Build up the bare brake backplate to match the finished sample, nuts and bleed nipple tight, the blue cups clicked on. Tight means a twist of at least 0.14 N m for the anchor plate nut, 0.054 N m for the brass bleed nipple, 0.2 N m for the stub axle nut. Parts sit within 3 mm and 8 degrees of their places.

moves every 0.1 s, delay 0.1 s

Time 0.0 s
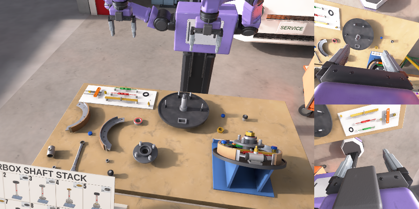C543 R458627512500600500401500514094e438611583 L548621466500600500599500485094e607581523

hold
R500497500 L500497500
R500490500e500490500 L500490500e500491500
R500481500e500481500 L500481500e500482500
R501473500e500474500 L501473500e500474500
R501471501e501472500 L501471501e499474500
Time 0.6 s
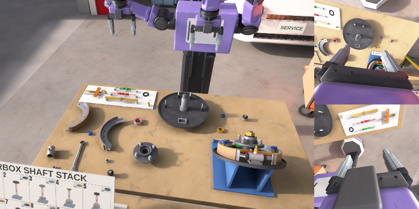C543 R458622512500600500401500514094e439605583 L548617466500600500599500485094e607576523

R501473501e500474500 L501473501e500475500
R500480500e499479500 L500480500e501476500
Le501484500
hold
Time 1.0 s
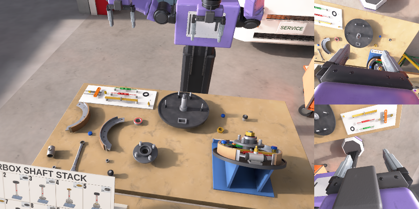C543 R459613512500600500401500514094e438598583 L548608466500600500599500485094e607568523

R500500500 L500500500
hold
hold
hold
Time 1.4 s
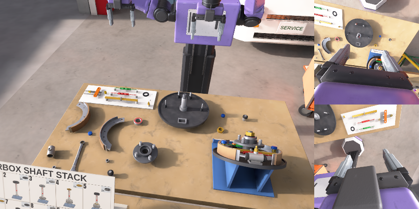C543 R458613512500600500401500514094e438598583 L548608466500600500599500485094e607568523

B500500499
B500500493
B500500482
B500500469
R498500502 L498499501 B500500457
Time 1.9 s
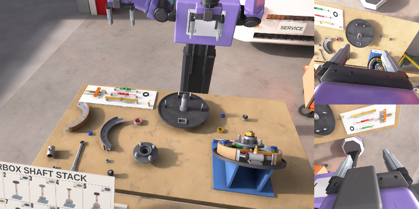C543 R456613515500600500402500517094e438597589 L544608466500600500598500482094e604568522

B500500447
B500500438
L499500501 B500500430
R500499501 B500500424
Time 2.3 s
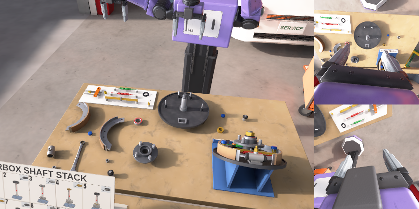C543 R445613534500600500405500533094e440598612 L524608472500600500594500467094e591568517

B500500419
B500500417
B500500417
B500500419
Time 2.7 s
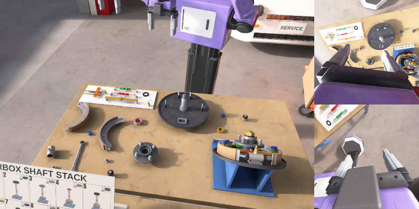C543 R435613565500600500415500553094e448598641 L498608486500600500584500446094e573568514

B500500423
B500500429
B500500436
B500500444
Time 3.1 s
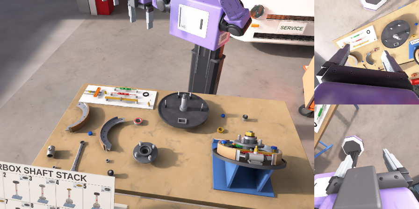C543 R433613594500600500429500570094e461598665 L477608504500600500571500430094e557568515

R501500499 B500500455
L501500499 B500500467
R501500498 B500500479
B501500490
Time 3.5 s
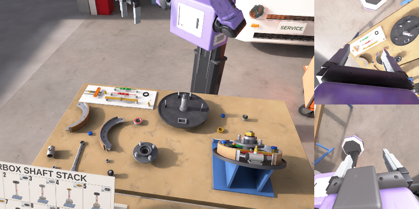C543 R434613611500600500438500578094e469598676 L467608516500600500562500422094e550568517

R500499497 L501500497 B506500498
B517500501
B530500501
R496502497 B542500500
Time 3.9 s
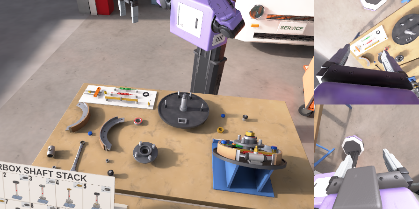C543 R433613610500600500439500579094e467597675 L466607515500600500561500421094e547568515

B552500500
L497502498 B560500500
B565500499
B568500499
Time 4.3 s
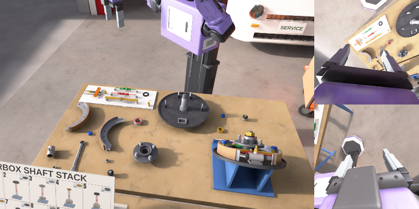C543 R413613595500600500439500579094e446598659 L446608500500600500561500421094e526568499

B568500499
B566500500
B561500499
B553500499
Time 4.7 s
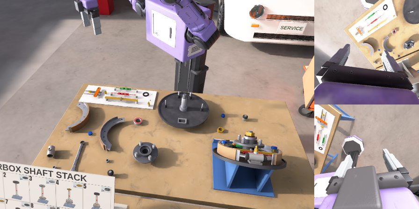C543 R391613578500600500439500579094e425597642 L424608483500600500561500421094e505568482

B543500499
B532500500
B520500500
B508500501
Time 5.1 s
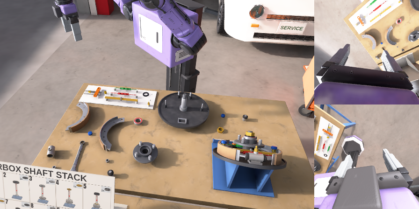C543 R378613568500600500439500579094e413597634 L410608473500600500561500421094e493568473

B501500507
B499500516
B500500528
R500500497 L500500497 B500500538
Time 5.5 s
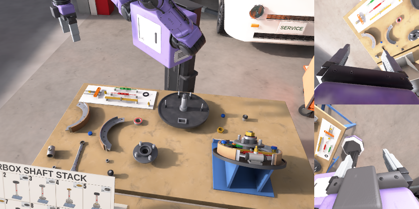C543 R378613565500600500437500577094e410598629 L413608471500600500563500422094e496568473

B500500548
R500500497 B500500556
R501499499 L502499500 B500500564
L502499500 B500500571
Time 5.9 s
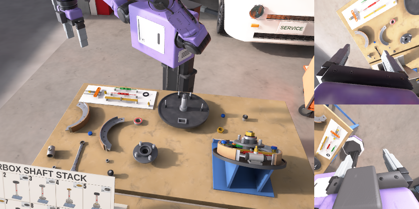C543 R376613545500600500426500568094e399597612 L424608457500600500573500432094e508568471

R501500499 L502500499 B500500576
B500500580
B500500583
B500500586
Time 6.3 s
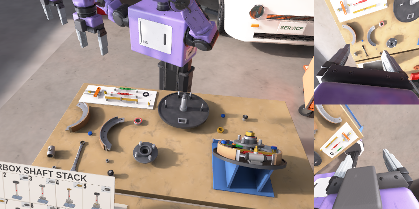C543 R380613515500600500413500550094e387597585 L447608439500600500587500450094e526567471

R501499500 B500500586
B500500584
B500500581
B500500578
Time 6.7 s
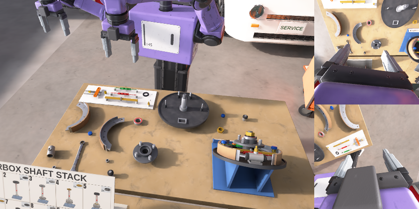C543 R393613484500600500404500528094e382597553 L475608426500600500596500472094e544567476

R500500501 B500500573
B500500566
B500500559
B500500550
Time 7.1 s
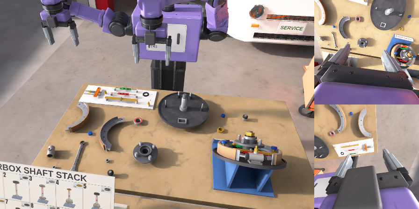C543 R408613460500600500400500508094e384597528 L500608421500600500600500492094e557567483

R499500501 L499500501 B500500541
B500500531
L498500500 B500500521
R499500501
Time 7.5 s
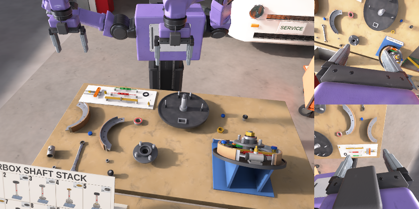C543 R418613449500600500400500497094e386597516 L515608420500600500600500503094e563567488

R498500502 L498500500
hold
L499499501
hold
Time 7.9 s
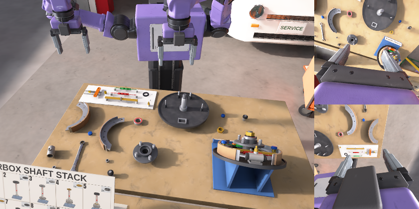C543 R419613449500600500400500496094e386598516 L515608420500600500600500504094e563568488

hold
hold
hold
hold
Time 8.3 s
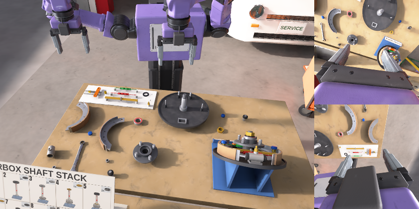C543 R419613449500600500400500496094e386598516 L515608420500600500600500504094e563568488

R497507495 L508503503500501500500
R494516489500499500460 L519507507500503500500
R488530479500499500460 L537513512500507500500
R483541471500498500469 L552519517500512500500
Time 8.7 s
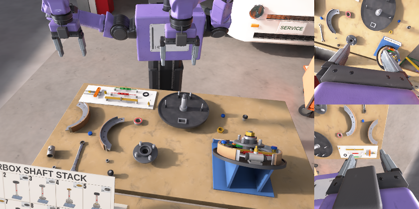C543 R417618446500600500400500495054e385600514 L520610422500600500600500501094e569564491

R479551465500497500500 L563523521500516500500e563486523
R477555462500497500500 L568525524500519500500e568493523
R476557461499497500500 L569525525501520500500e569501523
R476558460499497500500 L570525525501521500500e567507523
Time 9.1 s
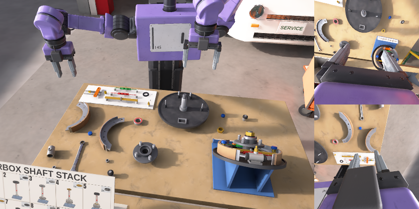C543 R409637433500600501400501492045e385607509 L544619430500600499598500479094e592561499

R476558460498496500500 L570526525501521499500e566514524
R475558460498496501500 L570526524501521499500e569525522
R475557460498496501500 L570526524501521499500e575542518
R476557459499496501500 L570526524501521499500e576557518
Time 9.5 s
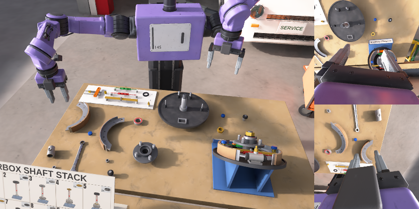C543 R400657419500600501401500487045e387609501 L568628439499600500589500455094e617569508

R476557459499496500500 L571527524501520499500e571567521
R476558459 L571527523500520499500e560572525
R476556461498497500500 L571526524501520499500e550576529
R478552464498497501500 L570526524501520499500e538576531
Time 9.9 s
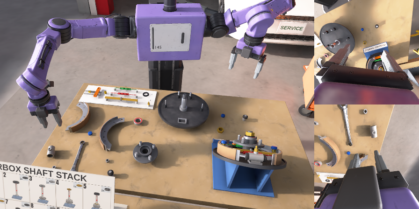C543 R392678405501600502401501483045e394612487 L592637448499600499575500433094e641594516

R482541471 L569525523501518498500e527571533
R488529479 L565524521501516498500
R493515488 L552519518501511498500
L537514513501507499500
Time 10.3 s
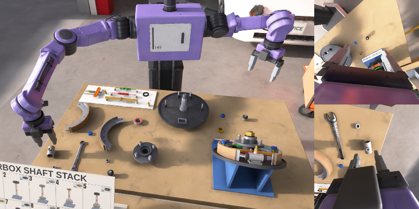C543 R387690396500600501402500481045e401618477 L615646455499600499559500420094e648618528

L520507507
hold
L503500501
hold
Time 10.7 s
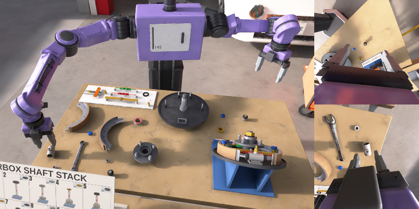C543 R386690396500600500402500481045e402618477 L619647457499600500557500418094e649623530

hold
R500507501
R500516501
R499526501
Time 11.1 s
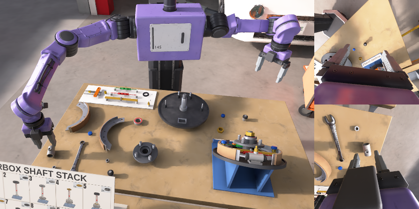C543 R386691396500600500402500481045e402618477 L620647457500600500557500418094e649623530

R499529500
R499526500
R499521501
R500515501
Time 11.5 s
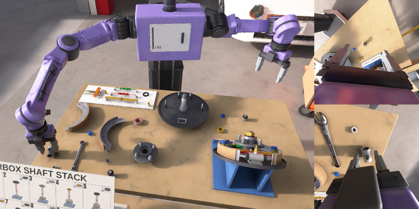C543 R386701396500600500402500481045e403623475 L620647457500600500558500418094e649623530

R500510501
R500506500 L500500500
R500502500500500500460
R500500500500500500460
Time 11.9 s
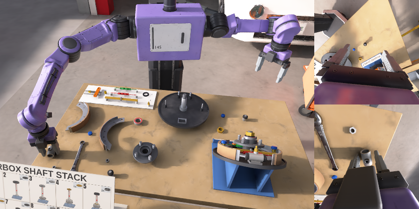C543 R386704396500600500402500481034e404624474 L620647457500600500558500418094e649623530

R500499500500500500466
hold
R500500500
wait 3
R500494500
R501488500
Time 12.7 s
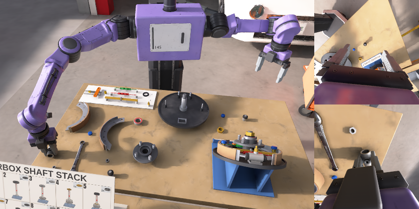C543 R386704396500600500402500481026e404624474 L620647457500600500558500418094e649623530

R508479502500499500500
R519476506500498500500e487485513
R536476510500494500500e484483517
R551481515500490500500e484484519
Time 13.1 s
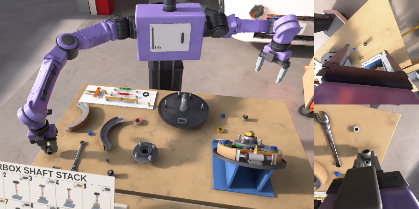C543 R389699397500600500402500480026e401621477 L620647457500600500558500418094e649623530

R564486518500485500500e488485516
R570490520500482499500e492488511
R572491520501481499500e498490504
R573491520501481499500e502491499
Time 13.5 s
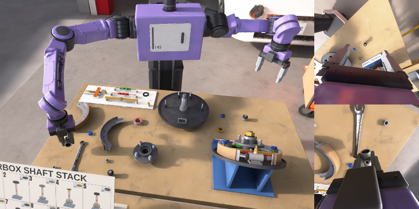C543 R412693403499600499407499463026e396614483 L620647457500600500558500418094e649623530

R573492521501480500500e506493494
R573494521501480500500
R574495521501480499500
R574497520501480499500
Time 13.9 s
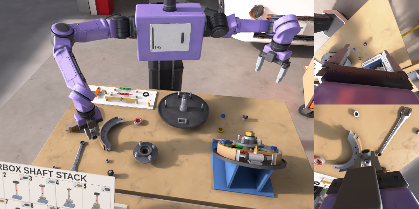C543 R437690411499600500419499442026e399611481 L620647457500600500558500418094e649623530

R574498520500480499500e521493480
R573498521500480500500e524496478
R573498521500480500500
R573497521500480500500
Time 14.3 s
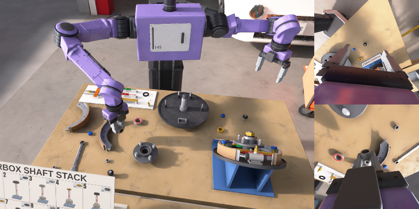C543 R463689418499600500435499424026e408609473 L620647457500600500558500418094e649623530

R573497520500480499500e538495475
R573497520500480499500e541497476
R572498521501480499500e544500477
R572498521500480499500e550499478
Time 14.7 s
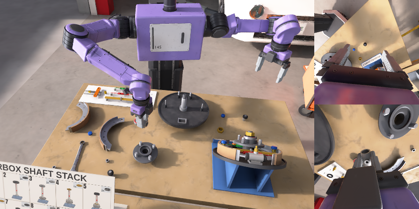C543 R489688425499600500456499410026e422607464 L620648457500600500558500418094e649623530

R572498520500481499500e552500481
R571498520500482499500e554502484
R565501518500485500500e551505488
R555504515500489499500e545509491
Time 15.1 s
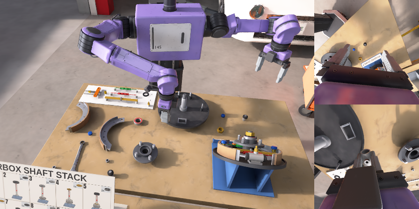C543 R514688432499600500478500402026e441607458 L620647457500600500558500418094e649623530

R537507510500494499500
R521508506
hold
hold
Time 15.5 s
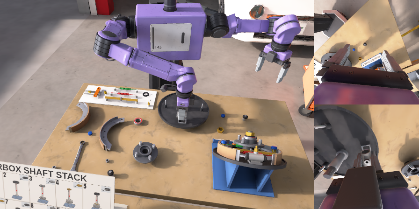C543 R527690436500600500486500401026e450610457 L620648457500600500558500418094e649623530

hold
hold
hold
R500501499
R500503499
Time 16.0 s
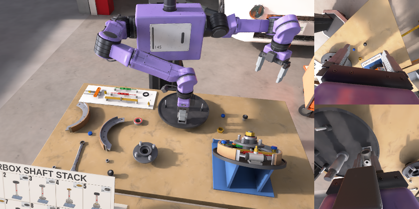C543 R528690436500600500486500401026e450610457 L620647457500600500558500418094e649623530

R500505499
R500506499500499500500
R500506499
R500506499
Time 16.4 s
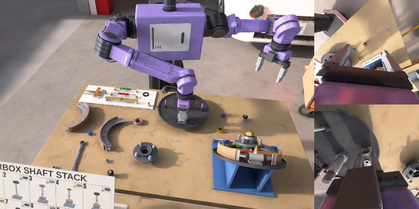C543 R528692436500600500486500401026e451611456 L620647457500600500558500418094e649623530

R500506499
R500507500
hold
hold
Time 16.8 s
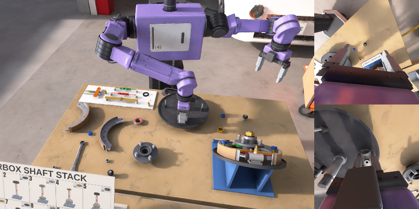C543 R528694435500600500486500401026e451612456 L620647457500600500558500418094e649623530

R499502500
hold
hold
R500500500
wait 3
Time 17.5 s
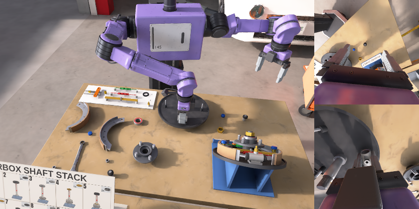C543 R528694435500600500486500401026e451612456 L620647457500600500558500418094e649623530

R500500500500500500510 L497504498499502497500
R500499500500500500508 L493509496499505494460
R499496500 L487517493498510489460
R499490500 L484523490496515483460
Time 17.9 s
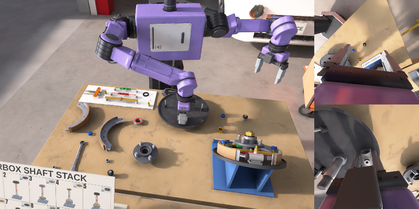C543 R528694435500600500486500401034e451612456 L618650456506600499553496415061e648621529

R498479501 L483527489496519478479
R495469501 L483528489496521474500
R483464502499501500500e480479506 L483528490498521473500e493474471
R468466504500502500500e465479509 L482528492499522472500
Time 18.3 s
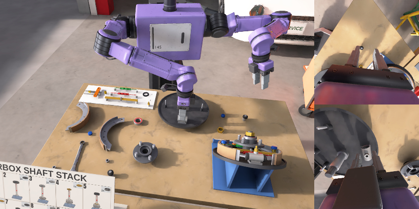C543 R526685436500600500486500401034e448606458 L612660452534594490528480406040e647612522

R451471506500504500500e451482513 L481527493501521471500
R438475507501506500500e441483519 L480526495502520471500
R430477509501507501500e436486525 L480526496504519470500
R427478509501508501500e435490531 L480525498505518470500
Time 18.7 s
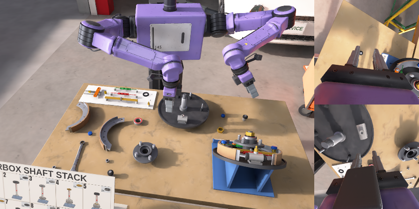C543 R506675438501600500480500402034e429600464 L606670450561577481496479402040e639601504

R427478509500508501500e437494537 L479525500507516470500
R428478509500508501500e439498542 L479526501507514471500
R428478510501508501500e443502546 L480528502507511475500
R428478510501508501500e447506550 L482530503506508480500
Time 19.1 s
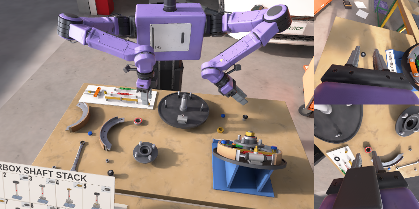C543 R481667441501600499471499404034e406599478 L599679450581552474473493404040e616595479

R427479510501508501500e452512552 L487532503504505488500
R428478509501508501500e457518553 L492532503502503494500
R429478510501508501500 L497526502
R429478509501508501500 L500519501
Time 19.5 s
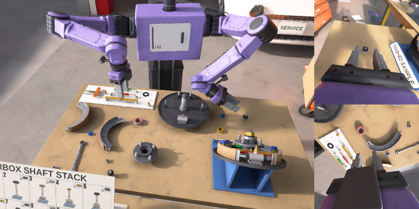C543 R455659444501600499462500408034e390605497 L595690451586543472469500405040e602602469

R428479509501508501500 L500510500
R428479509501507501500
R430480509501507501500
R435481509501506501500
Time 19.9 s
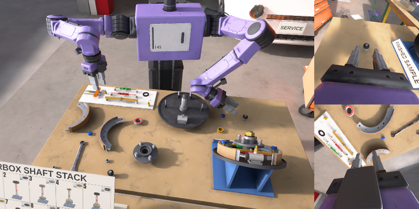C543 R431651447501600499454500411034e382616514 L595693451585544472468500405040e602604468

R448485506501505502500
R463489504
R479494502
hold
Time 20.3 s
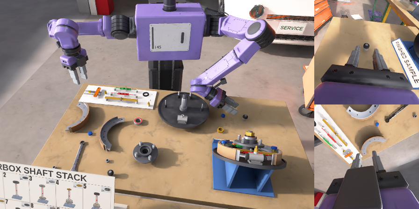C543 R416647449500600500450500414034e381622520 L595693451585544472468500405040e602604468

hold
hold
R500500500500500500500
L502500499
L507503497
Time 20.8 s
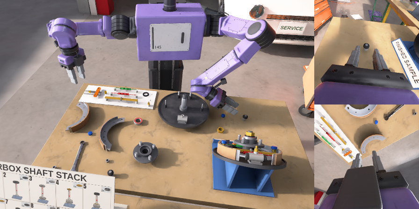C543 R415647449500600500450500414034e381622520 L595693451585544472468500405040e602604468

L514507495
L522511493
L526512492e524513509
L524511492e523513509
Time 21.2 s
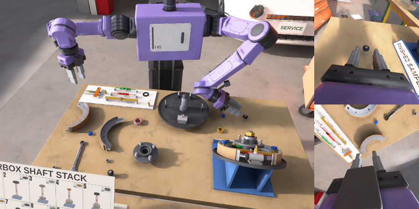C543 R415647449500600500450500414034e381622520 L602696449585544472468500405040e608607470

L520509494e518512508
L514507496
L509505497
L505502498
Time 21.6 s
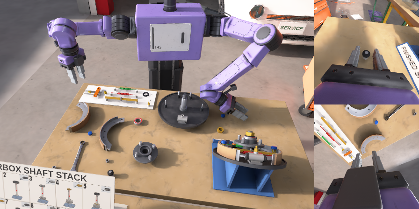C543 R415647449500600500450500414034e381622520 L607699447585544472468500405040e614610472

L502501499500500500460
hold
hold
hold
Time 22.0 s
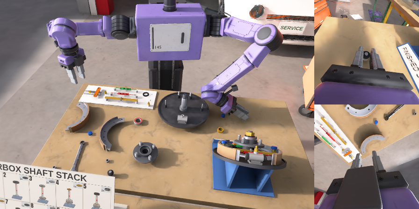C543 R415647449500600500450500414034e381622520 L608699447585544472468500405023e614610472

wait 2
L500494500
L499488500
L495480499500500502500
L488477498501500506500e508484510
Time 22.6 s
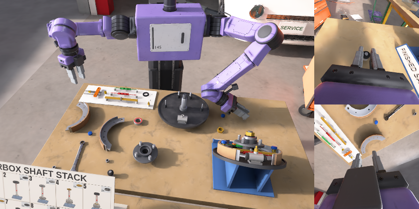C543 R415647449500600500450500414034e381622520 L607696446585544472468500405023e614608473

L478478494502500513500e516488515
L468483492503500520500e522494518
L462489491503500527500e526499521
L458493490504500531500e528504522
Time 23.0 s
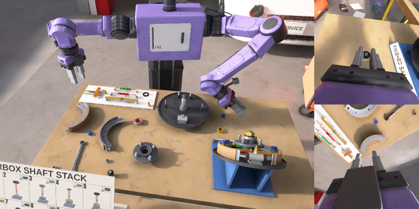C543 R415647449500600500450500414034e381622520 L597689444574562473469496405023e621604479

L456494490504500534500e527510522
L454494490505501534500
L454493491505501534500
L454492491505500534500
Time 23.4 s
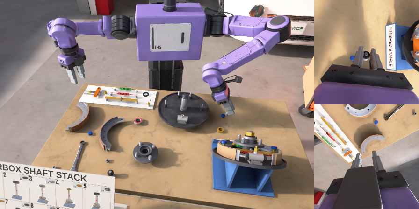C543 R415647449500600500450500414034e381622520 L582687441543588478471490405023e629607486

L453491491505500535500
L453491491505500535500e513514512
L453490490505500535500e510515509
L453489491506500535500e509518507
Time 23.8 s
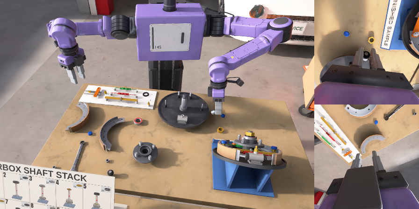C543 R415647449500600500450500414034e381622520 L565684438504599484477485404023e633611489

L453488491506500534500
L454488491506499533500
L459493491505499528500
L466500493504499522500
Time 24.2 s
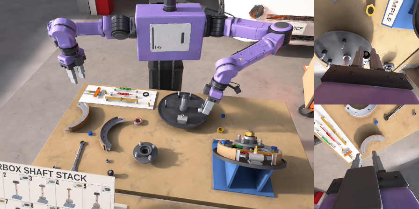C543 R415647449500600500450500414034e381622520 L549679434466594490484484403023e634616490

L477513495503500513500
L487524498501500507500
L495532500
L499532500e498516496
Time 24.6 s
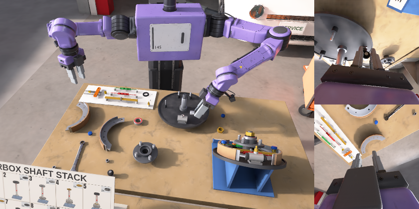C543 R415647449500600500450500414034e381622520 L543686433455589492485484402023e633620488

L500526500
L500519501
L500510501
hold
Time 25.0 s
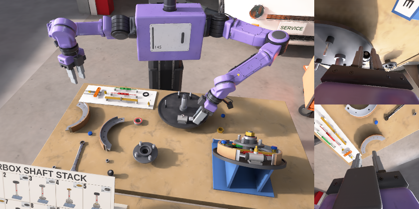C543 R415647449500600500450500414034e381622520 L543694433455589492486484402023e632624487

hold
L500500500
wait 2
L498499500500500499500
L496499501500500498500
L495499501
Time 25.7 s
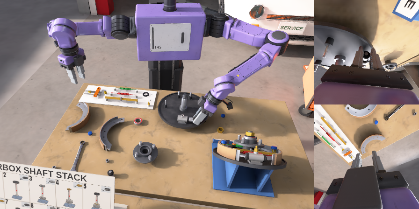C543 R415647449500600500450500414034e381622520 L542694433455589492486484402023e631623486

L495499501500500498500
L494500501
L494500501
L494500501
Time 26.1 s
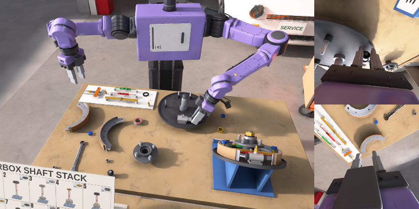C543 R415647449500600500450500414034e381622520 L540694433457590492485485402023e630623484

L494500501
L492500502
L493500501
L493500501
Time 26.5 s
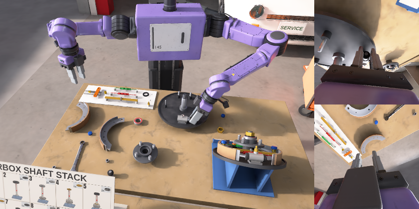C543 R415647449500600500450500414034e381622520 L538693434457590492485485402023e629623483

L494500501
hold
hold
hold
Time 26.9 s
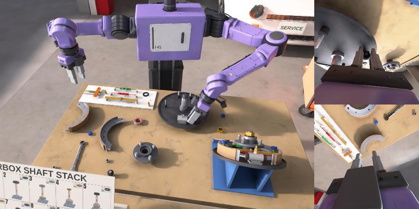C543 R415647449500600500450500414034e381622520 L536693434457590492485485402023e628622482

R500505499500504500500 L500500500500500500510
R499512498500510500492 L500500500500500500507
R498523496500520500500 L501498500
R497531495500529500500 L502494501
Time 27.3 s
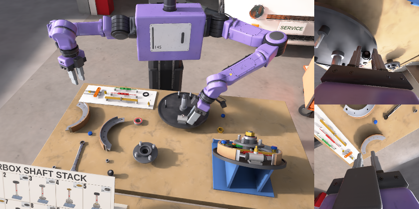C543 R415650448500600500441500419026e380623520 L536693434457590492485485402030e628622482

R497536494500536500500 L505488501
R497538494500540500500 L508484502
R497539493500543500500 L509483502
R497539493500544500500 L509483502
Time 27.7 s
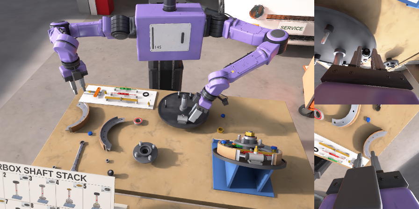C543 R414664446500600501410500455026e380625521 L539689434457590492485484402030e630620485

R497539493499544500500 L518480505502497499500e511493514
R497539493499543500500 L530475508504494497500e517492522
R497538494499541500500 L547471513506489494500e523490533
R497535494499537500500 L558470516508485492500e524489539
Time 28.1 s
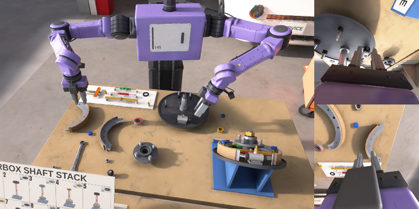C543 R412678444500600501400500507026e380626521 L548680437460592492491488401030e636617492

R498529495499528500500 L565470518509482490500e524491543
R498521496499519500500 L566470519509481490500
R499511498 L566470519509481489500
R499505499500504500500 L566470519508481489500
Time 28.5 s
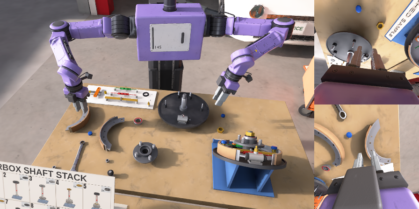C543 R412687442500600500406500535026e381625520 L571669443472596494513498401030e644615508

L566470519508481489500
R500500500 L567470518507480489500
L567470518506480488500
L566470518505480488500
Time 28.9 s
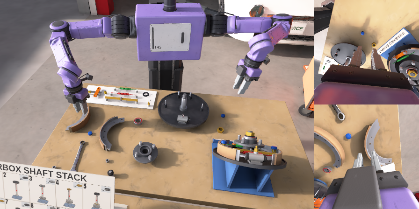C543 R412687442500600500406500535026e381625520 L594659450486599496536502407030e647617521

L564471518505482489500
L560473517504484490500
L548478513503488492500
L534484509502492495500
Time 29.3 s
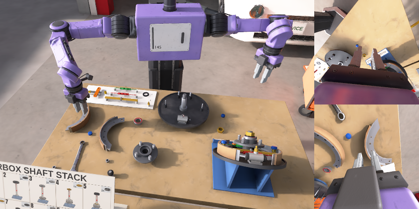C543 R412687442500600500406500535026e381625520 L615649456497600499554500416030e648621529

L519491504
L508497502501498498500
hold
hold
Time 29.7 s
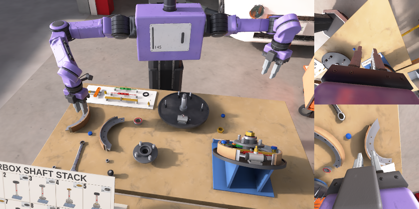C543 R412687442500600500406500535026e381625520 L620647457500600500557500418030e649621530

hold
R500508500
R501516500
R501525500
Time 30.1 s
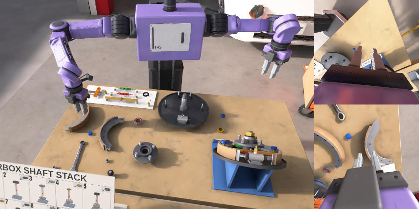C543 R412689442500600500406500535026e381625519 L620647457500600500557500418030e649621530

R500528500499499500500
R500526500
R500521500
R500515500
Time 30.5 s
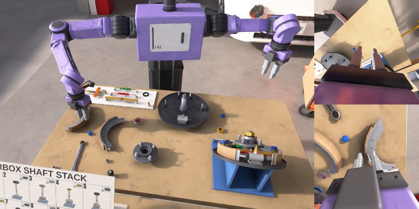C543 R412698442500600500406500534026e381624518 L620647457500600500557500418030e649621530

R500511500
hold
R500502500500500500474
hold
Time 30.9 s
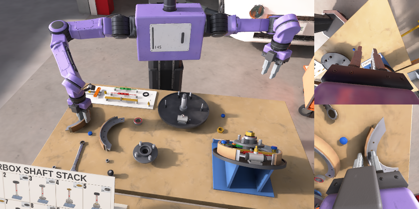C543 R412701442500600500406500534011e381624517 L620647457500600500557500418030e649621530

hold
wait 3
R500495500
R501488500
R508478500
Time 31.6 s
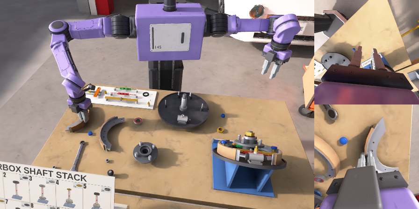C543 R412701442500600500406500534008e381625517 L620647457500600500557500418030e649621530

R518471501
R536468502
R552471502
R565475502
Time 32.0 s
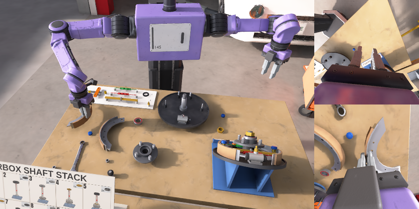C543 R420691442500600499406500535008e381621515 L619647457501600500557500418030e649621530

R571478502e513470459
R574479503
R574479503
R574479503500500499500
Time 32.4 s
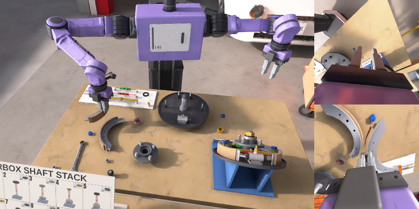C543 R444684443499600500406499535008e387610499 L620647457501600500557500418030e649621530

R574478503e538464452
R574479504e544467454
R575479504e549470456
R574479503e553471461
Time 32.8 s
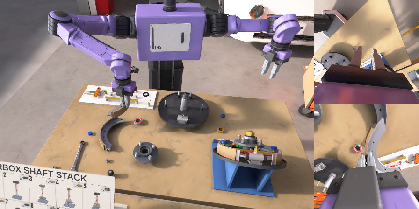C543 R470677444499600500406500535008e402598483 L620647457501600500557500418030e649621530

R574479503e558474465
R574479503e561477470
R575479504e563481474
R575479503e564484479
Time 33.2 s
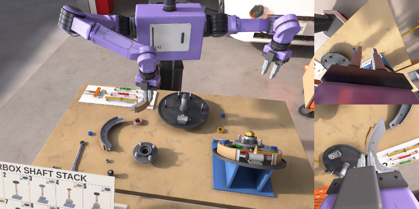C543 R496670445499600500406500535008e423589471 L620647457501600500557500418030e649621530

R574480503e565488484
R574484503e566493487
R574490504e567499490
R573502504e568506492
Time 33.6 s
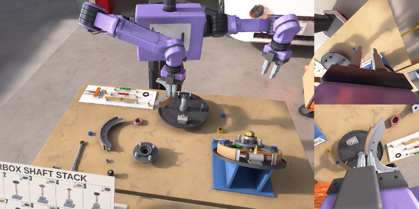C543 R522664446499600500406499535008e447586466 L620647457501600500557500418030e649621530

R571514503e567515494
R565525503e564522496
R558530502e557527498
R543532502
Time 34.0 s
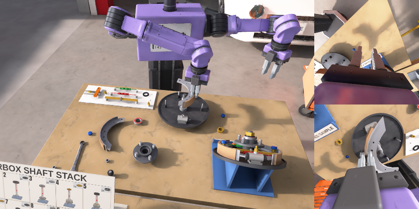C543 R546670447499600500406499535008e470592464 L620647457500600500557500418030e649621530

R528530501
R513524500
R505517500
hold
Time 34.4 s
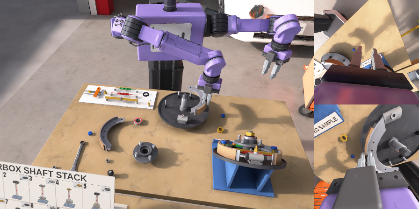C543 R556680448500600499406500535008e478599464 L620647457500600500557500418030e649621530

R500503500
hold
hold
R499498500501500500500
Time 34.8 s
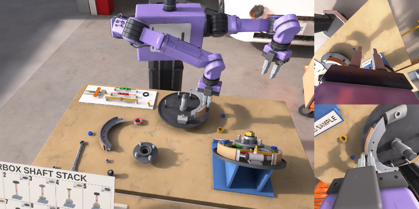C543 R556682448500600499406500535008e478599464 L620647457500600500557500418030e649621530

hold
hold
R500499501
R499501500
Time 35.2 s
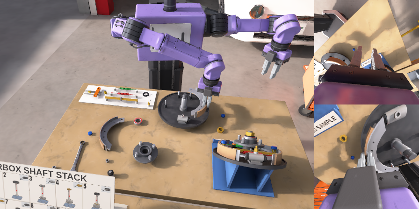C543 R556682447500600500406500535008e478599464 L620647457500600500557500418030e649621530

R499503500
R499505500
R499505500
R499506500
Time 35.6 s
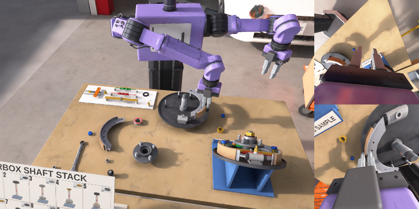C543 R555684447500600500406500535008e478600464 L620647457500600500557500418030e649621530

R500505500
R500506500
R499505500e501506498
R499506500
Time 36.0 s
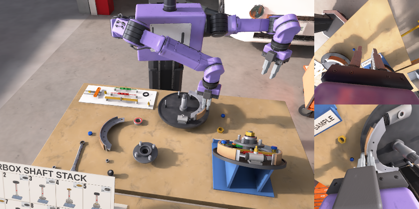C543 R556686447500600500406500535008e479601464 L620647457500600500557500418030e649621530

R499505500
R499506500
R500505500
R500506500
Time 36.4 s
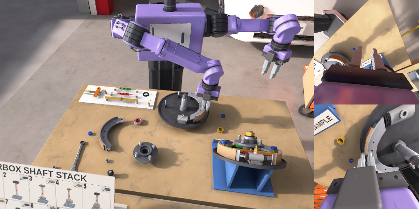C543 R555689447500600500406500535008e479603463 L620647457500600500557500418030e649621530

R500505500
hold
R499502500
hold
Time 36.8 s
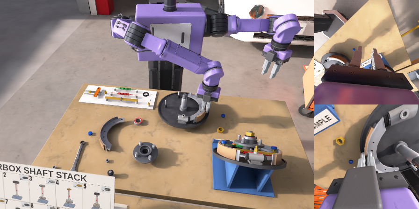C543 R556690447499600499406500534008e480603463 L620647457500600500557500418030e649621530

hold
hold
hold
R500500500500500500510
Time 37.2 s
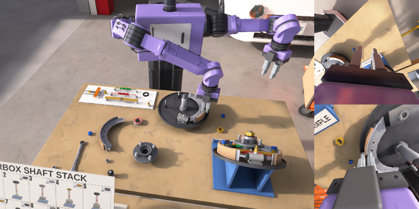C543 R555691447500600500406500535008e479604463 L620647457500600500557500418030e649621530

R500500500500500500505
hold
hold
R500499501
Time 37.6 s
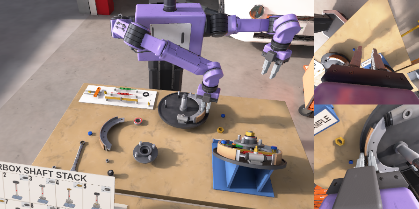C543 R555691447500600500406500535013e479604463 L620647457500600500557500418030e649621530

R500495501
R499488500
R499478500e495490501
R500470500e494487502
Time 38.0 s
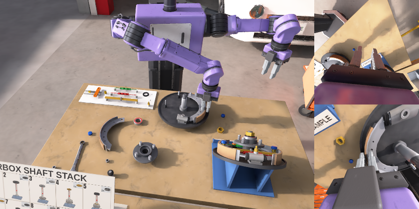C543 R555687447500600500406500535013e479602464 L620647457500600500557500418030e649621530

R500469501e495486503
R500475500e497488503
R500485500e498493502
hold
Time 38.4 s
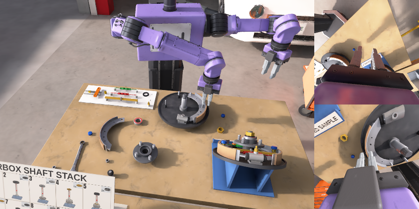C543 R555678447500600500406500535013e477598464 L620647457500600500557500418030e649621530

hold
hold
hold
B500500499
B501500493
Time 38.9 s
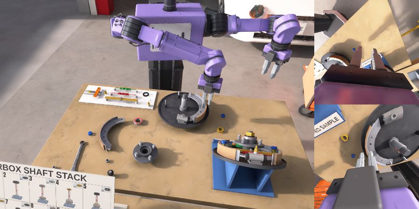C543 R555677447500600500406500535013e477598464 L620647457500600500557500418030e649621530

B502500480
R499500500 L499500499 B504500464
R497500499 B505500449
R497500499500500500500 L497499498 B506500438
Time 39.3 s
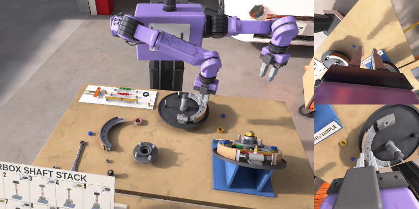C543 R547677443500600500410500543013e470597467 L612647447500600500550500413030e646621517

L498499498 B507500430
R499500500 B508499425
L499500500 B508499422
B508499423
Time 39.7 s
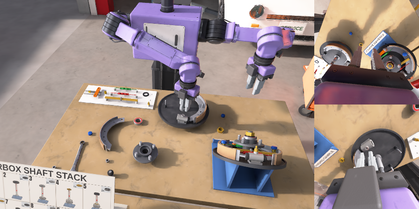C543 R526677436500600500419500559013e458597472 L591647428500600500533500406030e640621495

B508499428
B507500436
B505500447
L502500501 B504500459
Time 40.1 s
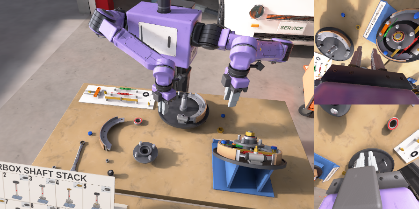C543 R501678432500600500433500575013e441597484 L563647411501600500513500401030e623621462

B503500473
B502500488
R502500500 L502500501
hold
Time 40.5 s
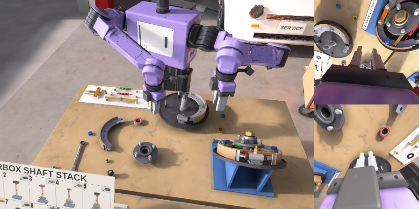C543 R496678432500600500437500578013e437597487 L556647408501600500507500400030e619621456

hold
L500499500
hold
hold
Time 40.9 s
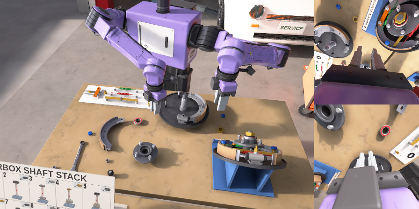C543 R496678432500600500437500578013e438597487 L557647408500600500508500400030e619621456

hold
hold
R492498505500499500500 L492503499499502500500
R482495511500497500500 L481508496497505500510
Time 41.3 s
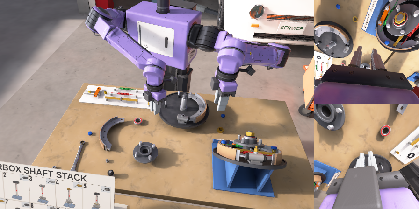C543 R496678433500600500437500578013e437597487 L557647408500600500507500400030e619621456

R465491520500493500500e463487515 L465515492492511499500
R452488529500488500500e449486523 L452520489488517498500
R442485535500483500500e440487531 L442524487483524496500
R437484539500479500500e437490538 L437525485481528495500
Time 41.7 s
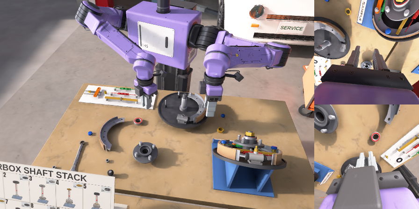C543 R481674441500600499428501569013e421592494 L542654404502599488489488401040e614616450

R436483540501477500500e438495544 L436526484479530494500
R435484540501476501500e441499550 L436526484479530492500
R435483540501476501500e446503554 L436526484479530490500
R435484540501476501500e450507559 L436525484479529488500
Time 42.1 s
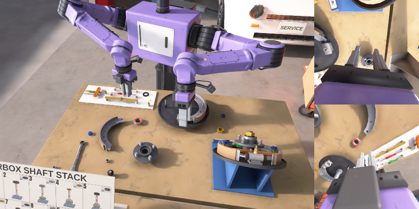C543 R459668455500600499411501546013e400591512 L520663398503593463453469417040e600610438

R435483540501476501500e455511563 L436524485479528487500
R435484540501477501500e461515566 L435524486479527485500
R435483540501477501500e467518569 L435524485479526483500
R435483540502477501500e474522569 L436524485479525481500
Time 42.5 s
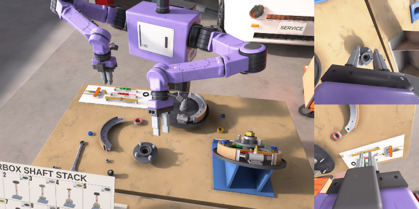C543 R436662469501600498402501519013e384596535 L497672392504580441424464446040e577608427

R435484540502476501500 L436524485479524480500
R435484540501476501500 L436524486479523479500e425517494
R435484541501476501500 L436524486479521477500
R435483541501477501500 L437525487479519476500
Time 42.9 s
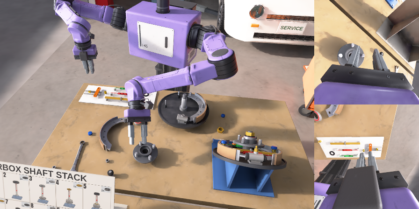C543 R413656483501600499401501490013e379606560 L475681387504562422405478478040e550613424

R435483540501477501500 L440526488481516479500
R435484540501477501500 L446527490485513482500e437530519
R437485538501479501500 L460523493490508489500e456527517
R442486536502482501500 L475518496495504494500e474523512
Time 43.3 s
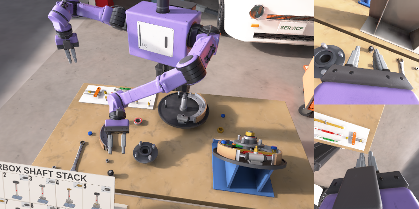C543 R393651495501600499406500466013e380614575 L457689383504547412400497495040e531620428

R454488529501487501500 L488510498e487511507
R467491521501492501500 L496504499499501500500e497505502
R482494511 Le501500500
hold
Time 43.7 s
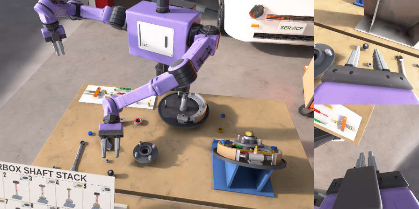C543 R377647505501600499412500452013e383621584 L453692382503544410400500497040e523626432

R498499501501500501500
hold
hold
R500500500 L500503493
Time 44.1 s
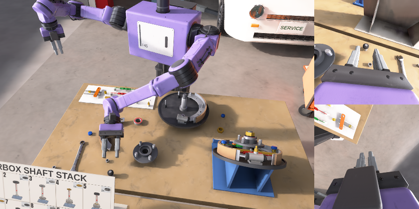C543 R377647506500600500412500452013e383621584 L453692382503544410400500497040e524626431

L501507485
L502511477
L502513474
L502512476
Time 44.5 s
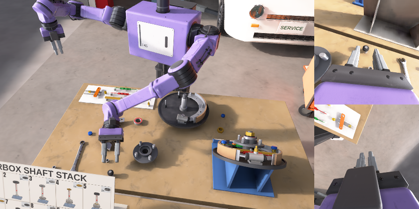C543 R377647506500600500412500452013e383621584 L453695377503544410400500497040e523627432

L501509480
L500506486
L500504490
hold
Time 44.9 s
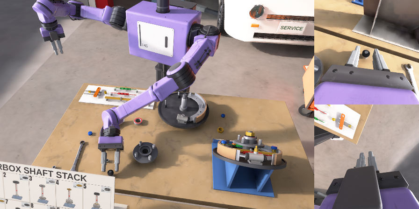C543 R377647506500600500412500452013e383621584 L453698370503544410400500497040e522630433

L501501498500501500460
hold
hold
hold
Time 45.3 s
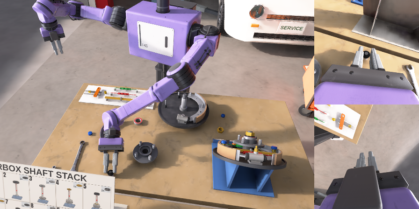C543 R377647506500600500412500452013e383621584 L453699369502544410400500498023e522630433

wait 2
L500494500
L501487501e505494496
L504477505501500498500e510487493
L510472511503501495500
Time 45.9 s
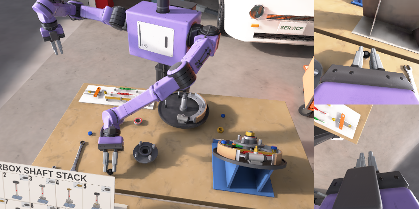C543 R376647506500600500412500452013e383621584 L454695370502544410400500498023e524628432

L518469520506504488500
L526472528510506481500
L531475533514509475500e527466491
L533479535516510472500e528471493
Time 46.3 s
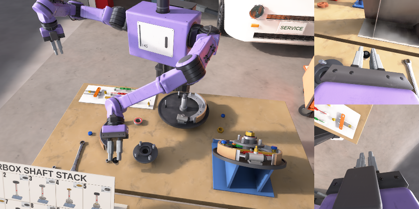C543 R377647506500600500412500452013e383621584 L461685378505552415402519506023e532616428

L533483536517512471500e526475495
L533487536518513471500e523479497
L533491536519514471500
L533495537520515472500
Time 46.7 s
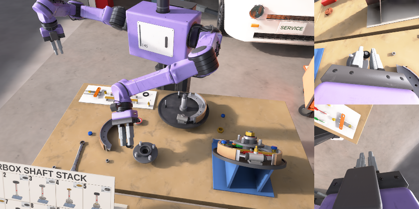C543 R377647506500600500412500452013e383621584 L473680391513566426417547528023e542608426

L533498537520516473500e520487499
L533499537521517474500e521490499
L533499537522518475500e521493499
L533499538522519476500e520492500
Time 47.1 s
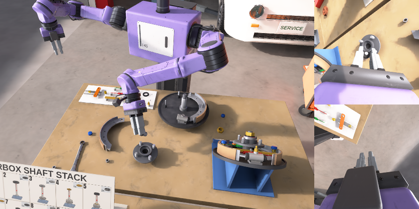C543 R377647506500600500412500452013e383621584 L484679404521578440443559557023e549604426

L533498538522519478500e520494500
L534498538523519479500e520496500
L534498538524520480500e520498500
L533498538525521481500e520499500
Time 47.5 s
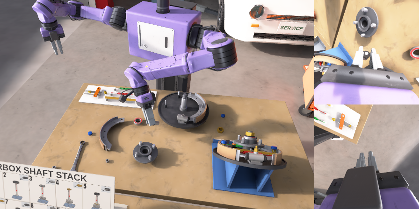C543 R377647506500600500412500452013e383621584 L496678418529585457475551582023e557602426

L533498538525521482500e519500500
L533498538525520483500e519501500
L531501536522518486500
L528506531518514489500
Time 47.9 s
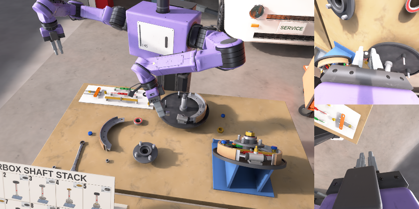C543 R377647506500600500412500452013e383621584 L507677431538589474505526596023e564602426

L520516522511509493500
L513526514506504496500
L506532507
L502533503
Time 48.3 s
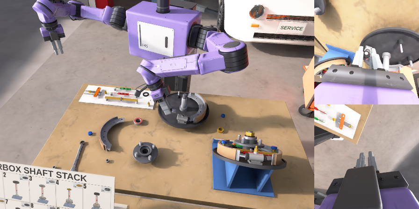C543 R377647506500600500412500452013e383621584 L513685437542588480514516598023e565607425

L500527501e496519496
L500519500e499516497
L500510500
hold
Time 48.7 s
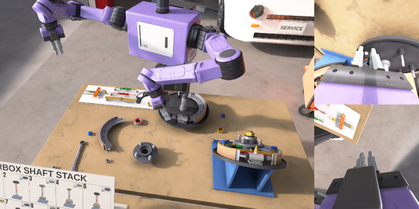C543 R377647506500600500412500452013e383621584 L513693437542589480514516598023e564612424

hold
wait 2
L502500500
L504500499500500501500
L506500499
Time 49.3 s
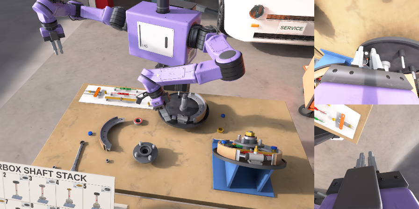C543 R377647506500600500412500452013e383621584 L513693437542589480514516598023e564613424

L507499499
L507499500
L507499499
L507500499
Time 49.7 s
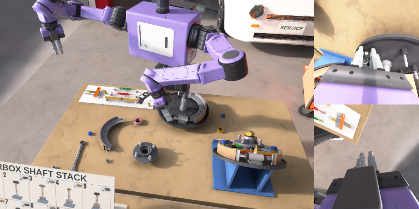C543 R377647506500600500412500452013e383621584 L515693437540589480514516598023e567613424

L508501498
L510501498
L512502498
L513502498
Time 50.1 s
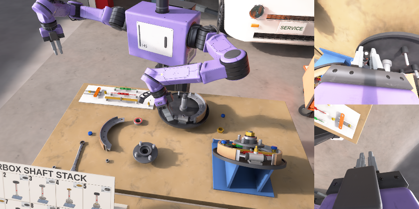C543 R376647506500600500412500452013e383621584 L516692437540589479514516598023e569612425

L514503498
L501502500500500499500
L500504500
L500504500
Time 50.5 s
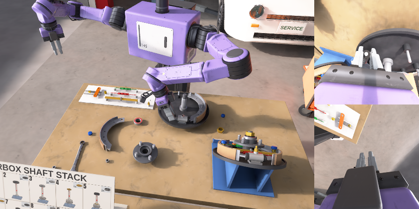C543 R376647506500600500412500452013e383621584 L517692437540589479514517598023e569612425

hold
R500500501 L501502500
hold
L502503500501500500500
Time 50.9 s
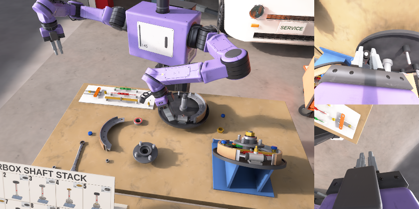C543 R376647506500600500412500452013e383622584 L516692437541589479514517598023e568612425

L504503500
L506504499501500499500
L508505499
L510505499501500499500
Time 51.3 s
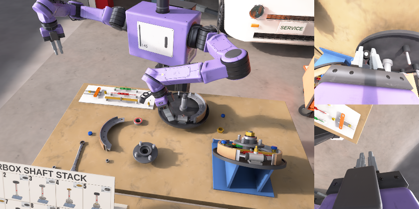C543 R376647506500600500412500452013e383622584 L516692437541589479515516598023e569612425

L512506498
R503498498 L513506498
R504498499 L503501499500500500500 B500500500
L501501500
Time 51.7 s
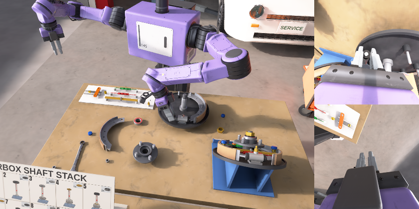C543 R376647506501600500412500452013e383622584 L517693437540589480515516598023e570612425

hold
hold
hold
hold
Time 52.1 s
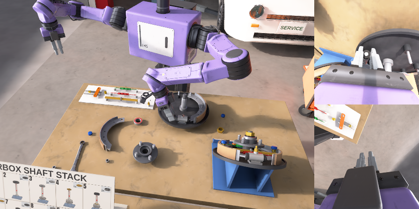C543 R376647506500600500412500452013e383622584 L517693437540589479515516598023e569612425

L502502500501500499500
L503503500
L504503499
L506503499500499500500
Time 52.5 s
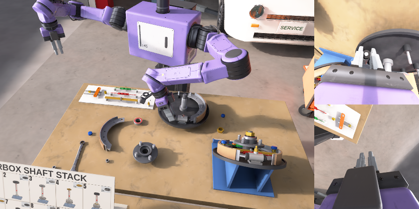C543 R376647506500600500412500452013e383622584 L517693437541589480515515598023e569612425

L507504499
L509504499
L510504499
hold
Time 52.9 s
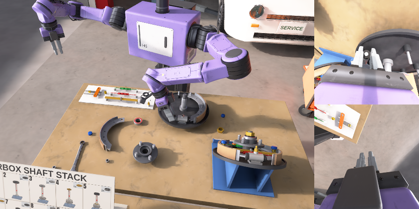C543 R376647506500600500412500452013e383622584 L517693437540589480515516598023e570612425

R503498498 L510505499
R504498499 L502502499
hold
hold
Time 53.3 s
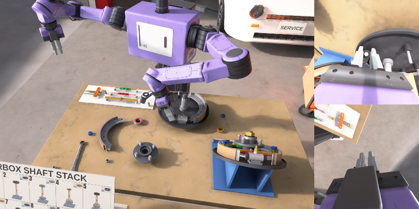C543 R376647506500600500412500452013e383622584 L517692437541589480515515598023e569611425

hold
L503502500500500500500
hold
R501499500 L501502500
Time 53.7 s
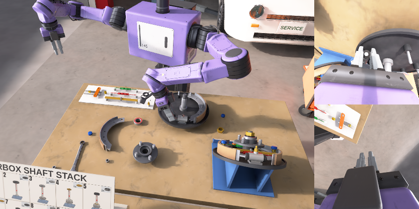C543 R376647506500600500412500452013e383622584 L517692437541589480514516598023e569611425

L498501501501500499500
L495499501
L492496502
L492492501
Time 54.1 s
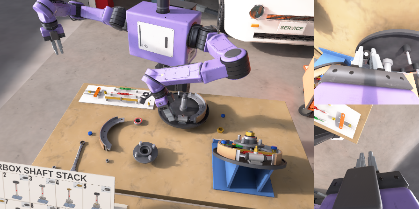C543 R377647506500600500412500452013e383622584 L516693437542589481515514598023e567611424

L495488501
L497482500499500501500
L497476498499499501500
L491476494497496503500
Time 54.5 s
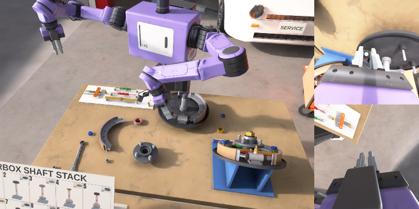C543 R376647506500600500412500452013e383622584 L514688437541589480515515598023e567607425

L483482490495493507500
L474493485491488512500e496499500
L468503481487483517500e495506498
L465509478485480520500e493509497
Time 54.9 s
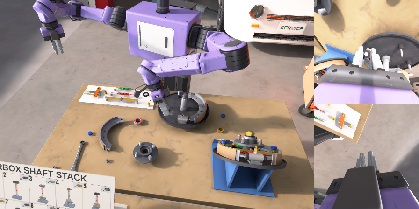C543 R376647506500600500412500452013e383622584 L508682433535591477503523597023e565605426

L463511477485479523500e494511497
L463511477486478524500e494512497
L463512478487478525500
L463512478488478525500
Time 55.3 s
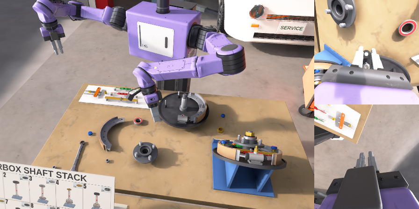C543 R376647506500600500412500452013e383622584 L495686425518593468469536588023e562609424

L462511478490479526500
L462511478491479527500e495516497
L462510478492479528500e495518497
L463511478493479528500e495521497
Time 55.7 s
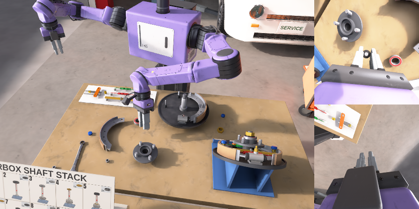C543 R376647506500600500412500452013e383622584 L482690417499591458437532571023e560613423

L463511478495480527500
L467514480496483524500
L472517484497488518500
L482519489498493512500
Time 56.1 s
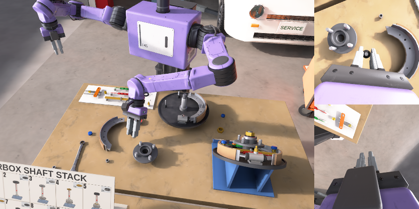C543 R376647506500600500412500452013e383622584 L469694410483585451415513552023e556620423

L490517495499497506500
L497512498
L499506500
hold
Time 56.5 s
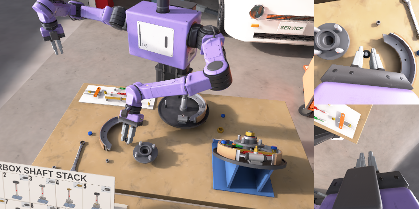C543 R376647506500600500412500452013e383622584 L465700408478583449412507548023e554623423

hold
hold
L501501500
L501503500
L501504500
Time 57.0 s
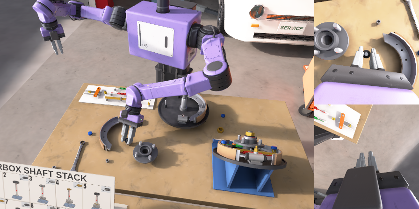C543 R376647506500600500412500452013e383622584 L465700408478583449412507548023e554623423

L500505500
hold
L500502500
hold
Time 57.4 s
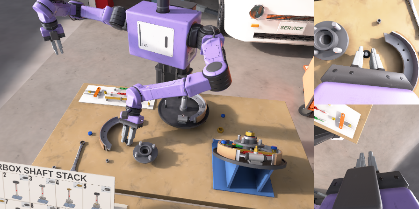C543 R376647506500600500412500452013e383622584 L465701408478583448412507548023e554623423

hold
L500502500500500500517
hold
hold
hold
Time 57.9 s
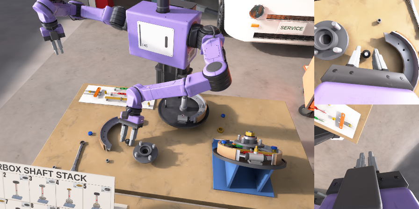C543 R376647506500600500412500452013e383622584 L465702408478583448412507548040e554624423

L500499501499500501500e502504500
L501497502496500503500
L502496503491500506500
L503494504487500509500
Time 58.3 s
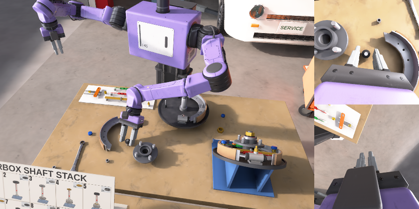C543 R376647506500600500412500452013e383622584 L465702408477581446412506548040e555625423

L504494506484500512500
L504492507483501513500e510511500
L504493508482501513500e507516501
L504492508482501513500e506516501
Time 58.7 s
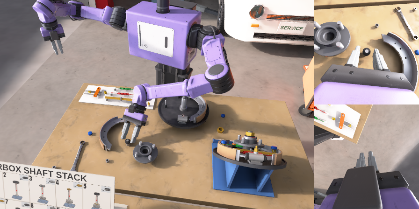C543 R376647506500600500412500452013e383622584 L467699410468568434412504547040e557626423

L504492507484500512500e502516502
L503494506487500509500e502513501
L502496504491500506500
hold
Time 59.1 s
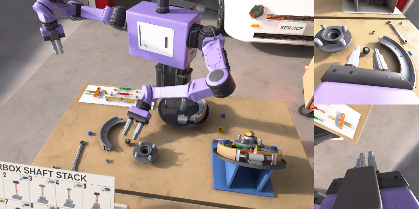C543 R376647506500600500412500452013e383622584 L468697412458547422412500547040e558633423

hold
hold
L499501497
L498502495
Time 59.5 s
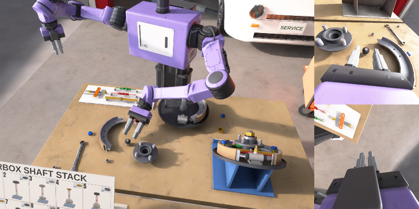C543 R376647506500600500412500452013e383622584 L468696413457544421412500547040e558633424

L496504491
L495506489
L495506489
L496505492
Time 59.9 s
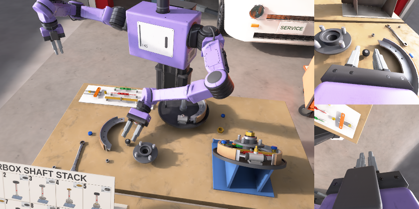C543 R376647506500600500412500452013e383622584 L466698409458544421412500547040e557633423

L497502495
L499501498500501500460
hold
hold
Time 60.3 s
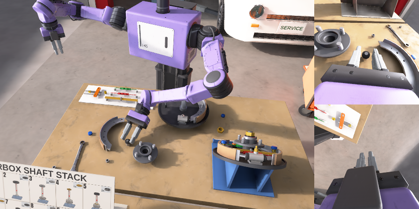C543 R376647506500600500412500452013e383622584 L466699408457544421412500548023e556632423

hold
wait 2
L500494501
L500488501
L504479503500500497500e507490499
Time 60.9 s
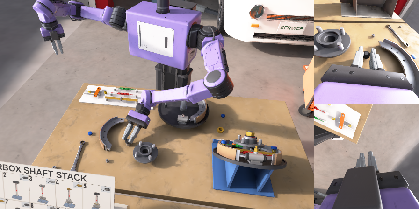C543 R376647506500600500412500452013e383622584 L466697408457544421412500548023e557631423

L510476506501501493500e511485499
L518478510503503484500e514479499
L523484514505505477500e512475499
Re500500500 L527490516506507470500e509473500
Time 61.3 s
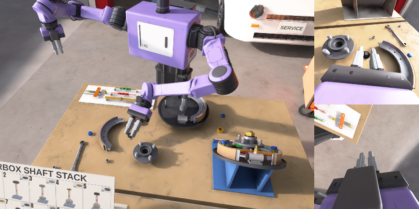C543 R376647506500600500412500452013e383622584 L471690411462553424415512551023e561625423

L529494517508508467500e507474501
L530495518509510466500
L530495518510511466500
L531495519511512466500
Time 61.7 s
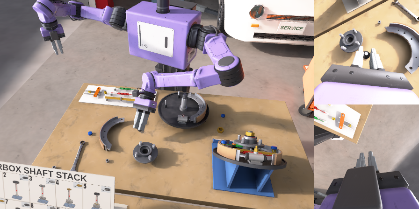C543 R376647506500600500412500452013e383622584 L481688417479572434432538563023e564615423

L531495519513512467500e502480503
L531494519514513467500
L531493519515514468500
L531493519516515469500
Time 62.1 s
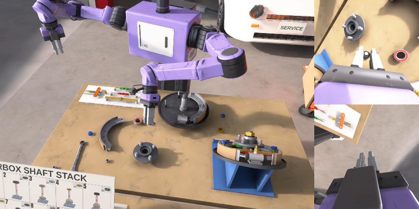C543 R376647506500600500412500452013e383622584 L492686424500585448461548579023e565608425

L531493519517515470500
L531492519519515471500e499489503
L531492519520515473500e500494502
L530493519520515475500
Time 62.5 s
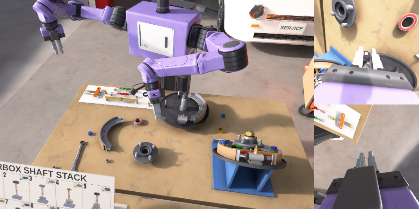C543 R376647506500600500412500452013e383622584 L503683431523591465493537593023e565604426

L529495518519514477500
L524503515515511482500
L519513512510507488500
L511524507505503494500
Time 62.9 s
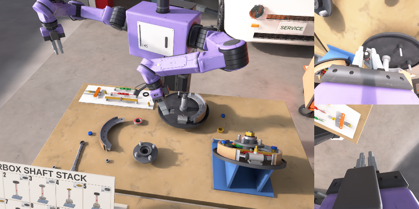C543 R376647506500600500412500452013e383622584 L512683437540589478513518597023e565604426

L505530503
L501527500
L500520500e497515497
L500510500e501510498
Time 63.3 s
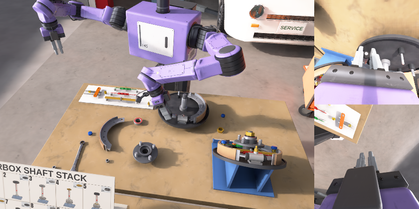C543 R376647506500600500412500452013e383622584 L513693437542589479514516598023e562609424

hold
hold
hold
hold
L502500500
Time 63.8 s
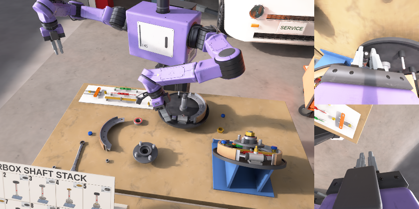C543 R376647506500600500412500452013e383622584 L513694437541589479514516598023e563611424

L505499500500501500500
L507499499
L507499499
L507499499
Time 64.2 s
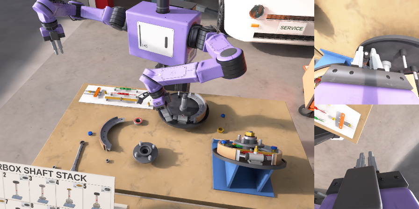C543 R376647506500600500412500452013e383622584 L515693437541589479515516598023e565611424

L506500499
L506500499
L507500499
L507500499
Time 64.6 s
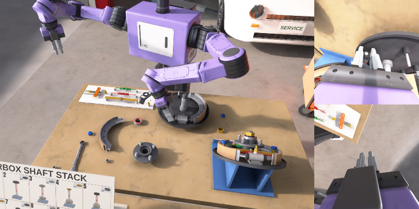C543 R376647506500600500412500452013e383622584 L517693437541589479515516598023e567610425

L507500499
L507500499
L506500499
L504500500
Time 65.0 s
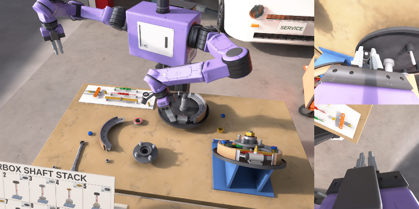C543 R376647506500600500412500452013e383622584 L519693436541589479515516598023e570610425

L502500500
hold
hold
R505503493500501500500 L502500500501500499510
R511507484500501500513 L502500500501500499507
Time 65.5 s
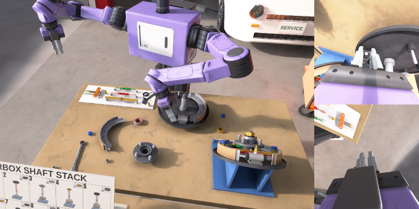C543 R376647506500600500412500452013e383622584 L519693436541589479515516598023e570610425

R521514470500503500500 L500498501
R528519458500505500500 L498495501500500500500
R534523449500507500500 L494489502
R536525445500508500500 L493484503
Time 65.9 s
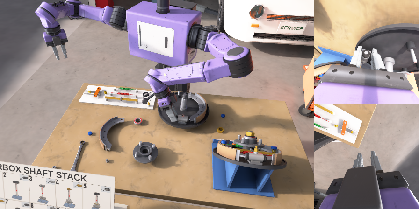C543 R384652495500600501410500456026e380614575 L519692437541589480515515598030e570609425

R538526443499509500500 L495482502
R538527442499509500500e497479440 L500483500499498501500
R539526442498509500500e501485438 L506481495497493503500
R539526442498509500500e505490436 L511479492495486505500
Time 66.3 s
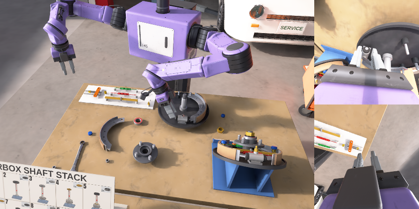C543 R397661475500600502406500466026e379606553 L518686437541589479514516598030e571605426

R539526442498510500500e510493435 L514480489492478508500e530492510
R539526442499510500500e515496434 L515483490490472510500
R539526442499509500500e520501434 L514486490489468511500
R539526442499509499500 L514487489490467511500
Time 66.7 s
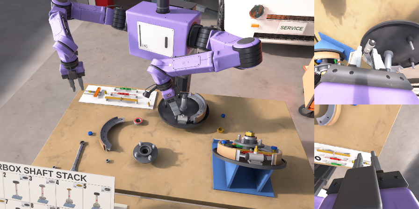C543 R410671455500600502403500477026e384604529 L523679434537591481485526595030e582602430

R539527442498509500500 L514487489490466510500
R538526443498509500500 L514487490490466510500
R537525445498508500500e537516445 L513487490490466510500
R535523448499507500500e539520451 L514487490491466510500
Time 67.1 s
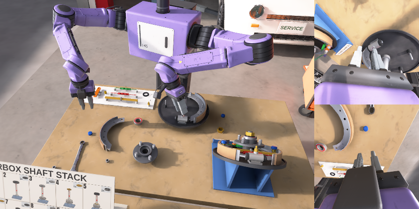C543 R424680435500600501401500487026e396607508 L528675430532593484444532576030e592601435

R528519458499506500500 L514487490492466510500
R520513470 L513487490492465510500
R510507484498502500500 L513487490493465509500e523509514
R504502494 L513487490493465509500
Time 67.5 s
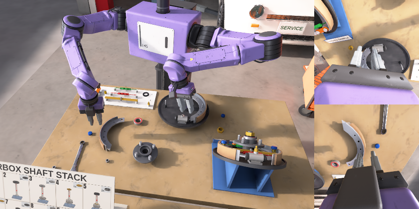C543 R433686422500600502400500493026e405611498 L532671427527595487417530547030e599602440

L513487490494465508500
L513487490494465508500
L514487490495465508500
L514487490495464508500
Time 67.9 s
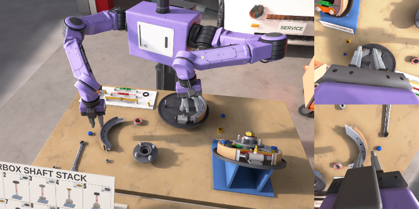C543 R434687420500600500400500494026e406612497 L537666423521597490402521500030e609607446

L514487490496464507500
L513486490496464507500
R500500500 L513486490497464507500
L513487490497464507500
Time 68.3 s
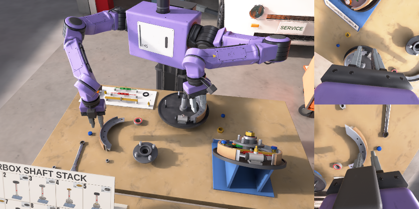C543 R434687420500600500400500494026e406612497 L542661419515599492411510456030e614612451

L514487489498464506500
L514487489498464506500
L514487490499464506500
L513487490499464506500
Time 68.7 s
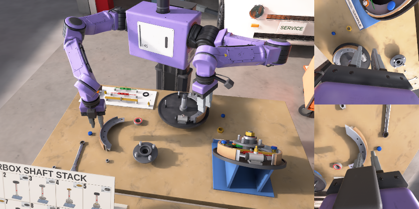C543 R434687420500600500400500494026e406612497 L547656415509599495438502421030e617617454

L513487490500464505500
L513486490501464505500
L514486489501465504500
L514486489501469504500
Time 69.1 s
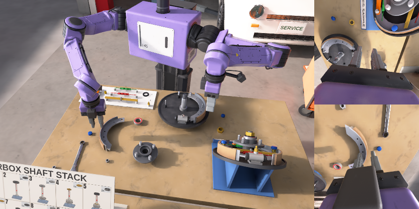C543 R434687420500600500400500494026e406612497 L552651412503600498478499402030e618621455

L513488491501476503500
L511490493501484502500
L507494496
L503497498
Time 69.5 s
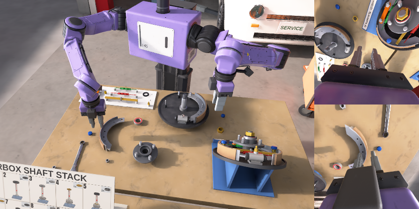C543 R434687420500600500400500494026e406612497 L556647408500600500507500400030e619623456

hold
hold
hold
R500508500
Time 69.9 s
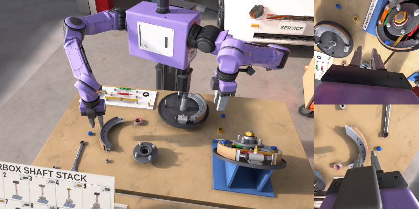C543 R434687420500600500400500494026e406612497 L557647408500600500507500400030e618623456

R500516499
R500525499500499500500
R500528499
R500527500
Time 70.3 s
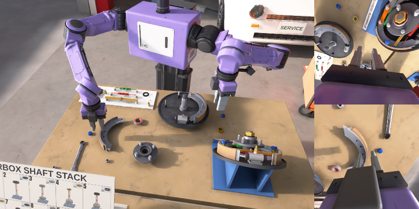C543 R434694420500600500400500493026e407615496 L557647408500600500507500400030e618623456

R500522500
R500515500e500511499
R500510500
R500506500
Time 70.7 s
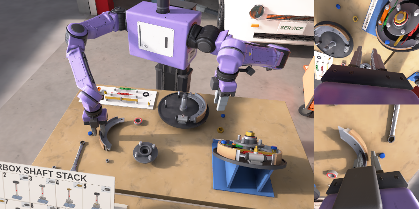C543 R434701420500600500400500493026e408619495 L557647408500600500507500400030e618623456

R499502500500500500474
hold
hold
hold
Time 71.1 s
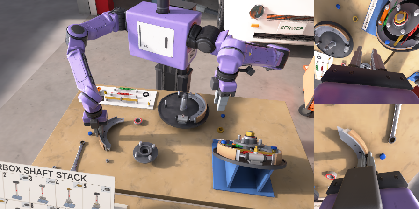C543 R434701420500600500400500493008e408620495 L557647408500600500507500400030e618623456

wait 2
R500495500
R500489500
R500478500
R501470501
R501468501
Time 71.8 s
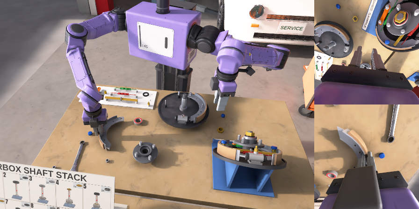C543 R434697420499600500400499493008e407616495 L557647408500600500507500400030e618623456

R501474501
R500484500
hold
R500497500
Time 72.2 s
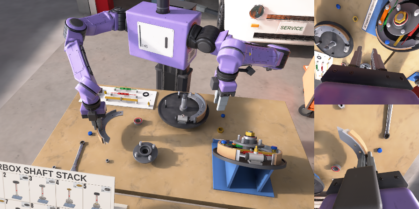C543 R434689420499600500400499493008e407612496 L557647408500600500507500400030e618623456

hold
R501498501500500499500
B499500500
B491500506
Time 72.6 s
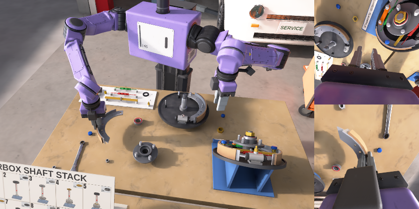C543 R434689420500600500400500493008e407612496 L557647408500600500507500400030e618623456

B477500516
R502497502 B461499528
R505494504 L506497507 B449498537
Re500503499 L506497507 B443498541
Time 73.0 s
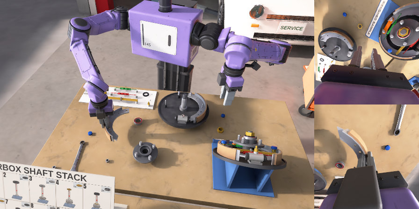C543 R448690426500600500401500486008e417613501 L571647423500600501514500401030e630623476

R503496503 B444498539
B451498534
B464499526
L497501497 B480500513
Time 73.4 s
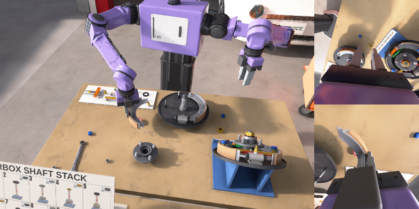C543 R470689440500600499403500476008e429613510 L593646450500600500524500403030e645623506

R497500498 L497501496
R497501497
hold
L500500501
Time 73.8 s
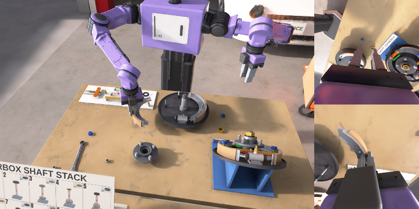C543 R470690440500600500403500476008e430613511 L593647450500600500524500403030e646623508

hold
hold
hold
hold
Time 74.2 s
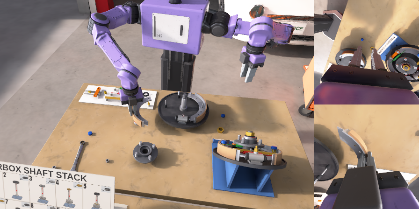C543 R471689441500600500403500476008e430613511 L593647451500600500524500403030e646623508

R507494503500501500500
R518488509500502500500
R535479516500505500500
R548473522501507499500
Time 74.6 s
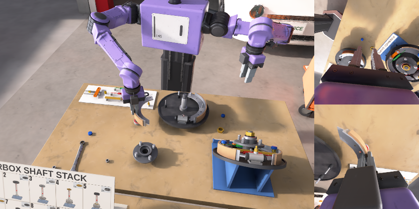C543 R476686443500600499402500478008e431610511 L593647450500600500524500403030e646623508

R558469525501509499500e520476497
R561469527501510499500e524476497
R556476525501509500500e526481496
R547486521501507500500
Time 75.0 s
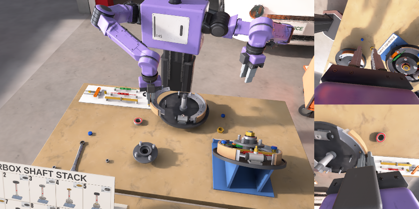C543 R496676451500600500401500490008e439601510 L593647450500600500524500403030e646623508

R530503514
R516516508501502499500
R505520503
R501517501
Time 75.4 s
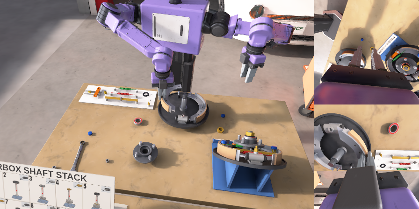C543 R505680455500600501400500494008e444601509 L593647450500600500524500403030e646623508

hold
R501503501
hold
hold
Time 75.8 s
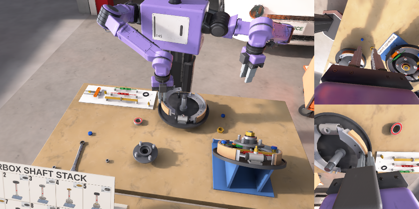C543 R505683455500600501400500494008e445603508 L593647450500600500524500403030e646623508

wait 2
R499500501499501500500
R499503501
R500505501e498505499
R500505500500501499500
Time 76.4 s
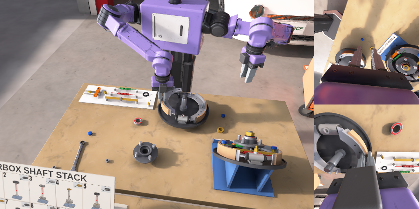C543 R504684455500600500400500494008e444603508 L593647450500600500524500403030e646623508

R500505500
R500505500
R500506500
R500506500
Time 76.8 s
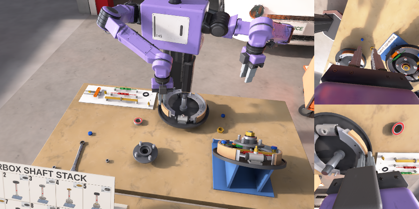C543 R504686455501600500400501495008e444605508 L593647451500600500524500403030e646623508

R500506500
R500505500
R500506500
R500505500
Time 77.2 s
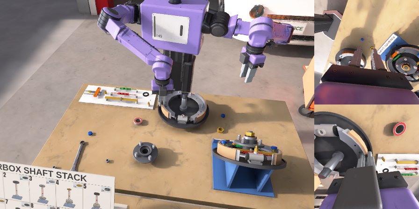C543 R505688455500600500400500495008e444606507 L593647450500600500524500403030e646623508

R500506500
R500505500
hold
hold
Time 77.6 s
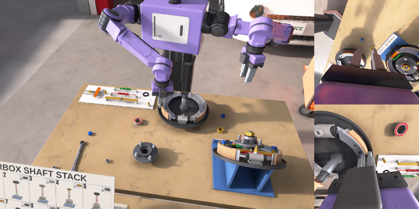C543 R505691455500600500400500495008e445607507 L593647450500600500524500403030e646623508

R500501500500500500510
R500501500500500500505
hold
hold
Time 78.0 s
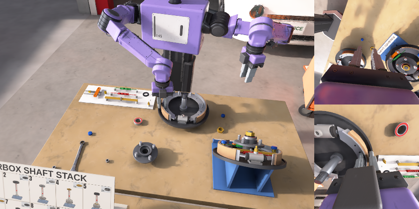C543 R505691455500600500400500495013e445607507 L593647451500600500524500403030e646623508

L498500500
R499495500 L491502502500498500500
R499488500 L481505504500496500500
R499476500e497488504 L464511508500491500500
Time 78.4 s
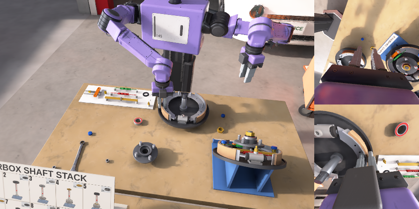C543 R505689455500600500400500495013e445606507 L591648451500600500527500404030e646621508

R499467501e495485505 L447515511500486500500e489469484
R494462504e490483508 L435519513500480500500
R486463508500499500500 L428520514500477501500
R470469516500497500500 L427521515499475501500
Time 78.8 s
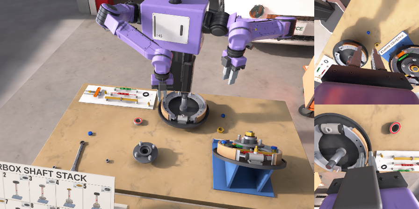C543 R503677456500600499400500495013e441600510 L570654455501600500546500411030e640608500

R457475524500494500500e457481526 L426521516499475501500
R444480532500491500500e446487533 L426521516499475501500
R438482535501489500500e443492539 L426521516500475502500
R436483537501489500500e444495545 L426521515500475502500
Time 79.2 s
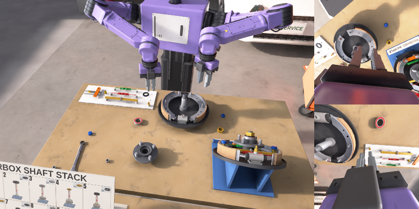C543 R485669466501600499401501485013e424594521 L545661460502600500571499430030e622591487

R436484537501488501500e447499549 L427523515500474502500
R437485537501488501500e451503553 L428525514500475502500
R436484537501488501500e455507557 L430528515499475502500
R436484537501488501500e460511560 L431532515499476502500
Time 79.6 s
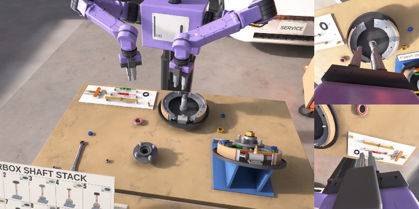C543 R463663479501600499404500471013e405595540 L519670465501600500589499455030e595584478

R436484537501488501500e465515562 L432534514499477501500
R436485537501488501500e471519562 L435535514500479501500
R436485537502488501500e476523562 L440533512500482501500
R436484537502488501500e482526561 L452528510500487502500
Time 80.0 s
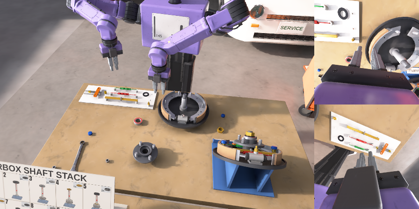C543 R440657491501600499409500458013e394602562 L497682470502600500598498479030e569586475

R436484536501488501500 L466520507500492502500
R437484536501488501500 L482511504
R437484536501489501500
R439485536501490501500
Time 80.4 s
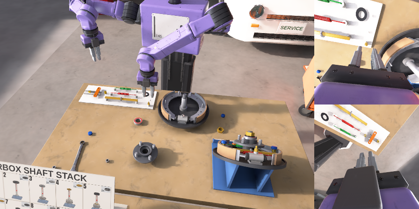C543 R418652504501600499417500445013e390612583 L488688471501600500599500486030e559590475

R443486533501491501500
R454489526502493501500
R467492518
R482496510501498501500
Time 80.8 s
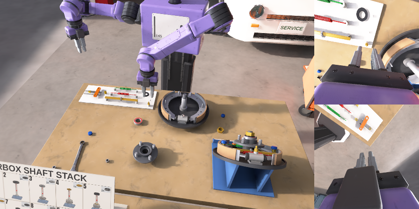C543 R401647514501600499422500438013e391621592 L488688472500600500599500486030e560590475

hold
R498500501
hold
hold
L500508500
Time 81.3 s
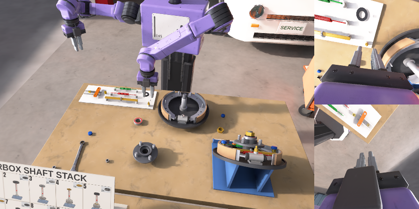C543 R399647515500600499422500437013e391622593 L488688471500600500599500486030e560590475

L501516500500501500500
L501525500
L501528499499501500500
L501527499
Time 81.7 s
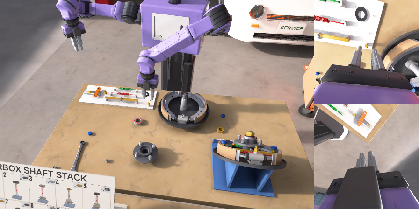C543 R399647515500600500422500437013e391622593 L488694471500600500599500485030e557593474

L500521499
L500515500
L500510500
L501506500
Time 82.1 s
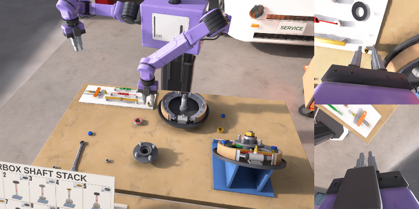C543 R399647515500600500422500437013e391622593 L488701471500600500599500485030e555596474

L500503500500500500470
hold
hold
hold
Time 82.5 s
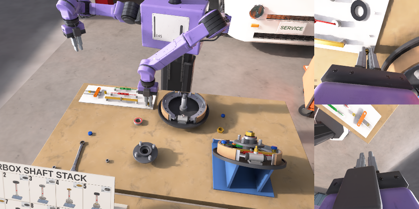C543 R399647515500600500422500437013e391622593 L488702471500600500599500485010e554596474

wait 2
L501495500
L501488499
L505477496500498500500e513489500
L511468491500495500500
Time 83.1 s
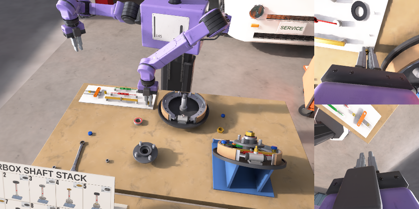C543 R398647515500600500422500437013e391622593 L488699471500600499599500485010e556594474

L520460483500488500500
L527457475501482500500
L535461468501474500500e538476506
L541469464501469500500e538481505
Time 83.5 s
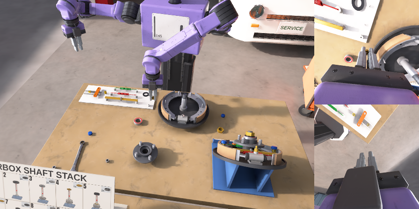C543 R399647515500600500422500437013e391622593 L497684463500600500600500505010e567585476

L546481460500464500500e536486505
L549490457500462499500e532490504
L550497455500461499500e528495503
L549500455500462499500e524497502
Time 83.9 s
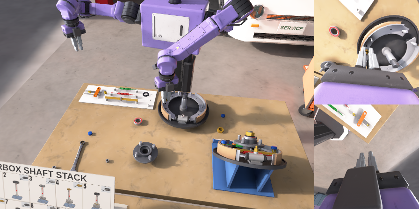C543 R399647515500600499422500437013e391622593 L513679449500600500588500548010e580581477

L543504460500467500500e519500501
L536507468500475500500e514503499
L523509480499485500500e507504498
L512509489499493499500
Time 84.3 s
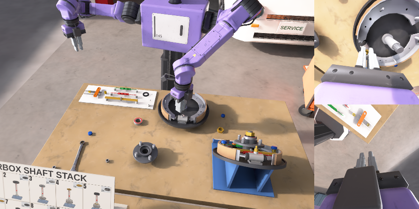C543 R399647515500600500422500437013e391622593 L527681436499600500567500575010e586582477

L504506496
hold
L500500500
hold
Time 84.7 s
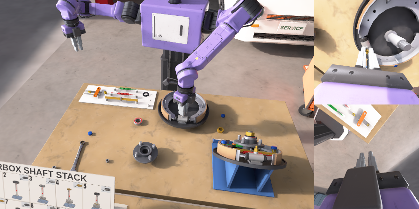C543 R398647515500600500422500437013e391622593 L528683435501600500565500576010e585583477

hold
L501501500
L501503500
L501505500
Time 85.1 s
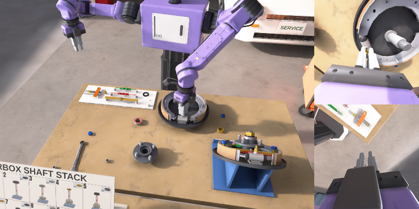C543 R399647515500600500422500437013e391622593 L528683435500600500565500576010e585583477

L501505500
L501505500500501501500
L501505500
L500505500
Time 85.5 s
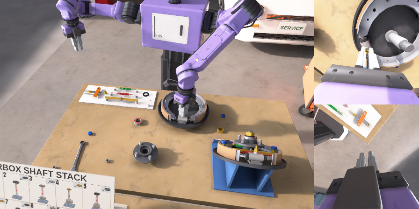C543 R399647515500600500422500437013e391622593 L528685435500600500566500575010e586584476

hold
hold
hold
L500501500500521500500
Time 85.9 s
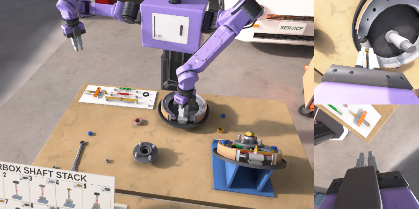C543 R399647515500600500422500437013e391622593 L528686435500600500566500575010e585584476

L500501500500542500500e514515493
L500501500500558500500
L500501500501562500500e520522491
L500501500501563500500
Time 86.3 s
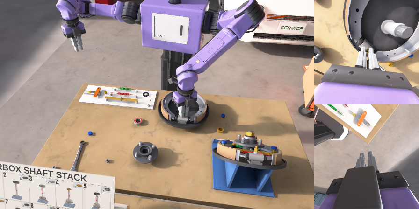C543 R399647515500600500422500437013e391622593 L528686435500600500597500526010e590589474

L500501500500563500500e516521493
L500501500500563500500
L501501500500562500500e514520495
L501501500500562500500
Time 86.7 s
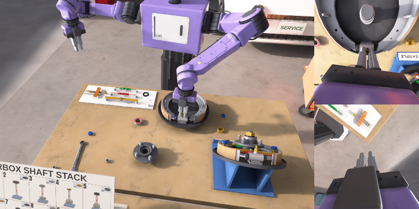C543 R399647515500600500422500437013e391622593 L528686435500600500587500451010e595596471

L501501500500562500500e512519496
L501501500500563500500
L501501500500563499500e508519496
L501501500500562499500
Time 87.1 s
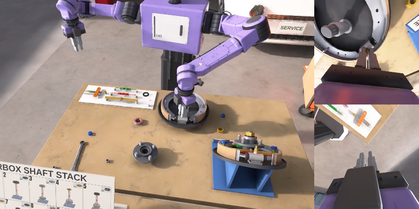C543 R398647515500600499422500437013e391622593 L528686435499600500528500404010e599602470

L501501500499562499500
L501501500500562500500e506515498
L501501500500562500500
L501501500500562500500e506518498
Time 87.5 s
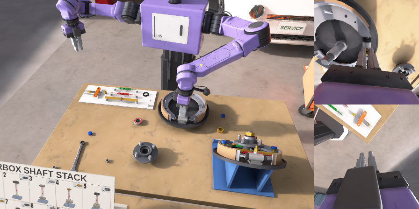C543 R398647515500600500422500437013e391622593 L528686435500600500454500411010e601607469

L501501500500563500500
L501501500499563500500
L501501500500562500500e503512499
L501501500500562500500
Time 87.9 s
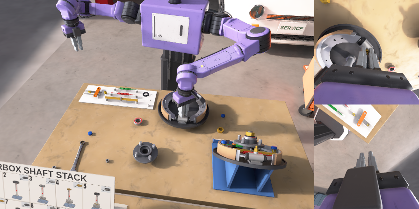C543 R399647515500600500422500437013e391622593 L528686436500600500405500468010e603612469

L501501499500562500500e503515499
L501501499500562500500
L501501499500562500500
L501501499499562500500e503513500
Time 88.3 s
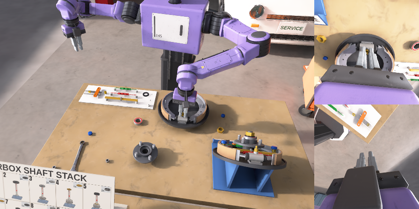C543 R399647515500600499422500437013e391622593 L528686435500600501410500543010e604617469

L501501499499561500500
L501501500500555500500
L501501500500545500500e501509500
L501501500500528500500
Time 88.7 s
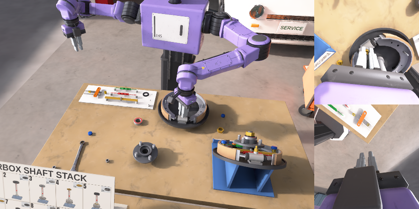C543 R399647515500600500422500437013e391622593 L528686435500600500457500590010e605620469

hold
hold
hold
L501501500500500500511
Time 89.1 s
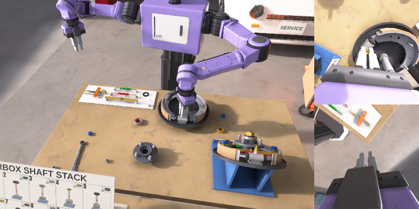C543 R399647515500600500422500437013e391622593 L528686435499600500468500595010e605621469

hold
hold
hold
L499499500500496500500
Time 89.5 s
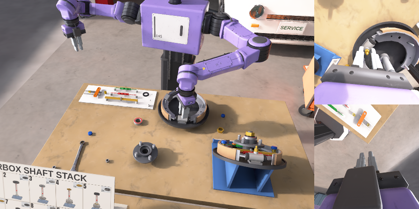C543 R399647515500600500422500437013e391622593 L529686435499600500468500595021e605621469

L499499500500478500500
L499499500500458500500e497493499
L500499500500443500500
L500499500500439500500
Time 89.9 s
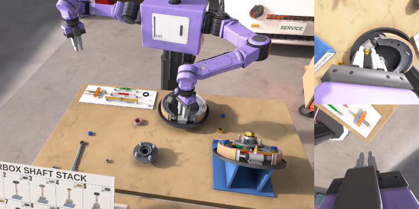C543 R399647515500600500422500437013e391622593 L528686435500600500433500574021e605619469

L500499500500438500500e497487500
L500500500501438500500
L500500500501438500500e497490500
L501500500500438500500
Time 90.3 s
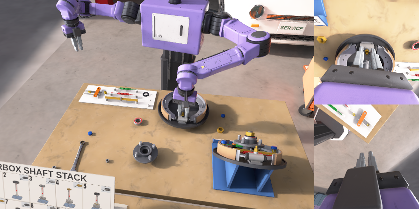C543 R399647515500600500422500437013e391622593 L528686435500600500400500507021e603615469

L500500501500438500500e498488501
L500500501500437500500
L500499500500437500500e496488501
L500499499500438500500
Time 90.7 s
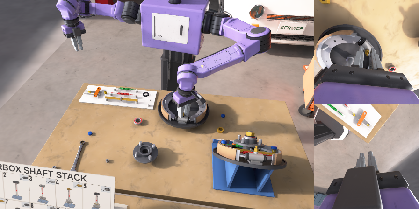C543 R399647515500600500422500437013e391622593 L528686435500600500424500435021e602610469

L500500500500438500500
L500500500501438500500e494486501
L500500500500438500500
L500499500500438500500e494487502
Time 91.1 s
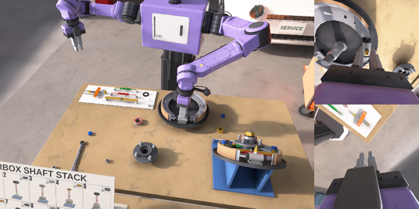C543 R399647515500600500422500437013e391622593 L528686435500600500490500401021e600605470

L500499500500438500500
L500500500500438500500
L500500500500437500500e492484503
L500500500500438500500
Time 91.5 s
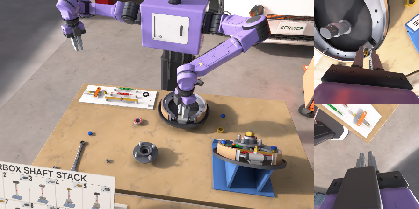C543 R399647515500600500422500437013e391622593 L528686435500600500562499421021e597599471

L500500501501438501500
L500499500500438501500e489482505
L500500500500438500500
L500500500500438500500e487483505
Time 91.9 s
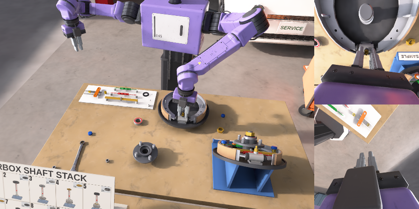C543 R399647515500600500422500437013e391622593 L528686435500600500599500487021e593593472

L501500500500438500500
L501499500500439500500e485483507
L501499500500446500500
L500500500500456500500
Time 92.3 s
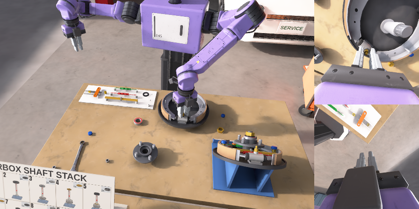C543 R399647515500600500422500437013e391622593 L528686435500600500582500557021e588587475

L500500500500472500500
L500500500500487500479
hold
hold
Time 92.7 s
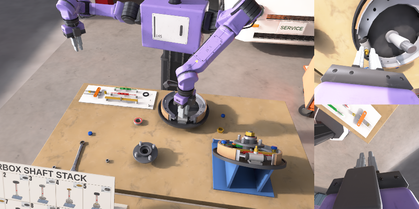C543 R399647515500600500422500437013e391622593 L528686435500600500565500576010e585584476

hold
L500500500500504500500
L500500500500521500500e510508496
L500500500500542500500
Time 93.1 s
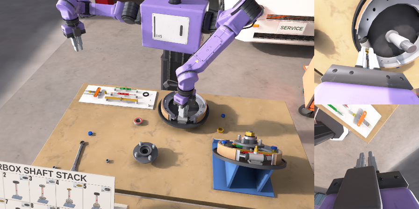C543 R398647515500600500422500437013e391622593 L528686435500600500571500571010e586585475

L500500500500557500500e520519492
L501500500500562500500
L501500500500562500500
L501500500500562500500e515520493
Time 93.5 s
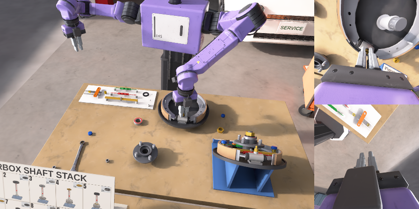C543 R399647515500600500422500437013e391622593 L528686435500600500600500506010e592591473

L501500500500562500500
L501500500500562500500e513520494
L501500500500562500500
L501500501500562499500e509518496
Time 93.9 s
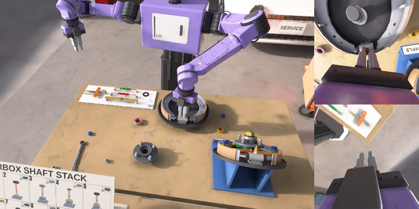C543 R399647515500600500422500437013e391622593 L528686435499600500576501435010e597598471

L501500501500562499500
L501500500500562499500e506518496
L501500500500562500500
L501500500500562500500e506517497
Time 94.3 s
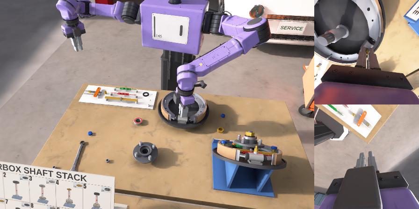C543 R398647515500600500422500437013e391622593 L528686435500600500510500400010e600604470

L501501500499562500500
L500501500499562499500
L500501500500562499500e504515498
L501501500500562499500
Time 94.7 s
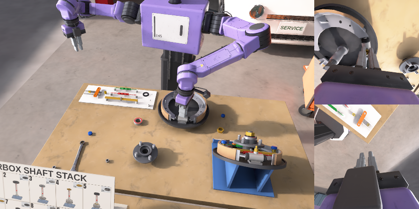C543 R399647515500600499422500437013e391622593 L528686435500600500438500422010e602609469

L501501500500562500500
L501501500500562500500e506514500
L501501500500563500500
L501501500500563500500
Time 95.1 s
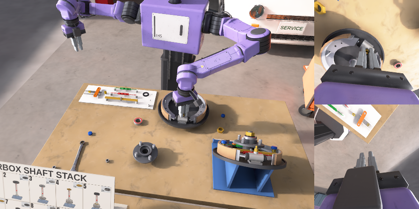C543 R399647515500600500422500437013e391622593 L528686435500600500401500487010e603614469

L501501500500562500500e504514500
L501501500500562500500
L501501500500562500500
L501501500500561499500e502513500
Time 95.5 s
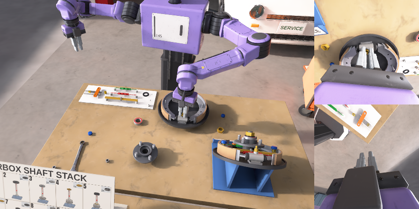C543 R399647515500600500422500437013e391622593 L528686435499600500420499560010e604618469

L501501500500554499500
L501500500500544499500
L501500500500528500500
hold
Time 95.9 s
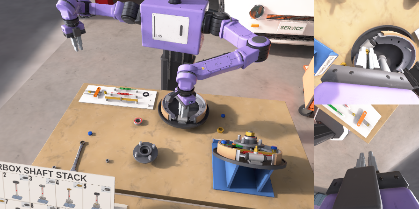C543 R398647515500600500422500437013e391622593 L528686435500600500465500594010e605621469

hold
hold
L500500500500500499511
hold
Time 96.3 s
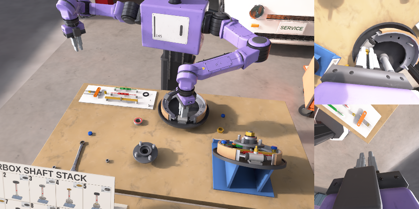C543 R398647515500600500422500437013e391622593 L528686435500600500468500595015e605622469

hold
L500500500
L500500500500496500500
L500500500500478500500
L500500500500458500500e499492500
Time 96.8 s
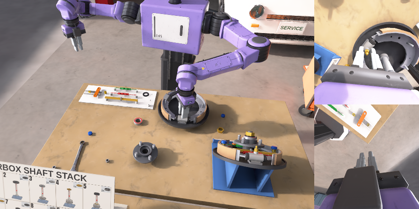C543 R399647515500600500422500437013e391622593 L528686435500600500465500594021e605621469

L500500500500444500500
L500500500500439501500e499492500
L500499500500438501500
L500500500500437500500
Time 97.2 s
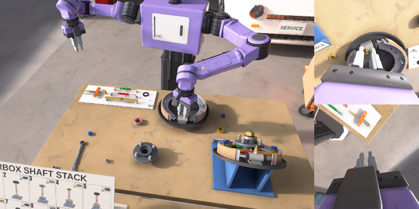C543 R399647515500600500422500437013e391622593 L528686435500600500415500552021e604618469

L500500500500437500500e496486500
L500500500500438500500
L500499501500438500500e498489501
L500499501500438500500
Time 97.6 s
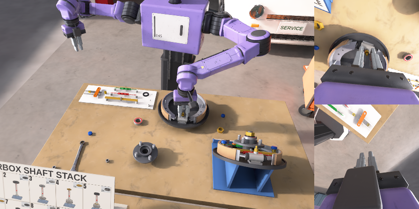C543 R399647515500600500422500437013e391622593 L528686435500600500402500478021e603613469

L501500500500438500500
L500500499500438500500e496487501
L500500500501438500500
L500500500501438500500
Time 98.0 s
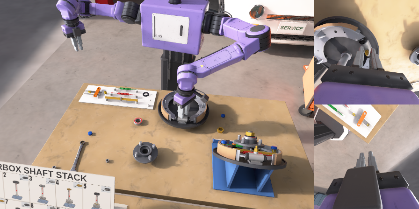C543 R399647515500600500422500437013e391622593 L528686435500600500445500417021e601608469

L500499500500438500500e495486502
L500499500500437500500
L500499501500438500500
L500500500500438500500e493484503
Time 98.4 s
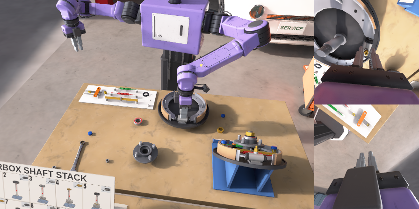C543 R399647515500600500422500437013e391622593 L528686435500600500519500402021e599602470

L500500500500438500500
L500500500500438500500e492486503
L500500500500437500500
L500500500500438500500
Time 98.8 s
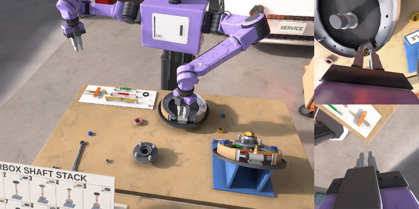C543 R399647515500600500422500437013e391622593 L528686435500600500582500442021e596597471

L500500500500438501500e488482505
L500499500500438501500
L501499500500438500500e487483506
L501499500500439500500
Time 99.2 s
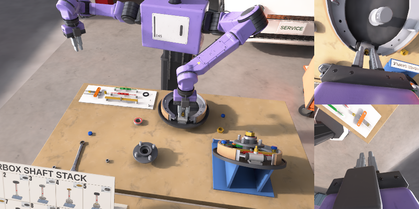C543 R399647515500600500422500437013e391622593 L528686435500600500599500515021e591590473

L500500500500446500500
L500500500500456500500e488488505
L500500500500472500500
L500500500500487500479
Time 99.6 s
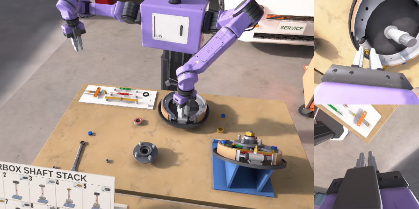C543 R398647515500600500422500437013e391622593 L528686435500600500570500571021e586585475

hold
hold
hold
L500500500500504500500
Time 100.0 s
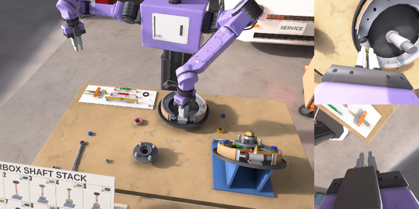C543 R399647515500600500422500437013e391622593 L528686435500600500566500575010e586585475

L500500500500521500500
L500500500500542500500e514513495
L500500500500557500500
L501500501500561500500
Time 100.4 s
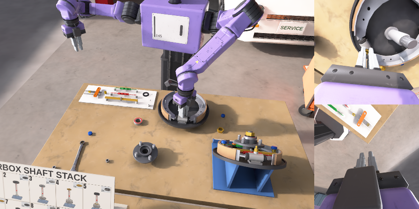C543 R398647515500600500422500437013e391622593 L528686435500600500586500551010e589589474

L501500501501562500500e517520493
L501500501501562500500
L501500500501562500500e515521494
L501500500500562500500
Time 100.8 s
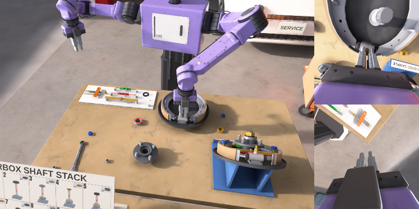C543 R398647515500600500422500437013e391622593 L528686435500600500597500478010e595595472

L501500500500562500500e511520495
L501500500500562499500
L501500500500562499500
L501500500500562500500e507516497
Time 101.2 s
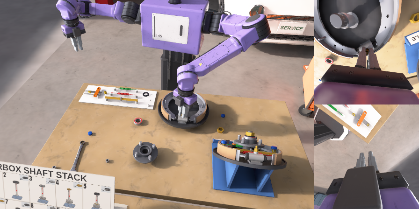C543 R398647515500600500422500437013e391622593 L528686435500600500555500416010e598601470

L501500500499563500500
L501500500499562500500e508517498
L501500500499562500500
L501500500500562499500
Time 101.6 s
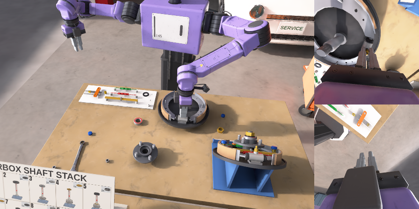C543 R399647515500600500422500437013e391622593 L528686435499600500481500402010e601607469

L501500500500562499500e503514498
L501501500500563499500
L501501500499562500500
L501501500500562500500e506514500
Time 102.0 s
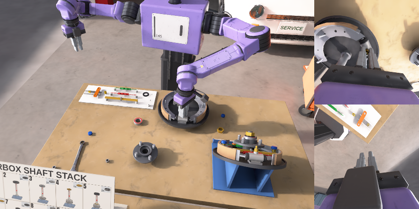C543 R398647515500600500422500437013e391622593 L528686435500600500418500443010e603612469

L501501500500562500500
L501501500500563500500
L501501500500563500500e504514500
L501501500500562500500
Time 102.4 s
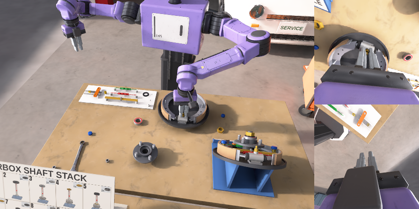C543 R398647515500600500422500437013e391622593 L528686435500600500401500516010e604616469

L501500500500562499500
L501500500500560500500e502511500
L501500500500554500500
L501500500500544500500
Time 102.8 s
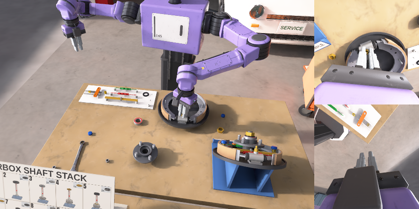C543 R398647515500600500422500437013e391622593 L528686435500600500439500579010e605621469

L501500500500528499500
hold
hold
hold
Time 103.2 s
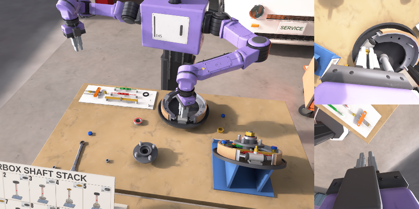C543 R398647515500600500422500437013e391622593 L528687435500600500467500595010e605621469

L500500500499500500511
hold
hold
hold
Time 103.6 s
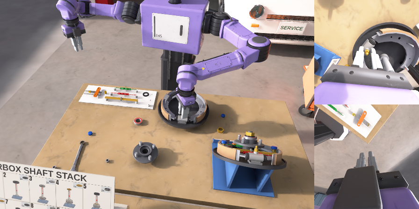C543 R399647515500600500422500437013e391622593 L528687435500600500468500595021e605621469

L500500500500497500500
L500500500501478500500e500500500
L500500500501457500500
L500500500500442500500
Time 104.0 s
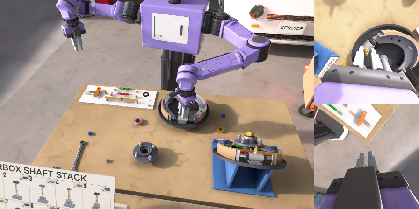C543 R399647515500600500422500437013e391622593 L528687435500600500447500585021e605621469

L500500500500437500500e498487500
L500500501500436500500
L500500501500436500500e498491500
L500499500500436500500
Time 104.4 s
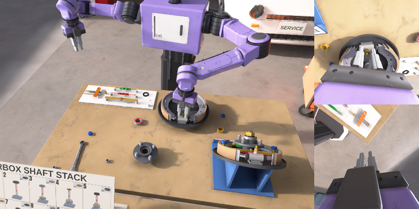C543 R399647515500600500422500437013e391622593 L528687435500600500403500523021e604616469

L501500500500436500500
L500500500500436500500e497486501
L500500500500436500500
L500499500500436500500e496487501
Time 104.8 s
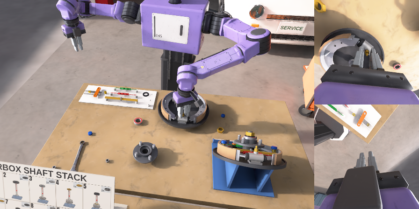C543 R399647515500600500422500437013e391622593 L528687435500600500415500447021e603612469

L500499500500436500500
L500500500500436500500e495487501
L500500500501436500500
L500500500500436500500e496487502
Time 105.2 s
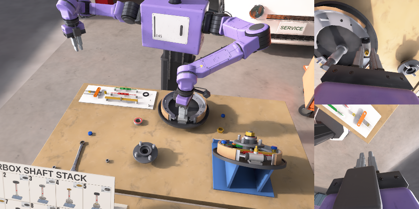C543 R399647515500600500422500437013e391622593 L528687435500600500478500402021e601607469

L500499500500436500500
L500500501500436500500
L500499500500436500500e492483503
L500500500500436501500
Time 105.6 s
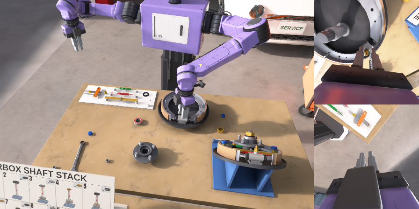C543 R399647515500600500422500437013e391622593 L528687435500600500554500416021e598601470

L500500500500438501500
L500500500500445500500e491486503
L500499500501455500500
L500500500501472500500
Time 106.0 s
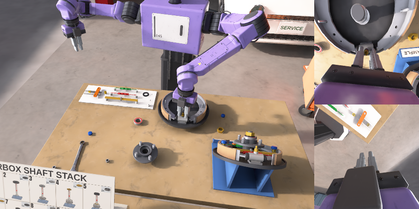C543 R399647515500600500422500437013e391622593 L528687435500600500595500470021e595596471

L500499500500487500479
L501500500
hold
hold
hold
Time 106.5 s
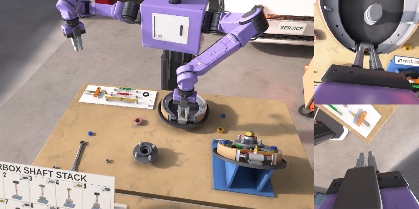C543 R399647515500600500422500437013e391622593 L528687435500600500598500481021e594595472

hold
hold
hold
L500500500500504500500
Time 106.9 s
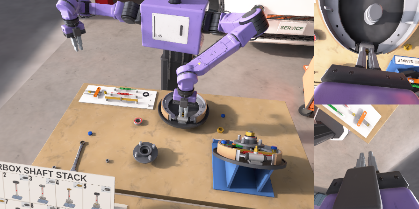C543 R399647515500600500422500437013e391622593 L528687435500600500598500481010e594595472

L500500500500521500500
L500500500500540500500e509513497
L501500500500554500500
L501500500500558500500
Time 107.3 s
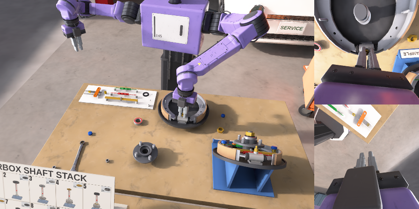C543 R398647515500600500422500437013e391622593 L528687435500600500583500445010e596598471

L501500500500559500500e509516497
L501500501500559500500
L501500501500559500500
L501500500500559500500e508516498
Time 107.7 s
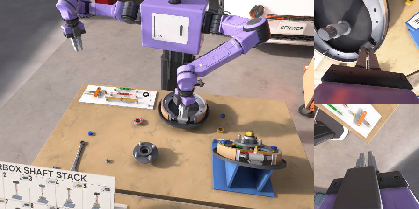C543 R398647515500600500422500437013e391622593 L528687435499600500525500403010e600603470

L501501500500560499500
L501501500500560499500
L501501500500560500500e504515498
L501500500500559500500
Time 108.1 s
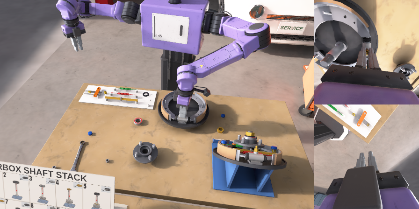C543 R398647515500600499422500437013e391622593 L528687435500600500454500411010e601608469

L501500500500559500500
L501501500499559500500e504513499
L501501500499559500500
L501501500500558500500e503514499
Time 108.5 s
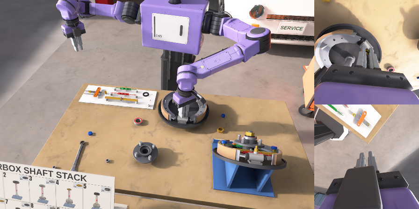C543 R398647515500600500422500437013e391622593 L528687435499600500406499465010e603613469

L501501500500553499500
L501501500500546499500
L501500500500536500500
L501500500500527500500e502508500
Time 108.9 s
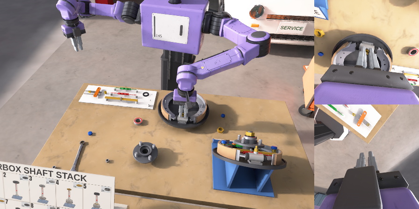C543 R398647515500600500422500437013e391622593 L528687435500600500403500523010e604616469

L501500500500516500500
hold
hold
hold
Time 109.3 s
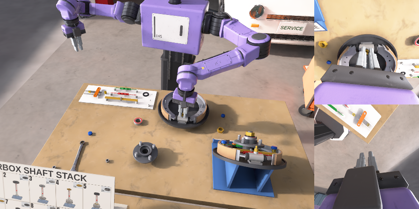C543 R399647515500600500422500437013e391622593 L528687435499600500407499536010e604618469

R507504499500498500500 L501500500500500499511
R516511497500496500515
R530521493500490500500 L501495500
R542530490500485500500 L500488500
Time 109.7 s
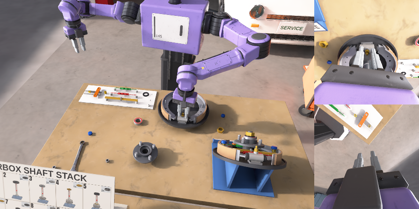C543 R403650514500600500425500433028e391622593 L528686435500600500407500536021e604618469

R551536488500480500500 L501478501
R555540487500478500500 L504470501500498500500
R557540487500477500500 L513466503500492500500
R558541487500476499500 L523467505500484500500
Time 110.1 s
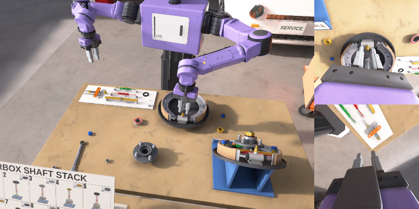C543 R422664509499600500444500417028e390617586 L530677436500600500406500533021e606613470

R558541487500476499500e498484459 L533473508500472500500
R557541487499476499500 L540477509501463500500e534489520
R556540487499477499500 L544480510501456500500e538493524
R552537488499480499500 L546481510501453500500e537496526
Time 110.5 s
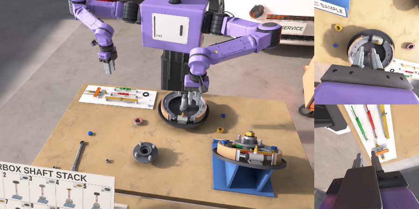C543 R442678505499600501471501404028e391611570 L543668439500600499400499494021e618608477

R542529491499485499500 L546482511501452500500
R530520494499490499500 L546481511501452500500
R516510496 L545481511501452499500
R507504498 L545481511501452499500
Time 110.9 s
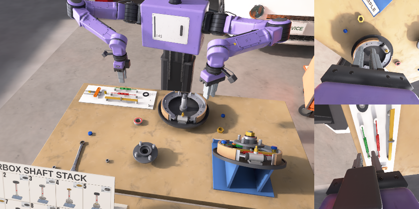C543 R453687502499600501485501401028e393610557 L557662442499600499416499446021e627608485

L545481511501452499500
R500500500 L545481511501452500500
L546481511501452499500
L546482510501452499500
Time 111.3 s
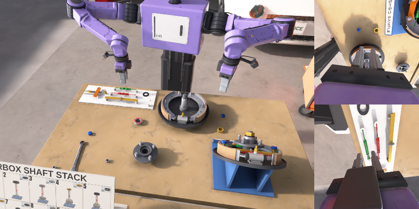C543 R454687502500600500485500401028e393610556 L575654446499600499467499406021e640612499

L545482510501455499500
L542483509501460499500
L534486508501470499500
L525490506501480499500
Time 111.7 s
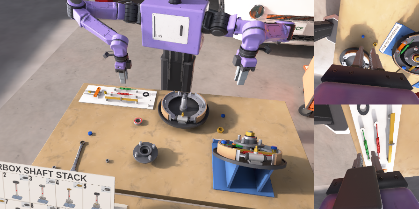C543 R454687502500600500485500401028e393610556 L590648450499600500516500401021e645620507

L515495503500490499500
L507498501
hold
hold
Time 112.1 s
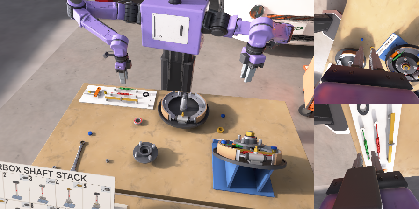C543 R454687502500600500485500401028e393610556 L593647450500600500524500403021e646622509

R500508500
R500516500
R501525500
R500529500
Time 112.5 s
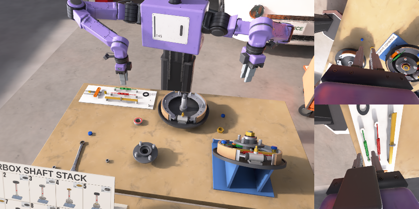C543 R454692502500600500485500401028e394611554 L593647450500600500524500403021e646622509

R500527500
R500522501
R500515501
R500510500
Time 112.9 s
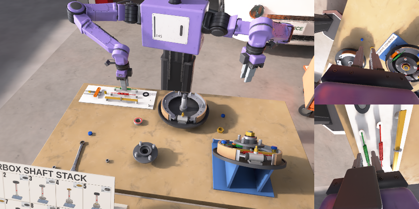C543 R454700502500600500485500401028e394614552 L593647450500600500524500403021e646622509

R500506500
R500502500500500500472
hold
hold
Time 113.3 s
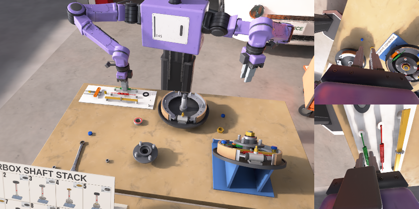C543 R454702502500600500485500401011e394615551 L593647450500600500524500403021e646622509

R500500500
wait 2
R500495500
R500488500
R501477500e498494507
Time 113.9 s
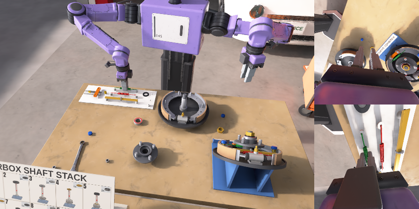C543 R454700502500600500485500401011e394614552 L593647450500600500524500403021e646622509

R504469499
R513467495
R525470491
R541477484
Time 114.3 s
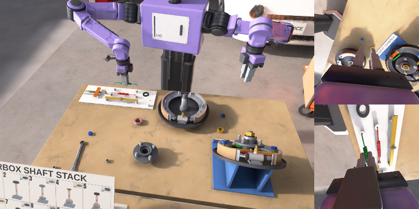C543 R458689501500600500485500401011e395609550 L593647451500600500524500403021e646622509

R554482478e532481447
R563487475e540484442
R566488475e546488444
R567488475e550489449
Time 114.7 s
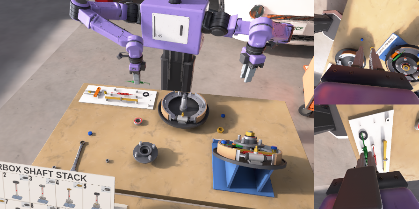C543 R478684493499600501485501401011e409603531 L593647450500600500524500403021e646622509

R567488475e552491455
R567489475e556494460
R567491474e559498464
R567494474e559502469
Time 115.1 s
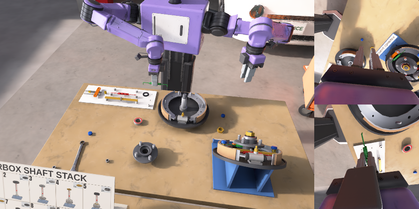C543 R502680484499600501485501401011e429600515 L593647450500600500524500403021e646622509

R567497474e561506473
R564501476e560510478
R559505477e557513483
R546512482e546516488
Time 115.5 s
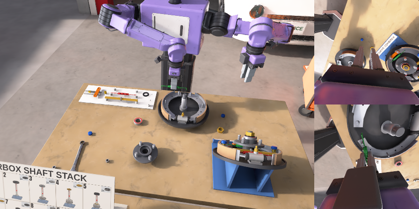C543 R525680475499600501485501401011e451603507 L593647450500600500524500403021e646622509

R531517487
R516518493
R505515496
R500509498
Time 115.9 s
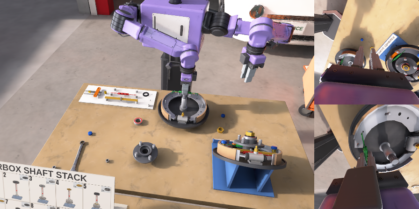C543 R533685472500600501485500401011e460607505 L593647450500600500524500403021e646622509

hold
R499501500
hold
hold
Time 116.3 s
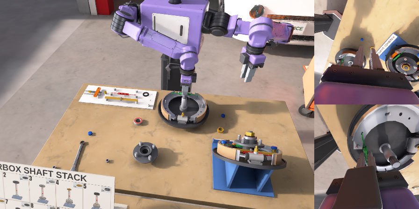C543 R533686472500600500485500401011e459608505 L593647450500600500524500403021e646622509

hold
R500500500
R500501500
R500503500501499500500
R500504500502499500500
R500505500
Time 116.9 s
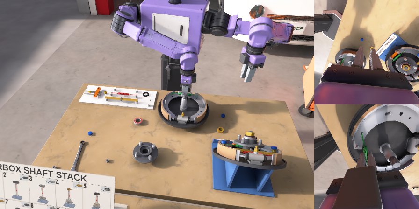C543 R533687472500600501486501401011e460609504 L593647450500600500524500403021e646622509

R500505500501500499500
R500506500
R500506500
R500506500
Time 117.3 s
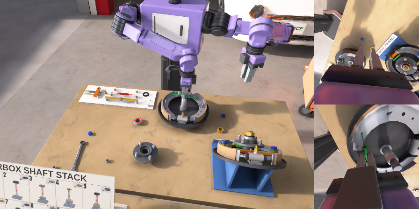C543 R533689472501600502486502401011e460610504 L593647450500600500524500403021e646622509

R500505500
R500505500
R500504500
hold
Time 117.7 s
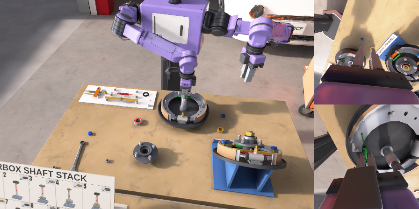C543 R533691472501600502486502401011e460611504 L593647450500600500524500403021e646622509

hold
hold
R499500500500500500510
R499500500500500500504
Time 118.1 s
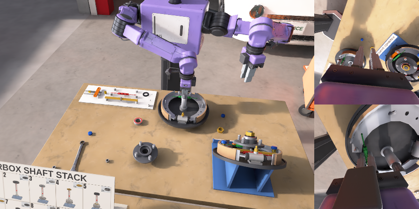C543 R533692472501600502486502401015e460611504 L593647450500600500524500403021e646622509

R500499500
R500494501
R500487501e498495501
R498476501e496489502
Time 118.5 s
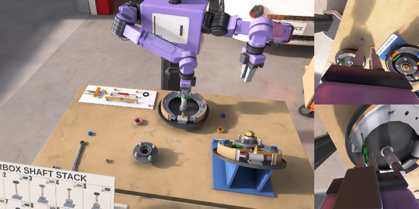C543 R533690472501600502486502401015e460610504 L593647450500600500524500403021e646622509

R496465501e493483504
R489455502e488476506
R480453504500500500540e478474509
R467462508500500500540e467477511
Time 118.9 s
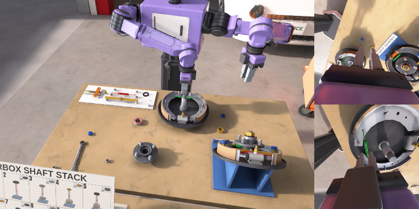C543 R532680472501600502486502401015e457605505 L593647450500600500524500403021e646622509

R453476510500500500540e456483514
R441493512501500501539e446491517
R433505514e441498521
R430511515501500501500e440503525
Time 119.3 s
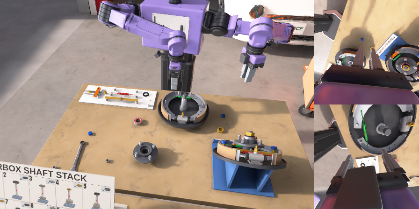C543 R517670475501600501486501401094e443598510 L594647450500600500524500403021e646622509

R429513516e440506530
R429514515500500501500e442509534
R429514516e444512539
R429514516e448514543
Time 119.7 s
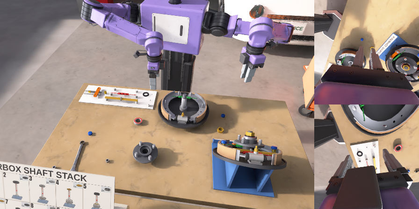C543 R490674481501600501486501401094e416601524 L593647450500600500524500403021e646622509

R429514516e452515547
R429514515500501501500e456516551
R429514515e462517553
R429514516e467519555
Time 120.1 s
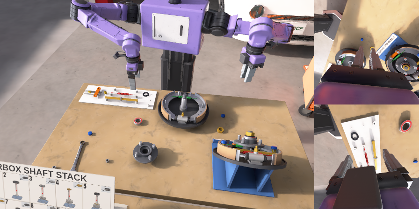C543 R465679486501600500486501401094e400607541 L593647450500600500524500403021e646622509

R429514516
R429514516
R429514516500500501500
R431514515
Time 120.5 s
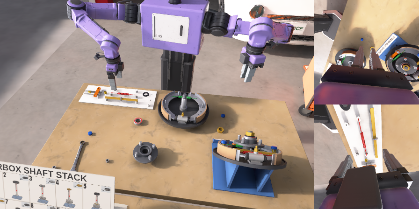C543 R440683491501600500485501401094e392613561 L593647450500600500524500403021e646622509

R436513515
R449511512
R463508509
R480504504
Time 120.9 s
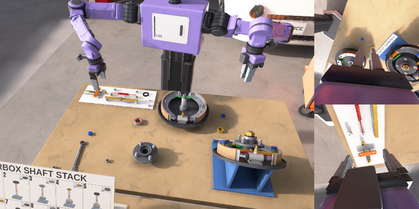C543 R419687496500600500485500401094e390618574 L593647450500600500524500403021e646622509

hold
hold
R500500500500500500500 L500500500
hold
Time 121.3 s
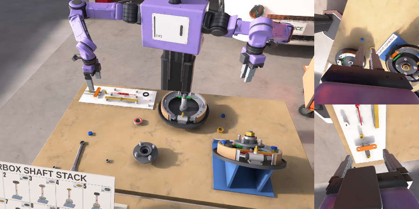C543 R416688496500600500485500401094e389618575 L593647450500600500524500403021e646622509

hold
R500508500
R500517500
R500526501
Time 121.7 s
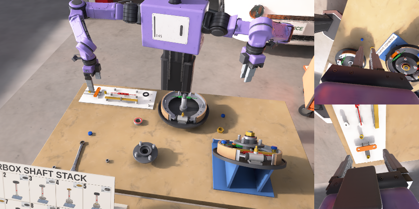C543 R416690496500600500485500401094e389618574 L593647450500600500524500403021e646622509

R500529501e499510496
R500526501e500509496
R500521500
R500515500499499500500
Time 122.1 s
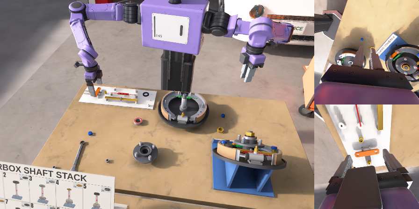C543 R416700497500600501485501401094e389621572 L593647450500600500524500403021e646622509

R500510500
R500506500
R500502500500500500460
R500501500500500500460
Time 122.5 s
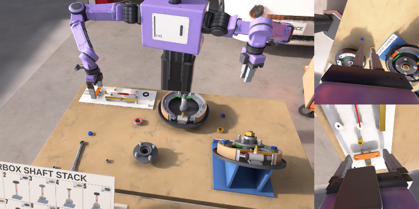C543 R416703497500600500486500401089e389621572 L593647450500600500524500403021e646622509

R500500500500500500460
R500500500500500500490
R500500500500500500490
R500500500500500500490
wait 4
R501495500
R504489500
R515481498500497500500
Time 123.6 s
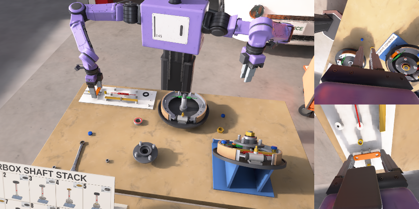C543 R416702497500600500486500401079e389621572 L593647450500600500524500403021e646622509

R529476495500493500500
R547476492500486500500
R560480490500480500500
R568485489500474500500e510489453
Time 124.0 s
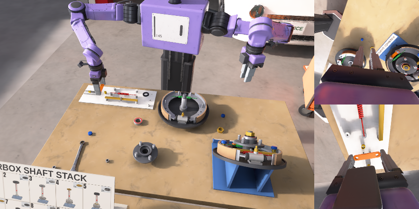C543 R427694495500600500497500400079e390617565 L593647450500600500524500403021e646622509

R571487488500472500500e513490449
R572488488500471499500e518490446
R572488488500470499500e524489444
R573488489500470499500e530490443
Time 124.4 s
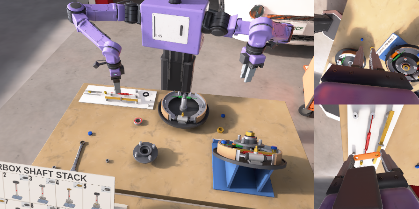C543 R452689490499600500531500405079e396613546 L593647450500600500524500403021e646622509

R573488489500470499500e535492444
R573488488500470499500e539495446
R572489488500470499500e544497449
R572489488499470499500e548498453
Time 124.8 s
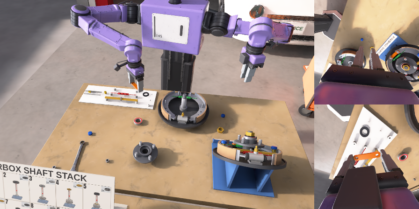C543 R478685486499600501563501422079e410611526 L593647450500600500524500403021e646622509

R573490488499471499500e551501457
R573491488499470499500e557504460
R573493488500470499500e558507465
R573496488500471499500e561509470
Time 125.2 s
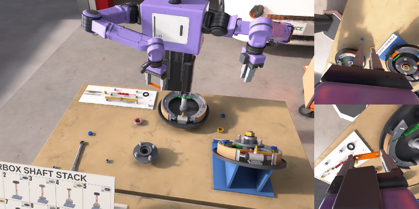C543 R503682482499600500587501450079e430611512 L593647450500600500524500403021e646622509

R571498488500473499500e563513475
R563502489499478499500e556515482
R552507491499484499500
R534509494499491499500
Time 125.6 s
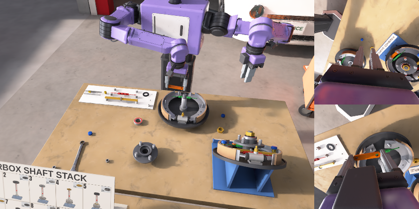C543 R527682479499600501598501480079e451616504 L593647450500600500524500403021e646622509

R518510496499496499500
hold
hold
hold
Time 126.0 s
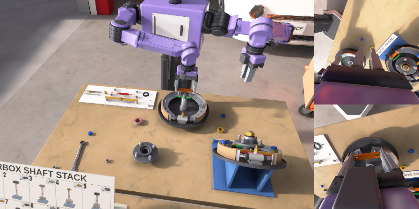C543 R534685478500600500599500485079e455618503 L593647450500600500524500403021e646622509

hold
hold
R500501500
R499503500500499500500
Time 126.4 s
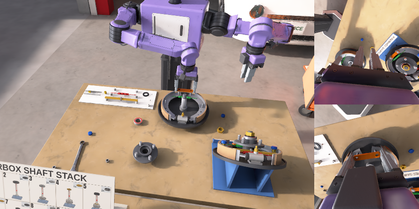C543 R534685477500600500599500485079e455618504 L593647450500600500524500403021e646622509

R499505500
R499506500
R500506500
R500505500
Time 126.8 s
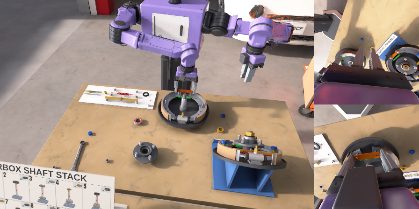C543 R534686477500600500599500486079e455619503 L593647450500600500524500403021e646622509

R500505500
R500505500
R500506501
R500506501
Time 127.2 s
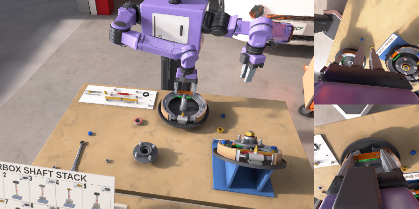C543 R534688477500600500599500486079e455620503 L593647450500600500524500403021e646622509

R500506500
R500506500
hold
R499502500
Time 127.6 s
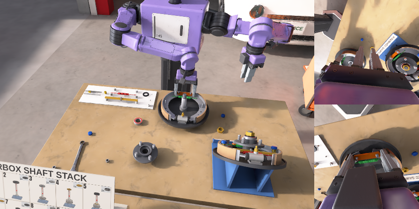C543 R534691477500600500599500486079e456621503 L593647450500600500524500403021e646622509

hold
hold
R500500500
hold
R500500500500500500510
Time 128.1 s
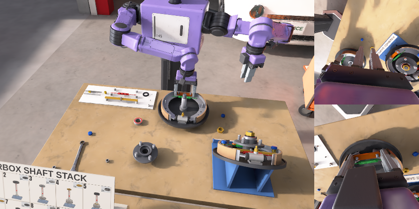C543 R534691477500600500599500486079e456621503 L593647450500600500524500403021e646622509

R500500500500500500503
R499497500
R500492500e499500500
R500483501
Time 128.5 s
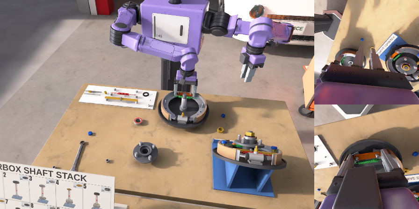C543 R534691477500600500599500486082e455620503 L593647450500600500524500403021e646622509

R500473501
R495468502500502500500
R487469502500505500500
R471479504500512500460e471483507
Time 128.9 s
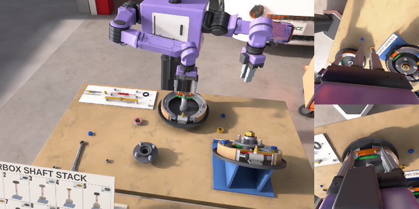C543 R533681478500600500599500485082e453614504 L593647450500600500524500403021e646622509

R455490507500521500460e458485511
R441500510500531500460e448488516
R433506511501537500476e443487522
R430510512501541500500e441488528
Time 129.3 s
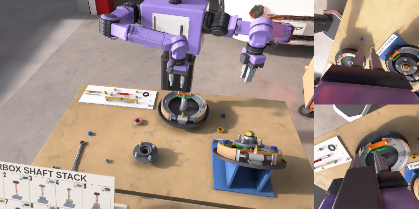C543 R517678480500600499591499459042e436610509 L593647450500600500524500403021e646622509

R429511513501543500500e443489533
R429511513501543500500e446492537
R429510512501543501500e448494541
R429511512501543501500e452498544
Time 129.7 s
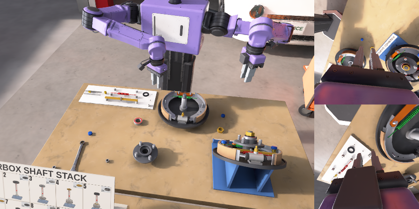C543 R492681484501600499559499419028e416607522 L593647450500600500524500403021e646622509

R429511512501543501500
R430511513501541500500
R433510512501538500500
R442508511501531500500e473506544
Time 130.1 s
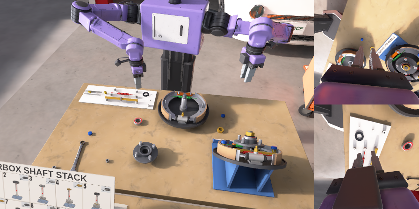C543 R471685488501600499517499402028e404606535 L593647450500600500524500403021e646622509

R456507508501522501500e481508533
R472505505501512501500
R486503502
R495501500500502501500
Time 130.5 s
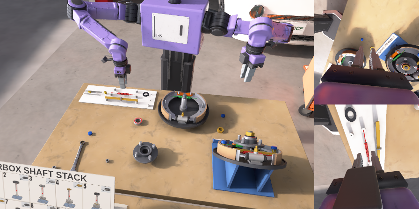C543 R453687491501600500486500401028e396609549 L593647450500600500524500403021e646622509

R499500500
hold
hold
R500508500
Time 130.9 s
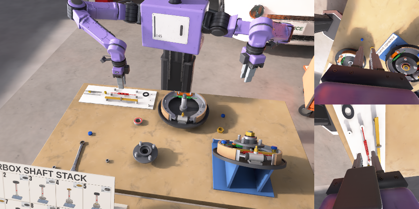C543 R453687491500600500485500401028e396609549 L593647450500600500524500403021e646622509

R500516500
R500525500
R500528500
R501527500
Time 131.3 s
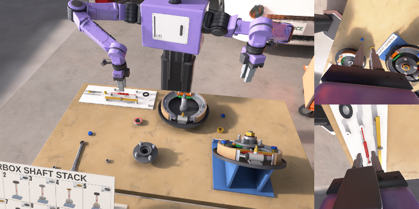C543 R453694491500600500485500401028e396611547 L593647450500600500524500403021e646622509

R500522501
R500515500
R500510500
R500506500
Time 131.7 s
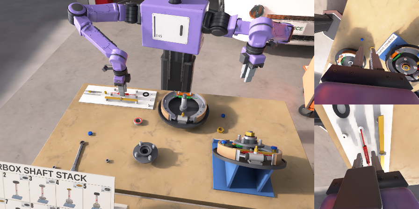C543 R453701491500600500485500401028e397614545 L593647450500600500524500403021e646622509

R500503500500500500472e499505500
hold
hold
hold
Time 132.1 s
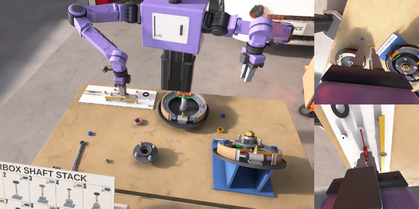C543 R453702491500600500485500401011e397615545 L593647450500600500524500403021e646622509

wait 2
R500495500
R500490500
R500480500
R500472500
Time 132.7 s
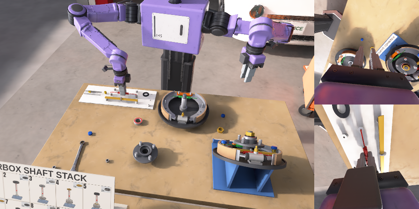C543 R453699491500600500485500401011e397613546 L593647450500600500524500403021e646622509

R500462500
R500456500e499483511
R500452500e500482511
R500453501e501483510
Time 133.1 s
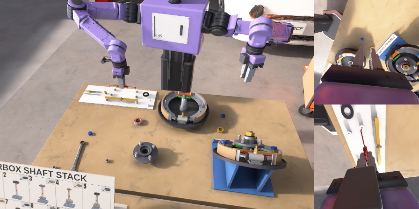C543 R453684491500600500485500401011e396607549 L593647450500600500524500403021e646622509

R500462500
R501473500
R500486500
hold
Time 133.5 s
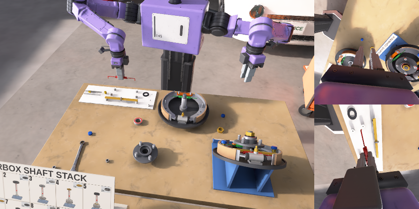C543 R453673491500600500485500401011e397603552 L593647450500600500524500403021e646622509

hold
R500500500
hold
hold
B503500507
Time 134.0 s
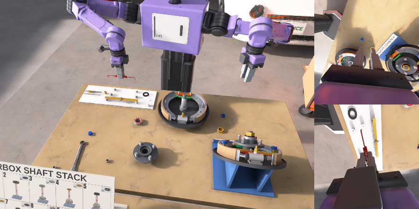C543 R453673491500600500485500401011e397603552 L593647450500600500524500403021e646622509

B508500519
B514500534
R501500497 L501501498 B519501545
L502501498 B523501556
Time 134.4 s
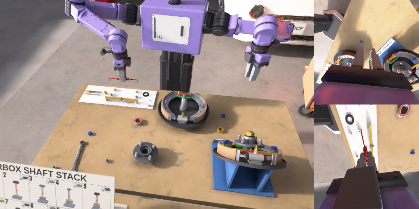C543 R459673480500600500494500400011e398603535 L603647452500600500533500406021e650622515

B527501564
R501500500 L501500501 B530502570
R501500500 L501500501500499500500 B532502576
B532502577
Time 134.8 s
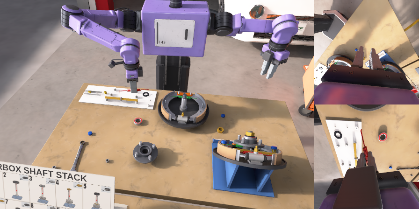C543 R474673460500600500512500401011e403602508 L620647458500600500549500413021e655622525

B531502575
B529502572
B526502565
B522501555
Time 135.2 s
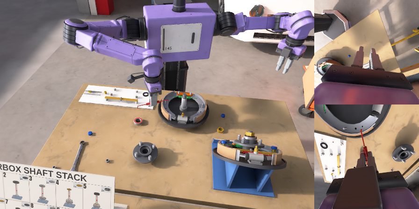C543 R499673437500600500534500406011e421602463 L642647469500600500569500427021e660623545

B517501544
L498499500 B512501532
R498499501 L498499500 B506500518
L498499500500501500500
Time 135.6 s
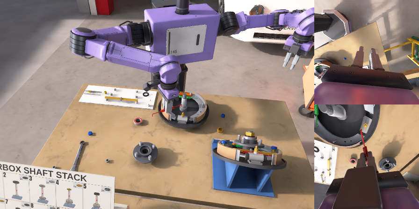C543 R511673429500600500543500410011e430602448 L650647474500600500575500434021e660622552

R497499502
R498500501
hold
hold
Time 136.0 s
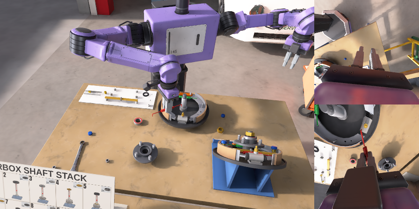C543 R510673430500600500543500410011e430602449 L649647475500600500574500433021e660622553

hold
L500500500
hold
hold
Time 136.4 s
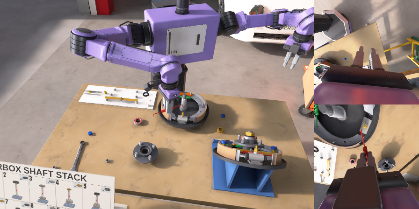C543 R510673430500600500543500410011e430602448 L650647475500600500575500433021e660622553

hold
R506500504500505500500
R513500509500511500500
R524501518500521500500
R532502524500529500500
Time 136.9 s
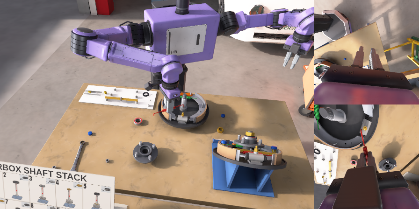C543 R513673432500600500536500407011e434600447 L649647475500600500575500433021e660622553

R538504527500534500500e538480488
R537506527500534500500e539483489
R529512521500527499500
R519519515500517499500
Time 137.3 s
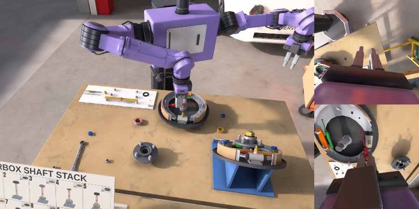C543 R526675441499600500496500400011e447593443 L650647475500600500575500433021e660622553

R509526507500508499500
R503528503
R501523500
R500516500
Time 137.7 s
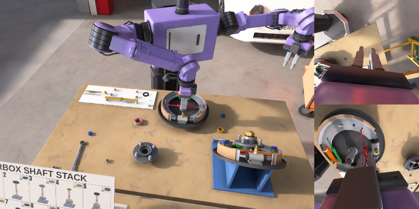C543 R529684443500600500486500401011e452596440 L650647475500600500575500433021e660622553

R500508500
hold
hold
hold
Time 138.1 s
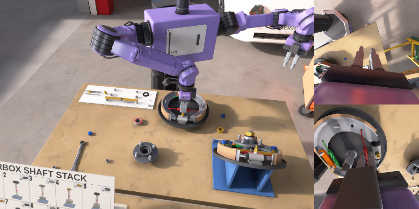C543 R529687443500600500486500401011e453597440 L650647475500600500575500433021e660622553

R500501500
R500503500501500500500
R500505500
R500505500
R499506501e499505498
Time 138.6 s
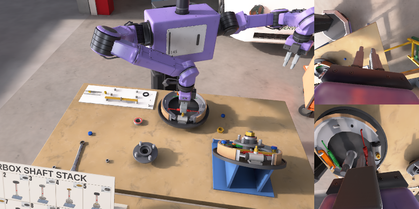C543 R529688443500600500486500401011e453597440 L650647475500600500575500433021e660622553

R499506501e499508497
R499506501e499506498
R500505500
R500505500
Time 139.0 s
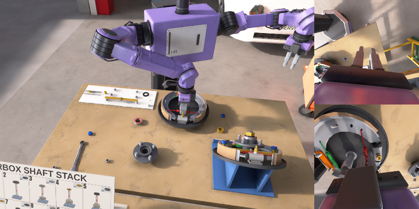C543 R529690444500600501486501401011e453599439 L650647475500600500575500433021e660622553

R500505500
R500504500
R500503500
hold
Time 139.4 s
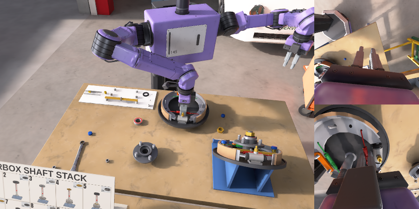C543 R529691444500600500486500401011e454600438 L650647475500600500575500433021e660622553

hold
hold
R500500500500500500510
R500500500501500500504
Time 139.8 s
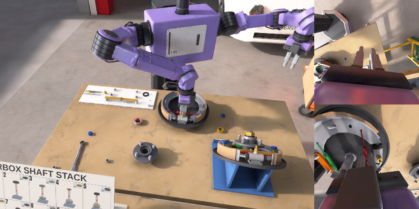C543 R529692444500600500486500401018e454600438 L650647475500600500575500433021e660622553

R500497500
R500492500
R500481500
R500470500
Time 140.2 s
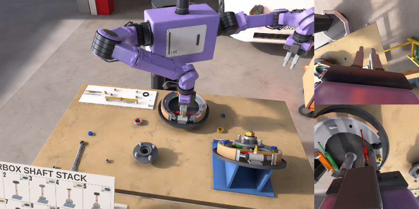C543 R529689444500600501486501401015e453599439 L650647475500600500575500433021e660622553

R496464498499499500500e487484510
R491465494500498500500e481490510
R479475486500493500500
R465488476500486500500
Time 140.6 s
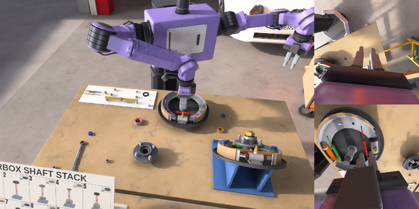C543 R526677442500600501489501401015e447595443 L650647475500600500575500433021e660622553

R451500467500477500515
R442508461500471500500e446530519
R438512458500467500500e449534522
R436514457499466500500e454534525
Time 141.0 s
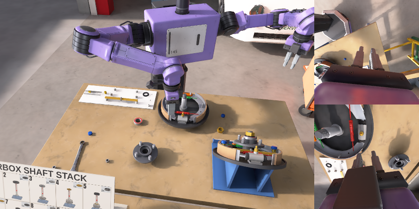C543 R508678429501600501521501402030e428603449 L650647475500600500575500433021e660622553

R436514457499465501500e461530526
R436514457499465501500
R436514457499465501500
R436514457499465501500
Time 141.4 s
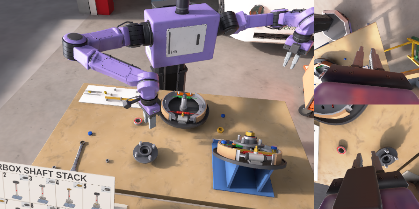C543 R486683414501600501559500420030e416613458 L650647475500600500575500433021e660622553

R436515457499465501500
R436514457499465501500
R437514458499466501500
R439513459499469501500
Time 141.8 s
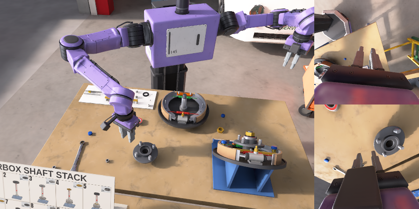C543 R463688399501600501587500451030e412617463 L650647475500600500575500433021e660622553

R448511464499475501500
R460508473499483500500
R475505483499490500500
R488503492
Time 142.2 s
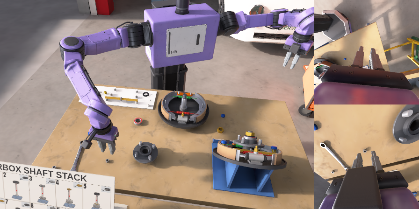C543 R448691388501600501597499474030e412618462 L649647475500600500575500433021e660622553

hold
R500500499
hold
hold
R500508500e500505499
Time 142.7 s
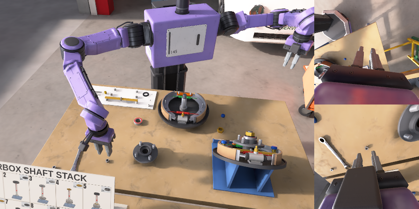C543 R447691387500600500597500475030e412618462 L650647475500600500575500433021e660622553

R500517500
R500526501
R500528500
R500526500
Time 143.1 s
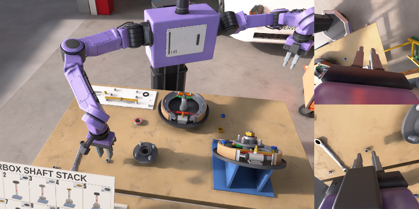C543 R447699387500600500597500475030e413620461 L650647475500600500575500433021e660622553

R500521500
R500515501
R500510500
R500506500
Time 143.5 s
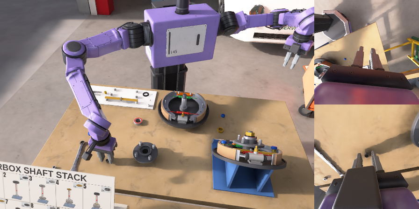C543 R447705387500600500597500475030e414622459 L650647475500600500575500433021e660622553

R500503500500500500470
hold
hold
hold
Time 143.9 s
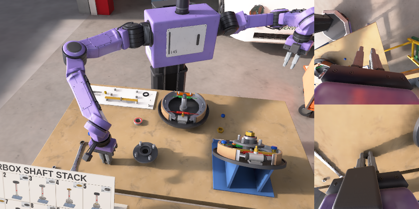C543 R447706388500600500597500475012e414622459 L650647475500600500575500433021e660622553

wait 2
R500494500
R501487501
R506478506500498500500
R515473514500494500500
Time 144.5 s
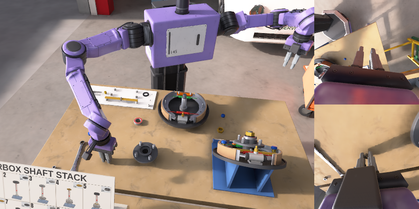C543 R447702388500600500597500476012e413621460 L650647475500600500575500433021e660622553

R529471527500485500500
R540473538500475500500
R549476546501466500500
R553478549501459500500
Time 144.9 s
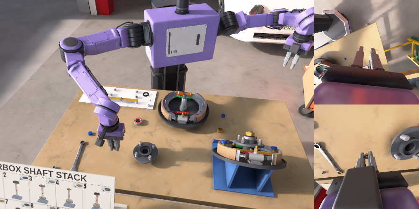C543 R460692399500600499600500501012e410619465 L650647475500600500575500433021e660622553

R555479551501456500500
R556479552501454500500e502499496
R556479552501454500500e506496491
R555479552501454500500
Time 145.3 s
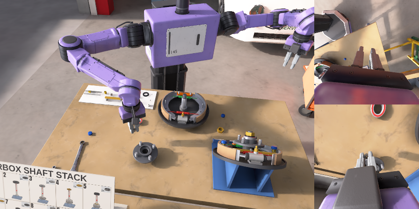C543 R479685418500600499585500553012e410619465 L650647475500600500575500433021e660622553

R555479552501455500500
R556479552501455500500
R556479553501455500500
R556479552501454500500
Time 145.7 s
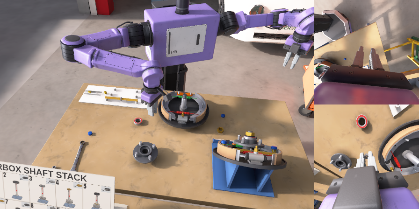C543 R496678433499600499550501586012e415615459 L650647475500600500575500433021e660622553

R556479553501454500500e544480465
R556480552501454499500
R556485553501455499500
R555492552501455499500
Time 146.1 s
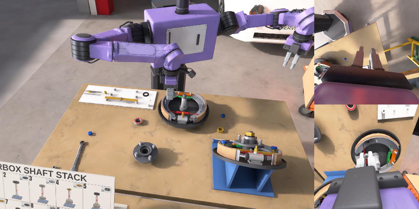C543 R518670454499600499490501600012e436605444 L650647475500600500575500433021e660622553

R554506551501458500500e573497471
R551519548501461499500e573512475
R544531541501470499500
R535536533501480499500
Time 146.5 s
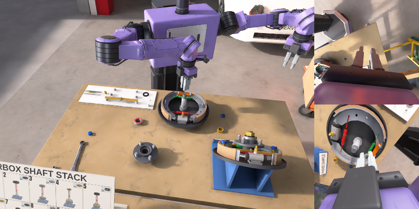C543 R536675470499600499446500584012e461606435 L650647475500600500575500433021e660622553

R522531522501489499500
R512522513
R505512505
hold
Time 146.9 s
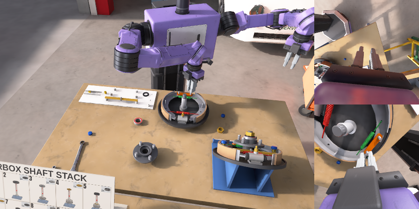C543 R542684476499600500438500578012e472611433 L650647475500600500575500433021e660622553

hold
hold
hold
R500502500
R500504500
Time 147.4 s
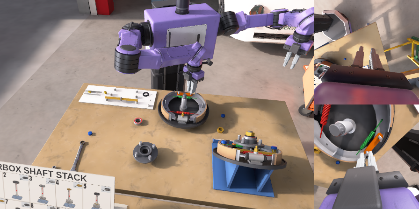C543 R542684476500600500438500578012e472612433 L650647475500600500575500433021e660622553

R499506500
R500506500
R500506500
R500506500
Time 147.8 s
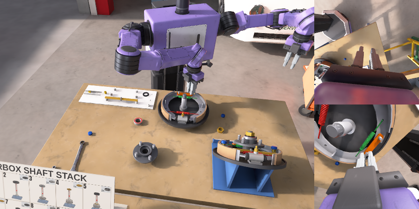C543 R542687476500600500438500578012e472613433 L650647475500600500575500433021e660622553

R500506500
R500505500
R500504500
hold
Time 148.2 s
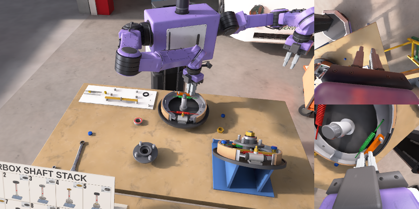C543 R541688476500600500438500578012e472614433 L649647475500600500575500433021e660622553

hold
R501502499500521500500e500497500
R501502499500542499500
R500502499500559499500e504483504
R500502499500562500500
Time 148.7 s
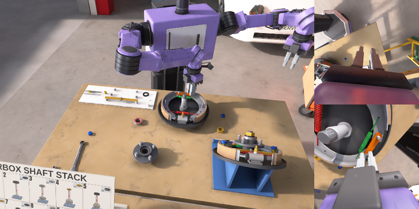C543 R541688476500600500464500593012e473610434 L649647475500600500575500433021e660622553

R500502499500563500500e506480505
R500502499500563500500
R500502499500563500500e506480506
R500502499500563500500
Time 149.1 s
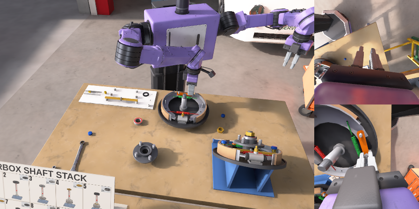C543 R541688476500600500539500592012e474603436 L649647475500600500575500433021e660622553

R500502499500563500500e508479508
R500502499500563500500
R500502499500563501500e510478510
R500502499500563501500
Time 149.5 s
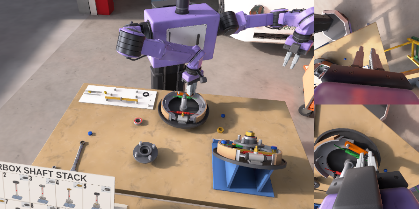C543 R541688476501600500592499540012e477594439 L649647475500600500575500433021e660622553

R500502500500563500500e511477513
R500502500500563500500
R500502500500563500500e511477515
R500502500500563500500
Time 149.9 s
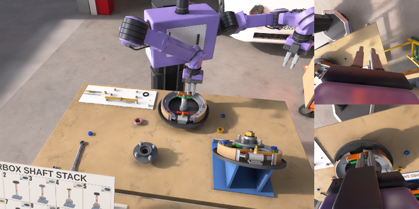C543 R541688476500600500594500465012e480586444 L649647475500600500575500433021e660622553

R500502500500563500500
R500502500500564500500e514476521
R500502500500563500500
R500502500500563500500
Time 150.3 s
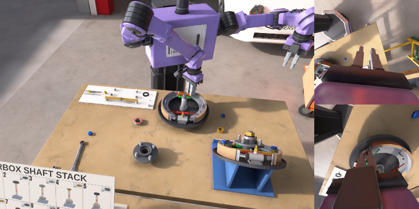C543 R541688476500600500542500409012e484577451 L649647475500600500575500433021e660622553

R500502500501563500500
R500502500501563500500e517479528
R501502500500563500500
R501502500500563500500
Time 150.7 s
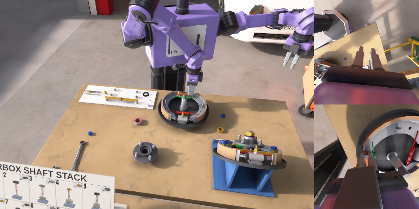C543 R541688476500600500468500405012e490569461 L650647475500600500575500433021e660622553

R501502500500564500500e518484533
R501502500500562500500
R501502500500555500500
R501502500500545500500
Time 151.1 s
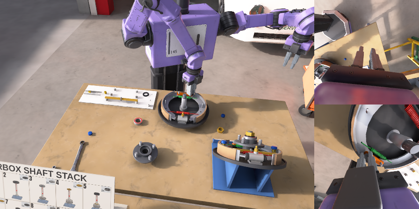C543 R541688476500600500411500454012e495563472 L649647475500600500575500433021e660622553

R501502500500529500500
hold
hold
hold
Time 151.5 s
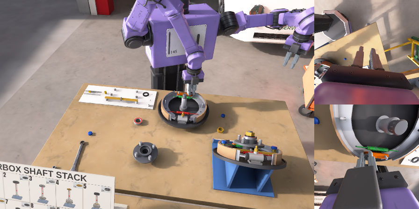C543 R541688476500600500401500485012e497562476 L649647475500600500575500433021e660622553

R500500500
hold
hold
hold
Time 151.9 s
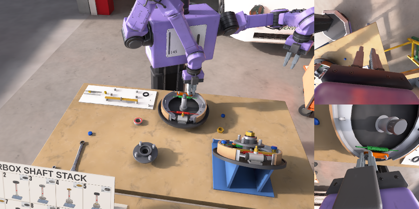C543 R541688476500600500401500485012e497562476 L650647475500600500575500433021e660622553

R500500500500500500510
R500500500500500500505
hold
R500497500500499500500
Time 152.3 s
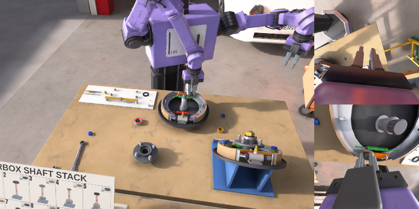C543 R541688476500600500401500485017e497562476 L650647475500600500575500433021e660622553

R500494500500496500500
R500493500500482500500
R500496500500463500500
R500498500500448500500
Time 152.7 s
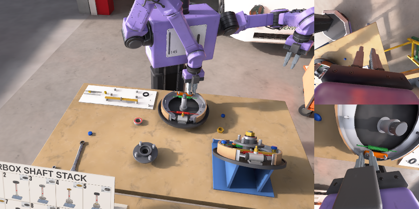C543 R541686476500600500406500466017e494562474 L650647475500600500575500433021e660622553

R500500499500441500500e485514467
R500500499500439500500
R500500500500438500500
R500500500500438500500e484522467
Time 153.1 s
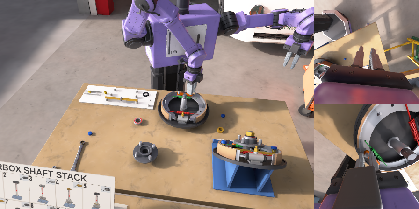C543 R541686476500600500454500411017e489567462 L650647475500600500575500433021e660622553

R500500501500438500500
R500501500500438500500
R500500500500438500500e486525473
R500500500500438500500
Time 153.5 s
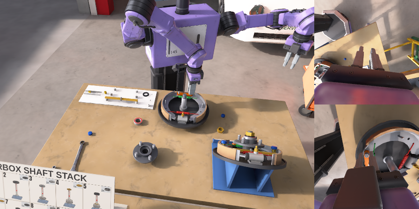C543 R542686476500600500529500404017e483576451 L650647475500600500575500433021e660622553

R500500500500438500500e487527476
R500500500499438500500
R499501500500438500500e489527481
R500500500500438500500
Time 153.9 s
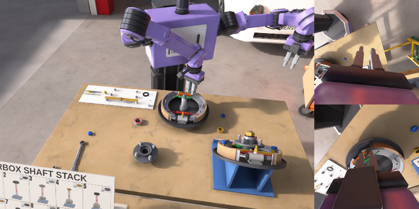C543 R542686476500600500587500451017e479585444 L650647475500600500575500433021e660622553

R500500500500439500500e490527484
R500500500500438499500
R499500500500438500500e491526487
R499500500500438500500
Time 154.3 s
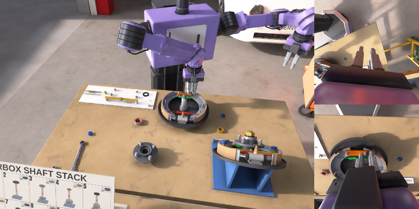C543 R541686476500600500597500526017e476595439 L650647475500600500575500433021e660622553

R500500500500438500500e494525490
R500500500500438500500
R500501500500438500500e494525492
R500501500500438499500
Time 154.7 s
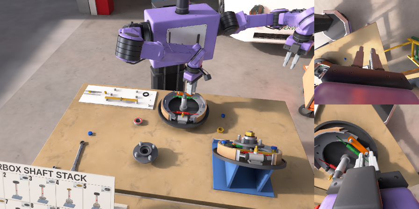C543 R541686476499600500552500585017e474603435 L650647475500600500575500433021e660622553

R500500500500438499500e493524494
R500500500500438500500e496523495
R500500500500438500500
R500501501500444500500e498522497
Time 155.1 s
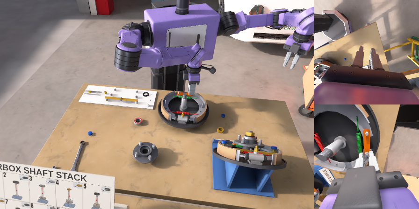C543 R541686476500600500478500598017e472612433 L650647475500600500575500433021e660622553

R500500500500453500500
R500503500500469500500
R500507500
R499508500
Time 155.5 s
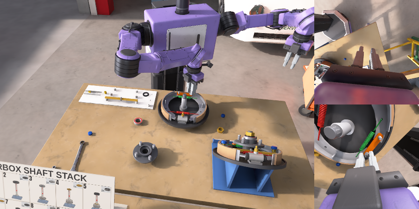C543 R542687476500600500438500579017e471617433 L650647475500600500575500433021e660622553

R499505500500500500483
hold
hold
hold
R500500500500501500500
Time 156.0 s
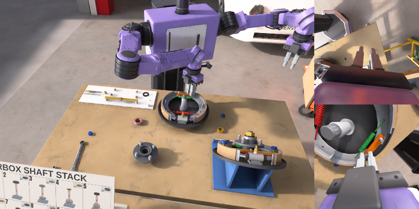C543 R541689476500600500438500578012e471617433 L650647475500600500575500433021e660622553

R501500500500517500500e501497500
R501500500500538500500
R501500500500555500500e504483502
R501500500499561500500
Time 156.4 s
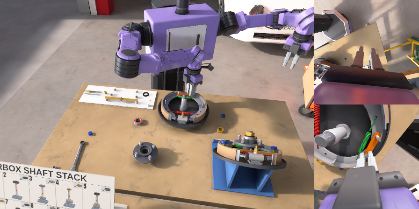C543 R541689476500600501470499595012e472614433 L649647475500600500575500433021e660622553

R501500500499562500500e504479503
R501500500500562500500
R501500500500562500500e505479505
R501500500500563500500
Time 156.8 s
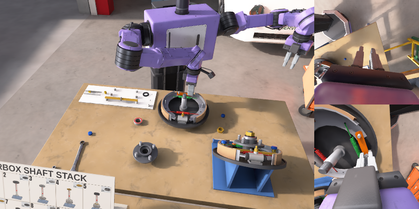C543 R541689476500600500545500590012e474606435 L649647475500600500575500433021e660622553

R501500500500563500500e506478506
R501500500500563500500
R501500500500562500500e507478508
R501500500500562500500
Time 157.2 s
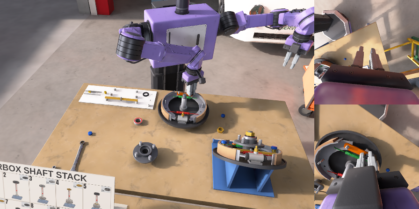C543 R541689476500600500594500533012e476598437 L649647475500600500575500433021e660622553

R501500499500562500500e508477511
R501500500500562500500
R501500500500562500500e510477513
R501500500500562500500
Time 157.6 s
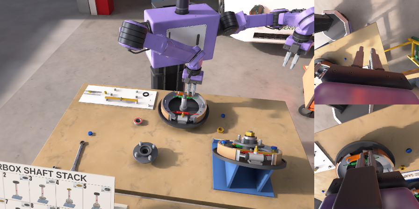C543 R541689476500600500591500458012e479590441 L649647475500600500575500433021e660622553

R501500500500562500500e511477515
R501500500500563500500
R501500500500563501500e512476519
R501500500500563500500
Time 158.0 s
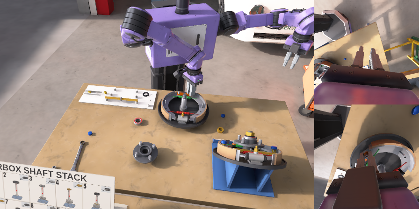C543 R541689476500600500536500407012e483581447 L649647475500600500575500433021e660622553

R501500500500562500500
R501500500500562500500e515476526
R501500500500562500500
R501500500500562500500e516479528
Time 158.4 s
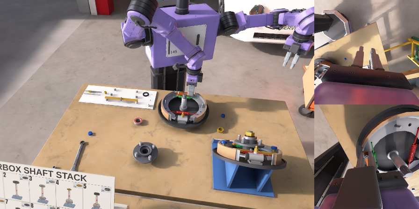C543 R541689476500600500461500408012e488572456 L649647475500600500575500433021e660622553

R501500500500562500500
R501500500500562500500
R501500500500556500500e515485530
R501500500500547500500
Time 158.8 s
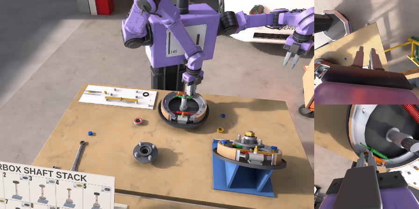C543 R541689476500600500409500459012e494565467 L649647475500600500575500433021e660622553

R501500500499531500500
hold
hold
R501500500500500500500
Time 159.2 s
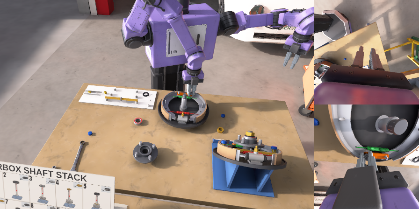C543 R541689476500600500401500486012e496563472 L649647475500600500575500433021e660622553

hold
R500500500500500500500
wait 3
R500500500500499500510
R500500500500500500505
hold
R500500500500500500500
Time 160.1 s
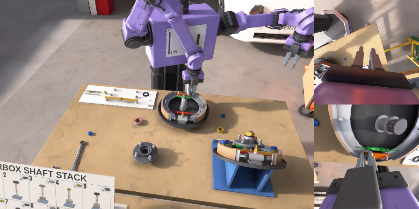C543 R541689476500600500401500486012e496563472 L650647475500600500575500433021e660622553

hold
hold
hold
R500497500500499500500
R500493500500496500500
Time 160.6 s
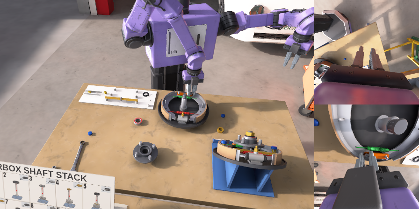C543 R541689476500600500401500486017e496563472 L650647475500600500575500433021e660622553

R500492500500484500500
R500494500500466500500
R500498500500450500500e484512471
R500499500500442500500
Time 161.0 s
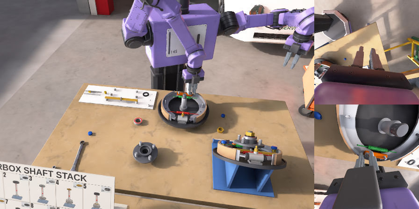C543 R541686476500600500408500461017e491565467 L650647475500600500575500433021e660622553

R500500500500439500500
R500500500500438500500e484522468
R500500500500438500500
R500500500500438500500e485526470
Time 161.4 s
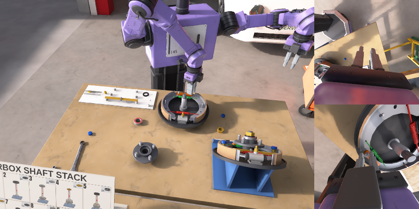C543 R541686476500600500459500409017e485572455 L650647475500600500575500433021e660622553

R500500500500438500500
R500500500500438500500e488527476
R500501500499438500500
R500500500499438500500e489527480
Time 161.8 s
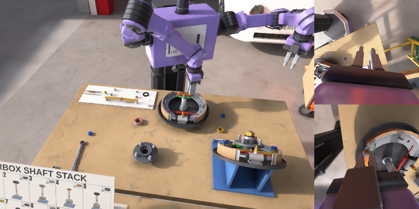C543 R542686476500600500534500406017e481581446 L650647475500600500575500433021e660622553

R499500500499438500500
R499500500500438500500e490527483
R500500500500438500500
R500500500500438500500e491527486
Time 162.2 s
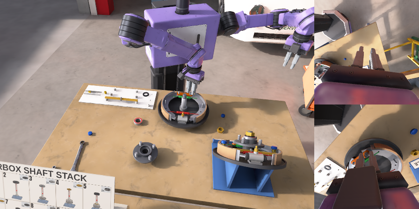C543 R541686476500600500590500456017e477591440 L650647475500600500575500433021e660622553

R500500500500438500500
R500500500500438500500e492527489
R500500500500438500500
R500500500500438500500e495524492
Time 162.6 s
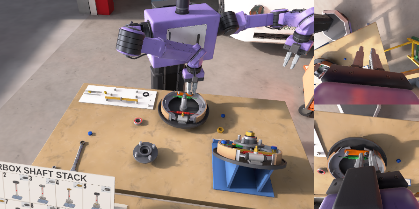C543 R542686476500600500595500531017e475600436 L650647475500600500575500433021e660622553

R500500500500438500500
R500501500500438500500e495526493
R500501500500438499500
R499501500500438500500e495524495
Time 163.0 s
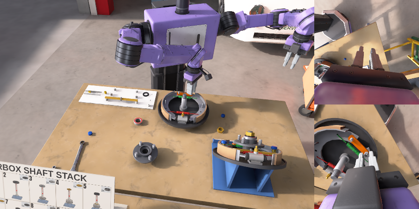C543 R542686476500600500547500588017e473608434 L650647475500600500575500433021e660622553

R499500500500438500500
R500500501500438500500e496523496
R500500500500443500500
R500500500500451500500
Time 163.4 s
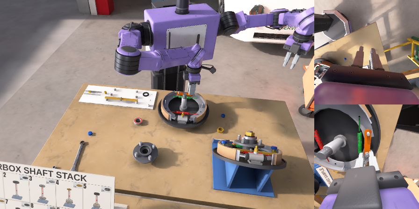C543 R542686476500600500473500596017e471616433 L650647475500600500575500433021e660622553

R499503500500466500500e498515499
R500507500500482500500
R500508500
R500505500500499500483
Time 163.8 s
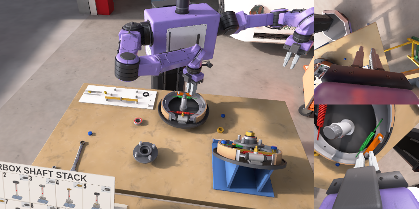C543 R542688476500600500438500579017e471621433 L650647475500600500575500433021e660622553

hold
hold
hold
hold
R500500500500513499500
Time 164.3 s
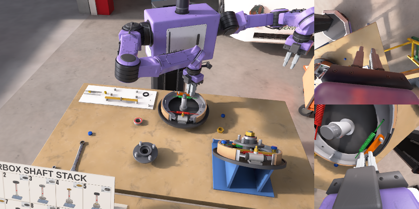C543 R541689476500600500438499578012e471621433 L650647475500600500575500433021e660622553

R500500500500534500500e500489500
R500500500500552500500
R500500500500560500500e504480502
R500500500500562500500
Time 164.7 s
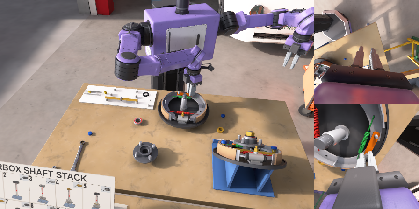C543 R541689476500600500476500597012e472616433 L649647475500600500575500433021e660622553

R500500500500562500500e504479503
R500500500500562500500e505479504
R500500500500562500500
R500500500500562501500e507479505
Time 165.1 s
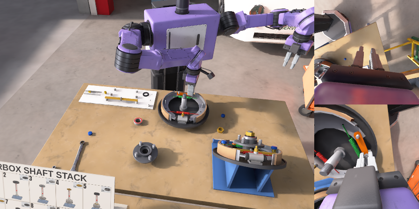C543 R541689476500600500550500587012e473608434 L650647475500600500575500433021e660622553

R500500500500562501500
R500500500500562501500e507479506
R500500500500563500500
R500500500500563500500e507478508
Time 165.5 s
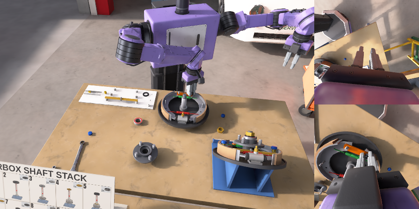C543 R541689476500600500596500528012e476600436 L650647475500600500575500433021e660622553

R501500500500562500500
R501500500500562500500e508478510
R501500500500562500500
R501500500500562500500e510477513
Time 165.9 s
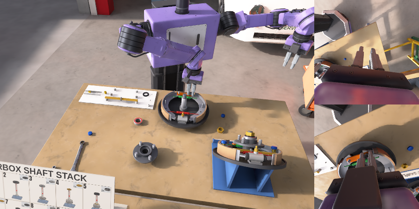C543 R541689476500600500588500453012e478592440 L649647475500600500575500433021e660622553

R501500500500562500500
R501500500500562500500e511476516
R501500500500563500500
R501500500500562500500e512476520
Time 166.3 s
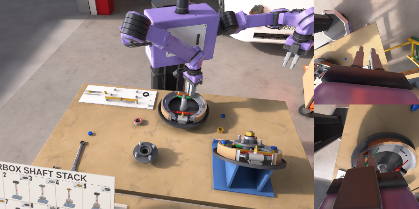C543 R541689476500600500531500405012e482583446 L649647475500600500575500433021e660622553

R501500500500562500500
R501500500500562500500e514477523
R501500500500562500500
R501500500500562500500
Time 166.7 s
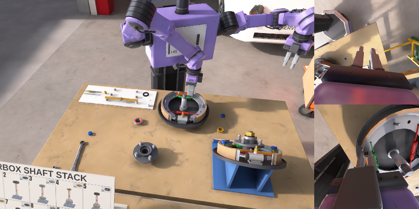C543 R541689476500600500456500410012e487574454 L649647475500600500575500433021e660622553

R501500500500562500500e516479530
R501500500500557500500
R501500500500550500500
R501500500500535500500
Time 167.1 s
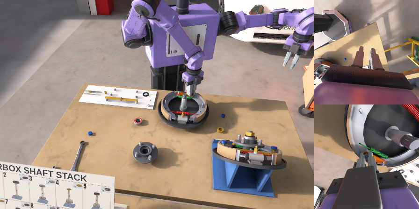C543 R541689476500600500407500463012e492567464 L649647475500600500575500433021e660622553

hold
hold
hold
R501500500500500500510
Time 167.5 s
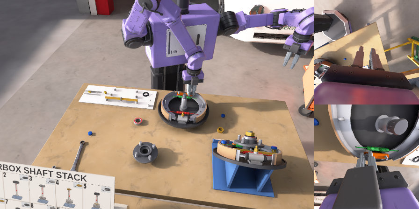C543 R541689476500600500401500486012e493566467 L649647475500600500575500433021e660622553

R501500500500499500505
hold
R499498500500498500500
R499493500500497500500
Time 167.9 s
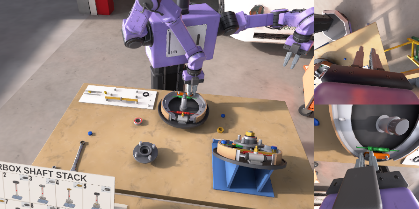C543 R542689476500600500401500486017e494566467 L650647475500600500575500433021e660622553

R499492500500485500500e488502490
R500494500500467500500e485509480
R500498500500450500500e484516472
R500500499500441500500
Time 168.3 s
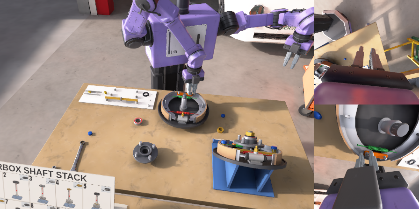C543 R541687476500600500408500462017e489568461 L650647475500600500575500433021e660622553

R500500500500438500500e485523470
R499500500500438500500
R500500500500438500500e486526472
R500500500499438500500
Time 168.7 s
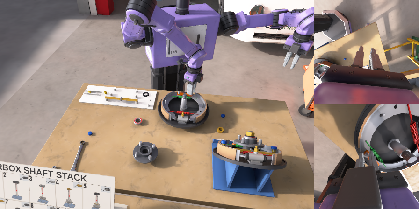C543 R541687476500600500459500409017e483576451 L650647475500600500575500433021e660622553

R500500500499438500500e488527477
R500500500500438500500
R500500500500438500500
R500500500500438500500e490526483
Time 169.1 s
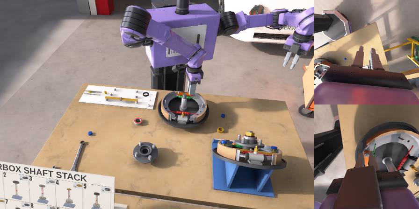C543 R542687476500600500534500406017e479586444 L650647475500600500575500433021e660622553

R500500500500438500500
R499500500500438500500e491527486
R500500500500438500500
R500500500500438500500e493525489
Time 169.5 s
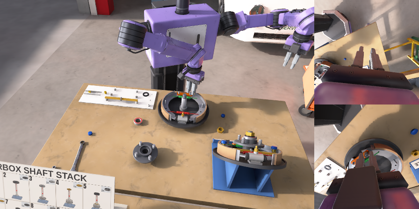C543 R541686476500600500590500456017e476595438 L650647475500600500575500433021e660622553

R500500500500438500500
R500500500500438500500e494525491
R499501500500438500500
R500501500500438499500e493524493
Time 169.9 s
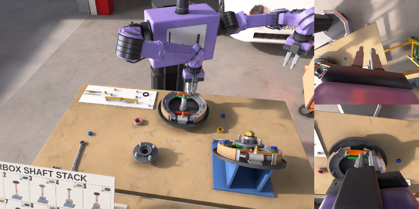C543 R542686476500600500598500522017e474601436 L650647475500600500575500433021e660622553

R500500500500438499500e493524494
R500500500500438500500
R500500500500438500500e497525496
R500500500500438500500
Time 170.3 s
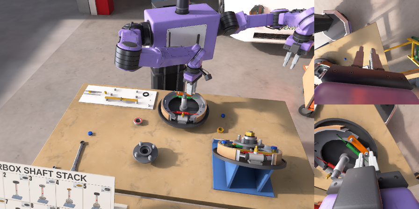C543 R541687476500600500547500588017e472611433 L650647475500600500575500433021e660622553

R500500501500438500500e494524496
R499500500500438500500
R499501500500443500500
R500500500500451500500e496518498
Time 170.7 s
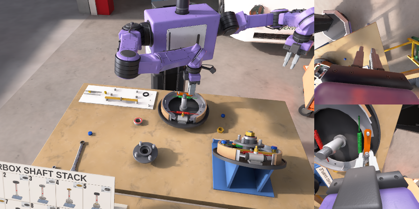C543 R541687476500600500473500596017e471619433 L650647475500600500575500433021e660622553

R500503500500466500500
R500507501500482500500
R500508500
R500505500500499500483
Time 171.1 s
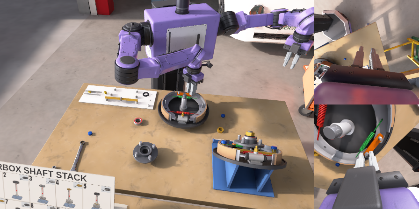C543 R541688476500600500438500579017e471624432 L650647475500600500575500433021e660622553

R500502500
hold
hold
hold
R500501500500513499500
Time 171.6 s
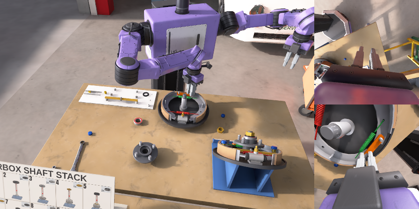C543 R541689476500600500438500578012e471624433 L650647475500600500575500433021e660622553

R500501500500533499500e502491501
R500501500500551500500
R500501500500560500500e504482501
R500501500500562500500
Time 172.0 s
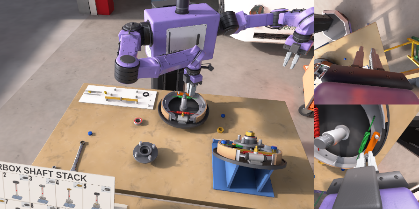C543 R541689476500600500474500597012e471619433 L649647475500600500575500433021e660622553

R500501500500562500500e504481502
R500501500500562500500
R500501500500561500500e505480503
R501501500500561500500
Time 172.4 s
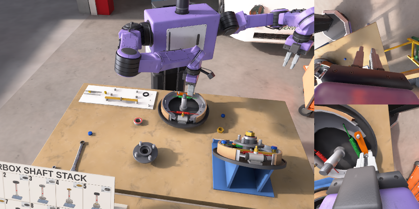C543 R541689476500600500548500588012e472612433 L649647475500600500575500433021e660622553

R501501500500561500500e506480504
R501501500500562500500
R500501500500561500500e506479506
R500501500500561500500e506480506
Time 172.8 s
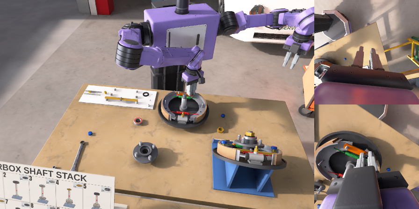C543 R541689476500600500595500531012e475604435 L649647475500600500575500433021e660622553

R500501500500561500500
R500501500500562500500e508479508
R500501500501561500500
R501501500501557500500
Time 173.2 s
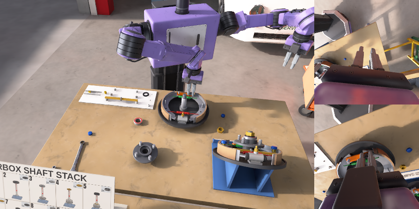C543 R541689476500600500590500457012e477596438 L649647475500600500575500433021e660622553

R501501500500550500500e507482508
R501501500500540500500
R500501500500531500500
R500501500500520500500
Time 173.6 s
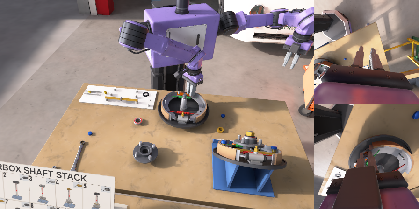C543 R541689476500600500551500414012e479590441 L649647475500600500575500433021e660622553

hold
hold
hold
R500501500500501500510
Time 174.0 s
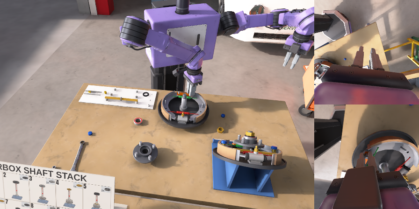C543 R541689476500600500540500408012e480589442 L650647475500600500575500433021e660622553

R500501500500501500505
hold
hold
R500498500
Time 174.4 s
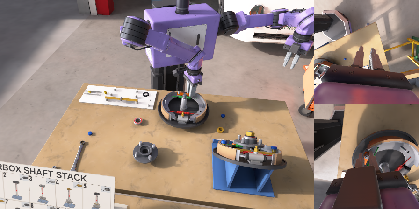C543 R541689476500600500539500408017e480589442 L650647475500600500575500433021e660622553

R500493500
R500486499
R497475496
R493465491500499500500e471489504
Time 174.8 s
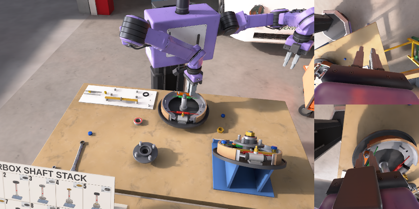C543 R541686476500600500539500408017e477587443 L650647475500600500575500433021e660622553

R483459480500497500500
R474460469501495500513
R463468457500491500500
R456479450500489501500e429516508
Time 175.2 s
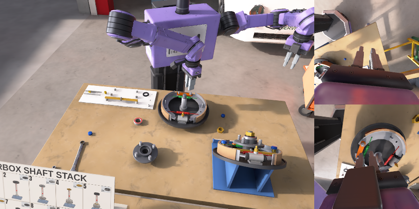C543 R535672468501600500543500410030e458585445 L650647475500600500575500433021e660622553

R450490446500487501500e430526510
R448498445500486501500e434532513
R446502445500486501500e440533518
R444503446499486501500e445533523
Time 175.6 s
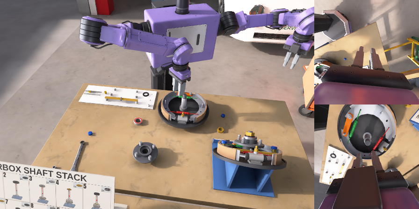C543 R518668449501600500557500418030e434595449 L650647475500600500575500433021e660622553

R442503448499486501500e451532526
R441503449499487501500e458531527
R439503450500487502500e463529527
R438503451500487502500
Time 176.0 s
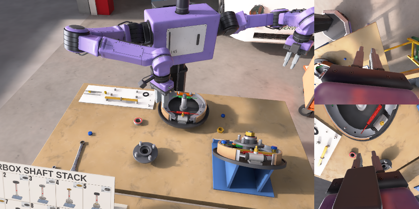C543 R499669431501600500569499428030e417606459 L650647475500600500575500433021e660622553

R437503453500487501500
R436503455499487501500
R435503457499487501500
R433503458499488501500
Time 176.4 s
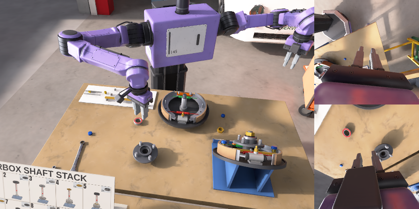C543 R477670415501600500580499440030e409614467 L650647475500600500575500433021e660622553

R432503460500488501500
R431503462500488501500
R430503464499487501500
R430503466499488501500
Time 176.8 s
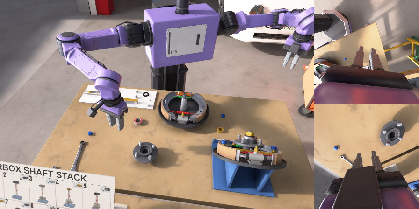C543 R453670400501600501588499453030e407617471 L650647475500600500575500433021e660622553

R429503468499488501500
R428503470499488501500
R426503473499488501500
R426503475499488501500
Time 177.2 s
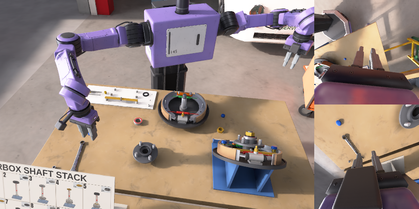C543 R428671389501600500594499466030e407617470 L650647475500600500575500433021e660622553

R426503477500489502500
R430505480500490502500e513498479
R442510484499493502500e512503480
R456518489499496501500e512504483
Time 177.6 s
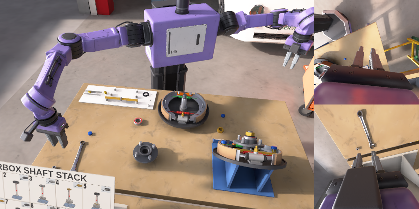C543 R403673381501600501598499479030e411616464 L649647475500600500575500433021e660622553

R474527494e508505489
R487533497e505507494
R496535499e502510496
R499534500
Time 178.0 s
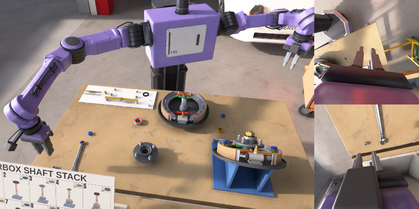C543 R394682379501600500598499481030e414619460 L650647475500600500575500433021e660622553

R499527500
R499519500
hold
R500504500
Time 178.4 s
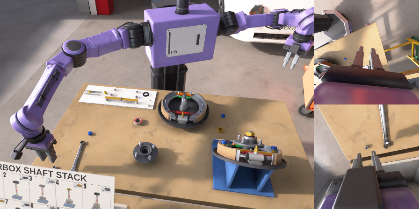C543 R394691379500600500598500481030e414621459 L649647475500600500575500433021e660622553

hold
hold
hold
R500507500
R500516501
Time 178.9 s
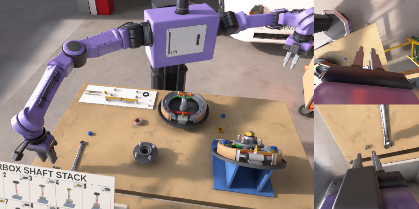C543 R394692379500600500598500481030e414621459 L650647475500600500575500433021e660622553

R500525501
R500528501
R500526500
R500521500
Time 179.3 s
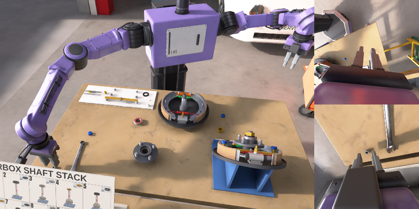C543 R394701379500600500598500481030e416624457 L649647475500600500575500433021e660622553

R500515500
R500510500
R501506500
R500503500500499500470
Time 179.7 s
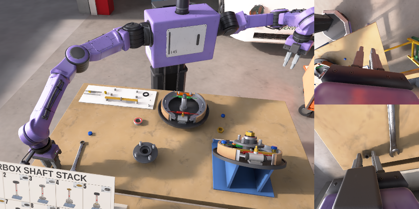C543 R394706379500600500598500481030e417625456 L650647475500600500575500433021e660622553

hold
hold
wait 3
R500495500
R500490500
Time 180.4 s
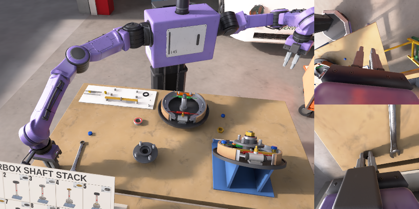C543 R394706379500600500598500482012e417625456 L650647475500600500575500433021e660622553

R500482500
R501477501
R501476500
R500481501
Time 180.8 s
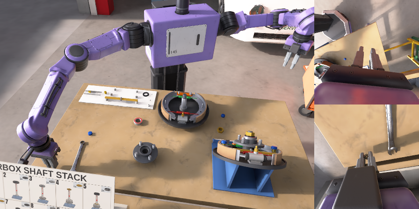C543 R394700379500600500598500482012e415622458 L650647475500600500575500433021e660622553

R500489500
hold
R500499500
hold
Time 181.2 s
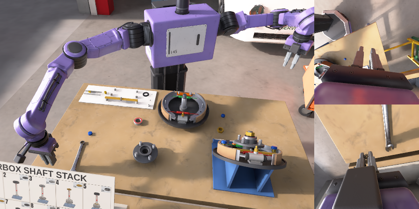C543 R394696379500600500598500482012e415622458 L650647475500600500575500433021e660622553

hold
B496500497
B486500489
B471501476
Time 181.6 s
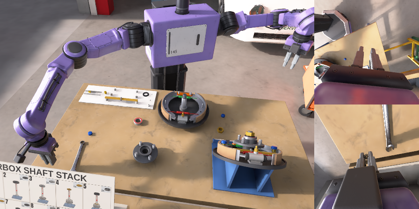C543 R393696382500600501598500481012e414622461 L649648475500600500574500433021e660622554

R498498504 B456501464
R496498506499501500500 L497497505 B445502456
B439503452
B439503450
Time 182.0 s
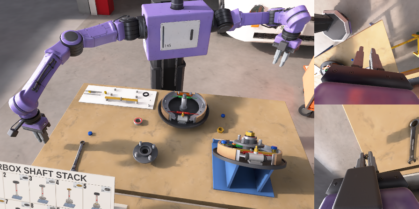C543 R370696420500600500595500469012e401622495 L635647482500600500566500425021e656622558

L501501499 B444503456
B453502465
B465501474
B481501487
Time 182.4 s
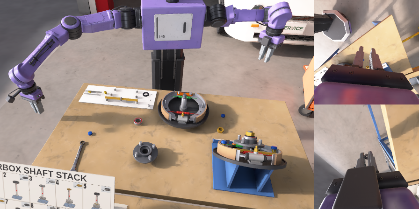C543 R354696457500600500591500459012e392622529 L624647491500600500557500418021e653622563

R502501496 L502501497
L502502496
hold
hold
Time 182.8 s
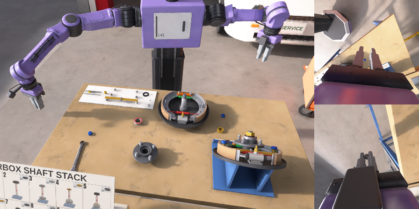C543 R353696458500600501591500458012e392622531 L624647490500600500557500418021e653622564

hold
R509498503500499500500 B500500500
R521498502500497500500
R540496503500493500500
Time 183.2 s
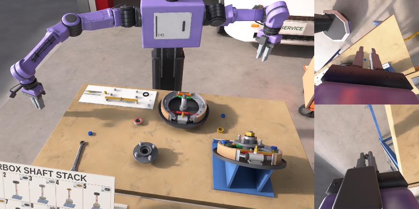C543 R356696459500600500591500459012e391621533 L624647491500600500557500418021e653622564

R555494506500488500500
R567493509500482500500
R573493510501477499500
R575493509501475499500
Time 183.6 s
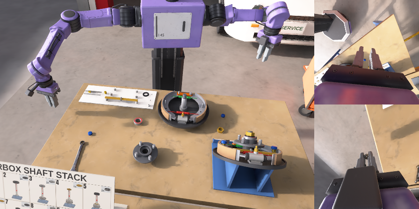C543 R377693462499600499597501478012e387621543 L624647491500600500557500418021e653622563

R576493508501474499500
R576493508501474499500
R576492509501474499500
R576492510501474499500
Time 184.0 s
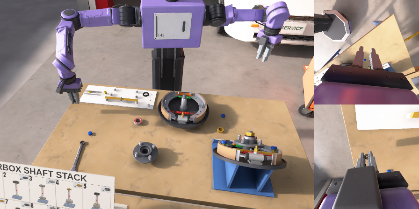C543 R404691464499600500600501509012e387621545 L624647491500600500557500418021e653622563

R576492509500474499500
R576493509500474499500e506493480
R576493509500473499500e510492473
R576493509501473499500e513488468
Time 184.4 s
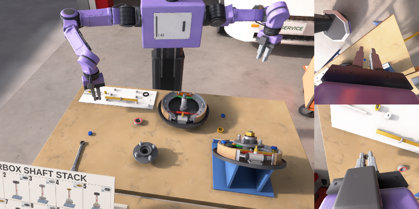C543 R431688468499600499592501540012e389618539 L624647491500600500557500418021e653622563

R576493509501474499500e517486463
R576493509501474499500e522485459
R577493509500474499500e527484457
R577493509500474499500e532486455
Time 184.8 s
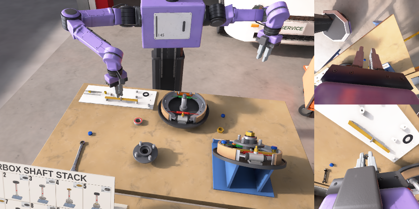C543 R457686471499600500574500567012e396613525 L624647491500600500557500418021e653622563

R577493509500474499500
R577493509500474499500
R576493509500473499500
R577492509500474499500e554492459
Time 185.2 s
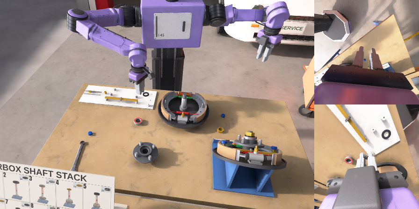C543 R484683474499600500549501587012e411607509 L624647491500600500557500418021e653622563

R577493509500474499500e558497462
R577494509500475499500e562499466
R575496508500477499500e561500472
R567501508500482499500e557504478
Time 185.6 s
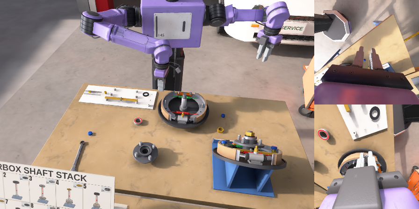C543 R511681477499600500521500598012e432606497 L624647491500600500557500418021e653622563

R556505507500487499500
R537508505
R521508503500497499500
R508507501
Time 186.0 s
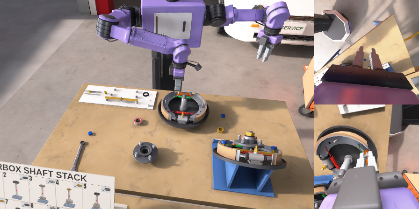C543 R526683479499600500509500600012e446608493 L624647491500600500557500418021e653622563

hold
hold
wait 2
R500502500
R500504499
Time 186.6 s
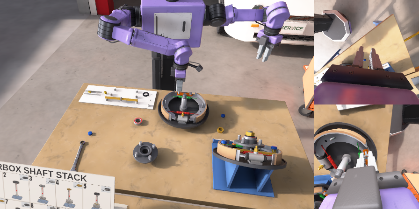C543 R527684479500600500509500600012e446608492 L624647491500600500557500418021e653622563

R500506499
R500506499
R500506500
R500506500
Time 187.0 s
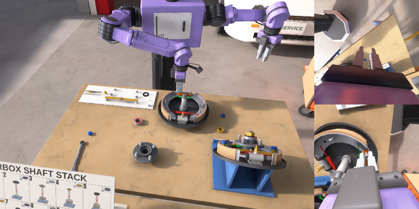C543 R527686479500600500509500600012e447609492 L624647491500600500557500418021e653622564

R500506501
R500506501
R500504501
hold
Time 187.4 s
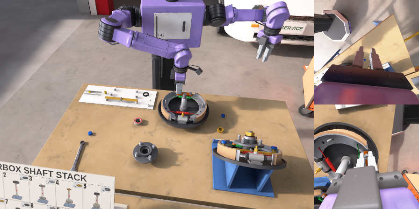C543 R526688479500600500509500600012e447610492 L624647490500600500557500418021e653622563

hold
hold
R500500502500521500500e501495501
R500500502500542500500
R500500502500559500500
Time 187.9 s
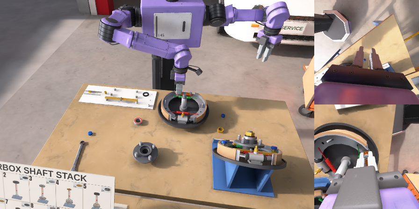C543 R526688479500600500521500598012e447609492 L624647490500600500557500418021e653622563

R500500502500562499500e508479504
R500500501500563499500
R500500501500563499500
R500500501501563500500e511479506
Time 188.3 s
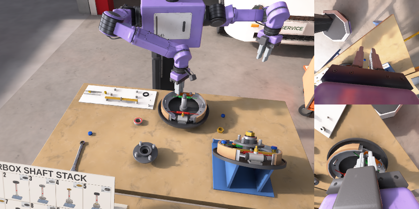C543 R526688479500600499582500557012e450601494 L624647491500600500557500418021e653622563

R500500501501563500500
R500500501501563500500
R500500501500563500500e515478509
R500500501500562500500
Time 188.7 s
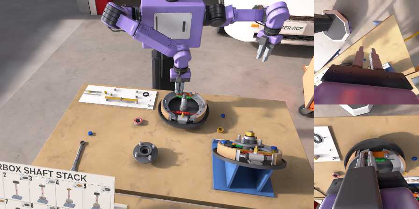C543 R527688479500600500598500483012e455593497 L624647491500600500557500418021e653622563

R500500501501562500500
R500500501501562500500
R500500501500562500500e520479513
R500500501500562500500
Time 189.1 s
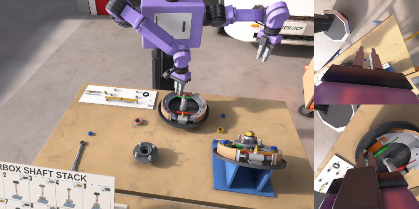C543 R527688479500600500559500419012e462585501 L624647491500600500557500418021e653622563

R500500501500562500500
R500500502500562500500
R500500502500562500500
R500500502500562500500
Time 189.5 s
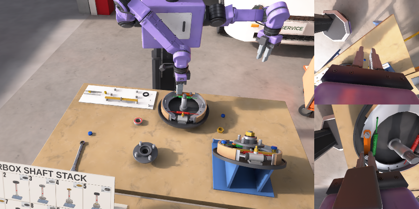C543 R527689479500600499486499401012e470578507 L624647490500600500557500418021e653622563

R500500502501562500500e523488517
R500500502501562499500
R500500502500562499500
R500500502500562500500e517494513
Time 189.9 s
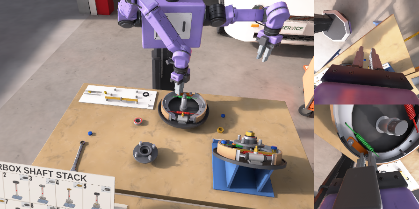C543 R527689478500600500421500439012e478574514 L624647490500600500557500418021e653622563

R500500502500562500500e510497507
R500500502501562500500e503500502
R500500502501561499500e502500501
R500500502501554499500e500500500
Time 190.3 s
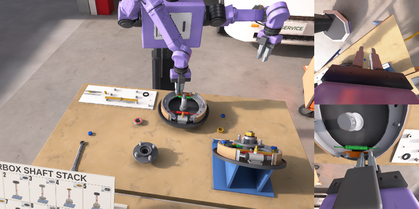C543 R526689478500600499400500501012e481573515 L624647490500600500557500418021e653622563

R500500502500544499500e500500500
R500500502500527500500
hold
R501500502500503500500
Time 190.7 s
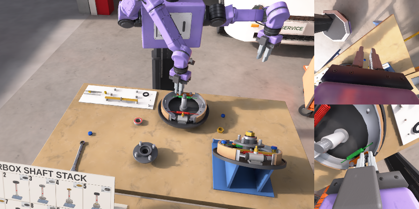C543 R526689478500600499418500557012e482573516 L624647491500600500557500418021e653622563

hold
hold
R500500501500500500500
hold
hold
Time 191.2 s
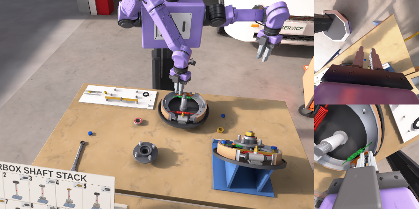C543 R526689478500600499419500559012e482573516 L624647491500600500557500418021e653622563

hold
R500500500500500500500
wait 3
R500500500500500500510
R500500500500500500505
hold
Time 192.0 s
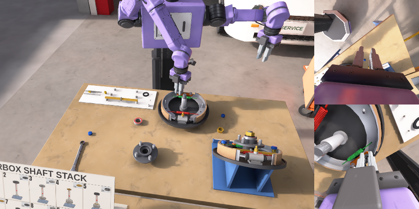C543 R526689478500600499419500559014e482573516 L624647491500600500557500418021e653622563

R500497501500498500500
R500492502500496500500
R500491502500483500500
R500493501501466500500
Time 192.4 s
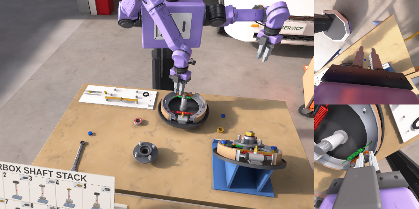C543 R527687479500600499417500556017e481572517 L624647491500600500557500418021e653622563

R500497500501450500500
R500499499500442500500e474510480
R499500500500439500500
R500500500500438500500
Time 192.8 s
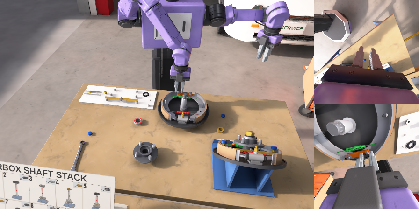C543 R527686479500600500400500500017e472575510 L624647491500600500557500418021e653622563

R500500500500438500500
R500500500500438500500e476518482
R500500500499438500500
R500500500499438500500e477521483
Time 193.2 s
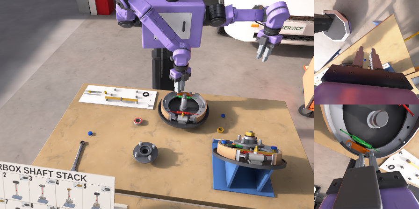C543 R527686479500600500428500430017e464581504 L624647491500600500557500418021e653622563

R500500500500438500500
R500500500500438500500
R500500500500438500500e482523487
R500500500499438500500
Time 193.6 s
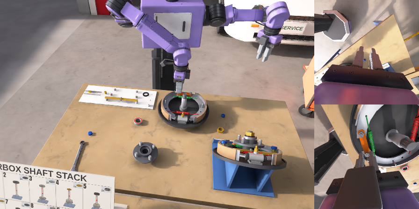C543 R527686479500600500497500400017e457588499 L624647491500600500557500418021e653622563

R500500501499438500500e484525489
R500500500499438500500
R500501501500438501500
R499500500500438501500e489524492
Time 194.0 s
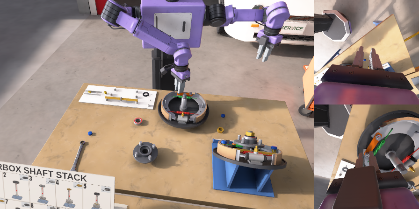C543 R527686479500600500567499426017e451597495 L624647491500600500557500418021e653622563

R500500500500438500500
R500500500500438500500
R500500500500438500500e490522495
R500500500499438500500
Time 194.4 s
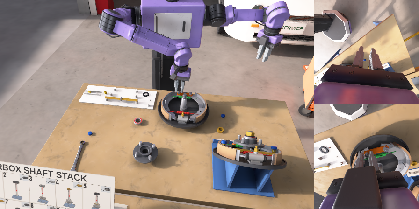C543 R527686479500600500600500494017e448605493 L624647491500600500557500418021e653622563

R500500500500438500500e492523496
R500500500500438500500
R500500500500438500500e494524497
R500501500500438500500
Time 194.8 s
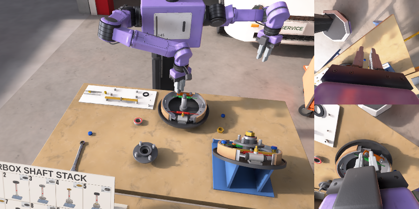C543 R527686479500600500576500565017e446613492 L624647491500600500557500418021e653622563

R499501500500443500500
R499500500500451500500e497518499
R500502500500466500500
R500507501500482500500
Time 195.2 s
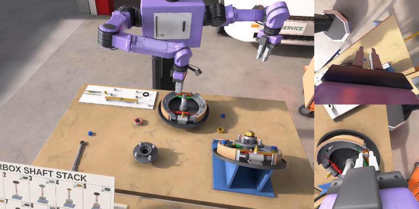C543 R526686479500600500519500598017e444619491 L624647491500600500557500418021e653622564

R500508500
R500506500500499500483
hold
hold
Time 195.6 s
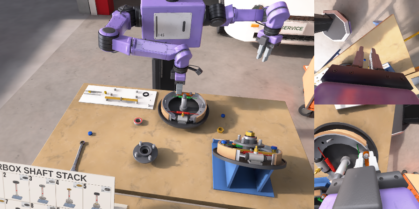C543 R526688479500600500509500600012e444621491 L624647491500600500557500418021e653622563

hold
hold
R500501501500513500500
R500501501500534500500
R500501501500552500500e502482501
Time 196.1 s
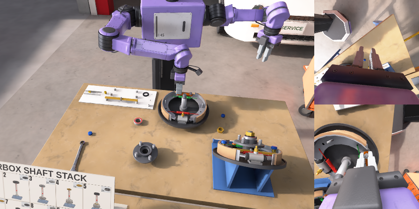C543 R526688479500600500524500597012e445619491 L624647491500600500557500418021e653622563

R500501501500561500500
R500501501500562500500e505483501
R500501501500563500500
R500501501500562500500e505482502
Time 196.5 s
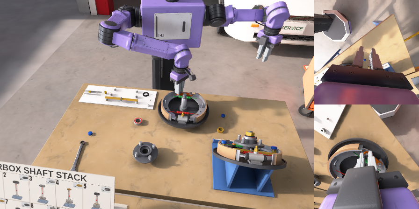C543 R527688479500600500584500554012e446612492 L624647491500600500557500418021e653622563

R500501501500562500500
R500501501500562500500
R500501501500562500500e508479504
R500501501500562500500
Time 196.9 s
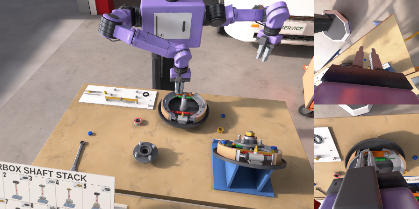C543 R527688479500600499598500481012e449604493 L624647491500600500557500418021e653622563

R500501501501562500500
R500501501501563499500e511480506
R500501501500563500500
R500501501500562500500
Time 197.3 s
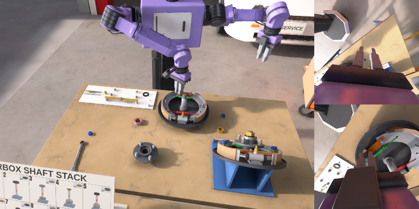C543 R527688479500600500557500418012e453597495 L624647491500600500557500418021e653622563

R500501501500562500500e515478509
R500501501500562500500
R500501502501562500500
R500501502501562500500e518479512
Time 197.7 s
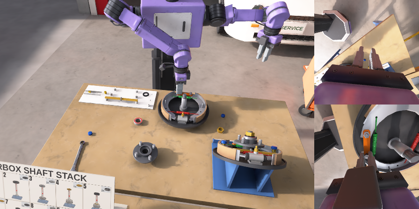C543 R527688479500600499484499401012e458588499 L624647491500600500557500418021e653622563

R500501502501562500500
R500501502500562500500
R500501502500562500500e522481516
R500501502500562500500
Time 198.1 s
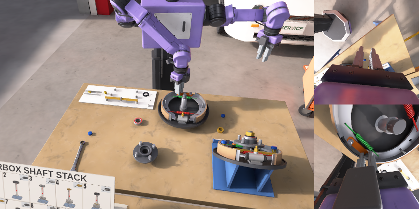C543 R527688479500600499420500440012e466581504 L624647491500600500557500418021e653622563

R500501502501562500500
R500501502501562500500
R500501502500562500500e525487518
R500501502500557500500
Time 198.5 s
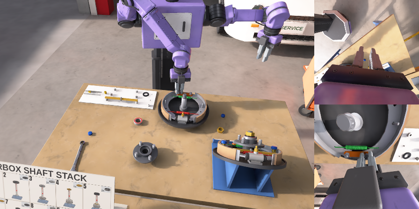C543 R526688478500600500401500513012e474576510 L624647491500600500557500418021e653622563

R500501502500549500500
R500501502500534500500
R500501502500518500500
hold
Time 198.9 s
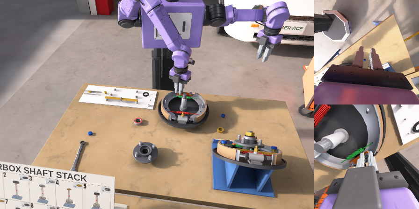C543 R526688478500600499418500557012e480573515 L624647491500600500557500418021e653622563

hold
R500500500500500500500
hold
hold
hold
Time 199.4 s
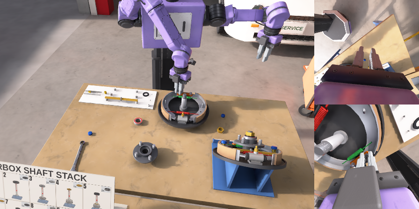C543 R526688478500600499419500558012e480573515 L624647491500600500557500418021e653622563

hold
R500500500500500500510
R500500500500500500505
hold
hold
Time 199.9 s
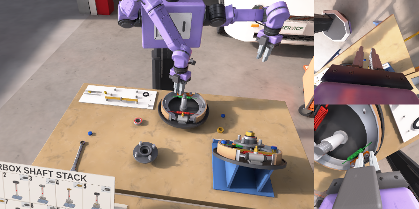C543 R526688478500600499419500558017e480573515 L624647491500600500557500418021e653622563

R500498501500499500500
R500494501500497500500
R500492502501487500500
R500494501501470500500
R500497501500453500500
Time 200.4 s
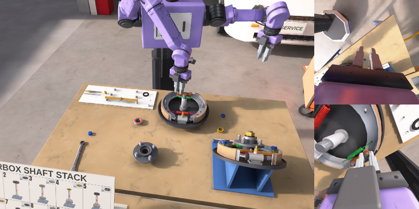C543 R527686479500600500414500551017e478573514 L624647491500600500557500418021e653622563

R499499500500443500500e476510482
R500500500500439500500
R500500500500438500500e474516479
R500500500500438500500
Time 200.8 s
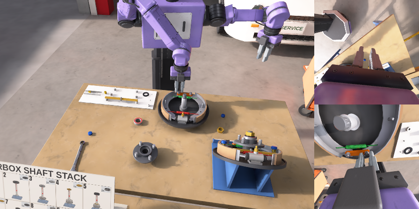C543 R527686479500600500401500484017e469577508 L624647491500600500557500418021e653622563

R499500500499438500500e475519482
R499500500499438500500
R500500500499438500500
R500500500500438501500e481523485
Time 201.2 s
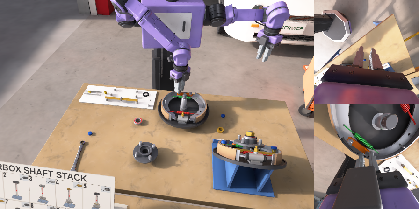C543 R526686479500600500440500420017e461583502 L624647491500600500557500418021e653622563

R500500500500438501500
R499500499500439501500
R500500500500439500500e484523489
R500500500500438500500
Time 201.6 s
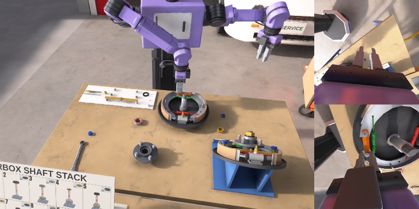C543 R526686479500600500512500401017e455592497 L624647491500600500557500418021e653622563

R500500500500438500500e485525490
R499500500499438500500
R500501500499438500500e487523493
R500501500500438500500
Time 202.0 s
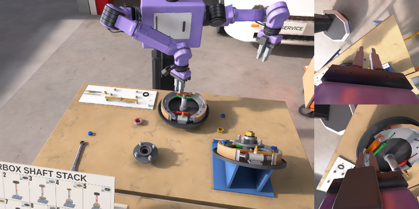C543 R526686479500600500578500437017e450600494 L624647491500600500557500418021e653622563

R500501500500438500500e491525494
R499500500500438500500
R499500501500438500500e492522496
R500500500500438500500
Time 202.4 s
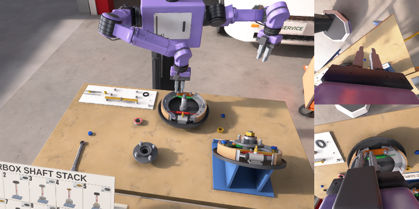C543 R526686479500600500600500509017e447608492 L624647491500600500557500418021e653622563

R500500501500438500500e494523497
R500500500499438500500
R500500500499438500500e495523498
R500500500500441500500
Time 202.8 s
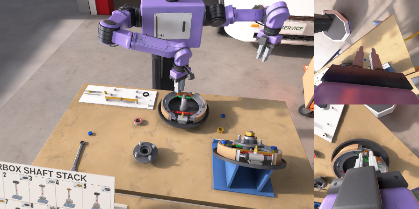C543 R527686479500600500566500575017e445616491 L624647491500600500557500418021e653622563

R500500500500449500500
R500502500500462500500e499515499
R500506500500479500500
R500508500
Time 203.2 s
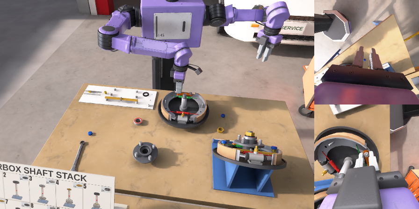C543 R527686479500600500513500599017e444621491 L624647491500600500557500418021e653621564

R500507501
R500503500500500500483
hold
hold
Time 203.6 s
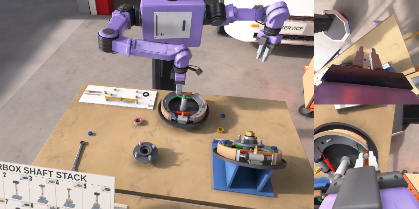C543 R526688479500600500509500600012e444622491 L624647491500600500557500418021e653621564

hold
R500500502500510500500
R500500501500530500500
R500500501500549500500e503486500
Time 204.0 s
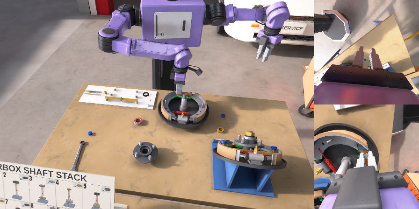C543 R526688479500600500521500598012e444621491 L624647490500600500557500418021e653621564

R500500501500559500500
R500500501500562500500
R500500501500562500500e503479502
R500500501500562500500
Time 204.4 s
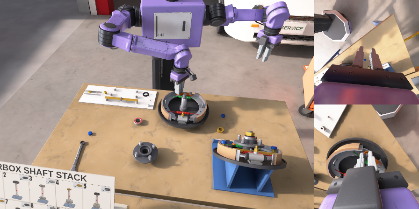C543 R527688479500600500582500557012e446614491 L624647491500600500557500418021e653622564

R500500501500562500500e504480503
R500500501500562500500
R500500501500563500500e508481503
R500500501500563500500
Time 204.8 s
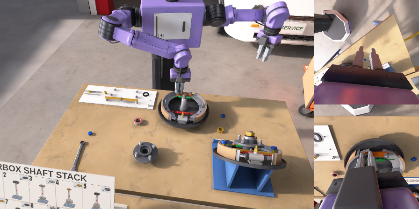C543 R527688479500600500599500484012e448606493 L624647491500600500557500418021e653622563

R500500501500562500500
R500500501500562500500e510477506
R500500501500562500500
R500500501500562499500e511479507
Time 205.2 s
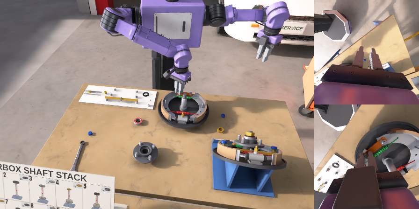C543 R527688479500600499560500420012e452599494 L624647491500600500557500418021e653622563

R500500501501562499500
R500500501501562499500e513479509
R500500502501562500500
R500500502500562500500e517479511
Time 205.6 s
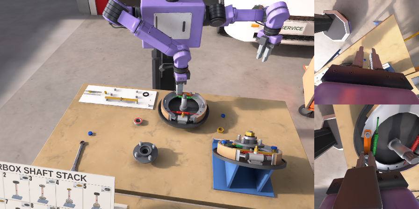C543 R527688479501600500488500401012e456591498 L624647491500600500557500418021e653622563

R500500502500562500500
R500500502501562500500
R500500502501562500500e522480514
R500500502501562500500
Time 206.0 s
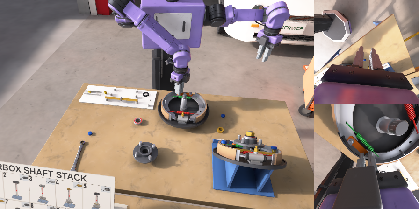C543 R527688479500600500422500437012e463583502 L624647490500600500557500418021e653622563

R500500502501562500500
R500501502500563500500e524484517
R500501502500563500500
R500501502500559500500
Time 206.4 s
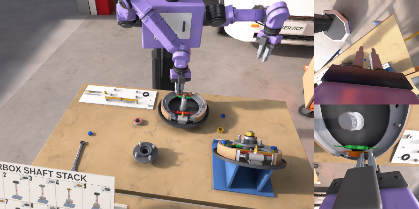C543 R526688478500600499400500509012e472577508 L624647491500600500557500418021e653622563

R500500502501550500500
R500500502501537500500
R500500502500521500500
hold
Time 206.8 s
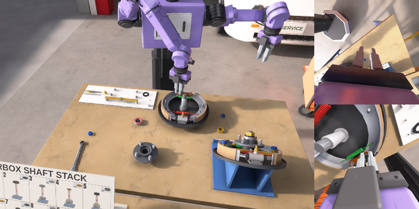C543 R526688479500600500418500557012e478574513 L624647491500600500557500418021e653622563

hold
hold
R500500501500500500500
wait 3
R500500500500500500500
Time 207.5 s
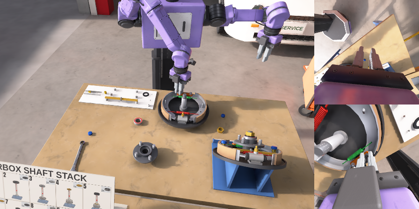C543 R526688479500600499419501559012e478574514 L624647491500600500557500418021e653622563

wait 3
R500500500500500500510
R500500500500500500505
hold
hold
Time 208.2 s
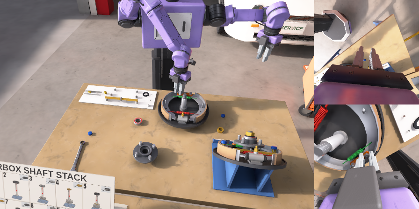C543 R526688478500600499419501559017e478574514 L624647491500600500557500418021e653622563

R500499500
R500496501500497500500
R500492502501492500500
R500493502501476500500
R500495501500459500500
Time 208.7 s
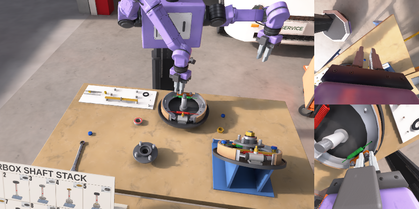C543 R527686479500600500414500550017e476573513 L624647491500600500557500418021e653622563

R500499500500446500500e477511483
R499500499500440500500
R499500499500439500500
R500500500499438500500e476518481
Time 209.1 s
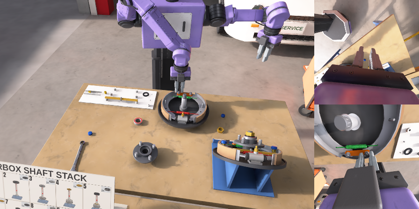C543 R526686479500600500402500483017e468578507 L624647491500600500557500418021e653622563

R500500501499438501500
R500500501500438501500
R500500500500438501500e479522484
R500500499500438500500
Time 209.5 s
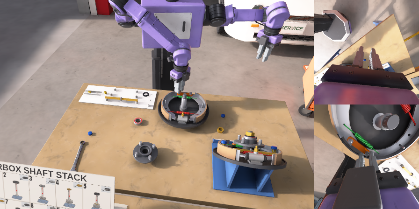C543 R527686479500600500434500425017e462582503 L624647491500600500557500418021e653622563

R500500500500438500500
R500500500500438500500e483524488
R500500500500438500500
R500500500500438500500
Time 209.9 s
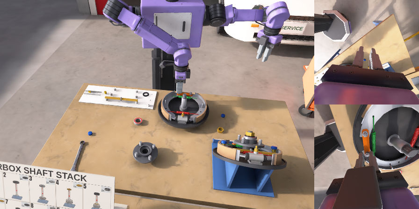C543 R527686479500600500505500400017e455590498 L624647491500600500557500418021e653622564

R500500500500438500500e487523492
R500500500500438500500
R500500500499438500500e488524493
R500500500499438500500
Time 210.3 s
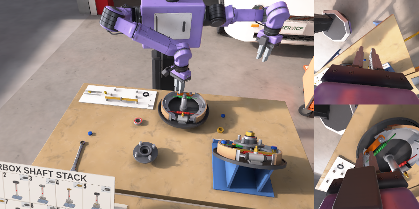C543 R527686479500600500579500439017e450601494 L624647491500600500557500418021e653622563

R500501501500438500500e491524494
R500501500500438500500
R500500500500438500500e492523496
R499500500500438500500
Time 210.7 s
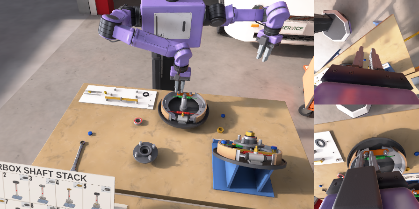C543 R527686479500600500599500511017e447609492 L624647491500600500557500418021e653622564

R499500500500438500500e493521498
R500500500500438500500
R500500500500438500500e496524498
R500500500499439500500
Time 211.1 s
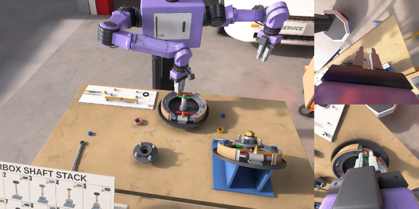C543 R527686479500600500564500577017e445616491 L624647491500600500557500418021e653622563

R500500500499446500500
R500501501500456500500
R500504501500472500500e498512500
R500508500e499511499
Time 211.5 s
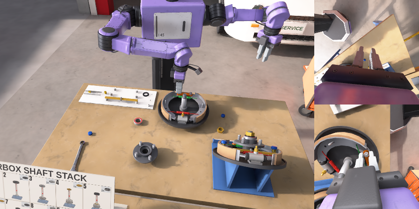C543 R527686479500600500512500599017e444622491 L624647491500600500557500418021e653622564

R500508500e500509500
R500504500500500500483
hold
R500500502
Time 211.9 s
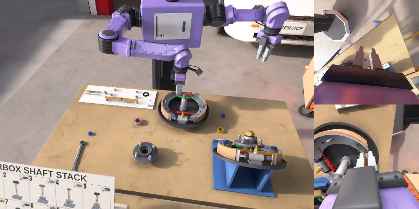C543 R527688479500600500509500600012e444624491 L624647490500600500557500418021e653622563

hold
R500500502500504500500
R500500502500521500500
R500500501501541500500e501487500
R500500502501556500500
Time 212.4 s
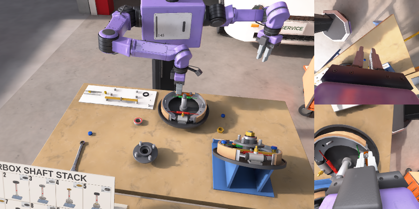C543 R527688479500600499530501595012e444621491 L624647490500600500557500418021e653622563

R500500502501561500500e502481501
R500500502500561500500
R500500502500561500500e504483501
R500500502500562500500
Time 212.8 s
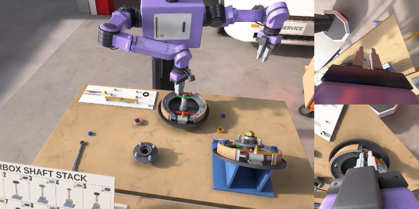C543 R527688479500600500587500550012e446615491 L624647490500600500557500418021e653623563

R500500502500562500500
R500500502501562500500e506479503
R500500502501561500500
R500500502501562500500e506480504
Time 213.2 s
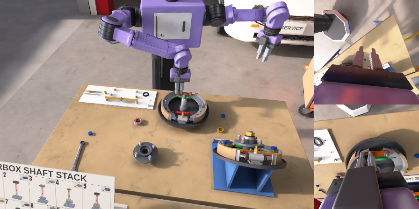C543 R527689479500600500597500476012e448607492 L624647491500600500557500418021e653622563

R500500502500562500500
R500500502500562500500e509479505
R500500502500561500500
R500500502501561500500
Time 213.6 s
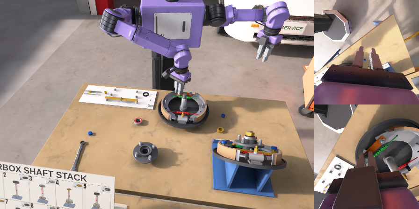C543 R527689479500600499554499416012e451600494 L624647491500600500557500418021e653622563

R500500502501560500500e512479507
R500500502501555500500
R500500501501547500500
R500500501500536500500
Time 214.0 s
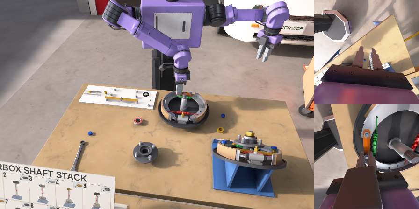C543 R526689479500600500496500400012e454594496 L624647491500600500557500418021e653622563

R500500501500527500500e506491504
R500500501500516500500
hold
hold
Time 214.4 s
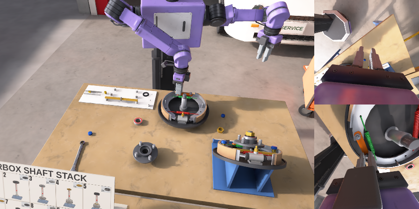C543 R527689479500600499467499406012e457590498 L624647491500600500557500418021e653622564

hold
R500500502500501500510
R500500502500501500505
hold
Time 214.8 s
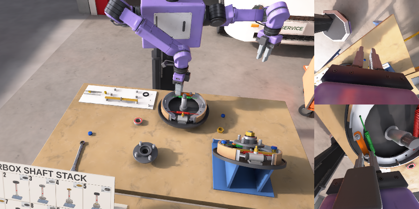C543 R527689479500600499466499406019e457590498 L624647491500600500557500418021e653622564

hold
R500499499
R500494500
R499488500
R496481500
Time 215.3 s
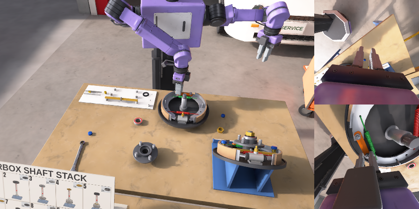C543 R527688479500600499465499406017e457589498 L624647491500600500557500418021e653622564

R490476500
R476479501500499500500
R460486502501498500511e460492510
R445496502501497500500e448498512
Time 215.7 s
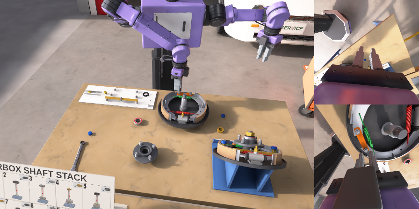C543 R522680479500600499466499406017e449585501 L624647491500600500557500418021e653622564

R436502502500496500500e441502515
R431506502500495500500e439505519
R430506503500495501500e439507524
R429507503501495501500e440511528
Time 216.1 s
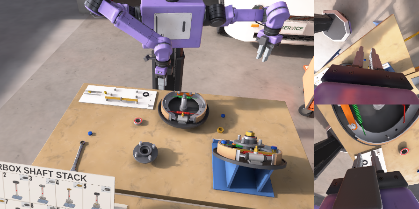C543 R499681480501600499471500404028e427586508 L624647491500600500557500418021e653622563

R429506503500495501500e441514534
R429507502500495501500e443519538
R430506503500495501500e446524542
R430507503500495501500e449529546
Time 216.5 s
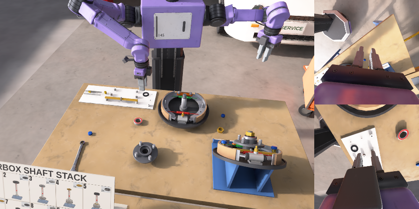C543 R478682480501600499476500403028e411590517 L624647491500600500557500418021e653622564

R430506503500495501500e455532549
R432507503501495501500e460538550
R436506503501496501500e467543549
R449506502501497501500e476539540
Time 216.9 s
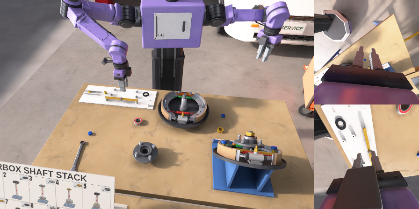C543 R451685481502600500483500402028e391606539 L624647491500600500557500418021e653622563

R464504502500498502500
R481503501
hold
hold
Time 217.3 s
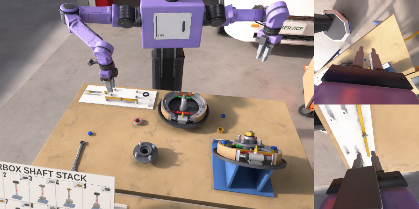C543 R439686482501600500485500401028e387614546 L624647491500600500557500418021e653622563

R499500500
hold
R499501500
R499508500
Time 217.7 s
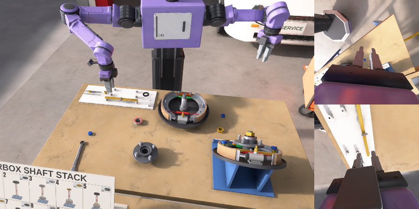C543 R438686482500600500485500401028e387614546 L624647491500600500557500418021e653622563

R500516500
R500524500500499500500
R500528500
R500526500
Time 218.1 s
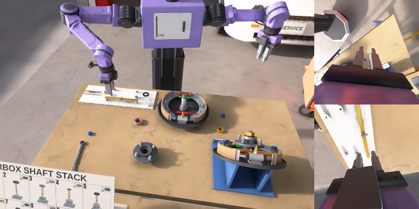C543 R438692482500600500486500401028e388613544 L624647491500600500557500418021e653622563

R500521500
R500515500
R500510500
R500506500
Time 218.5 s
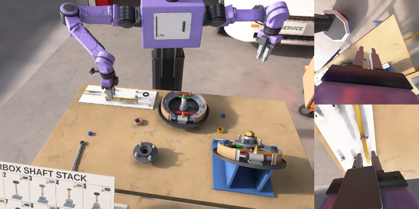C543 R438699482500600500486500401028e389613541 L624647491500600500557500418021e653622563

R500502500500500500472
hold
R500500500
hold
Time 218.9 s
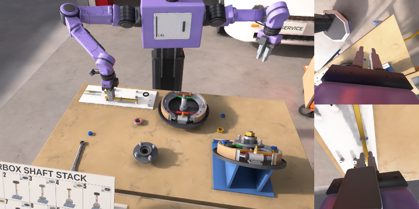C543 R438700482500600500486500401010e389612541 L624647491500600500557500418021e653622563

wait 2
R500494500
R500487500
R501476500
R504467499
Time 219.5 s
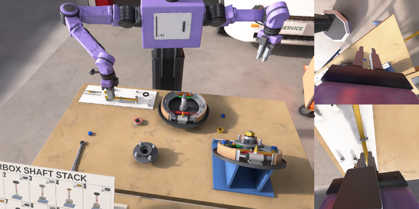C543 R438698482500600500486500401010e388613543 L624647491500600500557500418021e653622563

R515462495e504486495
R528462489
R544466482
R556470477
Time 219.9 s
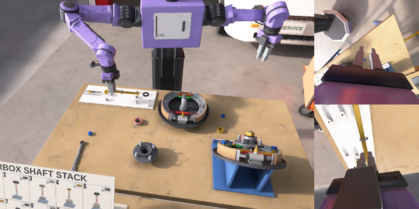C543 R444685480499600500486500401010e392604537 L624647491500600500557500418021e653622563

R565472474e545457450
R568473474e549465453
R568472474e551472458
R568473474e553476462
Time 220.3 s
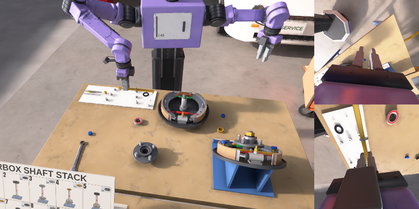C543 R466675471499600500486500401010e410589520 L624647491500600500557500418021e653622563

R567473473e555482466
R568476473e557487469
R569480473e559493471
R569486473e560499473
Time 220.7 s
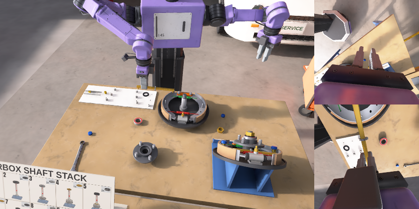C543 R490666462499600501486500401010e430584508 L624647491500600500557500418021e653622563

R565494474e558506476
R558502476e553512479
R542513482
R527522489
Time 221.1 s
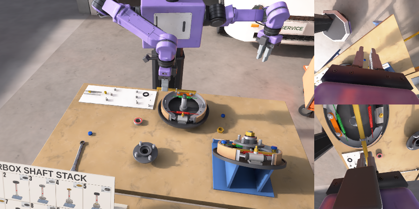C543 R512665453499600501486501401010e450587500 L624647491500600500557500418021e653622563

R512530494
R503534498
R499536499
R499534500
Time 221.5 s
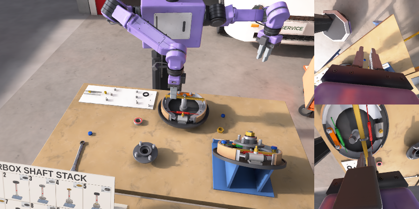C543 R517675451499600500486500401010e454592497 L624647491500600500557500418021e653622563

R500527500
R500518500
R500510500
Re497505498
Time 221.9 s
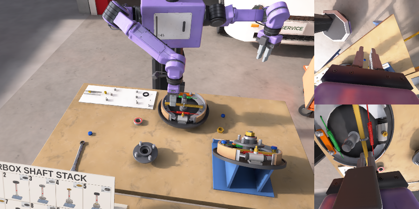C543 R517685451499600500486500401010e455595495 L624647491500600500557500418021e653622563

hold
R499499500500500499500
hold
hold
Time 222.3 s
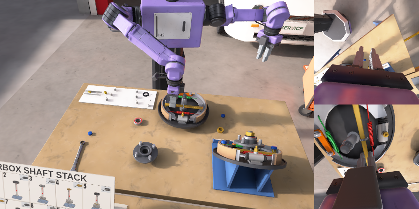C543 R517685451500600500486500401010e454596495 L624647491500600500557500418021e653622564

R500500500
R500502500
R500504500
R500506500
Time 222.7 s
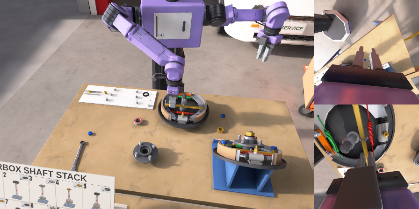C543 R517686451500600500486500401010e454597495 L624647491500600500557500418021e653622564

R500506500
R500506500
R500505500
R500506500
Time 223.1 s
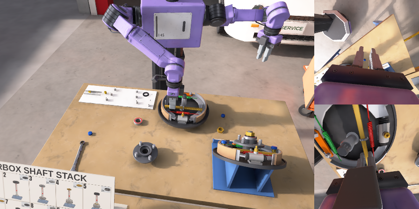C543 R517688451500600500486500401010e454598495 L624647491500600500557500418021e653622564

R500506500
hold
hold
hold
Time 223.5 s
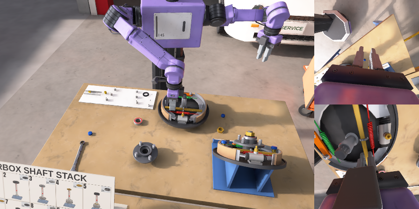C543 R517690451500600500486500401010e455599494 L624647491500600500557500418021e653622564

R500500501500500500510
R500500501500500500506
hold
hold
R499499500
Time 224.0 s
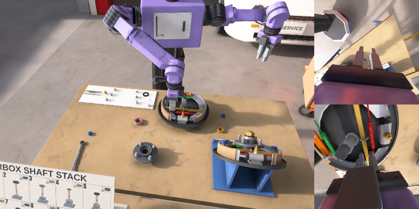C543 R517690451500600500486500401016e455599494 L624647491500600500557500418021e653622564

R499494500
R497488501
R490479505
R479475511500500500514
R463478519e461478516
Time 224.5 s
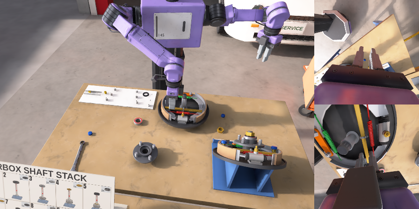C543 R515685452500600500486500401019e451594496 L624647491500600500557500418021e653622564

R449486526e449481520
R439495532e442486524
R435502534e440490528
R434506535e441495532
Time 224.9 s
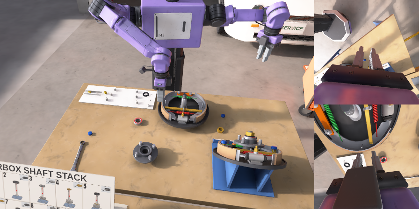C543 R497680461500600499486499401030e432588504 L624647491500600500557500418021e653622563

R433508535e441501536
R433508535e441506541
R433508535e442512546
R433508535e443519552
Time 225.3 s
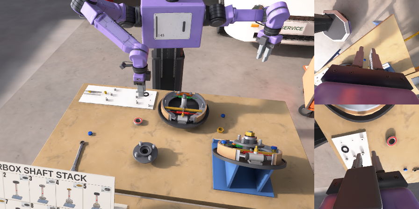C543 R474683473501600499486499401030e410590519 L624647491500600500557500418021e653622563

R434508535e445528559
R438508533e450538562
R442507531501501501500e455554566
R450506527e463580565
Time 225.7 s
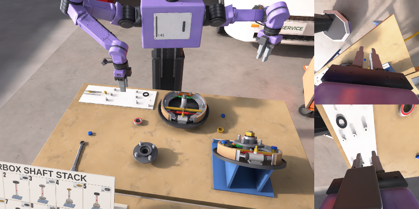C543 R451685484501600499486499401030e391603541 L624647491500600500557500418021e653622563

R465506520501500501500e478603552
R477505514e495601537
R479505512
R478504512
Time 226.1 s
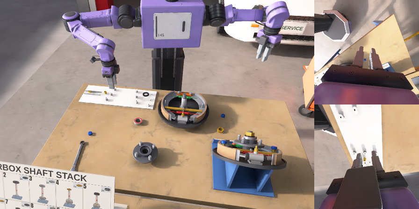C543 R439687491502600499486500401030e386638558 L624647491500600500557500418021e653622564

R477503513
R476503513
R476504513
R483503509
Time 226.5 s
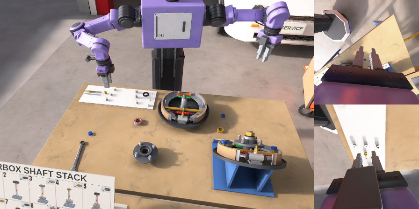C543 R431688495501600499486500401030e389649568 L624647491500600500557500418021e653622563

hold
R497500501
hold
hold
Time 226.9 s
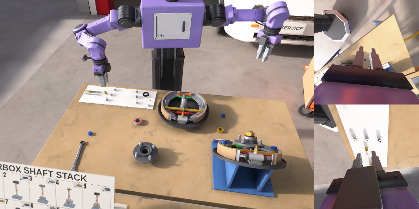C543 R428688497501600500485500401030e390650570 L624647491500600500557500418021e653622563

R500508500
R500517501e506512503
R501526501e509518506
R501529501e510519507
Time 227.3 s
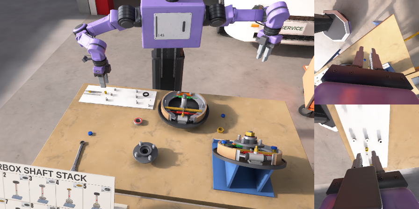C543 R428692497500600500486500401030e391653571 L624647491500600500557500418021e653622563

R501526500e509516506
R500521500e508513505
R500515500e506510504
R500511500e504507503
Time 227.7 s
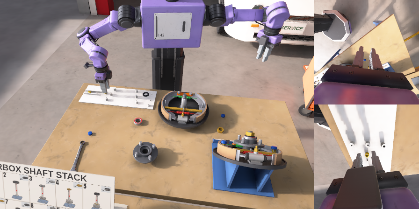C543 R428700497500600500485500401030e394657572 L624647491500600500557500418021e653622563

Re502504501
R500502500500500500470
hold
hold
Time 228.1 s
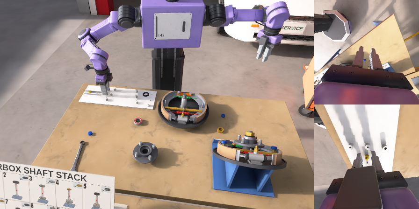C543 R428703497500600500485500401016e395659573 L624647491500600500557500418021e653622563

hold
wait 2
R500495500
R502489499
R509480495
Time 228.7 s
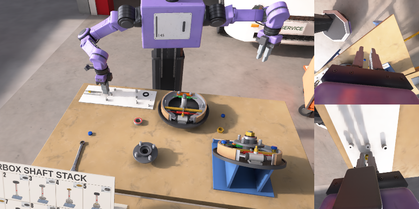C543 R428701497500600500485500401012e394658572 L624647491500600500557500418021e653622563

R518475492
R521479490e483464470
R521487491500500500500e486465473
R519493492
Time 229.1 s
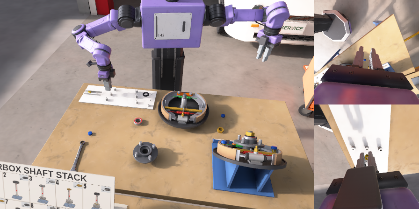C543 R435694494500600500486500401012e388646563 L624647491500600500557500418021e653622563

R518494492e489450473
R517494492e491419466
R515494491e498409465
R519494489e509419463
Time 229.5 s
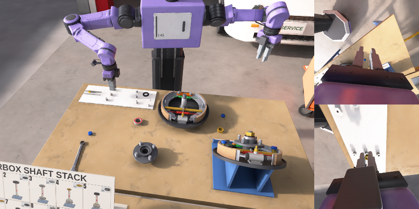C543 R440692491499600500485500401012e385621552 L624647491500600500557500418021e653622563

R533492483e523430450
R548489477e538432437
R561487472e548442433
R567487470e554458438
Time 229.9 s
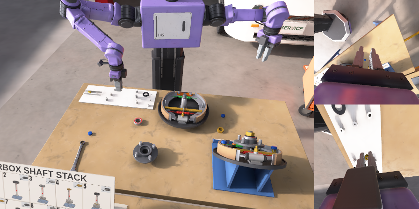C543 R454689484499600501485500401012e397597532 L624647491500600500557500418021e653622563

R568486470e554472446
R568486471e555481452
R567486471e555487458
R567486471e555492463
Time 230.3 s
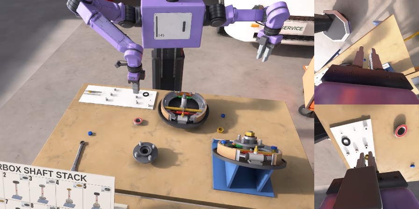C543 R478684474499600501485500401012e417588513 L624647491500600500557500418021e653622563

R567486470e555496468
R566486470e555500472
R559492474e550505477
R549497478e543508481
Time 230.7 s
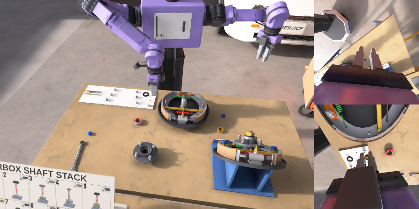C543 R501680464499600501485501401012e437587503 L624647491500600500557500418021e653622563

R533503485
R519506491
R508505496
hold
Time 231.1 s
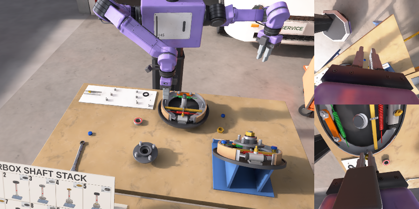C543 R510681460500600500485500401012e445590499 L624647491500600500557500418021e653622564

R500500499
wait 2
R500501500
R499503500
R499506500
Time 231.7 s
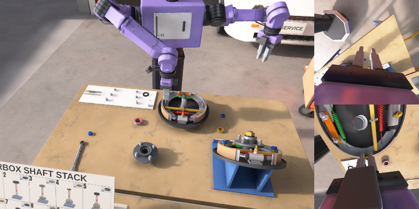C543 R510682460500600500485500401012e446590499 L624647491500600500557500418021e653622564

R499507500
R500507500
R500507500
R500507500
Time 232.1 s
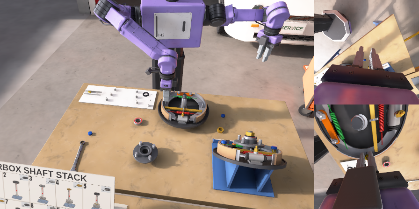C543 R510684460500600500485500401012e446591499 L624647491500600500557500418021e653622564

R500507500
R500507500
R500507500
R500507500
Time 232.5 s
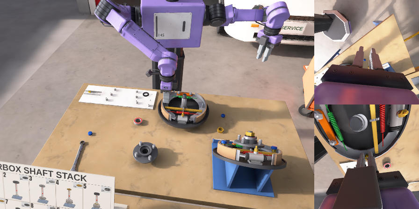C543 R510687460500600500485500401012e447592498 L624647491500600500557500418021e653622564

R500507500
R500506500
hold
hold
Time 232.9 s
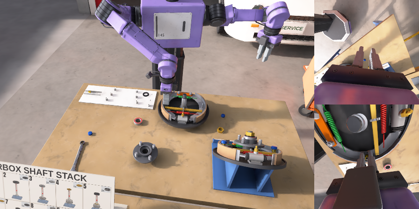C543 R510689460500600500485500401012e447593497 L624647491500600500557500418021e653622564

hold
R500500500500500500510
R500500500500500500505
hold
hold
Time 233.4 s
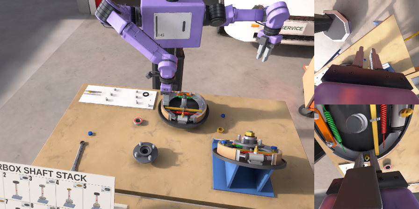C543 R510689460500600500485500401017e447593497 L624647491500600500557500418021e653622564

R500498501
R500493501
R498485501
R496476501e491490507
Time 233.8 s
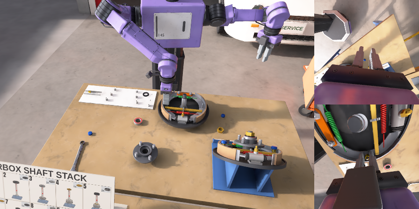C543 R510687460500600500485500401017e447592498 L624647491500600500557500418021e653622564

R489473504e484488510
R476477508e474488513
R461486514500500500513e463489517
R446496519e452493522
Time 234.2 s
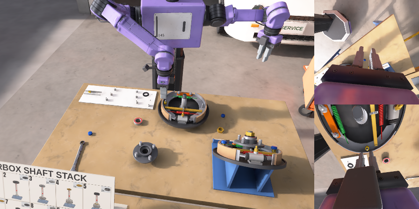C543 R503679462500600499485499401025e438587502 L624647491500600500557500418021e653622563

R437504522e446497527
R433507524e443502531
R433508525e443506535
R433507525e444511540
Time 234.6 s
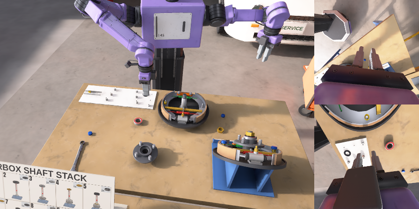C543 R480680470501600499485499401030e418587513 L624647491500600500557500418021e653622563

R432508525e445517545
R431508524e446524551
R431508525e449532556
R431508525e452545562
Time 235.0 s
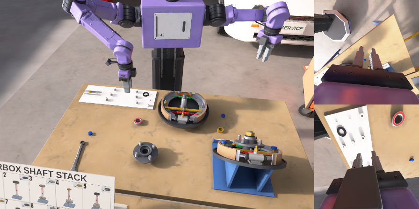C543 R456683478501600499485499401030e398595531 L624647491500600500557500418021e653622564

R438507524e459557562
R450506519e471567552
R462505515e482584542
R469505512e495590536
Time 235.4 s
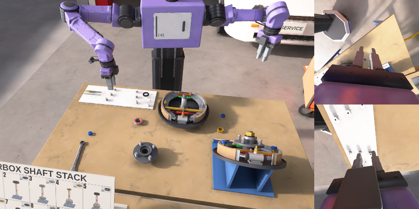C543 R438684485502600499486499401030e386620551 L624647491500600500557500418021e653622563

R466506513e504579535
R454507517e511564541
R442507522e515551547
R435507524e519543546
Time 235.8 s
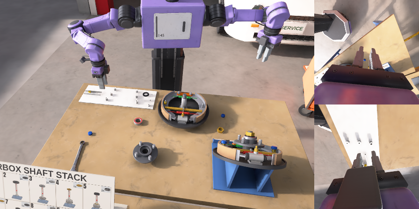C543 R423686490501600499486499401030e388646566 L624647491500600500557500418021e653622563

R438507523e518532538
R451507519e515521525
R466505513e509512516
R482502507e504504507
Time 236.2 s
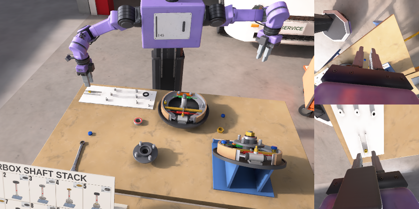C543 R405688497501600499485499401030e394656578 L624647491500600500557500418021e653622563

R492501503e501501502
hold
hold
R499502500
R500508501
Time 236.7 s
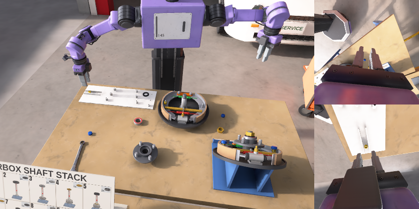C543 R403688498500600500485500401030e394657578 L624647491500600500557500418021e653622563

R500516501
R501524501
R500528501
R500527501e508510505
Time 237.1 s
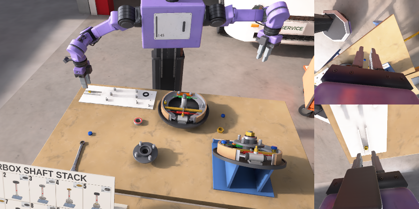C543 R403694498500600500485500401030e397661580 L624647491500600500557500418021e653622563

R500521501e505505504
R500515500
R500510500
R500506500500500500500
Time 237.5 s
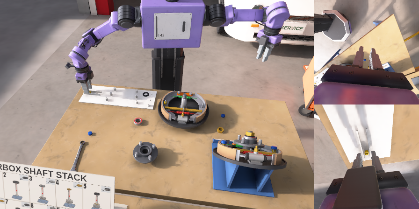C543 R403702498500600500486500401030e399662581 L624647491500600500557500418021e653622563

R500503500500500500470
hold
hold
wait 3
R500500500500500500510
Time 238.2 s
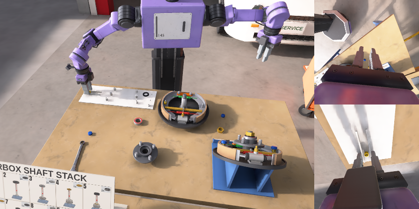C543 R403703498500600500485500401028e399663581 L624647491500600500557500418021e653622563

R500500500500500500505
hold
hold
hold
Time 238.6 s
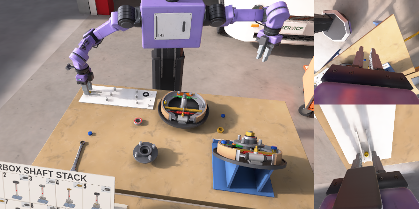C543 R403703498500600500486500401033e399663581 L624647491500600500557500418021e653622563

R500498500
hold
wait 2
R500500500500500500467
hold
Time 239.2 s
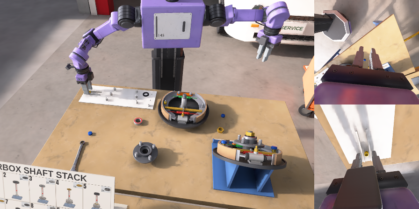C543 R403702498500600500486500401033e399662581 L624647491500600500557500418021e653622563

hold
hold
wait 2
R500494500
R501487500
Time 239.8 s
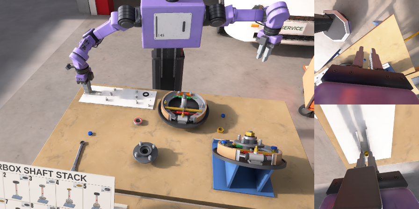C543 R403702498500600500486500401012e398662581 L624647491500600500557500418021e653622563

R506478498
R515473496e487481489
R531472491e483476481
R547475485e480470471
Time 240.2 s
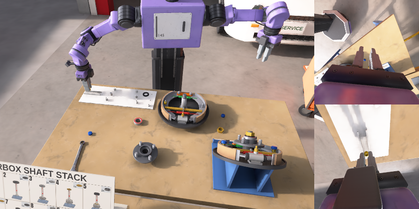C543 R406695497500600500485500401012e394656578 L624647491500600500557500418021e653622563

R561480481e477460459
R568483479e478449448
R565485480e482431443
R558486482e490409443
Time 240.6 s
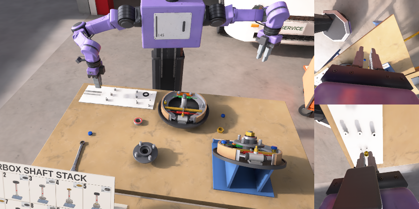C543 R427688491499600500486500401012e386638560 L624647491500600500557500418021e653622563

R555487483e507399439
R561486481e524403435
R570486479e539421431
R574485477e549440434
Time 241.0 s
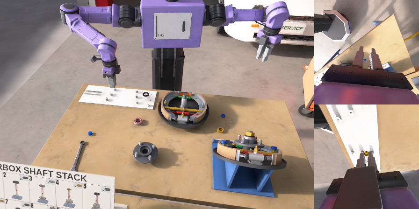C543 R447683485498600501485500401012e392603537 L624647491500600500557500417021e653622563

R575485477e553456440
R574484477e556467447
R574484478e558475453
R574484478e560482459
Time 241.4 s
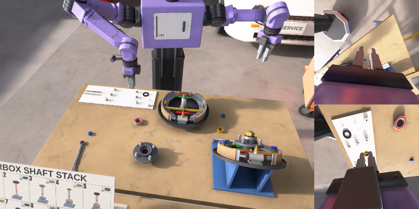C543 R473678477499600501485500401012e412588517 L624647491500600500557500418021e653622563

R574484478e561487464
R574484477e562492469
R573484477e562496473
R573484478e563501477
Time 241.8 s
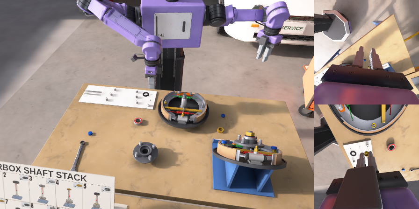C543 R499672469499600501485500401012e435585505 L624647491500600500557500418021e653622563

R573485478e564505481
R573489478e566511484
R572497477e567518487
R570509478e567527489
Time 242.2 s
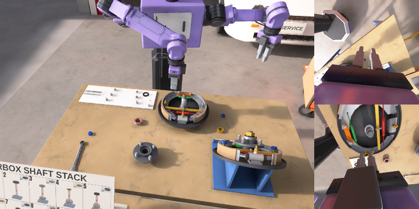C543 R525668462499600501485501401012e458588499 L624647491500600500557500418021e653622563

R565521480e562537490
R554531483e554542493
R541532487e541538497
R525527491
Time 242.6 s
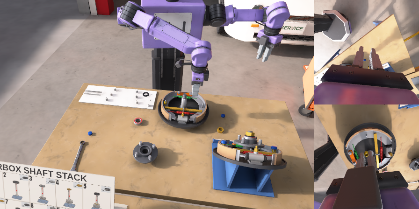C543 R547675456499600501485501401012e479601497 L624647491500600500557500418021e653622563

R512518494
hold
R500503498
hold
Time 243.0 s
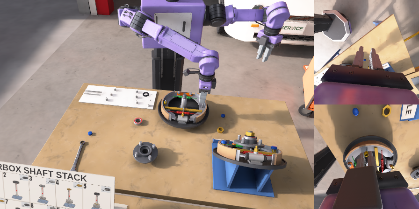C543 R551681454500600500485500401012e482605497 L624647491500600500557500418021e653622563

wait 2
R500501500
R500503499
R500505499
R500506499
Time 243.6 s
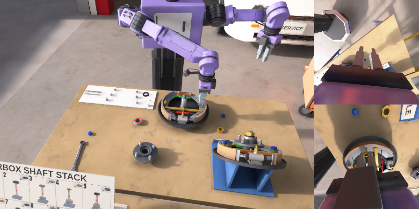C543 R551682454500600500485500401012e483606497 L624647491500600500557500418021e653622563

R500506499
R499507499
R499507500
R499507500
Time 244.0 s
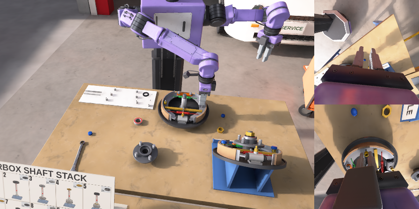C543 R551684453500600500486500401012e483607497 L624647491500600500557500418021e653622563

R500507500
R500507500
R500507500
R500507500
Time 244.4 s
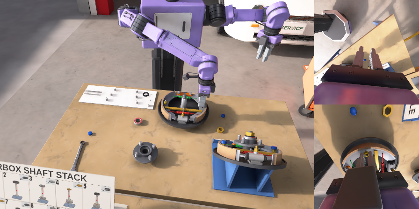C543 R551687453500600500485500401012e483609496 L624647491500600500557500418021e653622563

R500506500
hold
hold
R500501500500500500510
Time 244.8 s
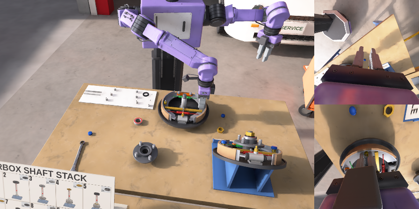C543 R551688453500600500485500401012e484609496 L624647491500600500557500418021e653622563

R500501500501500500505
hold
R500495500500500500500
R499489501
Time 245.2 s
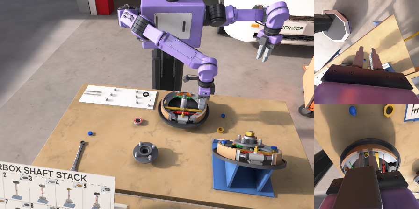C543 R552689453500600501485501401017e484609496 L624647491500600500557500418021e653622563

R497478500
R493469499
R481462496e479478499
R466461492500500500520
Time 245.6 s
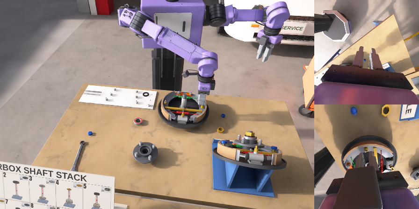C543 R549679453500600500485500401017e480603497 L624647491500600500557500418021e653622563

R449466489
R437474486
R429487485e442485499
R426499484e442494499
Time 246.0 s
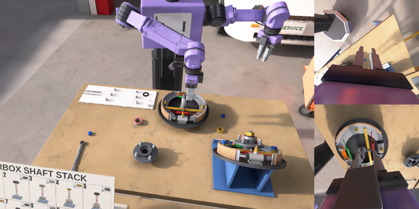C543 R529669448500600499486499401037e463595496 L624647491500600500557500418021e653622563

R425509484e443501501
R425514484e447505503
R425517484e450508506
R425517485e453510507
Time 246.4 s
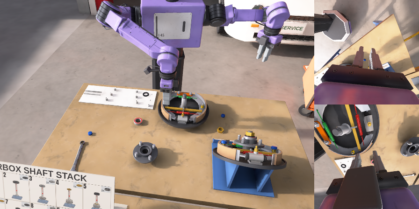C543 R503673442500600500486500401037e443596497 L624647491500600500557500418021e653622564

R426517484e456512509
R426517485e459513510
R426517484e462515511
R426517484e466516511
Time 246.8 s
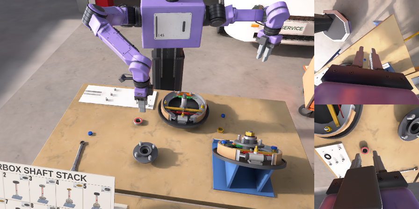C543 R477679437500600500486500401037e427600501 L624647491500600500557500418021e653622563

R426517484e470517511
R426517485e474517510
R426517485e478518508
R427517484e482518507
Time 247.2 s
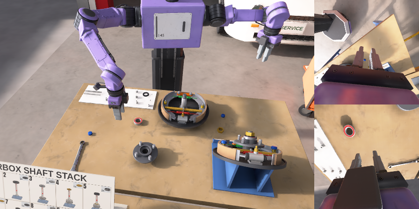C543 R450685431500600500486500401037e417606504 L624647491500600500557500418021e653622563

R429517485e486520505
R432515486
R444512488
R459509491
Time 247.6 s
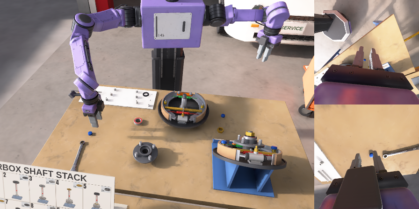C543 R426691426501600501486501401037e413613506 L624647491500600500557500418021e653622563

R478505495
R491502498
hold
hold
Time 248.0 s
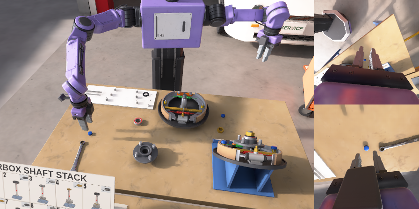C543 R420692425500600500486500401037e413615505 L624647491500600500557500418021e653622563

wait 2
R501508500
R501516500
R501525500
R501528500
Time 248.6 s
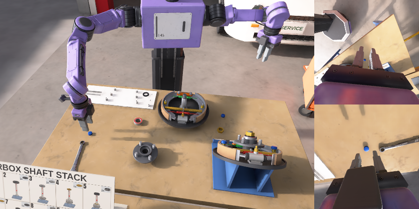C543 R421696425500600500486500401037e414617504 L624647491500600500557500418021e653622563

R500526500
R500521500
R500515500
R500510500
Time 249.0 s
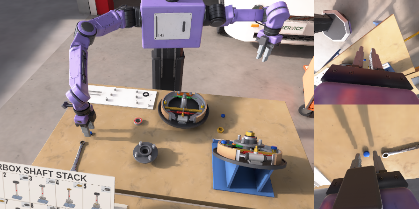C543 R421704425500600500486500401037e416620503 L624647491500600500557500418021e653622563

R500506500
R500503500500500500463
hold
hold
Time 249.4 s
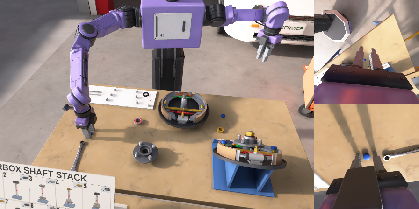C543 R421707425500600500486500401018e416621503 L624647491500600500557500418021e653622563

hold
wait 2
R500494500
R501487501
R509478504
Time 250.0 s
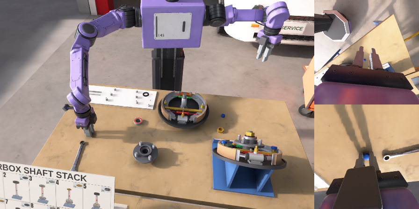C543 R421705425500600500486500401018e416620503 L624647491500600500557500418021e653622563

R519474508e491483509
R537474515e491480509
R552477521e494479508
R564481525e499477506
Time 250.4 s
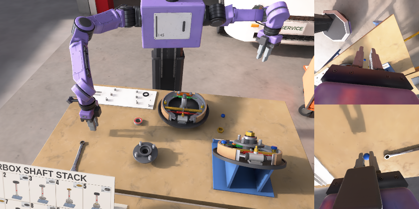C543 R432696429500600500486500401018e413613506 L624647491500600500557500418021e653622563

R569483527e505479501
R571484528e509481498
R572484529
R572484529
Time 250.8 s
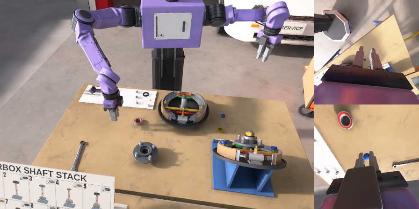C543 R456690439500600499486499401018e415606506 L624647491500600500557500418021e653622563

R572484529
R572484529e528482489
R572484528e531484489
R571485528e535485488
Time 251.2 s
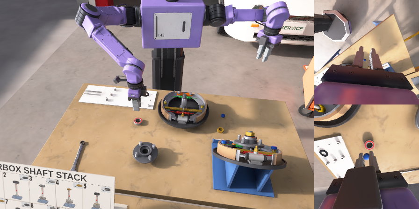C543 R482684449500600500486500401018e425599502 L624647491500600500557500418021e653622563

R569487527e539485489
R562493526e538489490
R551499521e533495491
R534505514
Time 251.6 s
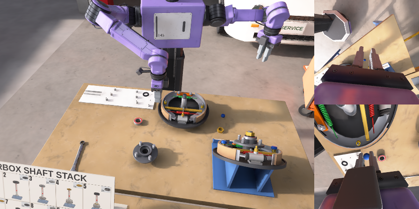C543 R504681458499600500486500401018e438594499 L624647491500600500557500418021e653622563

R518507507
R506506502
hold
R500501500
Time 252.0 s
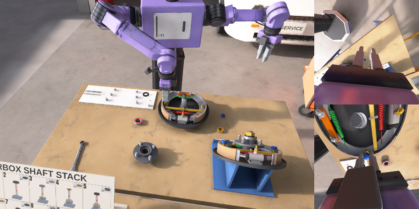C543 R509683460500600500486500401018e442595498 L624647491500600500557500418021e653622563

hold
hold
R500501500
R500504501
R500506501
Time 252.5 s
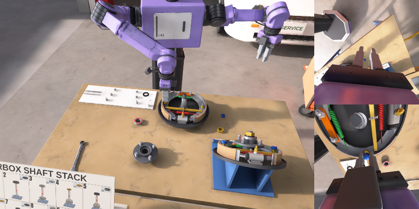C543 R509683460500600500486500401018e442595497 L624647491500600500557500418021e653622563

R500507501
R500506500
R499506500
R499506500
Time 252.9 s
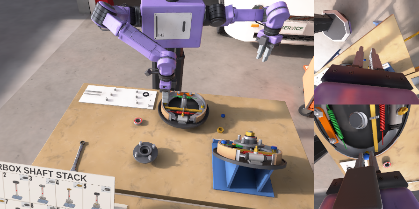C543 R509686460500600500486500401018e442596497 L624647491500600500557500418021e653622563

R500507500
R500507500
R500510500
R500511500
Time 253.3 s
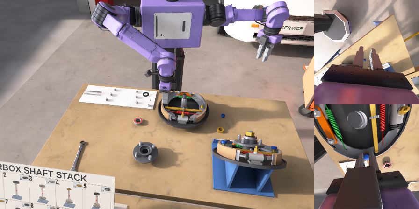C543 R509687460500600500486500401018e442596497 L624647491500600500557500418021e653622563

hold
hold
hold
R499503500
R499499500
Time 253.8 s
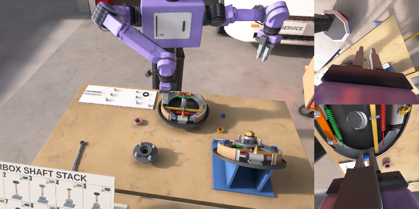C543 R509687460500600500485500401018e443596497 L624647491500600500557500418021e653622564

R500497500
hold
hold
hold
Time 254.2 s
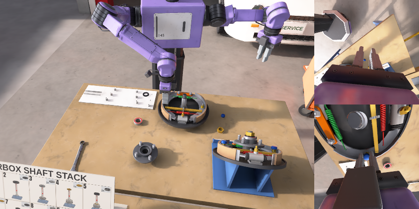C543 R509687460500600500486500401018e443596497 L624647490500600500557500418021e653622563

hold
R500500500
hold
hold
hold
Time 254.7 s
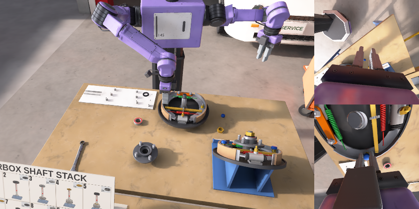C543 R509687460500600500486500401018e443596497 L624647491500600500557500418021e653622563

R500500500500500500510 L495506495
R500499500500500500508 L488513490500500500516
R499493500 L477524480500501500500
R497487501 L467533473
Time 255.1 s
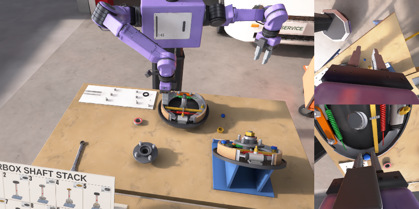C543 R509686460500600500486500401026e443596497 L621651488500600500556500417037e653620561

R490478503500501500500 L460540466
R479474506500502500500 L457544464499501500500
R462472510500504500500e464484520 L456546462499502500500
R448473513501505500500e452487527 L455546462499502501500
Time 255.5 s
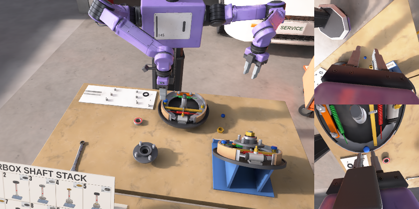C543 R503678462500600499483499401026e436590501 L606666475501600501555500417037e649609547

R438475516501507500500e445489534 L454546462499502501500
R434476517501508500500e444492540 L454545463e471497446
R433476519501509501500e445497544 L456544464498502501500e469503448
R433476519501510501500e448503548 L459541466e469508452
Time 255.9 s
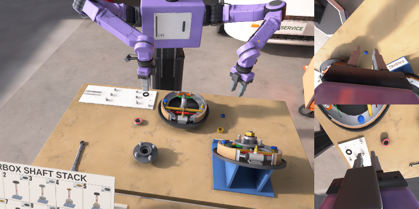C543 R480669467501600499474500403026e416587515 L591682462501600501554501416037e639606527

R433476519501510501500e451508550 L467533473
R433476519501509501500e454515552 L476523481
R433476519501509501500e458522552 L487512490
R433476519501509501500e462531550
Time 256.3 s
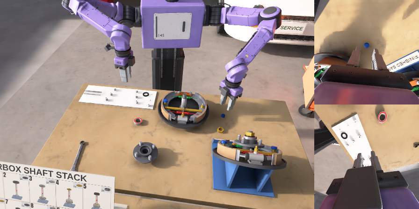C543 R457660474501600499463500407026e398593533 L581692454500600500553500415037e630609516

R434476519501509501500e464547546 L499501499
R434477519501509501500e470560539
R435478517501508501500e478561533
R438480515501507502500e487550527
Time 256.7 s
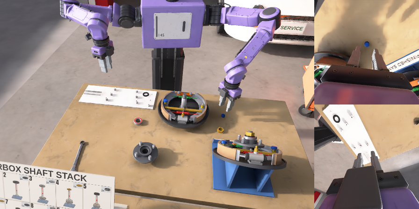C543 R434652480502600499453500411026e387612549 L581692454500600500553500415037e630609516

R450484512501505502500
R465488510501504502500
R481494505
hold
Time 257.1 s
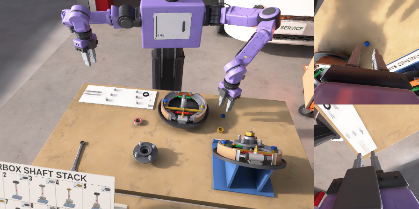C543 R420647484501600499449500414026e385622554 L581692454500600500553500415037e630609516

hold
R499500500
hold
hold
L500508500
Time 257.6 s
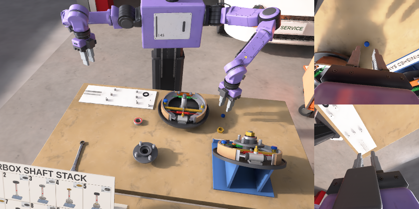C543 R419647484500600500449500414026e385622554 L581692454500600500553500415037e630609516

L500516500
L500525499
L500528499
L500527500
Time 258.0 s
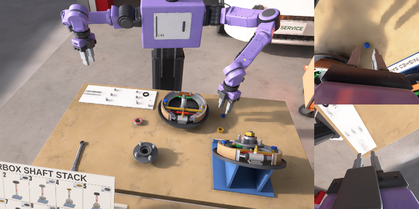C543 R419647484500600500449500414026e385622554 L581698453500600500553500415037e629611514

L500522500500501500500
L500515500
L500510500
L501506500
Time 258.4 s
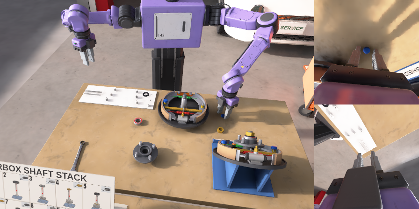C543 R419647484500600500449500414026e385622554 L581705453500600500552500415037e628614512

L501503500500500500463
Le501505500
hold
hold
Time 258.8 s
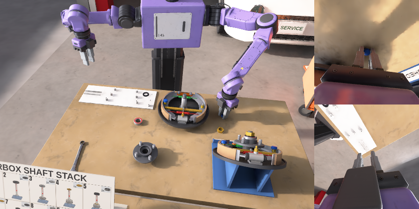C543 R419647484500600500449500414026e385622554 L581706453500600500552500415019e628615513

L500499500
hold
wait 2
L500495500
L499488500
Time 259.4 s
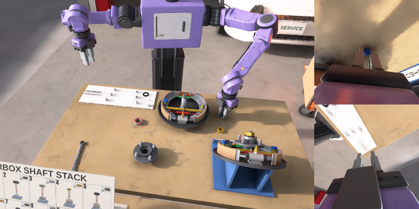C543 R419647484500600500449500414026e385622554 L581706453500600500552500415019e628615513

L495476500500499500500
L489466501
L478457501500498500500
L466453501500497500500e486477494
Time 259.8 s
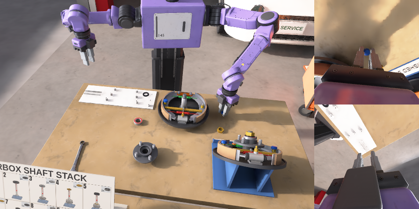C543 R419647484500600500449500414026e385622554 L579697453500600500553500415019e628609513

L455455500500496500500e478477489
R500500500 L448462500501496500500e471479485
L449476500501496500500e469486483
L456490501501496500500
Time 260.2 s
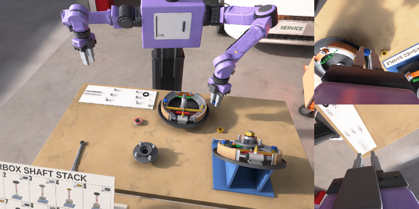C543 R419647484500600500449500414026e385622554 L563682453500600500557500418019e619602509

L470502501500497500500
L484507500
L495506500
hold
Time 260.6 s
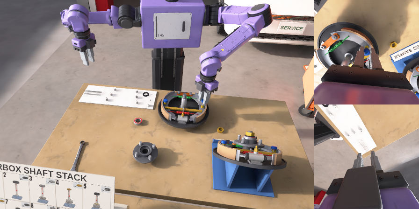C543 R419647484500600500449500414026e385622554 L553682454500600500560500420019e613601506

hold
hold
L500500500
hold
L501503500
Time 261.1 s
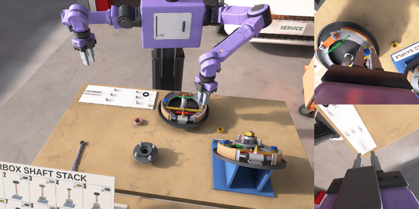C543 R419647484500600500449500414026e385622554 L553683454500600500560500420019e613602506

L501505500
L501507500
L500506500
L500507500
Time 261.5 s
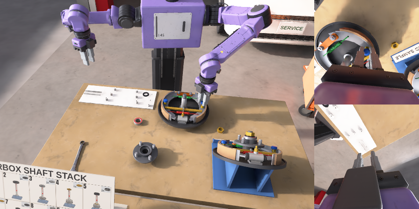C543 R419647484500600500449500414026e385622554 L553685453500600500560500420019e613602505

L500506500
L500507500
L500507501
L500507501
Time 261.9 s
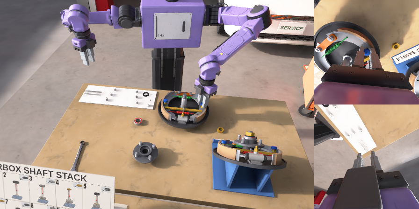C543 R419647484500600500449500414026e385622554 L553687453500600500560500420019e613603505

L501509501
hold
hold
hold
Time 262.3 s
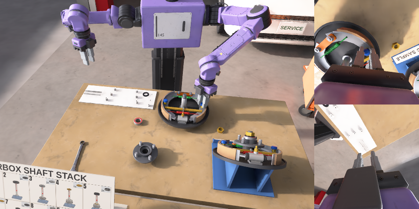C543 R419647484500600500449500414026e385622554 L553687453500600499560499420019e613603505

hold
L501502501
L501498501
L501497501
L501497501500500500500
hold
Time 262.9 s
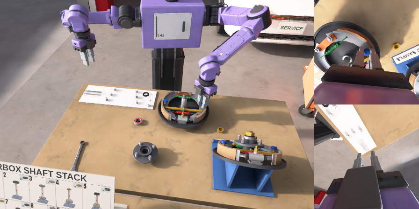C543 R419647483500600500449500414026e385622554 L553687453500600500560500420019e613603505

hold
hold
L500499501
hold
hold
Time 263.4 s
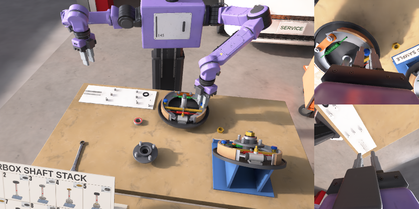C543 R419647483500600500449500414026e385622554 L553687453500600500560500420019e613603505

hold
L500500500
hold
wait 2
L500500501500500500510
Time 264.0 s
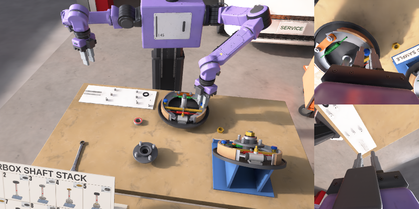C543 R419647484500600500449500414026e385622554 L553687453500600500560500420019e613603505

L500500501500500500507
hold
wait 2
L501496500
L501491500
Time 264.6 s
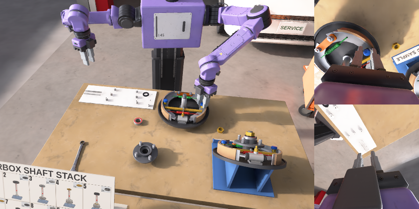C543 R419647484500600500449500414026e385622554 L553687454500600500560500420026e613603505

L501481500
L500473501
L500464500
L500459501e502484508
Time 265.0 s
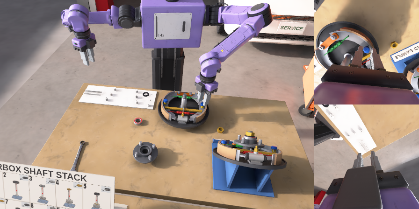C543 R419647484500600500449500414026e385622554 L553680454500600500560500420026e613598507

L500461500e502486507
L500468500
L500481500
L500491500
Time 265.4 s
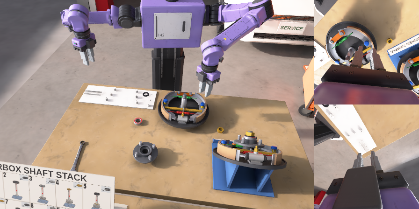C543 R419647484500600500449500414026e385622554 L553667454500600500560500420026e614594509

hold
hold
hold
B500500497
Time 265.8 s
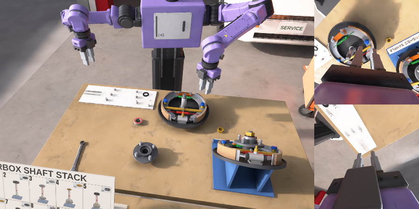C543 R419647484500600500449500414026e385622554 L553666454500600500560500420026e614593509

B500500488
B500500476
R499500501 L498499500 B500500463
B500500452
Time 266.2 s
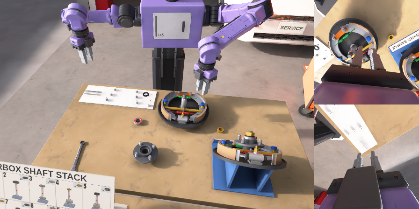C543 R414647490500600500444500417026e384622562 L546666452500600500555500417026e609594504

R498500502 B501500442
B501500433
L499500500 B501500427
L499500500500501500500 B500500422
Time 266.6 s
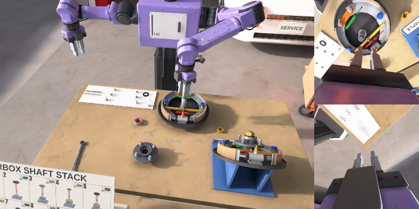C543 R398647510500600500430500429026e382623587 L521666449500600500539500408026e593593488

L499500501 B501500419
B501500417
R500500501 B501500418
B500500420
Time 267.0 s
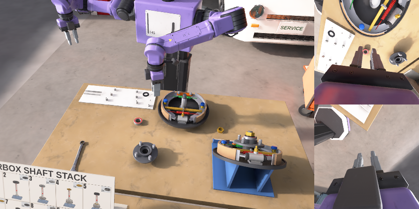C543 R384647540500600500415500447026e387623618 L490666451500600500516500401026e569593473

B500500425
B501500432
B501500441
L501500499 B501500450
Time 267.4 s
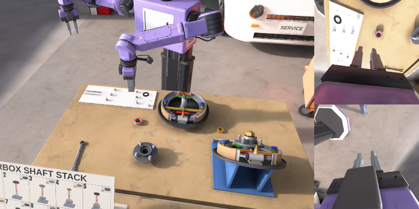C543 R379647567500600500406500465026e397623643 L464666460500600500496500400026e546593465

R500500498 B500500461
R501499498 L502500499 B500500472
B500500485
R501499498 L502500499500499500500
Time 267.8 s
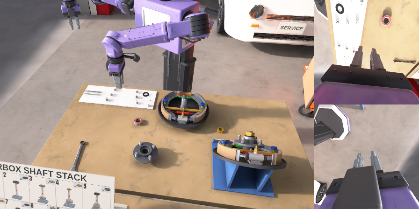C543 R378647579500600500404500473026e402622653 L454666465500600500487500401026e536593463

hold
hold
hold
hold
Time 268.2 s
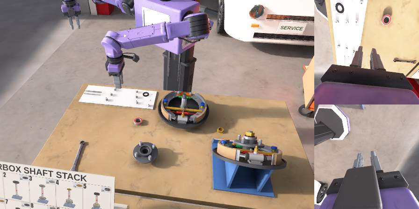C543 R378647579500600500404500473026e402622653 L454666464500600500488500401026e537593463

L503501493
L508503483500501500540
L515507467500502500540
L521509454500502500531
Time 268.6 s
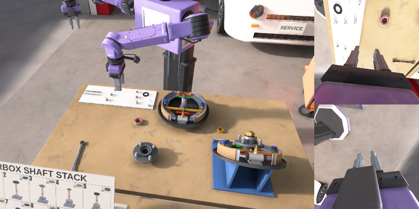C543 R378647579500600500404500473026e402622653 L457667459500600500487500401066e539594462

L525511444500503500500e522517490
L527511440500503500500e521520490
L528512438500504500500e518520491
L528512438500504500500e514518493
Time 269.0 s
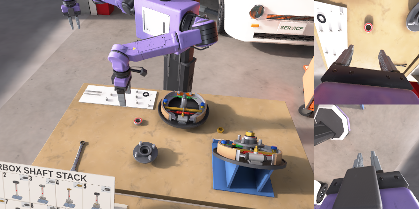C543 R378647579500600500404500473026e402622653 L466671439500600500483500401074e546601458

L528512438499504500500e510517494
L528512438499504500500e506517495
L528512438499504500500e499517495
L528512438499504500500e495517496
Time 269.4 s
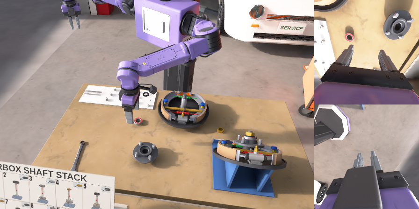C543 R378647579500600500404500473026e402622653 L476675417500600501478501402074e549607457

L526511440499503500500e489518497
L524510445499503500500
L519508456
L513506469499502500500
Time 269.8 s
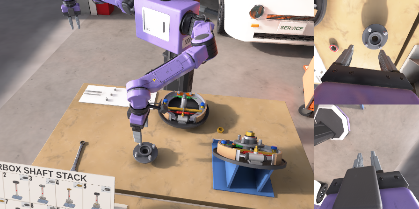C543 R378647579500600500404500473026e402622653 L485679397500600501474501403074e544613456

L507503483
hold
hold
hold
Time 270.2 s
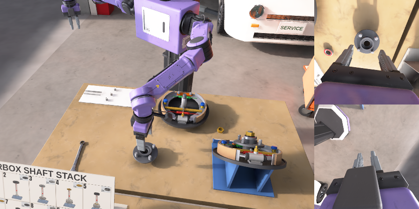C543 R378647579500600500404500473026e402622653 L487680393500600500473500404074e541615456

hold
hold
L499500500
L498499500
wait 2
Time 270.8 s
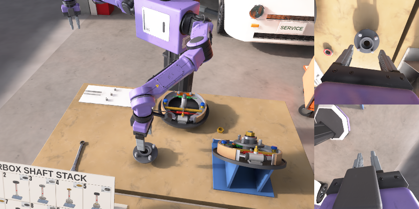C543 R378647579500600500404500473026e402622653 L486680393500600500473500404074e541615456

hold
hold
L501509500
L500519500
L500531500
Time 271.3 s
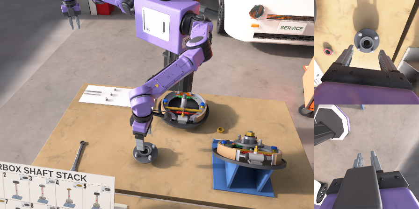C543 R378647579500600500404500473026e402622653 L486681393500600500473500404074e541616456

L499536499
L500534499
L500527500
L500518500
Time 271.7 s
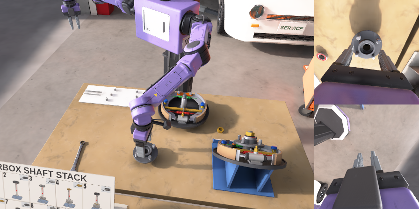C543 R378647579500600500404500473026e402622653 L486693393500600500473500404074e538621456

L500512500
L500507500
L501503500500500500460
L501500500500500500460
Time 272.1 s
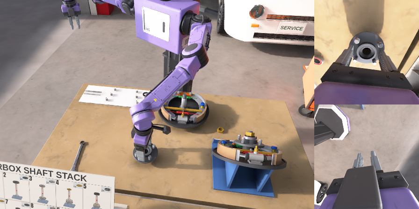C543 R378647579500600500404500473026e402622653 L486697393500600500473500404074e538623456

L501500500500500500460
L500501499500500500490
L500501499499500500490
L500501499499500500490
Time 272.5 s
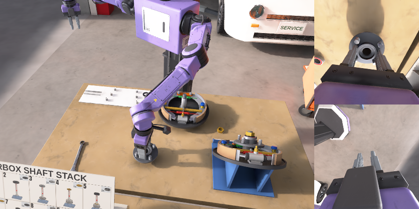C543 R378647579500600500404500473026e402622653 L486697393500600501473501404054e537623456

hold
hold
hold
hold
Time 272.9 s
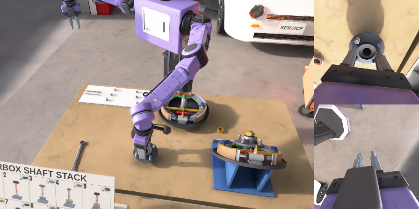C543 R378647579500600500404500473026e402622653 L486697393500600500473500404054e537623456

L500496499
L500489500
L503478504e516489497
L507467511e527480497
L516462524500499501500e545474497
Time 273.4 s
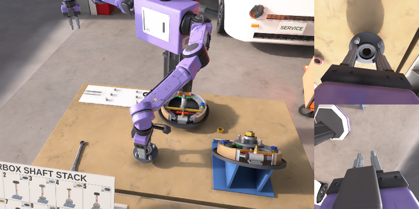C543 R378647578500600500404500473026e402622653 L487694393501600500473500404054e542620455

L524459536500498501500e556471499
L531462546
L534464551501497500500
L536467554501497500500
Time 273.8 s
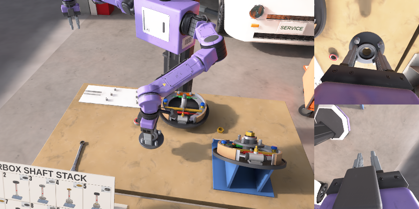C543 R378647578500600500404500473026e402622653 L495681405500600499475499403054e564610457

L536467554501497500500
L536468554501497500500e558506520
L536468554501497500500
L537468554500497500500
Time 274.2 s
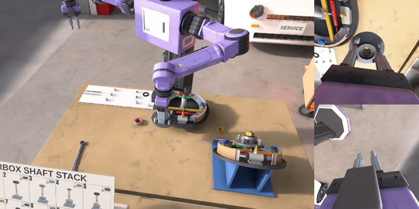C543 R378647578500600500404500473026e402622653 L508671424500600500479500402054e585611464

L537468554500497500500
L536471554500497500500
L535475553501497500500
L531485548
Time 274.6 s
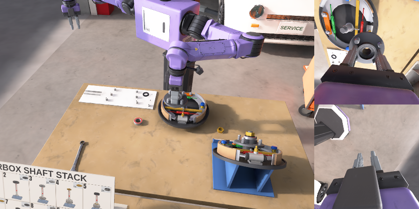C543 R378647578500600500404500473026e402622653 L522661443500600499483499401054e601621473

L526494539500498500500
L518502526
L510505515
L504503506501500499500
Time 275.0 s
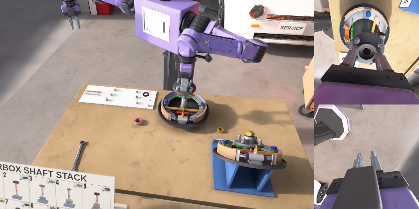C543 R378647579500600500404500473026e402622653 L530660456499600499486499401054e607631480

hold
hold
L499497501
hold
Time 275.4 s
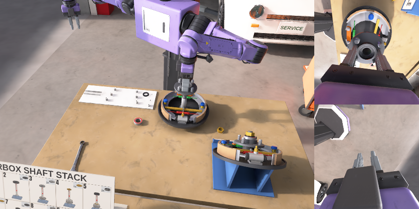C543 R378647578500600500404500473026e402622653 L531661457500600500486500401054e607631480

hold
L500497501
hold
hold
L501497502
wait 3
L499504500
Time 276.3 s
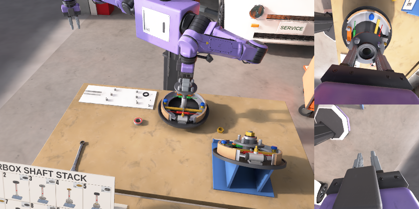C543 R378647578500600500404500473026e402622653 L531661457500600500486500401054e608631481

L499511500
L499515501
L500514501
L500510501
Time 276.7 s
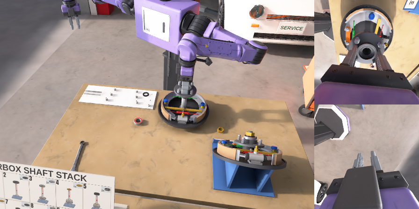C543 R378647578500600500404500473026e402622653 L531667457500600500486500401054e608632482

L500507501
L500505501
L500504501
L500502501
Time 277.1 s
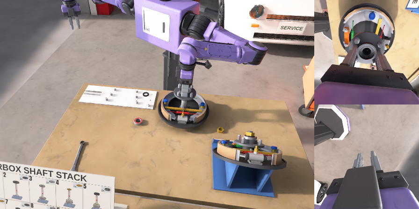C543 R378647578500600500404500473026e402622653 L531670457500600500486500401054e608634482

hold
hold
hold
L500503500
L500510500
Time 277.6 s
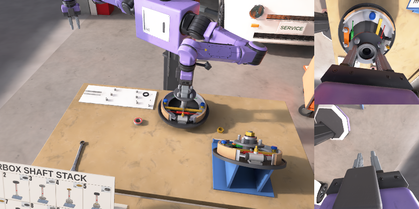C543 R378647578500600500404500473026e402622653 L531671457500600500486500401054e609634483

L500515501
L500516501
L500515501
L500515501
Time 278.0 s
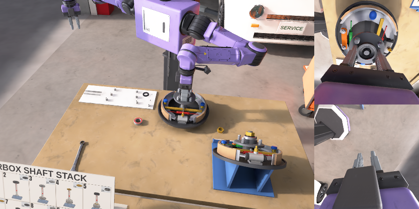C543 R378647578500600500404500473026e402622653 L531678457500600500486500401054e609635484

L500513501
L500510501
L500507501
L500505501
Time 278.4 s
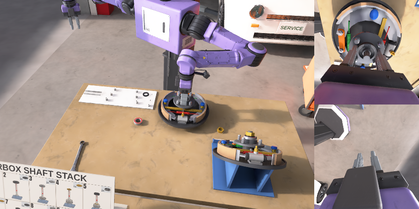C543 R378647578500600500404500473026e402622653 L531683457500600500486500401054e609636484

hold
hold
hold
hold
L500497500
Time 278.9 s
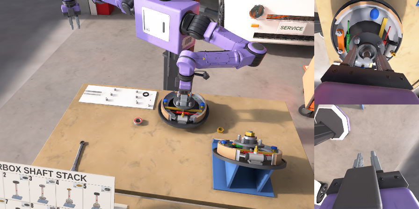C543 R378647578500600500404500473026e402622653 L531683457500600500486500401054e609636484

hold
hold
hold
L500500501499500500510
L500500501499500500508
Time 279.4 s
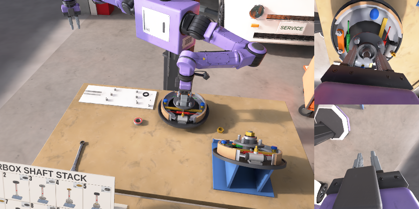C543 R378647578500600500404500473026e402622653 L531683457500600500486500401063e609636484

hold
hold
L500499500
L500495500
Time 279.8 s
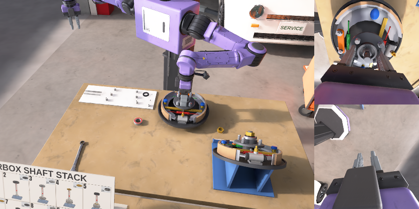C543 R378647579500600500404500473026e402622653 L531683457500600500486500401062e610637485

L499487500
L498477500
L494472498
L483475496
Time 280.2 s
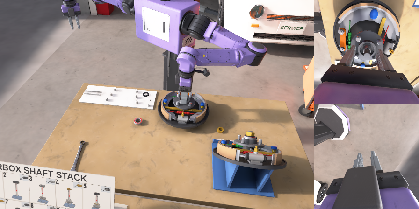C543 R378647579500600500404500473026e402622653 L530677457500600499486499401062e609634483

L469485492501500500497
L453498488
L442509485
L436517484
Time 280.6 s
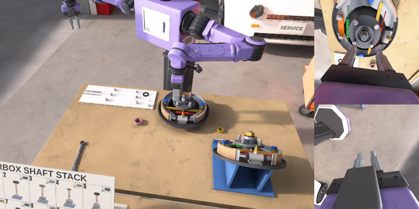C543 R378647579500600500404500473026e402622653 L516674453501600500486501401059e597618471

L434522484
L434524484e429471473
L436526484e429486478
L439527485
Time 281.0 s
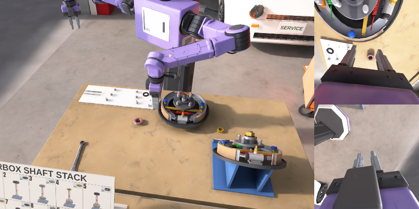C543 R378647579500600500404500473026e402622653 L493682447502600501486501401059e572604460

L446525487
L458520490
L473513493
L487506496
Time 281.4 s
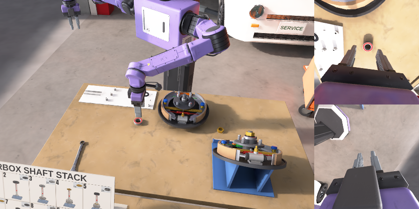C543 R378647579500600500404500473026e402622653 L477690444501600501486501401059e554605457

L495502498
hold
hold
hold
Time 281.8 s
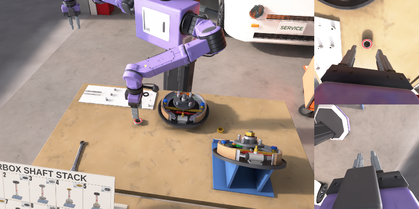C543 R378647579500600500404500473026e402622653 L475690443500600500486500401059e552605457

hold
L501500500
L501500499
hold
L501500499
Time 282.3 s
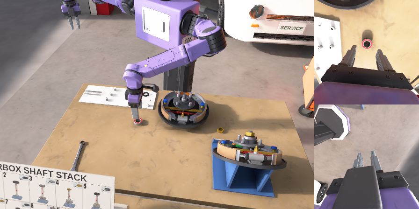C543 R378647579500600500404500473026e402622653 L476690443500600500486500401059e553605457

hold
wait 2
L500508500
L500516500
L500525500e495514497
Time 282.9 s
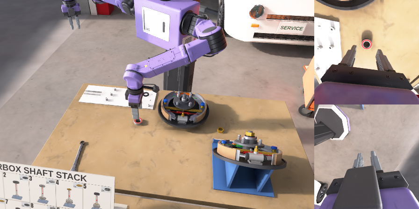C543 R378647579500600500404500473026e402622653 L476692443500600500486500401059e552606457

L500528499
L501527500
L501522500
L501515500
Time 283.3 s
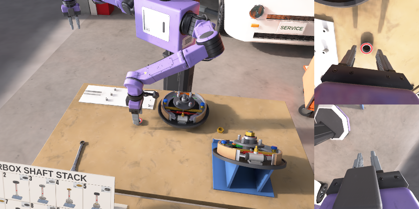C543 R378647579500600500404500473026e402622653 L476701443500600500486500401059e550611456

L500510500
hold
L500503500500500500460
L500500500500500500460
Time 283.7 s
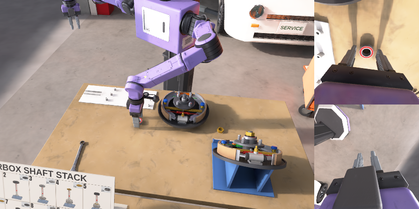C543 R378647579500600500404500473026e402622653 L476705443500600500486500401059e550612456

L500500500500500500460
L500500500500500500490
L500500500500500500490
L500500500500500500490
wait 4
L500494500
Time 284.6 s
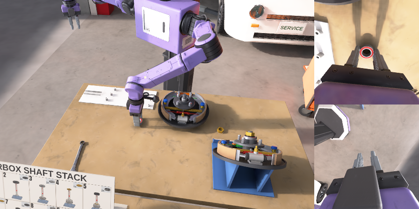C543 R378647579500600500404500473026e402622653 L476705443500600500486500401041e549612456

L501487501
L507475502
L515466504
L529458507e540486505
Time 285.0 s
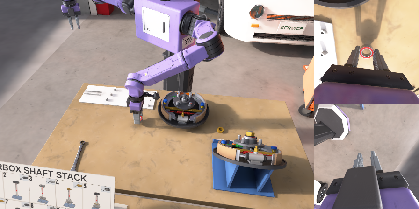C543 R378647579500600500404500473026e402622653 L478698443500600500486500401041e553608456

L542455510500500500500
L553455513
L559457514
L562459516
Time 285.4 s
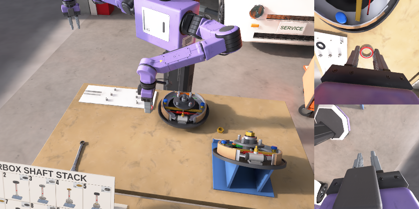C543 R378647579500600500404500473026e402622653 L494682447499600499486499401041e575605461

L564462516
L565466517
L565472517
L558483515
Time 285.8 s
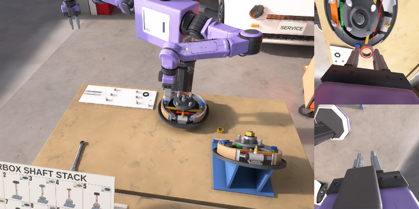C543 R378647579500600500404500473026e402622653 L517669453498600499486499401041e600619472

L549495512e530554533
L533504508e517533524
L519508505e509517515
Le503507506
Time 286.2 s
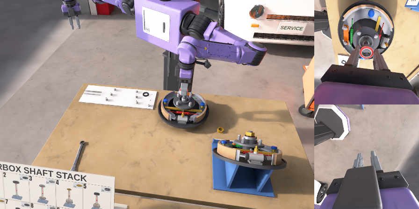C543 R378647579500600500404500473026e402622653 L531669457499600500485500401041e608635482

hold
hold
L501500500
hold
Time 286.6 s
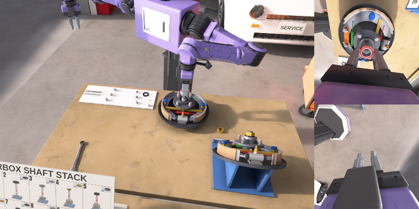C543 R378647579500600500404500473026e402622653 L531669457500600500486500401041e608636483

L500500500
L500502500
L500504500
L500506500
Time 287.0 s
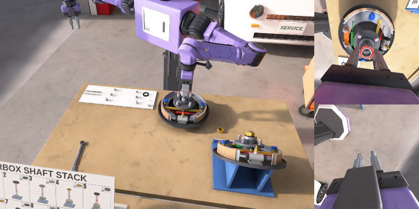C543 R378647579500600500404500473026e402622653 L531670457500600500486500401041e608636483

L500506500
L500506500
L500506500
L500507500
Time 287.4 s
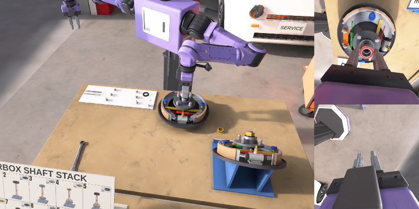C543 R378647579500600500404500473026e402622653 L531673457500600500486500401041e609637483

L500507500
L501506500
L501506500
L500506500
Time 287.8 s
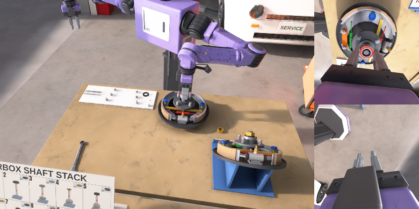C543 R378647579500600500404500473026e402622653 L531675456500600500486500401041e609638484

L500506500
L500506500
L500506501
L500507501
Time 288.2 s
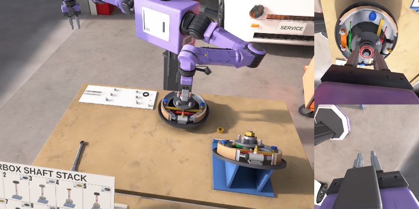C543 R378647579500600500404500473026e402622653 L531677457500600500486500401041e609638485

L500507500
L500507500
L500506500
hold
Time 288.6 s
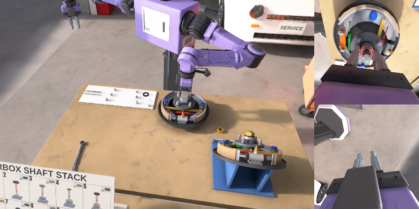C543 R378647579500600500404500473026e402622653 L531680457500600500486500401041e609639485

hold
hold
L500501500500500500510
L500501500500500500506
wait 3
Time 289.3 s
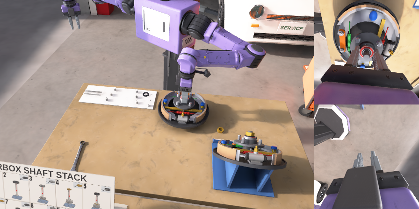C543 R378647579500600500404500473026e402622653 L531680457500600500486500401041e609639485

hold
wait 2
L501498500
L501493500
L499483501
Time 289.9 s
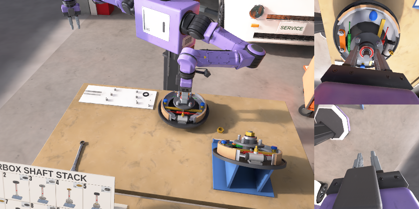C543 R378647579500600500404500473026e402622653 L531679456500600500486500401047e609639485

L497473502
L489472506
L478478513
L464492522
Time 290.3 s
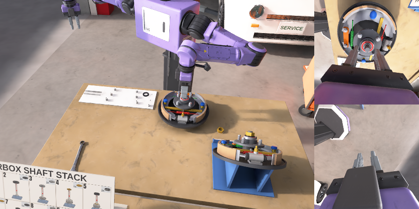C543 R378647579500600500404500473026e402622653 L528671458500600500486500401047e607633481

L453508531
L446520537500500500503
L444527541
L444529543
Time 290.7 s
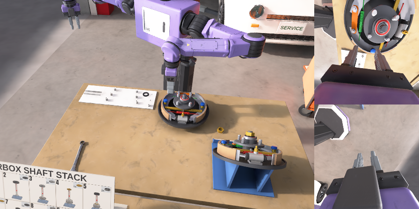C543 R378647579500600500404500473026e402622653 L510675470501600499486500401050e593612468

L445529545e423457473
L447529545e419472479
L450528545
L458524540
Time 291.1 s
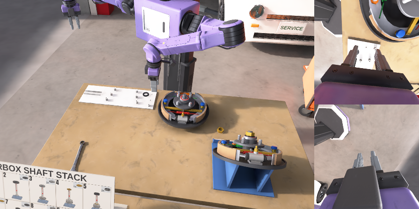C543 R378647579500600500404500473026e402622653 L492686486502600499486499401050e564598460

L468518532
L481511521
L491506510
hold
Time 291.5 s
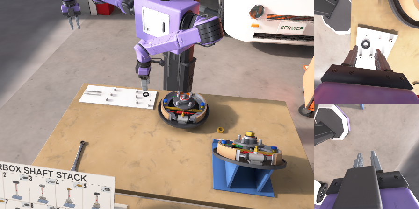C543 R378647579500600500404500473026e402622653 L483691495501600499486499401050e548597460

hold
hold
hold
L500507499
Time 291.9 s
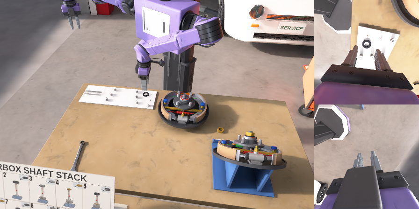C543 R378647579500600500404500473026e402622653 L483691495500600500486500401050e549597460

L500516499e496511496
L500525499
L500529499
L500526499
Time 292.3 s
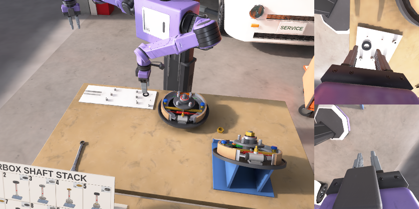C543 R378647579500600500404500473026e402622653 L483698494500600500486500401050e546601458

L500521500
L500515500
L500511500
hold
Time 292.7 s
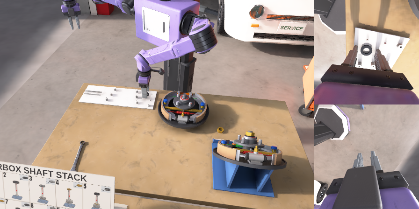C543 R378647579500600500404500473026e402622653 L483705494500600500486500401050e543604458

L500502500500500501460
L500500500500500500460
L500500500500500500460
L500501499500500500490
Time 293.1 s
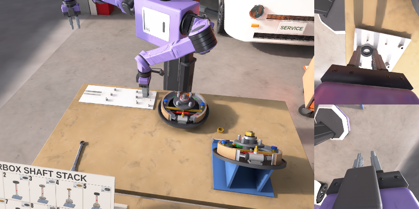C543 R378647579500600500404500473026e402622653 L483705494500600500486500401034e543604458

L500500499500500500490
L500500500500500500490
hold
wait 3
L500495500e505501499
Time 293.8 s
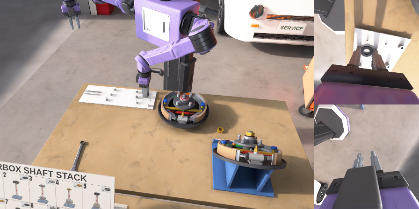C543 R378647579500600500404500473026e402622653 L483705494500600500486500401034e543604458

L502488498
L507477493
L515468485
L526462474
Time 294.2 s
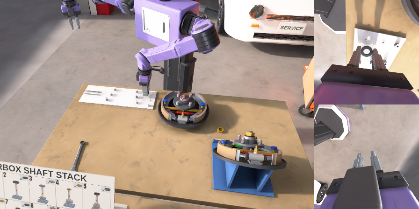C543 R378647579500600500404500473026e402622653 L485698492500600500486500401034e550602458

L537460465e573497507
L545460459e584509513
L550462457e585520520
L552463457e581534526
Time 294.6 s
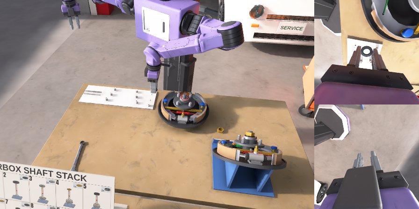C543 R378647579500600500404500473026e402622653 L499684479499600500486500401034e578603462

L554464459
L556467460
L556471462
L551481466
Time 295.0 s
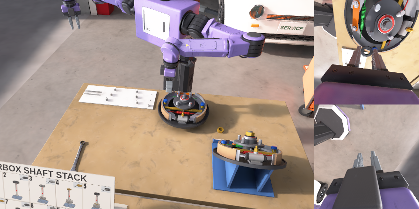C543 R378647579500600500404500473026e402622653 L518672465498600500486500401034e602624475

L543492472
L530503481
L517507489
L507506496
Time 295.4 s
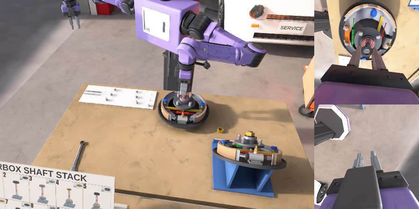C543 R378647579500600500404500473026e402622653 L530671457499600500485500401034e608637482

hold
hold
hold
L500501500
L500503500
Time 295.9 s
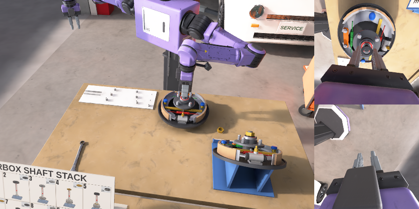C543 R378647579500600500404500473026e402622653 L531671457500600500486500401034e608637483

L500504499
L501505500
L500506500
L500506500
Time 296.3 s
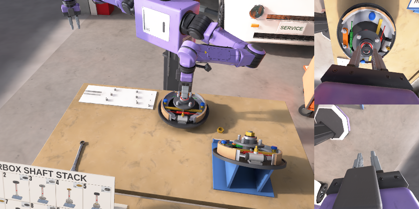C543 R378647579500600500404500473026e402622653 L531673457500600500486500401034e608638483

L500506500
L500506500
L500507500
L500506500
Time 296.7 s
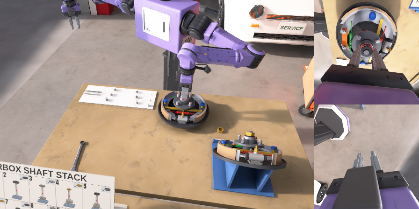C543 R378647579500600500404500473026e402622653 L531675457500600500486500401034e608639484

L500506500
L500506500
L500506500
hold
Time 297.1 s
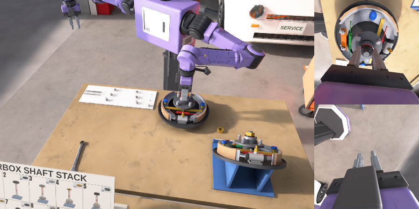C543 R378647579500600500404500473026e402622653 L531678457500600500485500401034e608640484

hold
hold
L500501500500500500516
hold
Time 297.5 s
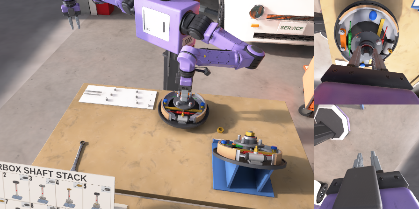C543 R378647579500600500404500473026e402622653 L531678457500600500486500401035e608640484

hold
hold
L500499500
L500494500
L501488499
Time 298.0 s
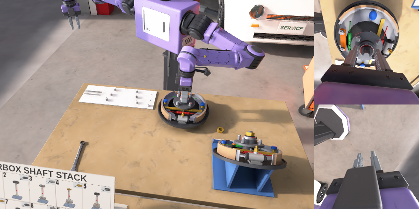C543 R378647579500600500404500473026e402622653 L531678457500600500486500401050e608640484

L506480496500497500500
L513476492500493500500
L527481483500485500500
L539493474500476500497
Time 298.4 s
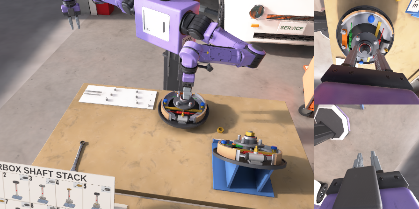C543 R378647579500600500404500473026e402622653 L535670454500600500493500400050e609639485

L550509468500468500500e510524527
L555521464500464499500
L556530464500462499500
L555534464500462499500
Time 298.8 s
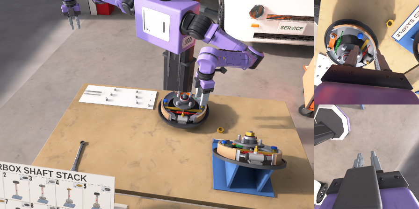C543 R378647579500600500404500473026e402622653 L553676442499600500534501406047e613647495

L552537467500465499500e498525519
L547537470500470499500e494525514
L536532477499478499500
L524525484499486499500
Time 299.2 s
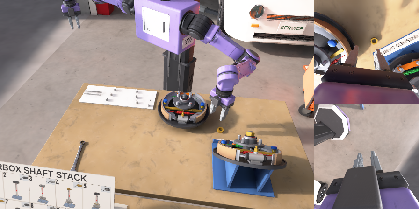C543 R378647579500600500404500473026e402622653 L570688431499600501566501425047e611655500

L512515492
L505506497
hold
hold
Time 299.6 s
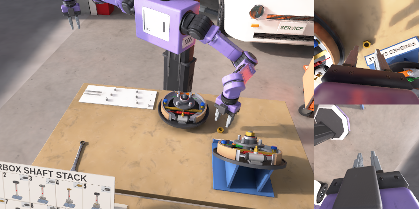C543 R378647579500600500404500473026e402622653 L573692429500600500571500429047e611658501

hold
L500508499
L500516499
L499525499
L499528500500501500500e498508506
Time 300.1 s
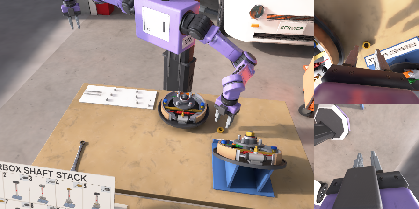C543 R378647579500600500404500473026e402622653 L573695429500600500571500429047e610660502

L500527500e499507506
L501522500
L500515500
L500510500
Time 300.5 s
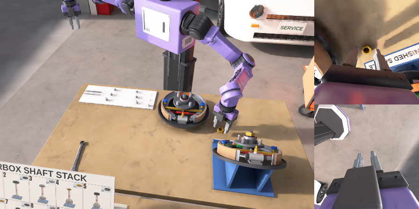C543 R378647579500600500404500473026e402622653 L573704429500600500570500428047e609662504

L500506500
L500503500500500500460
L500501500500500500460
L500500500500500500468
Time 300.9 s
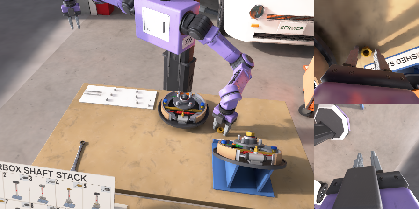C543 R378647579500600500404500473026e402622653 L573706429500600500570500428026e609662504

hold
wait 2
L500494500
L499486501
L495473504500496500500e506488496
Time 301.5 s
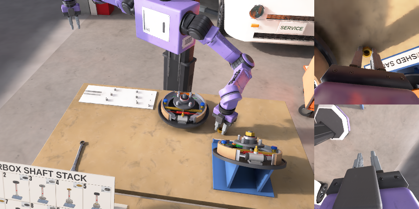C543 R378647579500600500404500473026e402622653 L573705429500600500570500428026e609661504

L488463508500491500500e509481494
L477454515500481500500e512471490
L467450521500471500500e514462487
L459451527501461500500e512459484
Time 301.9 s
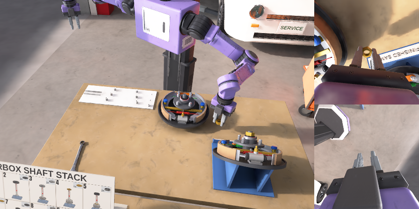C543 R378647579500600500404500473026e402622653 L566690433500600499583499444026e613653501

L455454530501454501500e508459482
L452460532501451501500e503461479
L451465532501449501500e498464476
L451470532501449501500
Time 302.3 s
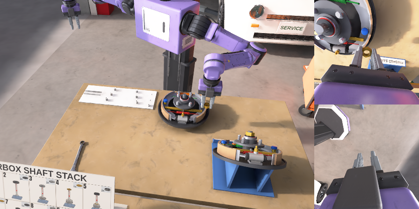C543 R378647579500600500404500473026e402622653 L550675444500600499600500498026e615639494

L452476532501451501500
L457486529501458501500
L464497524501467501500
L476505516501479501500
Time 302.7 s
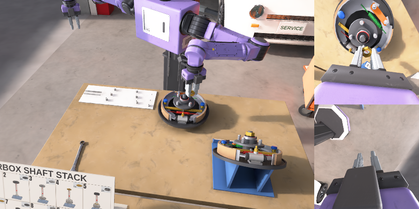C543 R378647579500600500404500473026e402622653 L535669454500600500587500549026e611630485

L486508509500488501500
L494506504
hold
hold
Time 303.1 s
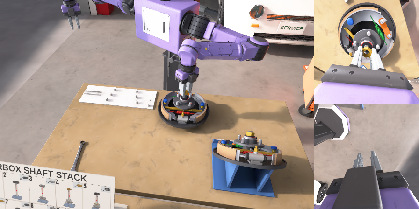C543 R378647579500600500404500473026e402622653 L531671456500600500582500558026e610629483

L500500500
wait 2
L501502500
L501504501
L501506501
L500506501
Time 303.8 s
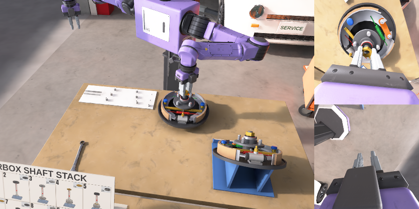C543 R378647579500600500404500473026e402622653 L531672456500600500582500558026e610629484

L500506500
L500506500
L500506500
L500506500
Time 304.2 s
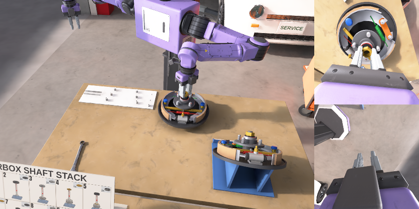C543 R378647579500600500404500473026e402622653 L531674457500600500582500558026e610629484

hold
hold
hold
L501501500500522500500
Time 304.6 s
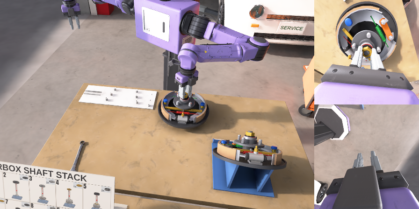C543 R378647579500600500404500473026e402622653 L531675457500600500582500558026e610629484

L501501500500543500500
L501501500500559499500
L501501500500562499500
L501501500500563500500
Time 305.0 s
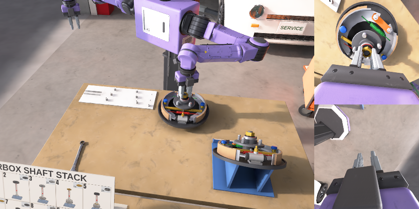C543 R378647579500600500404500473026e402622653 L531675457500600500599500512026e610630484

L501501500500563500500
L501501500500563500500
L501501500500563500500
L501501500499563500500
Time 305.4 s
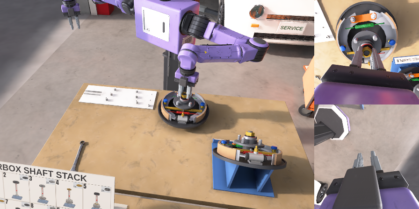C543 R378647579500600500404500473026e402622653 L531675457500600500579500439026e610631484

L501501500499563500500
L501501500499562500500
L502501500500562500500e498506500
L502501500500563500500
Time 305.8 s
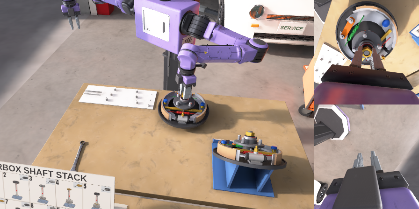C543 R378647579500600500404500473026e402622653 L531675457500600500515500401026e610632484

L502501500499563500500
L502501500499563500500
L502501500499563500500
L502501500499563500500
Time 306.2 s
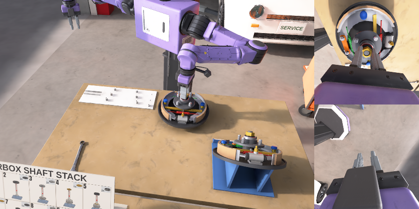C543 R378647579500600500404500473026e402622653 L531676457500600500442500419026e610634484

L502501499499563500500e498509501
L502501499500563500500
L502501499500563500500
L501501499500562500500
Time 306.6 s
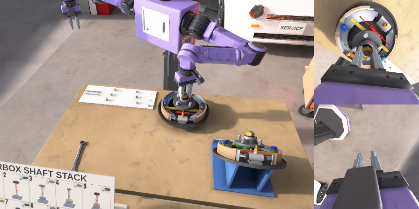C543 R378647579500600500404500473026e402622653 L531676457500600500402500482026e609636484

L501501499499562500500e498511501
L501501499500562500500
L501501499500563500500
L501501499500563500500
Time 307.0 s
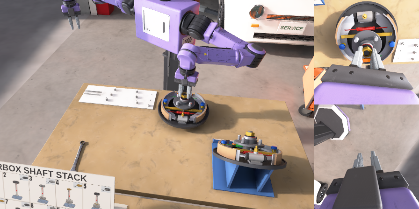C543 R378647579500600500404500473026e402622653 L531676457500600500417500555026e608639484

L501501499500562500500
L501501499500554500500
L501501499500544500500
L501501499500528500500
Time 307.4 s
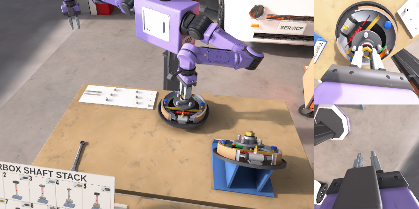C543 R378647579500600500404500473026e402622653 L531676457500600500474500596026e608642484

hold
hold
hold
L501501500500500500514
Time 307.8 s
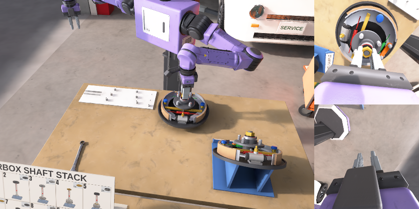C543 R378647579500600500404500473026e402622653 L531676457500600500491500600026e607643484

hold
hold
hold
L500500500500496500500
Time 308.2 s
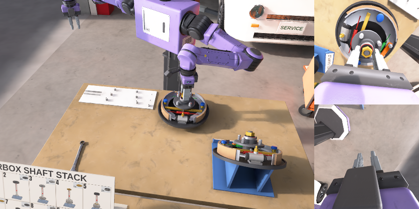C543 R378647579500600500404500473026e402622653 L531676457500600500492500600040e607643484

L500499500500478500500
L500498500500458500500
L500498500500443500500
L500499500500439500500
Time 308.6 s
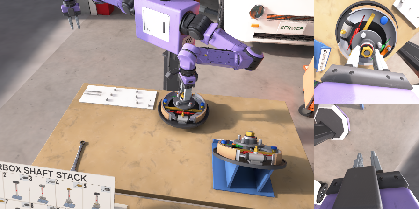C543 R378647579500600500404500473026e402622653 L531676457500600500461500592040e608640484

L500500500500438500500
L500500500500438500500
L500500500500438500500
L500500500500438500500
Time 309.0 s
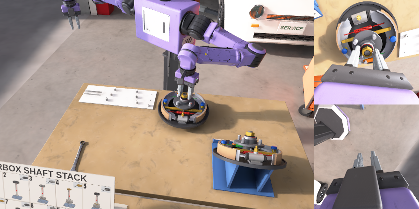C543 R378647579500600500404500473026e402622653 L531676457500600500408500539040e609636484

L500500500500438500500
L500499500500437500500
L500499500500437500500
L500500500500438500500
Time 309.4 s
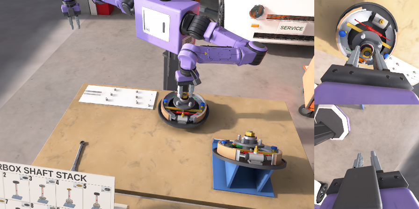C543 R378647579500600500404500473026e402622653 L531675456500600500407500464040e610634484

L500500500500438500500
L500500500500438500500
L500500500500438500500
L500500500500438500500
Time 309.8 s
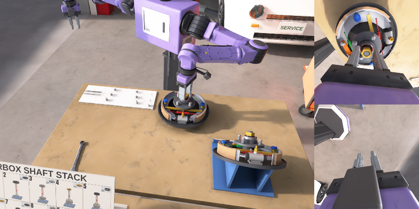C543 R378647579500600500404500473026e402622653 L531675456500600500458500409040e610632484

L500500500500438500500
L500500500500438500500
L500500500500438500500
L500500500500438500500
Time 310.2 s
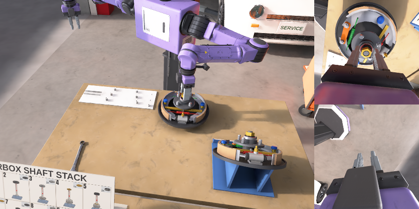C543 R378647579500600500404500473026e402622653 L531675456500600500532500405040e610631484

L500500500500437500500
L500500500500437500500
L500500500500437500500
L500500501500438501500
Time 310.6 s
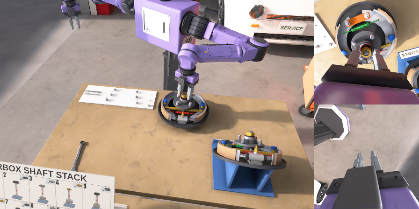C543 R378647579500600500404500473026e402622653 L531676456500600500589499455040e610629484

L500499500500438501500
L500500500500439501500
L500500500500446500500
L500500500500456500500
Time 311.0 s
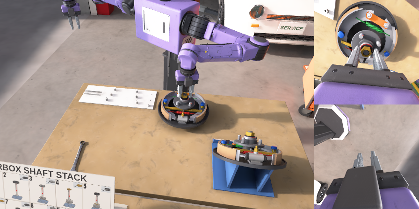C543 R378647579500600500404500473026e402622653 L531675456500600500596500529040e610628484

L500499500500473500500
L500500500500487500460
hold
hold
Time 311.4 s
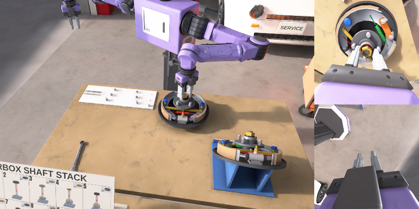C543 R378647579500600500404500473026e402622653 L531675456500600500582500558026e610628484

hold
L500500501500504500500
L500500501500521500500
L500500501500542500500
L501500501500557500500
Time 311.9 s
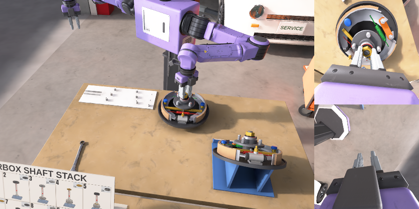C543 R378647578500600500404500473026e402622653 L531675456500600500589500546026e610628484

L501500501500562500500
L501500501500562500500
L501500501500562500500e498507500
L501500501500563500500
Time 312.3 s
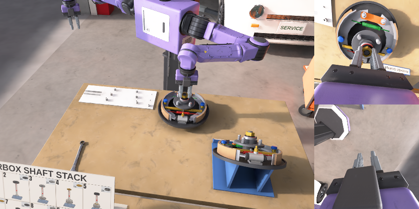C543 R378647579500600500404500473026e402622653 L531675456500600500596500474026e610630484

L501500501500563499500
L502500501500563499500
L502500501500563499500
L502500500500563499500
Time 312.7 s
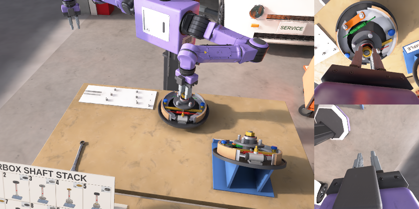C543 R378647579500600500404500473026e402622653 L531675457500600500551500414026e610631484

L502500500500563499500
L502500500500563500500
L502500500500563500500
L502500500500562499500
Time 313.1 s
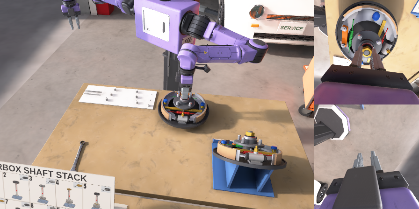C543 R378647579500600500404500473026e402622653 L531676457499600500476500403026e610632484

L502500499499562500500
L502500499499563500500
L502500499499563500500
L502500499499563500500
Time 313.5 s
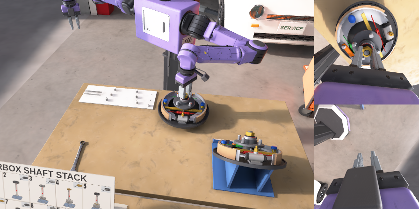C543 R378647579500600500404500473026e402622653 L531676457500600500416500446026e610634484

L502500499499562500500e498510501
L502500499499563500500
L501500499499563500500
L501500499499563500500
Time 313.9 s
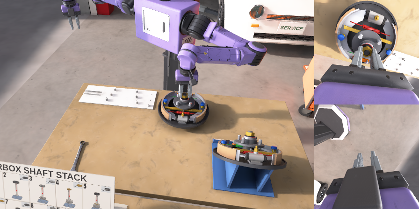C543 R378647579500600500404500473026e402622653 L531676457500600500402500520026e609636484

L501500499500562500500
L501500499500562500500
L501500499500561500500
L501500499500555500500e497513501
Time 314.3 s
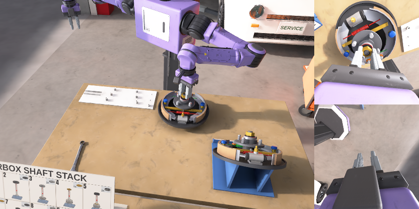C543 R378647579500600500404500473026e402622653 L531676457500600500444500583026e608639484

L500500499500545500500
L500500499500528501500
hold
hold
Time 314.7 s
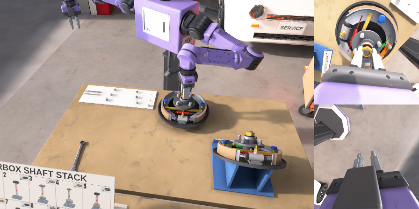C543 R378647579500600500404500473026e402622653 L531676457500600500490500600026e608642484

hold
L500500500500500500514
hold
hold
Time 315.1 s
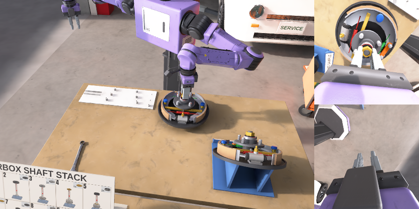C543 R378647579500600500404500473026e402622653 L531676457500600500491500600026e608642484

hold
L500500500500496500500
L500500500500478500500
L500500500500458500500
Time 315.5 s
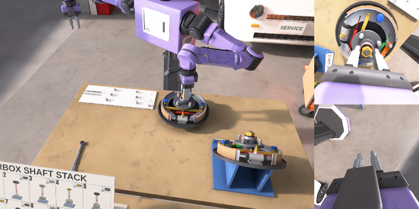C543 R378647579500600500404500473026e402622653 L531676457500600500491500600040e608642484

L500500500500444500500
L500500500500439500500
L500500500499438500500
L500500500499437500500
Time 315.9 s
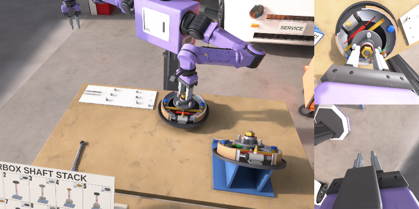C543 R378647579500600500404500473026e402622653 L531676457500600501430500571040e609637484

L500500500500438500500
L500500500500438500500
L500500500500438500500
L500500500500438500500
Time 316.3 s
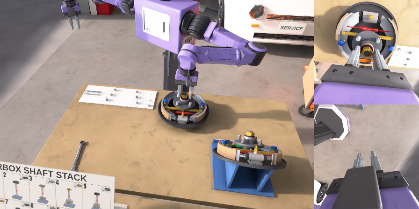C543 R378647579500600500404500473026e402622653 L531676456500600500400500502040e609634484

L500500500500438500500
L500500500500438500500
L500500500500437500500
L500500500500437500500
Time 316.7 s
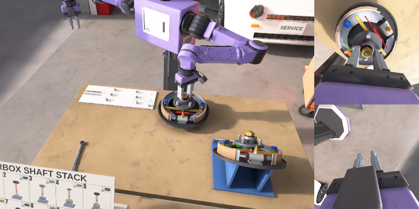C543 R378647579500600500404500473026e402622653 L531676457500600500420500440040e610633484

L501500500500438500500
L500500500500438500500
L500499500500438500500
L500499500500438500500
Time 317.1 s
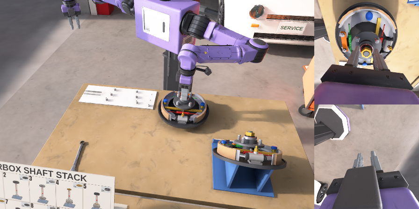C543 R378647579500600500404500473026e402622653 L531676457500600500495500400040e610631484

L500500500500438500500
L500500500500438500500
L500500501500438500500
L500500500500438501500
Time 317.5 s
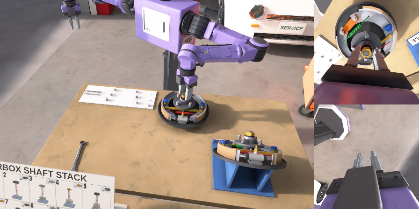C543 R378647579500600500404500473026e402622653 L531676456500600500565500424040e610630484

L500500500500437501500
L500500500500437500500
L500500500500438500500
L500500500500439500500
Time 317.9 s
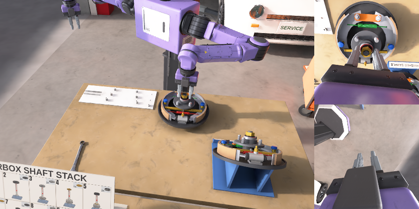C543 R378647579500600500404500473026e402622653 L531676457500600500600500492040e610628484

L500500500500446500500
L500500501500455500500
L500500500500472500500
L500500500500487501460
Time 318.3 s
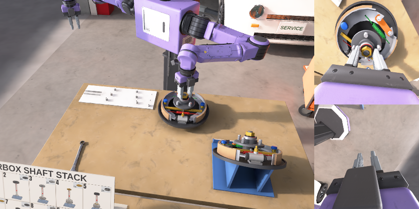C543 R378647579500600500404500473026e402622653 L531676457500600500585500553040e610628484

hold
hold
hold
L501500501500504500500
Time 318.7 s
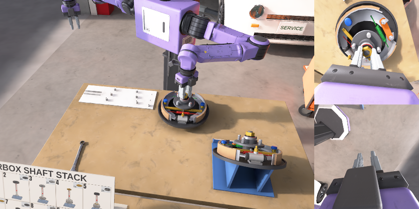C543 R378647579500600500404500473026e402622653 L531676456500600500582500558026e610628484

L501500501500522500500
L501500501500542500500e500506501
L501500501500557500500
L501500501500562500500
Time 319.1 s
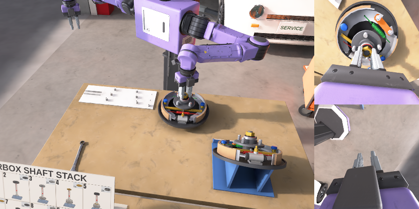C543 R378647579500600500404500473026e402622653 L531676456500600500598500521026e610629484

L501500501500563500500
L501500501500563500500
L501500501500563500500
L501500501500563500500
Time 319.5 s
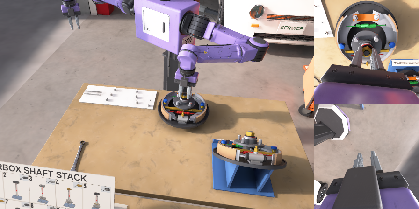C543 R378647579500600500404500473026e402622653 L531676456500600500585500447026e610630484

L502500501500563500500
L502500500500563500500
L502500500500563500500
L502500500500563500500
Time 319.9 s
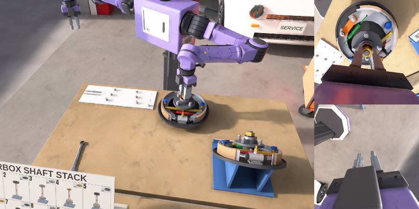C543 R378647579500600500404500473026e402622653 L531676457500600500525500403026e610631484

L502500500500563500500
L502500500500563500500
L502500500500563500500
L502500499499563500500
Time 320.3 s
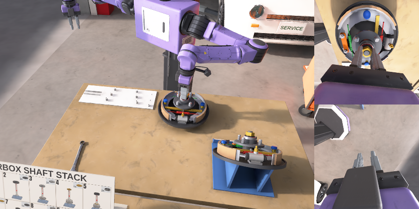C543 R378647579500600500404500473026e402622653 L531676457500600500450500413026e610632484

L502500499499563500500e499508501
L502500499500563500500
L502500499500563500500
L502500499499563500500
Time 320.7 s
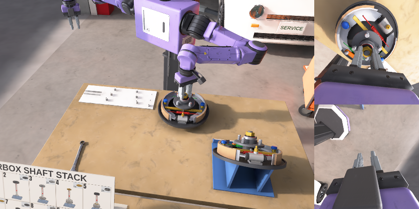C543 R378647579500600500404500473026e402622653 L531676457500600500404500472026e609634484

L502500499499563500500
L501500499500563500500
L501500499500563500500
L501500499500563500500e499511501
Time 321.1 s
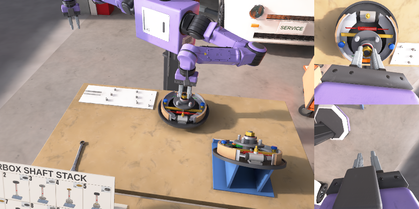C543 R378647579500600500404500473026e402622653 L531676457500600500412500547026e609636484

L501500499500563500500
L501500499500562500500
L501500499500555500500
L500500499500544500500
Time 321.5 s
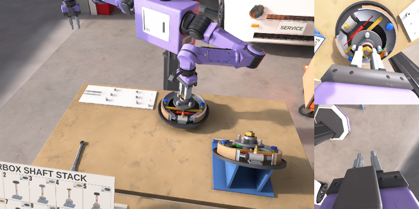C543 R378647579500600500404500473026e402622653 L531676457500600500467500595026e608640484

L500500499500527500500
L500500500500513500500
hold
hold
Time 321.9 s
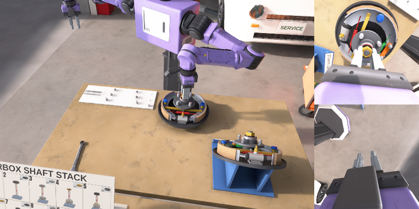C543 R378647579500600500404500473026e402622653 L531676457500600500491500600026e608641484

hold
L500500500500500500514
hold
hold
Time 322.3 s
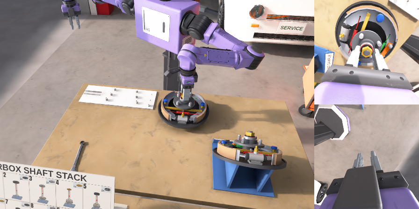C543 R378647579500600500404500473026e402622653 L531676457500600500491500600040e608641484

hold
L500500500500496500500
L500500500500478500500
L500500500500458500500
L501500500500444500500
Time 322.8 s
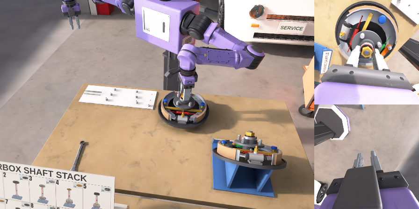C543 R378647579500600500404500473026e402622653 L531676457500600500469500595040e608639484

L500499500500439500500e502495500
L500499500500438500500
L500500500500438500500
L500500500500438500500
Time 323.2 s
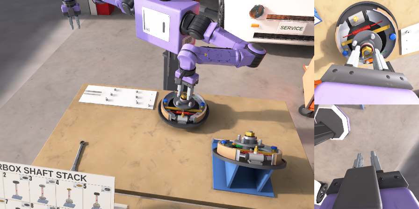C543 R378647579500600500404500473026e402622653 L531676457500600500412500548040e609637484

L500500500500438500500
L500500500500437500500
L500500500500437500500
L500500500500438500500
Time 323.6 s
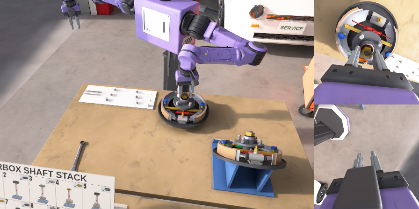C543 R378647579500600500404500473026e402622653 L531676457500600500404500473040e610635484

L500500500500438500500
L500500500500438500500
L500500500500438500500
L500500500500438499500
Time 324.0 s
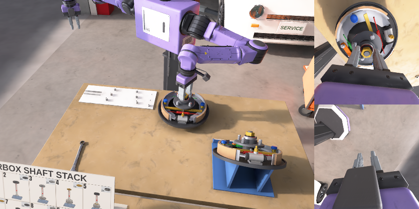C543 R378647579500600500404500473026e402622653 L531676457500600500449500414040e610633484

L500500500500438500500
L500499500500438500500
L500500500500438500500
L500500500500438500500
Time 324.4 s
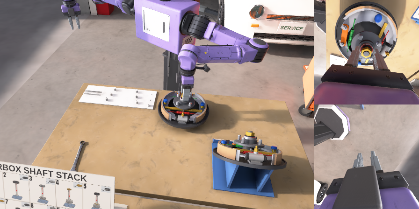C543 R378647579500600500404500473026e402622653 L531676457500600500523500403040e610631484

L500500500500437500500
L500500500500437500500
L500499500500437501500
L500500500500438501500
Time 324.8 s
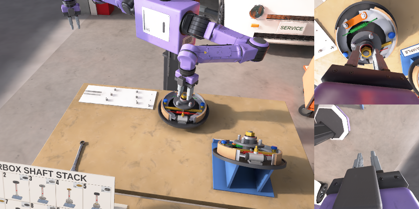C543 R378647579500600500404500473026e402622653 L531676456500600500584500446040e610630484

L501500500500438501500
L501500500501438500500
L500500500501439500500
L499500500500446500500
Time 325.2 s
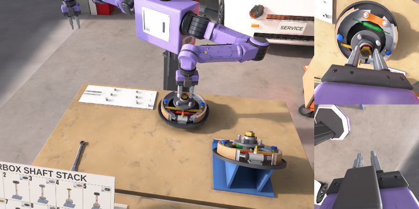C543 R378647579500600500404500473026e402622653 L531676456500600500598500520040e610629484

L500500500500456500500
L500500501500472500500
L500500501500487500460
L500500500
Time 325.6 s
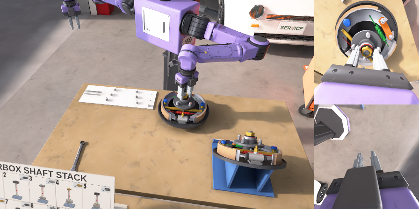C543 R378647579500600500404500473026e402622653 L531676457500600500582500558029e610628484

hold
hold
L501500500500504500500
L501500500500521500500
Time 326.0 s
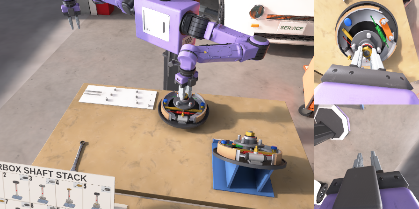C543 R378647579500600500404500473026e402622653 L531676457500600500582500557026e610628484

L501500500500542500500
L501500500500557500500
L501500500500562500500
L501500500500562500500
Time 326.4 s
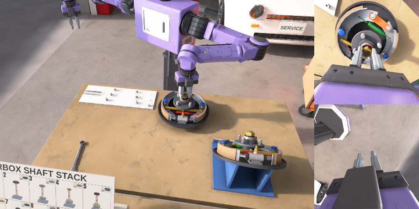C543 R378647579500600500404500473026e402622653 L531676457500600500600500502026e610629484

L501500500500563500500
L501500500500563500500
L501500500500563500500e500508501
L501500500500562500500
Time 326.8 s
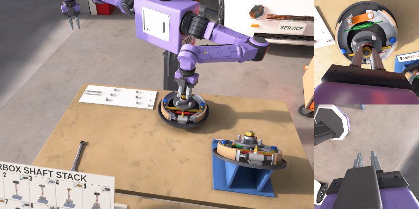C543 R378647579500600500404500473026e402622653 L531676457500600500573500432026e610630484

L502500500500563500500
L502500500500563500500
L502500500500563500500
L502500500500562500500
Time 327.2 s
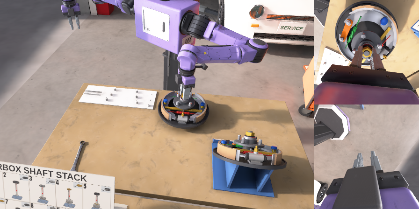C543 R378647579500600500404500473026e402622653 L531676457500600500505500400026e610632484

L502500500500562500500
L502500500500563500500
L502500499500563500500
L502500499500563500500
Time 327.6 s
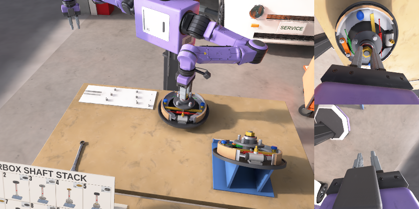C543 R378647579500600500404500473026e402622653 L531676457500600500434500425026e610633484

L502500499500562500500
L502500499500562500500
L502500499500562500500
L501500499500563500500
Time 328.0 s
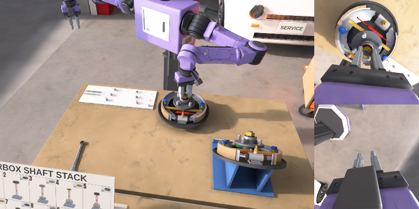C543 R378647579500600500404500473026e402622653 L531676457500600500400500491026e609635484

L501500499500563500500
L501500499500563500500e498510500
L501500499500562500500
L501500499500562500500
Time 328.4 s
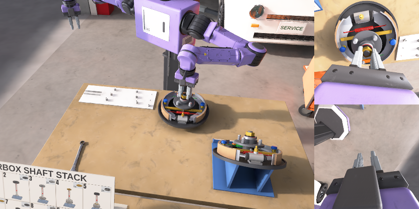C543 R378647579500600500404500473026e402622653 L531677457500600500422500563026e609638484

L501500499500561500500
L501500499500555500500
L501500499500545500500
L501500500500528500500
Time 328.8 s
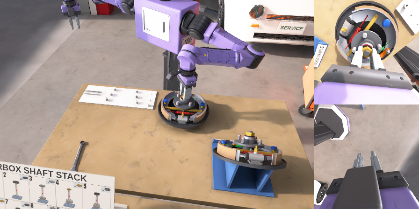C543 R378647579500600500404500473026e402622653 L531677457500600500480500598026e608640484

hold
L501500500500504500500
hold
hold
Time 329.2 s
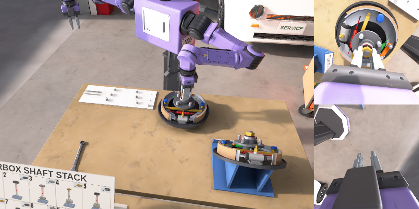C543 R378647579500600500404500473026e402622653 L531677457500600500492500600026e608640484

L501500500500500500514
hold
hold
hold
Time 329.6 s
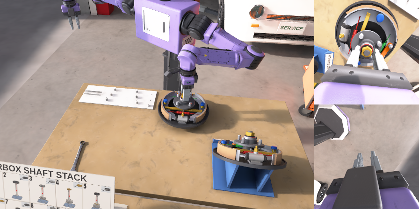C543 R378647579500600500404500473026e402622653 L531677457500600500492500600040e608641484

L499500500500496500500
L499500500500478500500
L500499500500458500500
L500499500500443500500e502494500
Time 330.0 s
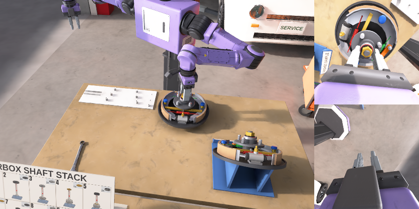C543 R378647579500600500404500473026e402622653 L531677457500600500469500595040e609639484

L500500500500439500500
L500500500500438500500
L500500500500438500500
L500500500500438500500
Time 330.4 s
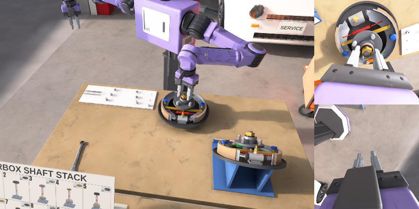C543 R378647579500600500404500473026e402622653 L531676457500600500412500548040e609637484

L500500500500438500500
L500500500500438500500
L500500500500437500500
L500500500500438500500
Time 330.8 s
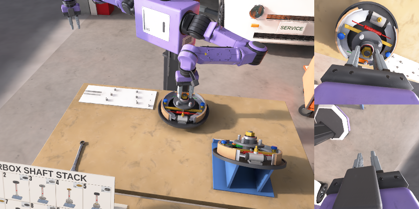C543 R378647579500600500404500473026e402622653 L531677457500600500404500474040e610634484

L500500500500438500500
L500500500500438500500
L500500500500437500500
L500500500500438500500
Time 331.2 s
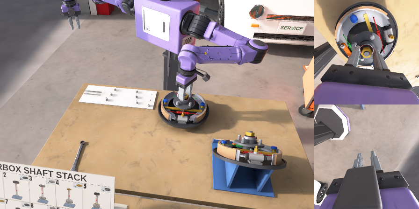C543 R378647579500600500404500473026e402622653 L531677457500600500449500414040e610632484

L500500500500438500500
L500499500500438500500
L500500500501438500500
L500500500501438500500
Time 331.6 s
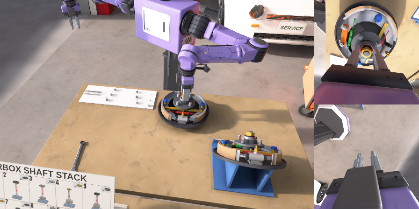C543 R378647579500600500404500473026e402622653 L531677457500600500523500403040e610631484

L500500500500438500500
L500500500500437500500
L500500500500437500500
L501500500500438500500
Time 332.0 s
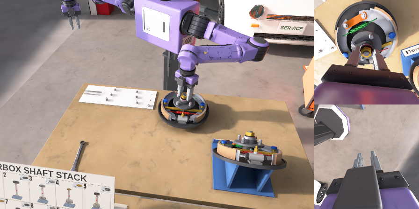C543 R378647579500600500404500473026e402622653 L531677457500600500584500446040e610629484

L501500500500438500500
L500500500500438500500
L500499500500439500500
L500499500500446500500
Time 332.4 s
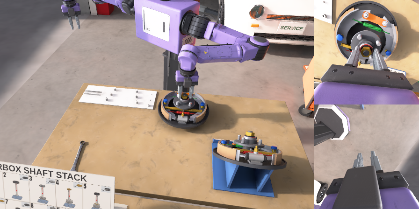C543 R378647579500600500404500473026e402622653 L531677457500600500598500519040e610628484

L500500500500455500500
L500500500500472501500
L500500500500487500460
hold
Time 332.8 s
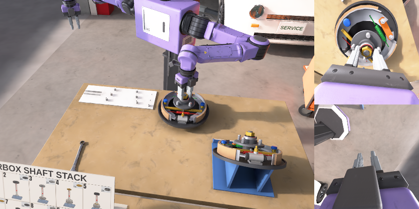C543 R378647579500600500404500473026e402622653 L531677456500600500582500558026e610628484

hold
hold
L500500501500504500500
L500500501500522500500
L500500501500543500500e499506500
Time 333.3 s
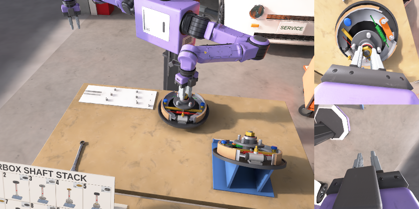C543 R378647579500600500404500473026e402622653 L531677456500600500586500552026e610628484

L500500501500559500500
L501500501500564500500
L501500501500564500500
L501500501500564500500
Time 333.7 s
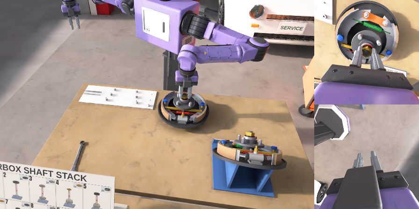C543 R378647579500600500404500473026e402622653 L531677456500600500598500480026e610630484

L501500501500564500500
L502500501500565500500
L502500501500564500500
L502500501500564500500
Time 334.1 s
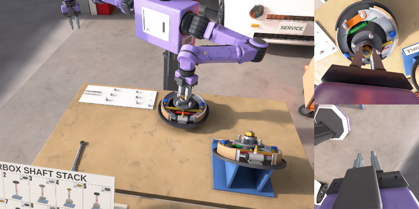C543 R378647579500600500404500473026e402622653 L531677456500600500562500422026e610630484

L502500500500564500500
L502500500500565500500
L502500500500565500500
L502500500500564500500
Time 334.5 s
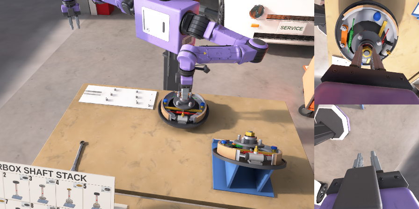C543 R378647579500600500404500473026e402622653 L531677457500600500478500402026e610632484

L502500499500564500500
L502500499500564500500
L502500499500565500500
L502500499500564500500
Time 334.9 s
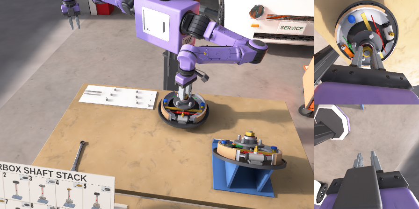C543 R378647579500600500404500473026e402622653 L531677457500600500415500447026e610633484

L502500499500564500500e499509501
L502500499500563500500
L502500498500556500500
L501500498500547500500
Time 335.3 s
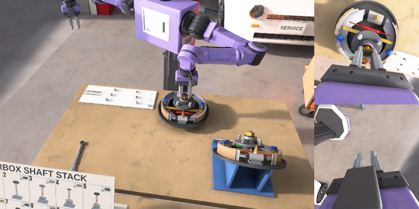C543 R378647579500600500404500473026e402622653 L531677457500600500402500520026e609636484

L501500498500536500500
L501500498500527500500
L501500499500517500500
hold
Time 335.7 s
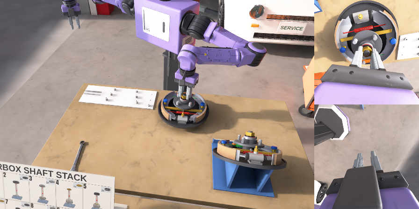C543 R378647579500600500404500473026e402622653 L531677457500600500416500554026e609637484

hold
hold
L501500499500500500514
hold
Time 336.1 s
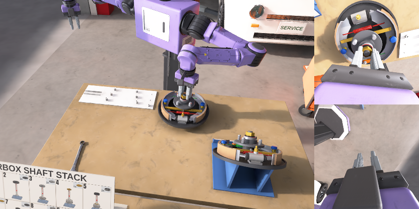C543 R378647579500600500404500473026e402622653 L531677457500600500417500556035e609637484

L500500499
hold
L500499500
L500494500
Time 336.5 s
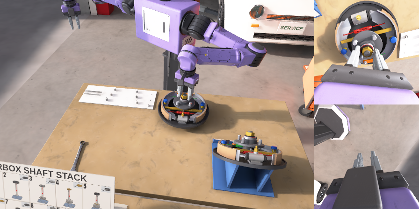C543 R378647579500600500404500473026e402622653 L531677457500600500417500556040e609637484

L499488500
L493477502
L486469505
L471463510
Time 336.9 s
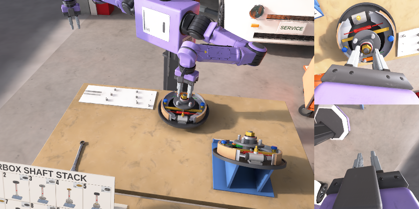C543 R378647579500600500404500473026e402622653 L529670457500600500417500556040e608633481

L458462515500500500520
L449464518
L448467519
L456473515
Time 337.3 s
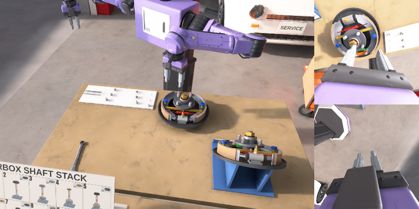C543 R378647579500600500404500473026e402622653 L513657463501600500417501556060e596613470

L469481512
L483490506
hold
hold
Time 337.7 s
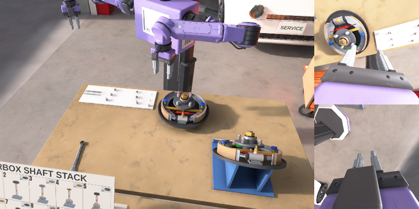C543 R378647579500600500404500473026e402622653 L505652466500600500417500555060e589604467

hold
hold
hold
hold
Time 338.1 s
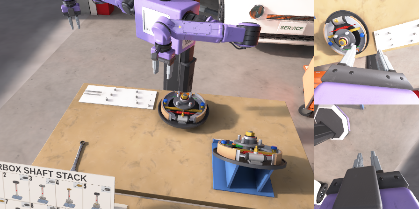C543 R378647579500600500404500473026e402622653 L505652466500600500417500555060e589604467

hold
hold
hold
hold
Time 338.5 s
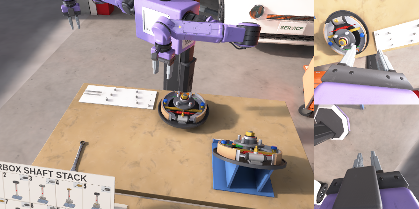C543 R378647579500600500404500473026e402622653 L505652466500600500417500555060e589604467

hold
hold
hold
hold
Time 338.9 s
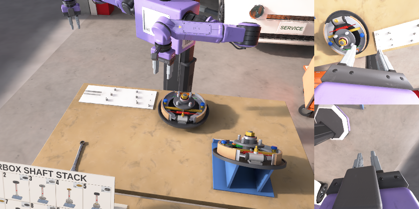C543 R378647579500600500404500473026e402622653 L505652466500600500417500555060e589604467

done
